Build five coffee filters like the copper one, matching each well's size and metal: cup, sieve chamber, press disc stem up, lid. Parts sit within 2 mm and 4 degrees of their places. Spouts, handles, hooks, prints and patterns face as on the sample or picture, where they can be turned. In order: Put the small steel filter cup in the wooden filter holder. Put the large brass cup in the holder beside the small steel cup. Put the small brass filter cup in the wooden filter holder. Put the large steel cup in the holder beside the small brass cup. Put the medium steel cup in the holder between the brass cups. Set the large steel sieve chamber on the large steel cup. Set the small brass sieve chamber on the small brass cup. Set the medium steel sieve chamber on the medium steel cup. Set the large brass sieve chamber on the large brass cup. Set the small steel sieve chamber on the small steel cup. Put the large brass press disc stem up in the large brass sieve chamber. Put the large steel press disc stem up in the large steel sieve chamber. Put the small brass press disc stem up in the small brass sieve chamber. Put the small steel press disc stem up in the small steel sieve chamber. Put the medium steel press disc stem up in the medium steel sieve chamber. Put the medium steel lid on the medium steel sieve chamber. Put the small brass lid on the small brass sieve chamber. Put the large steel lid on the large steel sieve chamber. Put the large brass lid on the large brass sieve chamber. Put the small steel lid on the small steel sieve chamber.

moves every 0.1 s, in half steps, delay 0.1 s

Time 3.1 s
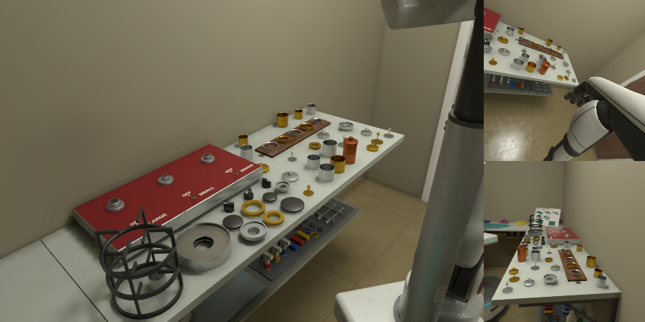C529 R653621486500600499482501598136t521485675i530648677m506649678r482650673l460647646e592549382

hold
B501500503
B504500512
B509500524
B514500535
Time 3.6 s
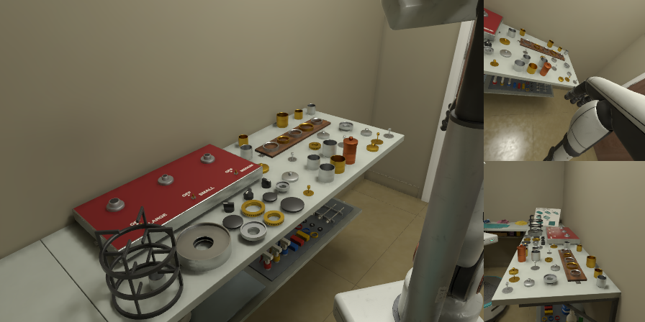C529 R650621488500600500479500598136t521484675i530648677m506649678r482650673l460647646e592549382

B518501544
B521501554
B524501562
B526502570
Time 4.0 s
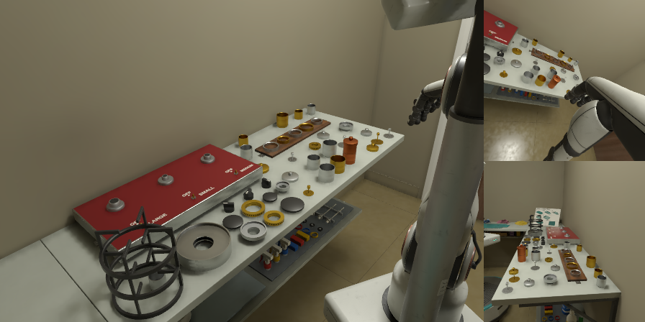C529 R631621502500600500465500594136t521484675i530648677m506649678r482650673l460647646e589549388

B528502572
B529502576
B529502576
B529502576
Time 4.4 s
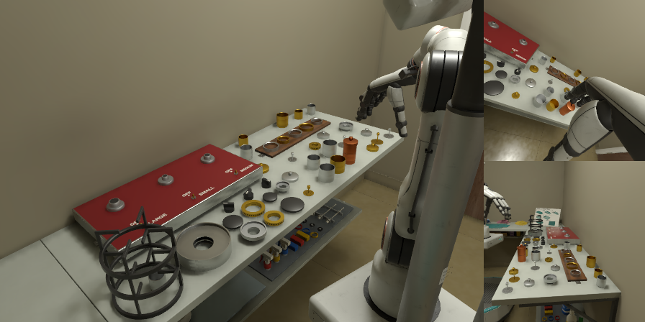C529 R596621518500600499445501584136t521484675i530648677m506649678r482650673l460647646e582549397

B528502573
B526502570
B523502561
B521501554
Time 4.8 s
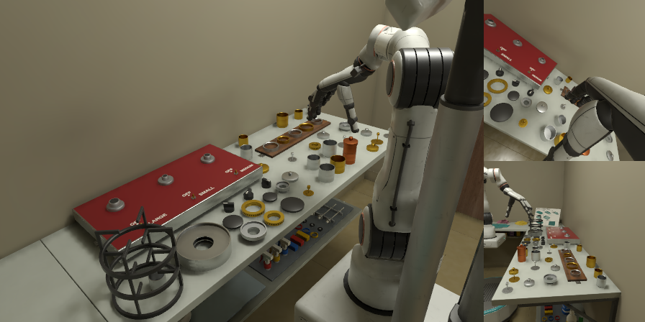C529 R561621526501600499428501570136t521484675i530648677m506649678r482650673l460647646e572549405

B517500544
B513500535
B509500524
B504500510
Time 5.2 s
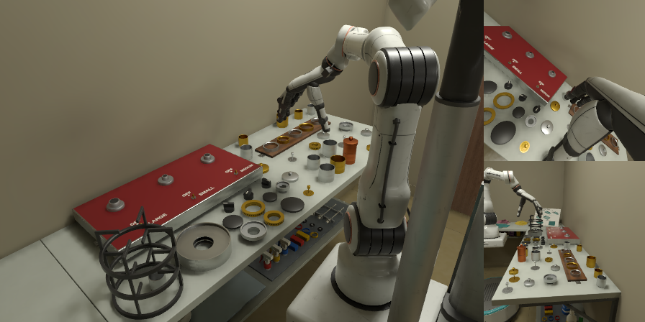C529 R540621527501600500420501560136t521484675i530648677m506649678r482650673l460647646e566549408

B501497503
B499491499
B499482499
B499472499
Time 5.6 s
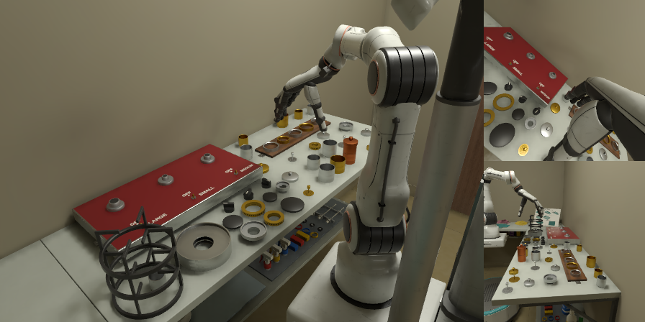C529 R540621528501600500420501559136t521484675i530648677m506649678r482650673l460647646e566549410

B499463500
B499456500
B499450499
B499444499
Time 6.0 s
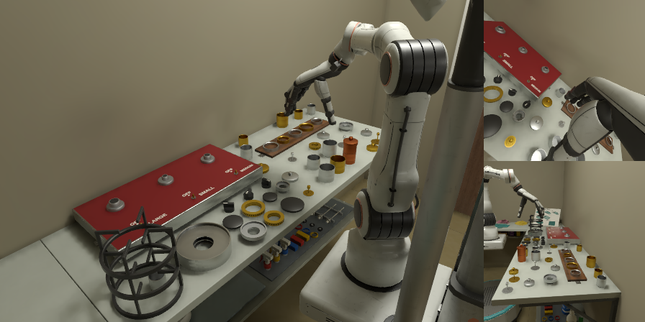C529 R550621541501600500420501560136t521484675i530648677m506649678r482650673l460647646e575549421

B499439499
B499435500
B498433499
R500500500 B498431499
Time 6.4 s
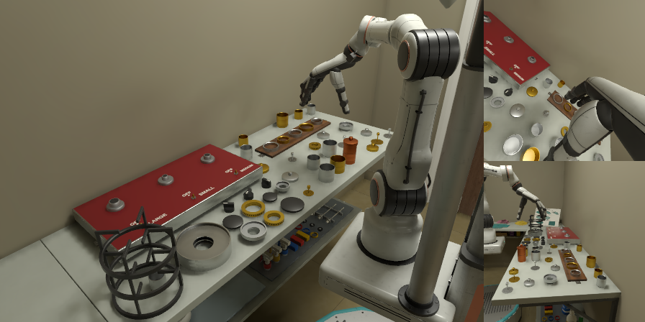C529 R567621563501600500420501560136t521484675i530648677m506649678r482650673l460647646e591549442

B498432499
B499431500
B499434499
R499498498 B499436499
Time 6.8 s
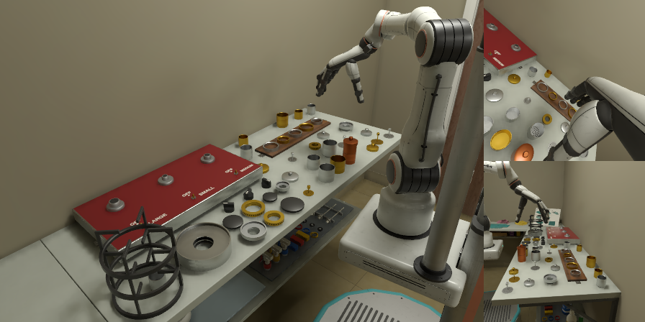C529 R586621587500600500420501560136t521484675i530648677m506649678r482650673l460647646e610549466

B498440499
B498445500
B499452500
B499460499
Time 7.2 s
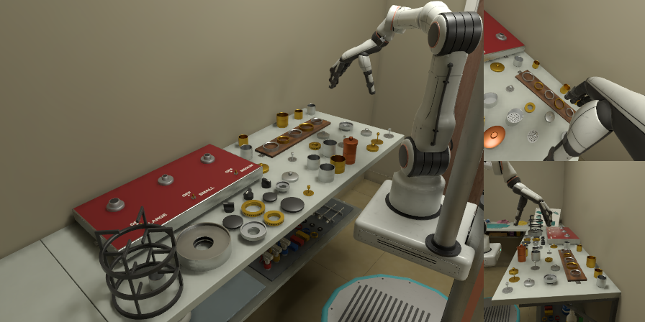C529 R603621608500600499420501560136t521484675i530648677m506649678r482650673l460647646e626549487

B499467499
B500475500
B500484500
B500493500
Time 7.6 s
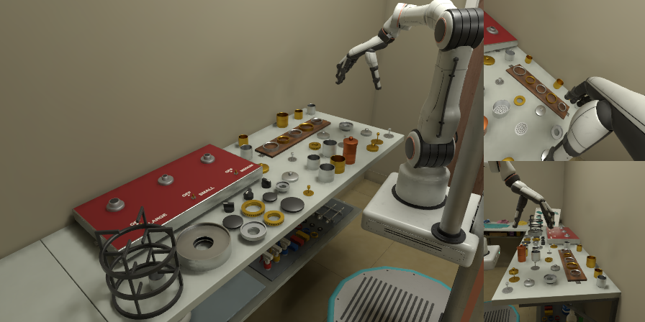C529 R611621618500600499420501560136t521484675i530648677m506649678r482650673l460647646e636549499

hold
hold
hold
hold
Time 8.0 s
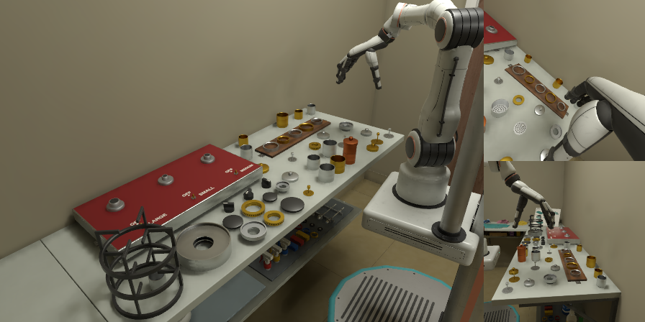C529 R611621619500600500420501560136t521484675i530648677m506649678r482650673l460647646e637549501

Rt503502501i500502499
Rt539526503i501509496m500509499r500503499
Rt576567489i504531484m500528495r498516495l497504497
Rt580607461i507547468m500553480r496536483l493511492
Rt534623436i507543466m501548477r494543475l487520483
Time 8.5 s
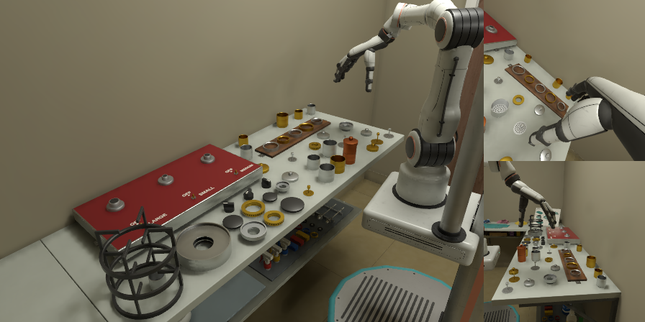C529 R611621619500600500420501560122t582526673i532669667m506669675r481660670l459648646e637549501

Rt486598442m501536475r495531478l486523480
Rt470555466m500517485l490518482
Rt481521487m500509491r499510490l495509490
Rt489508497i500501499r499507494l498504495
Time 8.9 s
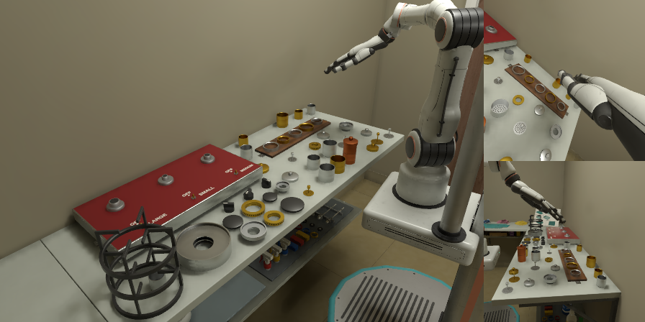C529 R611621619500600500420501560046t586642608i538703638m506715647r476698645l445669628e637549501

R497500495500498500500r500505495l498505493
R490502487499494498500t496502499m500501499r500502498
R477506476496490497500t501500499l499505494
R463512459494482497500t500500499
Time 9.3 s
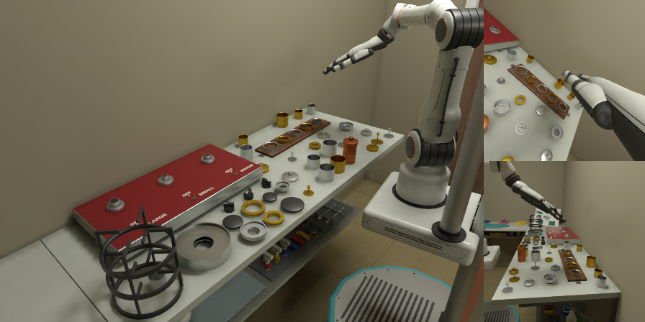C529 R610622617501600499418502558042t579647606i538704637m506718645r475705639l444671626e637549500

R450516443495474496500
R439520431494470494500
R432520423494470494500l500499500
R430522420495472496500
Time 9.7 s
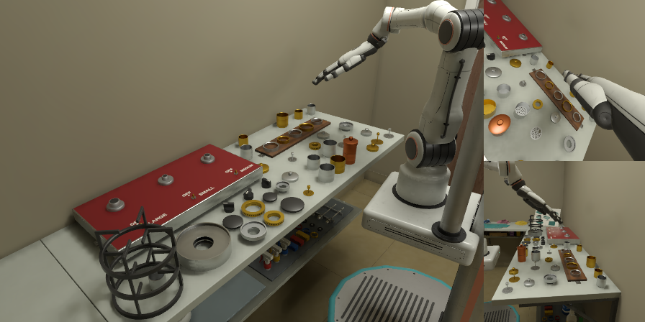C529 R598626604506600496409507541043t579647605i538704637m506718645r475706638l444672624e638550497

R434522422495476496500
R431522422496476497500l499505493
R431522422496478497500
R433522421497478499500
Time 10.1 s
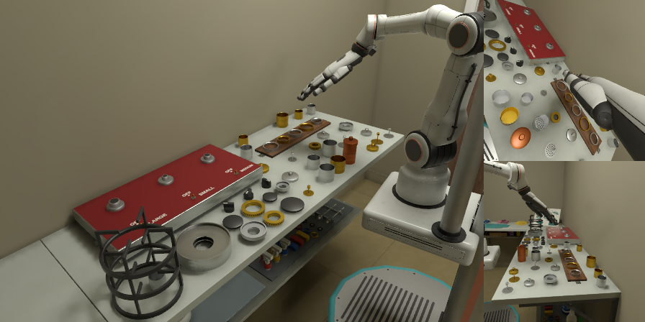C529 R584631587512599496403512522043t579647605i538704637m506718645r475706638l444670627e641550491

R432522419497478499500
R433522421498480501500
R430522420498480501500
R432522419500480500500
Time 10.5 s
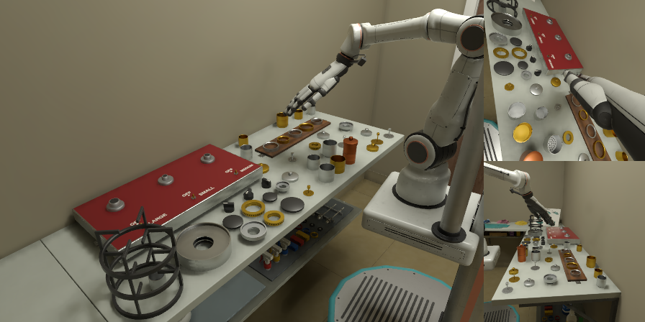C529 R569636570515599497401515506043t579647605i538704637m506718645r475706638l444671626e647551489

R433522421500482500500
R432522419499482503500
R433522421499480503500
R433522421499480503500
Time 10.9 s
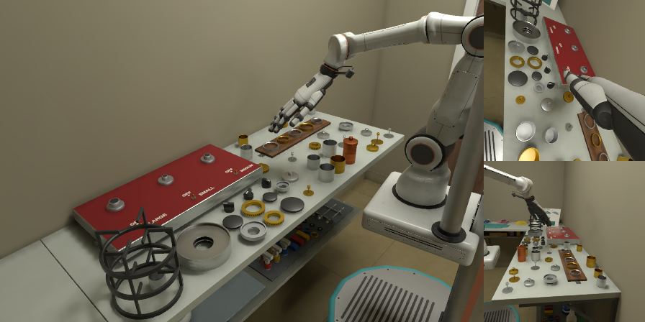C529 R554641552518598501402518492043t579647605i538704637m506718645r475706638l444671626e651551493

R434522422497482504500
R434522422497482504500
R434522422499480503500
R433522421499480503500
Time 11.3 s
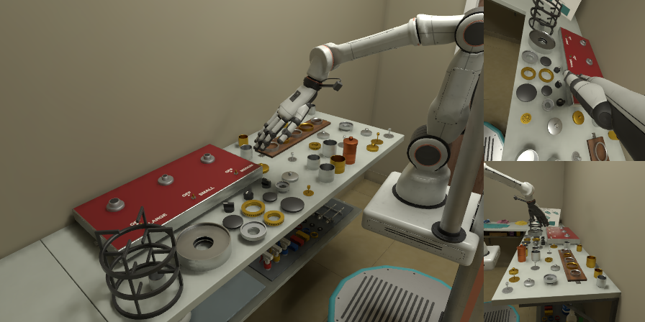C529 R540646535518598504404519477043t579647605i538704637m506718645r475706638l444671626e648550500

R434522422497482504500
R433522421498484505500
R433522421498486505500
R435520420497488504500
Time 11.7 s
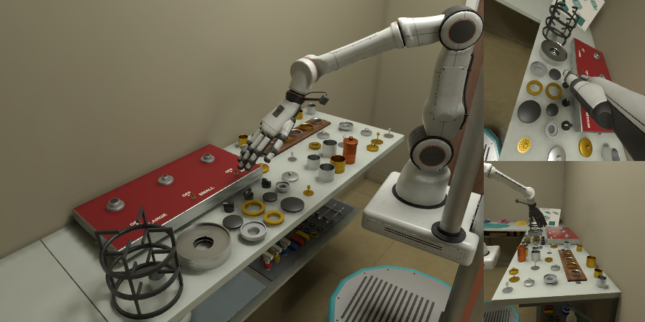C529 R525651518517598507409519464043t579647605i538704637m506718645r475706638l444671626e638549505

R434520422497490504500
R433522421497494504500
R435522424497496504500
R433522421
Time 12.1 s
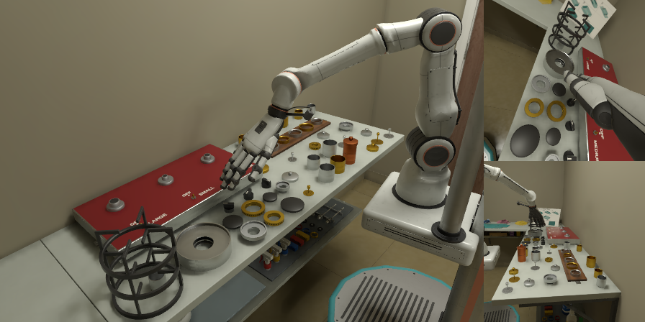C529 R510656501517598508411519458043t579647605i538704637m506718645r475706638l444671626e625550507

R432522423
R434520422
R434520422
R434522422
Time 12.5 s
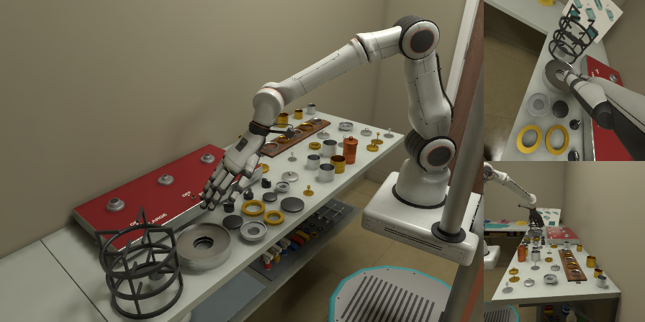C529 R495661484517598509412519457043t579647605i538704637m506718645r475706638l444671626e610553504

R437520428
R441518432
R451514445
R467510461
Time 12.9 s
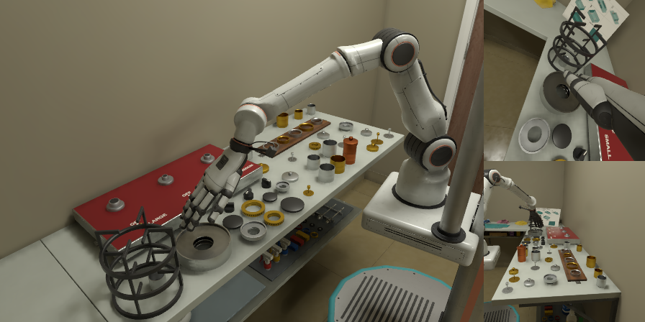C529 R482666468517598508412519457043t579647605i538704637m506718645r475706638l444671625e595560499

R482504480
R492500493
hold
hold
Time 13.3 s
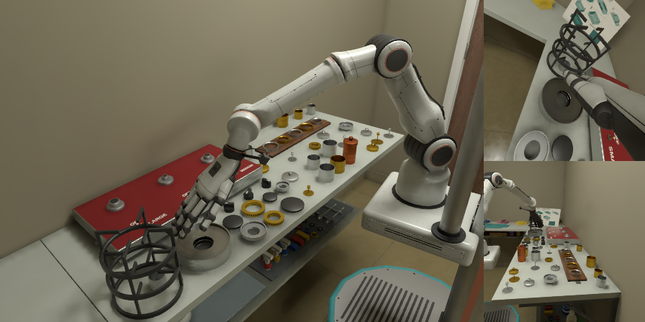C529 R478667464516598508411518457043t579647605i538704637m506718645r475706638l444671625e591563497

hold
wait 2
R503496501
hold
R503496501
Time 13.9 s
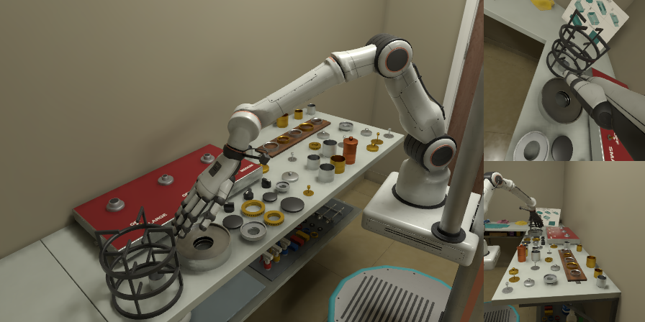C529 R478667464515599508411517457043t579647605i538704637m506718645r475706638l444671625e591562497

hold
hold
R503500501498498501500
R503502501499498503500
R500506500499498503500
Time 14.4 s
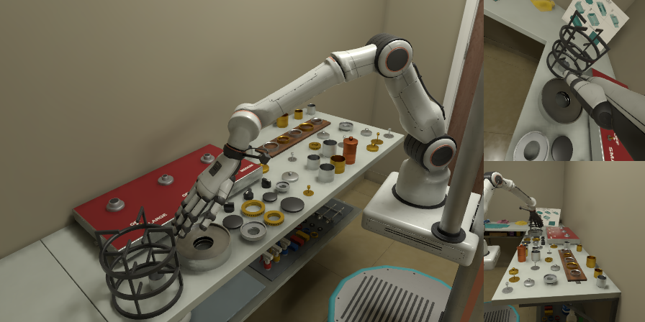C529 R478667464515599507412517456043t579647605i538704637m506718645r475706638l444671625e591562497

R499510498498494505500
R496516497497492506500
R496520497495492507500
R495524498496492509500
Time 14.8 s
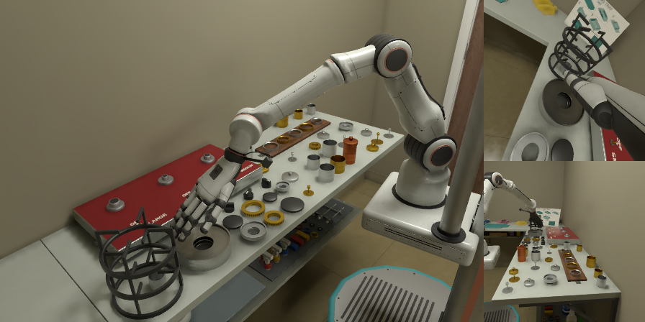C529 R477670463511599506413512452043t579647605i538704637m506718645r475706638l444671625e591563497

R494526497496490509500
R492524493495490507500
R491526491495492507500
R488526491496492509500
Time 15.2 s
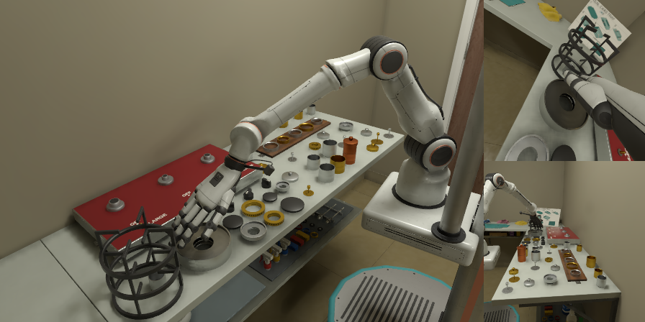C529 R474676462504600504416506445043t579647605i538704637m506718645r475706638l444671625e588564497

R487530489495492507500
R484532484494496506500
R483532482492498507500
R486528478491500505500
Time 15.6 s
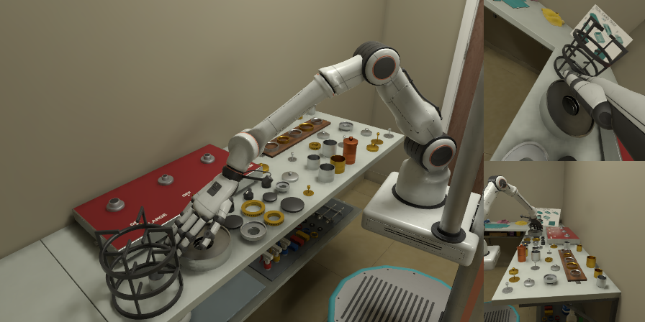C529 R471683459500600500419500441043t579647605i538704637m506718645r475706638l444671625e584567497

R487524480491500505500
R488518482490498503500
R489514485492498502500
R491508489492498502500
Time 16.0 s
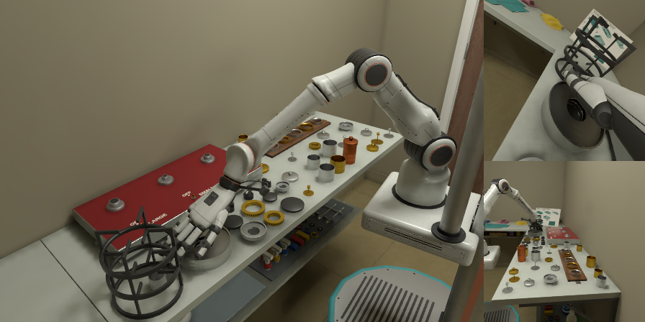C529 R467689454498600494420495441043t579647605i538704637m506718645r475706638l444671625e579571496

R496506493494496501500
R496504497496498500500
R499502498
R501500497498500501500
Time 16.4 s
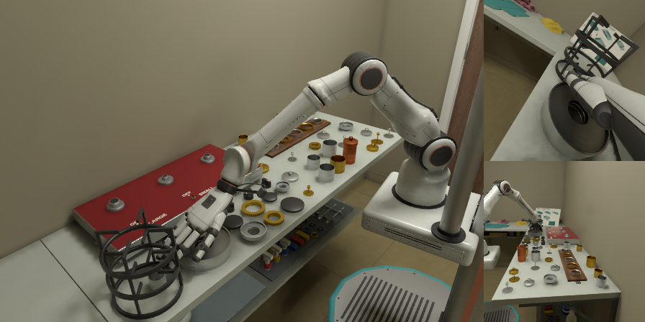C529 R466691452498600491421492439043t579647605i538704637m506718645r475706638l444671625e576574496

R502496499
hold
hold
R502498499
R501500497500498500500
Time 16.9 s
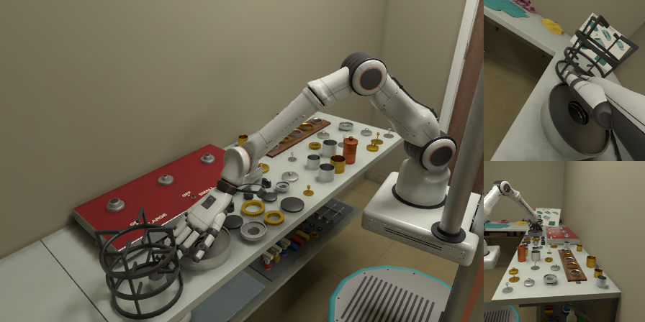C529 R465691452497599490421492439043t579647605i538704637m506718645r475706638l444671625e576574496

R500502496497498499500
R497504495497498499500
R498504492498498501500
R497504490497498504500
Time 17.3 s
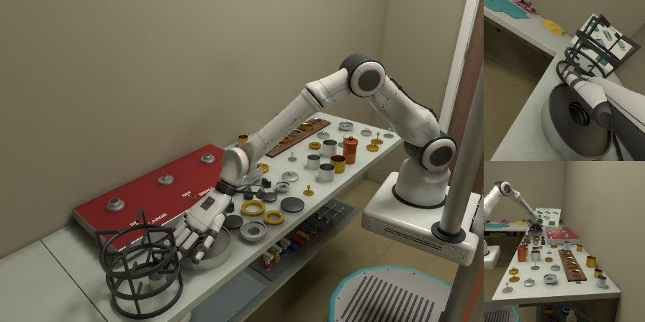C529 R465691451498599489422491438043t579647605i538704637m506718645r475706638l444671625e575575496

R497506490498498505500
R499506489500498504500
R499506487501496506500
R498504485500496509500
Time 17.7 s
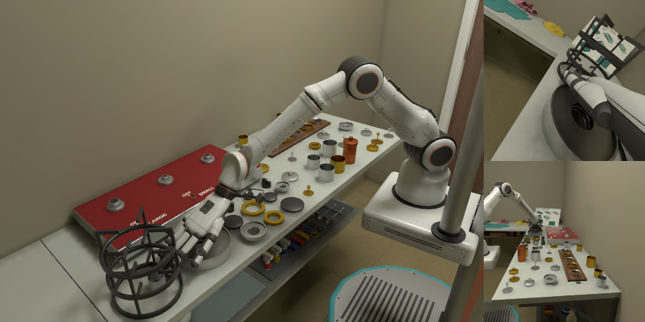C529 R464693449495599488423489437043t579647605i538704637m506718645r475706638l444671625e574576495

R498504485499496507500
R499504482498494505500
R497502483496492505500
R495502487493490504500m501501498
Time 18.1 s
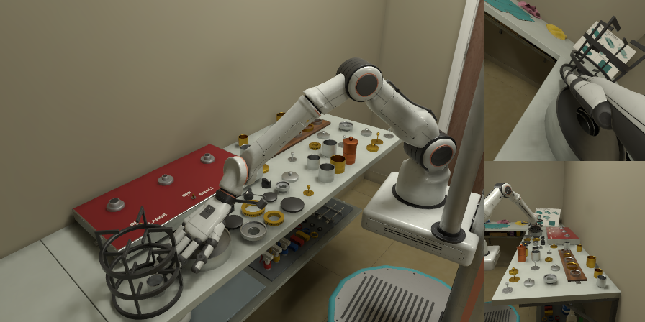C529 R463695445491599488426485435042t579647605i538704637m505717646r475706638l444671625e573577494

R493500492494488501500l499504495
R495498491492488498500m501503496l499504494
R495496491491490496500
R493496492493490495500m502504495l499503494
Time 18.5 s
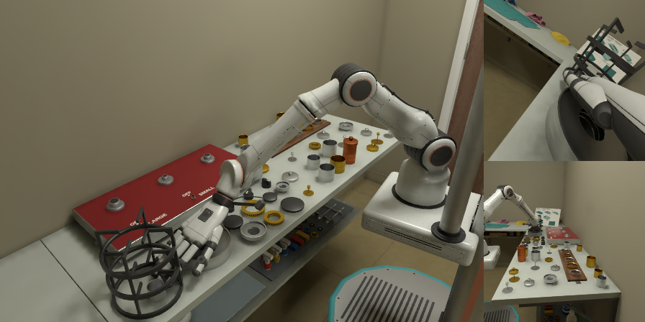C529 R462697443492598482431482430041t579647605i538704637m505715647r475706638l444672624e570581495

R494494494493490495500m501504495l499503494
R495494496493490495500m501504495l499503494
R495492496495492496500m500505495l499503493
R495492496495494496500m500505495l499503492
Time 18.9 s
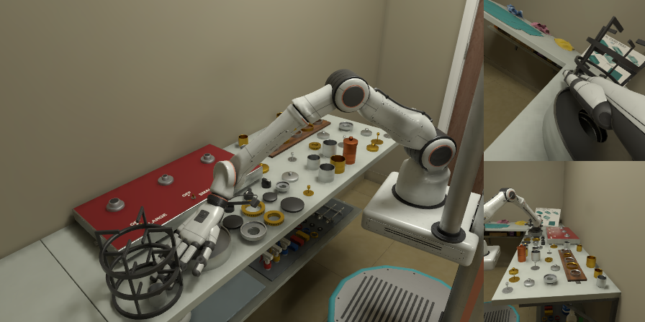C529 R461698442497597476436479426042t579647605i538704637m507716646r475706638l444673623e566586496

R496492497495494496500m500503496l500502495
R497494499497494495500l500499502
Rm499501498l500501501
R497490499499498498500l500499503
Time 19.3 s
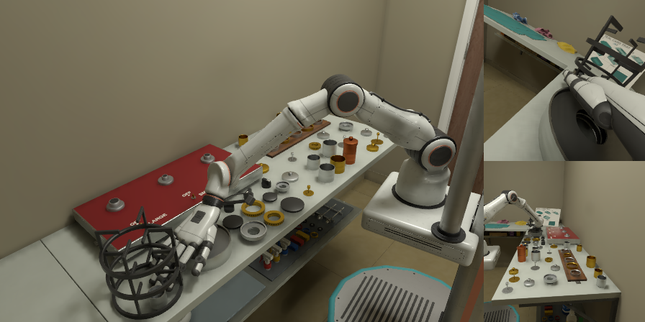C529 R460698441501596473439479424043t579647605i538704637m507719643r475706638l443677616e563589497

R499490498l500499502
R499490498499498498500m499501498
R499490498i501499500
Rm499501498l500499501
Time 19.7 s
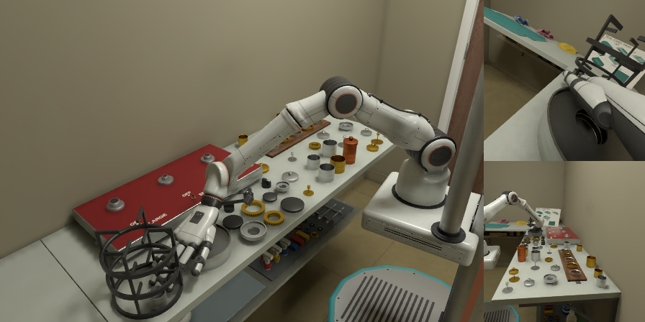C529 R460698441502596472439479423043t579647605i538704637m507719644r475706638l443675620e562590497

hold
Ri501500500m499501498
Ri501499501m499501499r500499501
R500488500503502501500m499501499
R501488502m499501499
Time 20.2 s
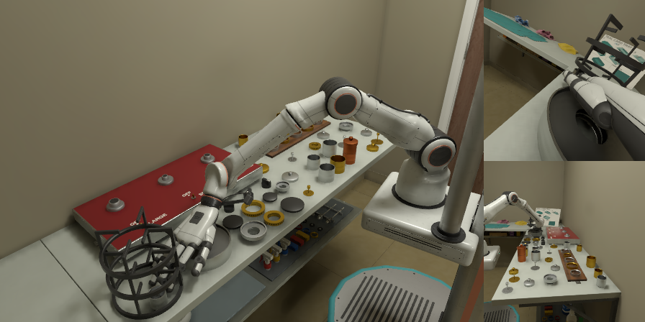C529 R460698440502596472439479423042t579647605i538703638m506717645r475706638l443674621e562591497

R503488501504504503500i500499501m499502498r499499501
R506488503506508506500
R509486504508510507500m500503497
R511486508512512509500i500502498
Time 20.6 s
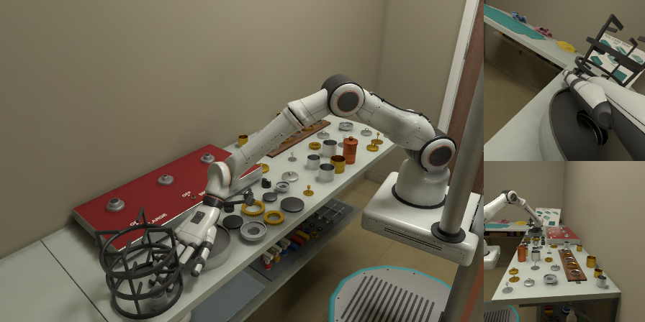C529 R460698441500597474437480425041t579647605i538701639m505717645r475705638l443674621e564588496

R511486508513514511500
R512486509512516509500m501502498r500501500
R512484516512516505500i500501500
R511482524510516501500m501502497
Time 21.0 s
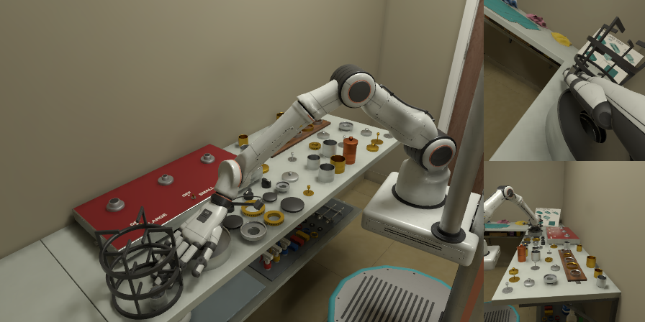C529 R462696443493598483430483431043t579647605i538703637m505719644r474706639l444674621e570581494

R510482526504512495500m501500499r500501499
R511480528502508492500r500502497
R512476530502508492500
R517474527506508494500m499502497
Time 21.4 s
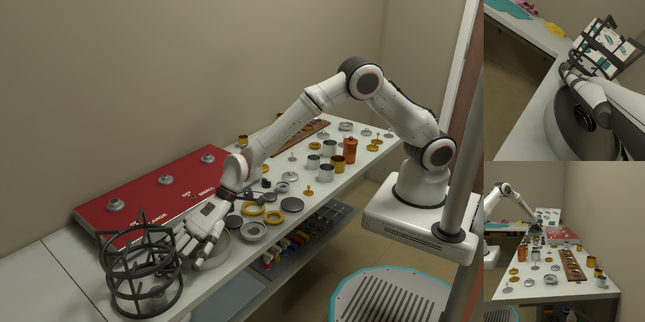C529 R464693449495599489423489437043t579647605i538704638m507718645r474707638l443674621e574576495

R522474527510508497500m499501499r500502497
R523472524512506498500m499499501r500502497
R525468525514502497500m500498502r500502497
R525466528511498496500r500502498
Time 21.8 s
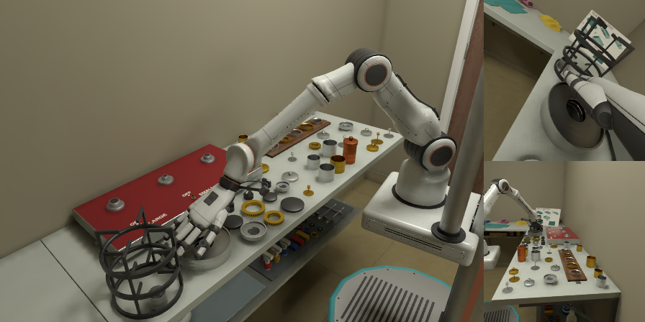C529 R468688455497600495419495442043t579647605i538704638m506719643r475704641l443674621e580571496

R522462531510494494500r500503496
R520460532509494491500
R524456526506498490500
R530452517506504490500
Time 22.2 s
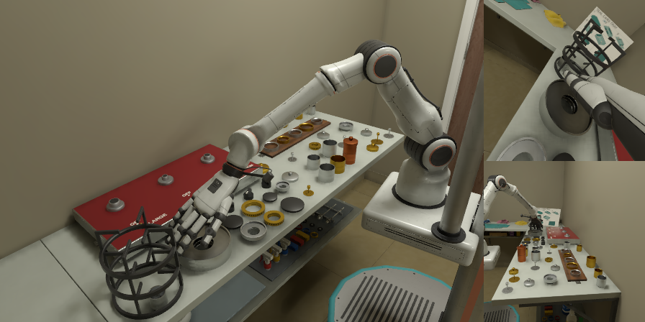C529 R472680461501600502420502439042t579647605i538704638m506717644r475703642l443674621e585566498

R532452507507506492500
R531456501506508490500
R525464500504508491500
R520468498503506494500
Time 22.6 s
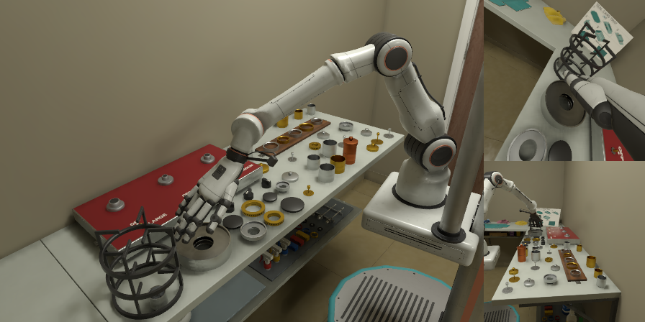C529 R478670464507600506418509443042t579647605i538704638m506718644r476703643l443674621e592562498

R515478498502502495500
R511486499503502496500
hold
hold
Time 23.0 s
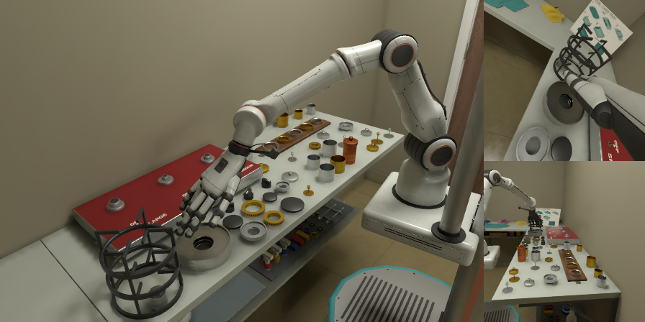C529 R481665464511599507416513447042t579647605i538704638m506718644r476703643l443674621e595560498

hold
Rt504498502i499498503m500499502r499502498
Rt525475516i494486515m499475521r500493506l500498502
Rt529435542i488473525m499398531r503433530l503473520
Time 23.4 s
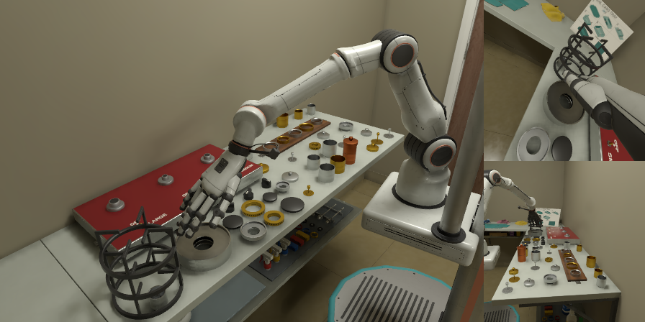C529 R482665464511599508417514447043t582646607i538703639m506717646r475703642l443674621e595560498

Rt500395562i486453532m501355485r508372505l516412520
Rt440374557i490464522m503380442r509372450l525388478
Rt421400531i495473513m503446437r507424427l519417446
Rt440448508m501490471l515470446
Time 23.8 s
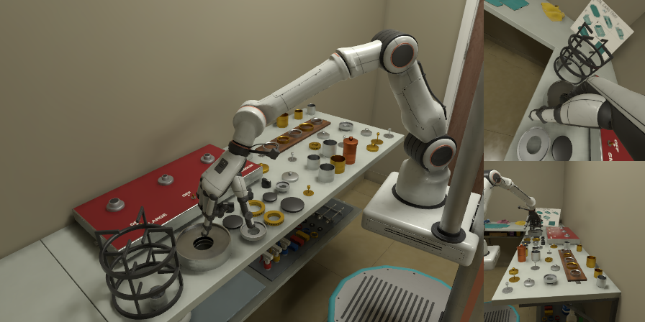C529 R482665464511599508417514447065t570524677i523655674m507565626r484563628l459565625e595560498

Rt475475496m501498490l507498476
Rt487490497m500500493r500501493l502499492
R507494496t492503499i500495502r500501495l501500497
R514486488t494512501i500490502
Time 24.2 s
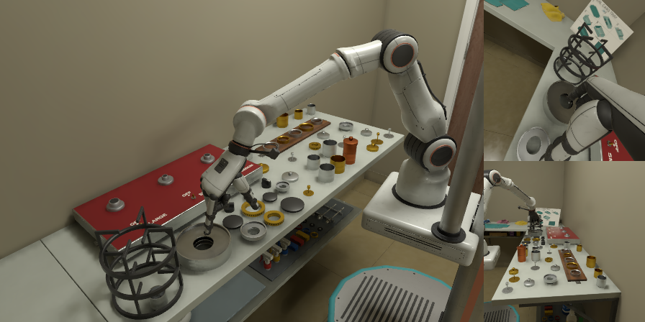C529 R482665464511599508417514447098t525485676i522648676m509561607r486557596l470555586e595560498

R521476472502498503500i500490502
R530464451508496509500t499510500i499491500
R531458437515494515500t500510500i500496498
R522464433521492521500t500510500
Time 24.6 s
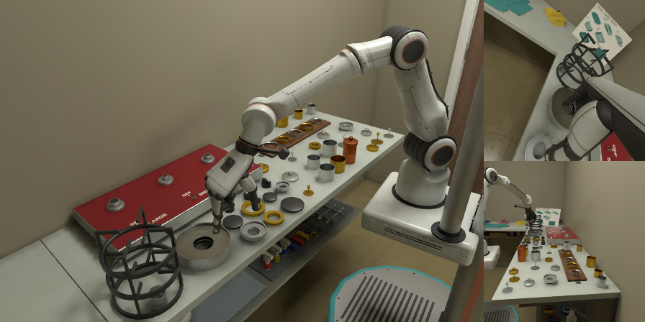C529 R486659456506599512417512446075t521501677i521632680m509562605r486557594l470555585e600558497

R511474437523492524500t500510500i500495499
R504482441524490526500t500510500i500491500
R499486448521490525500t500509500i500489500
R492490452520492523500t500509500i500489500
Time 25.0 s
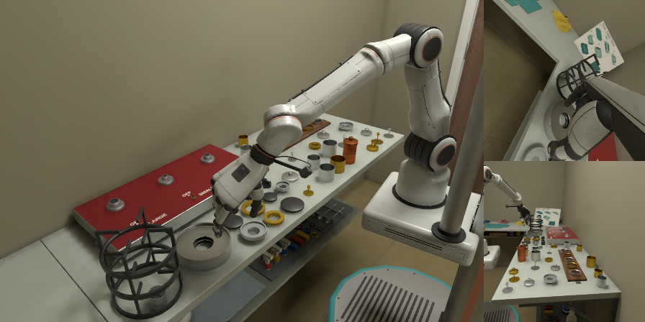C529 R487654443487595528419507442058t521513677i521624678m509562605r486557594l470555585e606556492

R488494454519492522500t500508500i500489500
R486498455519492522500t500508500i500489500
R483502457519492522500t500509500i500489500
R479504454520492523500t500502499i500496499r500500499
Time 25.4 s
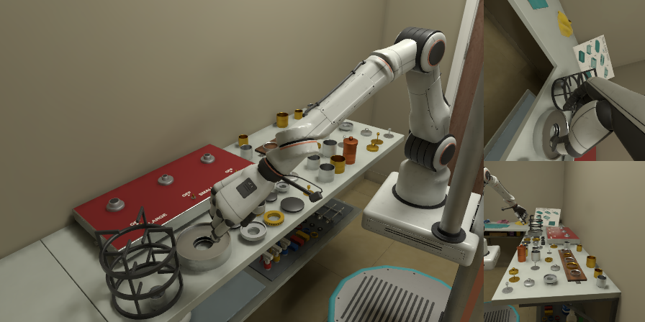C529 R482653433471587540422502438041t521523677i522610678m509562605r486557594l470555585e606557486

R476506454521492525500t501513498i501485498m500500497r500500496l500501497
R474508450524490526500t500501500i500498500m500500501r500500499l501500500
R470512450524490526500t500507499i500492499m500500499r500500499l501500500
R466516452525490528500t499497501i499505501m500500502r500500502l500500502
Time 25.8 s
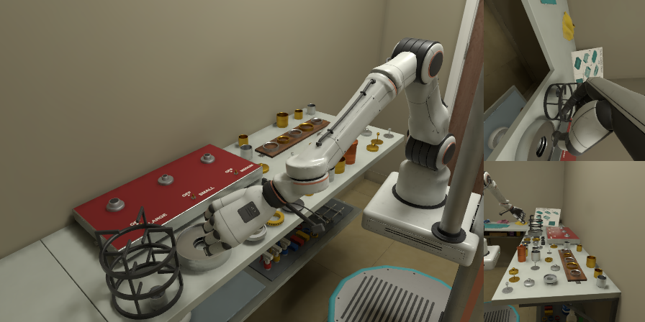C529 R476654423454573551426500433029t522531676i522601678m509561604r486557593l470556583e602562477

R463520454526488529500l500500501
R464524456526488529500
R463526459525490528500i500501500
R461530460526490529500
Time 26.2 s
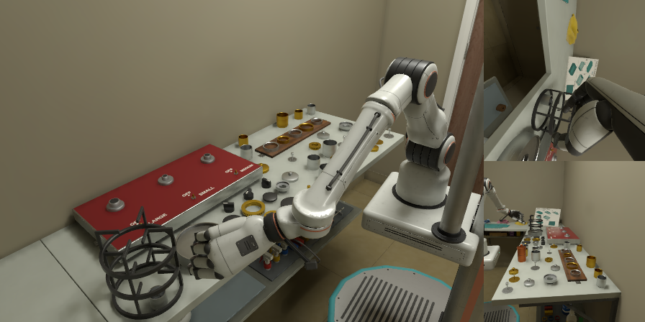C529 R467657413437551558431498428032t521529677i521604678m509561605r486557594l470556585e595570466

R463532463524488530500
R466534468526488529500
R467536475526490529500
R468544476526490529500
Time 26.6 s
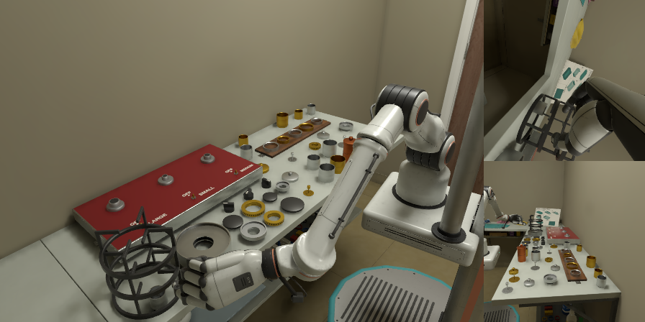C529 R458662404425526560437498422033t521529677i522604678m509561605r486557594l470555585e588583456

R470550480524490526500
R472556483523490524500
R480552488517492518500
R489542497510496510500
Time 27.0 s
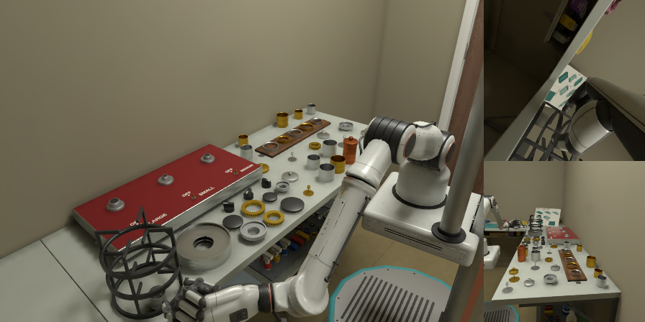C529 R452672398418502557443500418033t521529677i522604678m509561605r486557594l470555585e581600448

R495524503
R498510505
hold
hold
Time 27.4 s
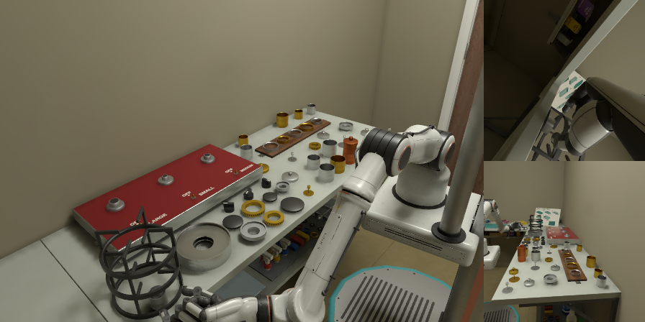C529 R450677398418498557443501418033t521529677i522604678m509561605r486557594l470555585e579607446

hold
hold
R494502506499500503500
R484504512
R475508516
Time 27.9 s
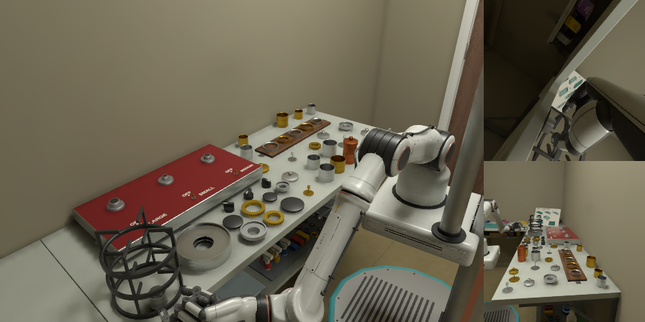C529 R449677399417498556444500417033t521529677i522604678m509561605r486557594l470555585e578607446

R472508520
R471506521500498500500
R470502519t501502500
R474500519t501501500i500498500
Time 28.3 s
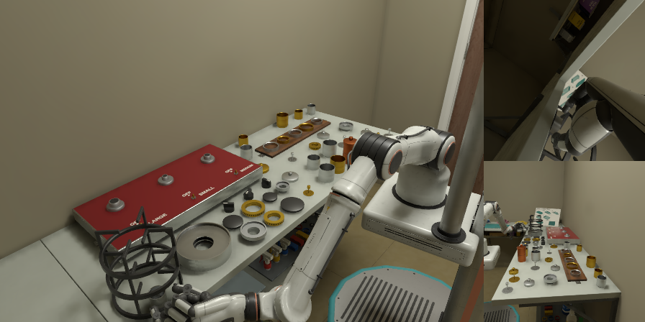C529 R443679403417497556444500417033t521529677i522604678m509561605r486557594l470555585e575610448

R479500516t500502500
R483496514t500504499i500497499r500500499
R488498511t500508499i500494499m500500497r500501497l500500497
R495498507t500501500i500499500m500501500r500501500l501500500
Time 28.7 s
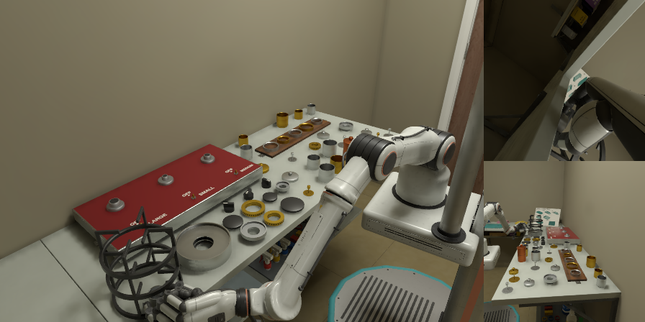C529 R438679406417497556444500417028t521533676i522602678m509561605r486557594l470555585e572612450

Rt500503500i500496500m500500499r500500499l501500499
Rt500496501i499501501m500500502r500500502l500500502
Rt500501500i499499500l500500501
Rt500504500i499496500
hold
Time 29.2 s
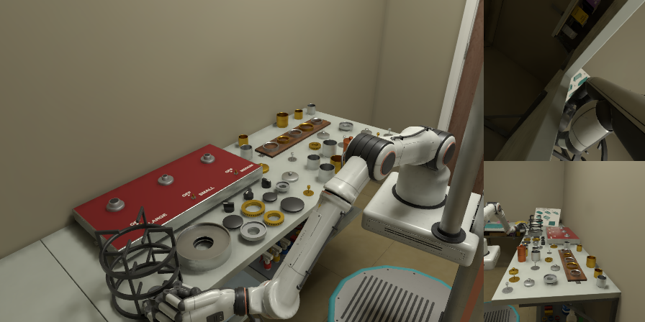C529 R437679406417497556444500417026t521534677i521600678m509561605r486557594l470555585e572612451

Rt500505500i500495500
Rt500502499i501497499r500500499
Rt500506498i501493498m500501497r500500497l501500497
Rt501510497i502489497m500500495r500500496l501501496
Rt501511498r500500496
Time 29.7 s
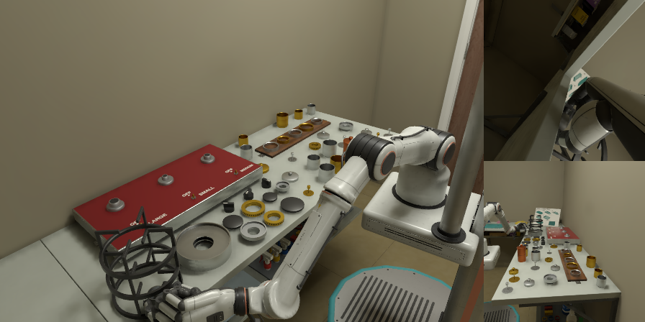C529 R437679406417497556444500417022t521537676i522598678m509562603r486557592l470556583e572612451

Ri501490498m500500495r500500496l501501496
Rm500500496r500500496
Rm500500496r500500496l501501497
Rm500500496r500501496l500501497
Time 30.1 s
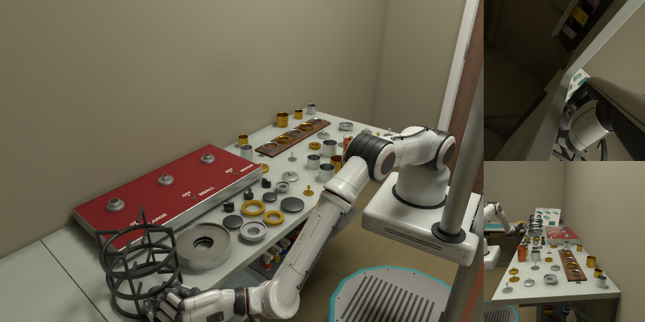C529 R437679406417497556444500417021t522537676i522598678m509562597r486557587l470557578e572612451

Rm500500496r500501496l500501497
R501496502m500500496r500501496l500501497
R500490500m500501496r499501496l500501497
R502482499
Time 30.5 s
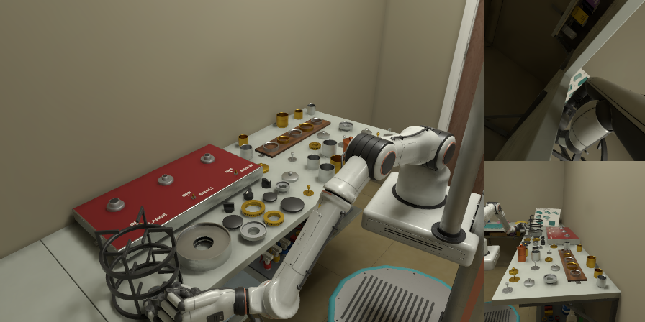C529 R437679406417497556444500417021t522537676i522598678m509562592r486558582l470558575e572612451

R504476500
R506478499m500502498r500502499l500501499
R514486492502502499500
R524492482
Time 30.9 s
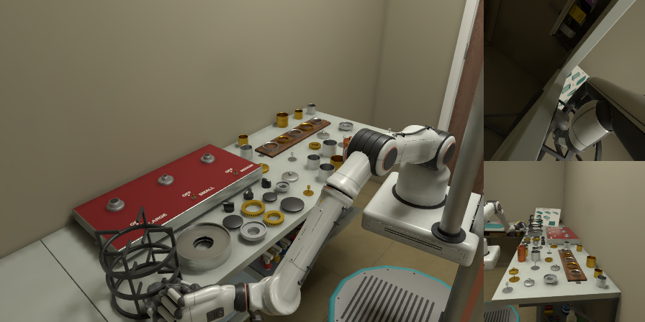C529 R438675406417497556444500417022t522537676i522598678m509564589r486559580l469559573e573609451

R535494473500504500500
R544496473500508500500
R560498480500516500500
R568498499500522500500
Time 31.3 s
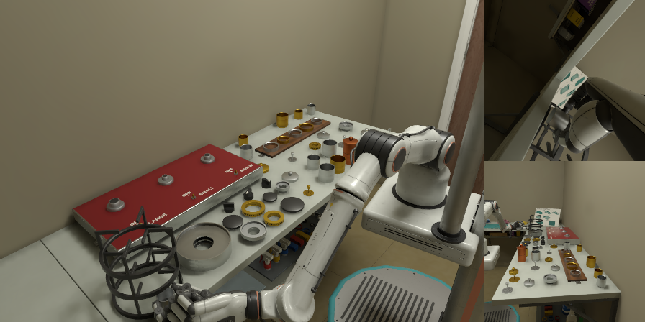C529 R446675400420497560440501420023t522537676i522598678m509564589r486560580l469560572e576608447

R567498522500528500500
R558500543500532500500
R548500558500532500500
R540500567501530502500
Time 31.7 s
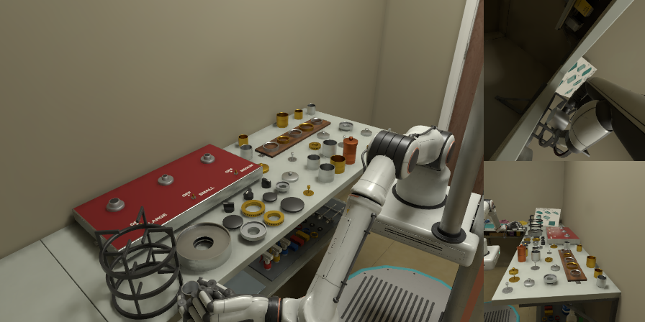C529 R461675406433498574426501433023t522537676i522598678m509564589r486560580l469560572e582607443

R531502568501526502500
R520506560500522500500
R510508551500516500500
R505510541500510500500
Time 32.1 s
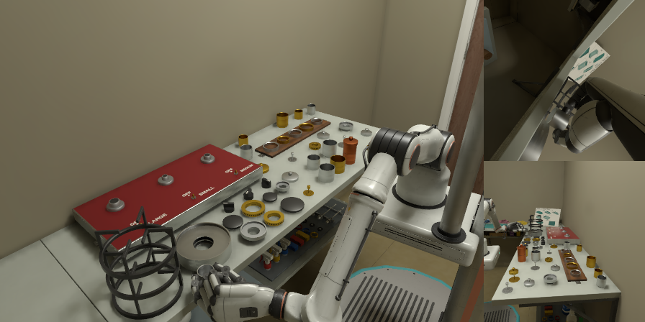C529 R467676420446498584416500446023t522537676i522598678m509564589r486560580l469560572e583605443

R502508524500506500500
hold
R501498502
hold
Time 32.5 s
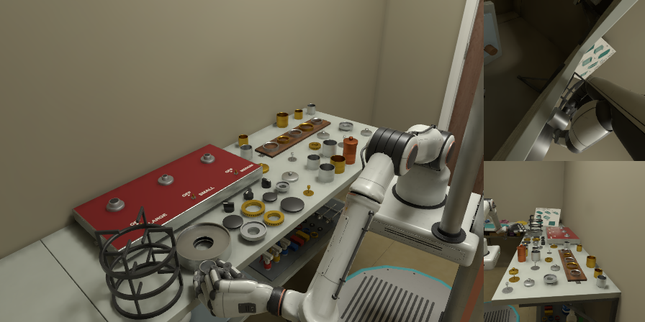C529 R468677424449498586414500449023t522537676i522598678m509564589r486560580l469560572e582605444

hold
R501502502
R501506502
R501506502
R501504502t501508499i501493499
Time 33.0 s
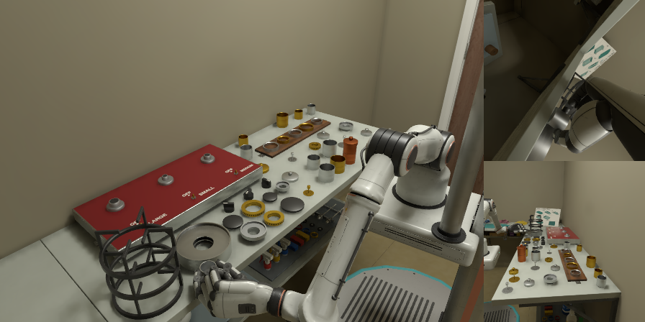C529 R468678424449498586414500449023t522537676i522598678m509564589r486560580l469560572e581606444

R501502502t500503500i500498500
R501502502t500499500i500501500
Rt500498500i500501500
Rt500498500i500501500
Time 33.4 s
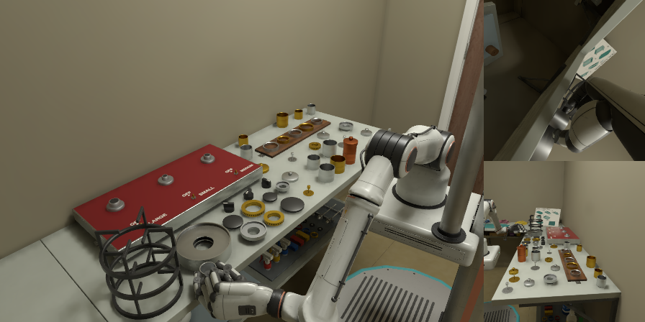C529 R468679424449498586414500449024t522537677i521599678m509564589r486560580l469560572e581607444

Rt500498500i500502500
Rt500496500i500504500
Rt500496500i500503500m500499502r500499501l500499501
Rt500496500i500501500m500499508r500499502l501497504
Rm500497510r500498509l502496506
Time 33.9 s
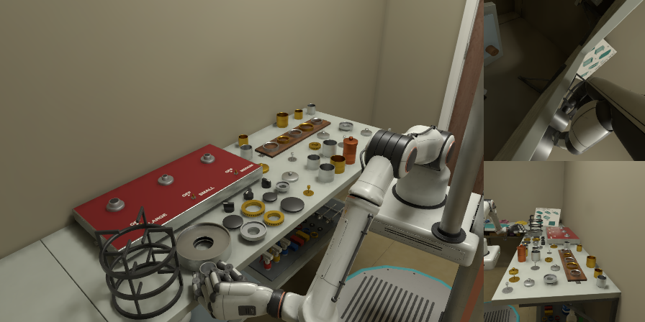C529 R468679424449498586414500449030t521532677i521603678m509564589r486560580l469560573e581607444

R501496502496500497500t500498500i500501500m500498511r500499507l500499506
R501494502487500493500i500501500m500500508r500499505l500499504
R501490502478500489500m500500506r500500503l500500502
R501490502472500483500r500500503l501500502
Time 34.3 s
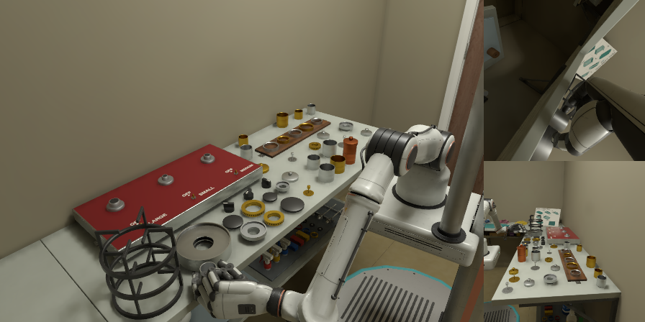C529 R467679424449502586414500449032t521530677i521604678m509561602r486558588l469557579e582605444

R501488502466500480500r500500503l501500502
R500488504465500478500r500500503l501500502
R500488504466500480500m500501501r500500503l500500503
R498488505466500480500r500499502l500500502
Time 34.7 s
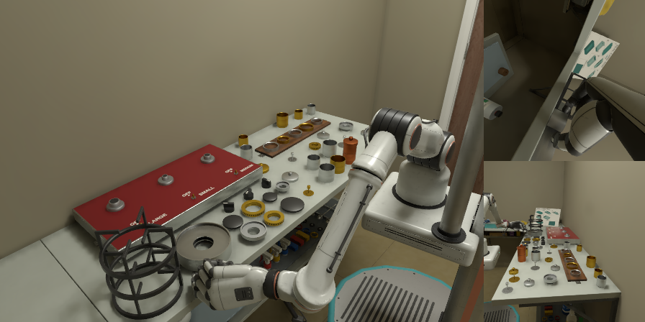C529 R468679424451528583414501449032t521529677i521604678m509561605r486558591l470556582e584593450

R498488505464500481500l500499502
R498488505463500479500
R499490507465500478500
R497490506466500480500
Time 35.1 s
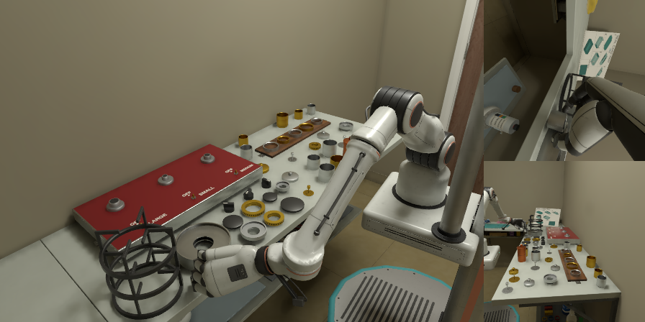C529 R467679425457555572414500449032t521529677i521604678m509562605r486557594l469555585e586583458

R498490508466500480500
R498490508466500480500
R498492508466500480500
R496494509466500480500
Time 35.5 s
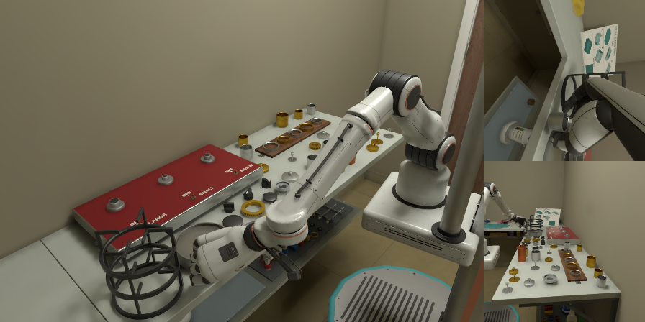C529 R467678425467576556414501449032t521529677i521604678m509562605r486557594l469555585e587576466

R496492509467500482500
R498494508473500485500
R499494507481500490500
hold
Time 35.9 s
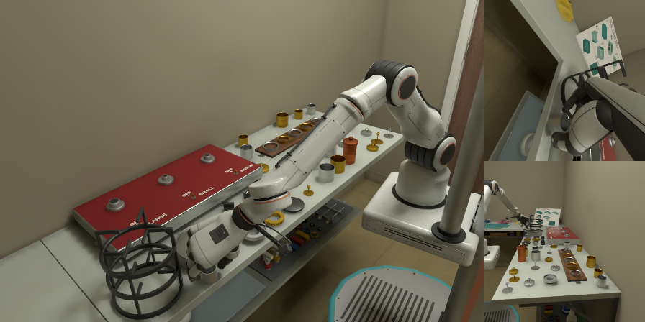C529 R467678425478591537414500448032t521529677i521604678m509562605r486557594l469555585e586573473

hold
hold
hold
R500500504496496497500t500501500i500499500
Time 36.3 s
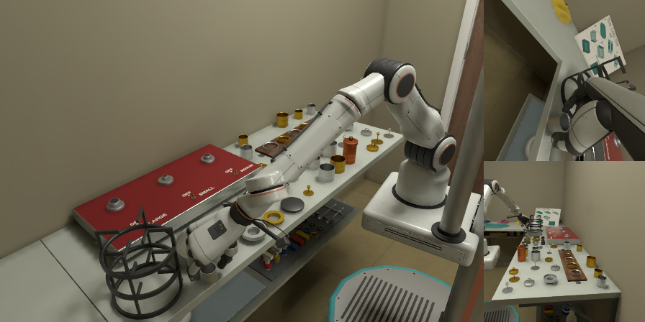C529 R467678425480592533414500448032t521529677i521604678m509562605r486557594l469555585e586572474

R497500506495494496500t500505499i500495499m500500498r500500499l501501499
R497498506496496497500t500503500i500498500m499500500r499500500l501500500
Rt500504500i500496500
Rt500503500m500500501r500500501
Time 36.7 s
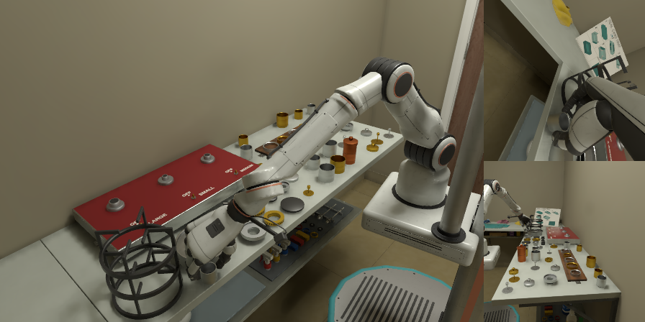C529 R466678426481593530416500446028t521533676i522601678m509562605r486557593l470555584e585572476

Rt500504500i500496500
Rt500504500i500496500
Ri500496500
Rt500501500i500498500
Rt500506499i500494499m500500498r500501497l500501498
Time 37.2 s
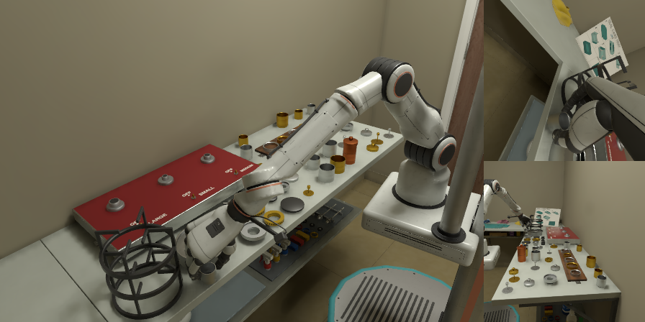C529 R466678426481593530416500446023t522536677i522598678m509562605r486557594l470555585e585572476

Rt501511497i501489497m500500495r500500496l501500496
Rr500500496l501501496
Rt500512497i501487497m500500495r500500496l501501496
Ri501488498m500500496r500500496l501501496
Rm500500496r500500496
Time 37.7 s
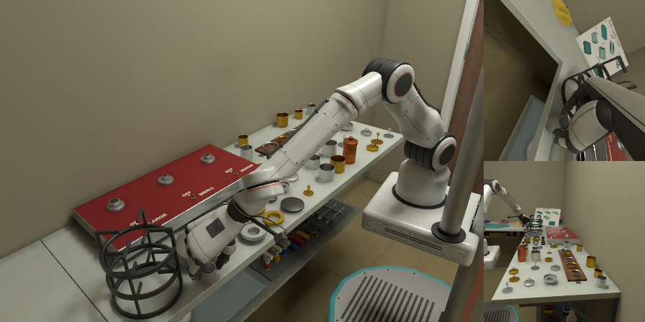C529 R466678426481593530416500446021t522537676i522597678m509562600r486557589l470556580e585572476

Rt501512498m500500496r499501496l500501497
R501496502m500500496r499501496l500501497
R503482501m500500496r499501496l500501497
R503462501m500500496r500501496l500501497
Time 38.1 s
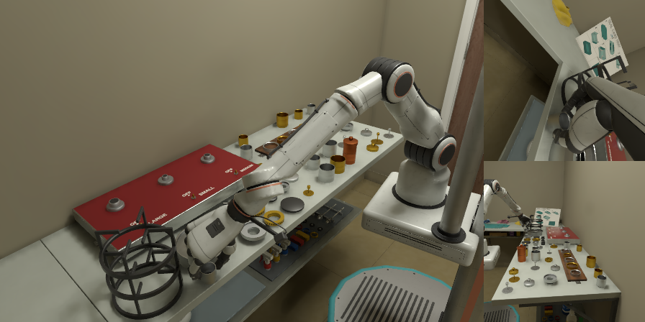C529 R466678426481593530416500446021t521537676i521597678m509562594r486558584l470558576e585572476

R504440500
R508424502m500501497r500502498l500501498
R521420521
R533426543500502500500
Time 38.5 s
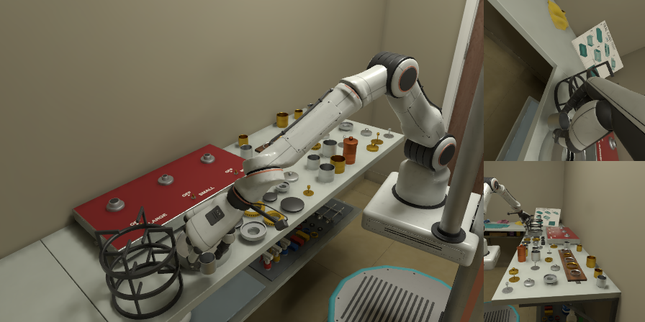C529 R467667426481593530416500446021t522537676i521597678m509562590r486559580l469559573e589569478

R544444567500506500500m500501500r499502499
R551464579502510499500
R556482588501514497500
R557496590501516497500
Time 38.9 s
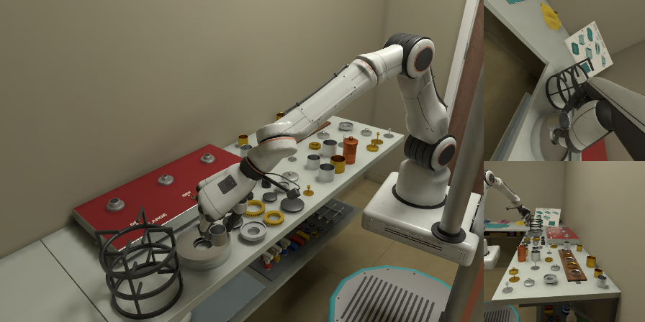C529 R476654439481593531414499449022t522537676i521597678m509564589r486561579l469559572e601559486

R557502594501520497500
R554504593502524499500
R554504593503528498500
R553504592503530496500
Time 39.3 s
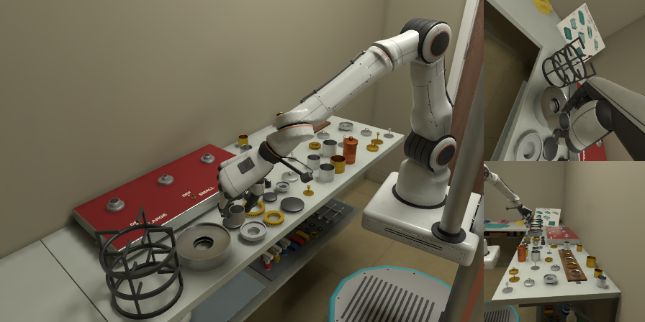C529 R488654459485594532408499462022t522537676i521597678m509564589r485561579l469559572e613553495

R553502592503532496500
R554500593502532499500
R554498593502532499500
R553498594503534498500
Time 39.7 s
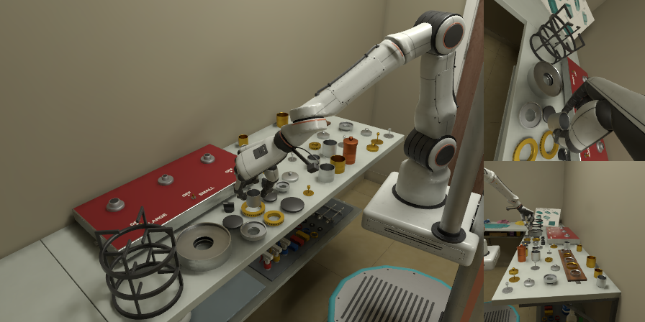C529 R500655479493594534401499483022t522537676i521597678m509564589r485561579l469559572e624550501

R551496595503532498500
R551496595503532498500
R551496595503532498500
R549498596503532498500
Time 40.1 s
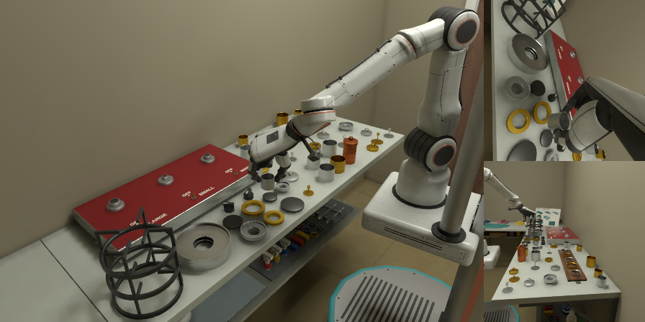C529 R512654499502594535400499508022t522537676i521597678m509564589r485561579l469559572e635549505

R548496599501534497500
R548498599501534497500t500512497
R549498601503534498500
R547498600503532498500
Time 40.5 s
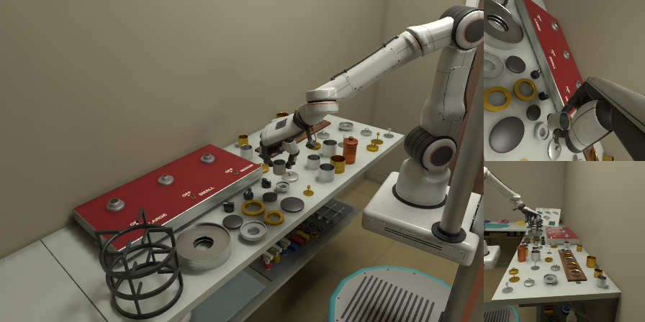C529 R523653520511594532405500531022t522537676i521597678m509564589r485561579l469559572e642549506

R545500601503532498500
R546502603503532498500
R544502604503532498500
R542500600504532500500
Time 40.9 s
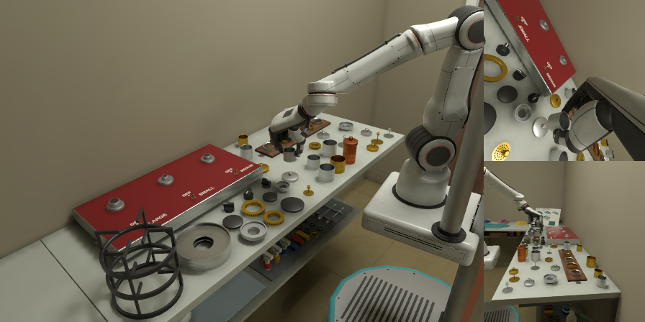C529 R533653541519594529415501553022t521538676i521597678m509564589r485561579l469559572e646550505

R542502605504534500500
R542504605503532498500
R541504606503532498500
R540504604504532500500
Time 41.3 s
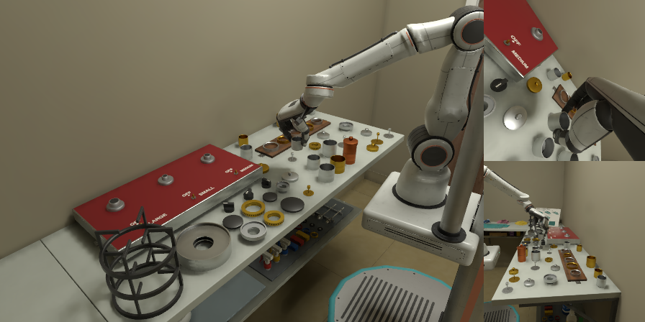C529 R543654563526594524430501572022t521538676i521597678m509564589r485561579l469559572e644549504

R538506605504532500500
R538508605503532498500
R538508605503532498500
R537506608504532500500
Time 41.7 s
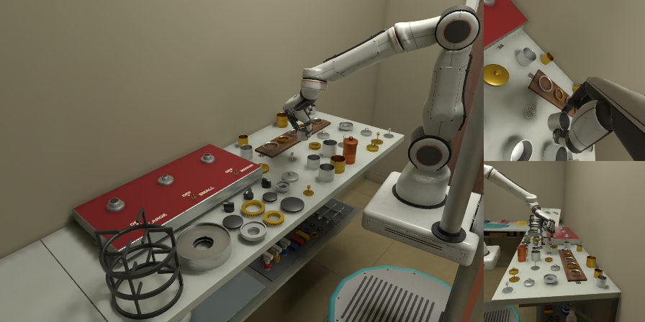C529 R551655585531594517449501586022t521538676i521597678m509564589r485561579l469559572e636549506

R537506608504532500500
R536508606503532498500
R535508608503532498500
R534508607504530500500
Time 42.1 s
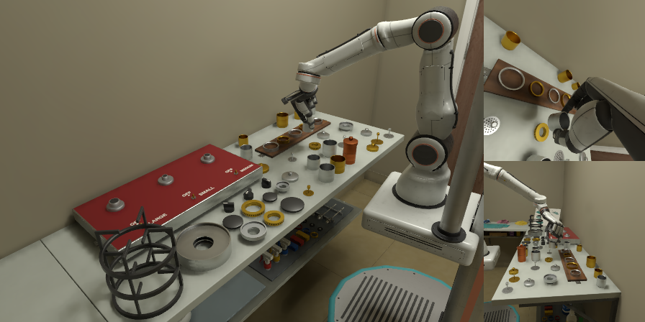C529 R559657607534593509472502596022t521538676i521597678m509564589r485561579l469559572e625550515

R533506605504528500500
R534504607503526498500
R533504608503522498500
R533506608504518500500
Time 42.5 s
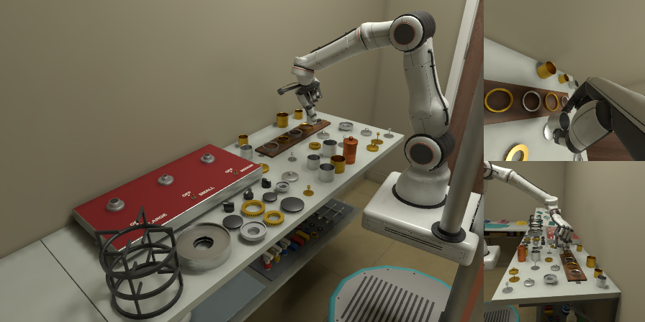C529 R566658629536593501493501600022t521538676i521597678m509564589r485561579l469559572e616554528

R533510605503514501500
R533516601503512501500
R528524592504508500500
R523532579504504500500
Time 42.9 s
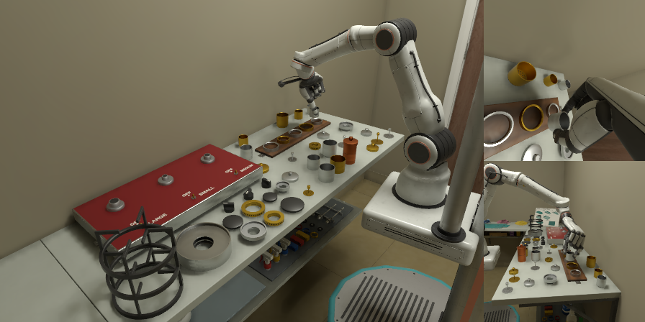C529 R573660652536593496506502600022t521538676i521597678m509564589r485561579l469559572e610562543

R518530556
R514524538
R505512518
hold
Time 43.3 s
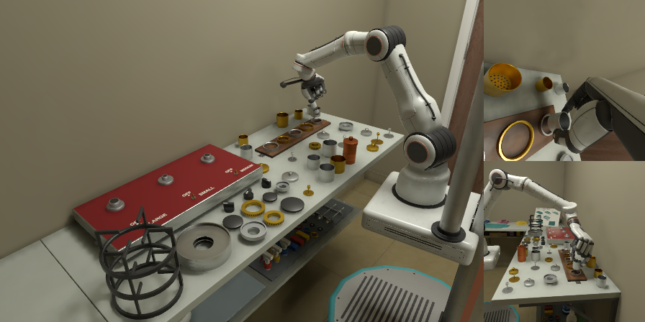C529 R577666665536593496508501600022t521538676i521597678m509564589r485561579l469559572e608568552

hold
R502498499502500499500
hold
Rt499511498i502487497
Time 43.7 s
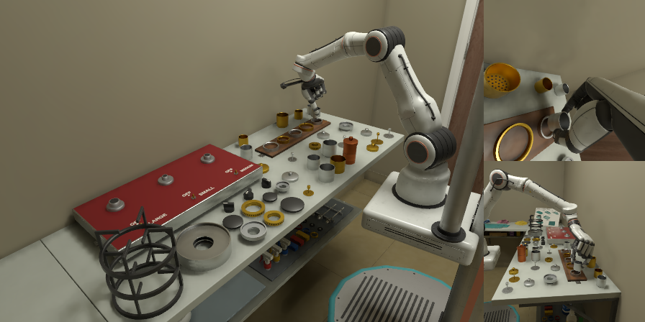C529 R578667666536593497507500600022t521538676i521597678m509564589r485561579l469559572e608568552

R502504495
R506512490
R508516489
R506514490503500501500
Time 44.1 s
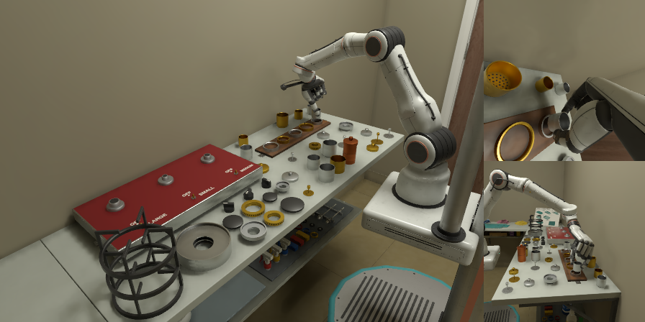C529 R578669665536593497507500600022t520537676i522597678m509564589r485561579l469559572e608568552

R503512494t502512497
R503512496
R502512499
R502514499
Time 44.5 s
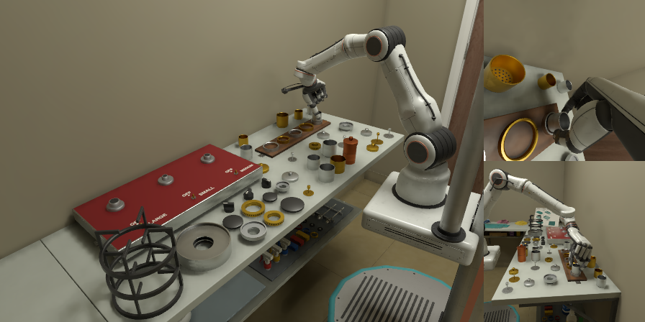C529 R579672664536593498507499600022t520537676i522597678m509564589r485561579l469559572e608568552

R502512499
R502508499t501509498i501491498
R501504497t500503499i500497499
Rt500499500i500501500
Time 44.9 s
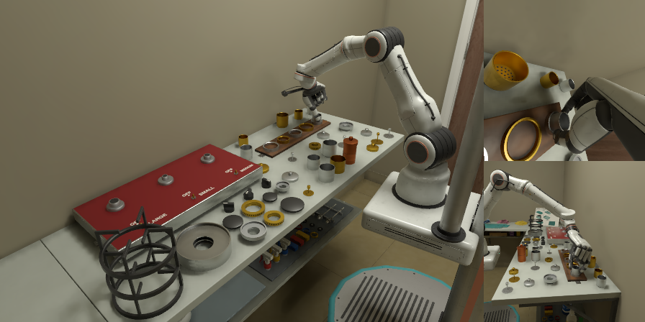C529 R579675664536593498507499600022t521537676i522597678m509564589r485561579l469559572e607569553

Rt500499500i500501500
Rt500498500i500502500
Rt500498500i500502500
Rt500497500i500503500
R502498499t500497500m500499504r500499502l500499502
Rt501498500m500498509r501495505l501496504
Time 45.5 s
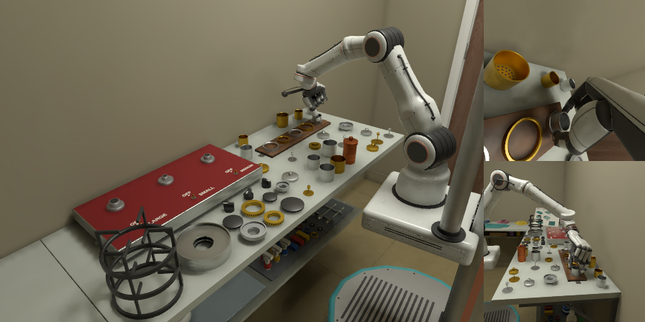C529 R579675664536593498507499600028t520533676i521601678m509564589r485561579l469559572e607569553

R501498497t501498500m500497511r500497508l500499506
Rm499499510r500499505l501499504
R501498497m499500507r500500504l500501505
Rm500500503r500501505l501498506
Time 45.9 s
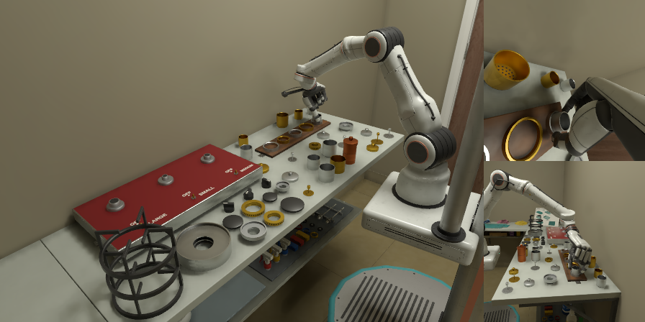C529 R579675664536593498507499600029t521531676i521602678m509561602r486557587l469557578e607569553

Rm500501503r500501505
Rr500500503l501499504
R501494497r500500503
R501486497r500499502
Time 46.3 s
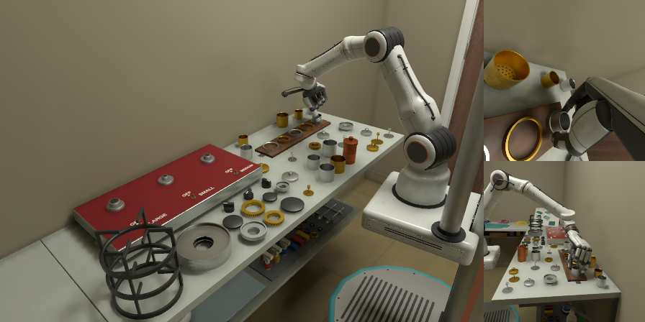C529 R579675664536593498507499600030t521531676i521602678m509562605r486558592l470555584e607569553

R502476499
R502466499
R502464499
R501472497
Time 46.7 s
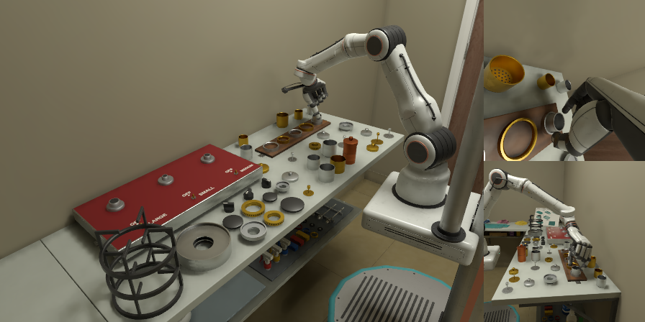C529 R579670664536593498507499600030t521531676i521602678m509562605r486557594l470556585e608567551

R501484497
R502492499
hold
hold
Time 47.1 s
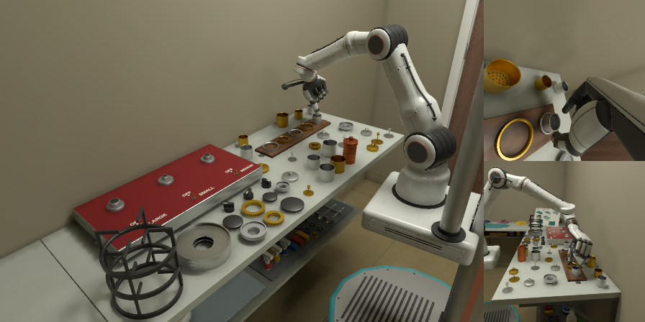C529 R579667664536593498507499600030t521531676i521602678m509562605r486557594l470556585e609566550

hold
Rt500499501i500502501m500500501
Rt500489502i501511502m499501516
Rt500474503i504527503m498513545
Rt501466500i510538499m498554565
Rt501466497i508528498m498585553
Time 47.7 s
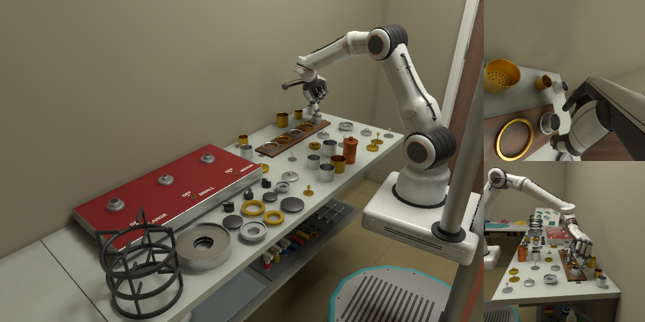C529 R579667664536593498507499600048t521519679i523616681m508562625r486557594l470556585e609566550

Rt500478496i508519496m502571525
Rm503537504
Rm502511500
hold
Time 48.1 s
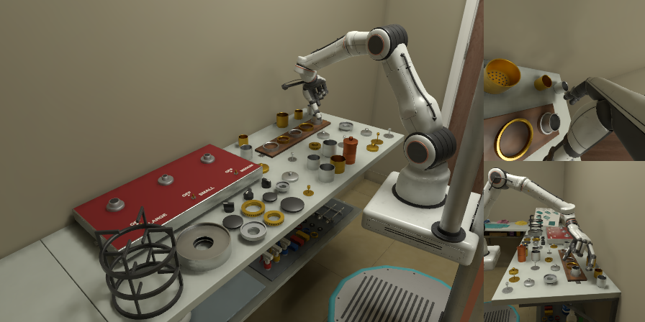C529 R579667664536593498507499600136t521486676i533647678m508646678r486557594l470556585e609566550

Rm500502500
R501496497t500506501i500498500m500498499
R500492488t500512501i500492500m500492499
R500486475t500516501i500489500m500488500
R501482449t500513500m500487500
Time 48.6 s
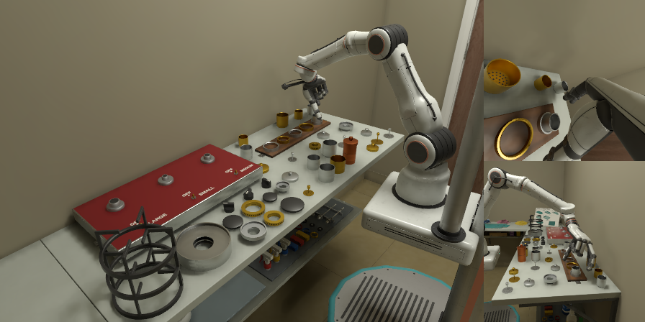C529 R579667663536593498507499600132t521491676i533642679m509646677r486557594l470556585e609566550

R502482426499498498500t500512500i500492499m500487500
R501484403499496498500t500513500i500488500m500488500
R502488393498494497500t500515500i500488500m500488500
R503492391497492495500t500513500i500487500m500488500
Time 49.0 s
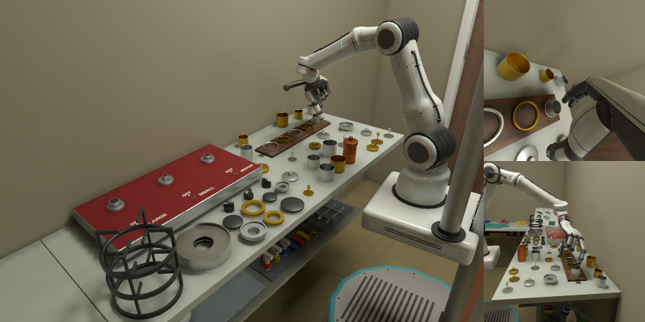C529 R579663648536593499506499600100t521508677i533629678m509629678r486557594l470556585e613559539

R501492387497492495500t500503500i500488500m500488500
R502492389498492497500t500502500i500495500m500495500
R503494386495490496500t500502500i500495500m500495500
R502496389495492496500t500501500i500499500m501500500
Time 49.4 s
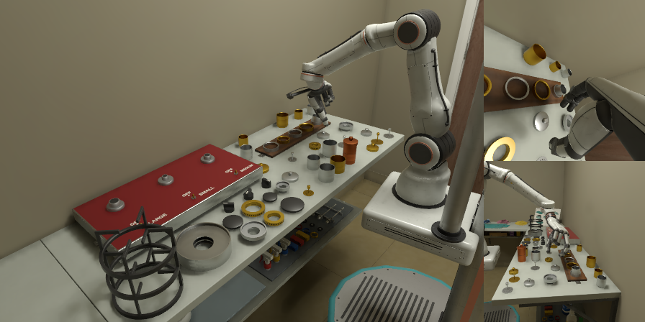C529 R579661625539592503499498600076t521518677i533615678m509616678r486557594l470556585e621552523

R500496390497492495500t500504500i500496500m500497500r500500498l500500498
R502494389497492495500t500499500i501500500m501500500r499500500l501500500
R503494386495492496500t500504500i500498500m500497500r500500499l501500499
R504496388495492496500t500499500i501500500m500499500r500500501l500500501
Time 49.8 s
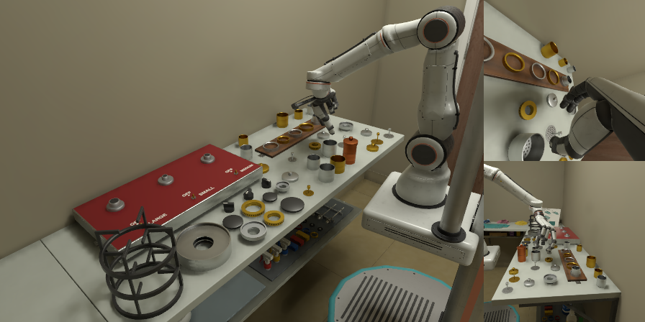C529 R579660601542591506491498600071t521521677i534612678m509614678r486557593l470556584e631549510

R502500389495492496500i500499500
R502502389495492496500t500499500
R502504393495494496500
R502510401495496496500l501500500
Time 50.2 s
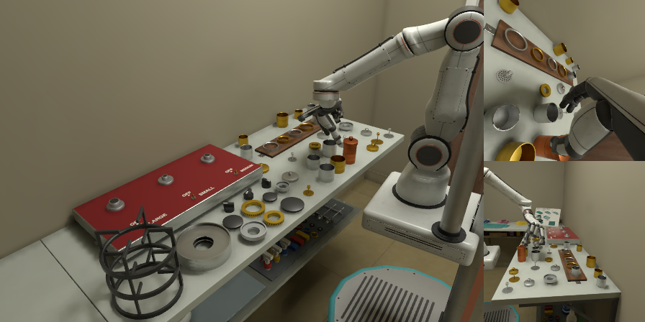C529 R580660576543590509484498599070t521521677i534612678m509613678r486557593l469556585e644549503

R500518410
R501520440495500498500
R501520469
R502514487i500501500
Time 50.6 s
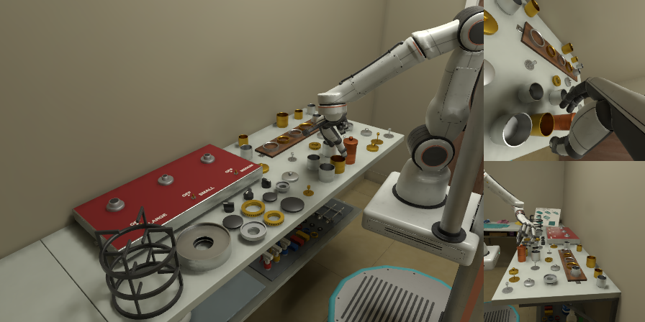C529 R580663558544589511481498598070t521521677i534612678m509613678r486557594l470556585e648550503

hold
hold
hold
hold
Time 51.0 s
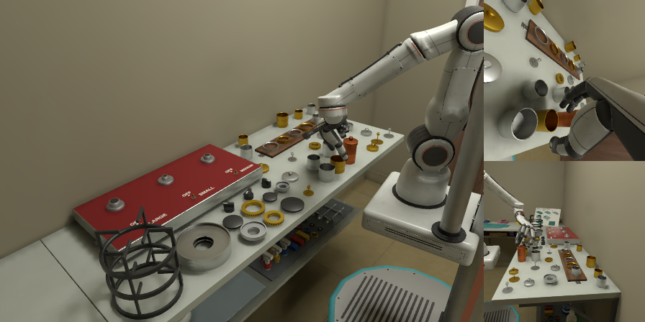C529 R580665556545589509482500598071t521521677i534612678m509613678r486557594l470556585e647550504

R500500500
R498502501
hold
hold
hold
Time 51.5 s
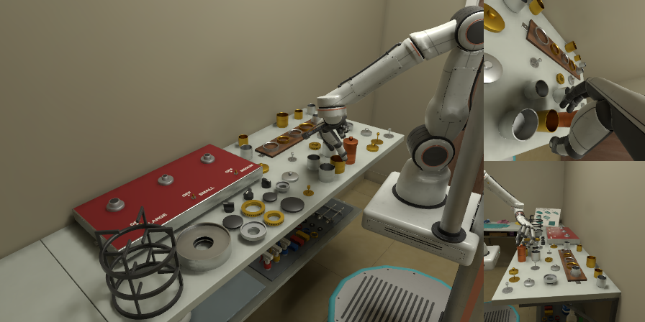C529 R580665556545589508482500598071t521521677i534612678m509613678r486557594l470556585e647550504

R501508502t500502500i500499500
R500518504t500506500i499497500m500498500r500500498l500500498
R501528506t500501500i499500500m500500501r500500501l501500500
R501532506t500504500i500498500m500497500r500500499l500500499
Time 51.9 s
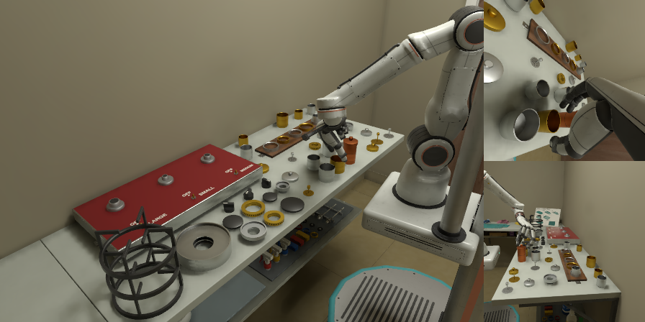C529 R580667557545589508482500598068t521523677i534611678m509612678r486557593l470556584e645549504

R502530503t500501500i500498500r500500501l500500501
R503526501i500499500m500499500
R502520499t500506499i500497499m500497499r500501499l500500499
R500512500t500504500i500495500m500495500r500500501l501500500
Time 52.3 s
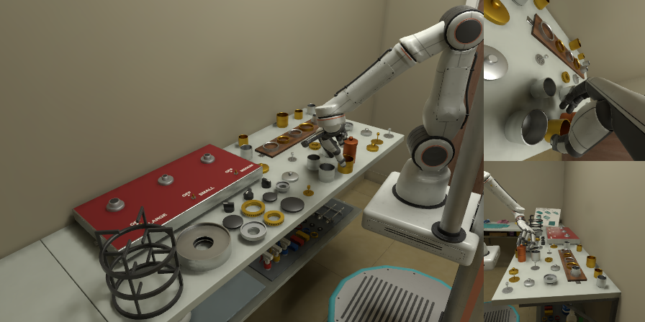C529 R580674558545589508482500598063t522525677i533609678m509610678r486557593l470556584e640549505

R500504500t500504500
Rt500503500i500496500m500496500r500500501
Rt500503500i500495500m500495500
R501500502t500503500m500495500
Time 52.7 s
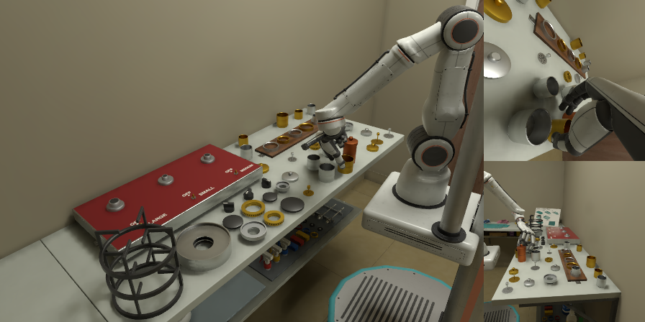C529 R580676557545589508482500598054t522530677i533604678m509605678r486557594l470555584e639549505

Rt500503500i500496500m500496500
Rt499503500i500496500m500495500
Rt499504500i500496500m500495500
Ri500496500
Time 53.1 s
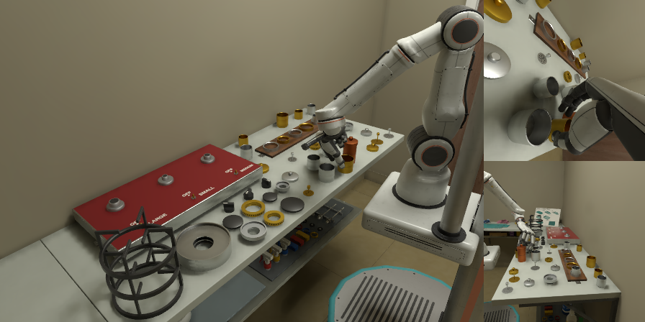C529 R580676557545589508482500598045t522533677i533599678m509599678r486557594l470555584e639549505

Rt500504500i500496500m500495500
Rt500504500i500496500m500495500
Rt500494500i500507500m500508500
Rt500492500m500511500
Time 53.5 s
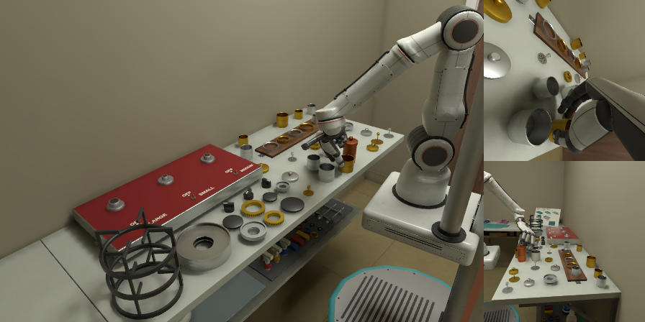C529 R580676557545589508482500598035t521537677i533594678m509593678r486557594l470555584e639549505

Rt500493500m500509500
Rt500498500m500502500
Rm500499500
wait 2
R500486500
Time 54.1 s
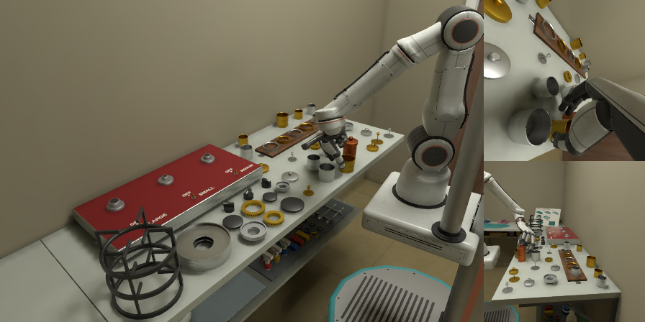C529 R580676557545589508482500598051t521530677i533602678m509602678r486557594l470555584e639549505

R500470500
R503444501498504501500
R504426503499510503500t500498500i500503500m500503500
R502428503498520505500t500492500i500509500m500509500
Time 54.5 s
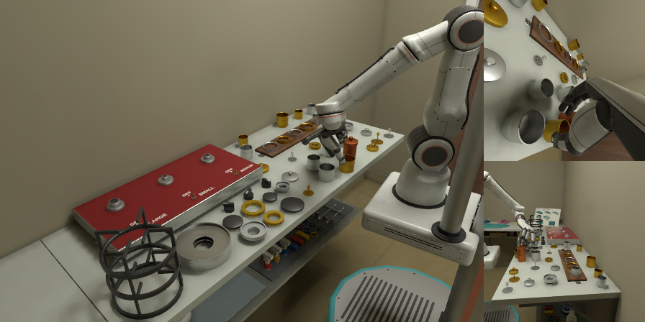C529 R580669557544589508483500599051t521530677i533602678m509602678r486557594l470555584e644549504

R502440503499530507500t500491500i500509500m500509500
R502450503499536507500
R505458504499536507500
R505462504500536509500m500501500
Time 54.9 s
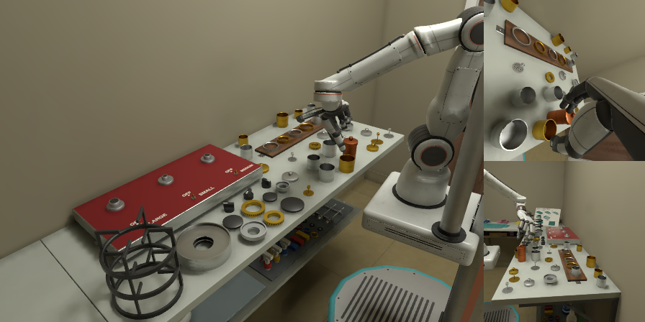C529 R580655558539592499503500600068t521522677i533611678m509611678r486557594l470555584e649550503

R505464504502536508500
R504464503502538508500
R504464503502538508500
R505464502504536507500
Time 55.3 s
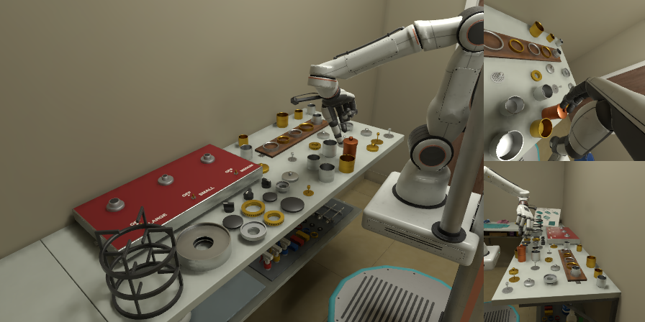C529 R580647558530595490530500595070t521521677i533612678m509612678r486557594l470555584e648550502

R505464502504536507500
R505464502504536507500
R506464503506536506500
R508466502505536504500
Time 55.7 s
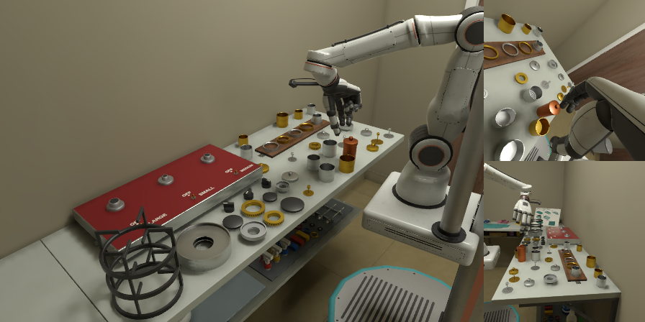C529 R581639558520597486556501583070t521521677i533612678m509612678r486557594l470556584e647550502

R507466501505536504500
R507466501507536505500
R509464500507536505500
R511464499507536505500
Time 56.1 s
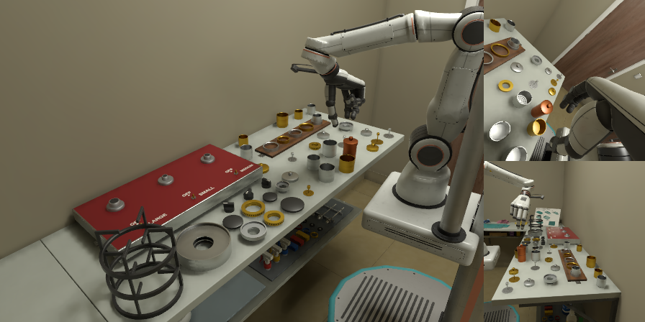C529 R582632558511598487576500565070t521521677i533612678m509612678r486557594l470555584e646550502

R512466500506536503500
R514468501508536502500
R518474499508534502500
R521490497508534502500
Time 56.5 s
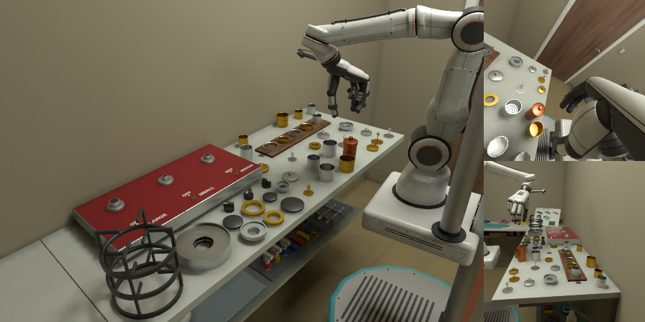C529 R584624558504600491591500541070t521521677i533612678m509612678r486557594l470555584e646550501

R522510499507534501500
R520534498507532501500
R516554500509532500500
R512576500506522499500
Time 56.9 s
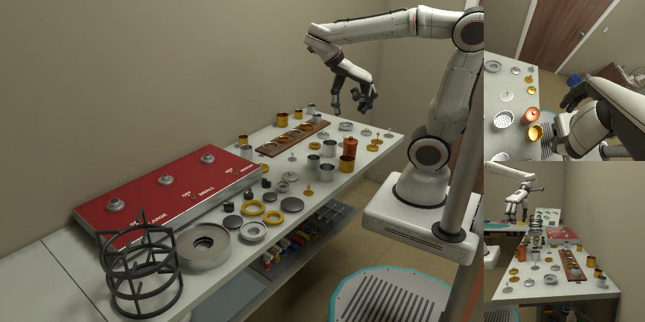C529 R588626557500600497599500516070t521521677i533612678m509612678r486557594l470555584e646550501

R509596500503512501500
R507606501
R506604499
R504590500
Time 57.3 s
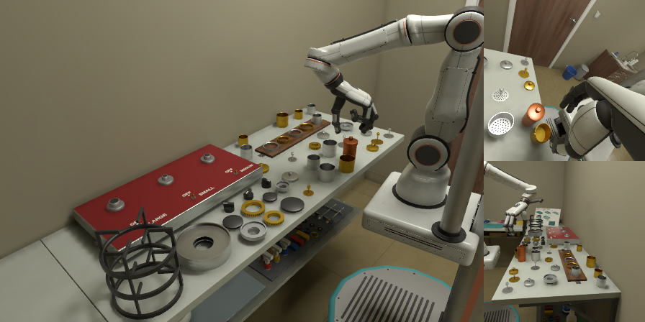C529 R590646558500600500600500505070t521521677i533612678m509612678r486557594l470555584e642549503

R503576501
R500556500
R502544499
R502520499
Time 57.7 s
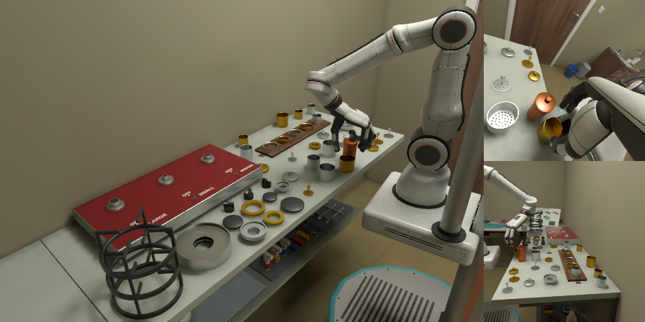C529 R590663557501600500600499505070t521521677i533612678m509612678r486557594l470556584e635549506

R503506501
R501498502500500500500
hold
hold
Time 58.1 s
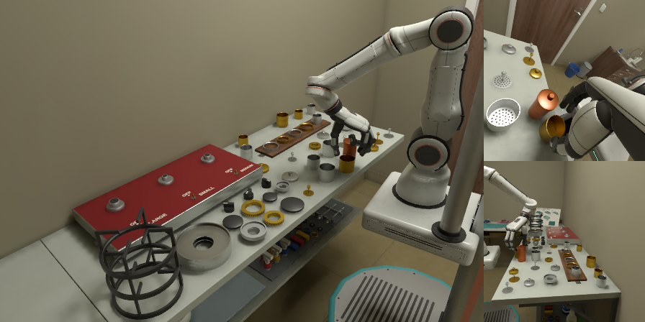C529 R591666557500600500600500505070t521521677i533612678m509612678r486557594l470556584e634549507

R497508499t500501500
R496516497t500505500i500498500m500498500r500500499l500500499
R496524497t500503500r499500500l500500501
R496528497t500503500l500500499
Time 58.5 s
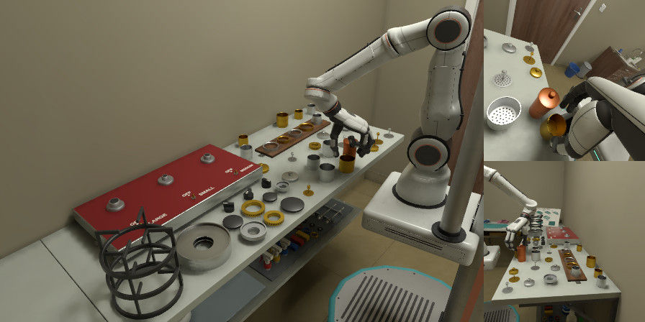C529 R590668557501600500600499505068t521522677i533611678m509612678r486557594l470556584e633549508

R499526498t500507499i500496500m500496499r500500497l500500498
R500522500t500504500i500496500m500495500r501500500l501500500
R501516502t500504500i500495500m500495500r500500501l500500501
R503512501t500503500i500495500m500496500r500500502
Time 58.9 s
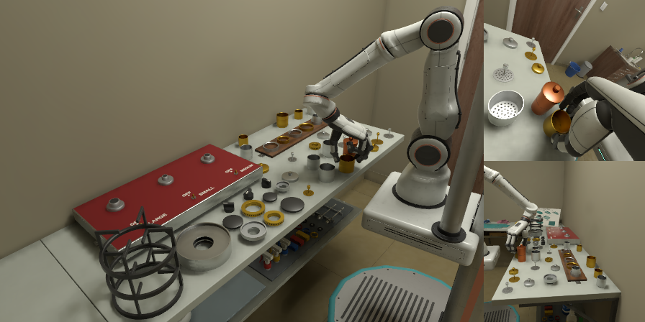C529 R589674557501600500600499505058t521528676i533607678m509608677r486557592l470556583e629550510

Ri500496500m500495500
Rt500499500i500501500m500495500
Rt500499500i500499500m500501500
R500500500t500505499i500498499m500500499r500500499l501500499
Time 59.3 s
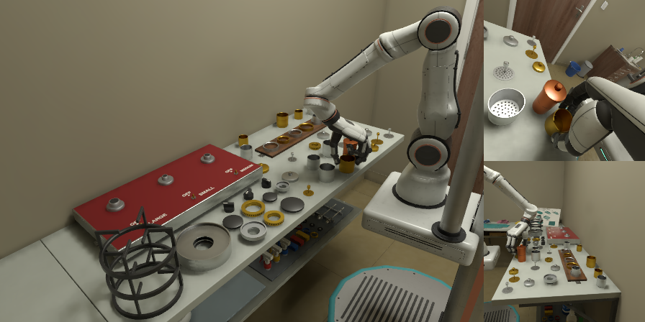C529 R589676557500600500600500505054t521529677i533604678m509603678r486557594l469556585e628550510

Rt501511498i500495499m500498499r500500496l501501496
Rt501513498i500494499m500494499
R500496500r500500496l501501496
R502484499i499493500r500500496l501501497
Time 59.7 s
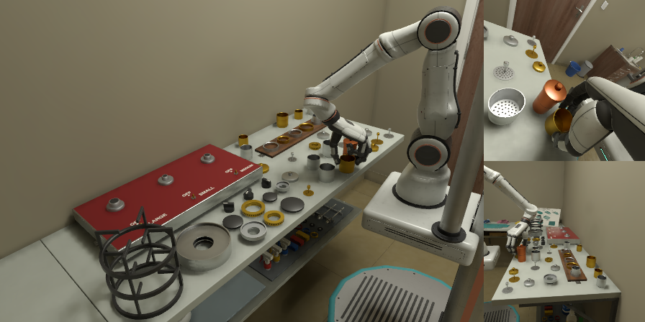C529 R589676557500600500600500505052t521531676i534604678m509603678r486557590l470556581e628550510

R503468498i499493499r500500496l501501497
R505446497500496500500r500501496l500501497
R508428493500492500500r500501496l500501497
R513414486500486500500
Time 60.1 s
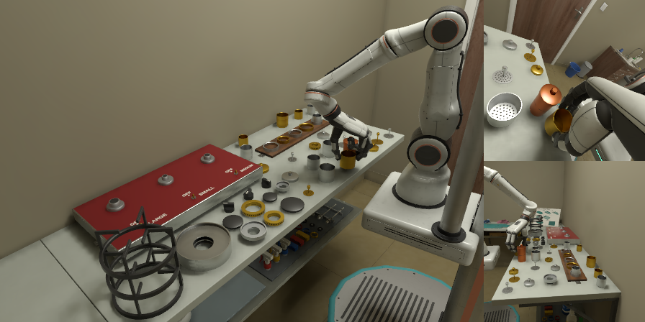C529 R590669557500600500600500507051t521530676i534603678m509602678r486557586l470558577e633549508

R520404482500478500500r499501496l500501497
R522404483500470500500
R523410487499466498500r499501497l500501497
R521422500501464497500r500502498
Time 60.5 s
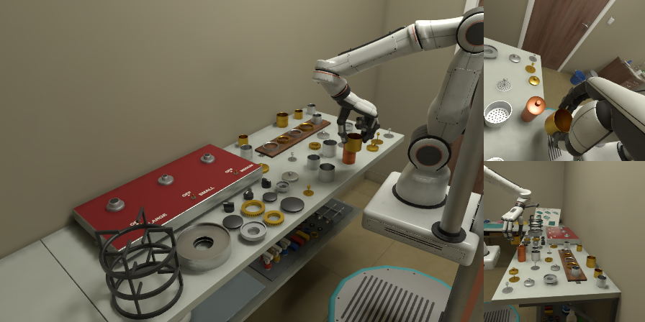C529 R593648553499600500597501523051t521530676i534603678m509602678r486558582l469559574e651550499

R515436515501464497500
R509454532501464497500
R501476547501464497500r499502499
R496496562499462498500
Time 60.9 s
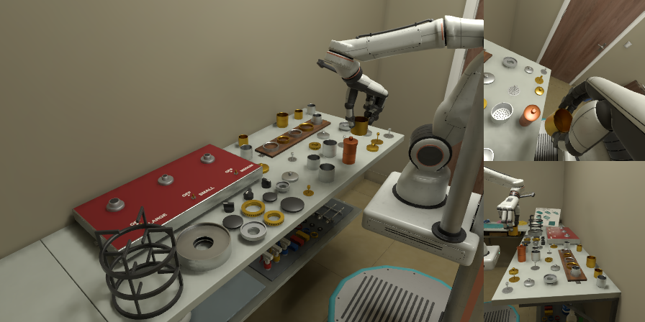C529 R597634556499600500588501548051t521530676i534603678m509602678r486560580l469560572e663554494

R488512573502462499500
R480526582503464501500
R475532590503464501500
R470532594503466501500
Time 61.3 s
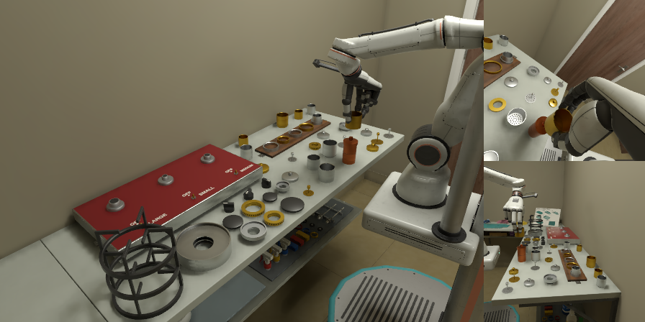C529 R594636571501600499571501571051t521530676i534603678m509602678r485561579l469560572e660553491

R464530596504468503500
R461528595505470504500
R461528598506472503500
R461526598505474502500
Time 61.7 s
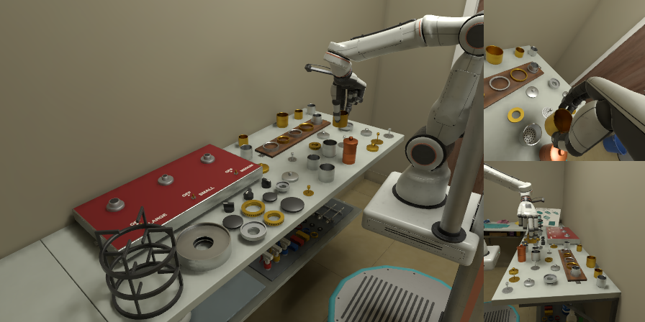C529 R587643591501600498551502586051t521530676i534603678m509602678r485561579l469560572e648550496

R459526599504472503500
R458528597504472503500
R460528593506476503500
R460530596506476503500
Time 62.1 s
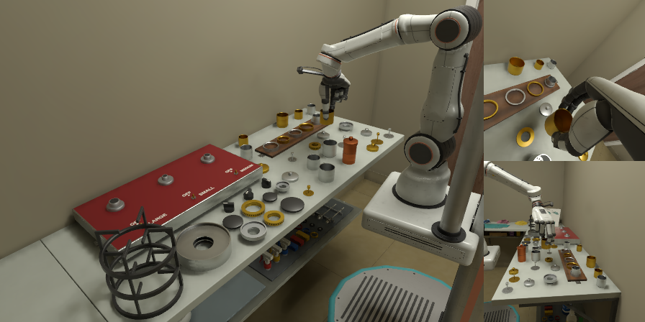C529 R578649612501600498532502595051t521530676i534603678m509602678r485561579l469560572e635549507

R461530595504476503500
R463532594504480503500
R463536594504482503500
R469542584504486503500
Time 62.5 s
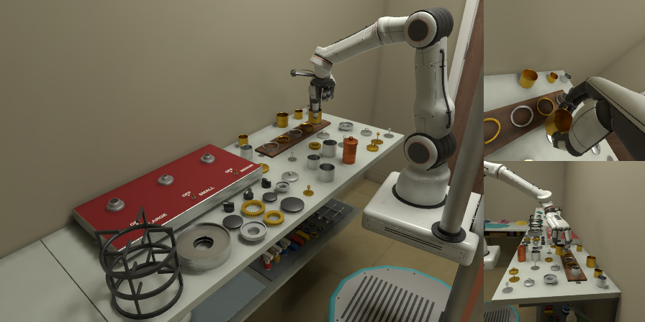C529 R570656633501600498516502599051t521530676i534603678m509602678r485561579l469560572e624552523

R476542568504492503500
R486536545505496504500
R492526523
R497512506
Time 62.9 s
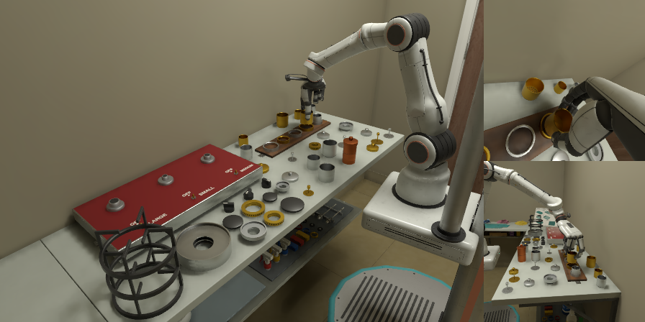C529 R564665648501600498508502600051t521530676i534603678m509602678r485561579l469560572e617557536

R498502501503500501500
hold
hold
R502500499
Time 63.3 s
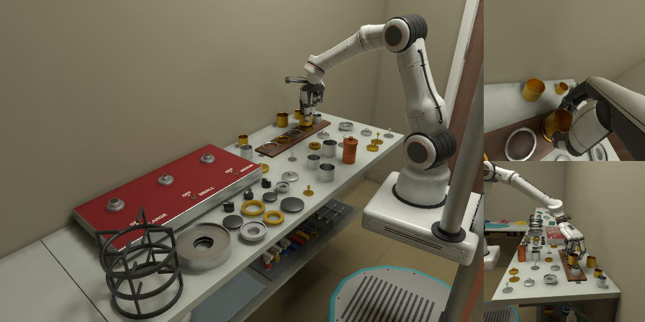C529 R564667649500600500508500600051t521530676i534603678m509602678r485561579l469560572e617558537

hold
R503498498
hold
hold
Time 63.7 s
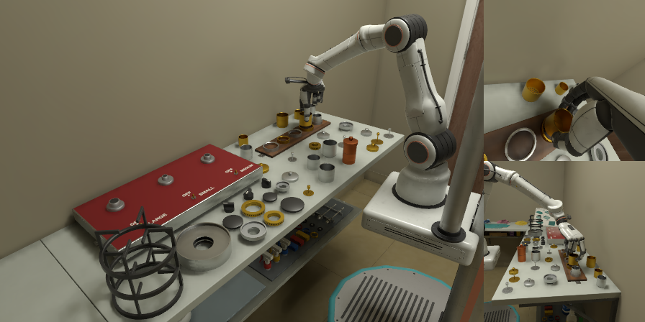C529 R564667649500600500508500600051t521530676i534603678m509602678r485561579l469560572e617558537

hold
R503502498
R505504497
R507506496t502511498m500494498
R507506496
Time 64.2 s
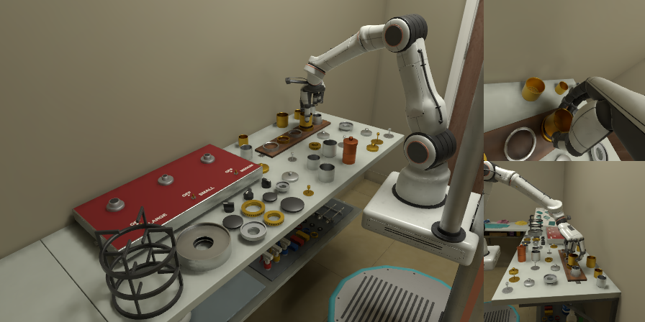C529 R564667649500600500508500600051t521530676i534603678m509602678r485561579l469560572e617557537

R505508497
R502510499
R502512499
R501512497
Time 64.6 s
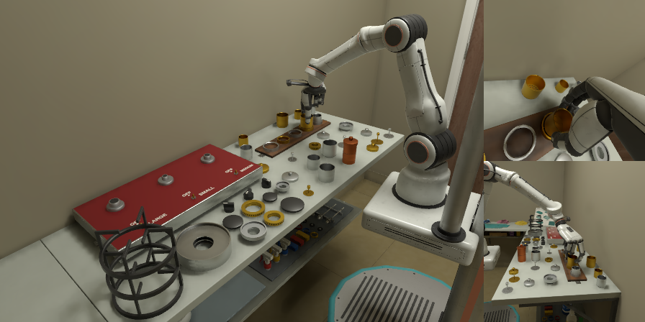C529 R565670649500600500508500600051t522530676i534603678m509602677r485561579l469560572e617558538

R501508497
R502506499t501509499i499495499m500496499
R502504499t500503500i500498500m500499500
R502502499t500499500i500501500m500501500l500500501
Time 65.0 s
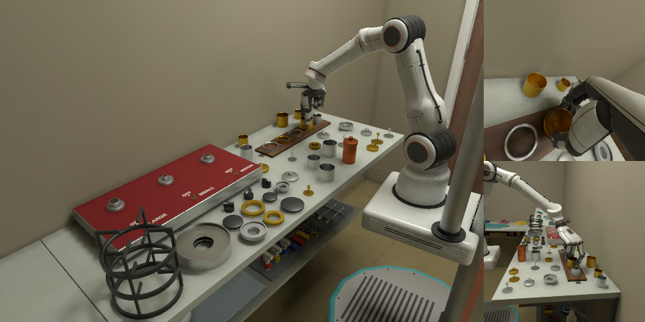C529 R565672649500600500507500600051t522530676i534603678m509602677r485561579l469560572e616558539

Rt500499500i500502500l500500501
Rt500498500i500502500m500502500l501500500
Rt500498500i500503500m500503500l501500500
Rt500497500i500503500m500504500
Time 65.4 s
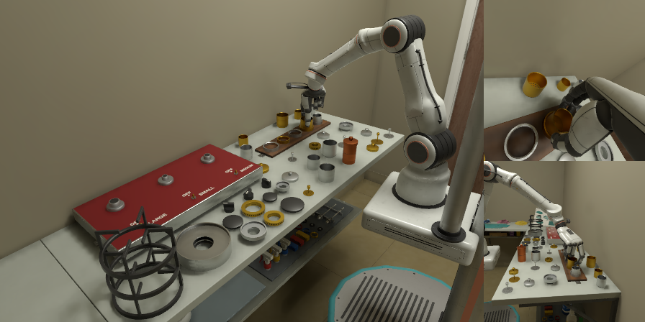C529 R565673649500600500508500600056t522528677i534605678m509604678r485561579l469560572e616558539

Rr500498503l501498503
R501496497m500502500r501496505l500498504
R501488497r501497509l501497508
R502476499r500499505l501499505
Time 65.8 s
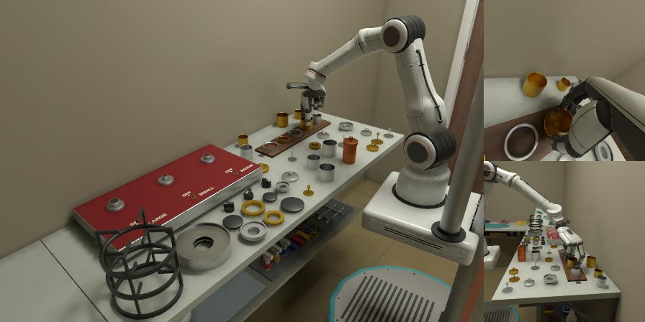C529 R565672649500600500508500600061t522525677i534608678m509607678r486558583l469558576e616558539

R501458502r500500503
R500448509t500503500i500498500m500498500r500500506l501499505
R498456529500504504500t500504500m500499500
R500474553501506511500t500502500m500498500
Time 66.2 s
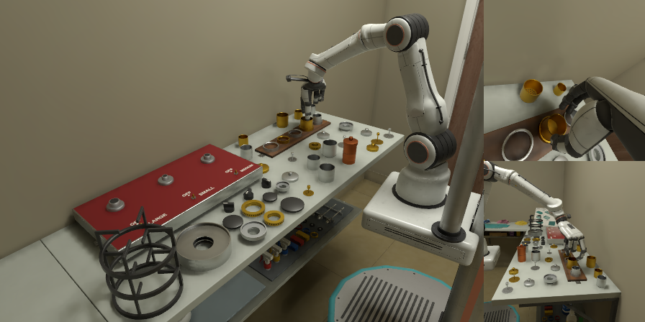C529 R565664650500600500508500600059t522526677i534607678m509607678r486557591l470556582e617557537

R499492576502508515500t500503500i500499500
R498504591502510520500t500507499i499496500m500496500r500500497l500501497
R496514596504510523500t499500500i500499500m500499500r500500501l500500501
R496518596505510522500l500500501
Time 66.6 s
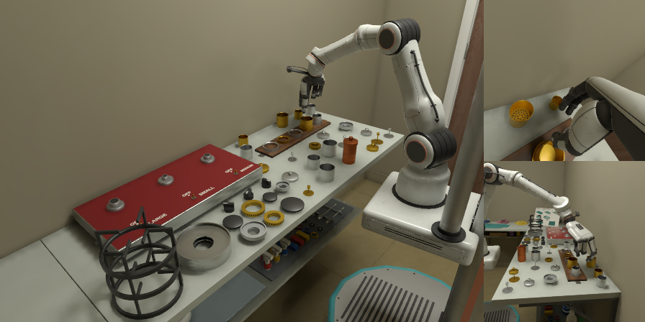C529 R563663668488599501514501599051t522532676i533604678m509604678r486558592l470556583e616562546

R497522584506510519500i500502500m500502500
R496522571506508515500t500498500i500501500
R499518547505506509500
R500512525
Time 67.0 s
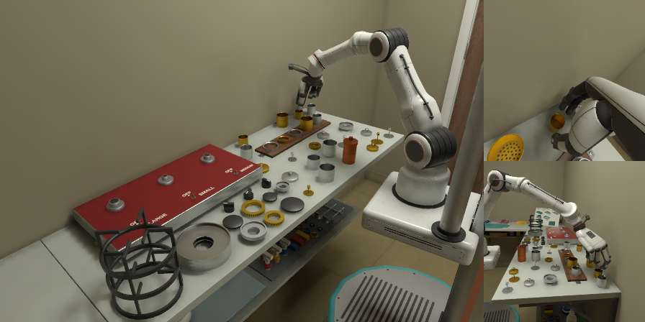C529 R561668685476597503520502598056t521528676i534605678m509605678r486557594l470556585e614571559

R500506509
hold
R501498497503500501500
hold
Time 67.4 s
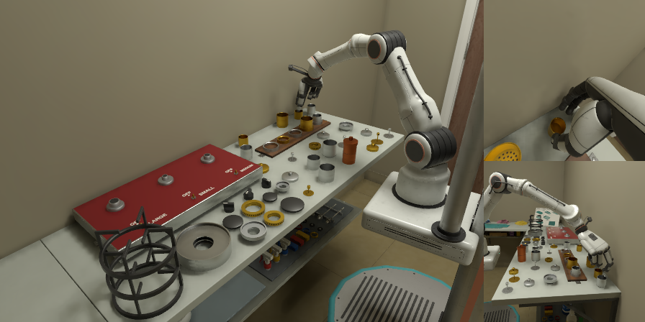C529 R561669688475597505521501598056t521528676i534605678m509606678r486557594l470556585e613573561

hold
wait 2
R499496498
R498496497
hold
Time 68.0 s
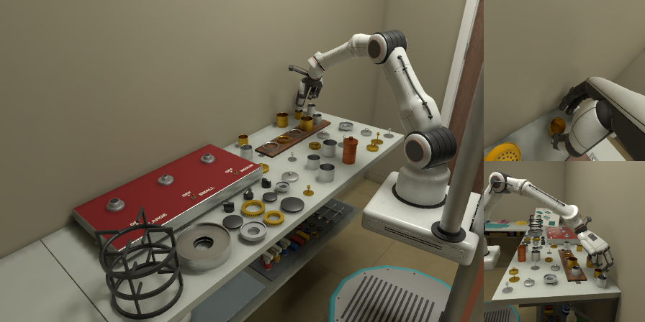C529 R561669688475597505521500598056t521528676i534605678m509606678r486557594l470556585e613573561

hold
hold
R502506499t500502500i500499500
R502514499t500506500i500497500m500498500r500500498l501500498
R503524498t500501500i500501500m500501500r500499500l501500500
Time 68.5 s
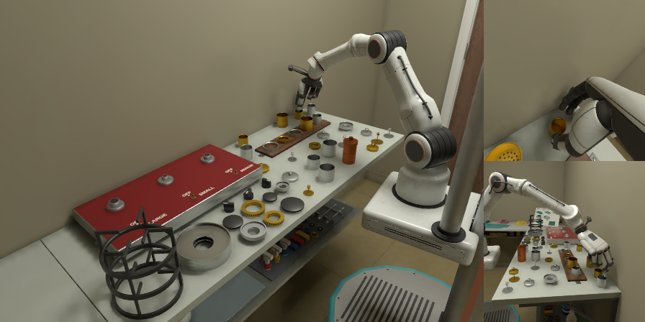C529 R561670687475597505521500598056t521528676i534605678m509606678r486557594l470556585e613573561

R503526496t500503500i500498500m500498500r500500499l500500499
R501526497t500501500i500498500r500500501l500500501
R499520498t500501500i500499500m500499500
R502514499t500505500i500498500m500498500r500500499l500500499
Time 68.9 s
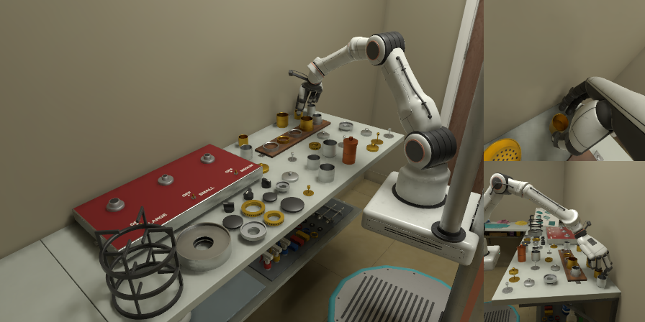C529 R561676687475597505521500598050t521532676i534603678m509604678r486557593l470555584e613574563

R502510499t500504500i500496500m500496500r499500500l501500500
hold
R501500497t500503500i500495500m500496500r500500501l500500501
Rt500503500i500495500m500496500
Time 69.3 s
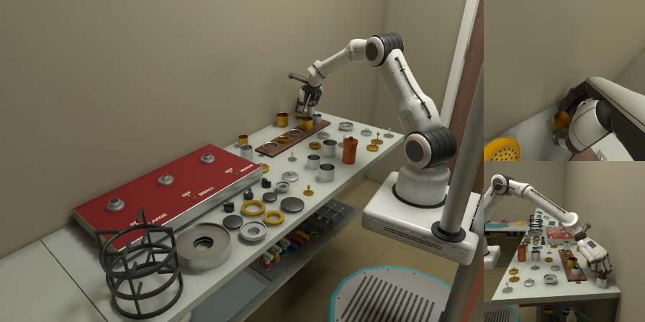C529 R561678688475597505521500598043t522536676i534599678m509600678r486557593l470555584e612575564

Rt500503500i500499500m500496500
Rt500498500i500501500m500496500
Rm500496500
R499496498t500504500i500497500m500499500
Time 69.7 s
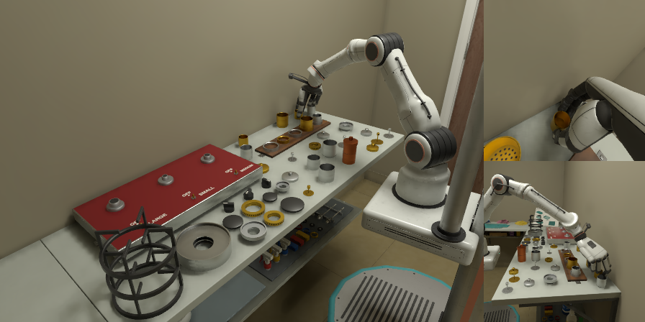C529 R561678687475597505521500598039t521536677i534598678m509596678r486557594l469555585e612575564

R499486498t501510498i499495499m500499499r500500497l501500497
R500472496r500500496l501501496
R498450488t500507498r500500496
R493436474500498500500i500495499m500497499r500500496l501501496
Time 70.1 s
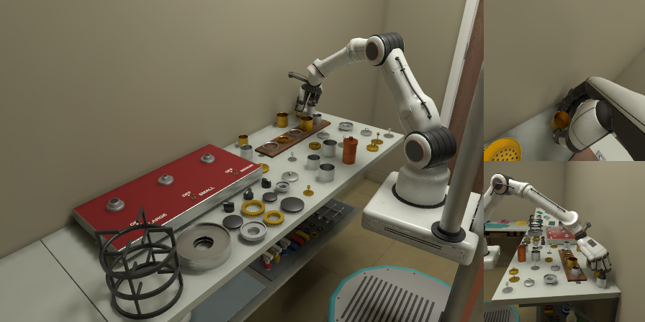C529 R561676687475597505521500598038t522538676i533597678m509596678r486557591l470556582e613574563

R482432451500496500500t500508499m500496499r500500496
R474442430500496500500i500494499r500500496l501501497
R468454415500494500500t501510498i499494499r500501496l500501497
R467468408499494498500t502511498m500495499r500501496l500501497
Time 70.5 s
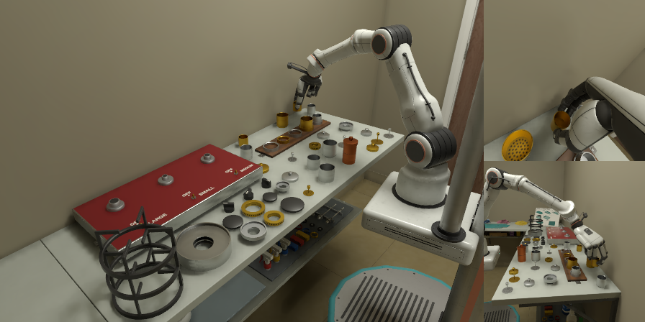C529 R557663678474596506519499598037t521538677i534596678m509596677r486557587l470557578e614566553

R465482405497494499500t502512497r500501496l500501497
R464490403497494499500i499493498r499501496l500501497
R465496400497494499500l500501497
R464498403497494499500
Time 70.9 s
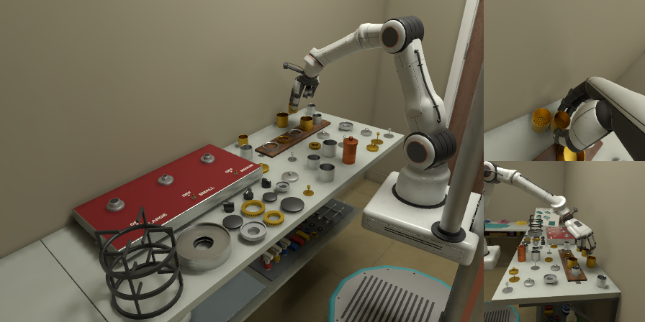C529 R550658658475597505515499599037t521538676i534597678m509596678r486558582l470558574e616558539

R465504405498494501500m499495498r500502499
R466508402498494501500
R466514402497494499500
R466520407497494499500r499502499
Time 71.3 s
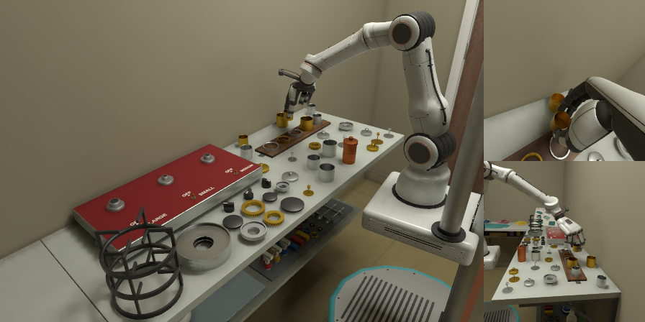C529 R542659637474597504511499599036t521538676i534596678m509595677r486560580l469559572e619554528

R471534420496494500500
R479540438
R488538463
R496528484
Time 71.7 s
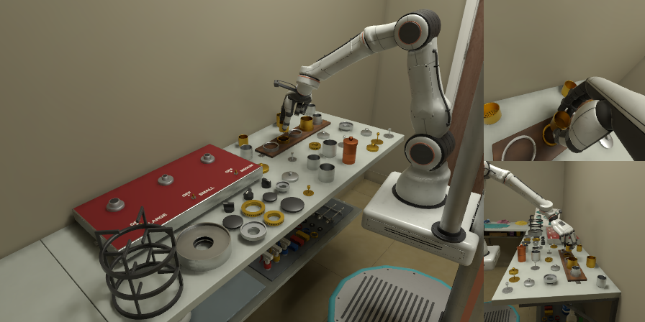C529 R536665620474597503508500600036t521538676i534596678m508595677r485561579l469559572e619553523

R500516496
hold
hold
hold
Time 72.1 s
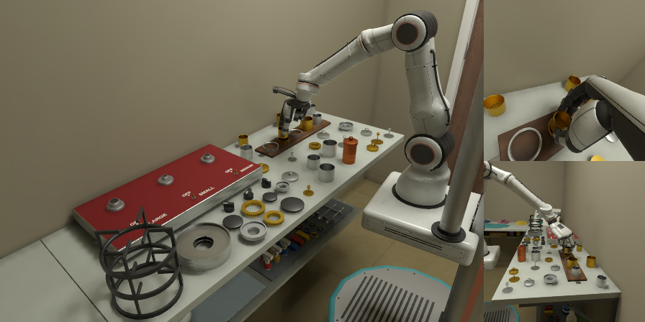C529 R535669618474597502508500600036t521538676i534596678m508595677r485561579l469559572e618553524

hold
R503498501
hold
R503498501
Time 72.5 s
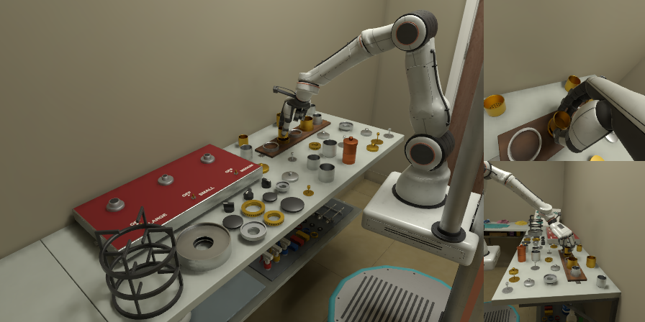C529 R535669618474597502508500600036t521538676i534596678m508595677r485561579l469559572e618553524

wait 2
R502502499
R503506501
R504508500
R504508500
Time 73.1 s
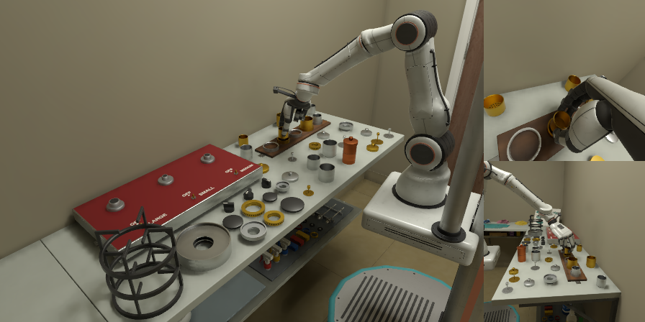C529 R535670618474597502508500600036t521538676i534596678m508595677r485561579l469559572e617553524

R502510499
R502512499
R502512499
R502512499
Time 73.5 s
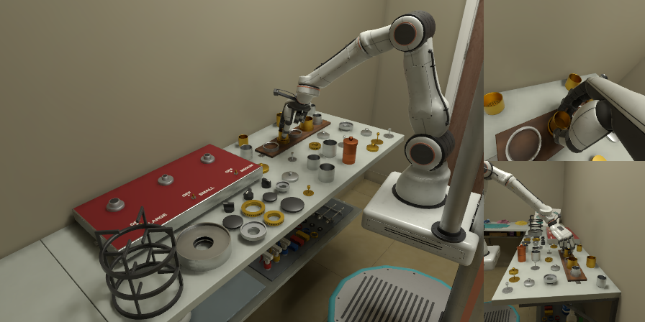C529 R536672618474597501508501600036t521538676i534596678m508595677r485561579l469559572e617554525

R502510499
R502508499t501509498i499495499m500497499
R502504499t500503500i500498500m500499500
Rt500499500i500501500m500501500
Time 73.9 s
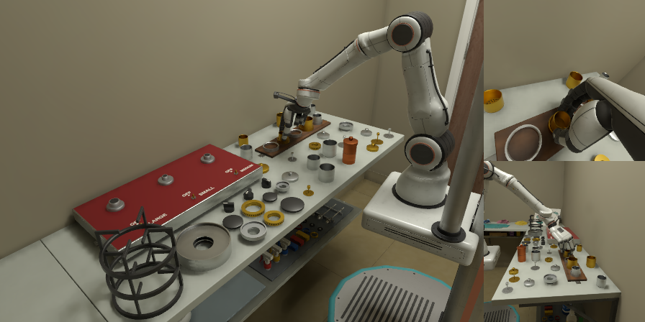C529 R536675618474597501508501600036t521538676i534596678m508595677r485561579l469559572e615554526

R502500499t500499500i500501500
Rt500499500i500502500m500502500
Rt500498500i500503500m500503500
Rt500497500i500504500m500504500
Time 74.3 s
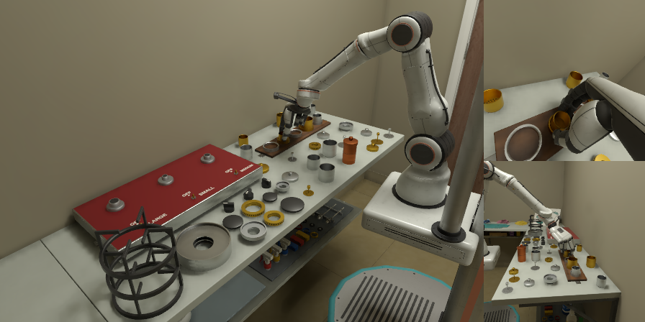C529 R536675618474597502508500600041t521536677i534598678m508597677r485561579l469559572e615554526

Ri500502500
R502496499t500497500r500498506l501498505
R502486499r501498505l500498505
R502474499m500501500r501497509l500497508
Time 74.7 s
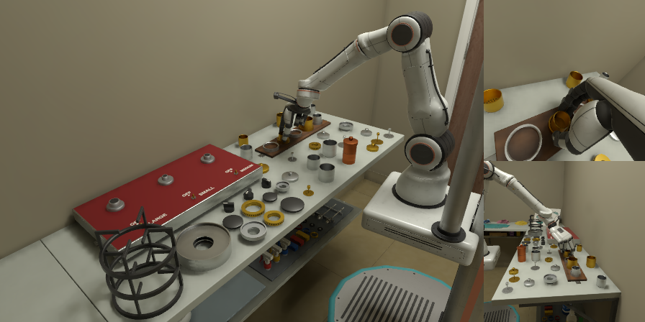C529 R536675618474597501508501600047t521533677i534601678m508600677r486560583l469558575e615554526

R504464495r500500505
R508460486t501498500i500502500m500503501r499500505l500500504
R515470462501502497500t501492500i500508500m500508501r499500503l501500502
R527480437501504497500t500489500i500511500m500511500r500500503l501500502
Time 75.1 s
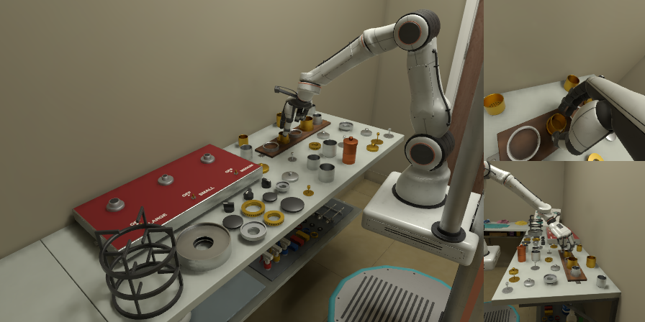C529 R537668616474597502508500600050t521531677i534602678m508602678r486559590l469556581e619553523

R534488417499510494500t500491500l501500502
R539490402497514490500r500499502l501500502
R541494397496516489500
R542498399495518487500r500499501
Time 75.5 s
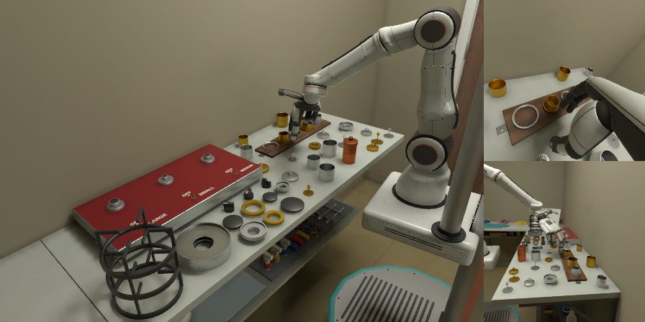C529 R544665598479598504517499599070t521521677i534612678m508612678r486558593l470556584e628550512

R543500396494518485500r500499501
R541500397494518485500
R540500400492518486500
R540500400490516487500
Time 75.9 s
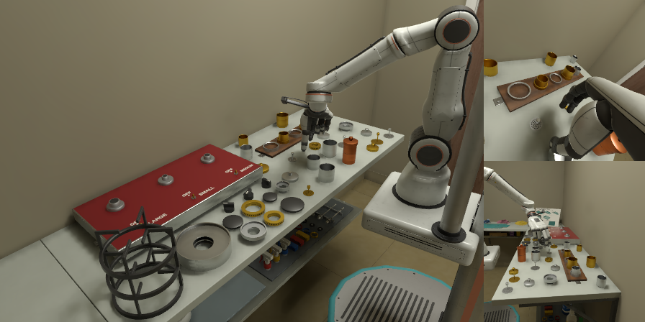C529 R554665576489599505531498595071t521521677i534612678m508612678r486557594l470556584e637549506

R540502400490516487500
R540504400490516487500
R538506408491514489500
R535508419493510492500
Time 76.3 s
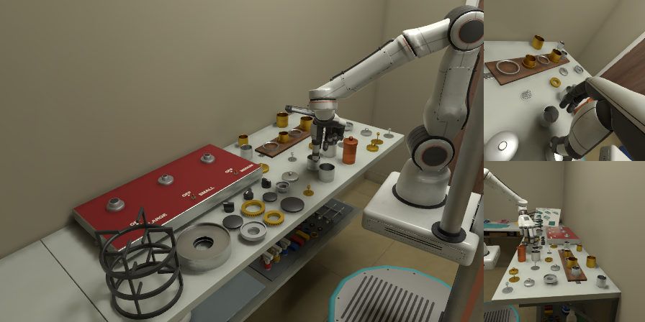C529 R563665554497600503542499591071t521521677i534612678m508612678r486557594l470556584e643549504

R525510442
R517510465
R507506484
hold
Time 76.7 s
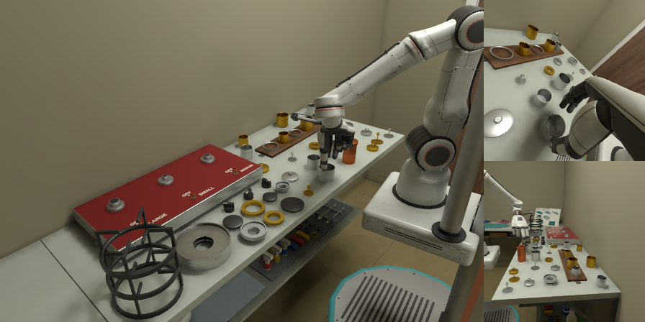C529 R568667543499600502545499589071t521521677i534612678m508612678r486557594l470556584e646550505

hold
R501500502497500499500
hold
hold
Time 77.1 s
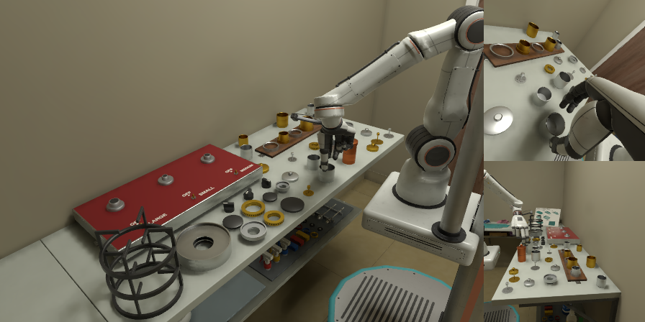C529 R568667542500600500545500589071t521521677i534612678m508612678r486557594l470556584e646550505

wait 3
R500502500
hold
R501500502
hold
hold
R501506502t500502500i500499500
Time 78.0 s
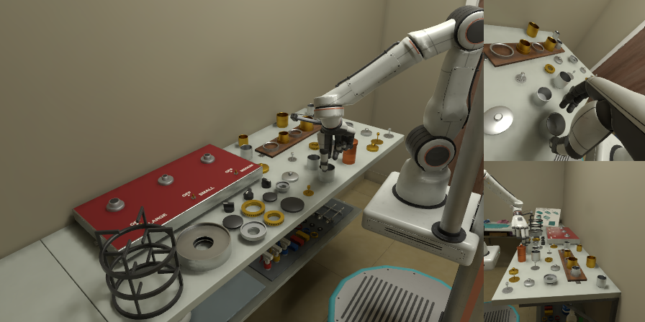C529 R568667542500600500545500589071t521521677i534612678m508612678r486557594l470556584e645549505

R499514503t500506500i499497500m500498500r500501498l500500498
R499522503t500501500i500499500m501500500r500501500l500500501
R501526502t500504500i500498500m500498500r500500499l500500499
R501524502t500501500i500498500m500498500r500500501l500500501
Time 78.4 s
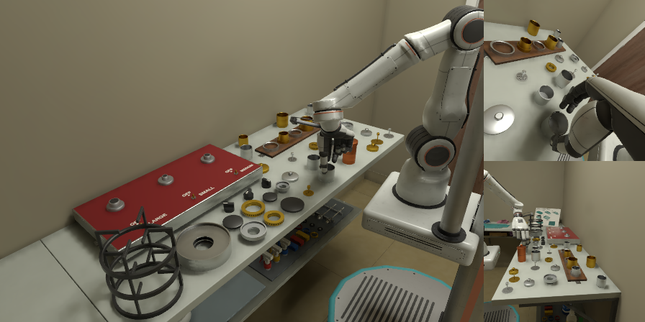C529 R568671543500600500545500589066t521524677i534610678m509612678r486557593l470556584e643549505

R500520500i500499500m500499500
R500514500t500505500i500497500m500498500r500500499l501500499
R501510502t500504500i500495500m500496500r500500501l501500500
Rt500504500i500495500
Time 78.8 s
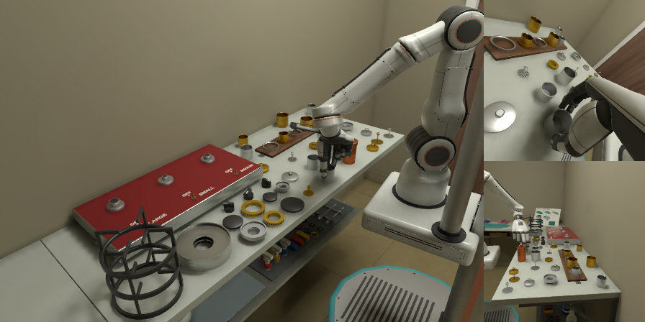C529 R567675543500600500545500589060t522527677i534608678m509609678r486557593l470556584e640549505

Rt500504500i500495500m500496500r500500501
Rt500504500i500495500m500496500
R502500499t500499500i500499500m500496500
Rm500496501
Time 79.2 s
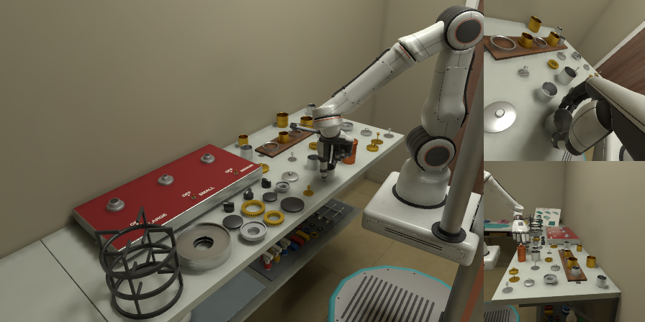C529 R567676543500600500545500589053t521529677i534603678m509604678r486557594l470556584e639549505

Rm501500500
R501498502t500507499i499496500m500500499r500500499
R501488502t501513498i499494499m500498499r500500496l500500497
R499474503t501515498i499492499m500495499l501500496
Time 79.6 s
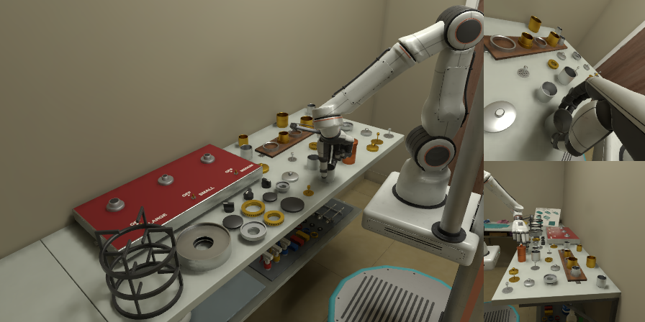C529 R568675543500600500545500589053t521529677i534603679m509603677r486557593l470556584e639549505

R492454511500498500500t501513498m500494499r500500496l501501496
R485438522500494500500t501513498i499492498r500500496l501501496
R468438541500490500500r500500496
R453448559500484500500r500501496l500501497
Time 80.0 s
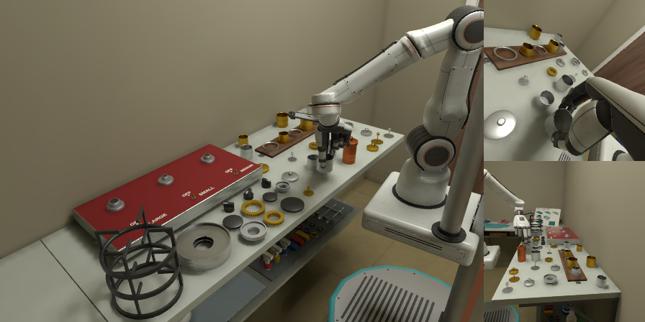C529 R565665546500600500542500591051t521531677i534603678m509602678r486557588l470557579e644549505

R442464573502480499500r500501496l500501497
R440478577503478501500
R437488581503478501500r499501496l500501497
R437496581503478501500
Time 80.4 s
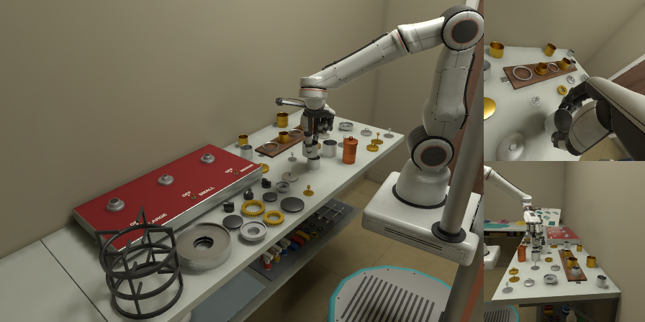C529 R552658562501600499529501596051t521531677i534603678m509602678r486558584l470558575e639549505

R437502581502478503500
R436504579502478503500r500502498l500501498
R437506581504478503500
R438510578504480503500
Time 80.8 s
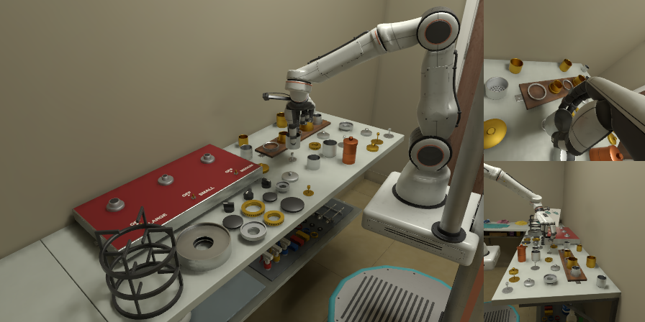C529 R538658579501600498512501599051t521531677i534603678m509602678r486559580l469559573e627550510

R438512578502480503500r499502499
R441516574502480503500
R448520566505486504500
R456524557505492504500
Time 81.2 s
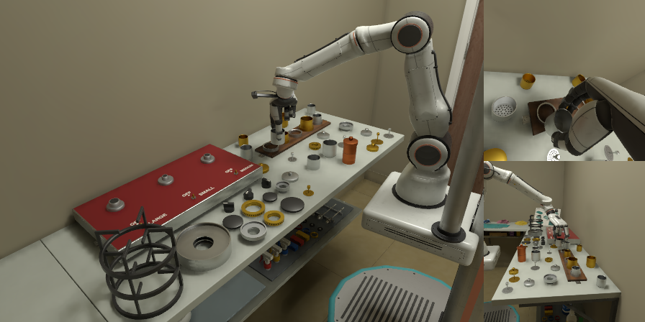C529 R525661596502600498497502600051t521531677i534603678m509602678r485561579l469560572e614553518

R470524537
R486522517
hold
R502502499
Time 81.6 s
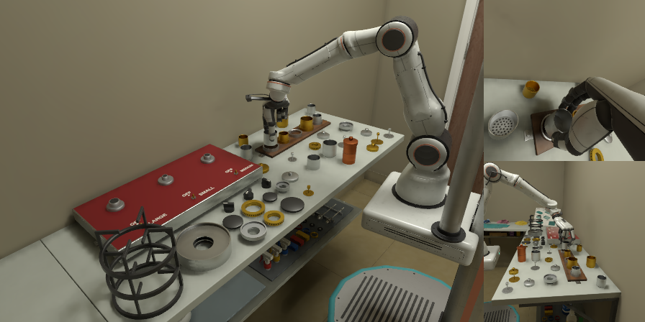C529 R520666603501600500495501600051t521531677i534603678m509602678r485561579l469560572e606557524

hold
hold
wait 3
R503498496
hold
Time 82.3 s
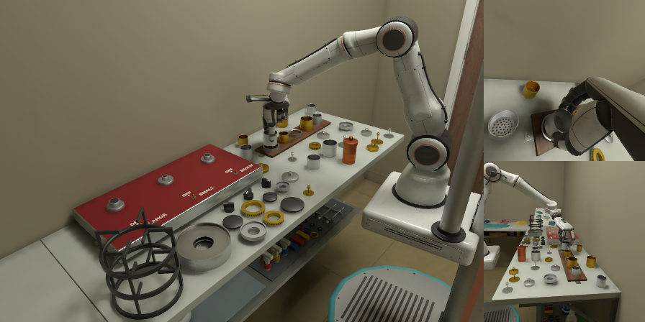C529 R520667603500600500495500600051t521531677i534603678m509602678r485561579l469560572e606557524

R502498499
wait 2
R503500501
R505504502
R505506502
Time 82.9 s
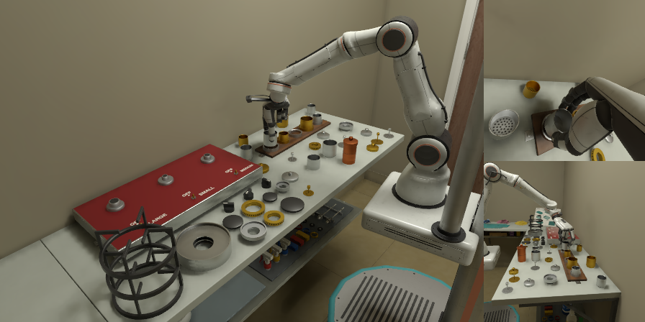C529 R519667603500600500495500600051t521531677i534603678m509602678r485561579l469560572e606557524

R505506502499498498500
R503508501
R503510501
R503510501
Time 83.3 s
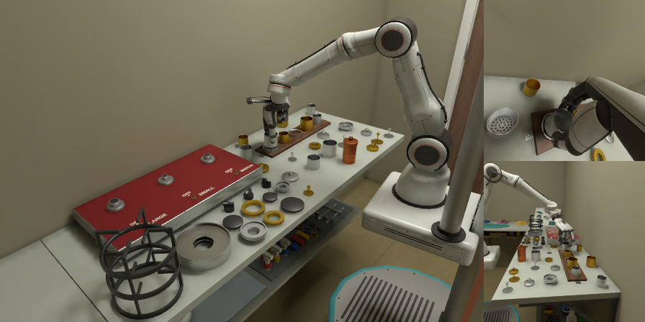C529 R520669604501600500494500600051t521531677i534603678m509602678r485561579l469560572e605557524

R503510498
R502510499
R502508499t501510498i500494499m500496499
R503506501t500503500i500498500m500499500
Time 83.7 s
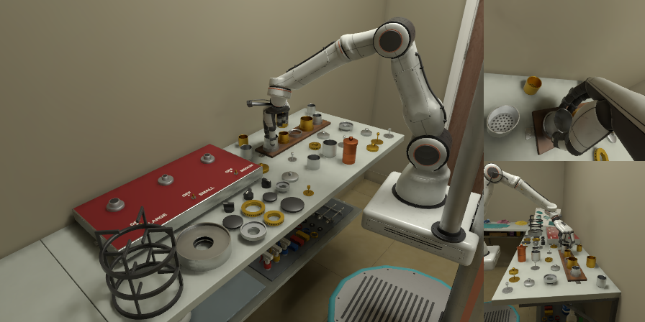C529 R520672603501600500494500600051t521531677i534602678m509602678r485561579l469560572e604557525

Rt500499500i500501500m500501500
Rt500499500i500502500m500502500
Rt500499500i500502500m500502500
Rt500498500i500502500m500503500
Rt500495500i500504500m500504500r500499502l500499502
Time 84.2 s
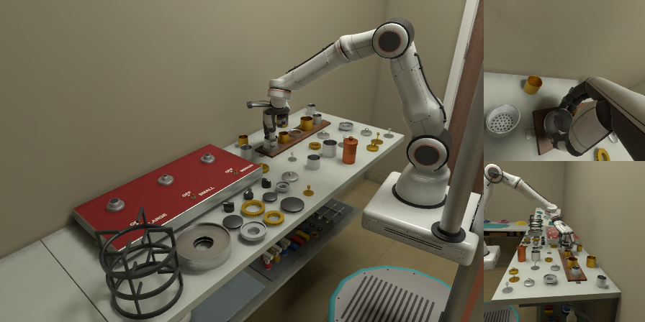C529 R520673604501600500494500600055t521528677i534605678m509604678r485561579l469560572e604558525

R502498499t500496500r500500505
Rt500498500r500498505l501497507
R502492499r500497509l502496506
R502482499l501498507
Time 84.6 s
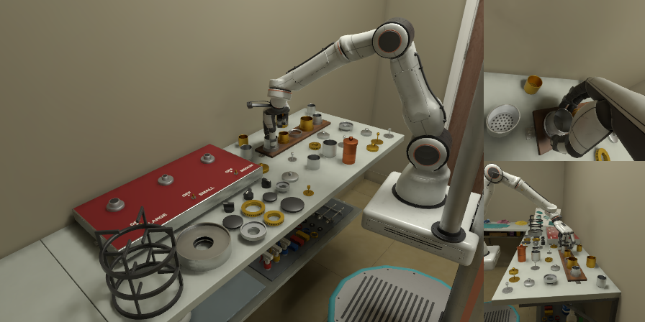C529 R520673604501600500494500600063t521524677i534608678m509608678r485560585l469557577e604558525

R503468498r500501505l501499505
R506454494r500500503l500501504
R518450483m500501500r500500503l501500503
R538464465r500499502
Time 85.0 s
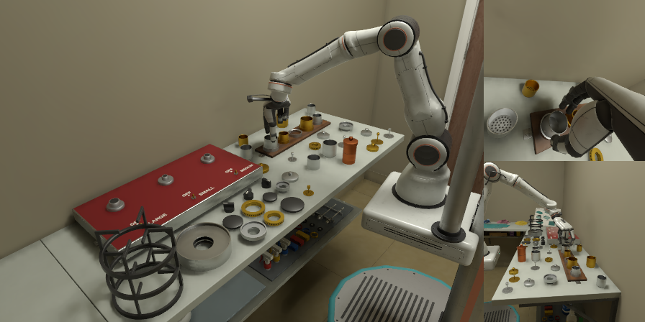C529 R521665603501600500494500600063t521524677i534608678m509608678r486558592l469556583e607556523

R555478446r500499502
R569492434
R575502429
R577508425
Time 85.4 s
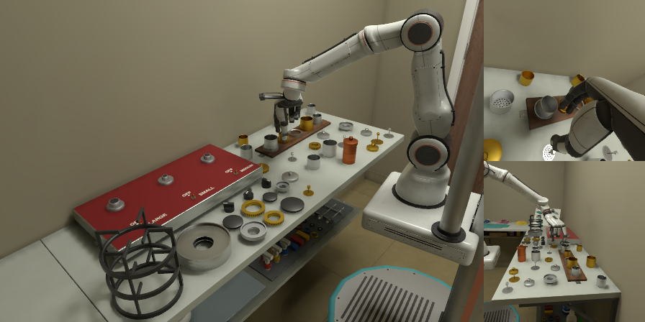C529 R533661591500600501494499600063t521525677i534608678m509609678r486557594l470555585e619551515

R575510426
R578514427497502499500
R575518429
R565518436
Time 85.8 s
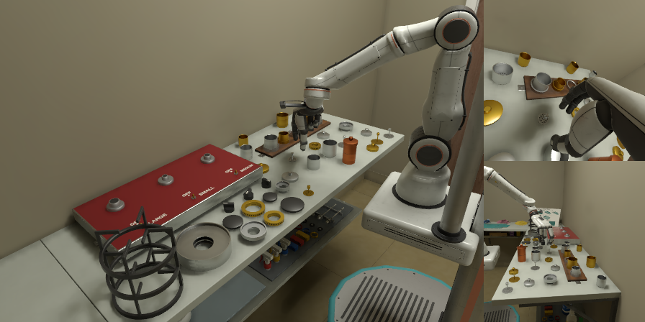C529 R550664575499600501495499600063t521525677i534608678m509609678r486557594l470555585e637549506

R552518450
R534516470
R518514483
hold
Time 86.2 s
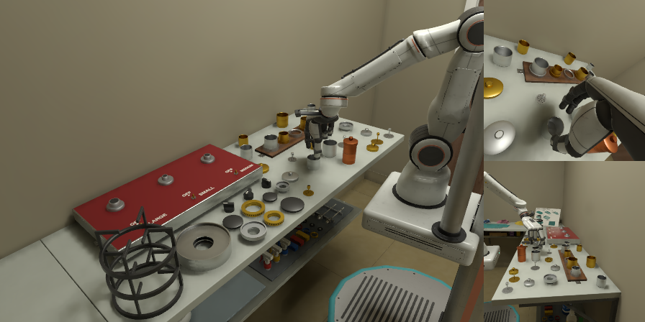C529 R559668565500600501495499600063t521524677i534608678m509609678r486557594l470555585e649550501

hold
hold
hold
hold
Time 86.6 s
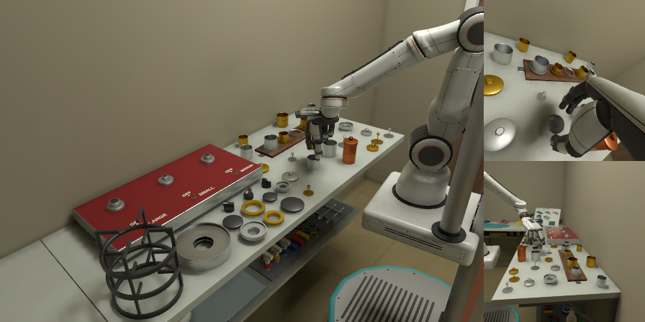C529 R560668565500600500495500600063t521524677i534608678m509609678r486557594l470555585e649550501

hold
R501500502
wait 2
R500508500t500501500i500499500m500498500
R498516501t500503500i500497500m500497500
R499524503t501504500i499498500m500499500r500500499
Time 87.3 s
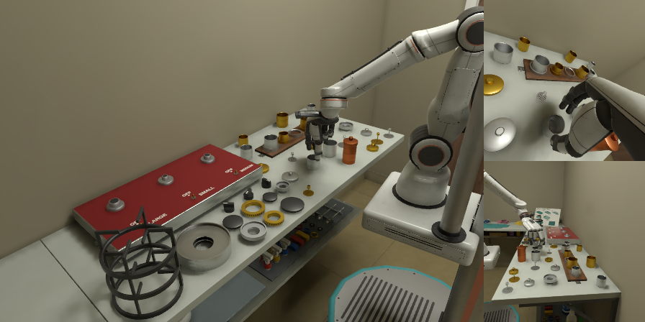C529 R559669565500600500495500600062t521525677i534608678m509608678r486557594l470555585e648550501

R501526502t501508499i499496500m500497500r500501497l500501497
R502526499t500501500i500499500m500499500r500501500l501500500
R502522499t500504499i500497499m500497499r500500499l501500499
R500518500t499500500i500498500m500498500r500499502l500499502
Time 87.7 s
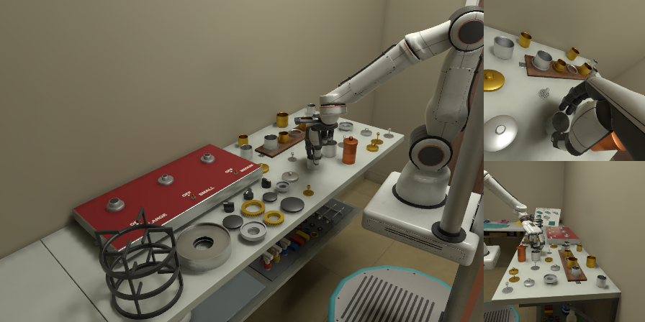C529 R559675565500600500495500600054t522530677i533605678m509605678r486558593l470556583e644549503

R501510502t500504500i500495500m500495500l500500501
Rr500500501
Rt500504500i500495500m500496500
Rt500499500i500501500m500496500
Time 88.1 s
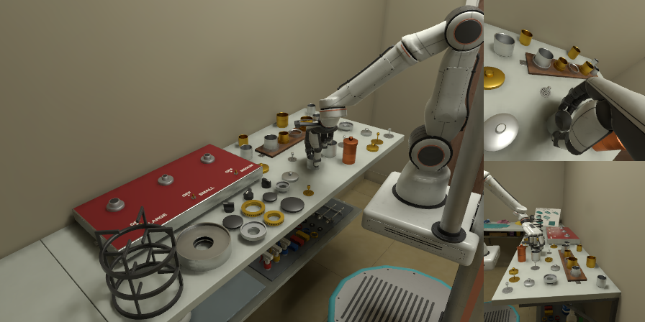C529 R559677565500600500495500600047t521533677i534601678m509600678r486557594l470555585e642549504

R500500500i500501500m500496500
Rt500501500i500499500m500501500
Rt500507499i500496499m500500499r500500499l500500499
R503498501t501512498i500494499m500498499r500500496l501500496
R502488503t501513498i499493499m500494499l501501496
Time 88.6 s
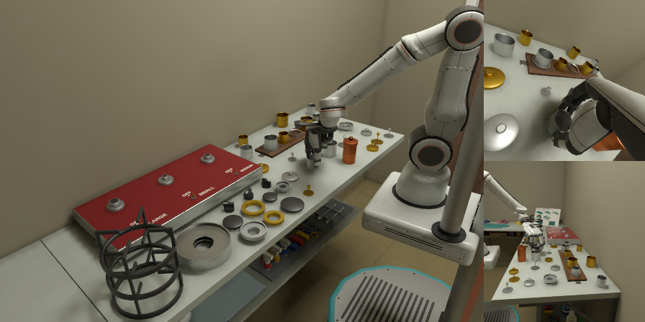C529 R559677565500600500495500600046t521533677i534600678m509599677r486557593l469556584e642549504

R499478510t501512498r500500496l501501496
R496474534500498500500i499492499r500500496l501501496
R493476561r500500496
R489480586501496502500r500501496l501501497
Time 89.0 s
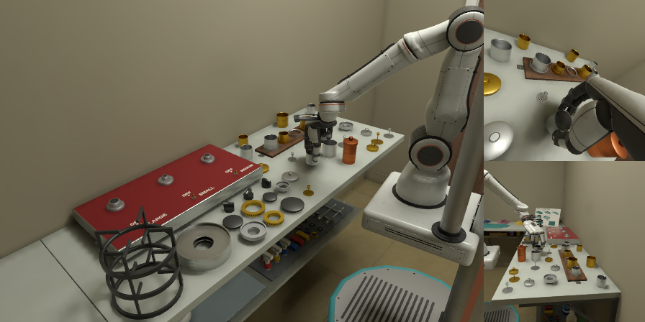C529 R559673570500600499494501600044t521534677i534600678m509598678r486557588l470557579e643549503

R487482604503494501500r500501496l500501497
R486484611503494501500
R485486609503494501500r499501496l500501497
R486488611503494501500
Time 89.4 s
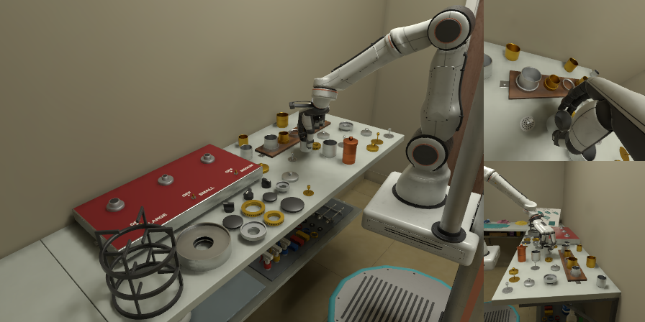C529 R555670592500600499490501599044t521534677i534599678m509598678r486558583l470558575e635549507

R485488609503494501500
R487488608503492501500r500502498l500501498
R487488608505492502500
R488492601505496502500
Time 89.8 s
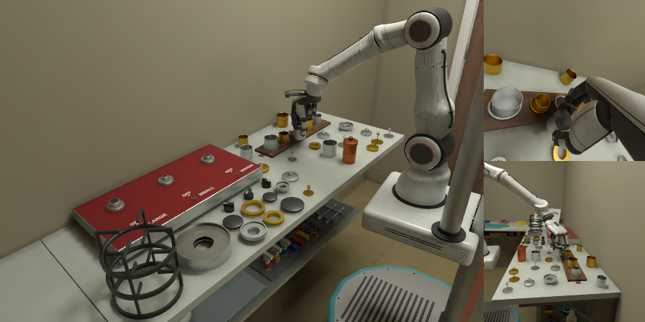C529 R552667616501600498484502599044t521534677i534599678m509598678r486559580l469559573e624551518

R489494591504498503500r499502499
R494502563
R497506536
R498504513
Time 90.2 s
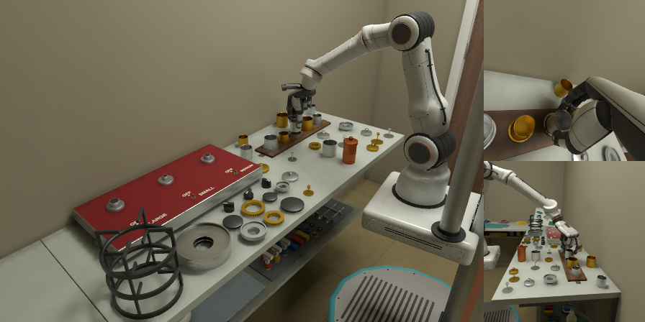C529 R550668633500600499482501598044t521534677i534599678m509598678r485561579l469560572e618555530

R499498503
hold
hold
hold
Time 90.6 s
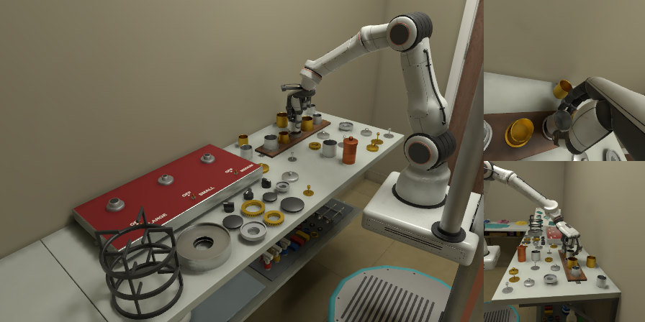C529 R550668634500600500482500598044t521534677i534599678m509598678r485561579l469560572e617555531

hold
R501498497
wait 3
R503500498
R505504497501498497500
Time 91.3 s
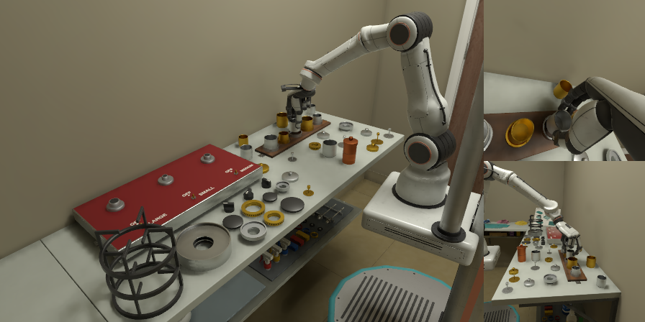C529 R550668634500600500482500598044t521534677i534599678m509598678r485561579l469560572e617555531

R505506497
R503506496
R502508499
R502512499
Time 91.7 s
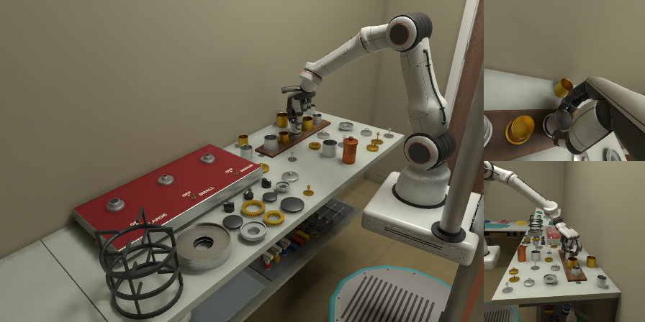C529 R550670634501600500481500598044t521534677i534599678m509598678r485561579l469560572e617555531

R502514499
R502512499
R503512498
R503512498t501509499i499494499m500496499
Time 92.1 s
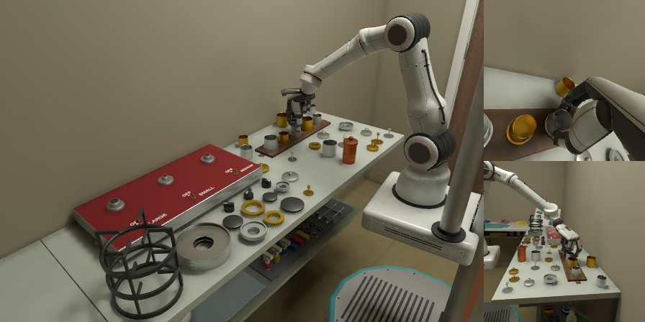C529 R550672634501600500481500598043t522534677i534599678m509597678r485561579l469560572e616556532

R505510497t500503500i499498500m500499500
R504504500t500499500i500501500m500501500
Rt500499500i500501500m500502500
Rt500498500i500502500m500502500
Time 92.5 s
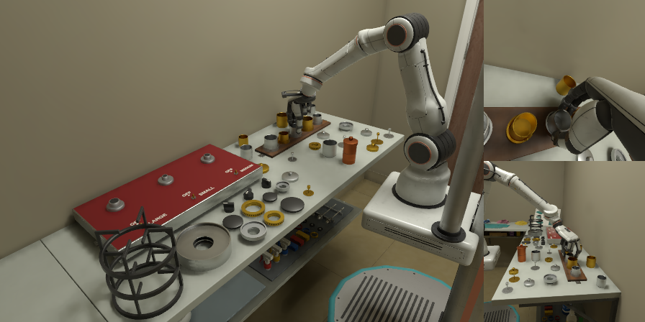C529 R550674634501600500481500598046t522532677i534600679m509598678r485561579l469560572e616556533

Rt500498500i500503500m500503500
Rt500496500i500505500m500505500r500499502l500499502
Ri500503500
Rm500503500r500497508l501497507
Rt499500500r500498506l501498504
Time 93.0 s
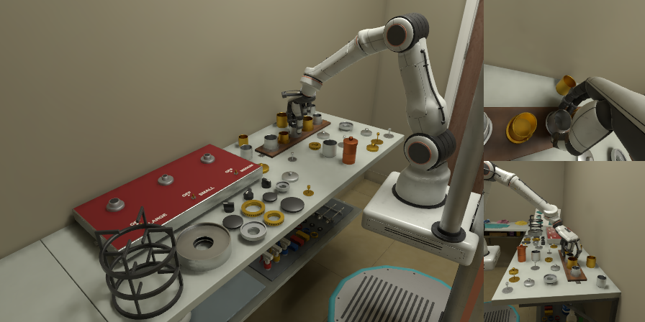C529 R550674634501600500481500598055t522529677i534605679m509604678r485560581l468559573e616556533

R501494497r501496506l501498508
R501482497r501498505
R503468496l501499506
R503454494r500500503
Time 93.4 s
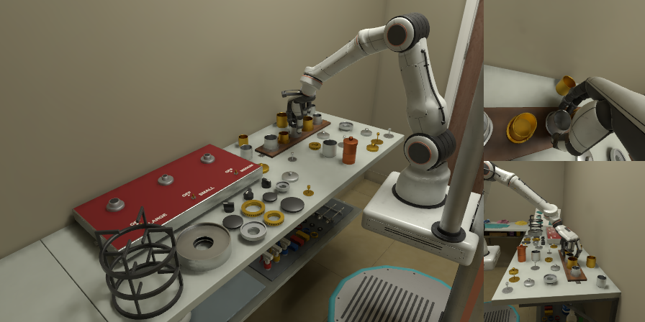C529 R550673633501600500481500598055t521528677i534605679m509605678r486556589l469556581e616556532

R514450481500504500500t500496500i499503500m500504500r499501502
R528458457501506497500t500492500i499507500m500508500r499501502
R541470434502510495500r500501502
R547482421501514493500
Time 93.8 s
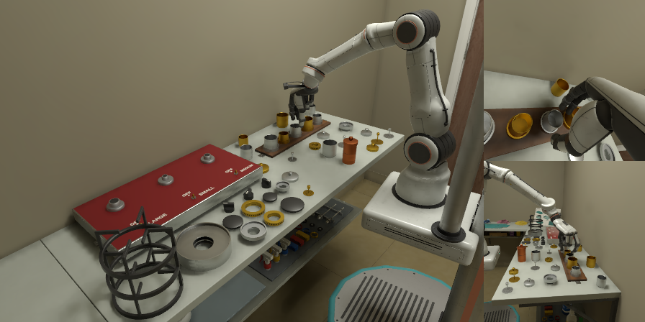C529 R553663629502600501484499599062t521525677i533608679m509608678r486556592l470555585e621553525

R553492415498516492500
R554500412497516490500
R554504412498516488500
R552506413498516488500
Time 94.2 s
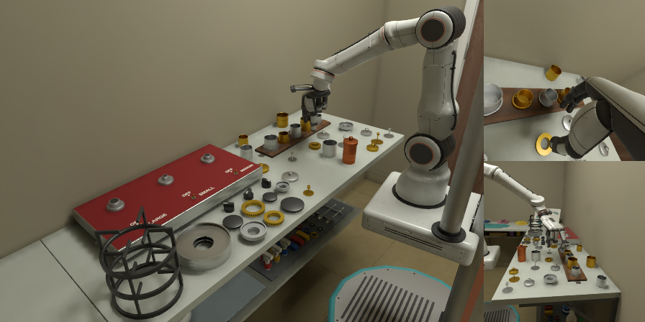C529 R565661611506600502495499600070t521521677i533612679m509612678r486557594l470555585e631549511

R553508415497516490500
R548510425496512493500
R538510440497508495500
R526512460495504496500
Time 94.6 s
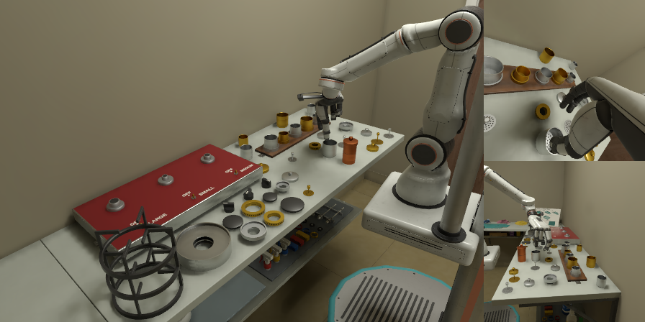C529 R576662593512599501506498600070t521521677i533612679m509612678r486557594l470555585e642549502

R514512481
R505506493
hold
hold
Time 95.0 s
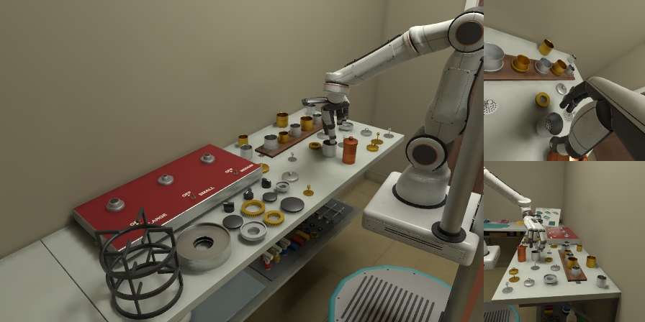C529 R579664587514599499508500600070t521521677i533612679m509612678r486557594l470555585e645550500

hold
hold
hold
R501502502
hold
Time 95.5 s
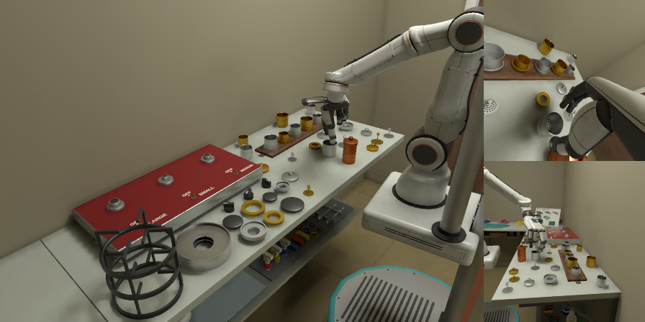C529 R579664587514599499508500600070t521521677i533612679m509612678r486557594l470555585e645550500

hold
R500498500
hold
R500500500t500502500i500499500m500498500
R500508500
R500516500t500503500i500497500m500498500
R500524500t500504499i500498499
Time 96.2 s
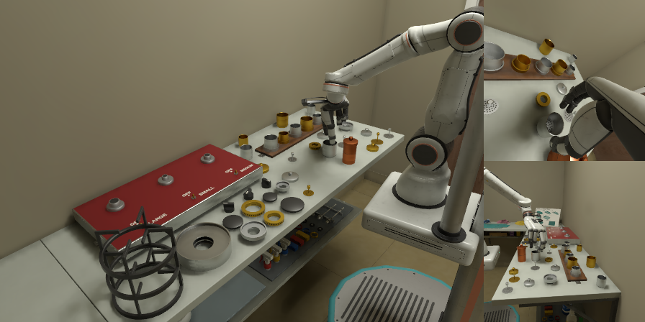C529 R579665587514599499508500600068t521522677i533611679m509611678r486557594l470555585e644550500

R502530499t500502500i500497500m500498500
R502530499t500502500i500498500
R501524502t500505499i500496499m500496499r500501497l500501498
R501518502t500504500i500496500m500496500r499500500l501500500
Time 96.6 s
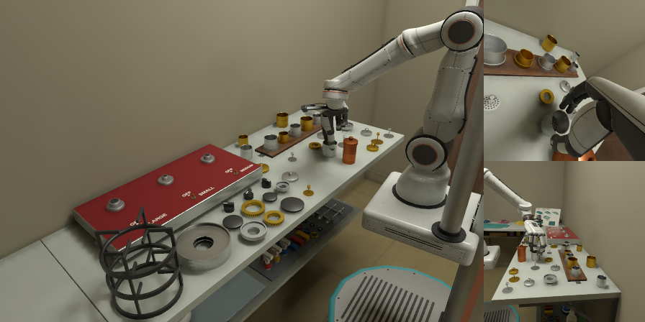C529 R579671587514599499508500600063t521525677i533608678m509609678r486557594l470555585e641549503

R502512499t500504500i501495500m500495500r500500501
R502506499t500503500m500496500
Rt500504500i501500500m500495500
Rt500499500i500501500m500495500
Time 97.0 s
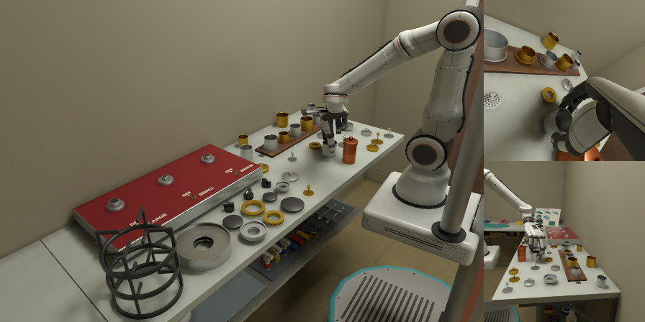C529 R579674587514599499508500600054t521529677i534604678m509604678r486557594l470555585e639549504

Rt500501500i499498500m500499500
Rt501506499i499495499m500498499r500500498l500500498
Rt501512498i499493499m500497498r500500496l500500496
Rt501513498i499493499m500496499l501500496
R498490501t501513498m500495499r500500496l501501496
R494480501i499493499r499500496l501501496
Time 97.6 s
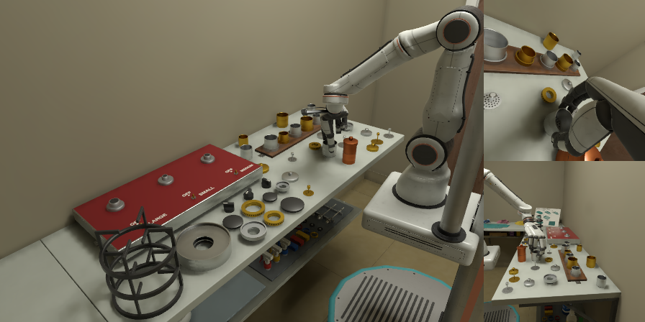C529 R579674587514599499508500600051t521530676i534603678m509602677r486557590l470555581e639549504

R474470507r499500496
R452466513r500501496l500501497
R428462519r500501496l500501497
R412462524
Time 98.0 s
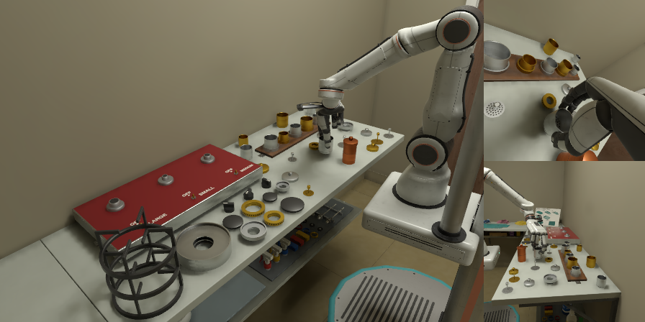C529 R574668589514599499508500600051t521530676i534603678m509602678r486557586l470557577e638549505

R408464524r499501496l500501497
R404464526
R407468527
R404468526t500512498r500502498l500501499
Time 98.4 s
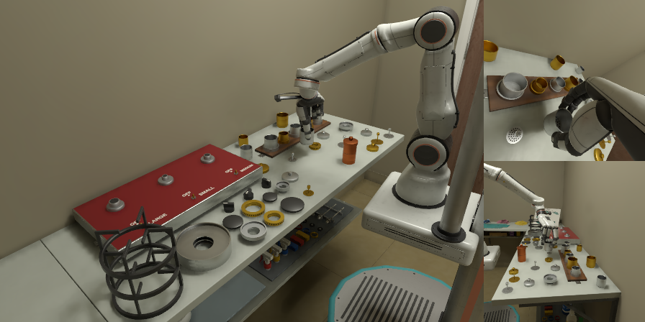C529 R554661594515599499508500600051t521530676i534603678m509602678r486558581l469558574e625550513

R406472525
R406474525
R412482524r500502499
R425494521
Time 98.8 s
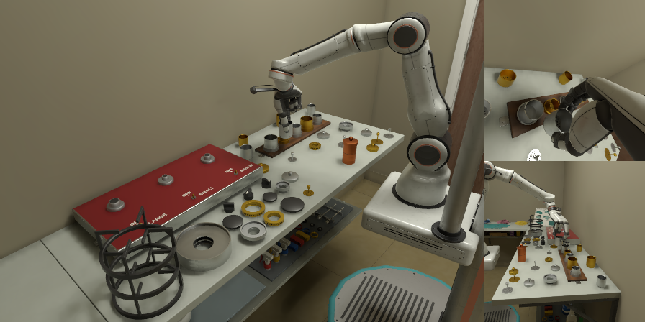C529 R532654600515599498508500600051t521530676i534603678m509602678r486560580l469559573e610555520

R449504515
R476512506
R495508503
hold
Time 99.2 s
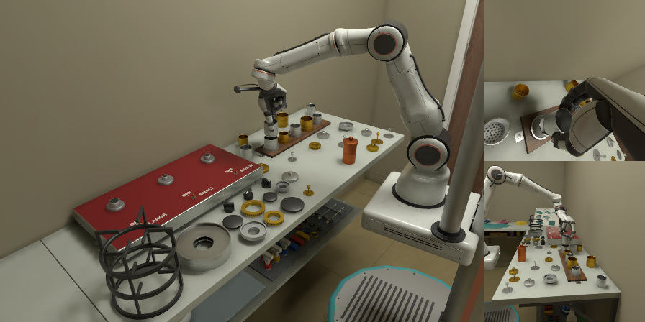C529 R520655603515599498508500600051t521530676i534603678m509602678r486561579l469559572e600559525

R503498501
hold
hold
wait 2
R504496500
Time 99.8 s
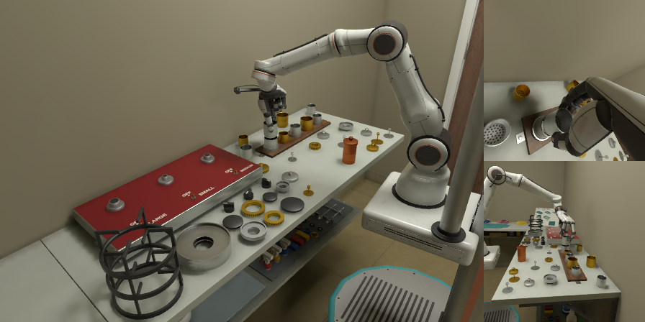C529 R520656604514599499508500600051t521530676i534603678m509602678r486561579l469559572e600559525

hold
hold
hold
R502504499
R502512499
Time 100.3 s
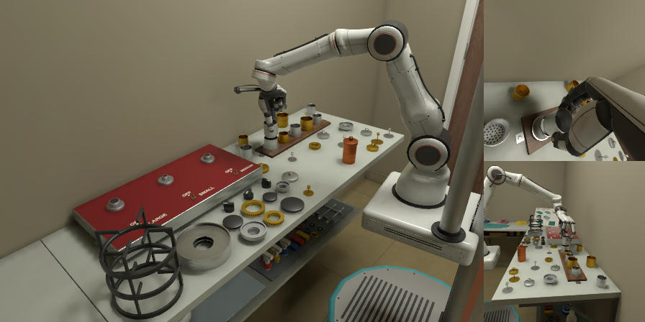C529 R520656604514599499508500600051t521530676i534603678m509602678r486561579l469559572e600559525

R503514501
R503512501
R502510499
R501508497t501509499i500495499m500496499
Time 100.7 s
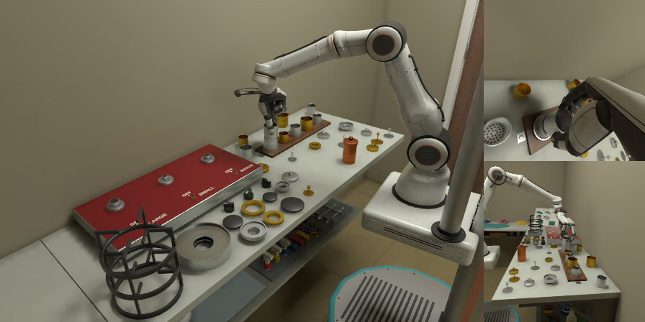C529 R520659604514599499508500600051t521530676i534603678m509602678r486561579l469559572e600560525

R501504497t500503500i500498500m500499500
R502502499t500499500i500501500m500501500
Rt500499500i500502500
Rt500498500i500502500m500502500
Rt500498500i500503500m500503500
Rt500496500i500504500m500504500
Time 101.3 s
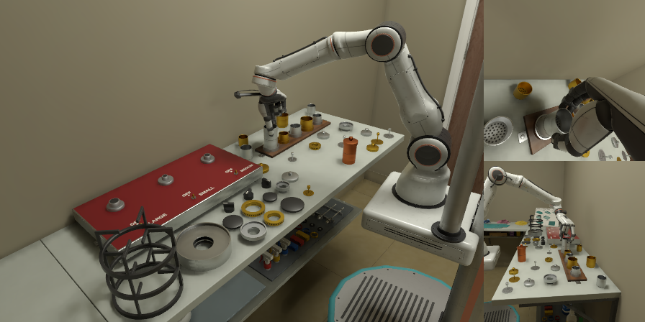C529 R520660603514599499508500600055t521528677i534605678m509604678r486561579l469559572e599560525

Rt500497500r500499502l500499502
Ri500501500m500502500l500500504
R502492499r500497508l501498504
R502482499t501500500r500498506l501497508
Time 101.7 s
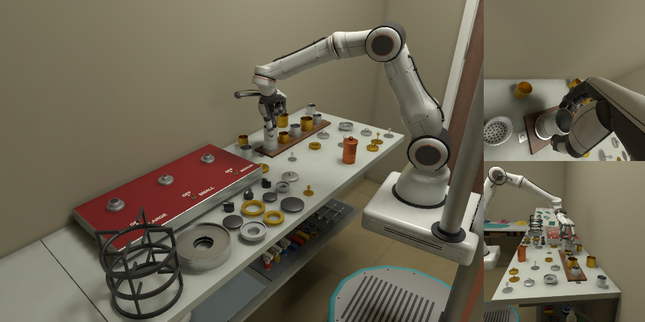C529 R520660603514599499508500600062t521525677i534609678m509608678r486560581l468559574e599560525

R502468499r500496506l501498506
R501452502r500497505l500500504
R491452505501502502500t500501500i500499500m500499500r500500507l501500504
R477468513500504504500t500506499i499497499m500497499r500501504l501499502
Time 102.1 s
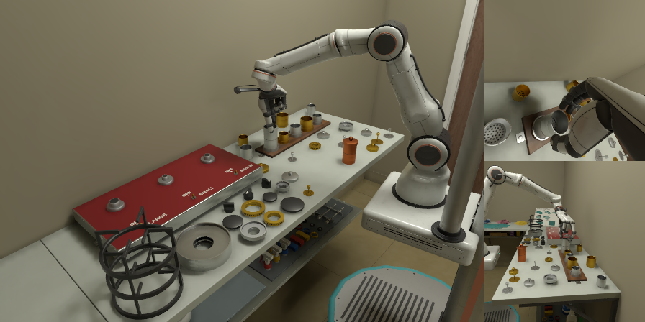C529 R520654603514599499508500600062t521525677i534608678m509608678r486556589l469556582e601559525

R461496520500508509500t500501500i500499500m500499500r500501503l501499502
R445518529503516517500t500505500i500497500m500498500r500501499l501500500
R433536533504520523500t500499500i500499500r500500501l500500501
R430548535505522525500t500503500i500498500r499500500l501500500
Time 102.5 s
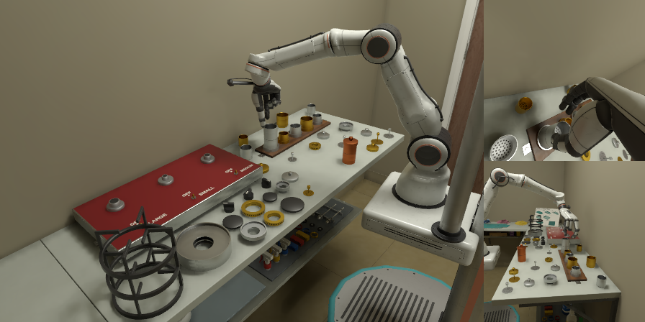C529 R511652608507600499515500599057t521528676i534606678m509606678r486557593l470555584e595563528

R435550532506522524500t500499500i499500500l500500501
R444548527507518521500i500501500
R455540523506514515500i500501500
R473528513503506510500t500499500i501500500
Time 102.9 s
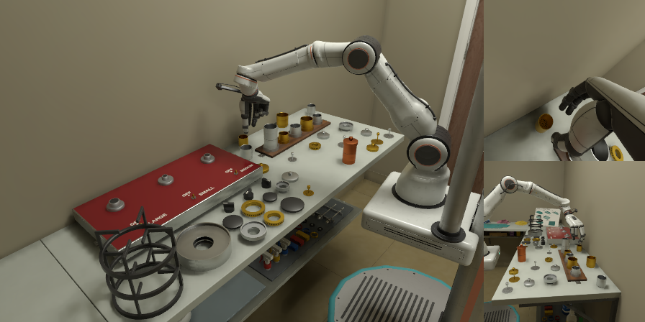C529 R495663615491600503530500595055t521529676i533605678m509605678r486557593l470556585e584572533

R490516506
R498506501501500502500
hold
R502498499
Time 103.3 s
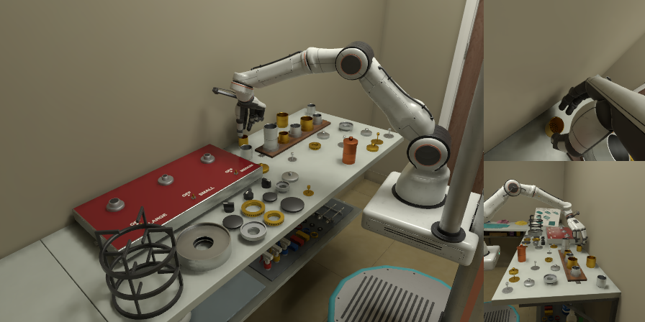C529 R491667617487599504533500594056t521528676i534605678m509605678r485557594l470556585e581575535

hold
R503502501t500502500i499499500m500499500
R503510501t500506500i499497500m500497500r500501498l501500498
R502518499t500500501i499500500m499500500r500501500l501500500
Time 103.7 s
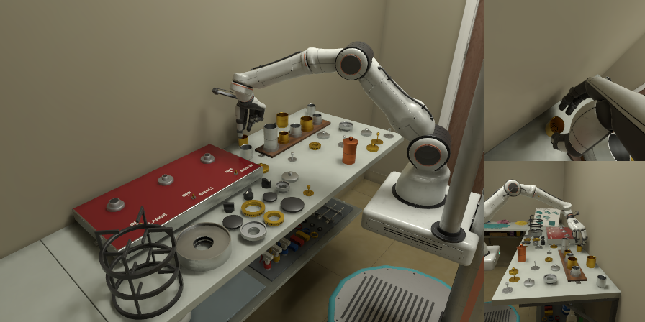C529 R491668617487599505533500594055t521529676i534605678m509604678r485557593l470556585e581575535

R502524499t500503500i500498500m500498500l500500499
R502526499t500501500r500500501l500500501
R503524501t500503499m500499500
R503520501t500507499i500497500m500497500r500500498l501500498
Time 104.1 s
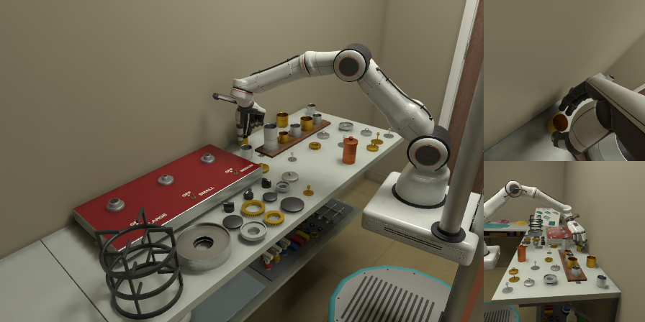C529 R491673617487599505533500594049t521532677i533602678m509602678r486557593l469556584e580577535

R502514499t500504500i500496500m500496500r500500501l501500500
R502508499i500495500m500495500r500500501
Rt500502500i500495500m500495500
Rt500503500i500495500m500495500
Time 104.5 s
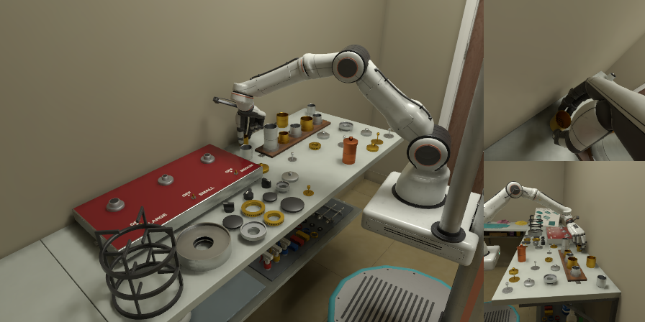C529 R491677617487599505533500594041t521536676i533598678m509598678r486557594l470556584e579578536

Rt500499500i500501500m500495500
Rt500501500i500499500m500499500
Rt500506499i500497499m500499499r500500498l500500498
Rt501510498i500495499m500498499r500500496l501500496
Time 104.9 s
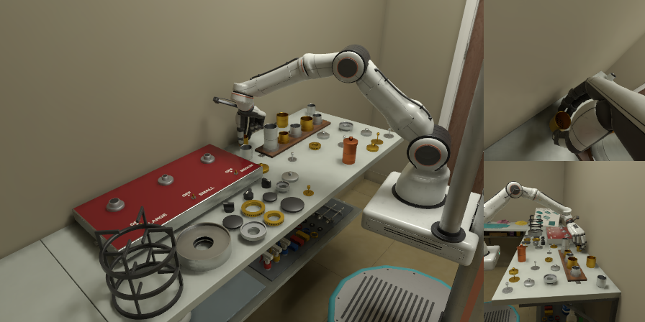C529 R491677617487599505533500594039t521535677i533597678m509595678r486557594l470556585e579578536

R503494501t500506499i500497499m500498499r500500496
R504484500t501506499i499497499r500500496l501501496
R512468505t501507499i499496499m500497499r500500496l501501496
R527452515500498500500t501508498r500501496
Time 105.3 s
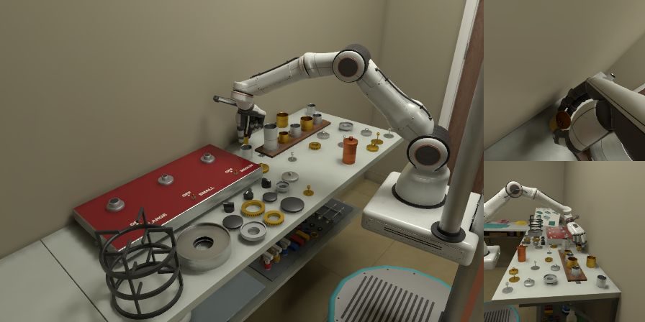C529 R491674617487599505533500594038t521537676i534596678m509595678r486557589l470556580e579577536

R539440529500496500500t501509498i500495499m500496499r500501496l500501497
R546432541500494500500r500501496l500501497
R556436539500492500500t501510498i499494499m500495498r500501496l500501497
R571440524500492500500t501511498i499493499m500494498r500501496l500501497
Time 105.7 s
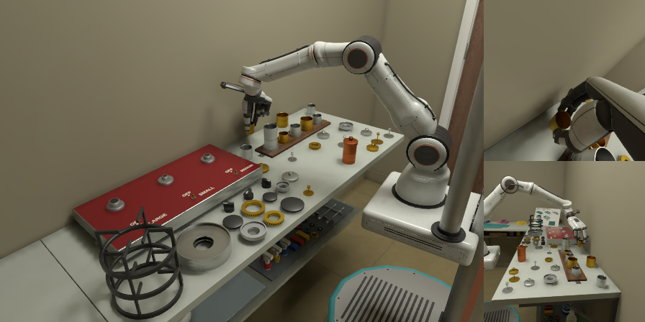C529 R499662624487599504529500596037t522538676i534596678m509595678r486558584l470558576e586571536

R584448503500492500500t501512498l500501497
R592460488500494500500r499502498
R594478480500496500500l500501499
R595494477500496500500
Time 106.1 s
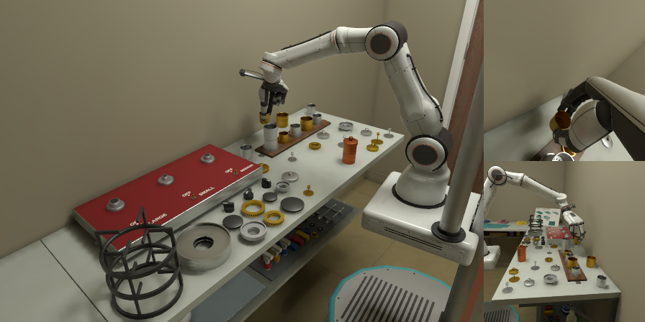C529 R518652624486599503524500597036t521538677i534596678m509594677r486559580l469559572e601561531

R584512478499496498500t501512497r500502499
R563532481499496498500
R541542486
R521536493
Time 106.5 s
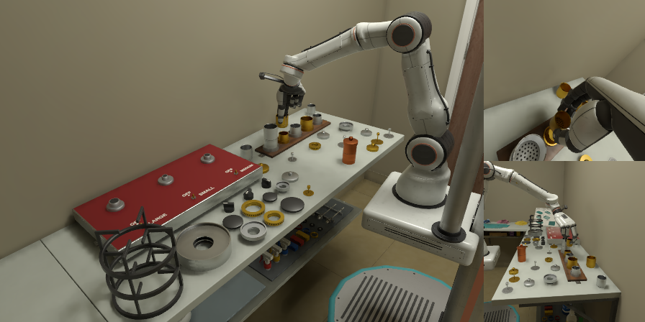C529 R534657620486599503521500598036t522538676i534596678m509595678r486561579l469560572e614554524

R507520496
hold
R502500499
hold
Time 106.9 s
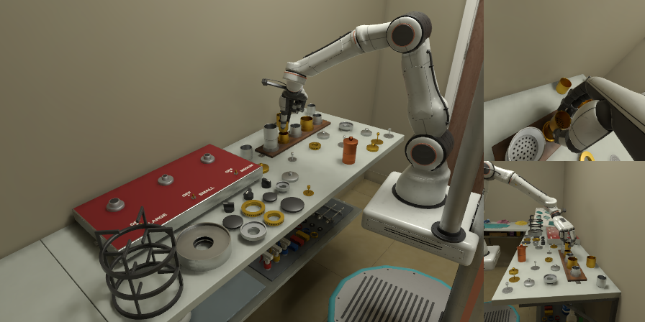C529 R535661619486599503521500598036t522538676i534596678m509595678r486561579l469560572e614554524

hold
R502502499
R501506497
R503508496
R503508498
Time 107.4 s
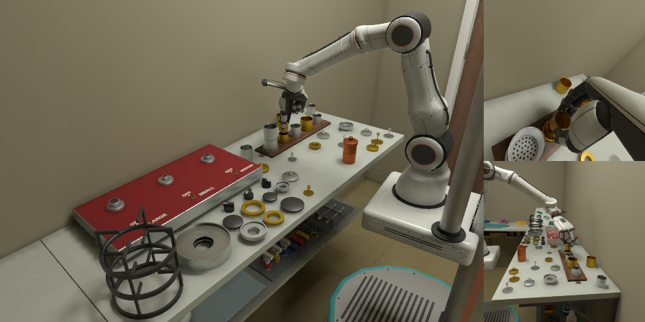C529 R535662619487599503521500598036t522538676i534596678m509595678r486561579l469560572e614554524

R503510498
R502512499
R501510497
R501508497t501509498i499495499m500496499
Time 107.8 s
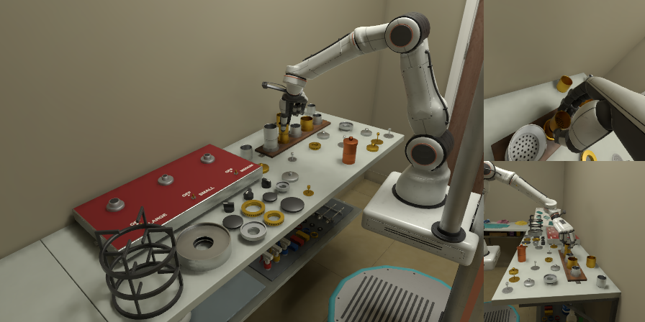C529 R535664619487599503521500598036t522538676i534596678m509595678r486561579l469560572e613555525

R500504500t500503500i500498500m500499500
R500502500t500499500i500501500m500501500
Rt500499500i500501500m500501500
Rt500499500i500502500m500502500
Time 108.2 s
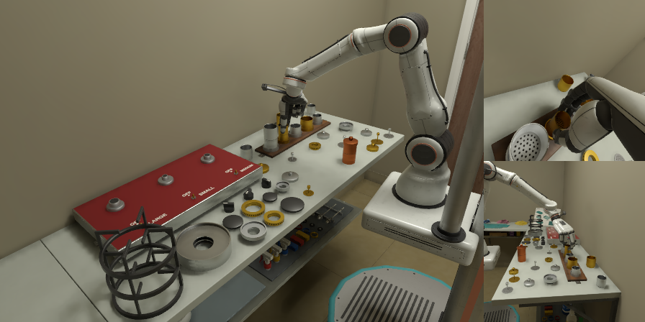C529 R535666619487599503521500598038t521536677i534596678m509595678r486561579l469560572e613555525

Rt500498500i500503500m500503500
Rt500496500i500504500m500505500
Rr500499501l500499501
Rm500502500r500496504l501497504
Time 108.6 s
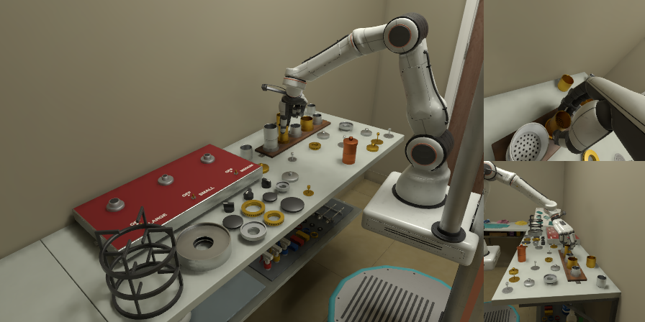C529 R535666618487599503521500598044t521534677i534600678m509599678r486561579l469560572e613555525

R502492499r500497509l501497508
R502480499r500500507l501498505
R502460499r500499505l500499503
R501438497r500500503l500500502
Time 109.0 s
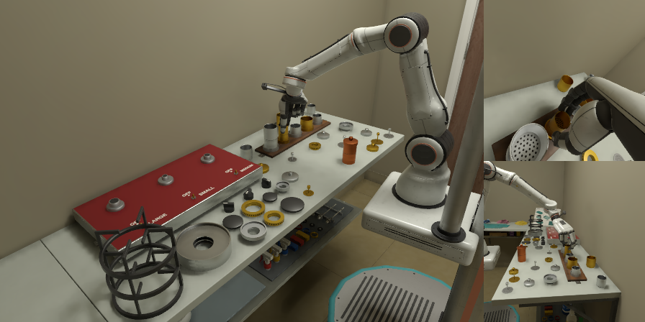C529 R535664618486599503521500598048t521532677i534601678m509601678r486558587l469556579e613555525

R492422491t500496500i499504500m500504500r500500503
R475418480498500497500t500492500i499507500m500508500r500500503l501500502
R456434467499498494500r500500503l501500502
R435456454499498494500l501500502
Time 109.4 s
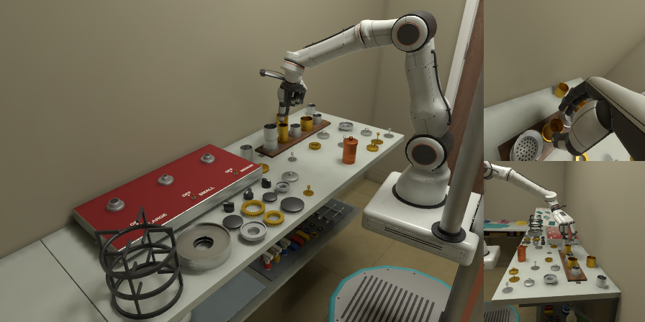C529 R533649616487599503521500598055t521529677i533605678m509605678r486558591l469556581e616553521

R423484444498500492500r500499502l500500503
R417504438498500492500
R415516438498500492500
R416522437497500495500
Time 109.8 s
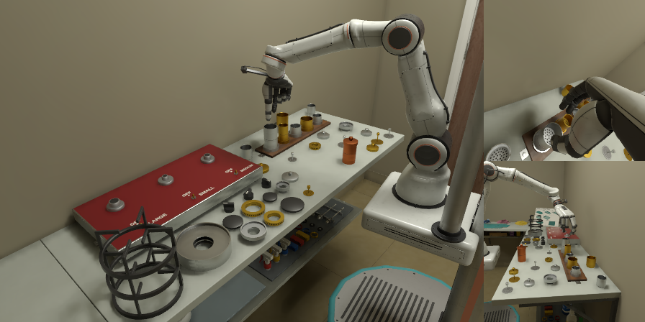C529 R517644605493600502521499598063t521524677i533608678m509609678r486557594l469556584e608556522

R421532441497498495500
R431546447497498495500
R443562456497500495500
R464572472498500497500
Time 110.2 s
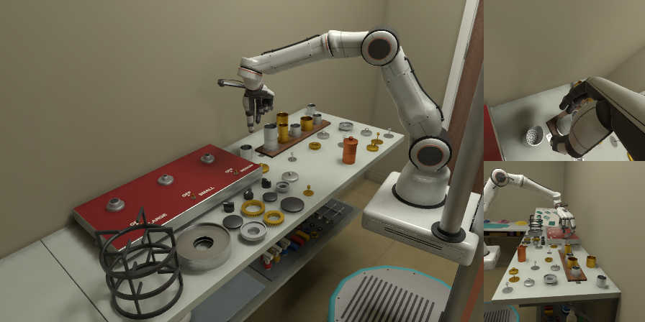C529 R500651592498600501521499598063t521524677i533608678m509609678r486557594l469556584e593563522

R482564487
R494546494
R501526497
R503510501
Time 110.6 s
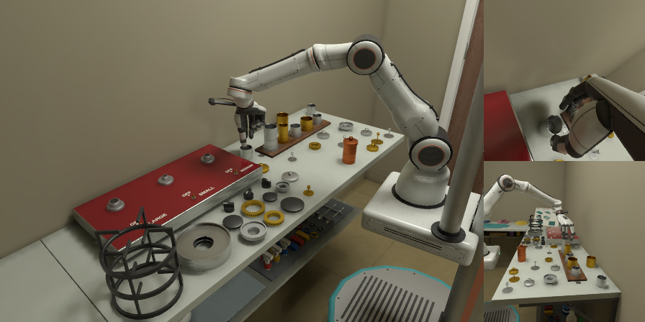C529 R494665588501600500521500598063t521524677i533608678m509609678r486557594l469556584e585568523

hold
hold
hold
R503504501t500502500i500499500m500498500
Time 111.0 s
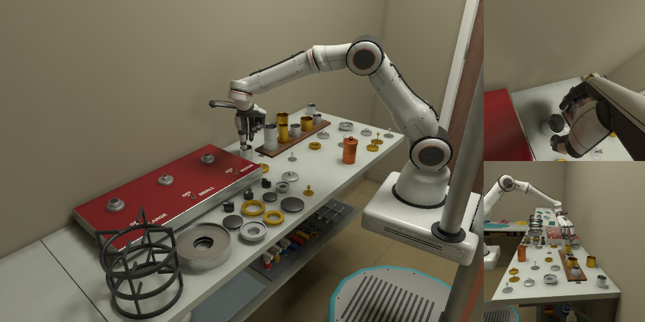C529 R494666588500600500521500598063t521524677i533608678m509609678r486557594l469556584e585568523

R504514503t500503500i500497500m500497500
R502522503t500504500m500498500l501500500
R502526503t501507499i500496499m500497499r500501497l501500497
R503526501t500501500i500498500m500499500r499500500l501499500
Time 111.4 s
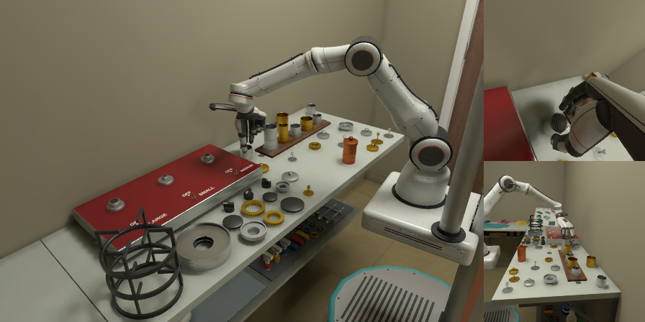C529 R494670588500600500521500598058t521527677i533606678m509606678r486557594l470556584e584569524

R503522501t500503500i500497500m500497500r500500499l500500499
R503514501t500500501m500499500r500500502l500500502
R503508501t500504500i500494500m500495500l500500501
Rt500504500i501494500m500495500
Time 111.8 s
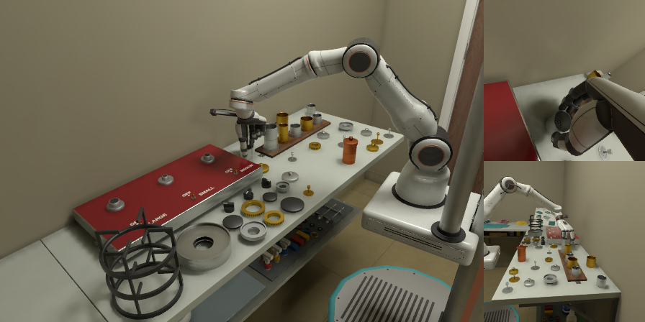C529 R494675589500600500521500598052t522530677i533602678m509604678r486557593l470556584e582570524

Rt500505500i500494500
Rt499500500i500500499m500495500
Rm500495500
Rt500500499
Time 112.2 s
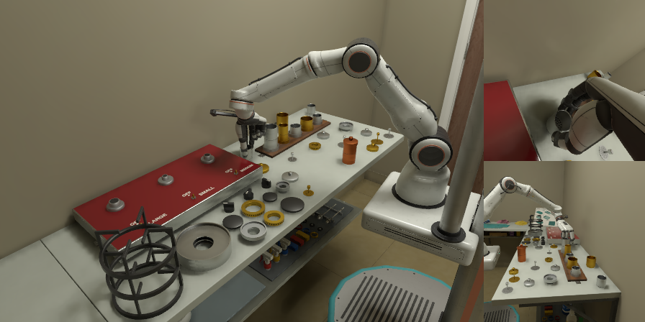C529 R494675589500600500521500598046t521531677i534599678m509598678r486557594l470555585e582571524

Rt501507499i500496500m500500499r500500499
Rt501513498i500494500m500499499r500500496l501501497
R503486501t501516497i499493499m500497498l501501496
R504470503m500495498r500500496
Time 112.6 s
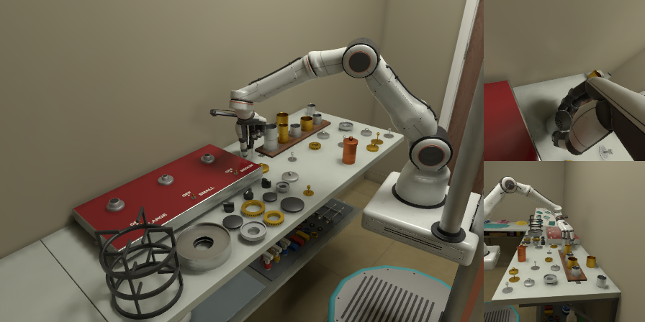C529 R494675589500600500521500598044t521533677i534599678m509598678r486557592l470556583e582571524

R508444514i499492498r500500496l501501496
R514426529t501512498r500500496
R524422551r500500496l500501497
R532432569r500501496l500501497
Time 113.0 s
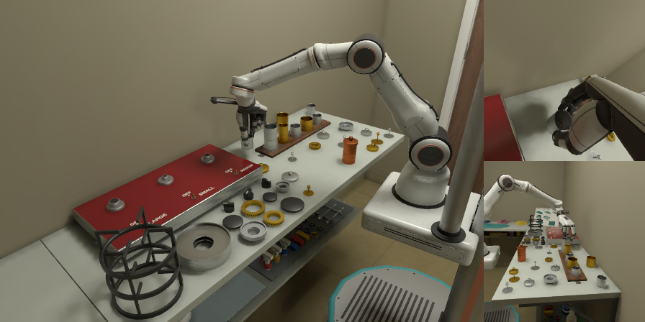C529 R495662593500600500521500598043t521534676i534598678m509598677r486557587l470557578e586568524

R541442585
R549454587t502513498r499501496l500501497
R561462585
R570468576r499501497l500501497
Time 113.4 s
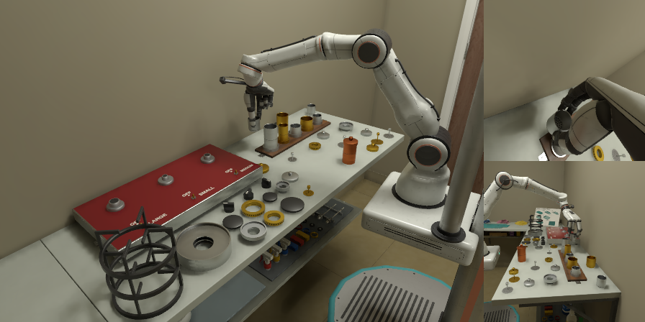C529 R505651611500600499521501598043t521533677i534598678m509598677r486558582l470559575e591565529

R583472566
R591482552r500502498
R598488544
R601494537
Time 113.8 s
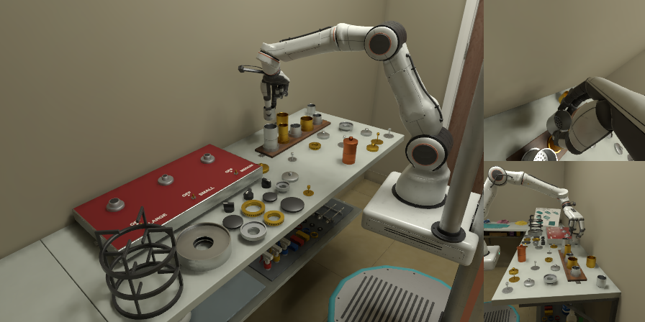C529 R523646625500600499520501598043t521533677i534598678m509598677r486559580l469559573e601561531

R601504533r499502499
R600518531
R581536526
R556550519
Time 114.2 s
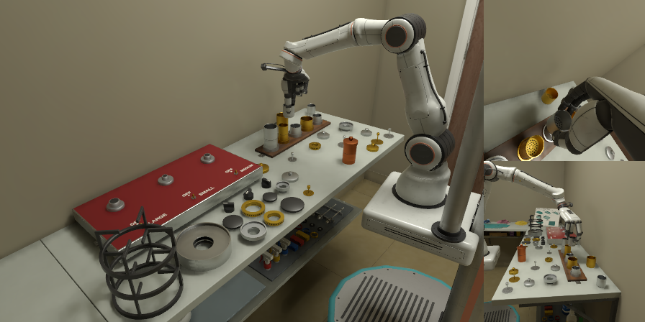C529 R544649632499600499520501598043t521533677i534598678m509598677r485561579l469559572e612556529

R531546510
R514532504
R504514500
hold
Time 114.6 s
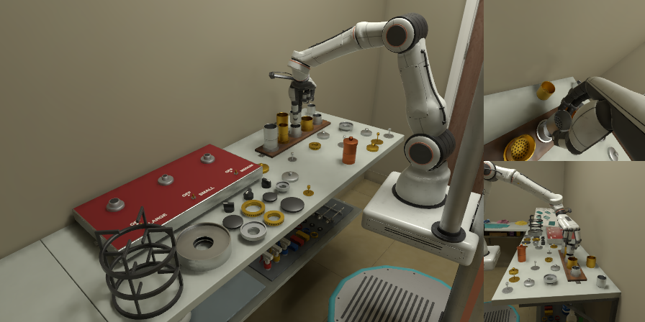C529 R550658635500600500520501598043t521533677i534598678m509598677r485561579l469559572e614556530

hold
hold
hold
R501502497
R500506496
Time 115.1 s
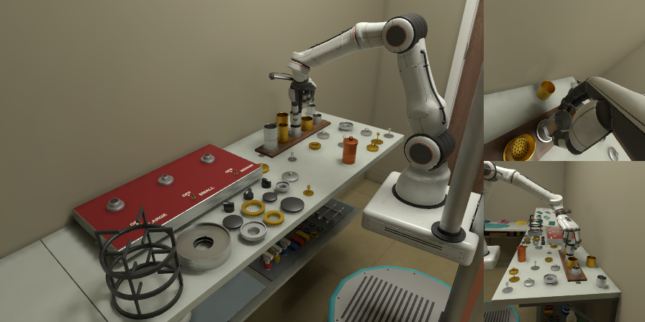C529 R550658634500600500521500598043t521533677i534598678m509598677r485561579l469559572e614556531

R502508495
R503508496
R501508497
R502510499
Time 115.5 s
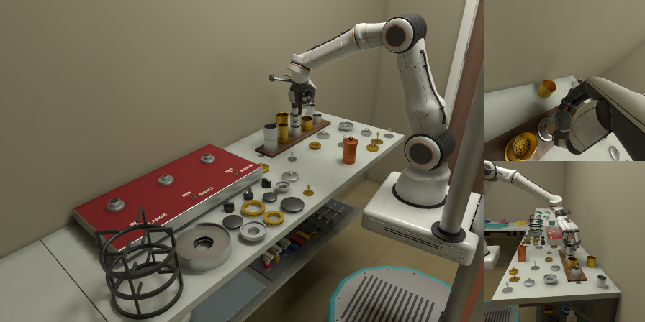C529 R550660634500600500521500598043t521533677i534598678m509598677r485561579l469559572e613556531

R500510500
R500508500t502510499i499493499m500497500
R499504498t501503500i500498500m500499500
R501502497t500499500i500501500m500501500l500500501
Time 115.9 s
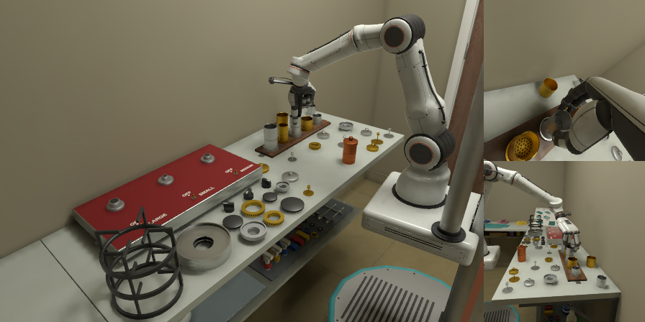C529 R550663634500600500521500598044t521533677i534598678m509598677r485561579l469559572e613556531

Ri500501500l500500501
Rt500498500i500502500m500502500l501500500
Rt500498500i500503500m500503500l501500500
Rt500496500i500505500m500505500r500499502l501499501
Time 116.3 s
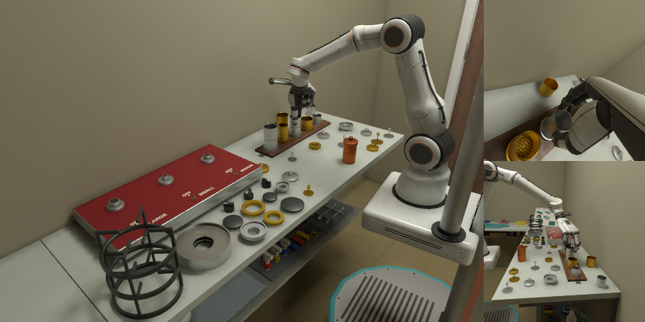C529 R550663634500600500521500598047t521531677i534600678m509599677r485561579l468559573e613557532

Rr500500505l500499502
Rt500498500r500498505l501498504
R502492499i499500500r500497509l501497508
R502484499r500497508l501499505
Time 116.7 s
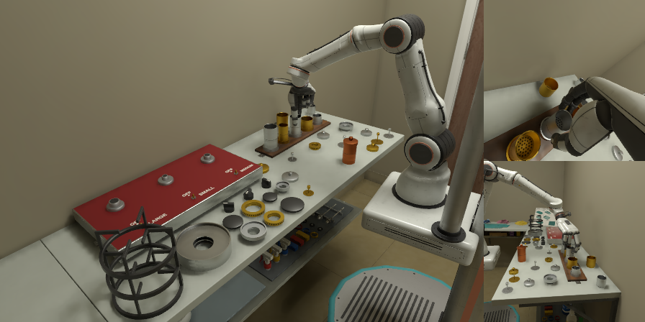C529 R550663634500600500521500598055t521528677i534605678m509604677r485560583l469558575e612557532

R502468499r500501505l500500504
R501454502r500500503l501500502
R498450513501502502500t500496500i500504500m500505501r500500503l501500502
R493462532501504506500t500493500i500508500m500508501r500499502l501500502
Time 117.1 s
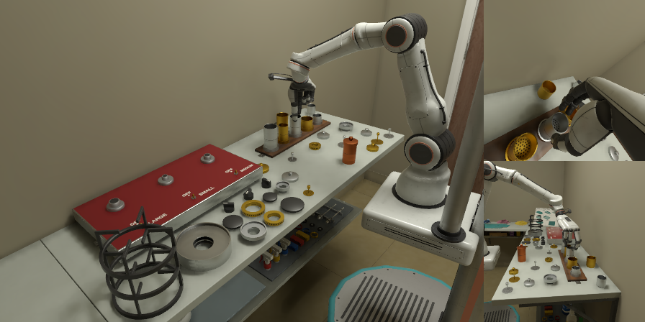C529 R550657634500600500521500598056t521528677i533604678m509604677r485558591l469557581e614556530

R485480552501504511500r500499502l500500502
R481498573504508516500m500504500
R478514583506510519500l501499501
R477524586508512523500l501499501
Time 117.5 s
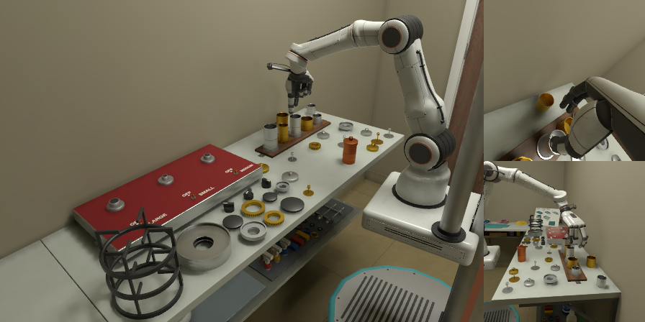C529 R546652645493600502525500597070t521521677i533612678m509612678r486557594l469556584e612558535

R478530579508510523500
R482538567508508518500
R488538548507506512500
R492530523504504507500
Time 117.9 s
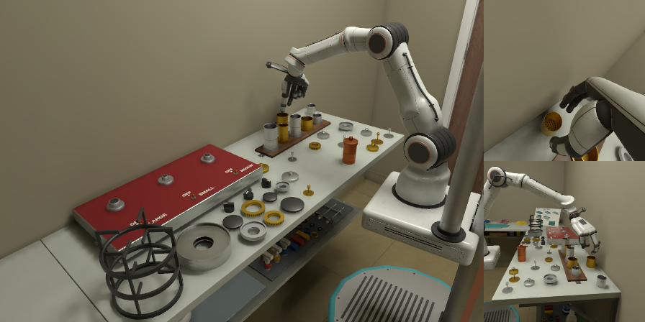C529 R540659663479598506531501595071t521521677i533612678m509612678r486557594l470555585e607565546

R498518508
R500508500
hold
R501498497
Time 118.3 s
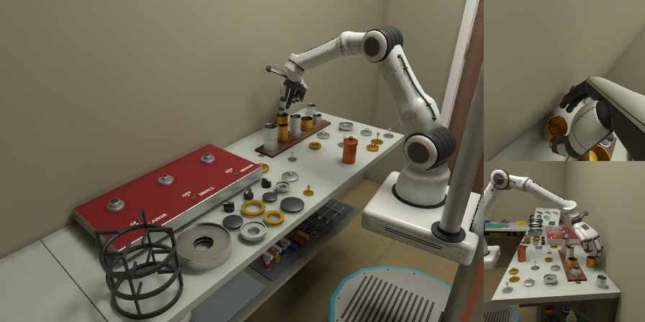C529 R539664666476597508533501594071t521521677i533612678m509612678r486557594l470555585e605567549

hold
hold
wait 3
R501508497t500502500i500499500m500498500
R499518498t501506499i500497500m500497499r500501497l500500498
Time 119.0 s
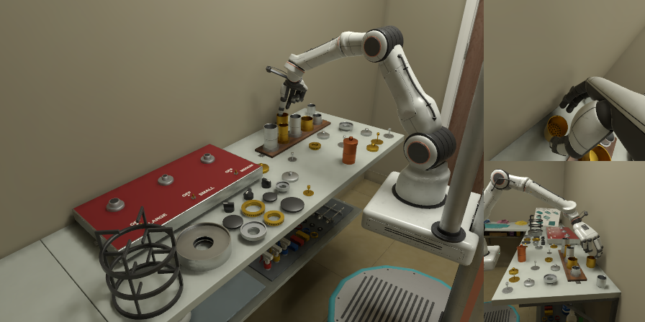C529 R539664666476597508533500594071t521521677i533612678m509612678r486557594l470555585e605567549

R499528498t500501500i500499500m500499500r500501500l501500500
R501530497t500505499i500497499m500497499r500500499l500500499
R501530497t500501500i500497500m500498500r500500501l500500501
R501524497t500503500i500498500m500499500
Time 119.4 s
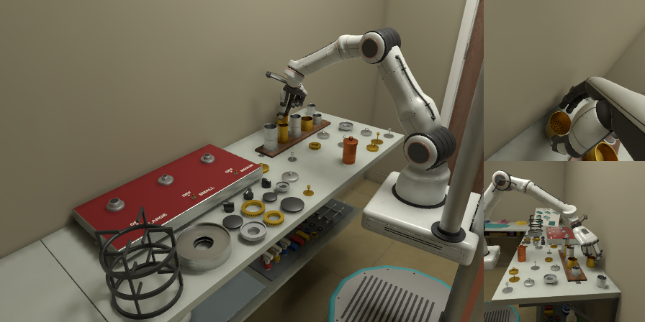C529 R539671666476597508533500594063t521525676i533609678m509609678r486557593l470555584e604569551

R501518497t500506500i500497500m500497500r500500497l501501498
R502512499t500503500i500496500m500496500r500500501l501500501
R502506499t500504500i500495500m500495500r500500501
Rt500503500i500496500m500495500
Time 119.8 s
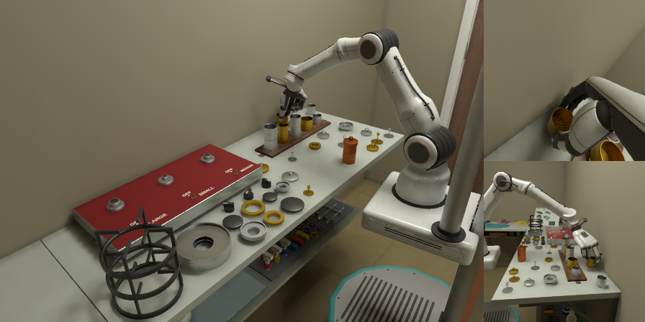C529 R539675666476597508533500594055t521529676i533605678m509606678r486557593l470556584e603570552

Rt500499500i500501500m500495500
Rt500501500i500499500m500499500
Rt500506499i500497499m500499499r500500498l500500498
Rt501512498i500494499m500497499r500500496l501500496
R501496497t501513498m499495499r500500496
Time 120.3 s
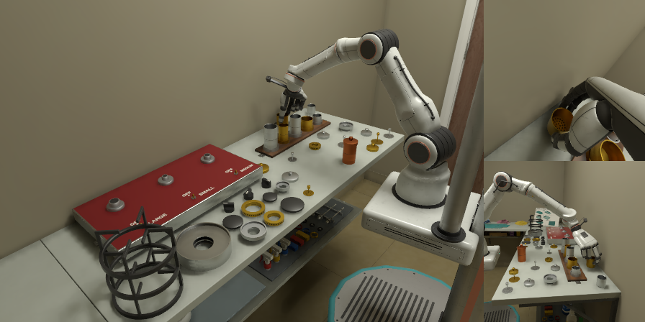C529 R539675666476597508533500594053t521530677i534603678m509603678r486557593l470555584e603570552

R501486497i499494499m499494499r500500496l501501496
R503470498i499493499r500500496l501501496
R512448493r500500496
R523432485t501512498r500501496l500501497
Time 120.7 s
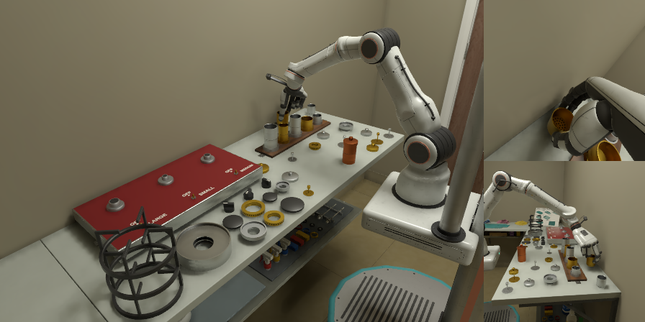C529 R539671665476597508533500594051t522531676i534603678m508603678r486557588l470556579e604569551

R543426471r500501496l500501497
R564432459
R577446450500500500500r500501496l500501497
R579464449
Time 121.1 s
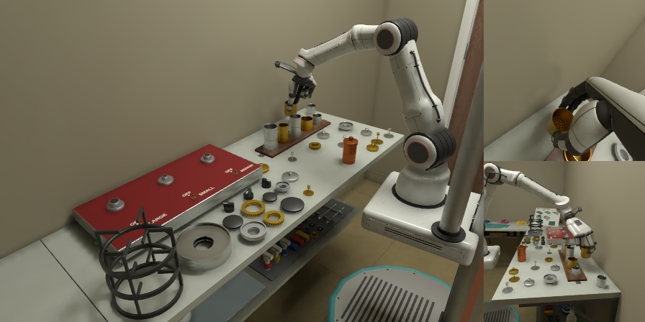C529 R550656659476597509533500594051t521531676i534603678m508603678r486558584l470557575e612561542

R572484453
R561498461r499502498l500501498
R539510476
R518518488
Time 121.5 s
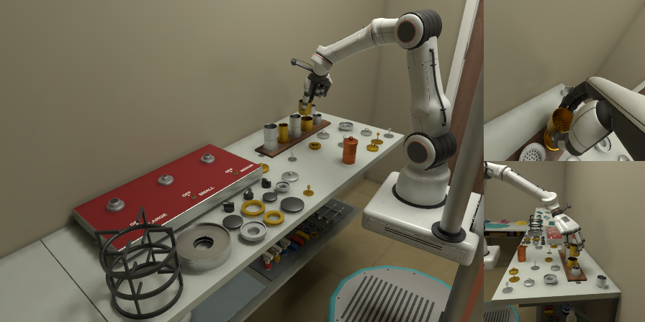C529 R564653649475596509533500594051t521531676i534603678m508603678r486559580l469559573e622554529

Rt500512498r500502499
hold
hold
R502500499
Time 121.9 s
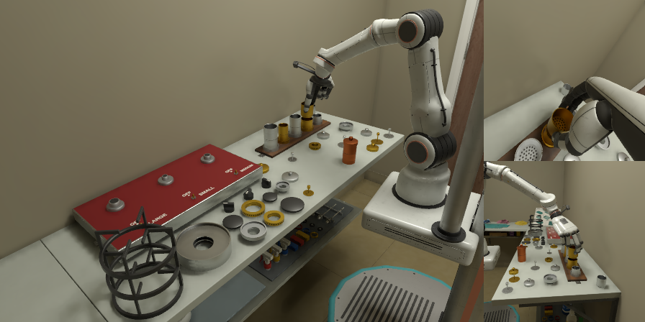C529 R565655649476597509533500594051t521531676i534603678m508603678r486561579l469559572e623553529

hold
R501506497
R501514497501500497500
R501516497
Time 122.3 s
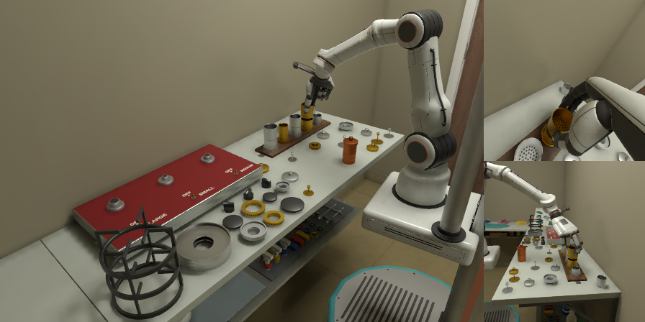C529 R565657648476597508533500594051t521531676i534603678m508603678r486561579l469559572e623553529

R501514497500500500500
R501510497
R501508497t501509499i499495500m500496499
R499504498t500503500i500498500m500499500
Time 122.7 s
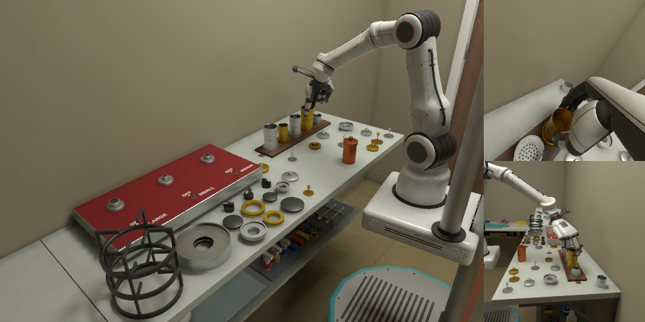C529 R565660648477597508533500594051t521531676i534603678m508603678r486561579l469559572e622554530

R499502498t500499500i500501500m500501500
Rt500499500
R502500499t500498500i500502500m500502500
Rt500498500i500503500m500503500
Rt500496500i500504500m500504500
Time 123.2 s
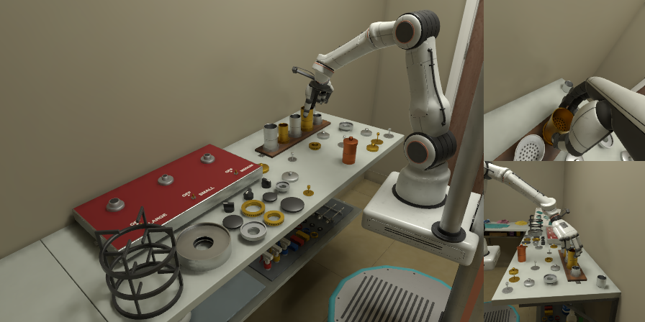C529 R565661648477597508533500594055t521528677i534605678m508605678r486561579l469559572e622554531

Ri500502500r500500501l500500501
R502496499r500499502l500499502
R502484499r500497509l501497507
R502468499r500498506l502496507
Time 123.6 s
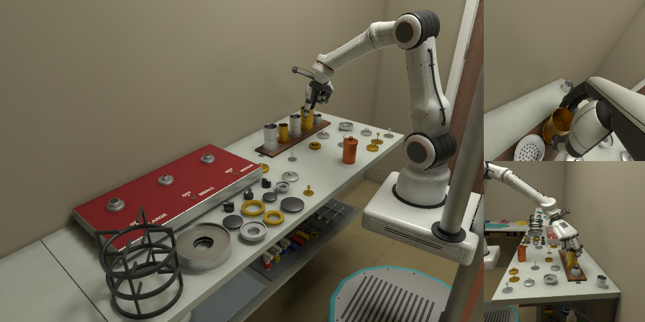C529 R565660648477597508533500594062t521525677i534608678m509608678r486560581l469559573e622554531

R503448501t501500500r500498509l501498508
R504438507t501503500i500497500m500497500r500499508l501499507
R509448532498498497500t501504500i500498500m500498500r500499506l500500504
R513470557496496493500t500502500i500498500m500498500l500500502
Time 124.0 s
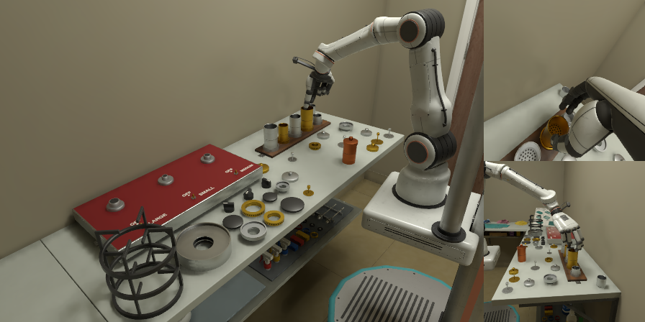C529 R566649650477597509533499594059t521526677i534606678m508607678r486557592l470555583e624553528

R520500581497494490500t500503500i500498500m500498500
R523520595498492488500t499500500i500499500m500499500
R527536602497492486500t500499500
R526542600497492483500t500499500i500501500
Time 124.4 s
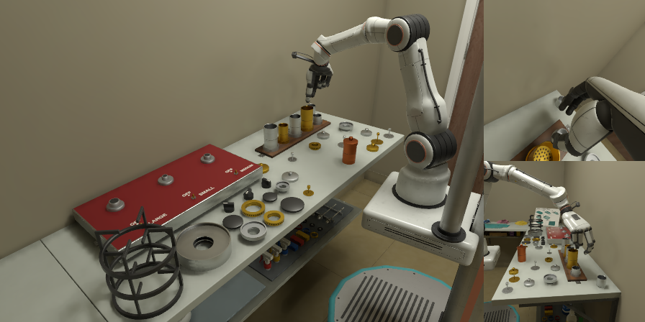C529 R570650668485599504528501596055t521528677i534604678m508605678r486557594l469555584e620558540

R524546596498492485500
R523548595499494487500
R523548586500494488500
R520542573501496490500
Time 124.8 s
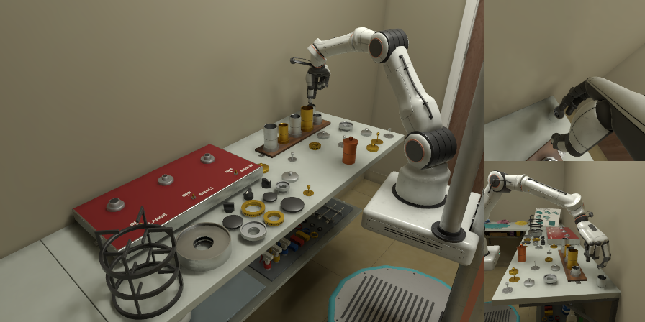C529 R576661689496600499522502597056t521528677i534605678m508605678r486557594l469555584e614572560

R514534554503498494500
R508524530
R504508511
hold
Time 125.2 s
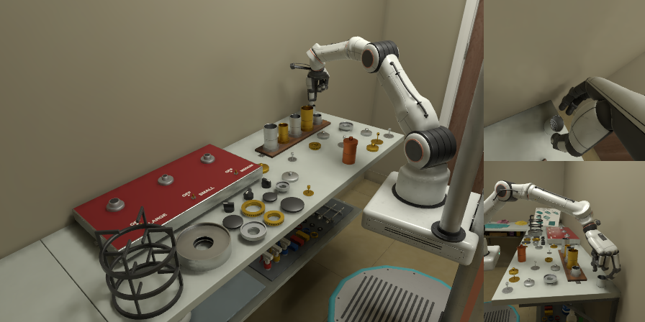C529 R579668699500600499521501598056t521528677i534605678m508605678r486557594l469555584e612583571

R501498497
hold
hold
hold
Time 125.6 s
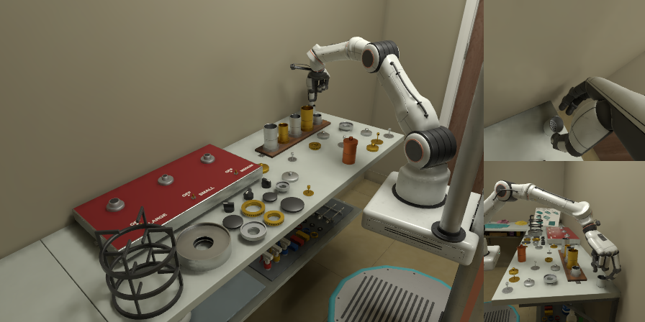C529 R579668699500600500521500598056t521528677i534605678m508605678r486557594l469555584e612583571

R498496497
hold
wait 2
R503504496t500503500i500499500m500499500
R503512496t501507499i500497499m500497499r500500498l501501498
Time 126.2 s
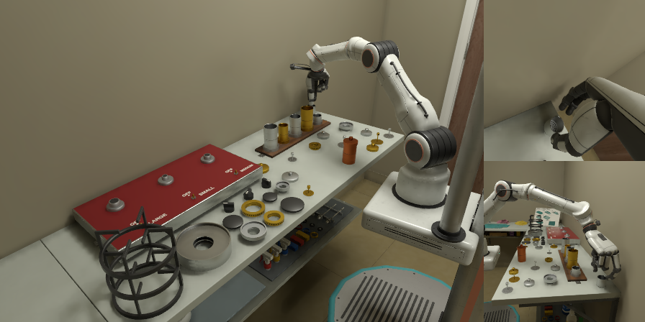C529 R578668699500600500521500598056t521528677i534605678m508605678r486557594l469555584e612583571

R503522498t500501500i500499500m500499500r499500500l501500500
R502524499t500504500i500498500m500498500r500500499l501500500
R501524497t499500500r500500501l500500502
R501520497t500501500i500499500l500500501
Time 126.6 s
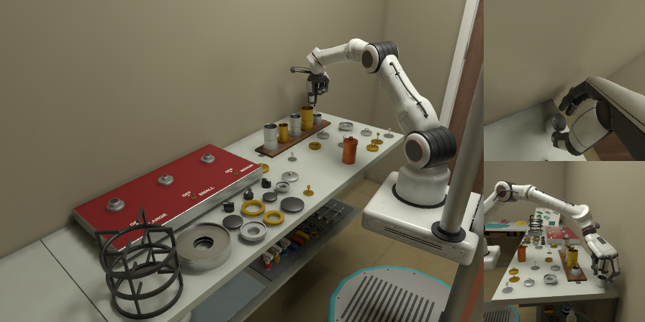C529 R579673699500600500521500598051t522531677i534603678m508603678r486557593l470555584e612584572

R501514497t500505499i500498500m500497499r500500499l500500499
R501508497t500504500i500496500m501495500r500500501l501500500
R501502497i500496500
Rt500502500i500496500m500496500r500500501l500500501
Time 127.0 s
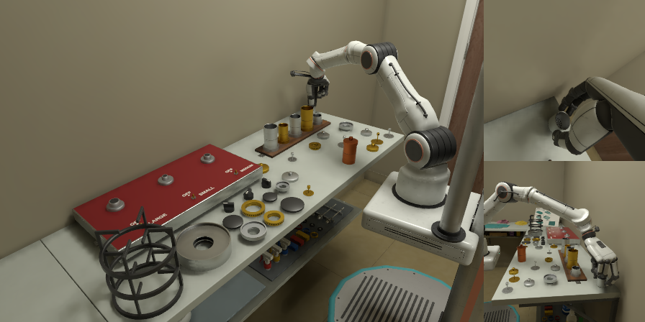C529 R579676699500600500521500598044t521536676i534601678m509600677r486557593l470555584e612585572

Rt500503500i500496500m500495500
Ri500496500m500495500
Rt500498500i500501500m500499500
Rt500504499i500499499r500500499l501500499
R501496497t501509498i499497499m500498498r500500496l501500496
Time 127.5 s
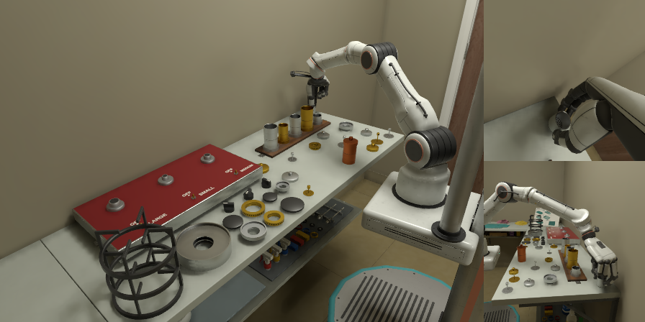C529 R579677699500600500521500598039t521536677i534597678m509595678r486557594l470555585e612585572

R500488496
R500476491t501509499i499495500m500496499r500500496l501501496
R501462472500498500500t501509498i500494499r500500496l501501496
R503454448500494500500t501510498m500495499r500500496
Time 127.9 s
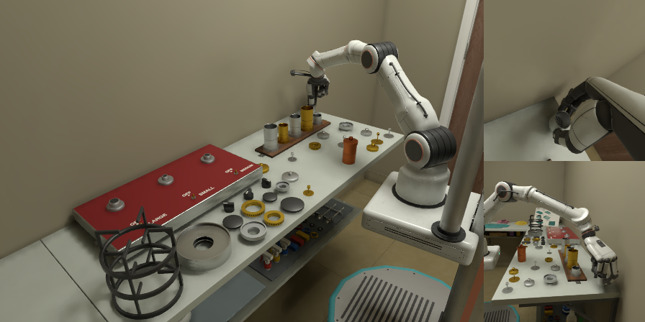C529 R579674699500600500521500598037t522538676i533597678m509595677r486557590l470556581e612583571

R503450427500492500500r500501496l500501497
R503450411500490500500t501511497i499493498m499494498r499501496l500501497
R502452405500488500500r499501496l500501497
R503460407497490499500
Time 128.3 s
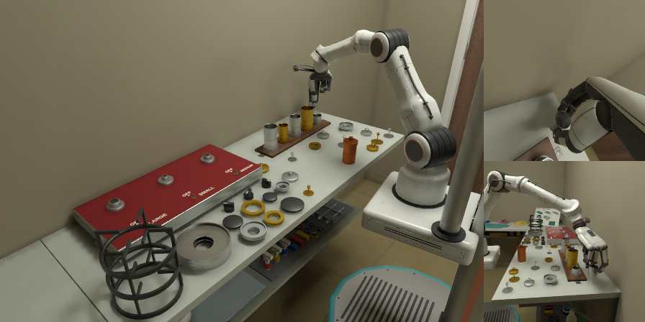C529 R579664684500600501515499599036t522538676i534596678m509595678r486558585l470557577e616569558

R503474416497492499500t501512498r500501497l500501497
R502490430497494499500
R503506457496496500500
R502516478r499502499l500501499
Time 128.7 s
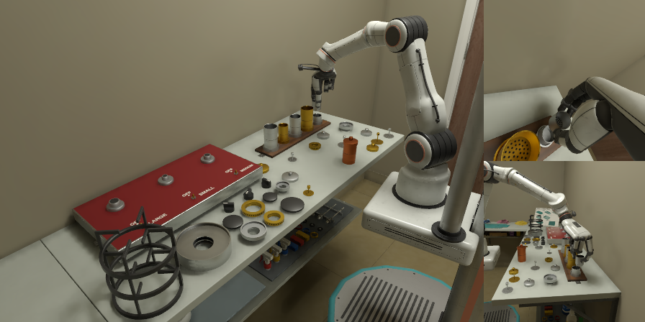C529 R580659667500600502509498600036t521538676i534596678m508594677r486558581l469558573e620559543

R501512493
hold
Rr500502499
hold
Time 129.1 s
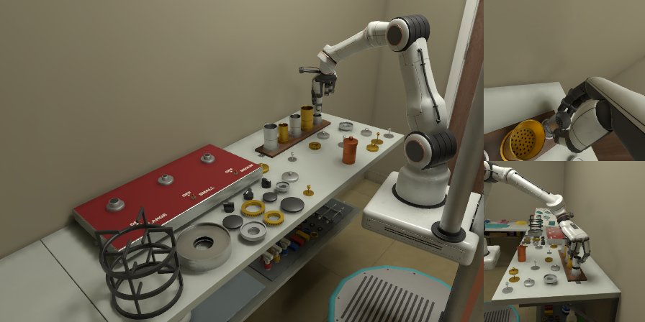C529 R580661664500600500508500600036t521538676i534596678m508594677r485560580l469559572e621559542

hold
hold
R503498498
hold
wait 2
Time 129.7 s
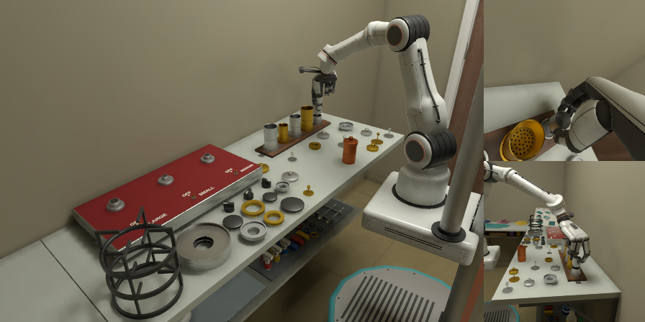C529 R580661664500600500508500600036t521538676i534596678m508594677r486561579l469559572e621559543

R502506499
R503512498498500501500
R503514498
R502510499499500503500
R501510497
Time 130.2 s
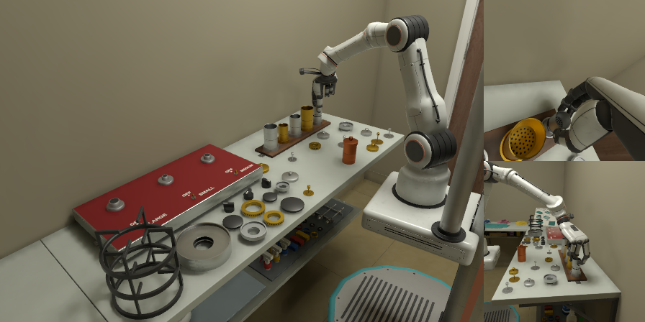C529 R580664664500600499508501600036t521538676i534596678m508594677r486561579l469559572e621559543

R500508496t500509498i499495499m500497499
R500504496t500503500i500498500m500499500
R501500497t500499500i500501500m500501500
Rt500499500i500501500m500501500
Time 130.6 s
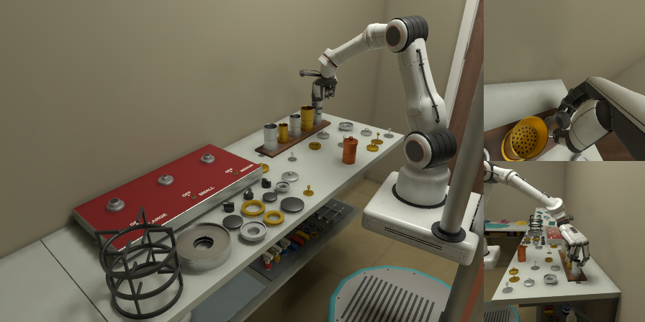C529 R580666664499600499508502600037t521537676i534596678m508594677r486561579l469559572e621560544

Rt500498500i500502500m500502500
Rt500498500i500503500m500503500
Rt501497500i500504500m500504500
Rt501497500i500502500m500504500r500499502l500499502
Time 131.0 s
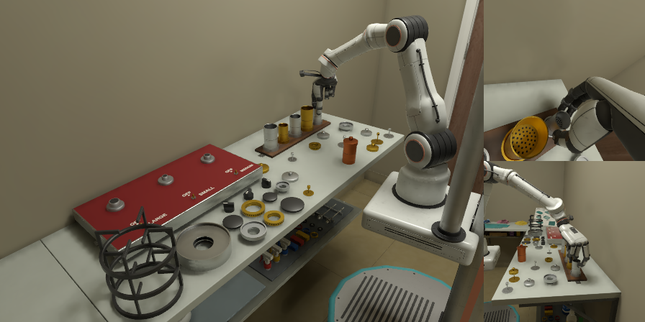C529 R580666664499600499508502600041t521535677i534599678m508596678r486561579l469559572e621560544

Rr500500505l501496504
R501492497t500499500r500499507l500498506
R501484497r500495507l502497506
R502472499m501501500r500496506l501499508
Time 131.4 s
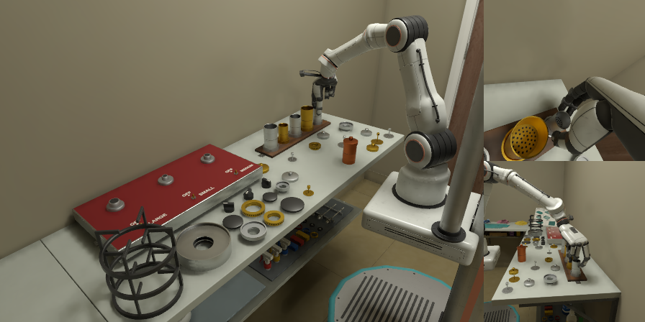C529 R580665664499600498508502600047t522532677i534601678m508600678r486561584l469556576e621559544

R502466499r500498505
R501470497r500500503
R499480498r500500503
R499490498l501500501
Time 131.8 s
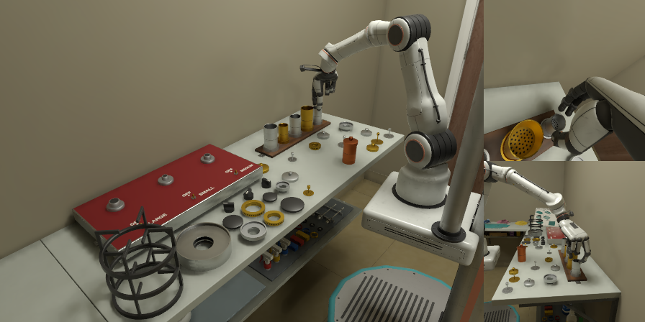C529 R580659664499600499508501600048t522532677i534601678m509601678r486557591l469555584e621558542

Rr500500502
hold
R502498499
Ri500501500
Rt500495501i499507502m499494497
Rt499480502i495521503m498476482
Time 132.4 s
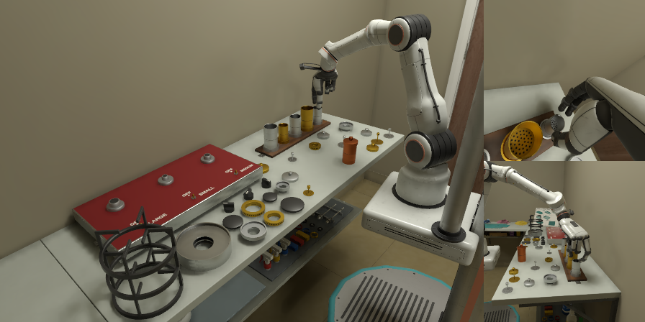C529 R580658664499600499508502600048t522532677i534601678m509601678r486557594l470555585e621558542

Rt500464501i495536501m498463456
Rt500461498i491534498m500468443
Rt501471496i492523496m501486455
Ri493512496m502498473
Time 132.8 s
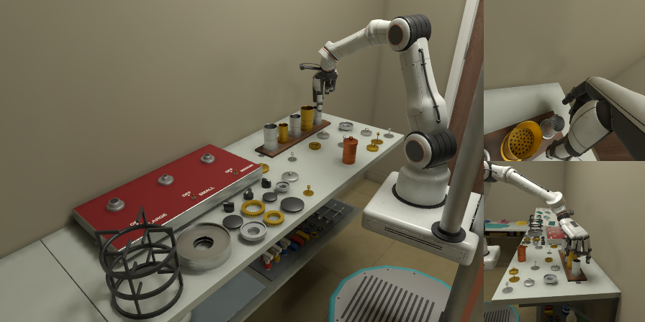C529 R580658664499600499508502600080t521499678i528636680m507564634r486557594l470555585e621558542

Ri497505498m501500488
Rm500500494
hold
hold
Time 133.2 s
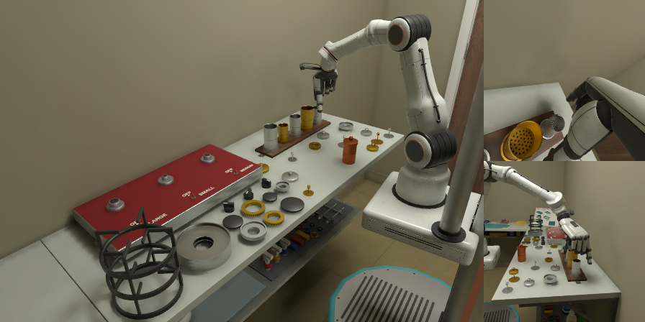C529 R580658664499600499508502600098t522484675i522646677m509561607r486557594l470555585e621558542

R504496495t500511501i500494501
R508492493t500516501i500488501
R512492489t500516501i500488500
R519494480500502500500t500513500i500492499
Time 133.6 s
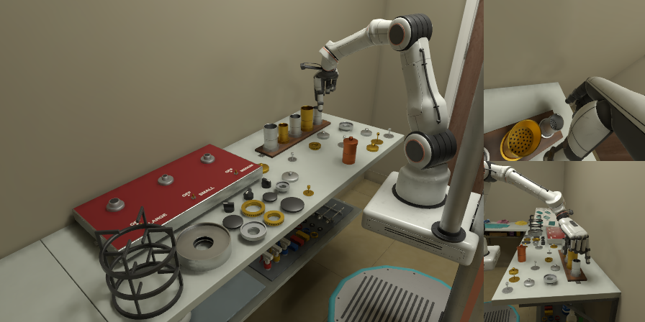C529 R581658663499600499508501600081t522497676i522636679m508562606r486557594l470555585e622558541

R527498474500506500500t499514500i499493499
R533500468500508500500t499514500i499489500
R538502465499510498500t500513500i500488500
R541504463499516498500t500510497i500488500
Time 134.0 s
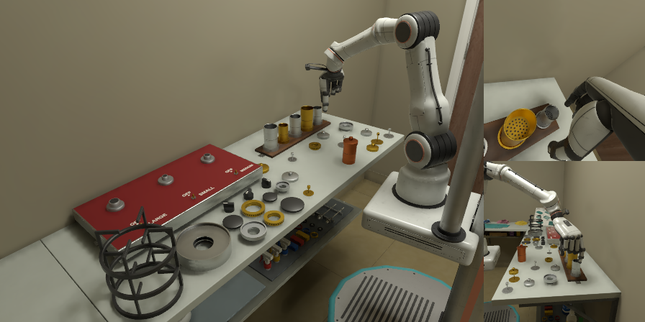C529 R587658657498600499512501599058t521514676i521624678m508562606r486557594l470555585e624555536

R540506461499520498500t500510491i500488494
R537506463499520498500t500509485i500488488
R536506466499520498500t501506487i502488480
R538508465499520498500t501504491i503489485
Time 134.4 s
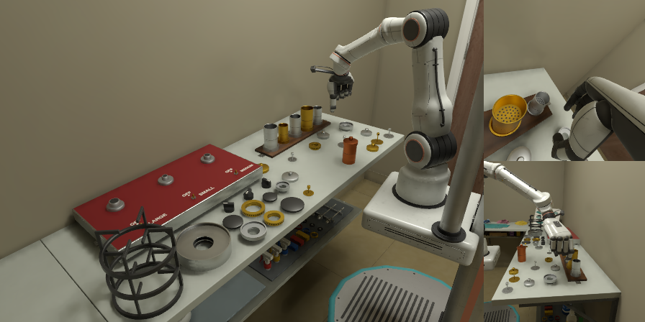C529 R595659649499600499527501596036t522527665i521607669m508562606r486557594l470555585e627553530

R538510465499520498500t502507492i502490491
R536508466499520498500t502512494i502490498
R536508466499520498500t501511496i500494499
R536508466499520498500i501495500
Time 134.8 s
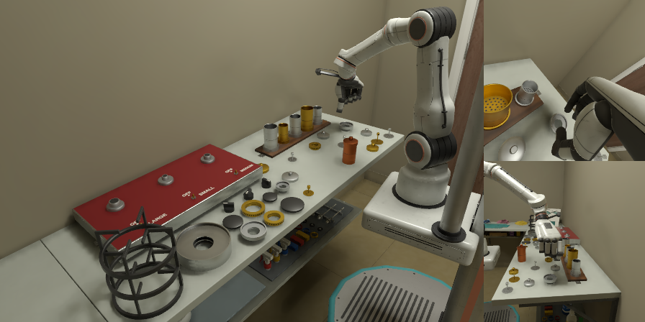C529 R603661642499600500541501591019t524537655i524594657m508561606r486557594l470555585e629551525

R536510466499522498500i500497500
R536510466499520498500
R536510466499520498500
R538510465499520498500t500498500i500498499
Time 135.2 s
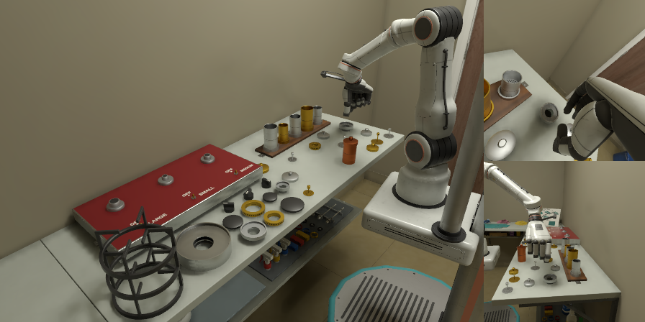C529 R611664635499600500555501584013t524542654i525591657m508561606r486557594l470555585e631550520

R537508468499520498500t501501499i501495498m500500497r500501498l500501498
R537510468499520498500t500499500i500499500m500501500r500501500l500501500
R536510466499520498500t500503499i500498499m500501499r500500499l500500499
R536510466499520498500t500501501i499502501m500500502r500500501l500499501
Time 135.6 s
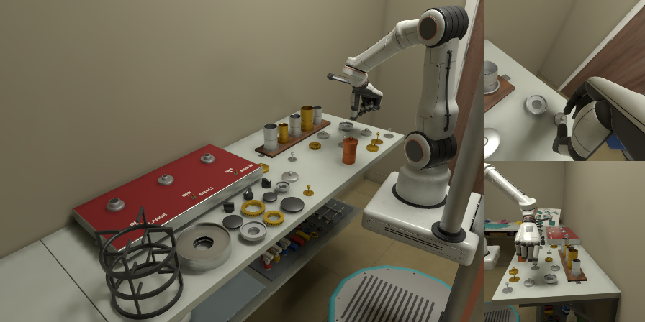C529 R620666628499600500567500574012t524542654i525589656m509562604r486557593l470556584e633550516

R536510466499522498500m500500501
R536510466499520498500r500500501
R538512465499520498500
R540514464499518498500
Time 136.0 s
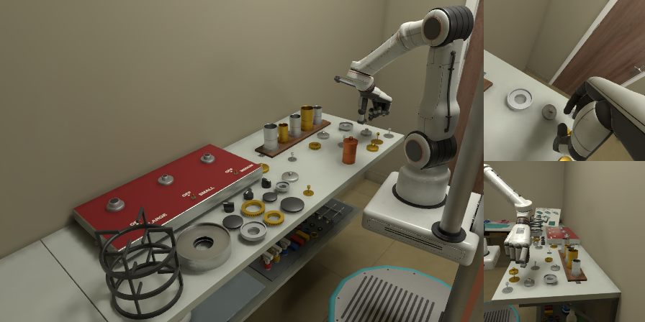C529 R628668620500600501578500563012t524543655i525590657m509562605r486557593l469555585e634549513

R536514466500512500500
R533514468499510498500
R526512476
R520510482
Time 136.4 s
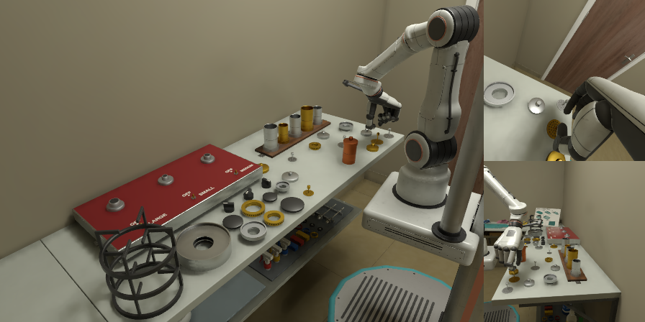C529 R635671613500600501584500555012t524543655i525590657m509562605r486557594l469555585e636549509

R514508488498502501500
R506506494
hold
hold
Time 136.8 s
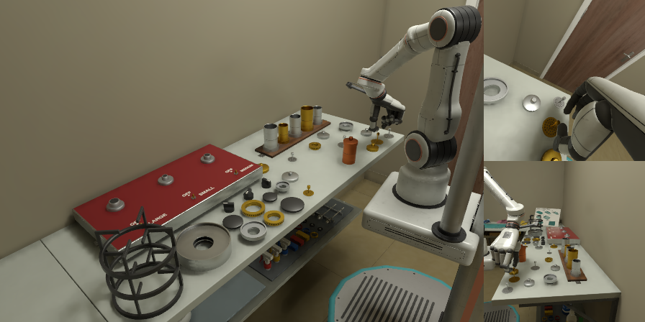C529 R638673611499600500584501554012t524543655i525590657m509562605r486557594l469555585e636549508

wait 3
R500500500
hold
hold
R497506499t500503500i500497500
R496512497t500503499i500498499m500500499r500500499l501501499
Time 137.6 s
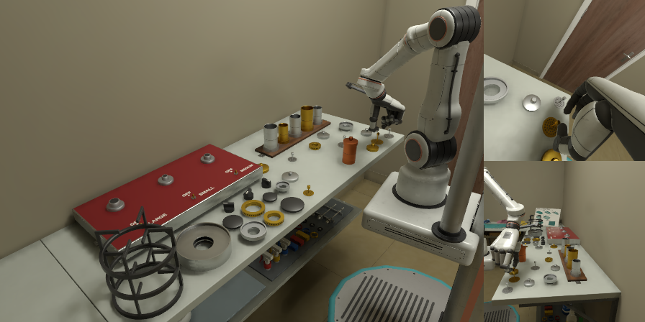C529 R638673611500600500584500554012t524543655i525590657m509562605r486557594l469555585e636549508

R496516497t500502500i500498500m500500501r500500501l501500500
R496518497t500504500i501495500m500500501
R497516499t500503500r500500501
R500510500t500503500i501494500
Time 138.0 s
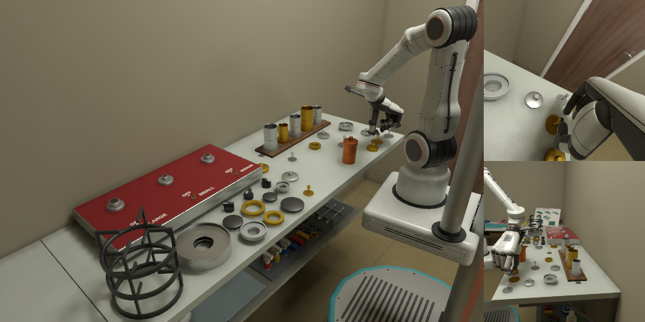C529 R637677610500600500584500554006t524547655i525587657m509561605r486557594l470555585e636549510

R500506500t500503500i500495500
Rt500503500
Rt500503500
Rt500504500i501496500
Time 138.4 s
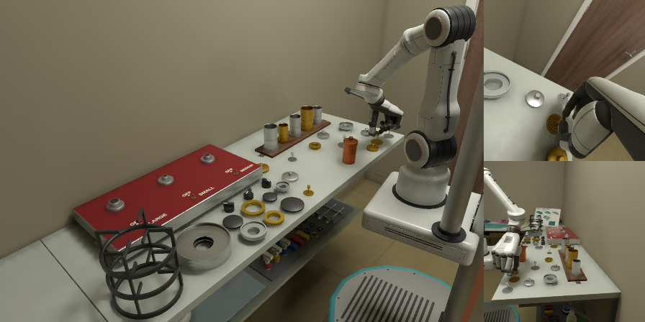C529 R637679611500600500584500554000t524551655i526582657m509561605r486557594l470555585e635549512

Rt500504500i501494500
Rt500500499i500499499
Rt500501498i500498497m500501498r500500498l500501499
Rt500503498i500497497m500499495r500500496l501500496
Rm500499495r500500496
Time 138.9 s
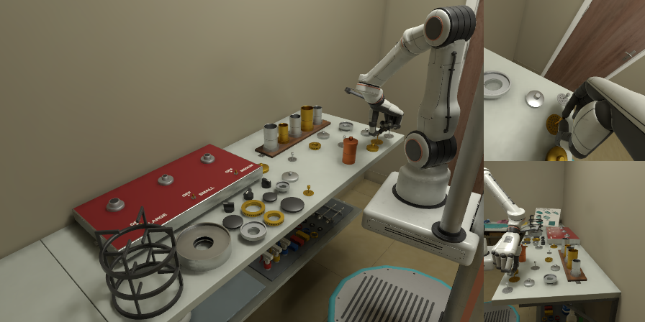C529 R637678611500600500584500554000t524552654i526580656m509562604r486557593l470556584e635549512

Rt501503499m500500495r500500496l501501496
Rt501503499m500500495r500500496l501501496
Rm500500496r500500496
R500498500m500500496r500501496l500500497
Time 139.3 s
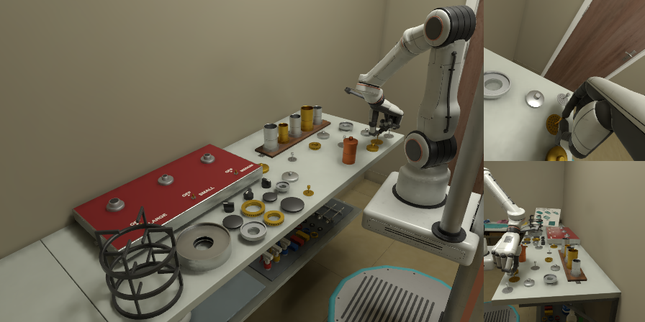C529 R637678611500600500584500554000t524552654i526579656m509561598r486557588l471556579e635549512

R500488500m500500496r499501496l500501497
R497474502
R482454508t500503499m500501497r499501497l500501498
R464440518t500502499i500498500m500502499r500502499l500501499
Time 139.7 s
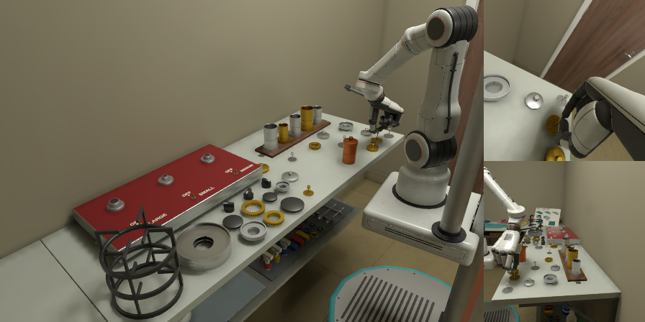C529 R636674611500600500584500554000t525553654i526579656m509561593r486557583l470557575e636549510

R447438528m500501500
R429442537t500503499i500497499
R418450541t501504499
R413456544m500501500r499501499
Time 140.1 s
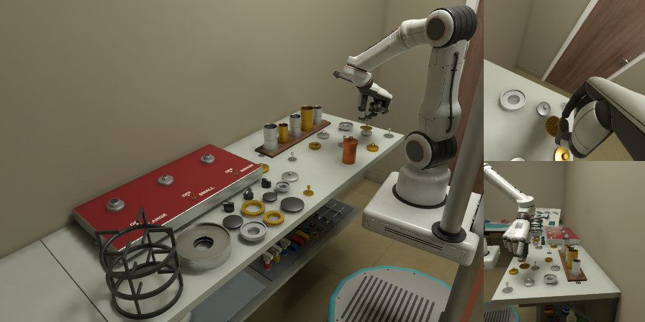C529 R623661618500600500584500554000t524553654i526579657m509562593r486559583l469558575e635549510

R415462545i501496498m500501499
R415464545
R414468543
R411470545501498502500
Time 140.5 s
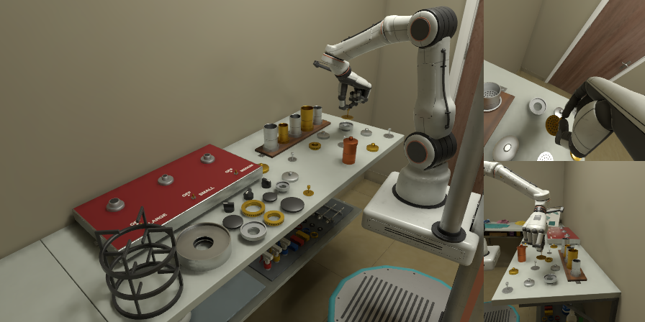C529 R604653628501600500584500554000t525553655i526579657m509563592r485560582l469558575e628551521

R413472546
R412470547
R413474544
R411478545
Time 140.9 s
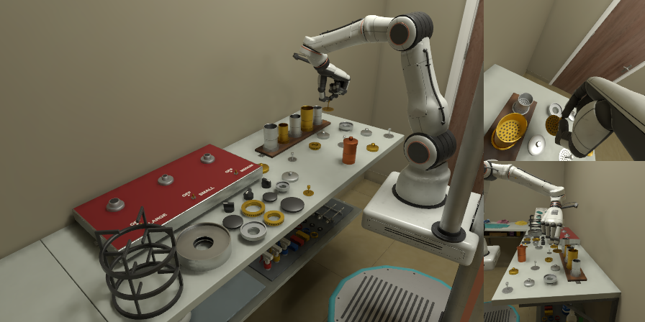C529 R584646638501600500584499554000t525553655i526579657m509563592r485560582l469558575e618555533

R420486542
R433494535
R455504523
R479512512
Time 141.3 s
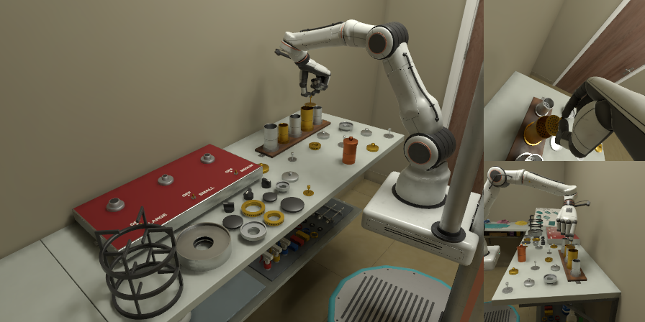C529 R568644647501600500584499554000t525553655i526579657m509563592r485560582l469558575e607564544

R493508504
Ri500497499
Rt500502498i500498499m500500502r500500501l501500501
Rm500499503r500500502l501499502
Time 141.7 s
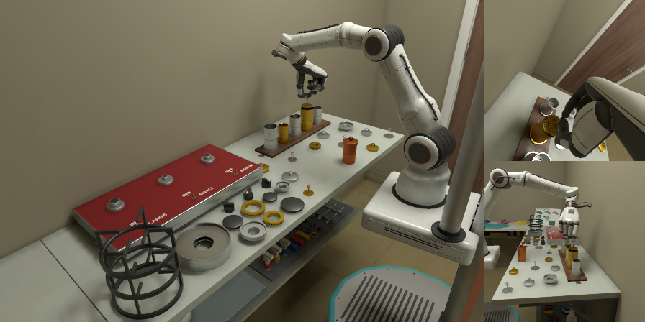C529 R566646648500600500584500554000t525553655i526579657m509563592r485560582l469558575e604566546

Rt500502499m500499504r500499503
Rl500499502
R503498498
hold
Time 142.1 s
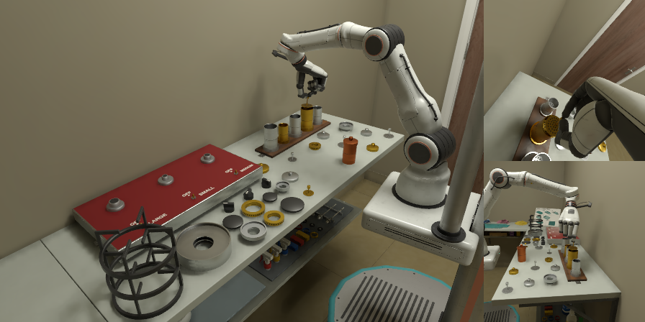C529 R566646648500600500584500554000t525553654i526579657m509562595r486559585l469557577e605565546

hold
hold
R501502497501500497500
R499504498504500495500
R499508498506500494500
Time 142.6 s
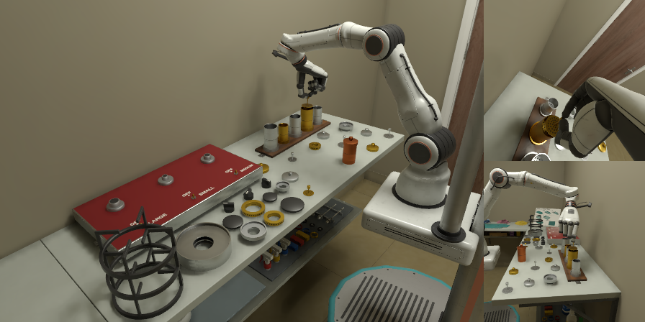C529 R566646648501600501584499554000t525553655i526579657m509562596r486559585l469557577e605565546

R499508498506500494500
R499512498
R500514500502500499500
R502520499
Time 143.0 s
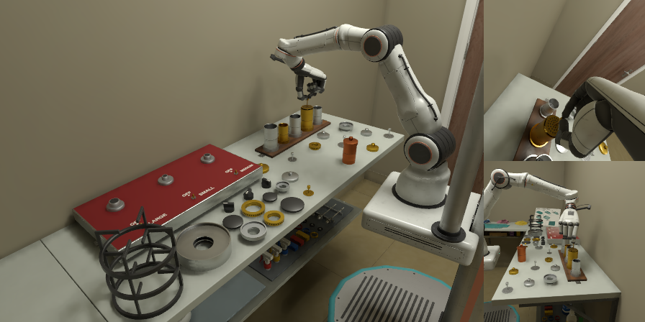C529 R565648648504600504584494554000t525553655i526579657m509562596r486559585l469557577e603566545

R502526499
R502530499
R502528499
R502522499
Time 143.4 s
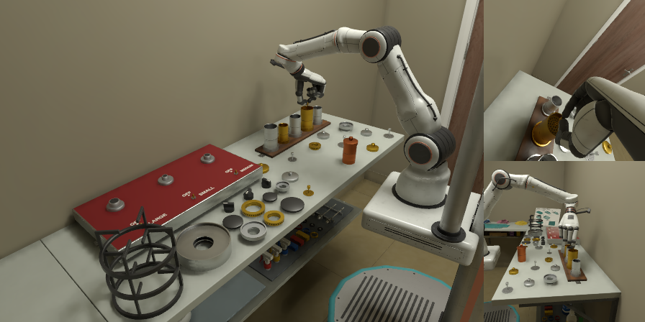C529 R565654648504600504584494554000t525553655i526579657m509562596r486559585l469557577e602567546

R501516497
R501512497
R502510499m500500501
R502504499t500501500i500499500
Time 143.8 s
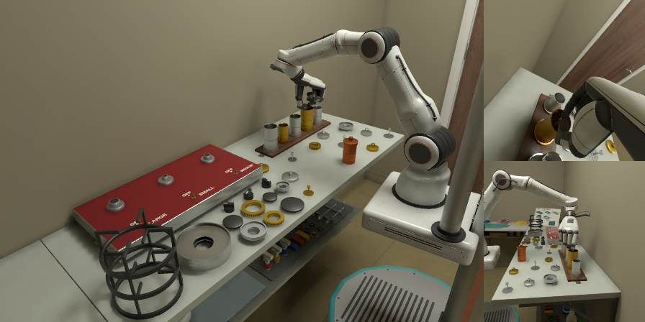C529 R565658648504600504584494554000t525553655i526579657m509562596r486559585l469557577e602568547

Rt500499500i500501500m500500499
Rt500498500i500502500m500500499
Ri500503500m500500501r500500501l500500501
Rt500499500m500499504r500500503l500500502
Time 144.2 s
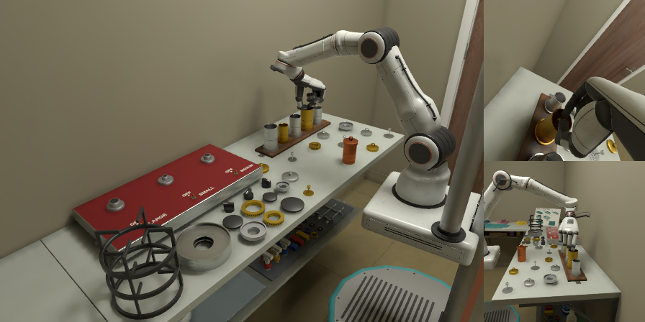C529 R566659648504600504584494554000t524552655i526579657m509562595r486559585l469557577e602568547

Rm500498505r500501504l500500504
Rm500498505r500501504l501500502
Rm500500503r500500503l501500502
Rm500500503r500500502l501500502
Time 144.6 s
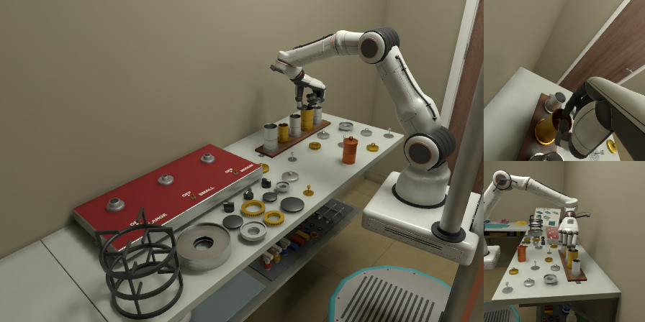C529 R566659648504600504584494554000t524551655i526582657m509560600r486559589l469557581e602568547

Rm499501503r500499502
R502496499r500499502l500499502
R502488499m500501502
R503478496m500501502r500499502l501499501
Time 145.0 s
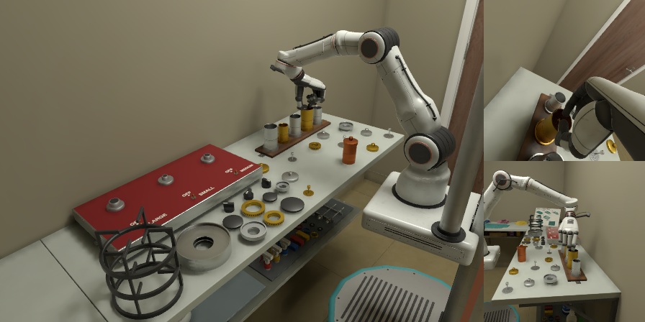C529 R566659648504600504584494554000t524551655i526582657m509561604r486558592l469556583e602568547

R509476491l501499501
R516484480t500498500i499502499r500499501
R533496461t500492500i499508499
R548510443498500501500
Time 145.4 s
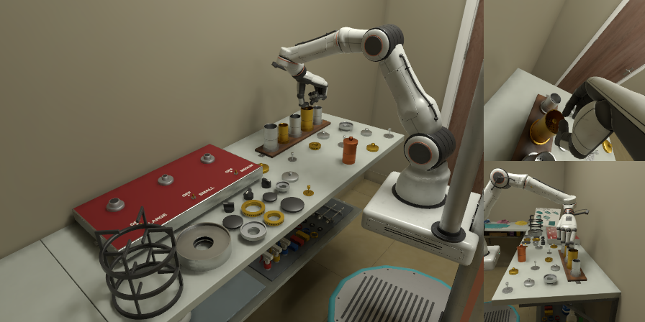C529 R568655645504600505584494554001t524550655i526583657m509561605r486557594l470555584e604565545

R559520433497500502500
R565526427497500502500
R564528425497500502500
R565532424497502502500
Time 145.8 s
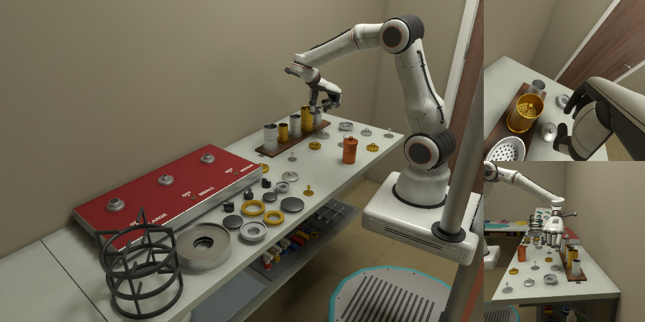C529 R581660630502600503584497555011t524543655i525590656m509561606r486557594l470555584e613557534

R563532428497502502500
R561532429497500502500
R555530435496500500500
R548530443
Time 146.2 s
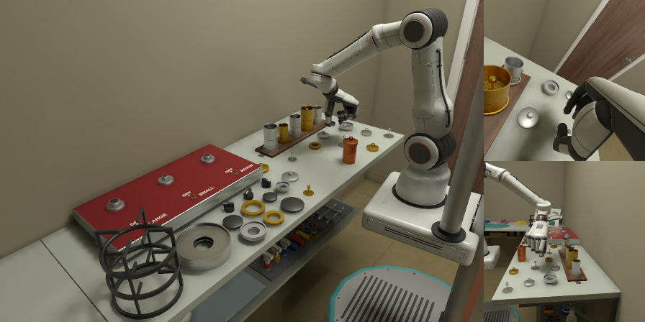C529 R594668614500600502584499555012t524543655i525590656m509561606r486557594l470555584e623552523

R532524464
R518518479
R507510492
hold
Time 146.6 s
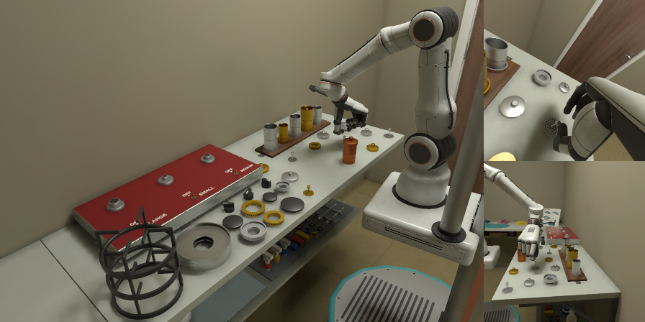C529 R600673607500600501584500555012t524543655i525590656m509561606r486557594l470555584e627550518

hold
hold
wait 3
R500500500
hold
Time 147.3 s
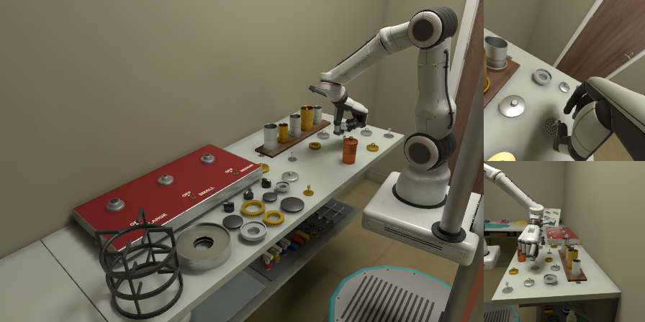C529 R600673607500600500584500554012t524543655i525590656m509561606r486557594l470555584e627550518

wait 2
R502504499t500502500
R501512497t500505499i500497499m500500497r500500497l500501498
R499516498t500505500i500495500m500501500r500500501l500501500
R499516498t500504500r500500501l500500501
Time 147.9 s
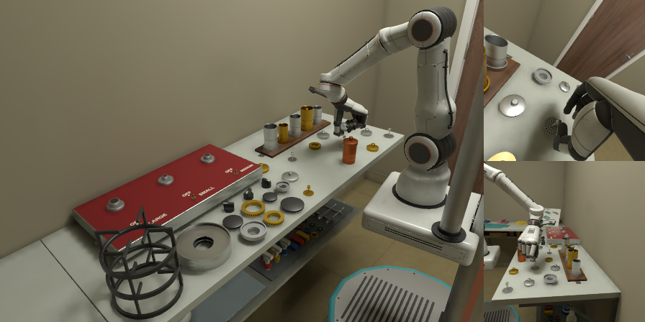C529 R600675607500600500584500554009t524545654i525590656m509562605r486557593l470555584e627551519

R502516499i500496501m500500502
R502512499t500502500i501495500
Rt500502500i501495500l501500500
Rt500503500
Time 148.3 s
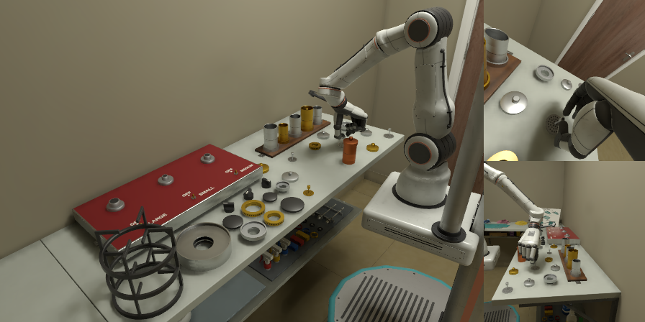C529 R600678607501600500584500554003t524549654i525584657m509562606r486557594l469555585e625551520

Rt500503500i500496500
Rt500504500i500495500
Rt500504500i500495500
Rt500500499i500499499m500500499r500500499
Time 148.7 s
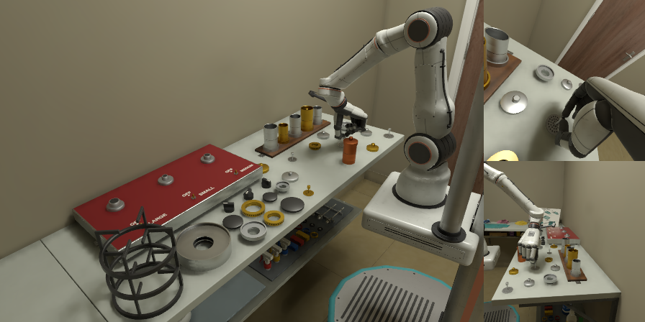C529 R600678607500600500584500554000t524552655i526580657m509561606r486557594l470555585e625551520

Rt501502498i501497497m500500496r500500496l500501497
Rm500499495l501500496
Rt500504499i500497499m500500495r500500496l501501496
Rm500500495r500500496l501501496
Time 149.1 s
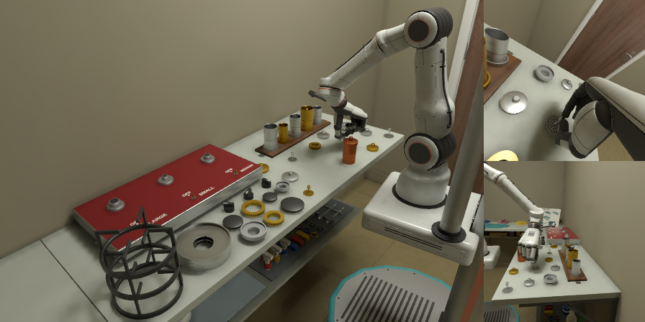C529 R600678607500600500584500554000t525552654i526578656m509561602r486557591l470556582e625551520

Rm500500495r500500496
Rm500500496r500501496l500501497
Rm500500496r500501496l500501497
R500500500
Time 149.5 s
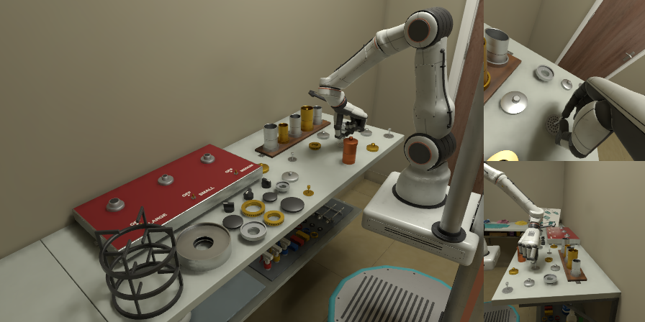C529 R600678607500600500584500554000t524553655i526578656m509561596r486557586l470557578e625551520

R500490500m500501497r500501497l500501497
R495480498
R473466497t501504498i501496498m500502498r499502498
R450458496
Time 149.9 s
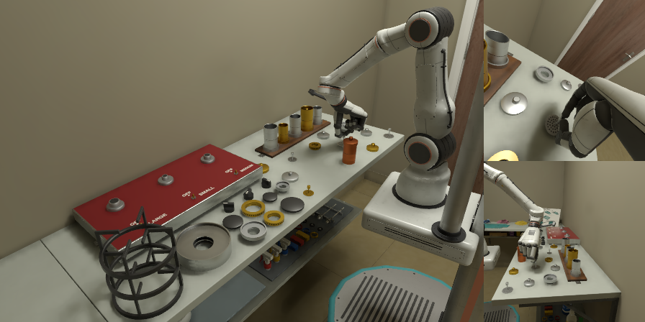C529 R599676607500600500584500555000t524553655i526578657m509562592r486558583l469558574e626551519

R427456497
R412456494
R408458494
R405458494
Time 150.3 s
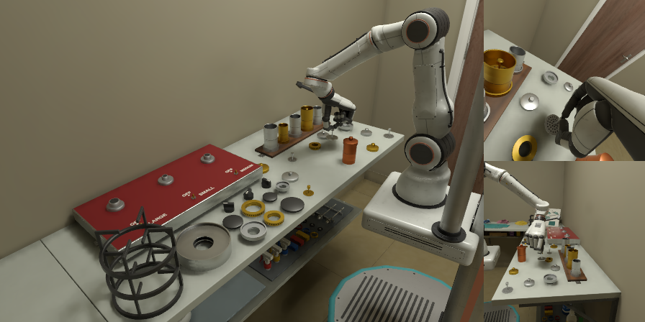C529 R584666606501600501584499554000t524553655i526578657m509564591r486559582l469559574e622552520

R405460494
R405458494
R408460494
R406460495
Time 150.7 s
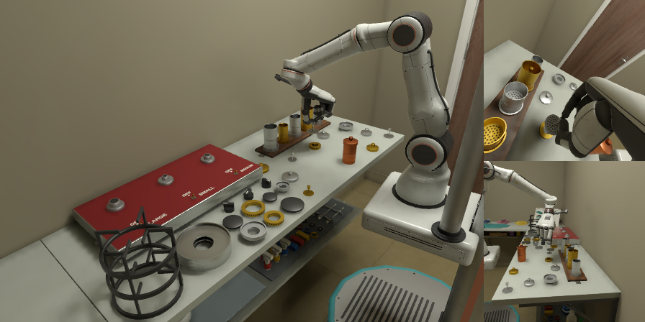C529 R563657605501600501584499554000t524553655i526578657m509564591r486559582l469559574e613554524

R406460495
R406458495
R407462493
R408466494
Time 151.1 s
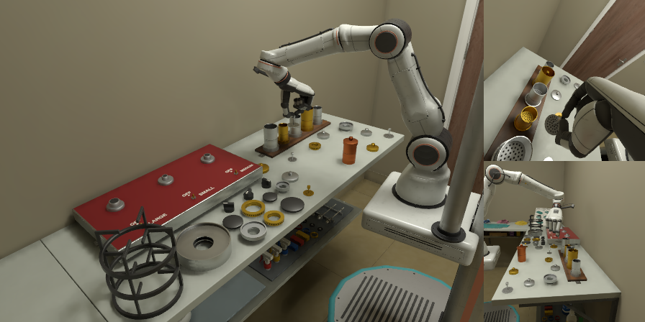C529 R542648604501600500584499554000t524553655i526578657m509564591r486559582l469559574e601560528

R417478496499498503500
R432492497
R460508497
R481516499
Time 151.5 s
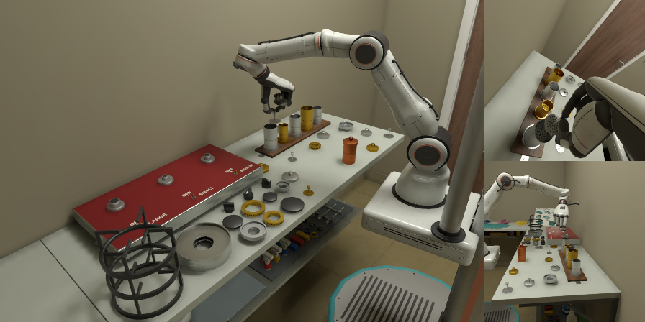C529 R524644602501600500584499554000t524553655i526578657m509564591r486559582l469559574e589568531

R497510502
hold
hold
hold
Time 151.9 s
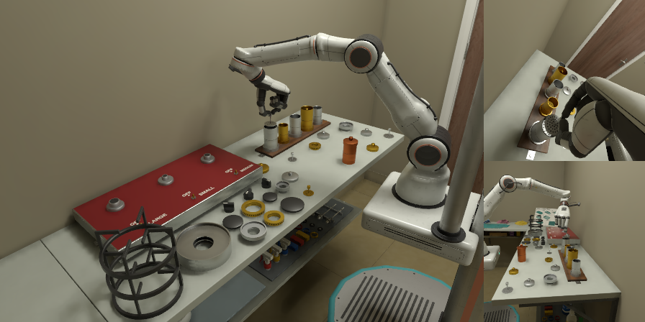C529 R521646602500600500584500555000t525553655i526578657m509564591r486559582l469559574e587570532

hold
hold
hold
R504498500
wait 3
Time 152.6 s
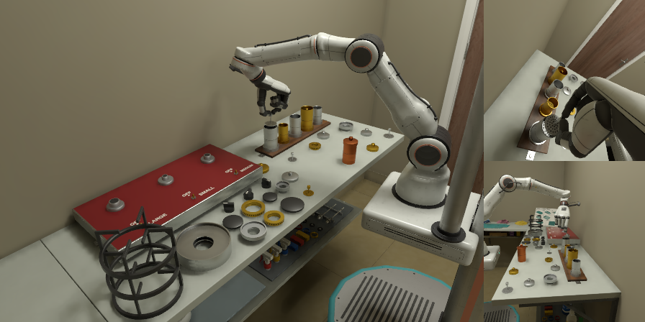C529 R521646602500600500584500555000t525553655i526578657m509564591r486559582l469559574e587569532

R500504500
R499512498501500497500
R501516497
R502516499
R504518503
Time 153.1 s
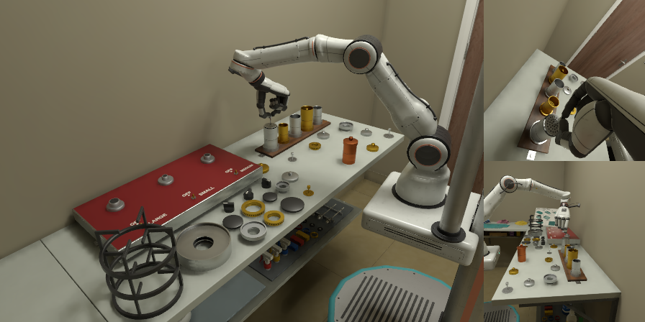C529 R521648602502600500584498555000t525553655i526578657m509564591r486559582l469559574e586570532

R504524503
R503528501
R502528499
R502524499
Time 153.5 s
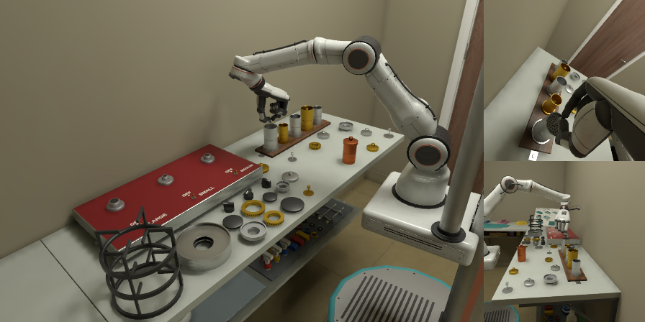C529 R521654603502600500584498555000t525553655i526578657m509564591r486559582l469559574e585571533

R502518499
R503512501
R503510501t500503498i500497499
Rt500501500i500499500
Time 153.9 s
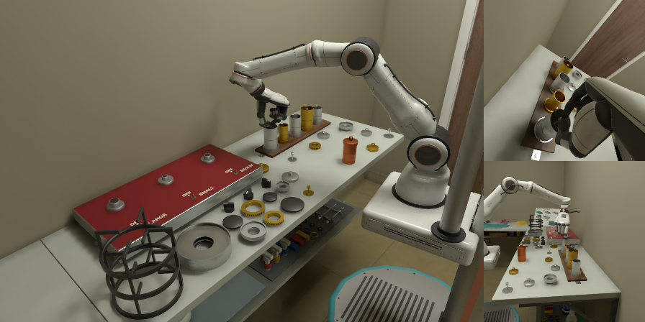C529 R521658602502600500584498555000t525553655i526578657m509564591r486559582l469559574e584572533

Rt500499500i500501500
Rt500498500i500502500
hold
Rt500499500i500503500m500499506r500499503l501498503
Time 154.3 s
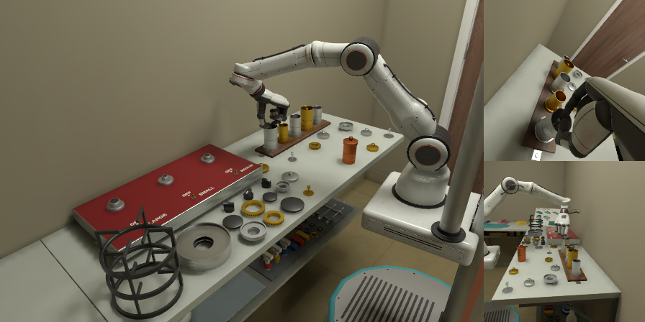C529 R521659603501600500584499555000t524552655i526579657m509564591r486559582l469559574e584572533

Rm500500508l501497505
Rm500500509r500498508l501497505
Rm500500503l500499507
Rm499500503r500499506
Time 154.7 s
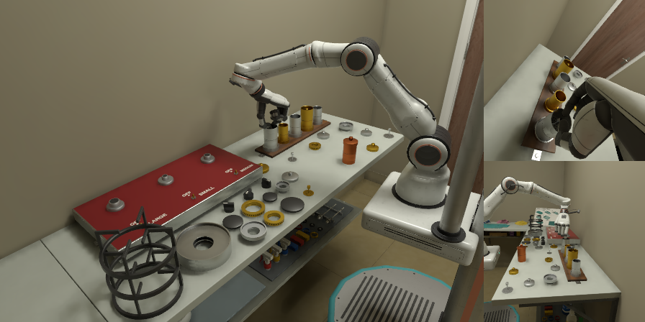C529 R521659603501600500584499555000t524551655i526582657m509563599r486558586l470556578e584572533

Rm499500503
R502496499r500500503l501500502
R502488499i499500500m500500503
R503478498
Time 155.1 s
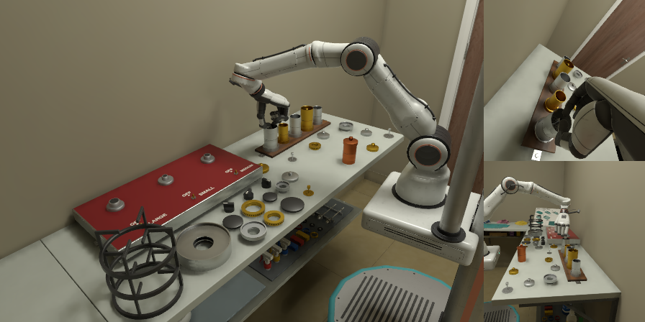C529 R521659603501600500584499555000t524551655i526582657m509563603r486557592l469556584e584572533

R508478489m500499502
R510484474500502500500t500497500i500502500
R518494451500504500500t500492500i499507500
R524504429500508500500
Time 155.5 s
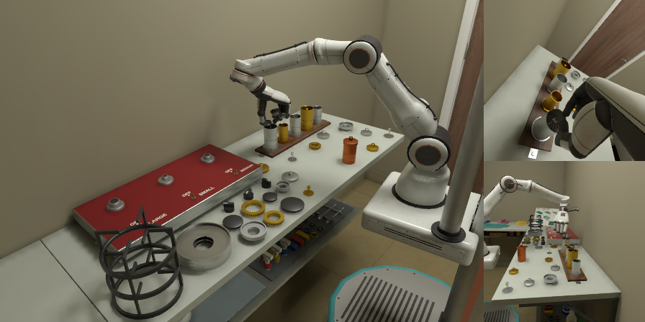C529 R522655600501600500584499554000t524551655i525583657m509562605r486557593l470555585e586570531

R530512414500512500500
R532518406500518500500
R532518406499520498500
R532520406497520499500
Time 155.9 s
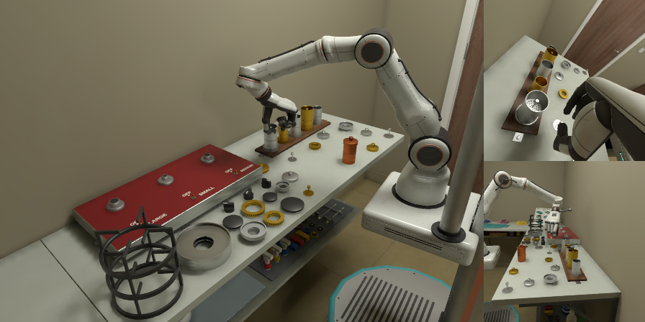C529 R528658582500600502589499546011t524543655i525590657m509562605r486557593l470555585e592564524

R533522404497522499500
R534522405497522499500
R532524406497522499500
R532524406497522499500
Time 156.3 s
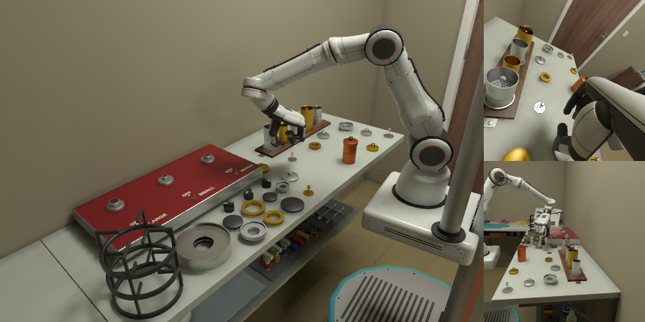C529 R534663562500600502595499532011t524543655i525590657m509562605r486557593l470555585e596560518

R532524406496522500500
R532522406496522500500
R532524406497520499500
R533526408497518499500
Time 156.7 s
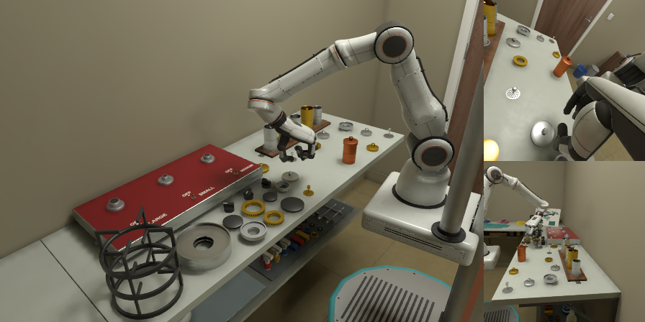C529 R541668541500600501599500516011t524543655i525590657m509562605r486557593l470555585e599558513

R531526416496514500500
R524524429496510500500
R517518452
R510514474
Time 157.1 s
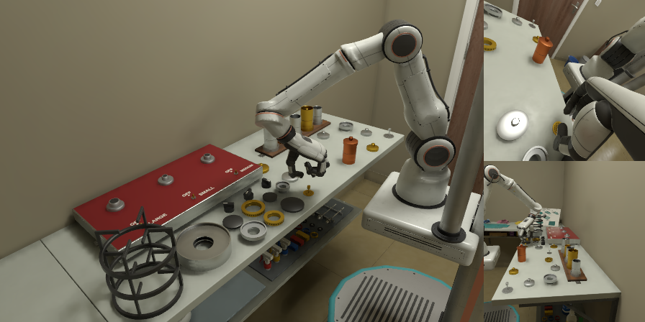C529 R547674523500600502600500506011t524543655i525590657m509562605r486557593l470555585e602556508

R506506490
hold
hold
hold
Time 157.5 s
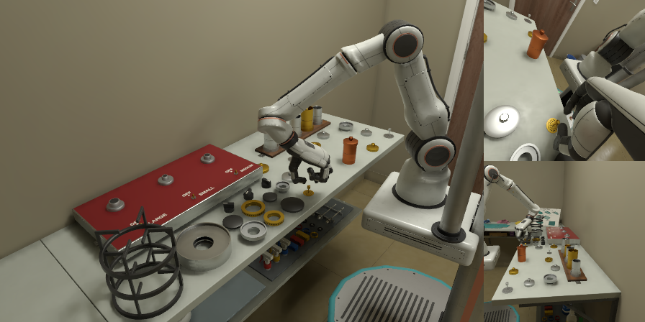C529 R548676519500600501600500505011t524543655i525590657m509562605r486557593l470555585e602556507

R499506503t500502500i500498500
R498512501t500505500i500496500
R498516501t500504499i500498499
R499516503t500504499i500497498m500500496r500501497l500501497
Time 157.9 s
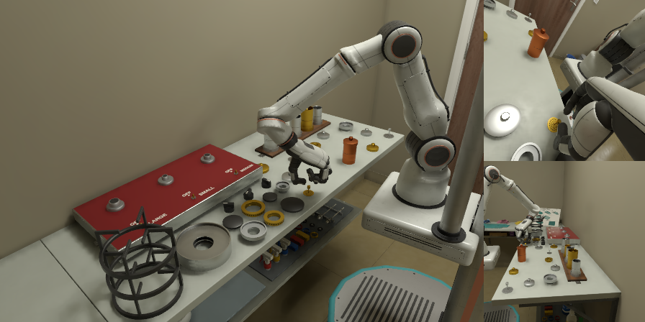C529 R548678519500600500600500505009t524545655i525588657m509562605r486557593l470555585e601557507

R501514502t500503500i501495499m500500501r500500501l501500500
R503512501r500500501l500500501
R503506501t500502501i500496501
Rt500503500i500497500
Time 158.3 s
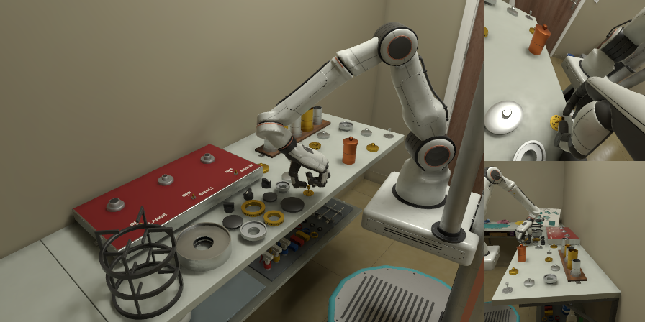C529 R547681519500600500600500505002t524549654i526584656m509561605r486557593l470555584e598558508

Rt500499500i500499500
Rt500502498i500497498m500501497r500500498l501500498
Rt500503500i501495500m500501500r500500501l501500500
Rt500504500r500500501
Rt500499501i500496501m500500502r500500501
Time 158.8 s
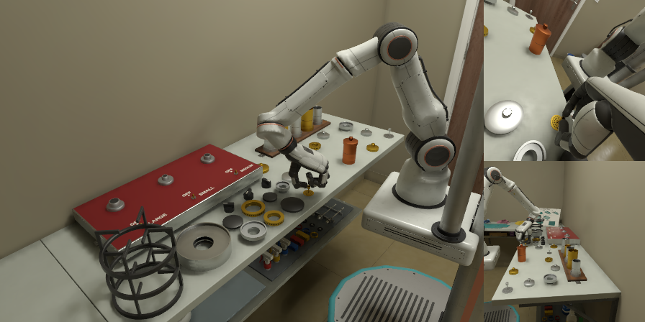C529 R547681519500600500600500505000t524552654i526580656m509562603r486557593l470556584e598558508

Rt500501499i500499499r500500499l500500499
Rt500503498i500498497m500500496r500500496l500500496
Rt501504498r500500496l501500496
Rt501504499i501497499m500500495r500500496l501501496
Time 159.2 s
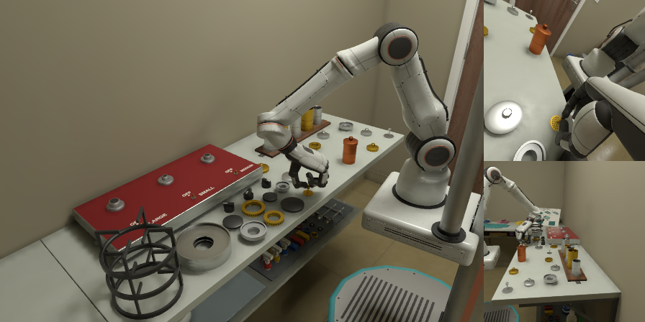C529 R547681519500600500600500505000t524552654i526579656m509562604r486557593l470556583e599558508

Rm500500495r500500496l501501496
Ri500497500r500500496
Rm500500496r500501496l500501497
R502496503m500500496r500501496l500501497
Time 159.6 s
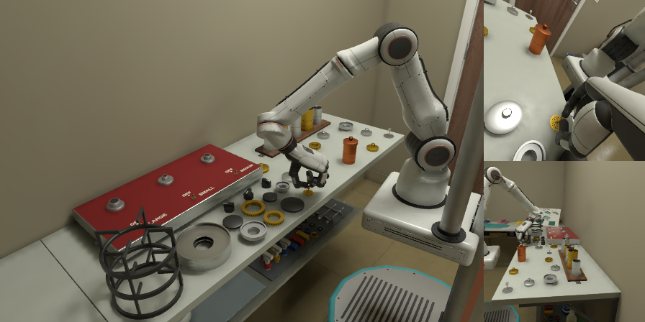C529 R547681519500600500600500505000t525552654i527578656m509562598r486557587l470557578e599558508

R501486506
R500476521t501504498m500501496r499501497l500501498
R496468546
R493466570
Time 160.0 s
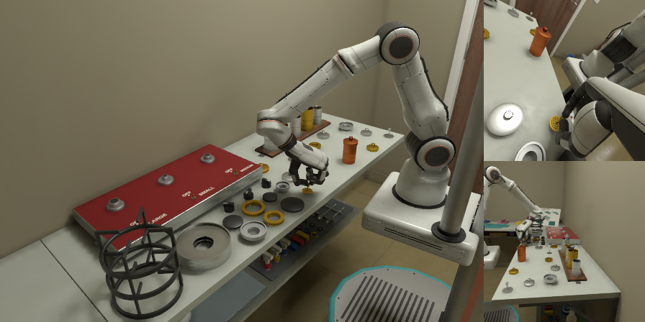C529 R547678521500600500600500505000t525553654i526578657m509562593r486558583l470558575e600557508

R490466588i501497498r500502499
R489466600
R490468604
R490470604
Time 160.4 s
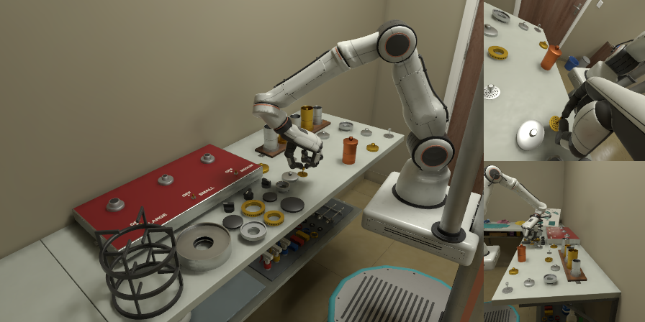C529 R545671539500600499600500505000t525553654i526579657m509563592r486560582l469558575e600557513

R489470603
R489470603
R490472604
R490472604
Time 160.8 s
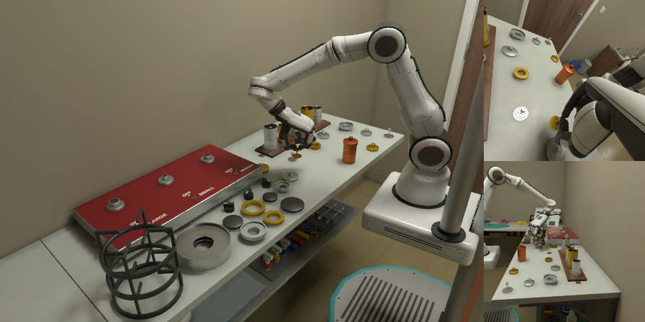C529 R542664561500600499600500505000t525553654i526579657m509563592r486560582l469558575e598560521

R489470607
R488472605
R488474605
R488476605
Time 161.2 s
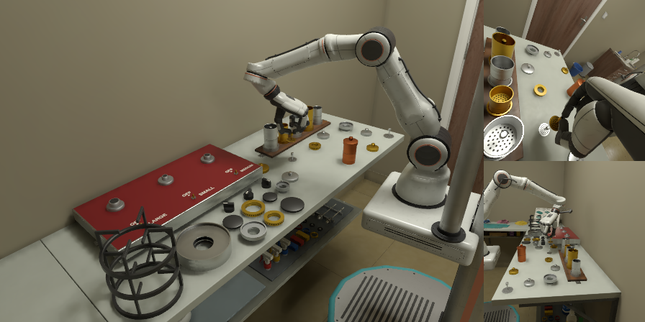C529 R539658584501600499600500505000t525553654i526579656m509563592r486560582l469558575e593565530

R488478605
R490484602
R490492593
R493500573
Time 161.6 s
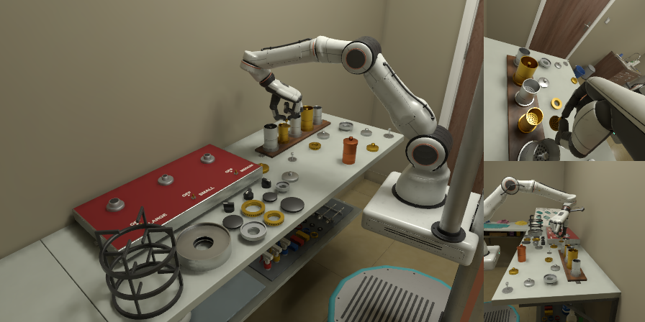C529 R537653607501600499600499505000t525553654i526579656m509563592r486560582l469558575e586574541

R497510543
R498512522
hold
hold
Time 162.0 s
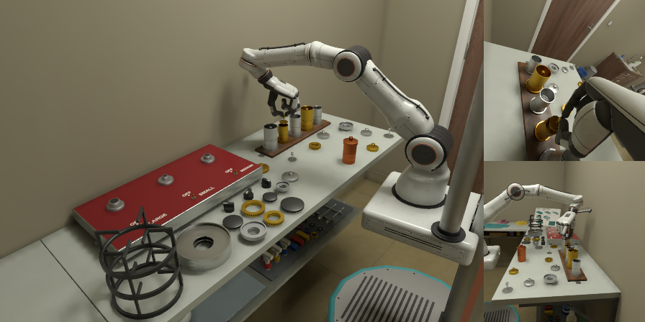C529 R535655618501600499600499505000t525553654i526579656m509563592r486560582l469558575e583581548

hold
hold
R500500500501500502500
R499500498
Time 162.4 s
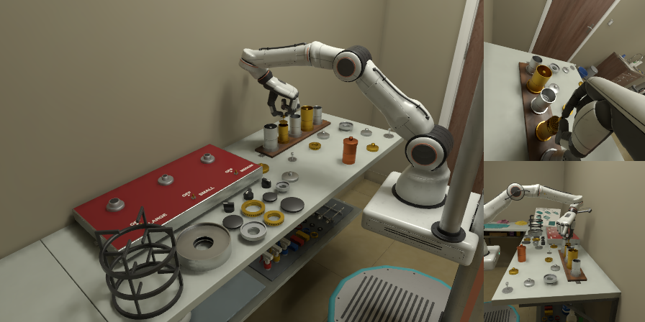C529 R535655618500600500600500505000t525553654i526579656m509563592r486560582l469558575e583581548

R501498497
hold
hold
hold
R502502499501500497500
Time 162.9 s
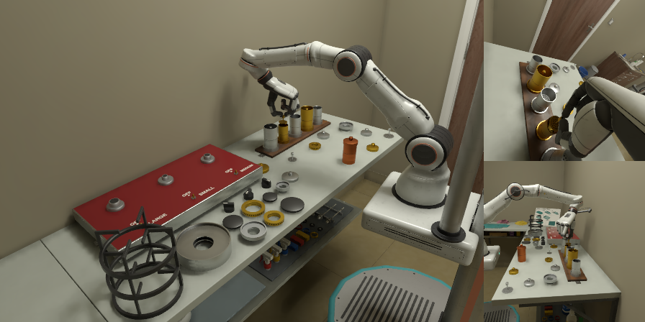C529 R535655618500600500600500505000t525553654i526579656m509563592r486560582l469558575e583581548

R501506497502500495500
R500508496501500493500
R500508496501500493500
R501510497
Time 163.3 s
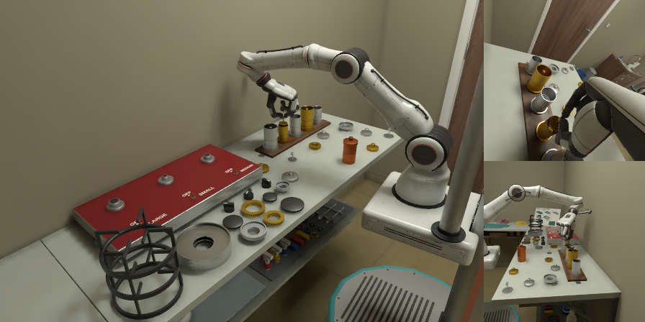C529 R535657617504600501600496505000t525553654i526579656m509563592r486560582l469558575e582583548

R501514497
R503518498
R503522498
R503522498
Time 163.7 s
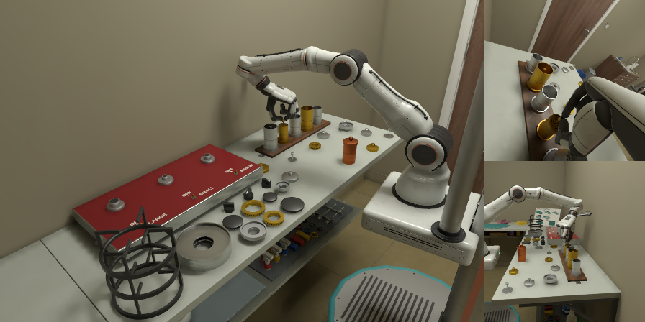C529 R535661617505600501600495505000t525553654i526579656m509563592r486560582l469558575e580584548

R502518499
R502512499
R502510499t500503499i500497499
Rt500501500i500499500
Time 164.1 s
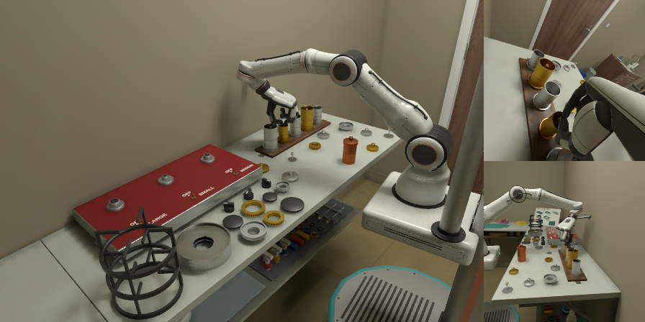C529 R535665617505600501600495505000t525553654i526579656m509563592r486560582l469558575e580585548

Rt500499500i500501500
Rt500498500i500502500
hold
Rt500499500i500502500m500499506r500499502l500499502
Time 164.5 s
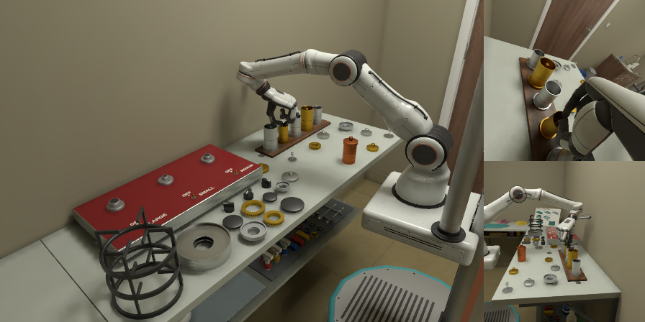C529 R535665617505600501600495505000t525552654i526580657m509563592r486560582l469558575e580585548

Rm500500508r500500505
Rm500499510r500499505l501497505
Rm500500503l501497505
Ri499501500m500500503r500500503l501498505
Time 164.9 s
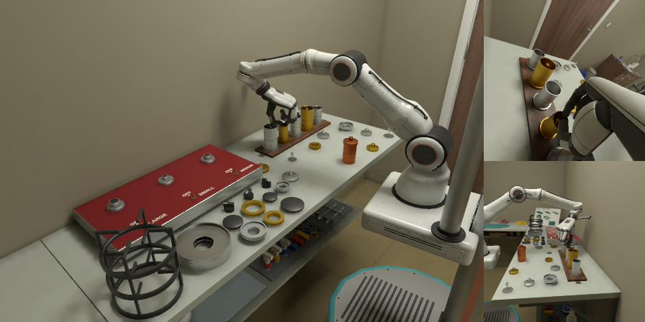C529 R535665617505600501600495505000t525551654i526581657m509562601r486559586l469556578e580585548

Rm499500503r500500503
R502496499l501500503
R502486499m500500503r500500503
R503474498i500499500m500500502l500501502
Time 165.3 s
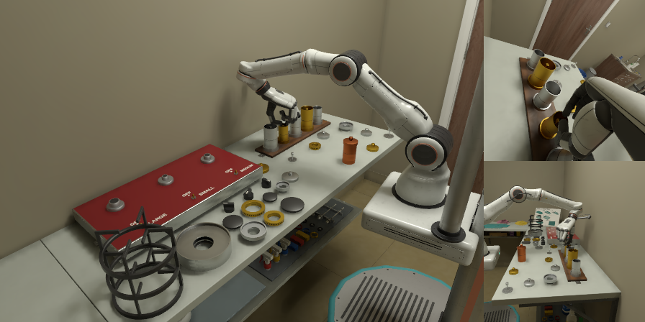C529 R535665617505600501600495505000t525551654i525583657m509562604r486559590l470555583e580585548

R504464486r500499502
R506460469t500497500i500502500r500499502
R511470441t500492500i499508499
R516482418499500503500r500499501
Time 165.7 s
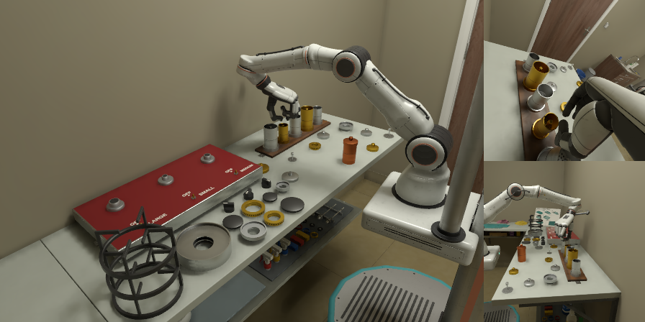C529 R536657613505600501600495505002t525550654i526584657m509562605r486558593l469556584e582581546

R518500401i499505500r500499501
R519514398499500503500
R516536406497500504500
R515552421
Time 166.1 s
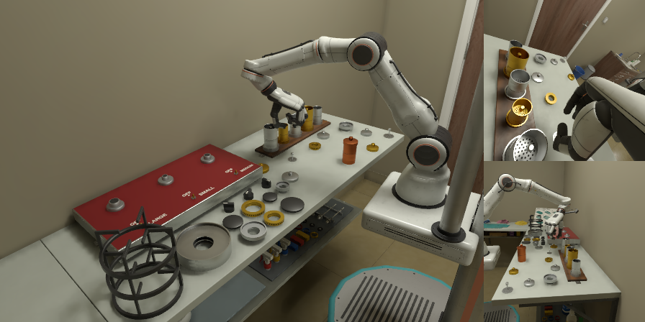C529 R539659592502600501600498506011t525543654i525590657m509562605r486557594l469556584e589569534

R512566443497502502500
R507566468
R506552485498500501500
R503534494
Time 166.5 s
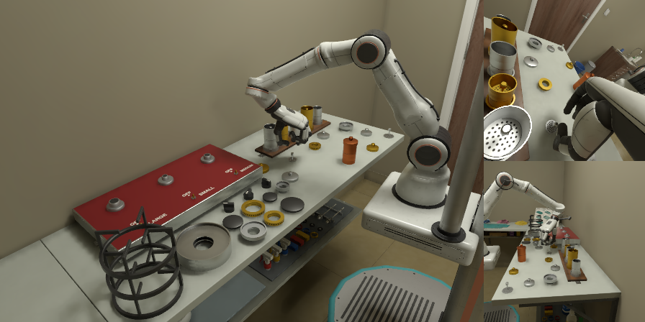C529 R541673581501600501600499505012t525543654i525590657m509562605r486557594l469556584e591566530

R503514498
hold
hold
hold
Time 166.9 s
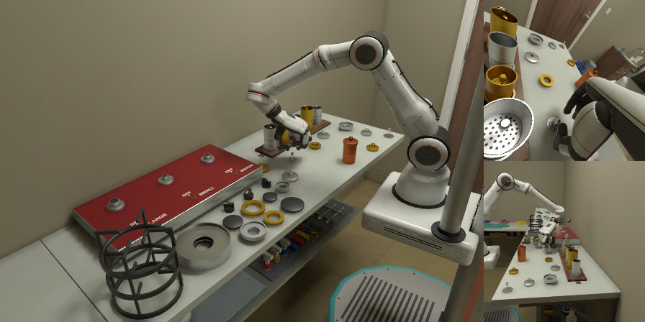C529 R541676580500600500600500505012t525543654i525590657m509562605r486557594l469556584e590567530

R501504502t500502500i500497500
R501510502t500505499i500498499m500500499r500500499l501500499
R500514500t500505500i500498500m500500501r499500500l501500500
R502514499t500504500i501495500m500500501
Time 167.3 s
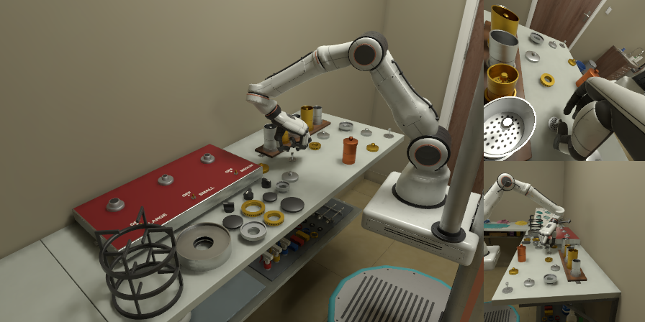C529 R540678581500600500600500505008t525546654i525588656m509562605r486557593l470556584e589567531

R503514501r500500501l500500501
R503510501t500502501i501495500
Rt500502500i500495500
R502500499t500503500
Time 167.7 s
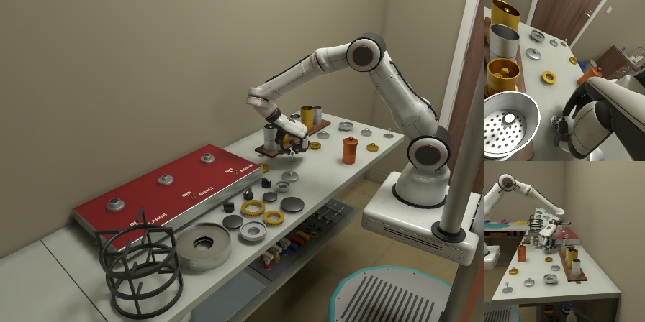C529 R540681581500600500600500505002t525549655i526584657m509561606r486557594l470556585e588568531

Rt499503500i500495500
Rt500504500i501495500
Rt500504500i501494500
Rt500500499i500499499
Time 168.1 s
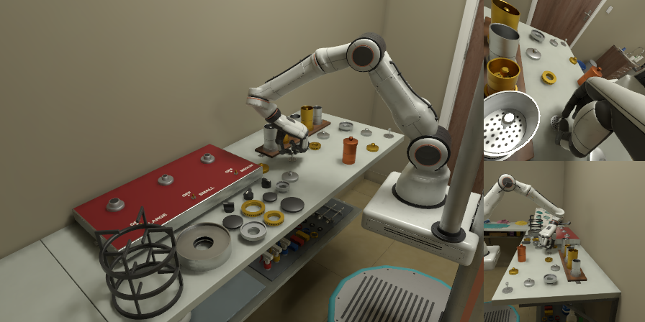C529 R540681581500600500600500505000t524552655i526579658m509561606r486557594l470556585e588568531

Rt500502498i500497497m500500497r500500497l500500498
Rt501503498i501497497m500499495r500500496l501500496
Rt501504498i501496498r500500496
Rm500500495r500500496l501501496
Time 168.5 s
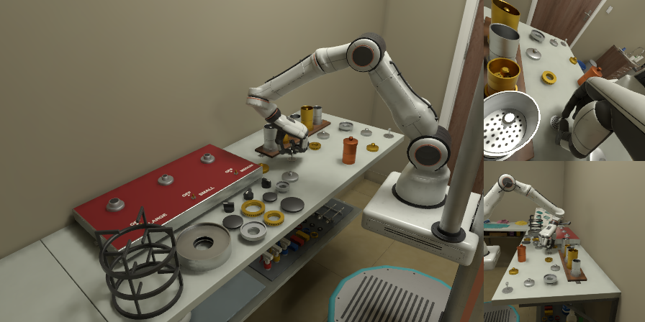C529 R540681581500600500600500505000t524552654i526578656m509561602r486557591l470556582e588568531

Rm500500495r500500496l501501496
Ri500497499r500500496
Rm500500496r500501496l500501497
R503496501
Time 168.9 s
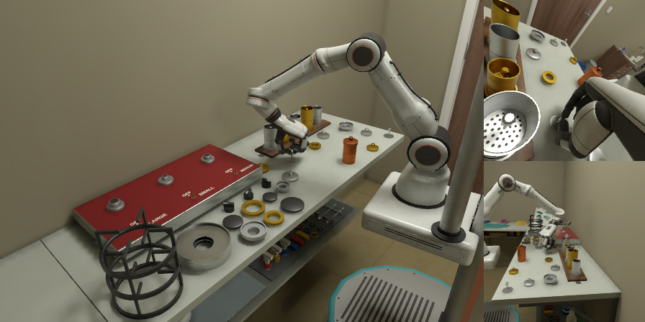C529 R540681581500600500600500505000t524552654i526578656m509561597r486557586l470557578e588568531

R503486501m500501497r499501497l500501497
R505470504
R513452520t500503499m500502498r499502498
R522436540t500502499i500498499m500501501r500502500l500500501
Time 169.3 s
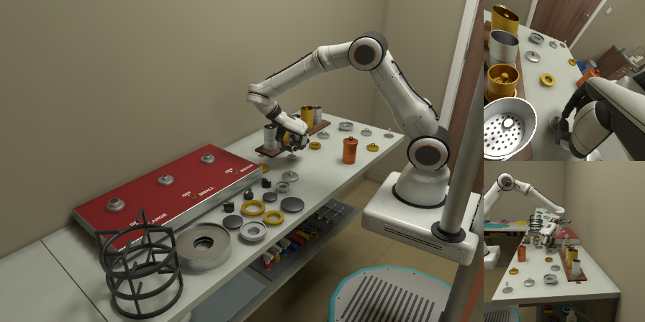C529 R541677582500600500600500505000t524552654i526578657m509562593r486558583l470558575e589567531

R532434562m500500502r500501502l500500502
R538442577m500500503l501499502
R543448588t500503499m500500502
R545452589i501497499m500500501
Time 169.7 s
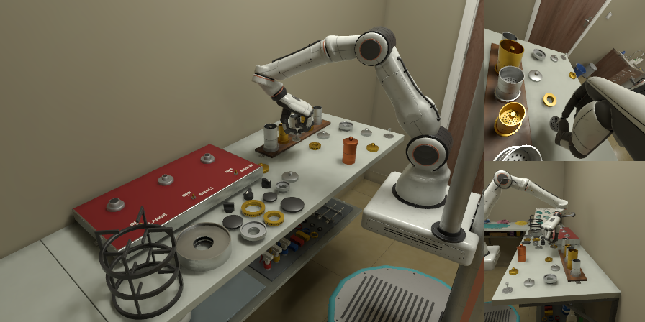C529 R548663596500600500600500505000t524552654i526578657m509562595r486559585l469557577e595565533

R546458591t501504499m500500499r500501499l500500499
R547462593i501496498m500501498r500501498l500501499
R547466593t501504498m500501497r500501497l500501498
R547466593
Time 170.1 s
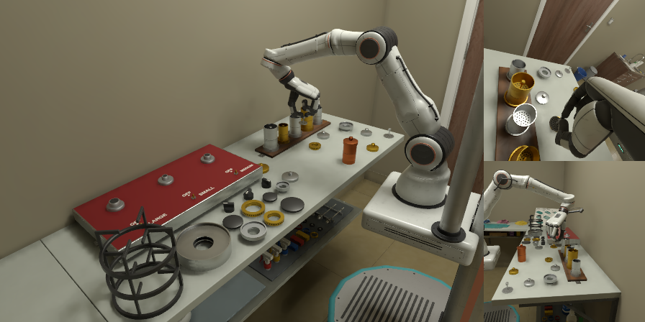C529 R557654616500600499600500505000t525553655i526578657m509563594r486560584l469558576e598566540

R547468593m500500498
R545470594
R546472595
R549478596
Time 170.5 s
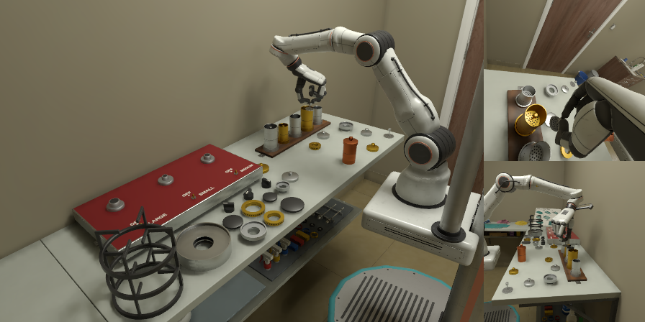C529 R567647637500600499600500505000t525553655i526578657m509563592r486560582l469558575e599571550

R549490596
R546504591
R537526575
R526542554
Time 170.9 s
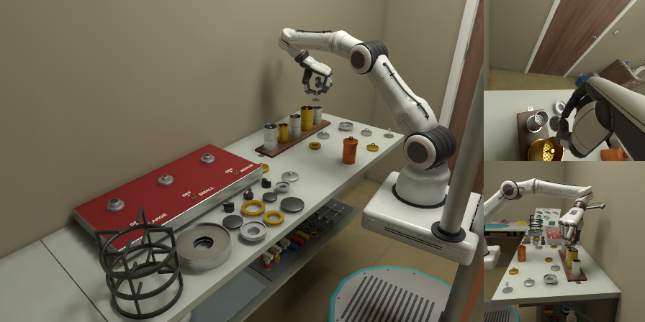C529 R578647657500600499600500505000t525553655i526578657m509563592r486560582l469558575e600581562

R514542529
R503530510
R499514498
hold
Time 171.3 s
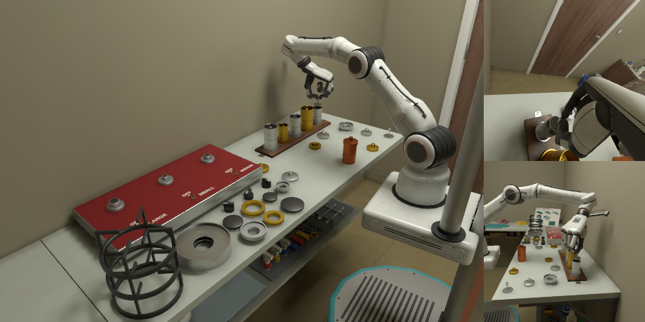C529 R580655663500600499600500505000t525553655i526578657m509563592r486560582l469558575e600587568

Rt500503499i500497499m500500502r500500501l501500501
R499498498m500499503r500500502l501500502
Rm500499504r500499502l501499502
R501500497r500499502l501499502
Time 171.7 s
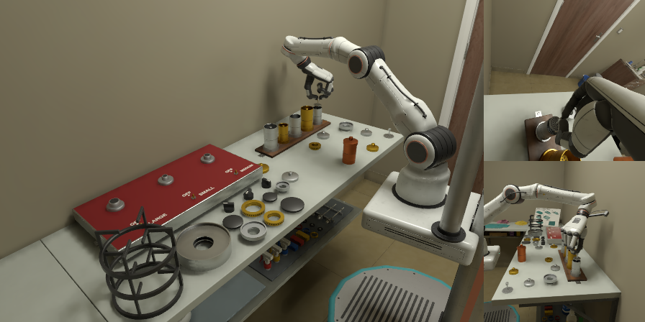C529 R580655663500600500600500505000t524553655i526578657m509562594r486560584l470558576e600586568

R500502496501500497500
R497506495502500495500
R494510494502500495500
R497510495502500495500
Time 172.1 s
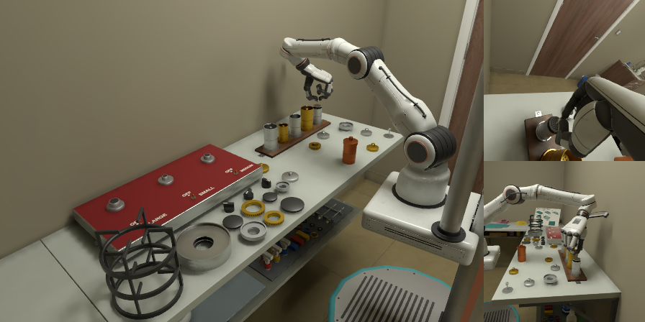C529 R580656663503600500600497505000t524553655i526578657m509562596r486559585l470557577e599587568

R500510496502500495500
R501512497
R502518499
R502522499
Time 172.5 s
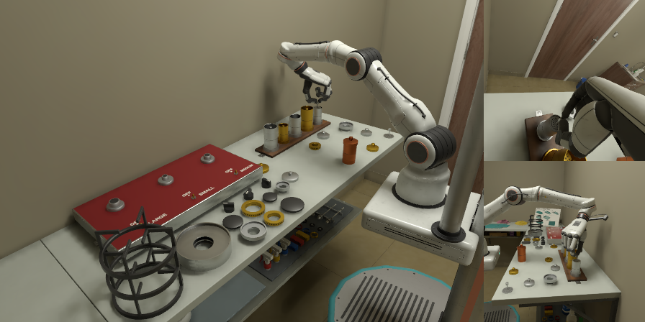C529 R580659663506600501600494505000t524553655i526578657m509562596r486559585l470557577e598588568

R502522499
R501518497
R501514497
R502510499t500502499i500498499m500500501
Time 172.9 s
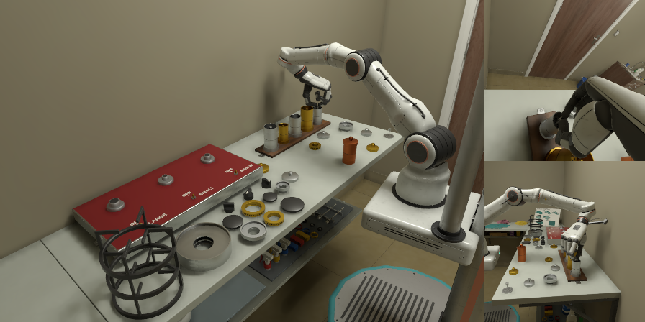C529 R580664663506600501600494505000t524553655i526578657m509562596r486559585l470557577e597589568

Rt500501500i500499500
Rt500499500i500501500m500500499
R501498497t500498500m500500499
Rt500497500i500503500
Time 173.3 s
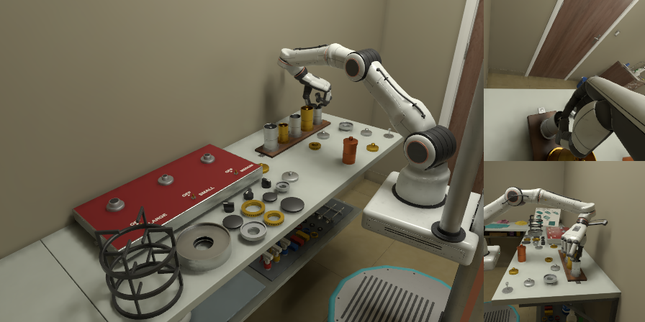C529 R580665663506600501600494505000t524553655i526579657m509562596r486559585l470557577e597589568

hold
Rt500498500
Rt500498500
Ri499501500
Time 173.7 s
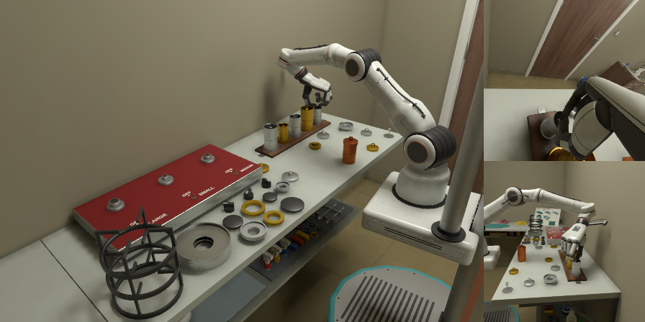C529 R580665663506600501600494505000t524551654i526581657m510562595r486559585l470557577e597589568

Rt500498501i499501500
hold
hold
R501486497
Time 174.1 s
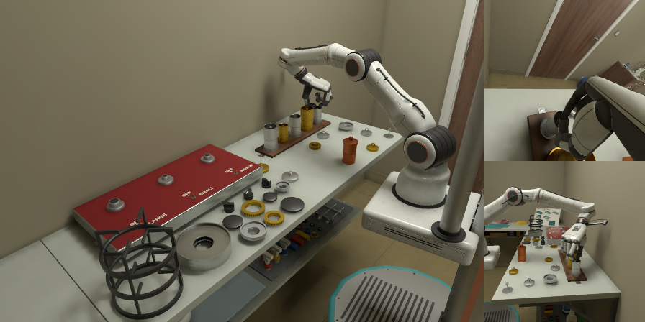C529 R580665663506600501600494505001t524549655i526581657m510562595r486559585l470557577e597589568

R503474496
R516468491t500501500i500501500m500500503r500499502l500499502
R531470482t500499500i500503500m499501505r500498504
R557478471t500494499i499508499m499501505r500498504l500499502
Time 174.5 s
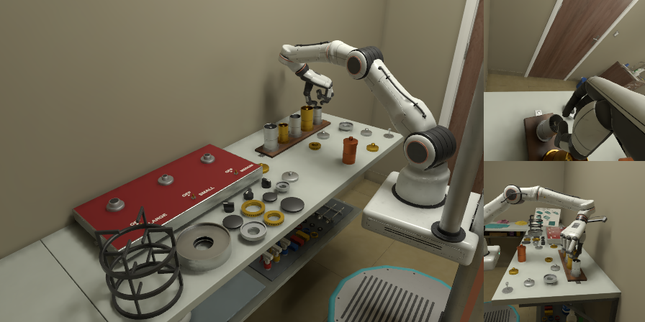C529 R582660661506600501600494505002t524549655i525582657m510562597r486558586l470556578e599586567

R577492457499500503500m499501505r500499504l500500502
R588504453m500500503l500500502
R593508450t500499500m500500503r500500503l501500502
R593512448498500501500m500500502r500500503l501500502
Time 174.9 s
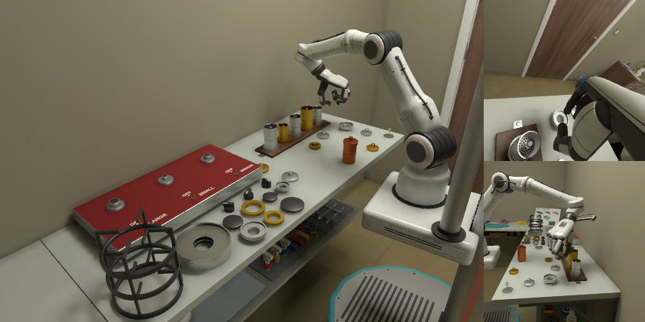C529 R599660653504600501600496506012t524543654i525590656m509563602r486557591l469556581e608572558

R593516448m500500502l501500503
R595518449498502501500m500499502
R592520451l500500502
R592520451498500501500
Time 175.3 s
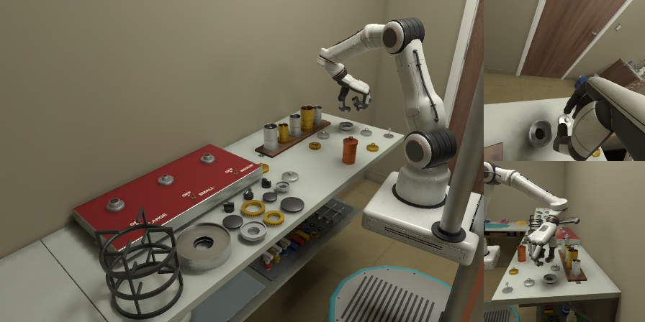C529 R619664642502600501600498505012t524543654i525590657m509562605r486557594l470556584e619561547

R595520449498500501500
R595520449
R588522453500502500500
R585524455
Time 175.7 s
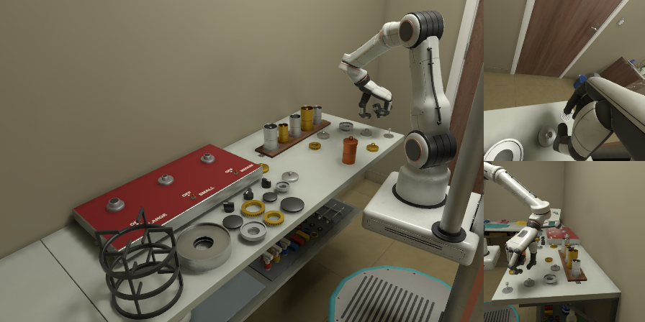C529 R639669631500600500600500506011t524543654i525590657m509561605r486557594l470556585e628555537

R573522462
R551518472499500498500
R526514485
R510506494
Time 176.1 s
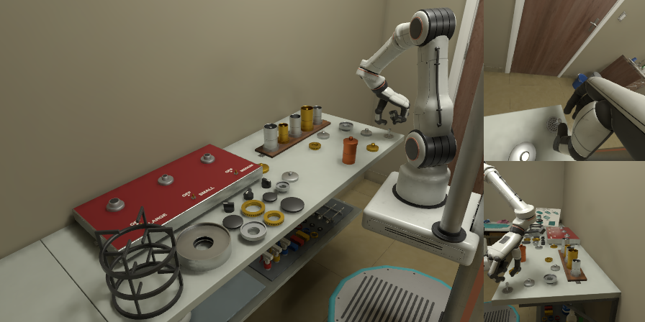C529 R653674624499600500600501505011t524543654i525590657m509561605r486557594l470556585e633553531

R503500498
R500498500
hold
R500500500t500502500i500497500
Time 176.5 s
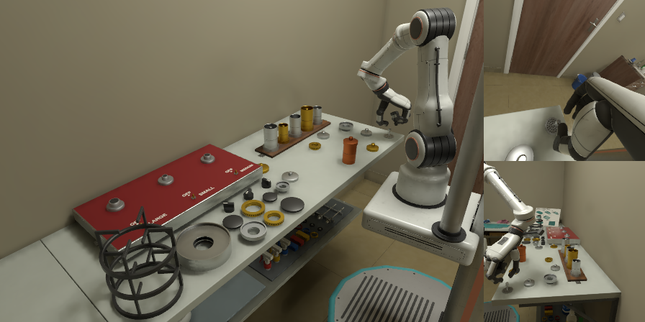C529 R653675623500600500600500505011t524543654i525590657m509561605r486557594l470556585e633553531

R499504498i500498499r499501499l500500499
R499512498i500498500r499501500l501500500
R499516498t500499500
R499518498t500502499i500497499m500501498r500500498l501500498
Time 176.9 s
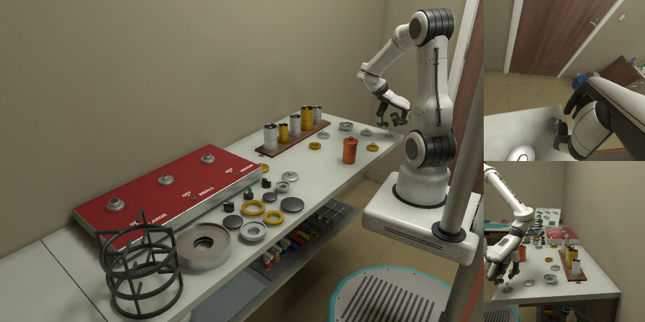C529 R653676623500600500600500505009t524545654i525589656m509561605r486557593l470556584e633553532

R499516498t500504500i501495500m500501501r500500501l500499500
R500512500r500500501l500500501
Rt500503501i500496501m500500502
Rt500503500i500496500
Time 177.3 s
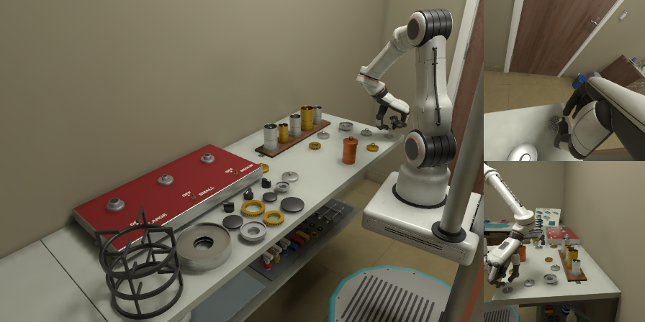C529 R653680623500600500600500505004t524549654i526585657m509562605r486557594l470555585e633554535

Ri500495500
R499500498t500503500i501494500
Rt500503500i501495500
Rt500504500i501494499
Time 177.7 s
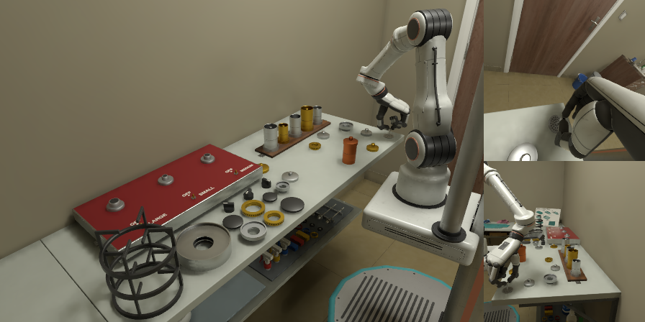C529 R653680623500600500600500505000t524551655i526580657m509562605r486557594l470556585e633554535

Rt500500499i500498498m500500499r500500499l500500499
Rt500502498i500496497m500500496r500500496l501500496
Rm500499495
Rt501504499m500500495r500500496l501501496
Rm500500495r500500496l501501496
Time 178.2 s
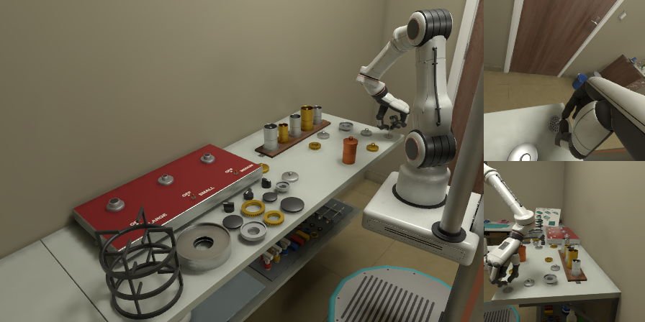C529 R653680623500600500600500505000t524551654i526578656m509562602r486557591l470556582e633554535

Rm500500495r500500496
Rm500500496r500501496l500501497
R501498497m500500496r500501496l500501497
R499488498
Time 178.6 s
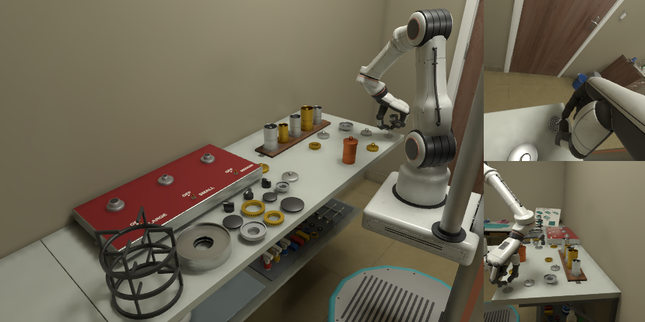C529 R653680623500600500600500505000t524552654i526578656m509562596r486557586l470557578e633554535

R491474500m500501497r500501497l500501497
R465458503i500497499r500502498
R436450504t500502499i500498500m500501500r499502499l501500500
R414452507m500500502r499501501l501499502
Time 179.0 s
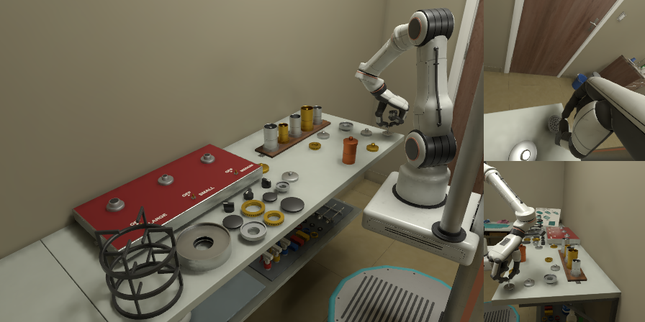C529 R650674624500600500600500505000t525552655i526578656m509563592r486559583l469559574e632553532

R401458507t500503499i500497499
R396464507t501504498i501496498r500500501
R392466508r500500499
R392470508m500501499l500501499
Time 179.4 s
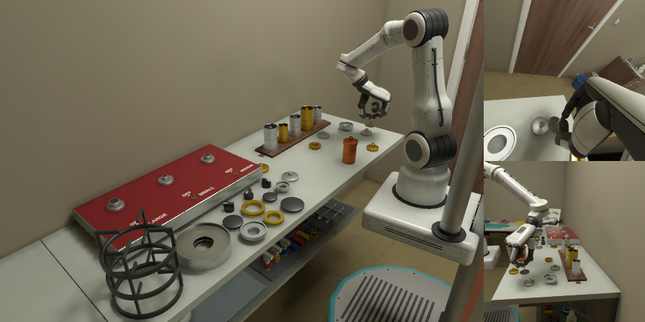C529 R630665625501600501600499505000t524552655i526578657m509562594r486559584l469558576e627554532

R390470509m500501498r500501498
R392472508l500501499
R395474508l501500499
R390472509
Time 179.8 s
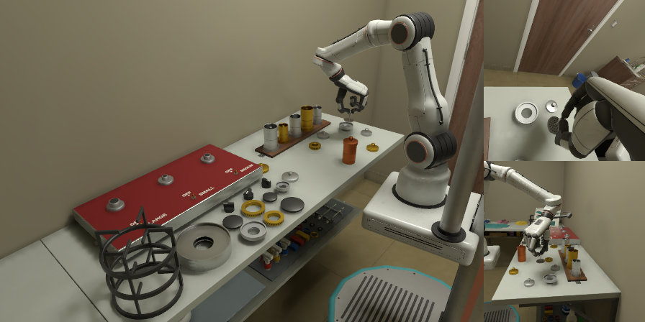C529 R606658627501600500600499505000t525552654i526578657m509563592r486560582l469559575e620556536

R392472508
R394474507
R392476508
R391478510
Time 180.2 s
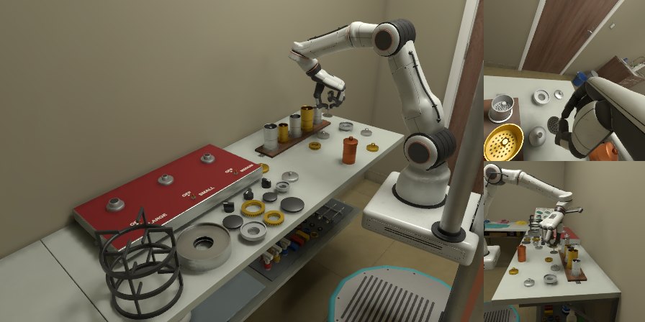C529 R583652629501600500600499505000t525552654i526578657m509563592r486560582l469559574e609562542

R393482509
R399488508
R412498506
R438508505
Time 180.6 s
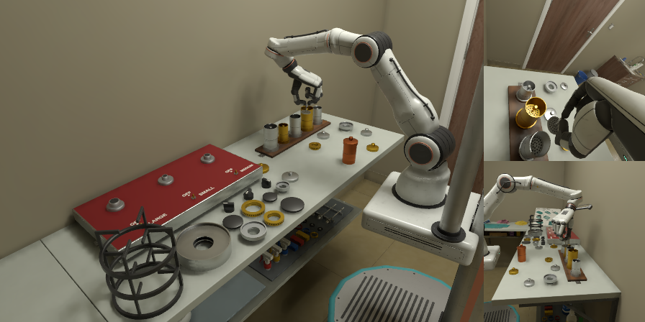C529 R559648631501600500600499505000t525552654i526578657m509563592r486560582l469559574e596572549

R465514503
R490508503
R498502501t500504498
Rt500503499i500497499m500499501r500500501l500499501
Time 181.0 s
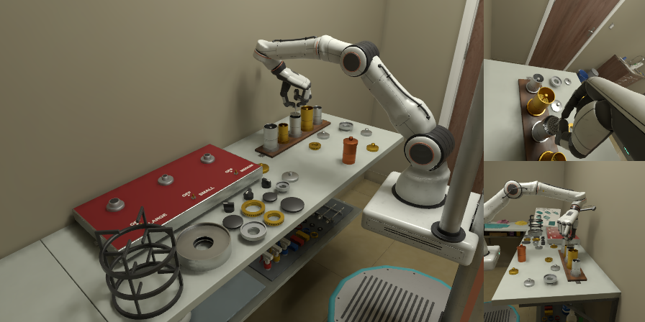C529 R550651632501600500600499505000t525552654i526578657m509563592r486560582l469559574e590579552

Rm500499502r500499502l501499502
Rm500499503r500499503l501499503
R502502499501500497500
R500506500501500493500
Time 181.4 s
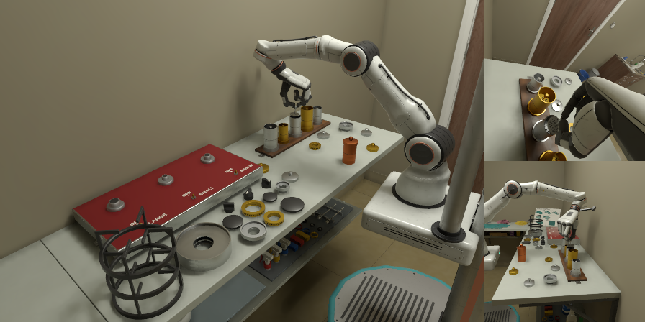C529 R550651632500600500600500505000t525552655i526578657m510562594r486559584l470557576e590579552

R499508503501500490500
R501508502502500492500
R502512499502500495500
R502516499m500500502
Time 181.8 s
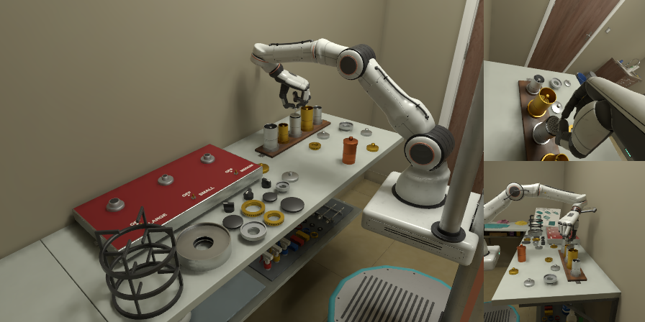C529 R550652633506600501600494505000t525552655i526578658m510562595r486559585l470557577e587582553

R503522501
R503526498
R503528498
R502524499
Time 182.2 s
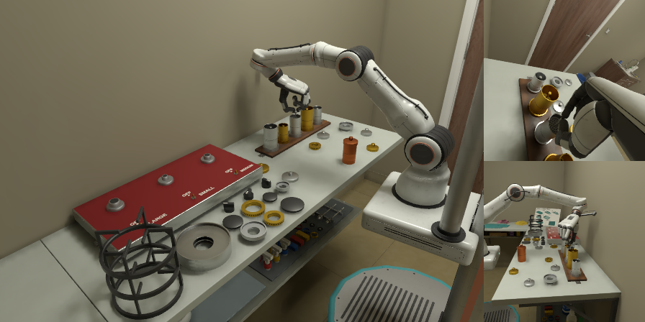C529 R550657633507600501600493505000t525552655i526578658m510562597r486559585l470557577e587583554

R502518499
R502512499t500502499i500498499
Rt500501500i500499500
R502500499t500499500i500501500
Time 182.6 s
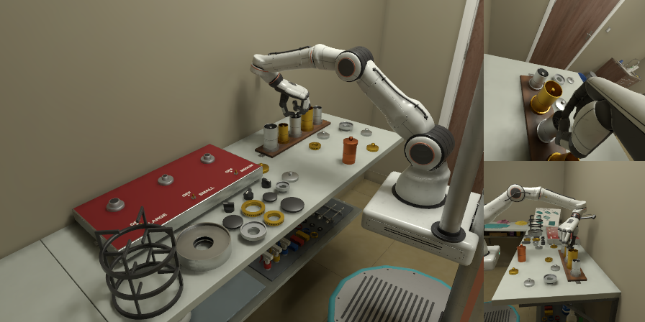C529 R550662633507600501600493505000t524552655i526578658m510562597r486559585l470557577e586584554

Rt500498500i500502500
Rt500497500i500504500m500500501r500500501l500500501
hold
Rt500498500m500500501
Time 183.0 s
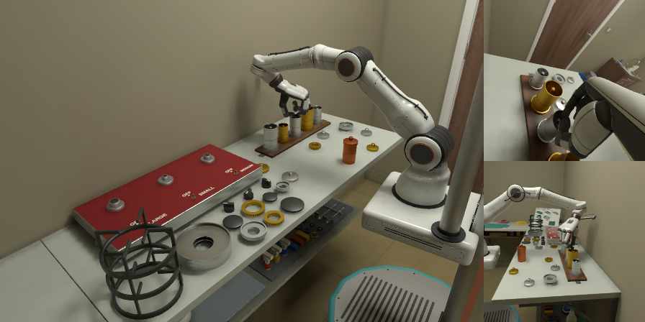C529 R550662633507600501600493505000t524551655i526580658m510562597r486559585l470557577e586583554

Ri499502500
hold
hold
Ri500501500
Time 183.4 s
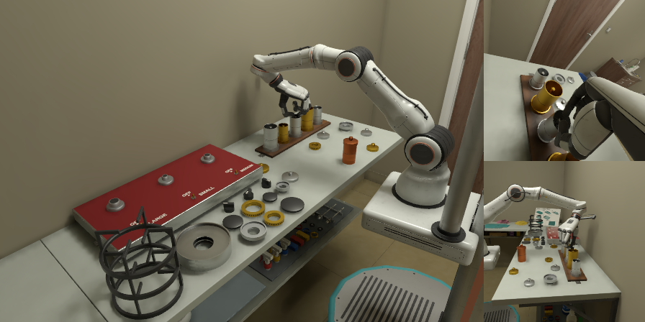C529 R550662633507600501600493505001t524550654i525582657m510562598r486559586l469557578e586583554

Rt500499501
hold
R502498499t500499501
R502488499
R503480498
R512474498t500501500m500500503r500499502l500500502
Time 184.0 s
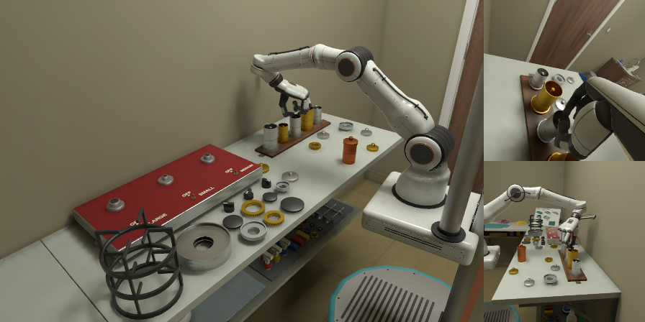C529 R550661633507600501600493505003t524549655i525583657m510562598r486559586l469557578e586583554

R526476497t500499499i500503499r500500503
R550484495501500502500t500493499i499508499m499500503r500500503l500500502
R573496491499500503500i499508499m499500503r500500503l500500502
R589506491498500505500t500494500i499506500m499500503r500500503l500500502
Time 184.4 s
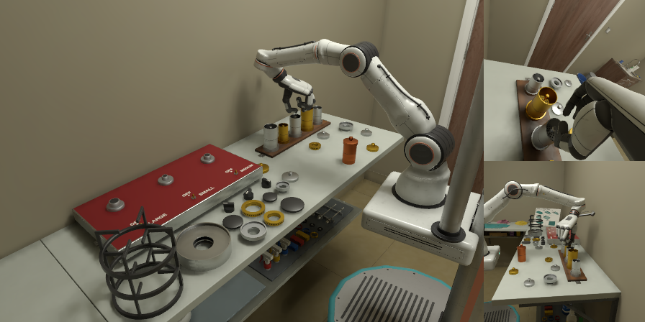C529 R556657632506600502600494505006t524547654i525586656m509562601r486559589l469557580e591578552

R592518492498500505500m500500503l501500502
R586538491497500504500m500500503r500499502l501500502
R569556491499500503500m500500502
R547566494499500503500r500499502l500499501
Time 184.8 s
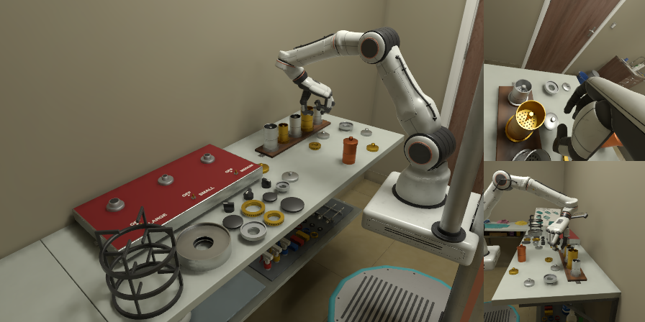C529 R575662630502600500600498506015t524541654i525592656m509562604r486559592l469557583e603567547

R528564496499502503500l500499501
R512548498
R503528498l501499501
R501510497
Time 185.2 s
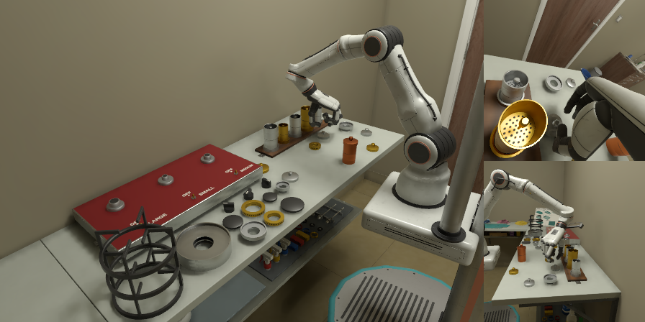C529 R582676630500600500600500505015t524541654i524592657m509562605r486557594l469556584e605567548

hold
hold
R502498499
R502498499
R502490495
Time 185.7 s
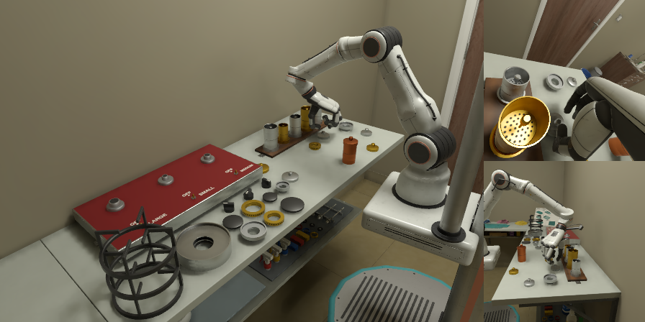C529 R582677630500600500600500505015t524541654i524592657m509562605r486557594l470555585e604568549

R500482484
R499476462
R497476442
R498482430
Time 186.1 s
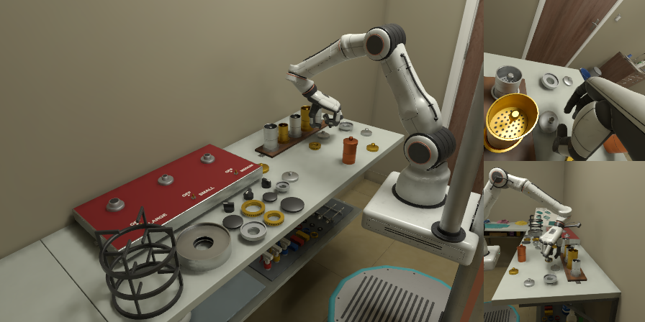C529 R581674624500600500600500505015t524541654i524592657m509562605r486557594l470555585e606565546

R496492431
R498502451
R501508472
R501506490
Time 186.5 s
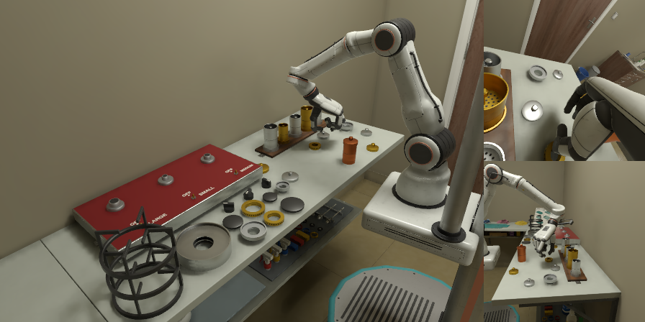C529 R581673612500600501600500505015t524541654i524592657m509562605r486557594l470555585e608560537

hold
hold
R502500499
hold
hold
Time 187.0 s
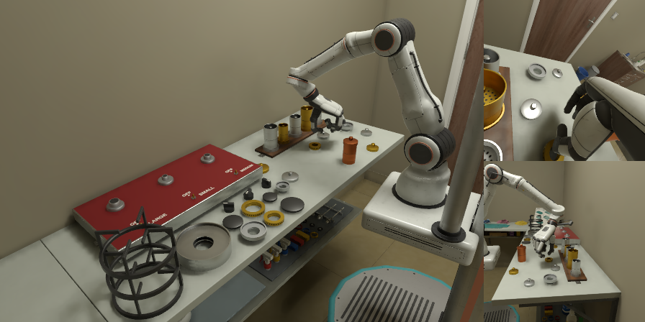C529 R581674611500600500600500505015t524541654i524592657m509562605r486557594l470555585e608560537

R501492506
R502486515
R504492537
R505504559
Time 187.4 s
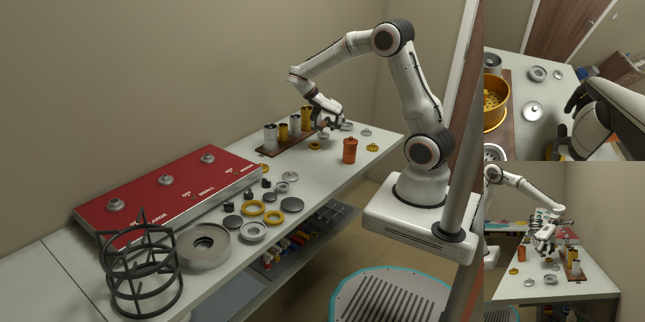C529 R581672614500600500600500505015t524541654i524592657m509562605r486557594l470555585e608560538

R507514570
R505520562
R504520544
R502516524
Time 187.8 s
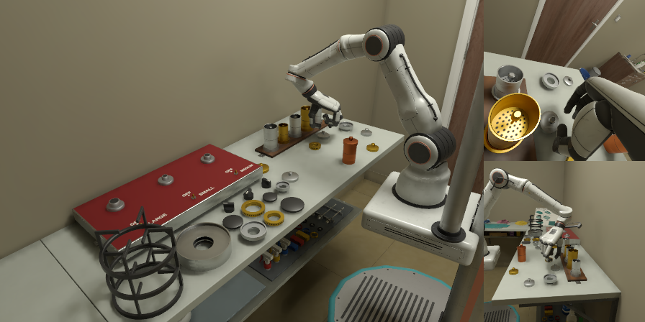C529 R581676628500600499600500505015t524541654i524592657m509562605r486557594l470555585e605566547

R502508508
hold
hold
R501498497
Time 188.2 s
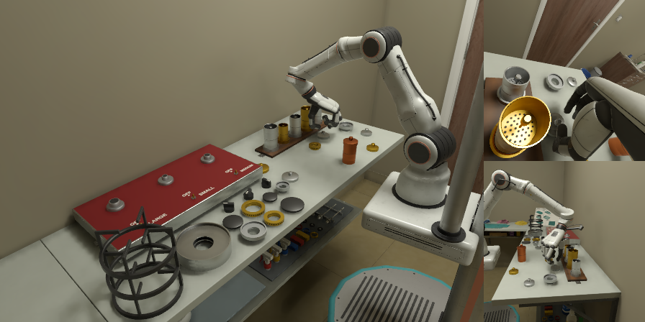C529 R582677630500600500600500505015t524541654i524592657m509562605r486557594l470555585e604568549

hold
hold
R502504499t500501500i500499500
R502510499t500503499i500497499m500500498r500500498l500500498
R503516496t500505500i500495500m500501500r499500500l501500500
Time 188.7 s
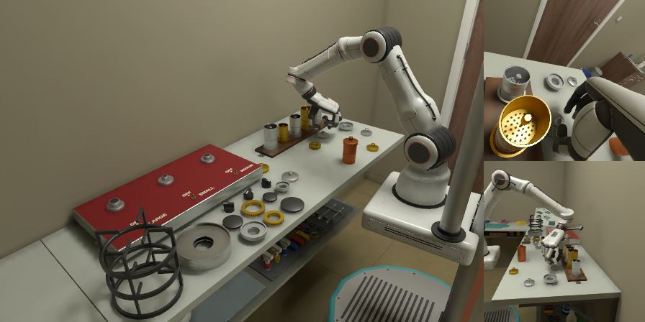C529 R581678630500600500600500505014t524541654i524592657m509562605r486557594l470555585e604568549

R503516496m500500501l500500501
R502512499i501495500r500500501l500500501
R500508500t500502500i501495500m500500501
R502504499t500502500i501495500
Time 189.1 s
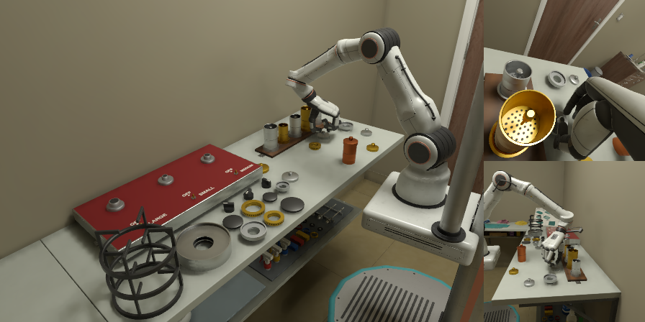C529 R582682630500600500600500505007t524546655i525587657m509561605r486557594l470555585e603569550

Rt500503500
Rt500503500i500498500
Rt500503500i500496500
Rt500504500i500495500
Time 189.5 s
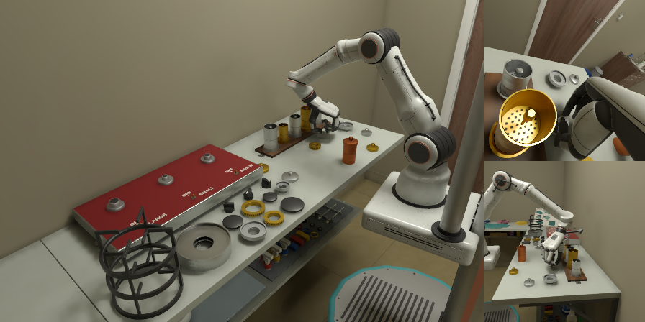C529 R582682630500600500600500505002t524549655i526583657m509562606r486557594l470555585e603569550

Rt500504500i500495500
Rt500500499i500499499
Rt501502499i501497498m500500498r500500499l501500499
Rt501504497i501495496m500499495r500500496l501500496
Rt501505497i501494497
Rm500500495r500500496l501501496
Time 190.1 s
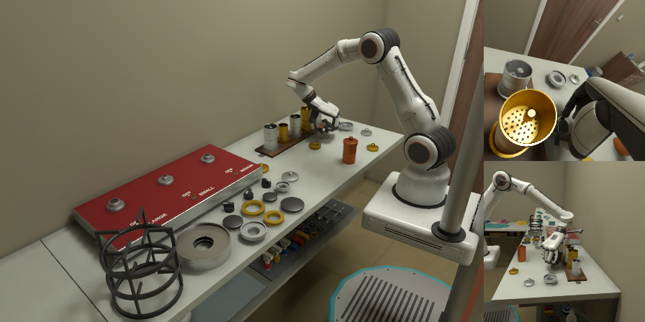C529 R582682630500600500600500505000t525550655i526580656m509562603r486557593l470555583e603569550

Rt500506497m500500495r500500496l501501496
Ri501495498r500500496
Rm500500496r500501496l500501497
R501496497m500500496r500501496l500501497
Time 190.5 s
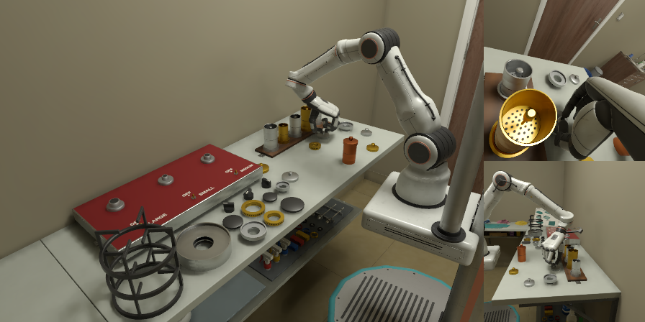C529 R582682630500600500600500505000t525550654i526580656m509561597r486557587l470556578e603569550

R501484497
R500468500m500500496r499501496l500501497
R500444500
R497422499m500501497r499501497l500501498
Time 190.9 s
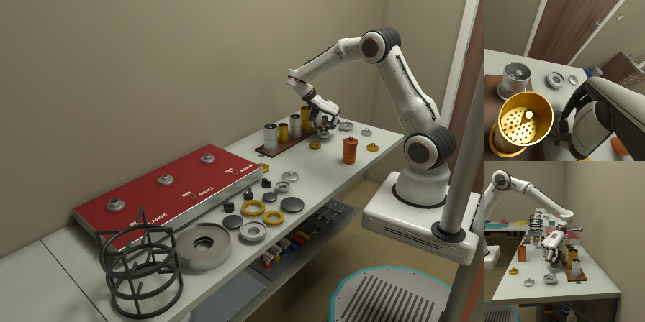C529 R581679629500600500600500505000t524550654i526580657m509561593r486558583l470558575e604568549

R488404500
R479398500m500502498r500502498l500501499
R464404502
R447424504
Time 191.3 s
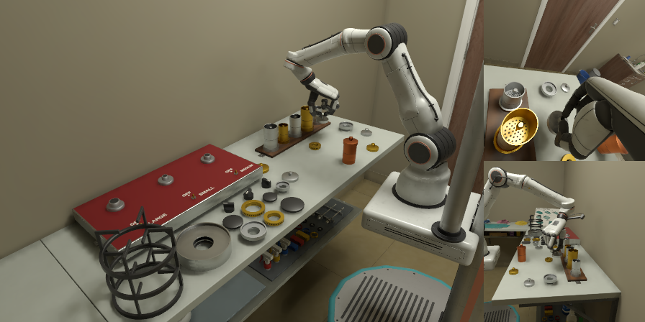C529 R579659630500600500600500505000t524550654i526580657m509562590r486559580l469559573e606564545

R427458504
R413488505500498500500
R410510507500498500500
R417520507
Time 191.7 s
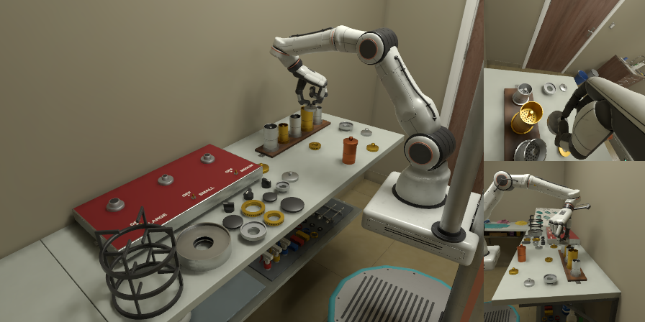C529 R564649631500600500600500505000t524550654i526580657m509563589r486560580l469559572e599570548

R441522505
R466518501
R488510500
hold
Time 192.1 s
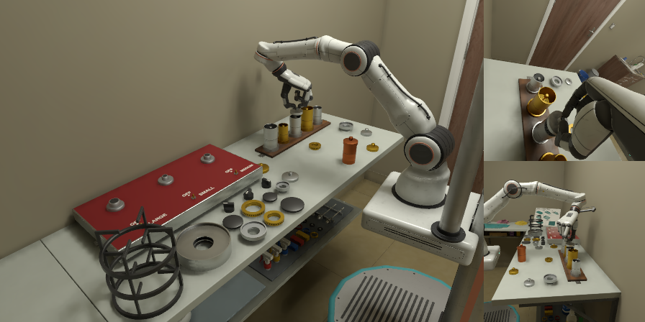C529 R551653632501600500600499505000t524550654i526580657m509563589r486560580l469559572e590579552

hold
hold
R500504500502500499500
R500508500501500497500
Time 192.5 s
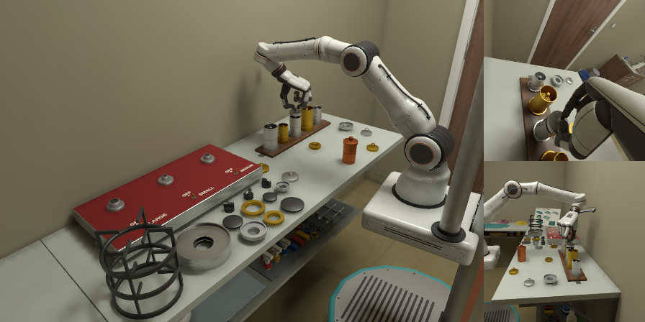C529 R550653632500600500600500505000t524550654i526580657m509563589r486560580l469559572e590579552

R500510500502500495500
R500510500502500495500
R499512498
R502512499
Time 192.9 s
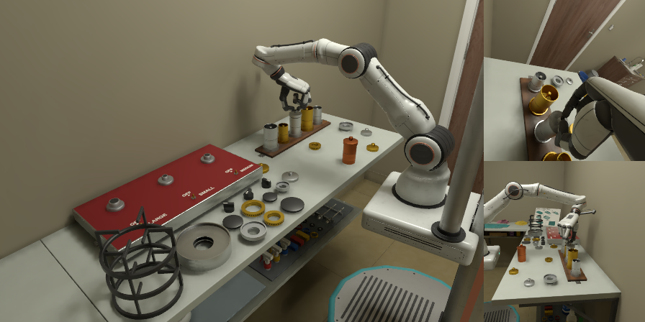C529 R550656632503600501600497505000t524550654i526580657m509563589r486560580l469559572e588581553

R503512498
R503510498t501505498i501496498r500501500
R502506499t500502499i500499499
Rt500499500i500501500r500499500
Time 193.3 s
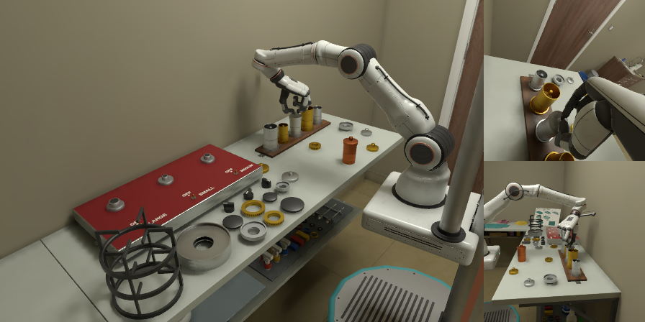C529 R550658632504600501600496505000t524550654i526580657m509563589r486560580l469559572e588581553

Rt500498500r500499500
Rt500497500i500502500
Rt500497500i499503500
Rt500497500i499503500
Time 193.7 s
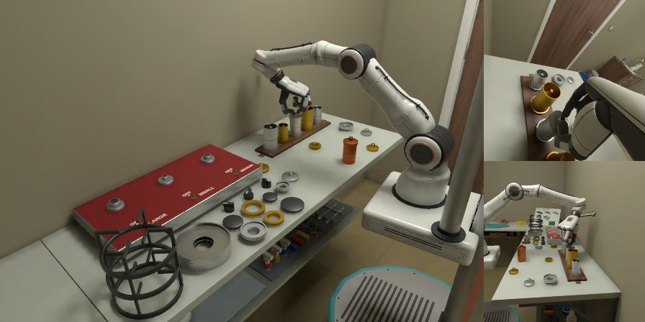C529 R550659632504600501600496505003t524548654i526581656m509563589r486560580l469559572e588581553

Rt500499500i499504500m500499507r500500505l501497503
Rt500501500m500499508r500499505l500498504
R503498498m500501510r500498510l501497508
Rm500500505
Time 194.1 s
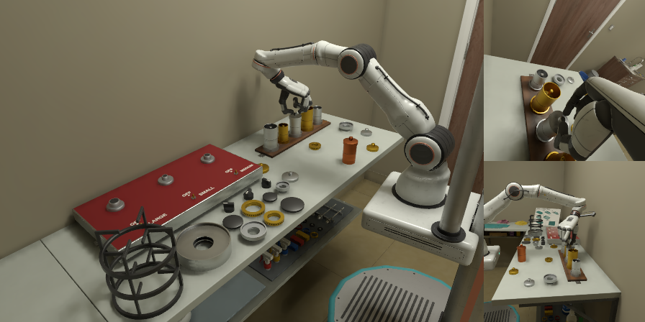C529 R550659632504600501600496505006t524547654i525586656m509562596r486559584l469557576e588581553

Rr500499506l501499503
Rm499500503l500500502
Rr499500503l500500503
Rm500500503
R502492499m500500503r500500502l501500503
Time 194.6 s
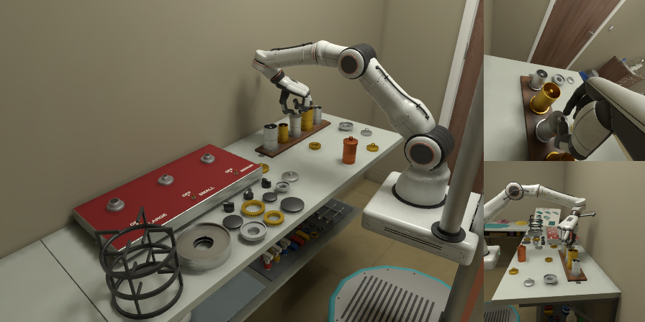C529 R550659632504600501600496505006t524548654i525586656m509563601r486557592l469556582e588581553

R503480498m500500503
R514474492t500494500i499505500m500500503
R531474485
R554484474
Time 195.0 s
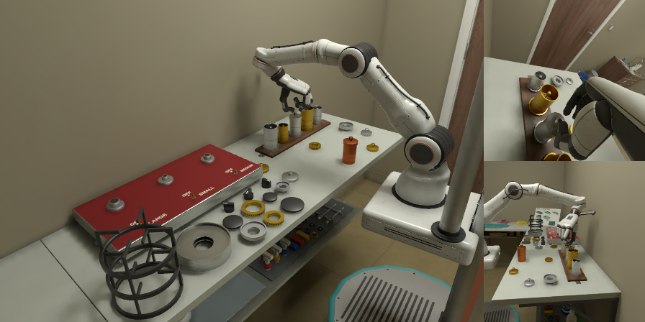C529 R551656632504600501600496505007t524547654i525587656m509562604r486557594l470555585e589579552

R575498463i500502500
R589510455
R595518454
R597524453498502501500
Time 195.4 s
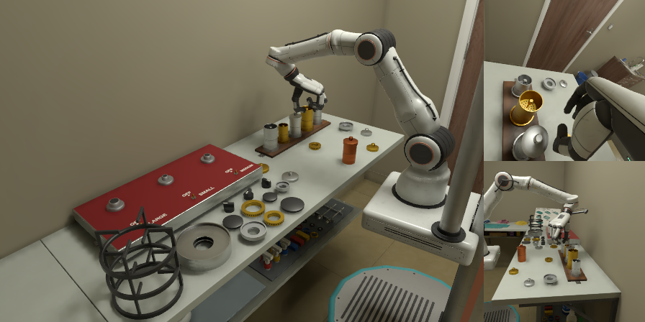C529 R566655625503600502600497506014t524542654i525592657m509562605r486557594l470556585e600567544

R595526454
R595528454
R595528454499500498500
R595528454498500501500
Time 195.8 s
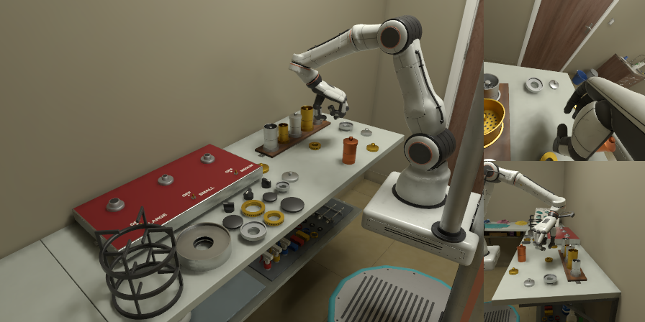C529 R587662614501600501600499505015t524542654i525592657m509562605r486557594l470556585e613557534

R597530453
R595530456
R594532454
R590532456499500498500
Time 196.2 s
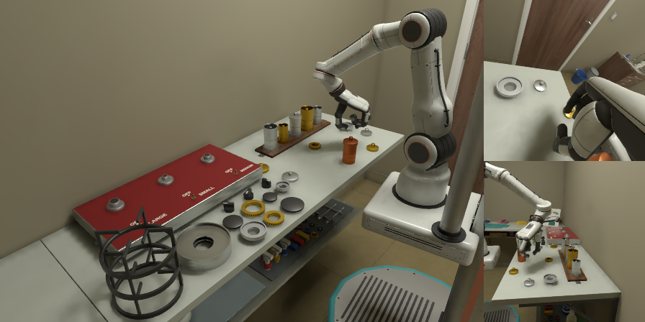C529 R607668604500600501600500506015t524542654i525592657m509562605r486557594l470556585e625552524

R583530460
R564526471499502498500
R540522482
R520514491
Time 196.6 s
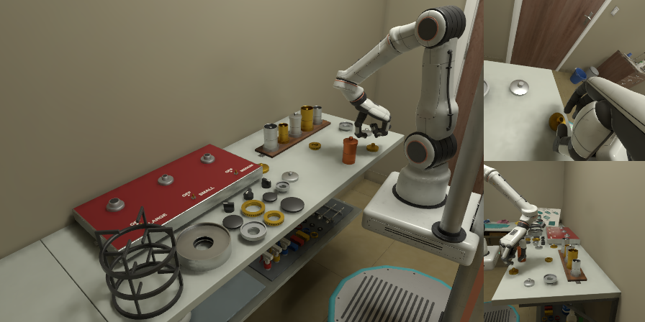C529 R624675596499600500600501505015t524542654i525592657m509562605r486557594l470556585e631550516

hold
hold
R500498500
hold
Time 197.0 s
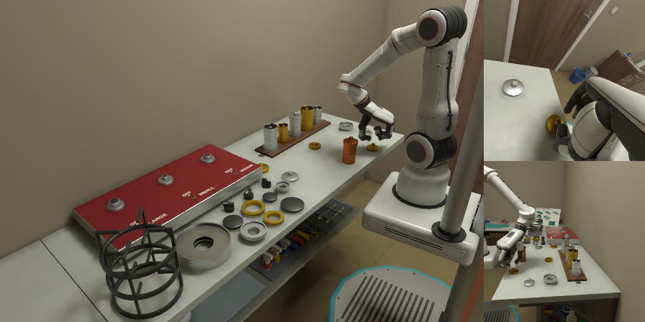C529 R627677595500600500600500505015t524542654i525592657m509562605r486557594l470556585e632550516

hold
hold
R498500501
hold
hold
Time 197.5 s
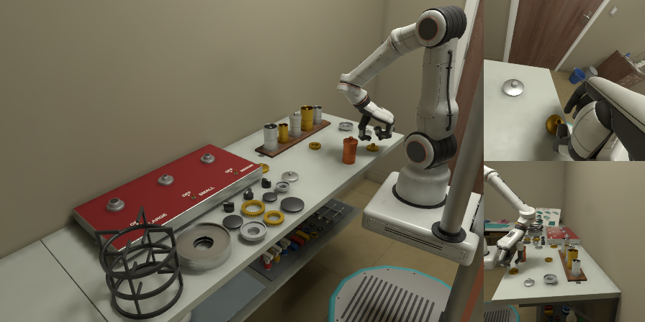C529 R627677595500600500600500505015t524542654i525592657m509562605r486557594l470556585e632550516

hold
R500506500t500502500i500499500
R501512497t500504499i500497499m500500498r500500498l500500498
R501516497t500504500i500495500m500499500r499500500l500500499
R499518498t500501500i500499499r500500499
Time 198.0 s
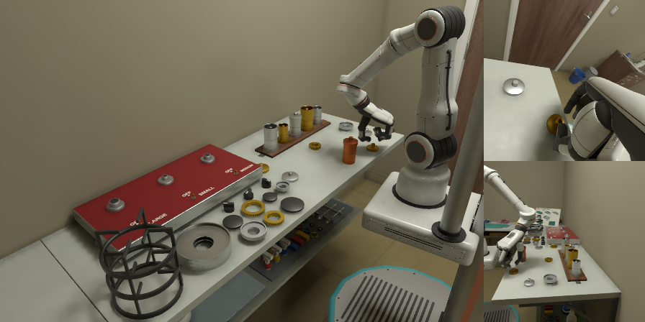C529 R627679595500600500600500505012t524543654i525591656m509562605r486557594l470556584e631550517

R500516500t500499501i500499500r500500501l500500501
R500512500t500502500i500495500
Ri500496501
Rt500504500i500495500m500501500
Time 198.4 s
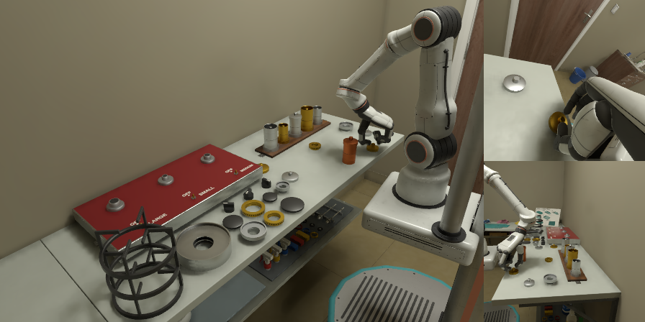C529 R627682595500600500600500505009t524545654i525588656m509561605r486557594l470556584e630550519

R502500499t500503500i501495500
R502500499t500503501i501495500
Rt500503500i501495500
Rt500503500i500495500
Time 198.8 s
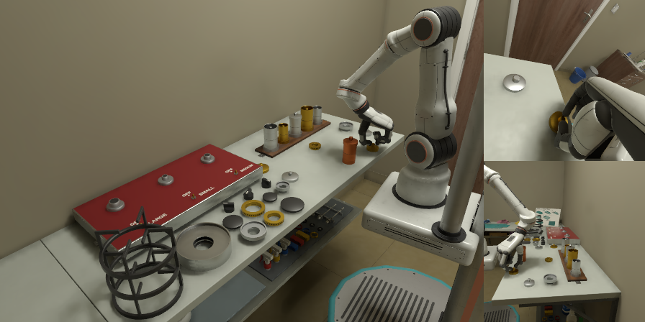C529 R627683595500600500600500505002t524549655i526582657m509562605r486557594l469556584e630550519

Rt500500499i500499499
Rt500502499i500497498m500500499r500500498l501500499
Rt501503498m500500496r500500496l501501496
Rt501504499i501496499m500500495r500500496
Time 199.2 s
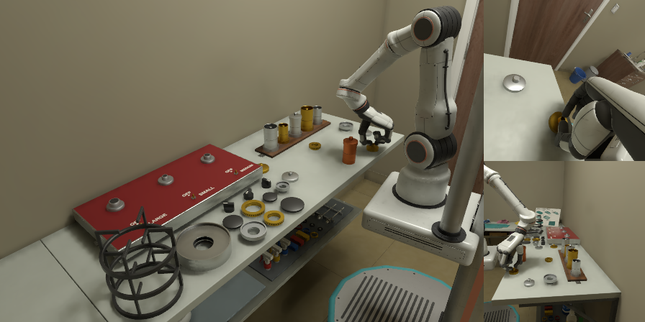C529 R627682595500600500600500505000t524550654i526580656m509562605r486557594l470556584e630550519

Rm500500495r500500496l500500496
R500500500m500500495r500500496l500501497
Rm500500496r500501496l500501497
R500500500
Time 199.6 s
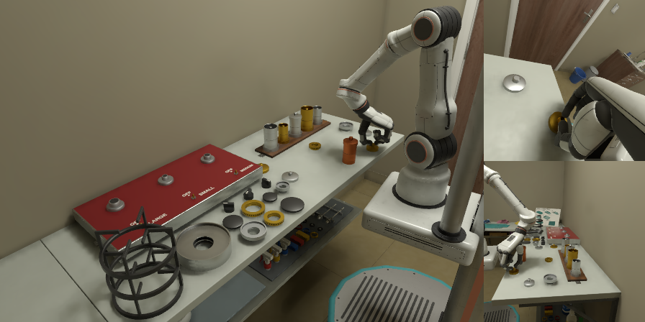C529 R627682595500600500600500505000t524550655i526579657m509562599r486557588l470556579e630550519

R498492501
R492482502
R472472507t500505498i500495498m500500499r499501498l500500499
R450468512t500506498m500501498l500500498
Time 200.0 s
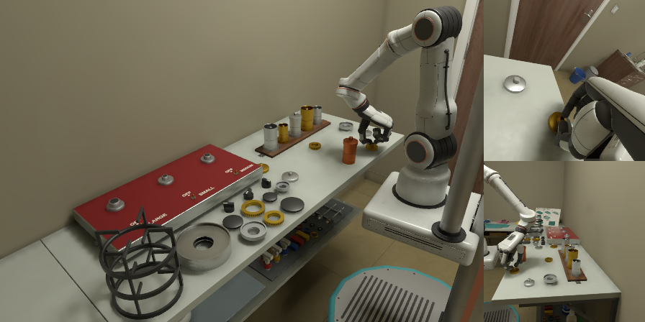C529 R626681595500600500600500505000t525550655i526579657m509562596r486558586l470557577e630550518

R428468515t501507497i501494497m500501497r500501497l500501497
R412466519i501493497m500501496r500501497
R405468523
R405470523t501507497m500501497r500501497l500501498
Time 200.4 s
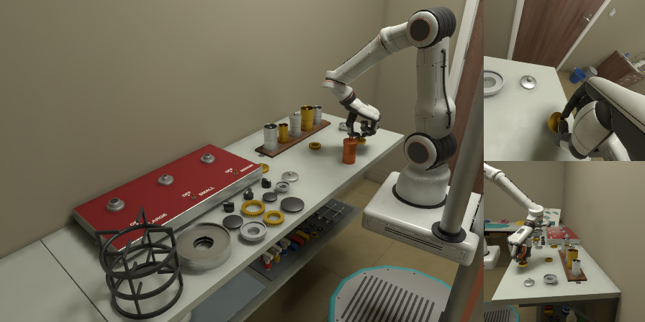C529 R611673598501600500600499505000t524550655i526579657m509563593r486559583l469558575e626551521

R405470523
R402470525499498503500
R404472524m500500499r499502499
R403472522
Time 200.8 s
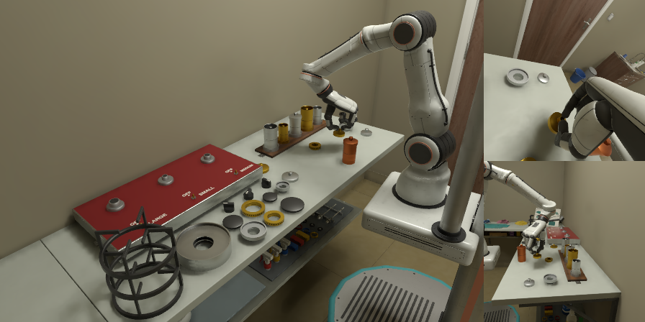C529 R590666604501600500600499505000t524550655i526579658m509564590r486560580l469559573e617554528

R404472521
R404472524
R404474524
R404474524
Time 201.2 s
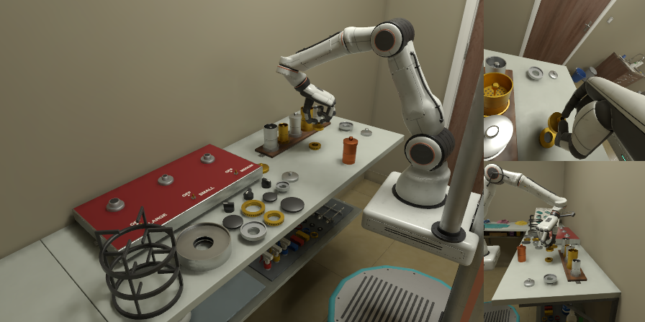C529 R569660609501600500600499505000t524550655i526579658m509564589r485561580l468559573e605560535

R404476524
R404480524
R411490522
R426498519
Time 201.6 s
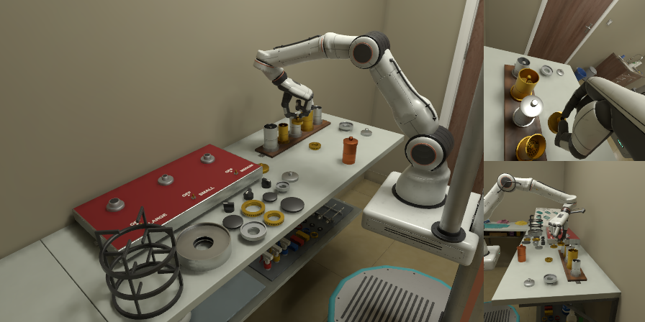C529 R547655614501600500600499505000t524550655i526579658m509564589r485561580l468559573e592571543

R450506512
R474512507
R491508505
hold
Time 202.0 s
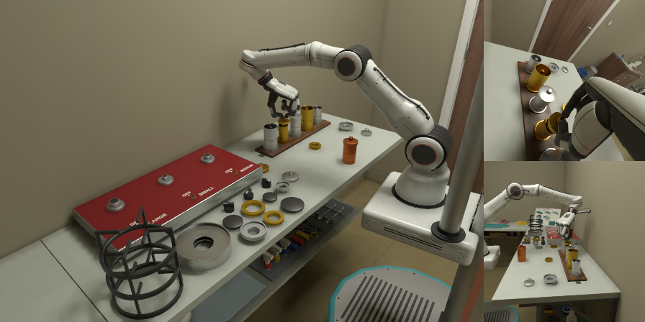C529 R535656617501600500600499505000t524550655i526579658m509564589r485561580l468559573e583581547

hold
hold
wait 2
R504498500
hold
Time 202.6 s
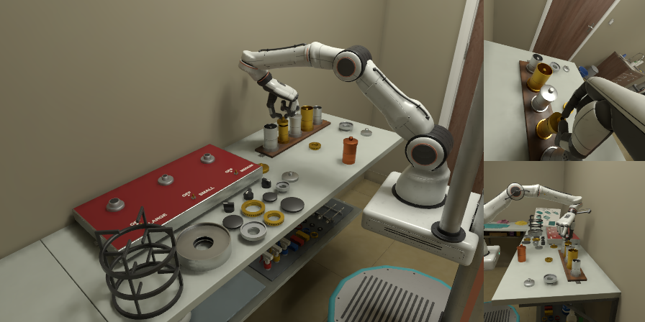C529 R535657617500600500600500505000t524550655i526579658m509564589r485561580l468559573e583581547

hold
hold
R502502499501500497500
R502504499500500496500
R500506500501500493500
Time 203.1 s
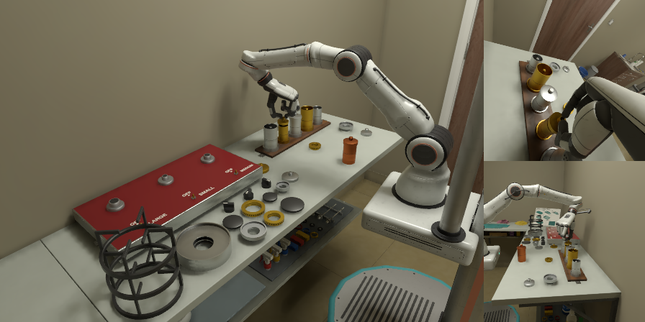C529 R535657617501600500600499505000t524550655i526579658m509564589r485561580l468559573e583581547

R502506499501500493500
R502510499500500496500
R502512499
R503512498
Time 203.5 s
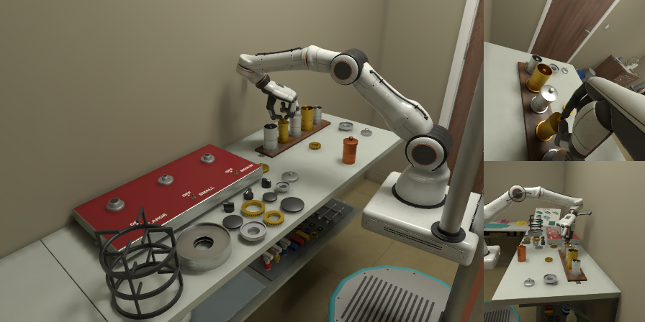C529 R535659617505600500600495505000t524550655i526579658m509564589r485561580l468559573e581584548

R505508497t500505498i501495497
R503504498t500502499i500498499
R502502499t500499500i500501500
Rt500498500i500502500
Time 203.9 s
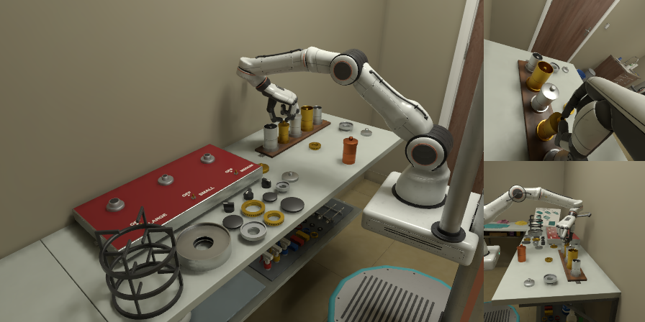C529 R536661617505600500600495505000t524550655i526579658m509564589r485561580l468559573e581584548

Rt500497500i500503500
Rt500496500i499505500m500499502r500499502l500499502
Ri499506500m500499508r500500505l500500504
Rt500500499i499504499m500497511r500497508l501499505
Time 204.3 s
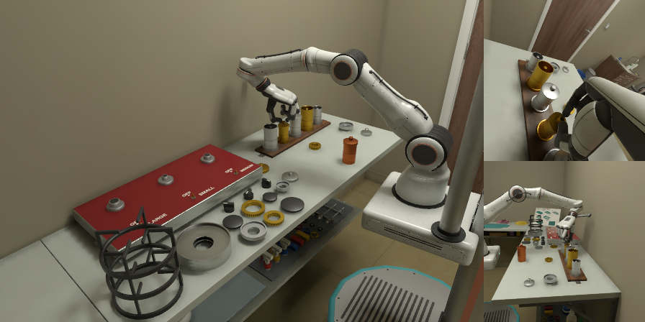C529 R535661617505600500600495505005t524547655i526582658m509564590r485561580l468559573e581584548

R502496499m499498510r500499504l502497508
R502486499t500501500i500500499m499500503r501496506l502497505
R503474496t500498501i500502500m500500503r500497505l501498504
R503462480t500494500i499505500m500500503r500498505l500500503
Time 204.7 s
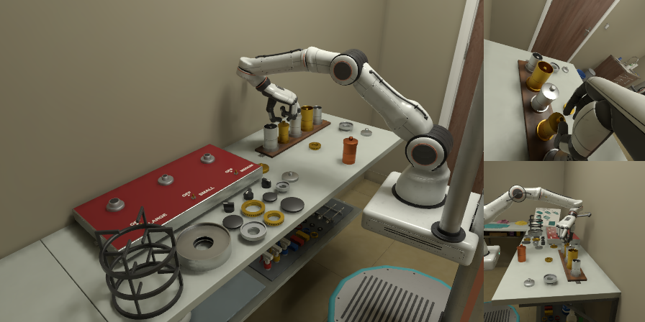C529 R535660617505600500600495505006t524547654i525587657m509561601r486558587l470556581e581584548

R501462461m500500503
R500476431m500501503r500501502
R501498408498500501500t500499500l501500501
R501514396499500503500
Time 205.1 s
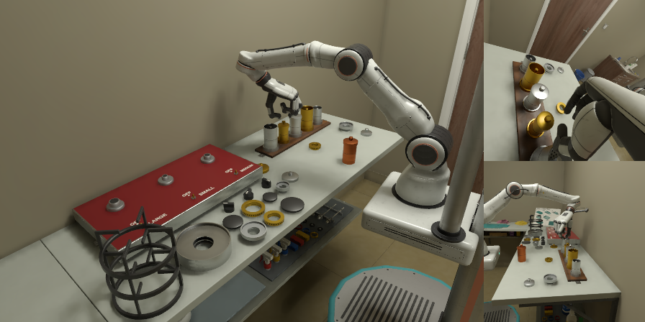C529 R535654609505600500600495505014t524541654i524591657m509561604r486557593l469556584e583578543

R502526393r500500501
R502532393499500503500
R501534399
R502538398
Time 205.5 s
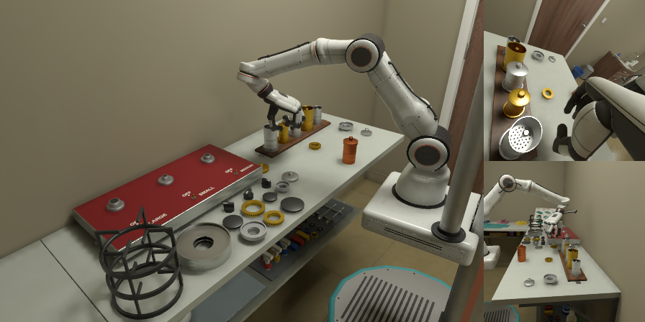C529 R535659586503600501600497506015t524541655i524592657m509562605r486557594l470556585e588568531

R502538401497502502500
R502540401497502504500
R503540402
R503538407497500502500
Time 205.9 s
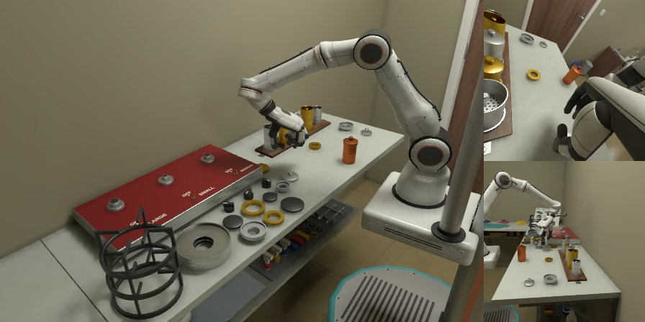C529 R535668564501600501600499505014t524541655i524592657m509562605r486557594l470556585e590564523

R502534421
R500528447
R501520469
R503508489
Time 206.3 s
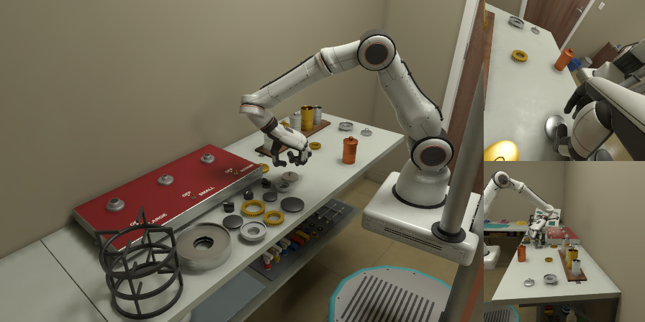C529 R535676547501600501600499505014t524541655i524592657m509562605r486557594l470556585e590564517

hold
R501498502
hold
hold
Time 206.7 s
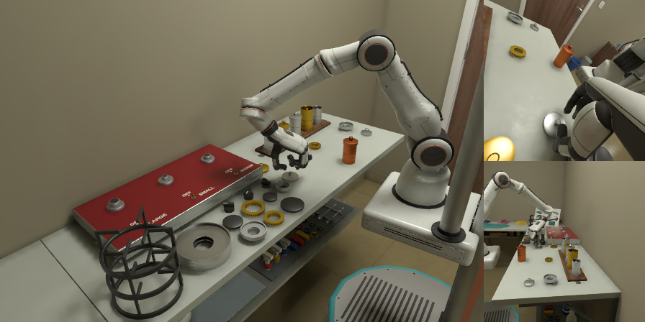C529 R535677545500600500600500505014t524541655i524592657m509562605r486557594l470556585e589564517

R503498501
R503502501t500501500i500499499
R503506501t501503499i501496498m500500499r500501498l500500499
R503512501t500505500i500495500m500500501r500501500l500499500
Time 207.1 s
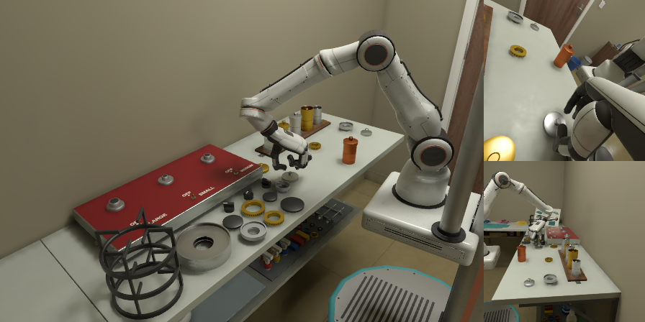C529 R534678545500600500600500505014t524542654i524591656m509562605r486557594l470556585e589564517

R503516501t500501500i500499500m499500500
R503516501i500500501m500500501r500500501l500500501
R503514501t500502500i501495500
R503508501i500495500
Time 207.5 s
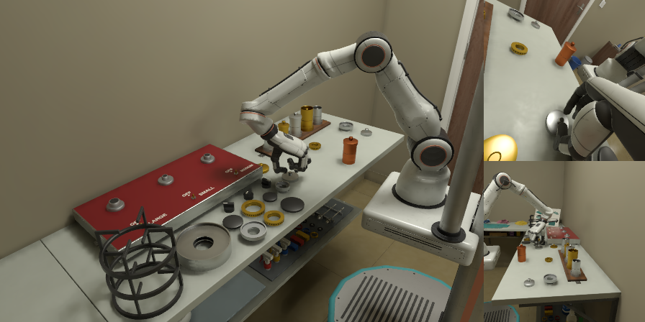C529 R534682545501600500600499505010t524544654i525589656m509562605r486558594l469555585e588565517

Rt500504500i500495500
Rt500504500i500497500
Ri501495500
Rt500503500i501495500
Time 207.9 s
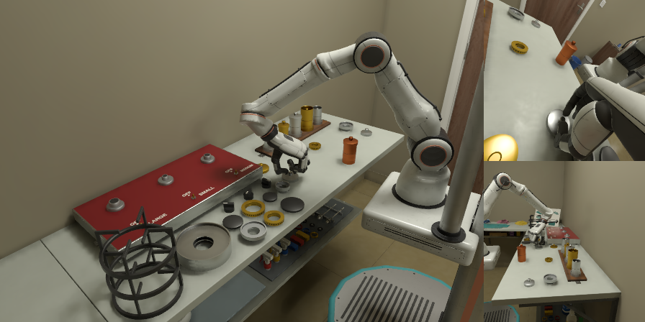C529 R534682545500600500600500505003t524549654i525583657m509562605r486557594l469556585e587565518

Rt500503500i501495500
Rt500499500i500499500
Rt500501499i500498499m500500499r500500499l501500499
Rt500503498i500497498m500500496r500500496l501500496
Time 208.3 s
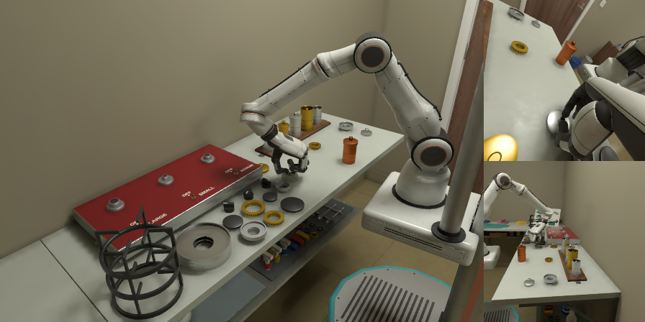C529 R534682545500600500600500505000t524549655i526580657m509562605r486557594l469556585e587565518

Rm500499495
Rt501505498i501496498m500500495r500500496l501500496
Rm500500495r500500496l501501496
Ri501496498m500500496r500500496
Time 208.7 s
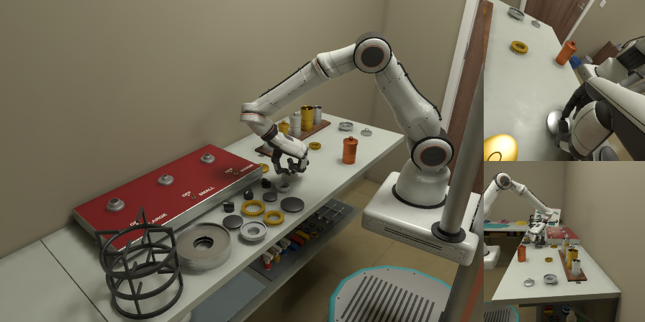C529 R534682545500600500600500505000t524549655i526579656m509561600r486557589l470556581e587565518

Rt501506498i501495498m500500496r500501496l500501497
Rt501507498m500500496r500501496l500501497
R503488501t501507497i501494497m500500496r500501496l500501497
R500476504m500500496r499501496l500501497
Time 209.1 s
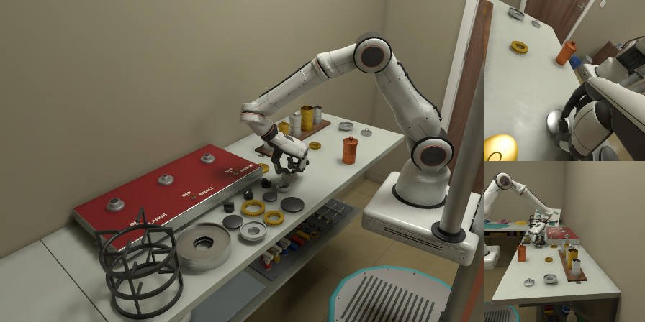C529 R535682545500600500600500505000t525550655i527579657m509562594r486558584l470557576e587565518

R497458520
R492444539m500501497r499502498l500501498
R487438558
R484436573m500502498r500502498l500501499
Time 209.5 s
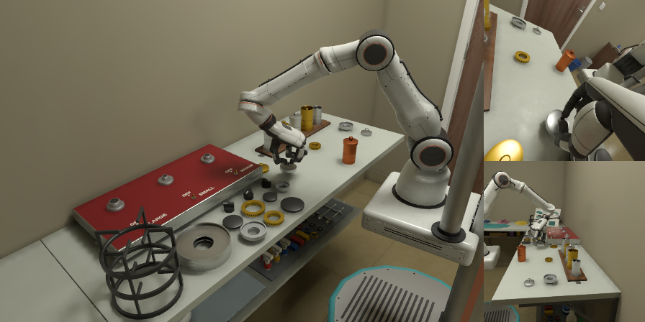C529 R533672551500600500600500505000t525550655i526579657m509562590r486559581l469559573e589564518

R483438580
R484444582
R481448584503500501500
R480448587
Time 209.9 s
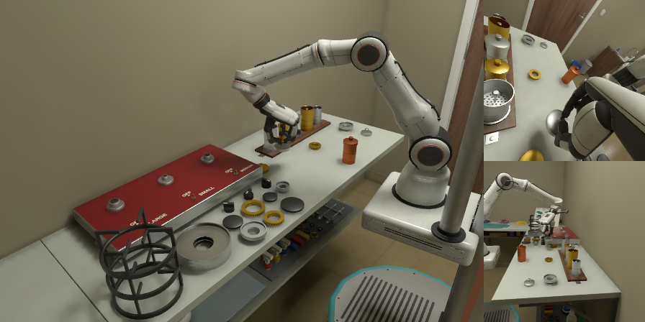C529 R529659568500600499600500505000t525550655i526579657m509564589r486561579l469559573e588566524

R481450589
R481454589
R481462589
R482470586
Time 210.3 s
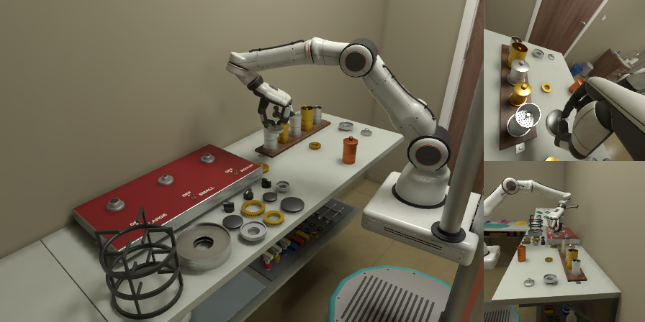C529 R524649587500600499600500505000t525550655i526579657m509564589r486561579l469559573e583573532

R485490575
R487508555
R493518532
R496518514
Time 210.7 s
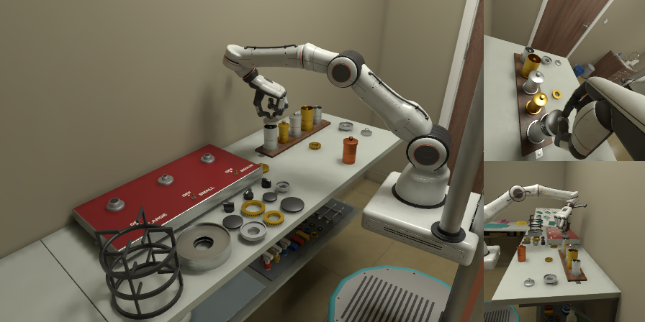C529 R520648601500600499600500505000t525550655i526579657m509564589r486561579l469559573e577583541

R500510504
hold
hold
hold
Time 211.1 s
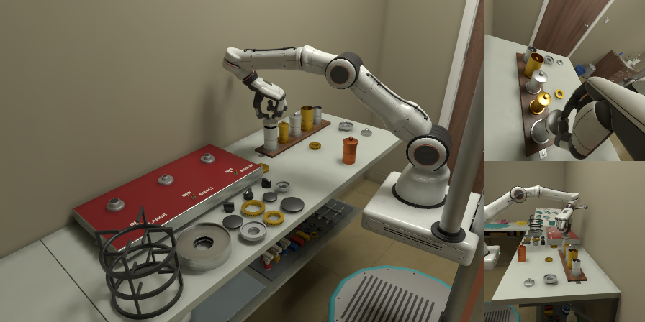C529 R520650602500600500600500505000t525550655i526579657m509564589r486561579l469559573e576585542

R502506499501498497500
R502514499502498495500
R502516499
R503514501
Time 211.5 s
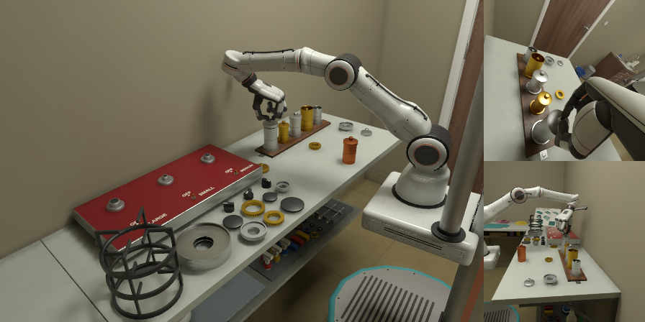C529 R520652602503600501600497506000t525550655i526579657m509564589r486561579l469559573e575586542

R504512500
R504510500t501505498i501496498
R503504501500500500500t500502499i500498499
R503502501t500499500i500501500
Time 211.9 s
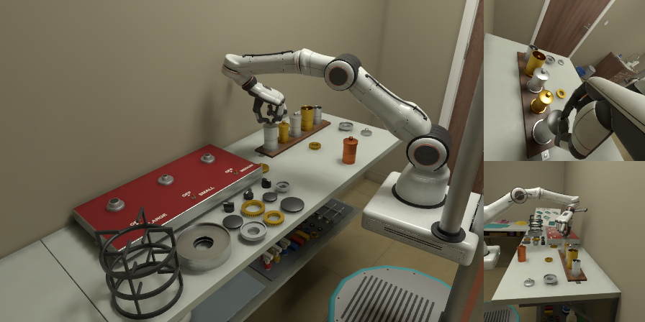C529 R520655602503600501600497506000t525550655i527580657m509564589r486561579l469559573e575586542

Rt500498500
Rt500497500i500503500
Rt500497500i499504500m500500501r500500501l500500501
Ri499505500m500499507r500496504l500500504
Rt500500499m500497510r500497509l501497507
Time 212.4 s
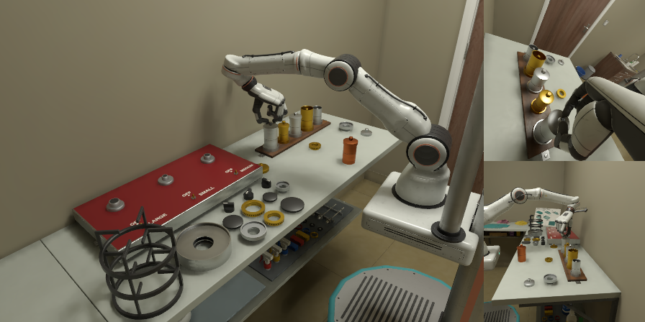C529 R520655602503600501600497506005t524547655i526582657m509564589r486561580l468559573e575586542

R502496499t500501500m500498511r500499506l501498504
R502488499m499500508r500500504l501497506
R503478496t500498501i499502500m499500503r500500503l501498504
R498476485500502500500t500494500i499506500m500500503l501498504
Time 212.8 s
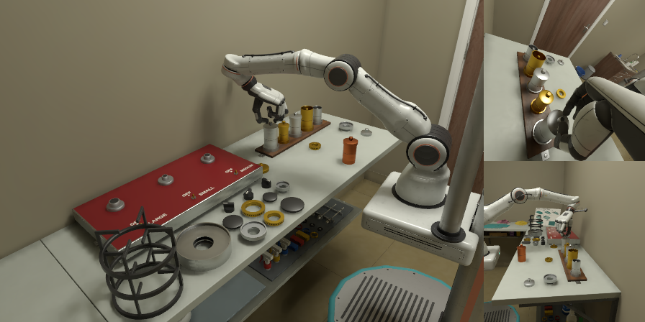C529 R520654602503600501600497505005t524547655i525586657m509561601r486558587l469557579e575586542

R492482470m500500503r500500503l501500503
R485506449500508500500r500500503
R481530428498512501500r500500503
R477548419499516503500
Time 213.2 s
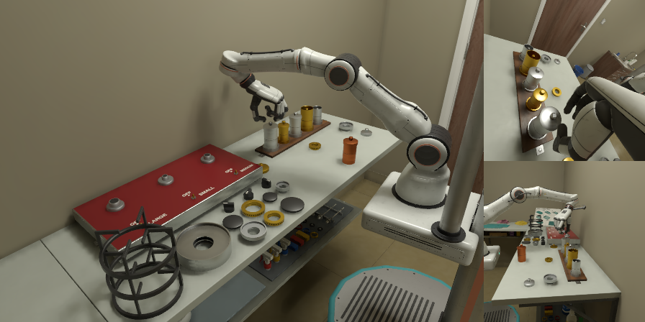C529 R518652596502600501600497502014t524542655i525592657m509561605r486557591l470555584e574585540

R477556414499520503500r500500502
R476558417499520503500r500500501
R477560419499518503500
R480558427497516504500
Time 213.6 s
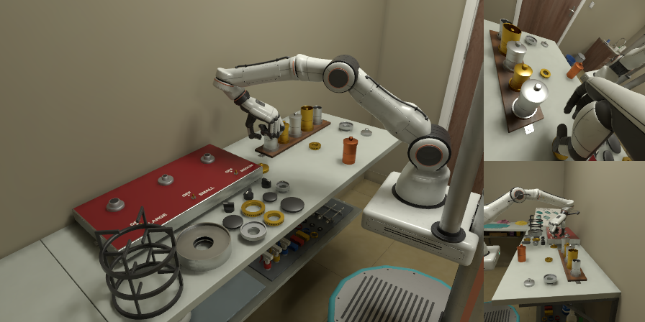C529 R512664578501600501599499489014t524541655i525592657m509561605r486557594l470555584e571585534

R483554436497512504500
R489540456497508502500
R495524475
R499510494
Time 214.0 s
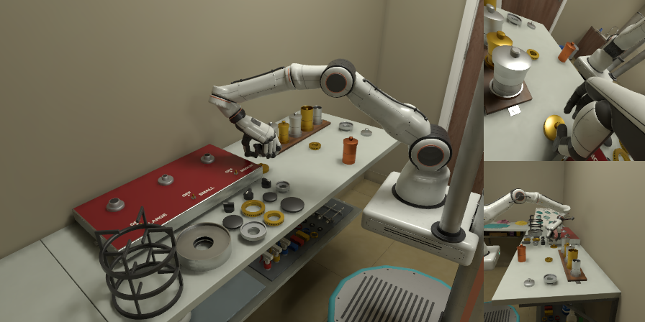C529 R508676564501600501598499479014t524541655i525592657m509561605r486557594l470555584e568587531

R503502501499500503500
R503498501
hold
hold
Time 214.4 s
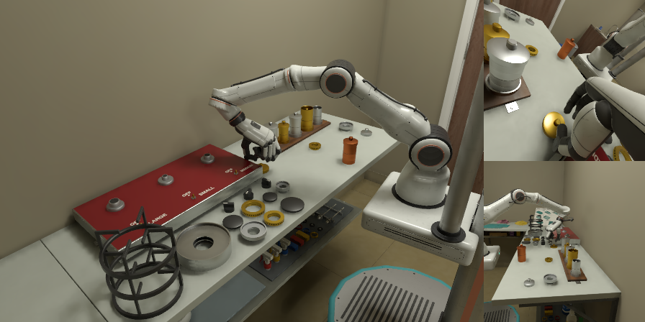C529 R508677563500600500598500479014t524541655i525592657m509561605r486557594l470555584e568587530

hold
R502504503t500501499i500498499
R500510504t500503499i500496498m500500498r500500498l500500499
R502516503t500505500i500495500m500500501r499500500l500500501
R503516501t500501500i500499500m500501500l501500500
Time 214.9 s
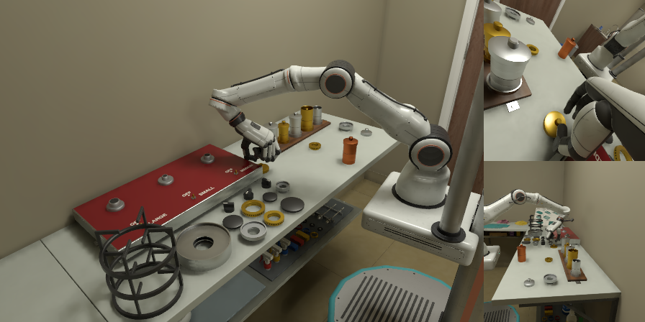C529 R507679563500600500598500479013t524542654i525590656m509561605r486557593l470555584e568588531

R503514501t500500501i500499501m500501502r500500501l500500501
R503508501t500502500i501495500
R503504501t500504500i501495500
Rt500504500i500495500
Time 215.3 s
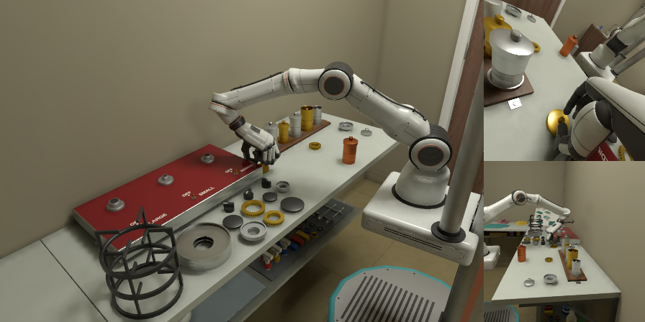C529 R507682563500600500598500479009t524544655i525588657m509562605r486557594l469555585e567589531

Rt500504500l501500500
Ri500496500
Rt500503500i501495500
Rt500503500i501494500
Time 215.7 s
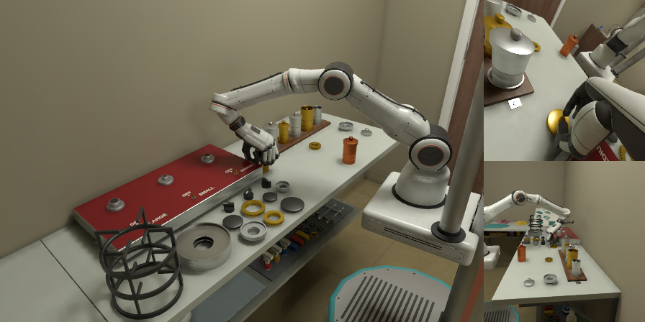C529 R507682563500600500598500479002t524549655i525583657m509562606r486557594l470555585e567589531

Rt500504500i501494500
Rt500501499i500498498m500500499l500500499
Rt501504498i501497497m500500496r500500497l500501497
R502500499t501506496i501495496m500499495r500500496l501500496
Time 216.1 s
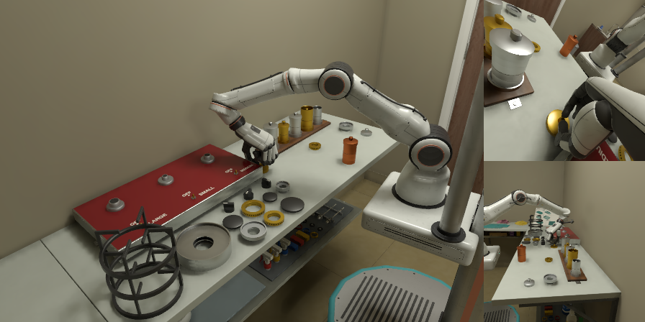C529 R507682563500600500598500479000t524550656i526579658m509562606r486557594l470555585e567589531

Rm500500495r500500496l501501496
Rt501506497i500495498m500500495r500500496l501501496
Rt501504498i500497499m500500496r500500496l501501496
Rm500500496r500501496l500501497
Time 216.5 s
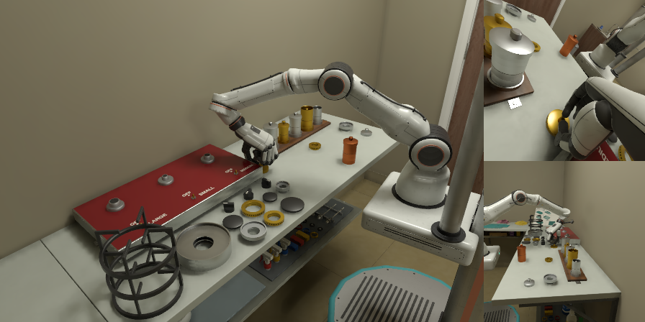C529 R507682563500600500598500479000t524550655i526579656m509562599r486557589l470557580e567589531

R503496501i500498499m500500496r500501497l500501497
R503486501m500501497r499502498
R504470503m500501499
R505446504
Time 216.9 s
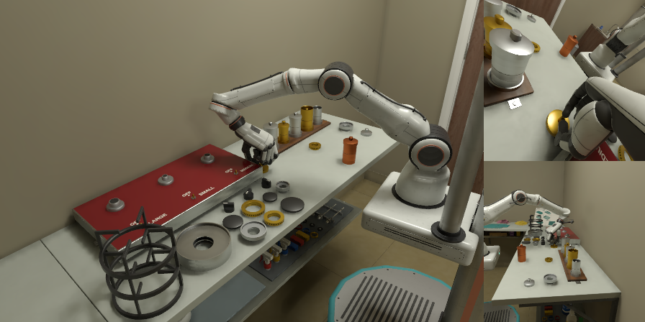C529 R507681563500600500598500479000t525550655i526580657m509562594r486558585l470558576e567589531

R509428509
R515414519i500497499l500500501
R524408530i500496499r500501499l501500500
R533416543t501505498i501495498m500500498r500501498l500500499
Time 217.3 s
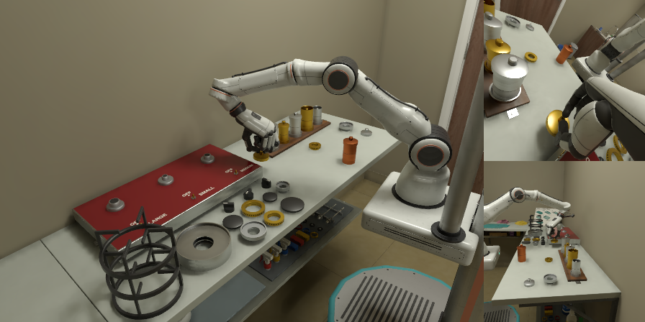C529 R509667565499600500598501479000t525550654i526580657m509563594r486559584l469558576e571584531

R541426557m500500497r500501497l500501498
R548442569t500506498i501494497m500501496r500501497l500501497
R555454577r500501497
R558470580m500501498r500501498
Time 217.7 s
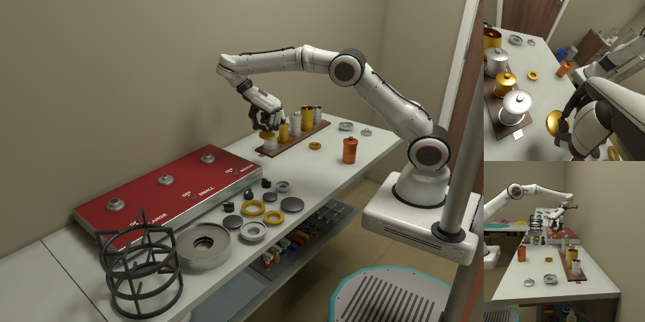C529 R516650577499600500598501479000t525550655i526580657m509563591r486560582l469559574e577579535

R562478582t501507497
R564486586
R562492587t501506497
R562496587
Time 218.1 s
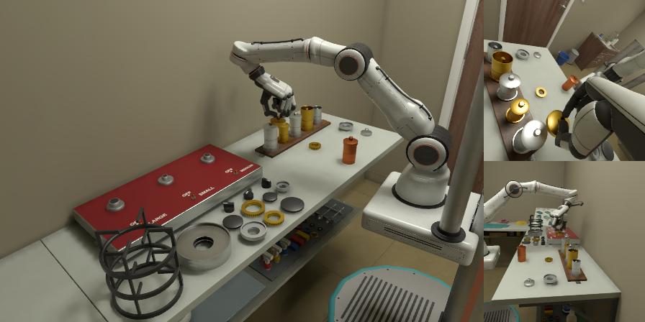C529 R529645595499600499598501479000t524550655i526580657m509564589r486560580l469559573e582577541

R559498586
R559498586
R558498584r499501499
R561498585t501505497i501495497
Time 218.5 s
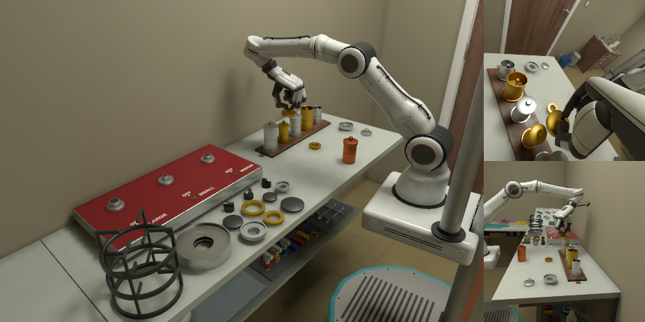C529 R542645614499600499598500479000t524550655i526580657m509564589r486560580l469559573e587579549

R559500586t501506497
R559502586i501494497
R558506584
R551510575
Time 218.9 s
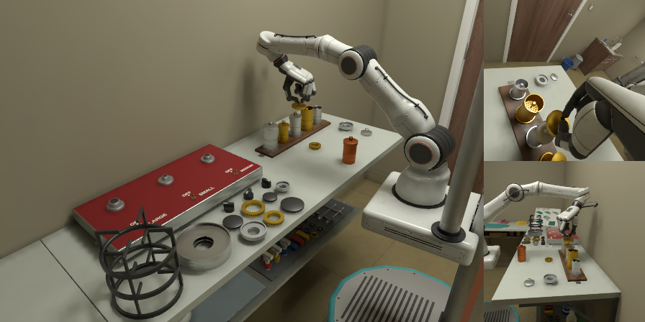C529 R555645633500600499598500479000t524550655i526580657m509564589r485561580l469559573e590584558

R543516565
R527518540
R513516520
R503508505
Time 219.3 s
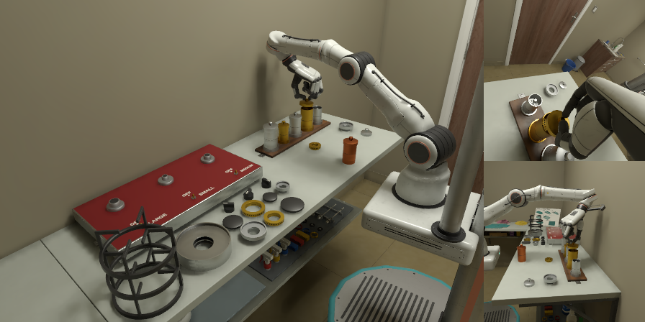C529 R564649647500600499598500479000t524550655i526580657m509564589r485561580l469559573e592591566

R500502500i501495497
Rt501504498i500497498
Rt501503499m500499502r500499502l501499501
Rm500499504r500499503l501499502
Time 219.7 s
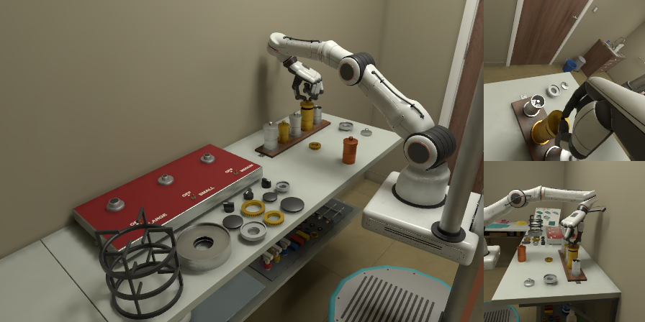C529 R565650648500600500598500479000t524550655i526580657m509564589r485561580l469559573e592591567

Rr500499503l501499503
R500498496m500499503r500499502
hold
hold
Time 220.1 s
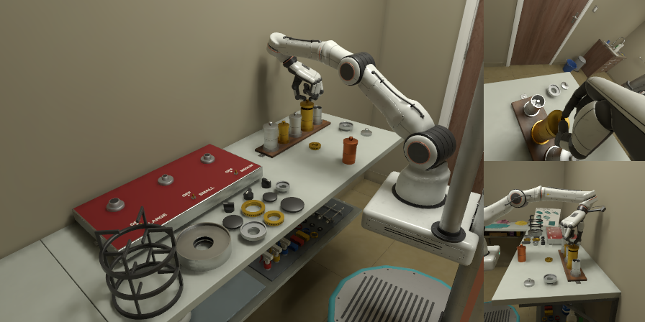C529 R565650648500600500598500479000t524550655i526580657m509563593r485560583l469558575e592591566

R501498497
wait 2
R502502499501500497500
R501506497502500495500
R501508497502500495500
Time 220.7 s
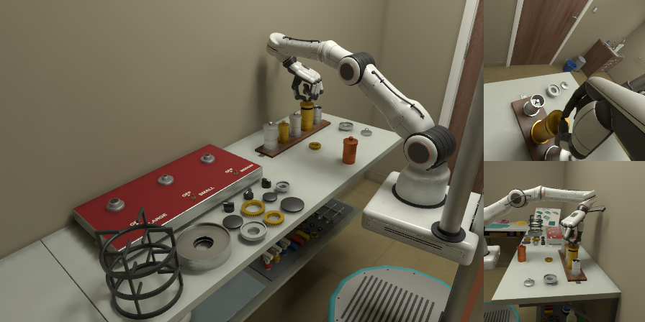C529 R565650648501600500598499479000t524550655i526580657m509562594r486559583l469558576e592591566

R501506497502500495500
R502510499
R502514499
R503512498
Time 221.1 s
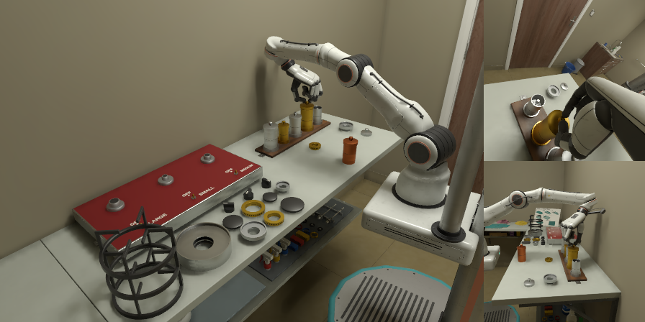C529 R564653648504600501598496479000t524550655i526580657m509562594r486559583l469558576e591593567

R501508497i501498500m500500501r500500501l501500501
R501504497t500501500i500499500r500500501l500500501
Rt500499500i500501500m500500499r500500499l500500499
R503500498t500498500m500500499r500500499l500500499
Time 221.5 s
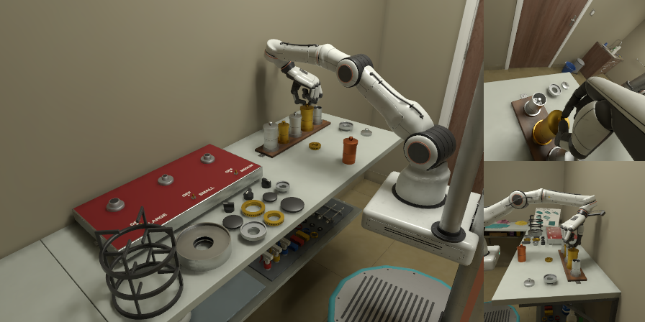C529 R564655647504600501598496479000t524550655i526580657m509562595r486559584l469558576e591593566

Rt500497500i500503500
R502498499t500497500i499506500m500500503r500499503l501500502
Rm500498505r500499506l500500504
Rt500500499m500500508r500499506l500501504
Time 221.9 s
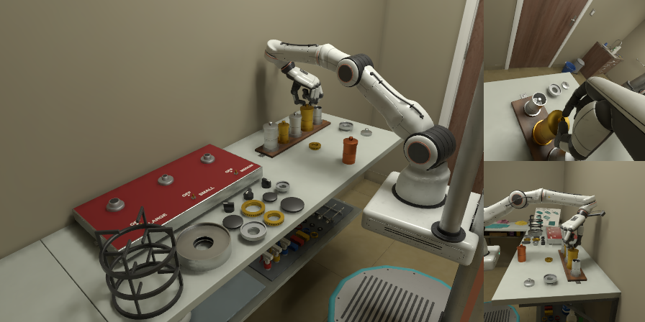C529 R565655648504600501598496479004t524548655i526583657m509562594r486559584l469558576e591593566

Rm500500503r500499506l500500502
R501488497m500500503r500499504l501500502
R503478498t500498500i500502499m499500503r500500503l500500502
R518474495t500494500i499505499r500500502l500500502
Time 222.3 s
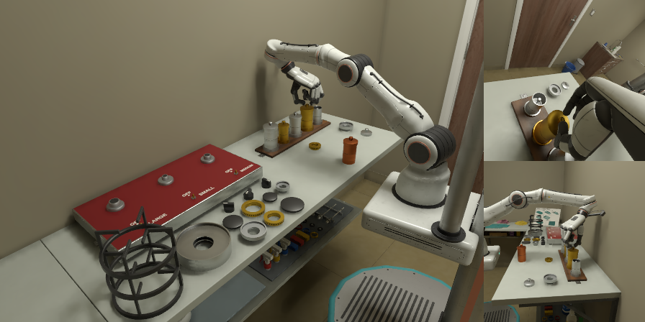C529 R565654648504600501598496479005t524547654i525586657m509561600r486557591l469558580e591593566

R535478489t500494501m500500503l500499502
R560488485m500501503
R580504478i500501500l501499501
R594520475501500502500l501499501
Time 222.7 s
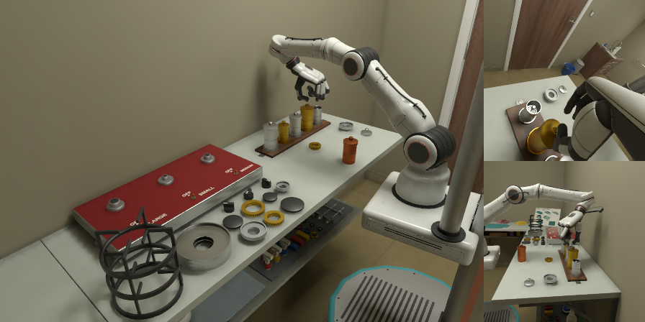C529 R572650646504600501598496479013t524542655i524591656m509561604r486557593l469557582e596584563

R600526474
R603530475498500501500l501499501
R600532474498500501500l501499501
R600536474498500501500
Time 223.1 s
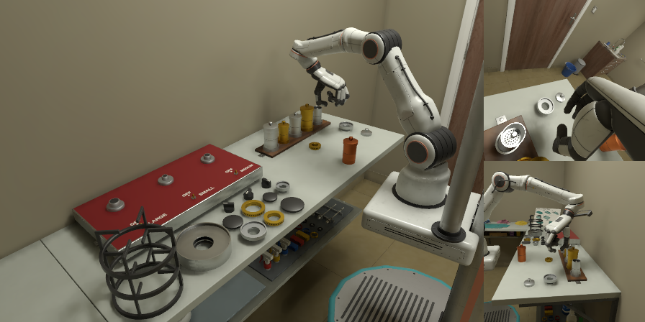C529 R593656641502600501598498480015t524541655i525592656m509562606r486557594l470556583e608570555

R598538475l500500501
R596540476500502500500
R596544476500502500500
R584544478498500501500
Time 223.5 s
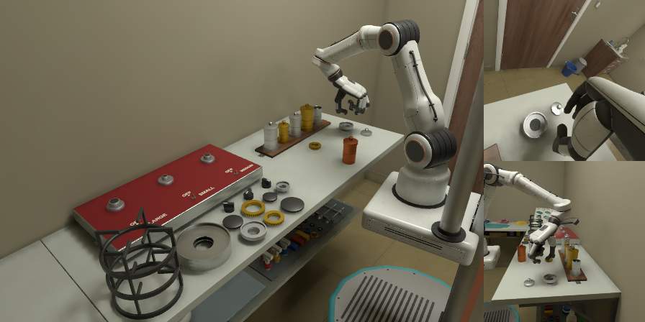C529 R615666635500600501598500479015t524541655i525592656m509562606r486557594l470556585e618563549

R572546481
R546536488
R521526493
R507514496
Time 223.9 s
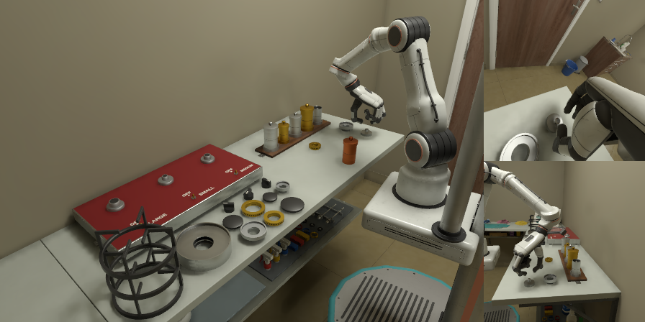C529 R630675632499600500598501479015t524541655i525592656m509562606r486557594l470556585e624561547

hold
hold
hold
hold
hold
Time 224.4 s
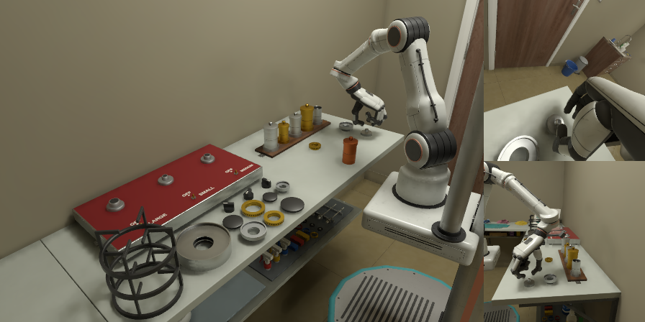C529 R630677631500600500598500479015t524541655i525592656m509562606r486557594l470556585e624561548

R499504498t500501500i500499500
R499510498t500503499i500497499m500500498r500500498l501500498
R501516497t500505500i500495500m499500500r500500501l501500500
R501518497t500502499i500498499m500500499r500500499
R501516497t501500500i500499500m500500501r500500501l500500501
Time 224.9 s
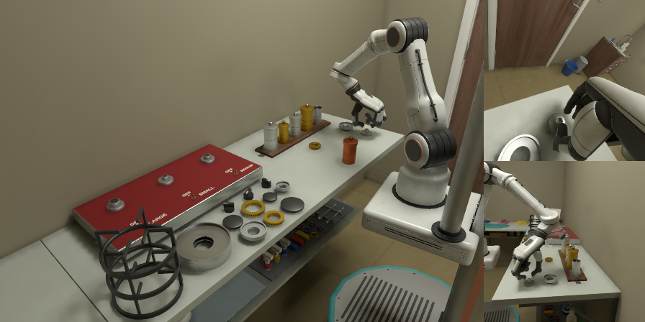C529 R630680631500600500598500479011t524544655i525590656m509562604r486557593l470556584e623562549

R501510497t500502500i500495500
Ri500496501
Rt500504500i501495500
R500498500t500504500i501495500
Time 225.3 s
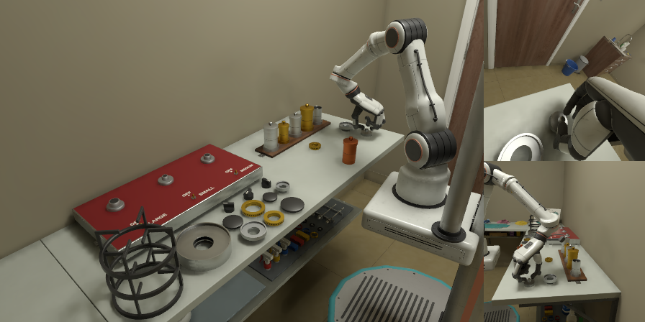C529 R630682631500600500598500479007t524546655i525586657m509561605r486557594l470556585e623562550

Ri501495500
Rt500503500i500495500
Rt500503500i500495500
Rt500504500i500495500
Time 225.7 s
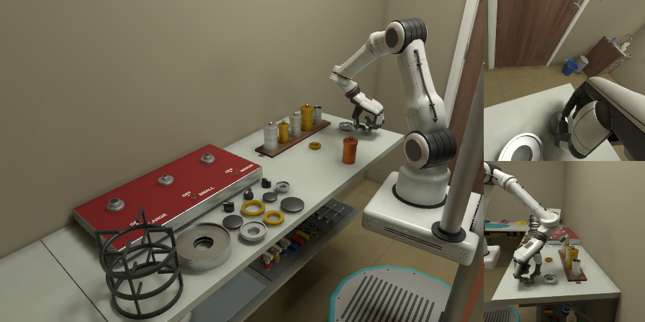C529 R630682631500600500598500479000t525550655i526581657m509562605r486557594l470556585e623562550

Rt500501499i500498499
Rt501503498i501497497m500500497r500501497l500500497
Rm500500495r500500496l501500496
Rt501505498i501495498r500500496
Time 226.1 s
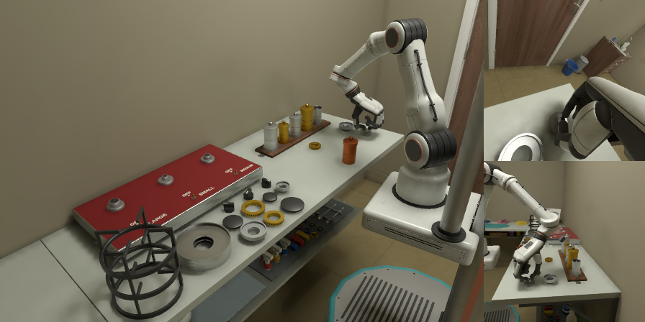C529 R630682631500600500598500479000t525550655i526580656m509562603r486557592l470556583e623562550

Rm500500495r500500496l501501496
Rt500506497i501494498m500500496r500500496
Rt500507497m500500496r500500496l501501497
Ri501494497m500500496r500501496l500501497
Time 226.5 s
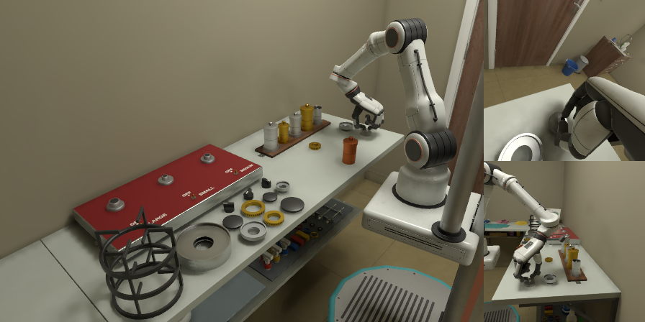C529 R630682631500600500598500479000t525550655i526579657m509562597r486557587l470557578e623562550

R501498497m500500496r500501496l500501497
R499488498m500500496r499501496l500501497
R495474503m500501496r499501497l500501497
R476456514
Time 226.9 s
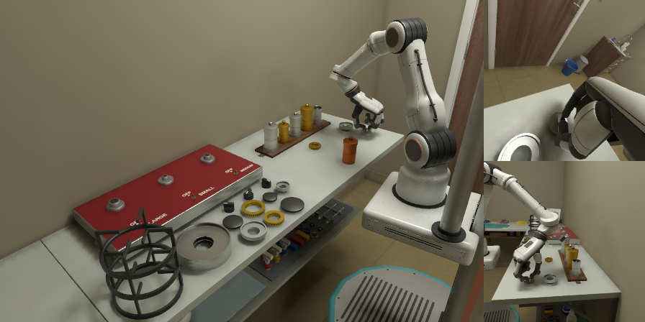C529 R630681631500600500598500479000t524550655i526579657m509562592r486558582l470558575e623562550

R455444525500498500500m500502498r500502498l500501498
R438444537500494500500
R424448545500492500500
R417454549500492500500t501508496m500500499r499502499
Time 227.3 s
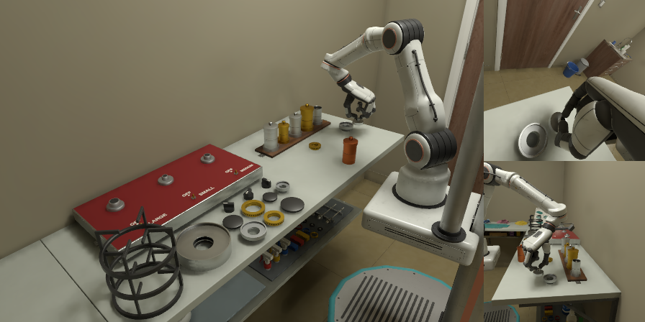C529 R619669638500600500598500482000t524550655i526579657m509564590r486560580l469559572e620563550

R415456550500492500500
R414460551501492502500
R412462552501492502500
R413466553501492502500
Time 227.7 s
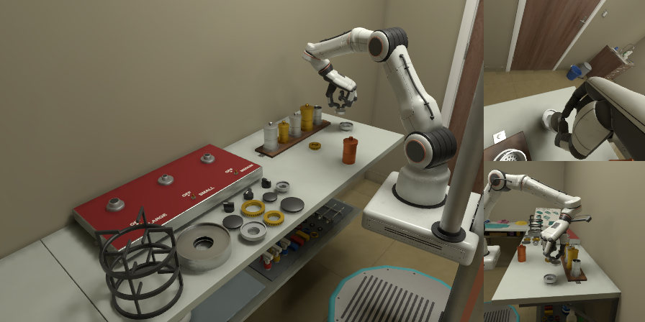C529 R601660649500600500599499487000t524550655i526580657m509564589r485561580l469559572e612570557

R418472550501494502500
R428482543501494502500
R441494533
R460506522
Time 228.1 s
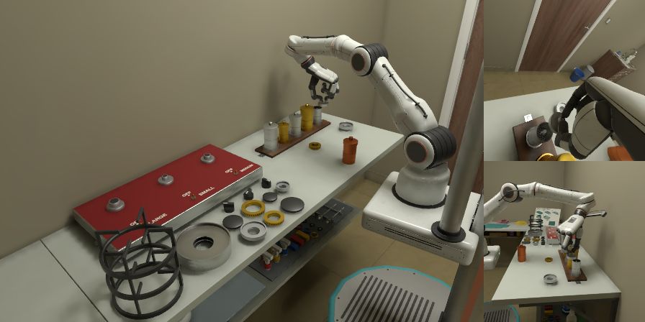C529 R584654659501600499600499491000t524550655i526580657m509564589r485561580l469559572e602584567

R479514512
R492510507
hold
hold
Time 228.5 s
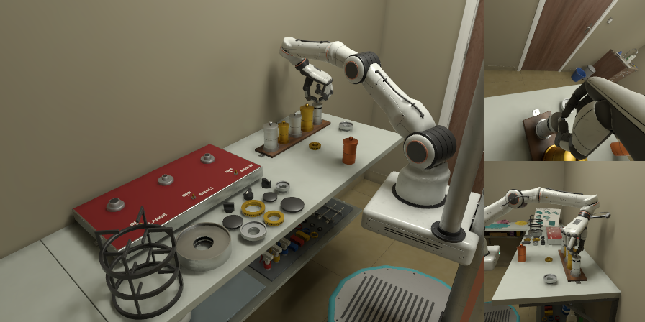C529 R579657662500600499600500492000t524550655i526580657m509564589r485561580l469559572e598592571

hold
R502502499
R502504499
R502506499
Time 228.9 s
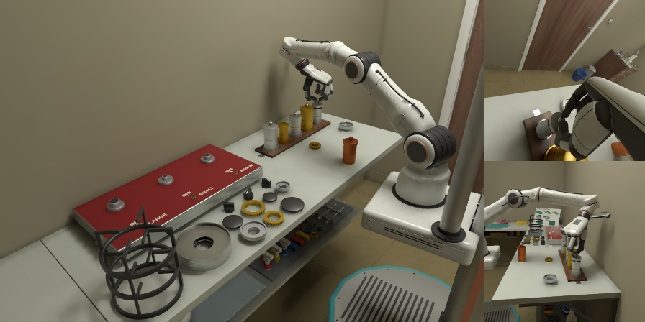C529 R579657662500600500600500492000t524550655i526580657m509564589r485561580l469559572e598592571

R503506501
R502508499
R502510499
R502512499
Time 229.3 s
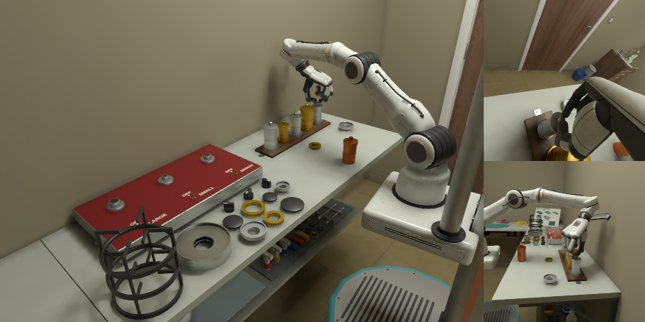C529 R580659663500600499600500492000t524550655i526580657m509564589r485561580l469559572e598592571

R502510499t501506497i500495498
Rt500502499i500498499
R501502497t500499500i500501500
Rt500498500
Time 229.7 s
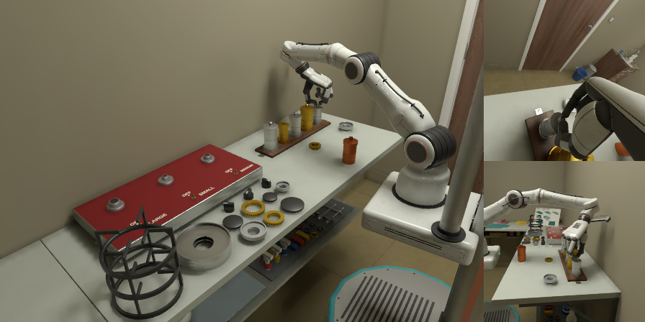C529 R580661663500600500600500492000t524550655i526580657m509564589r485561580l469559572e598592571

Rt500497500i500503500
Rt500497500i500505500m500499502r500499501l500499501
Ri499505500m500499508r501497504l501498505
Rt500500499m500499508r501496506l501498504
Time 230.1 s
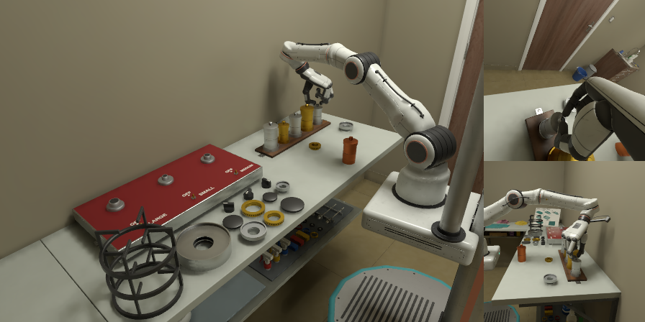C529 R580662663500600500600500492005t524547655i526583657m509563590r485560580l468559573e598592571

R501496497t500501500m500500509r500498508l501498508
R501486497m500499508l500499505
R503472494t500498500i500502499m500500507r500500504l500500504
R509456479t500492500i499507499m500499504r500500503l501500502
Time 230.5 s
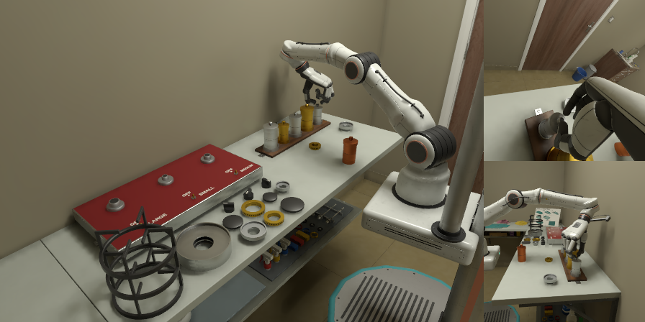C529 R580660663500600500600500492005t524547655i525586657m509562601r486558589l469556581e598592571

R517444461t499487501i498513500m500500503r500500503l501500502
R525436442t498485504i497515504r500500503l501500502
R529436429r500500503l500500502
R531442428i499505502
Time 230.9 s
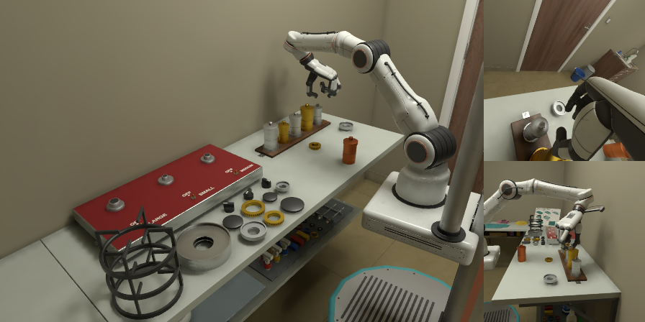C529 R584648654500600500600500492027t523533657i523601659m509561605r486557592l470556583e602581564

R527456437i500501500l500499501
R519476453
R511490471499500498500
R507500487l501500500
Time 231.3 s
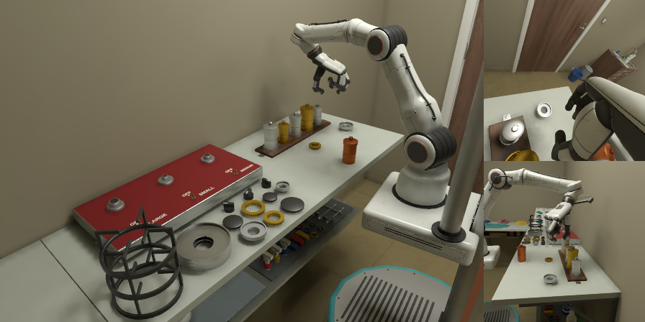C529 R589640642499600501600501492032t522530659i523603660m509561605r486557594l469555584e609567551

hold
R501500497
hold
hold
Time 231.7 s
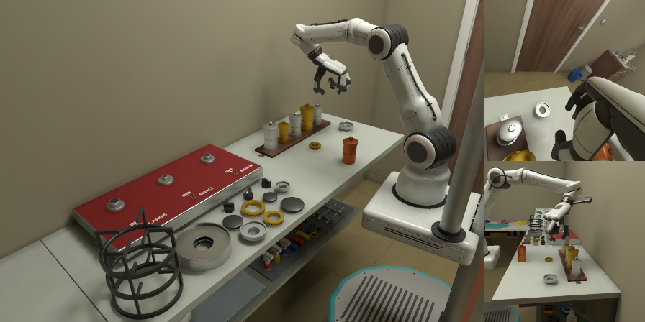C529 R589640641500600500600500492031t522530659i523603660m509561605r486557594l470555584e609566550

hold
hold
hold
hold
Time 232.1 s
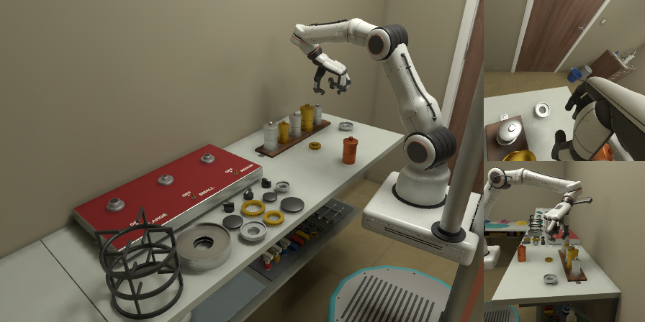C529 R589640641500600500600500492031t522530659i523603660m509561605r486557594l470555584e609566550

hold
hold
hold
hold
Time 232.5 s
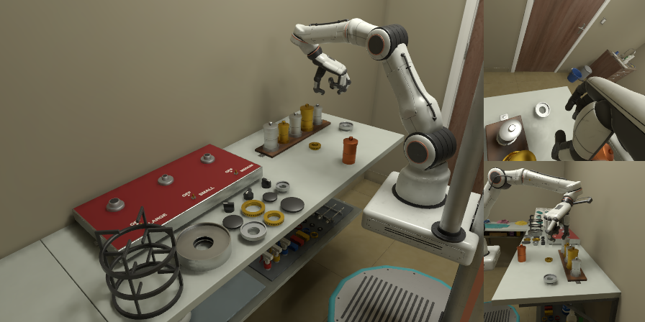C529 R589640641500600500600500492031t522530659i523603660m509561605r486557594l470555584e609566551

done
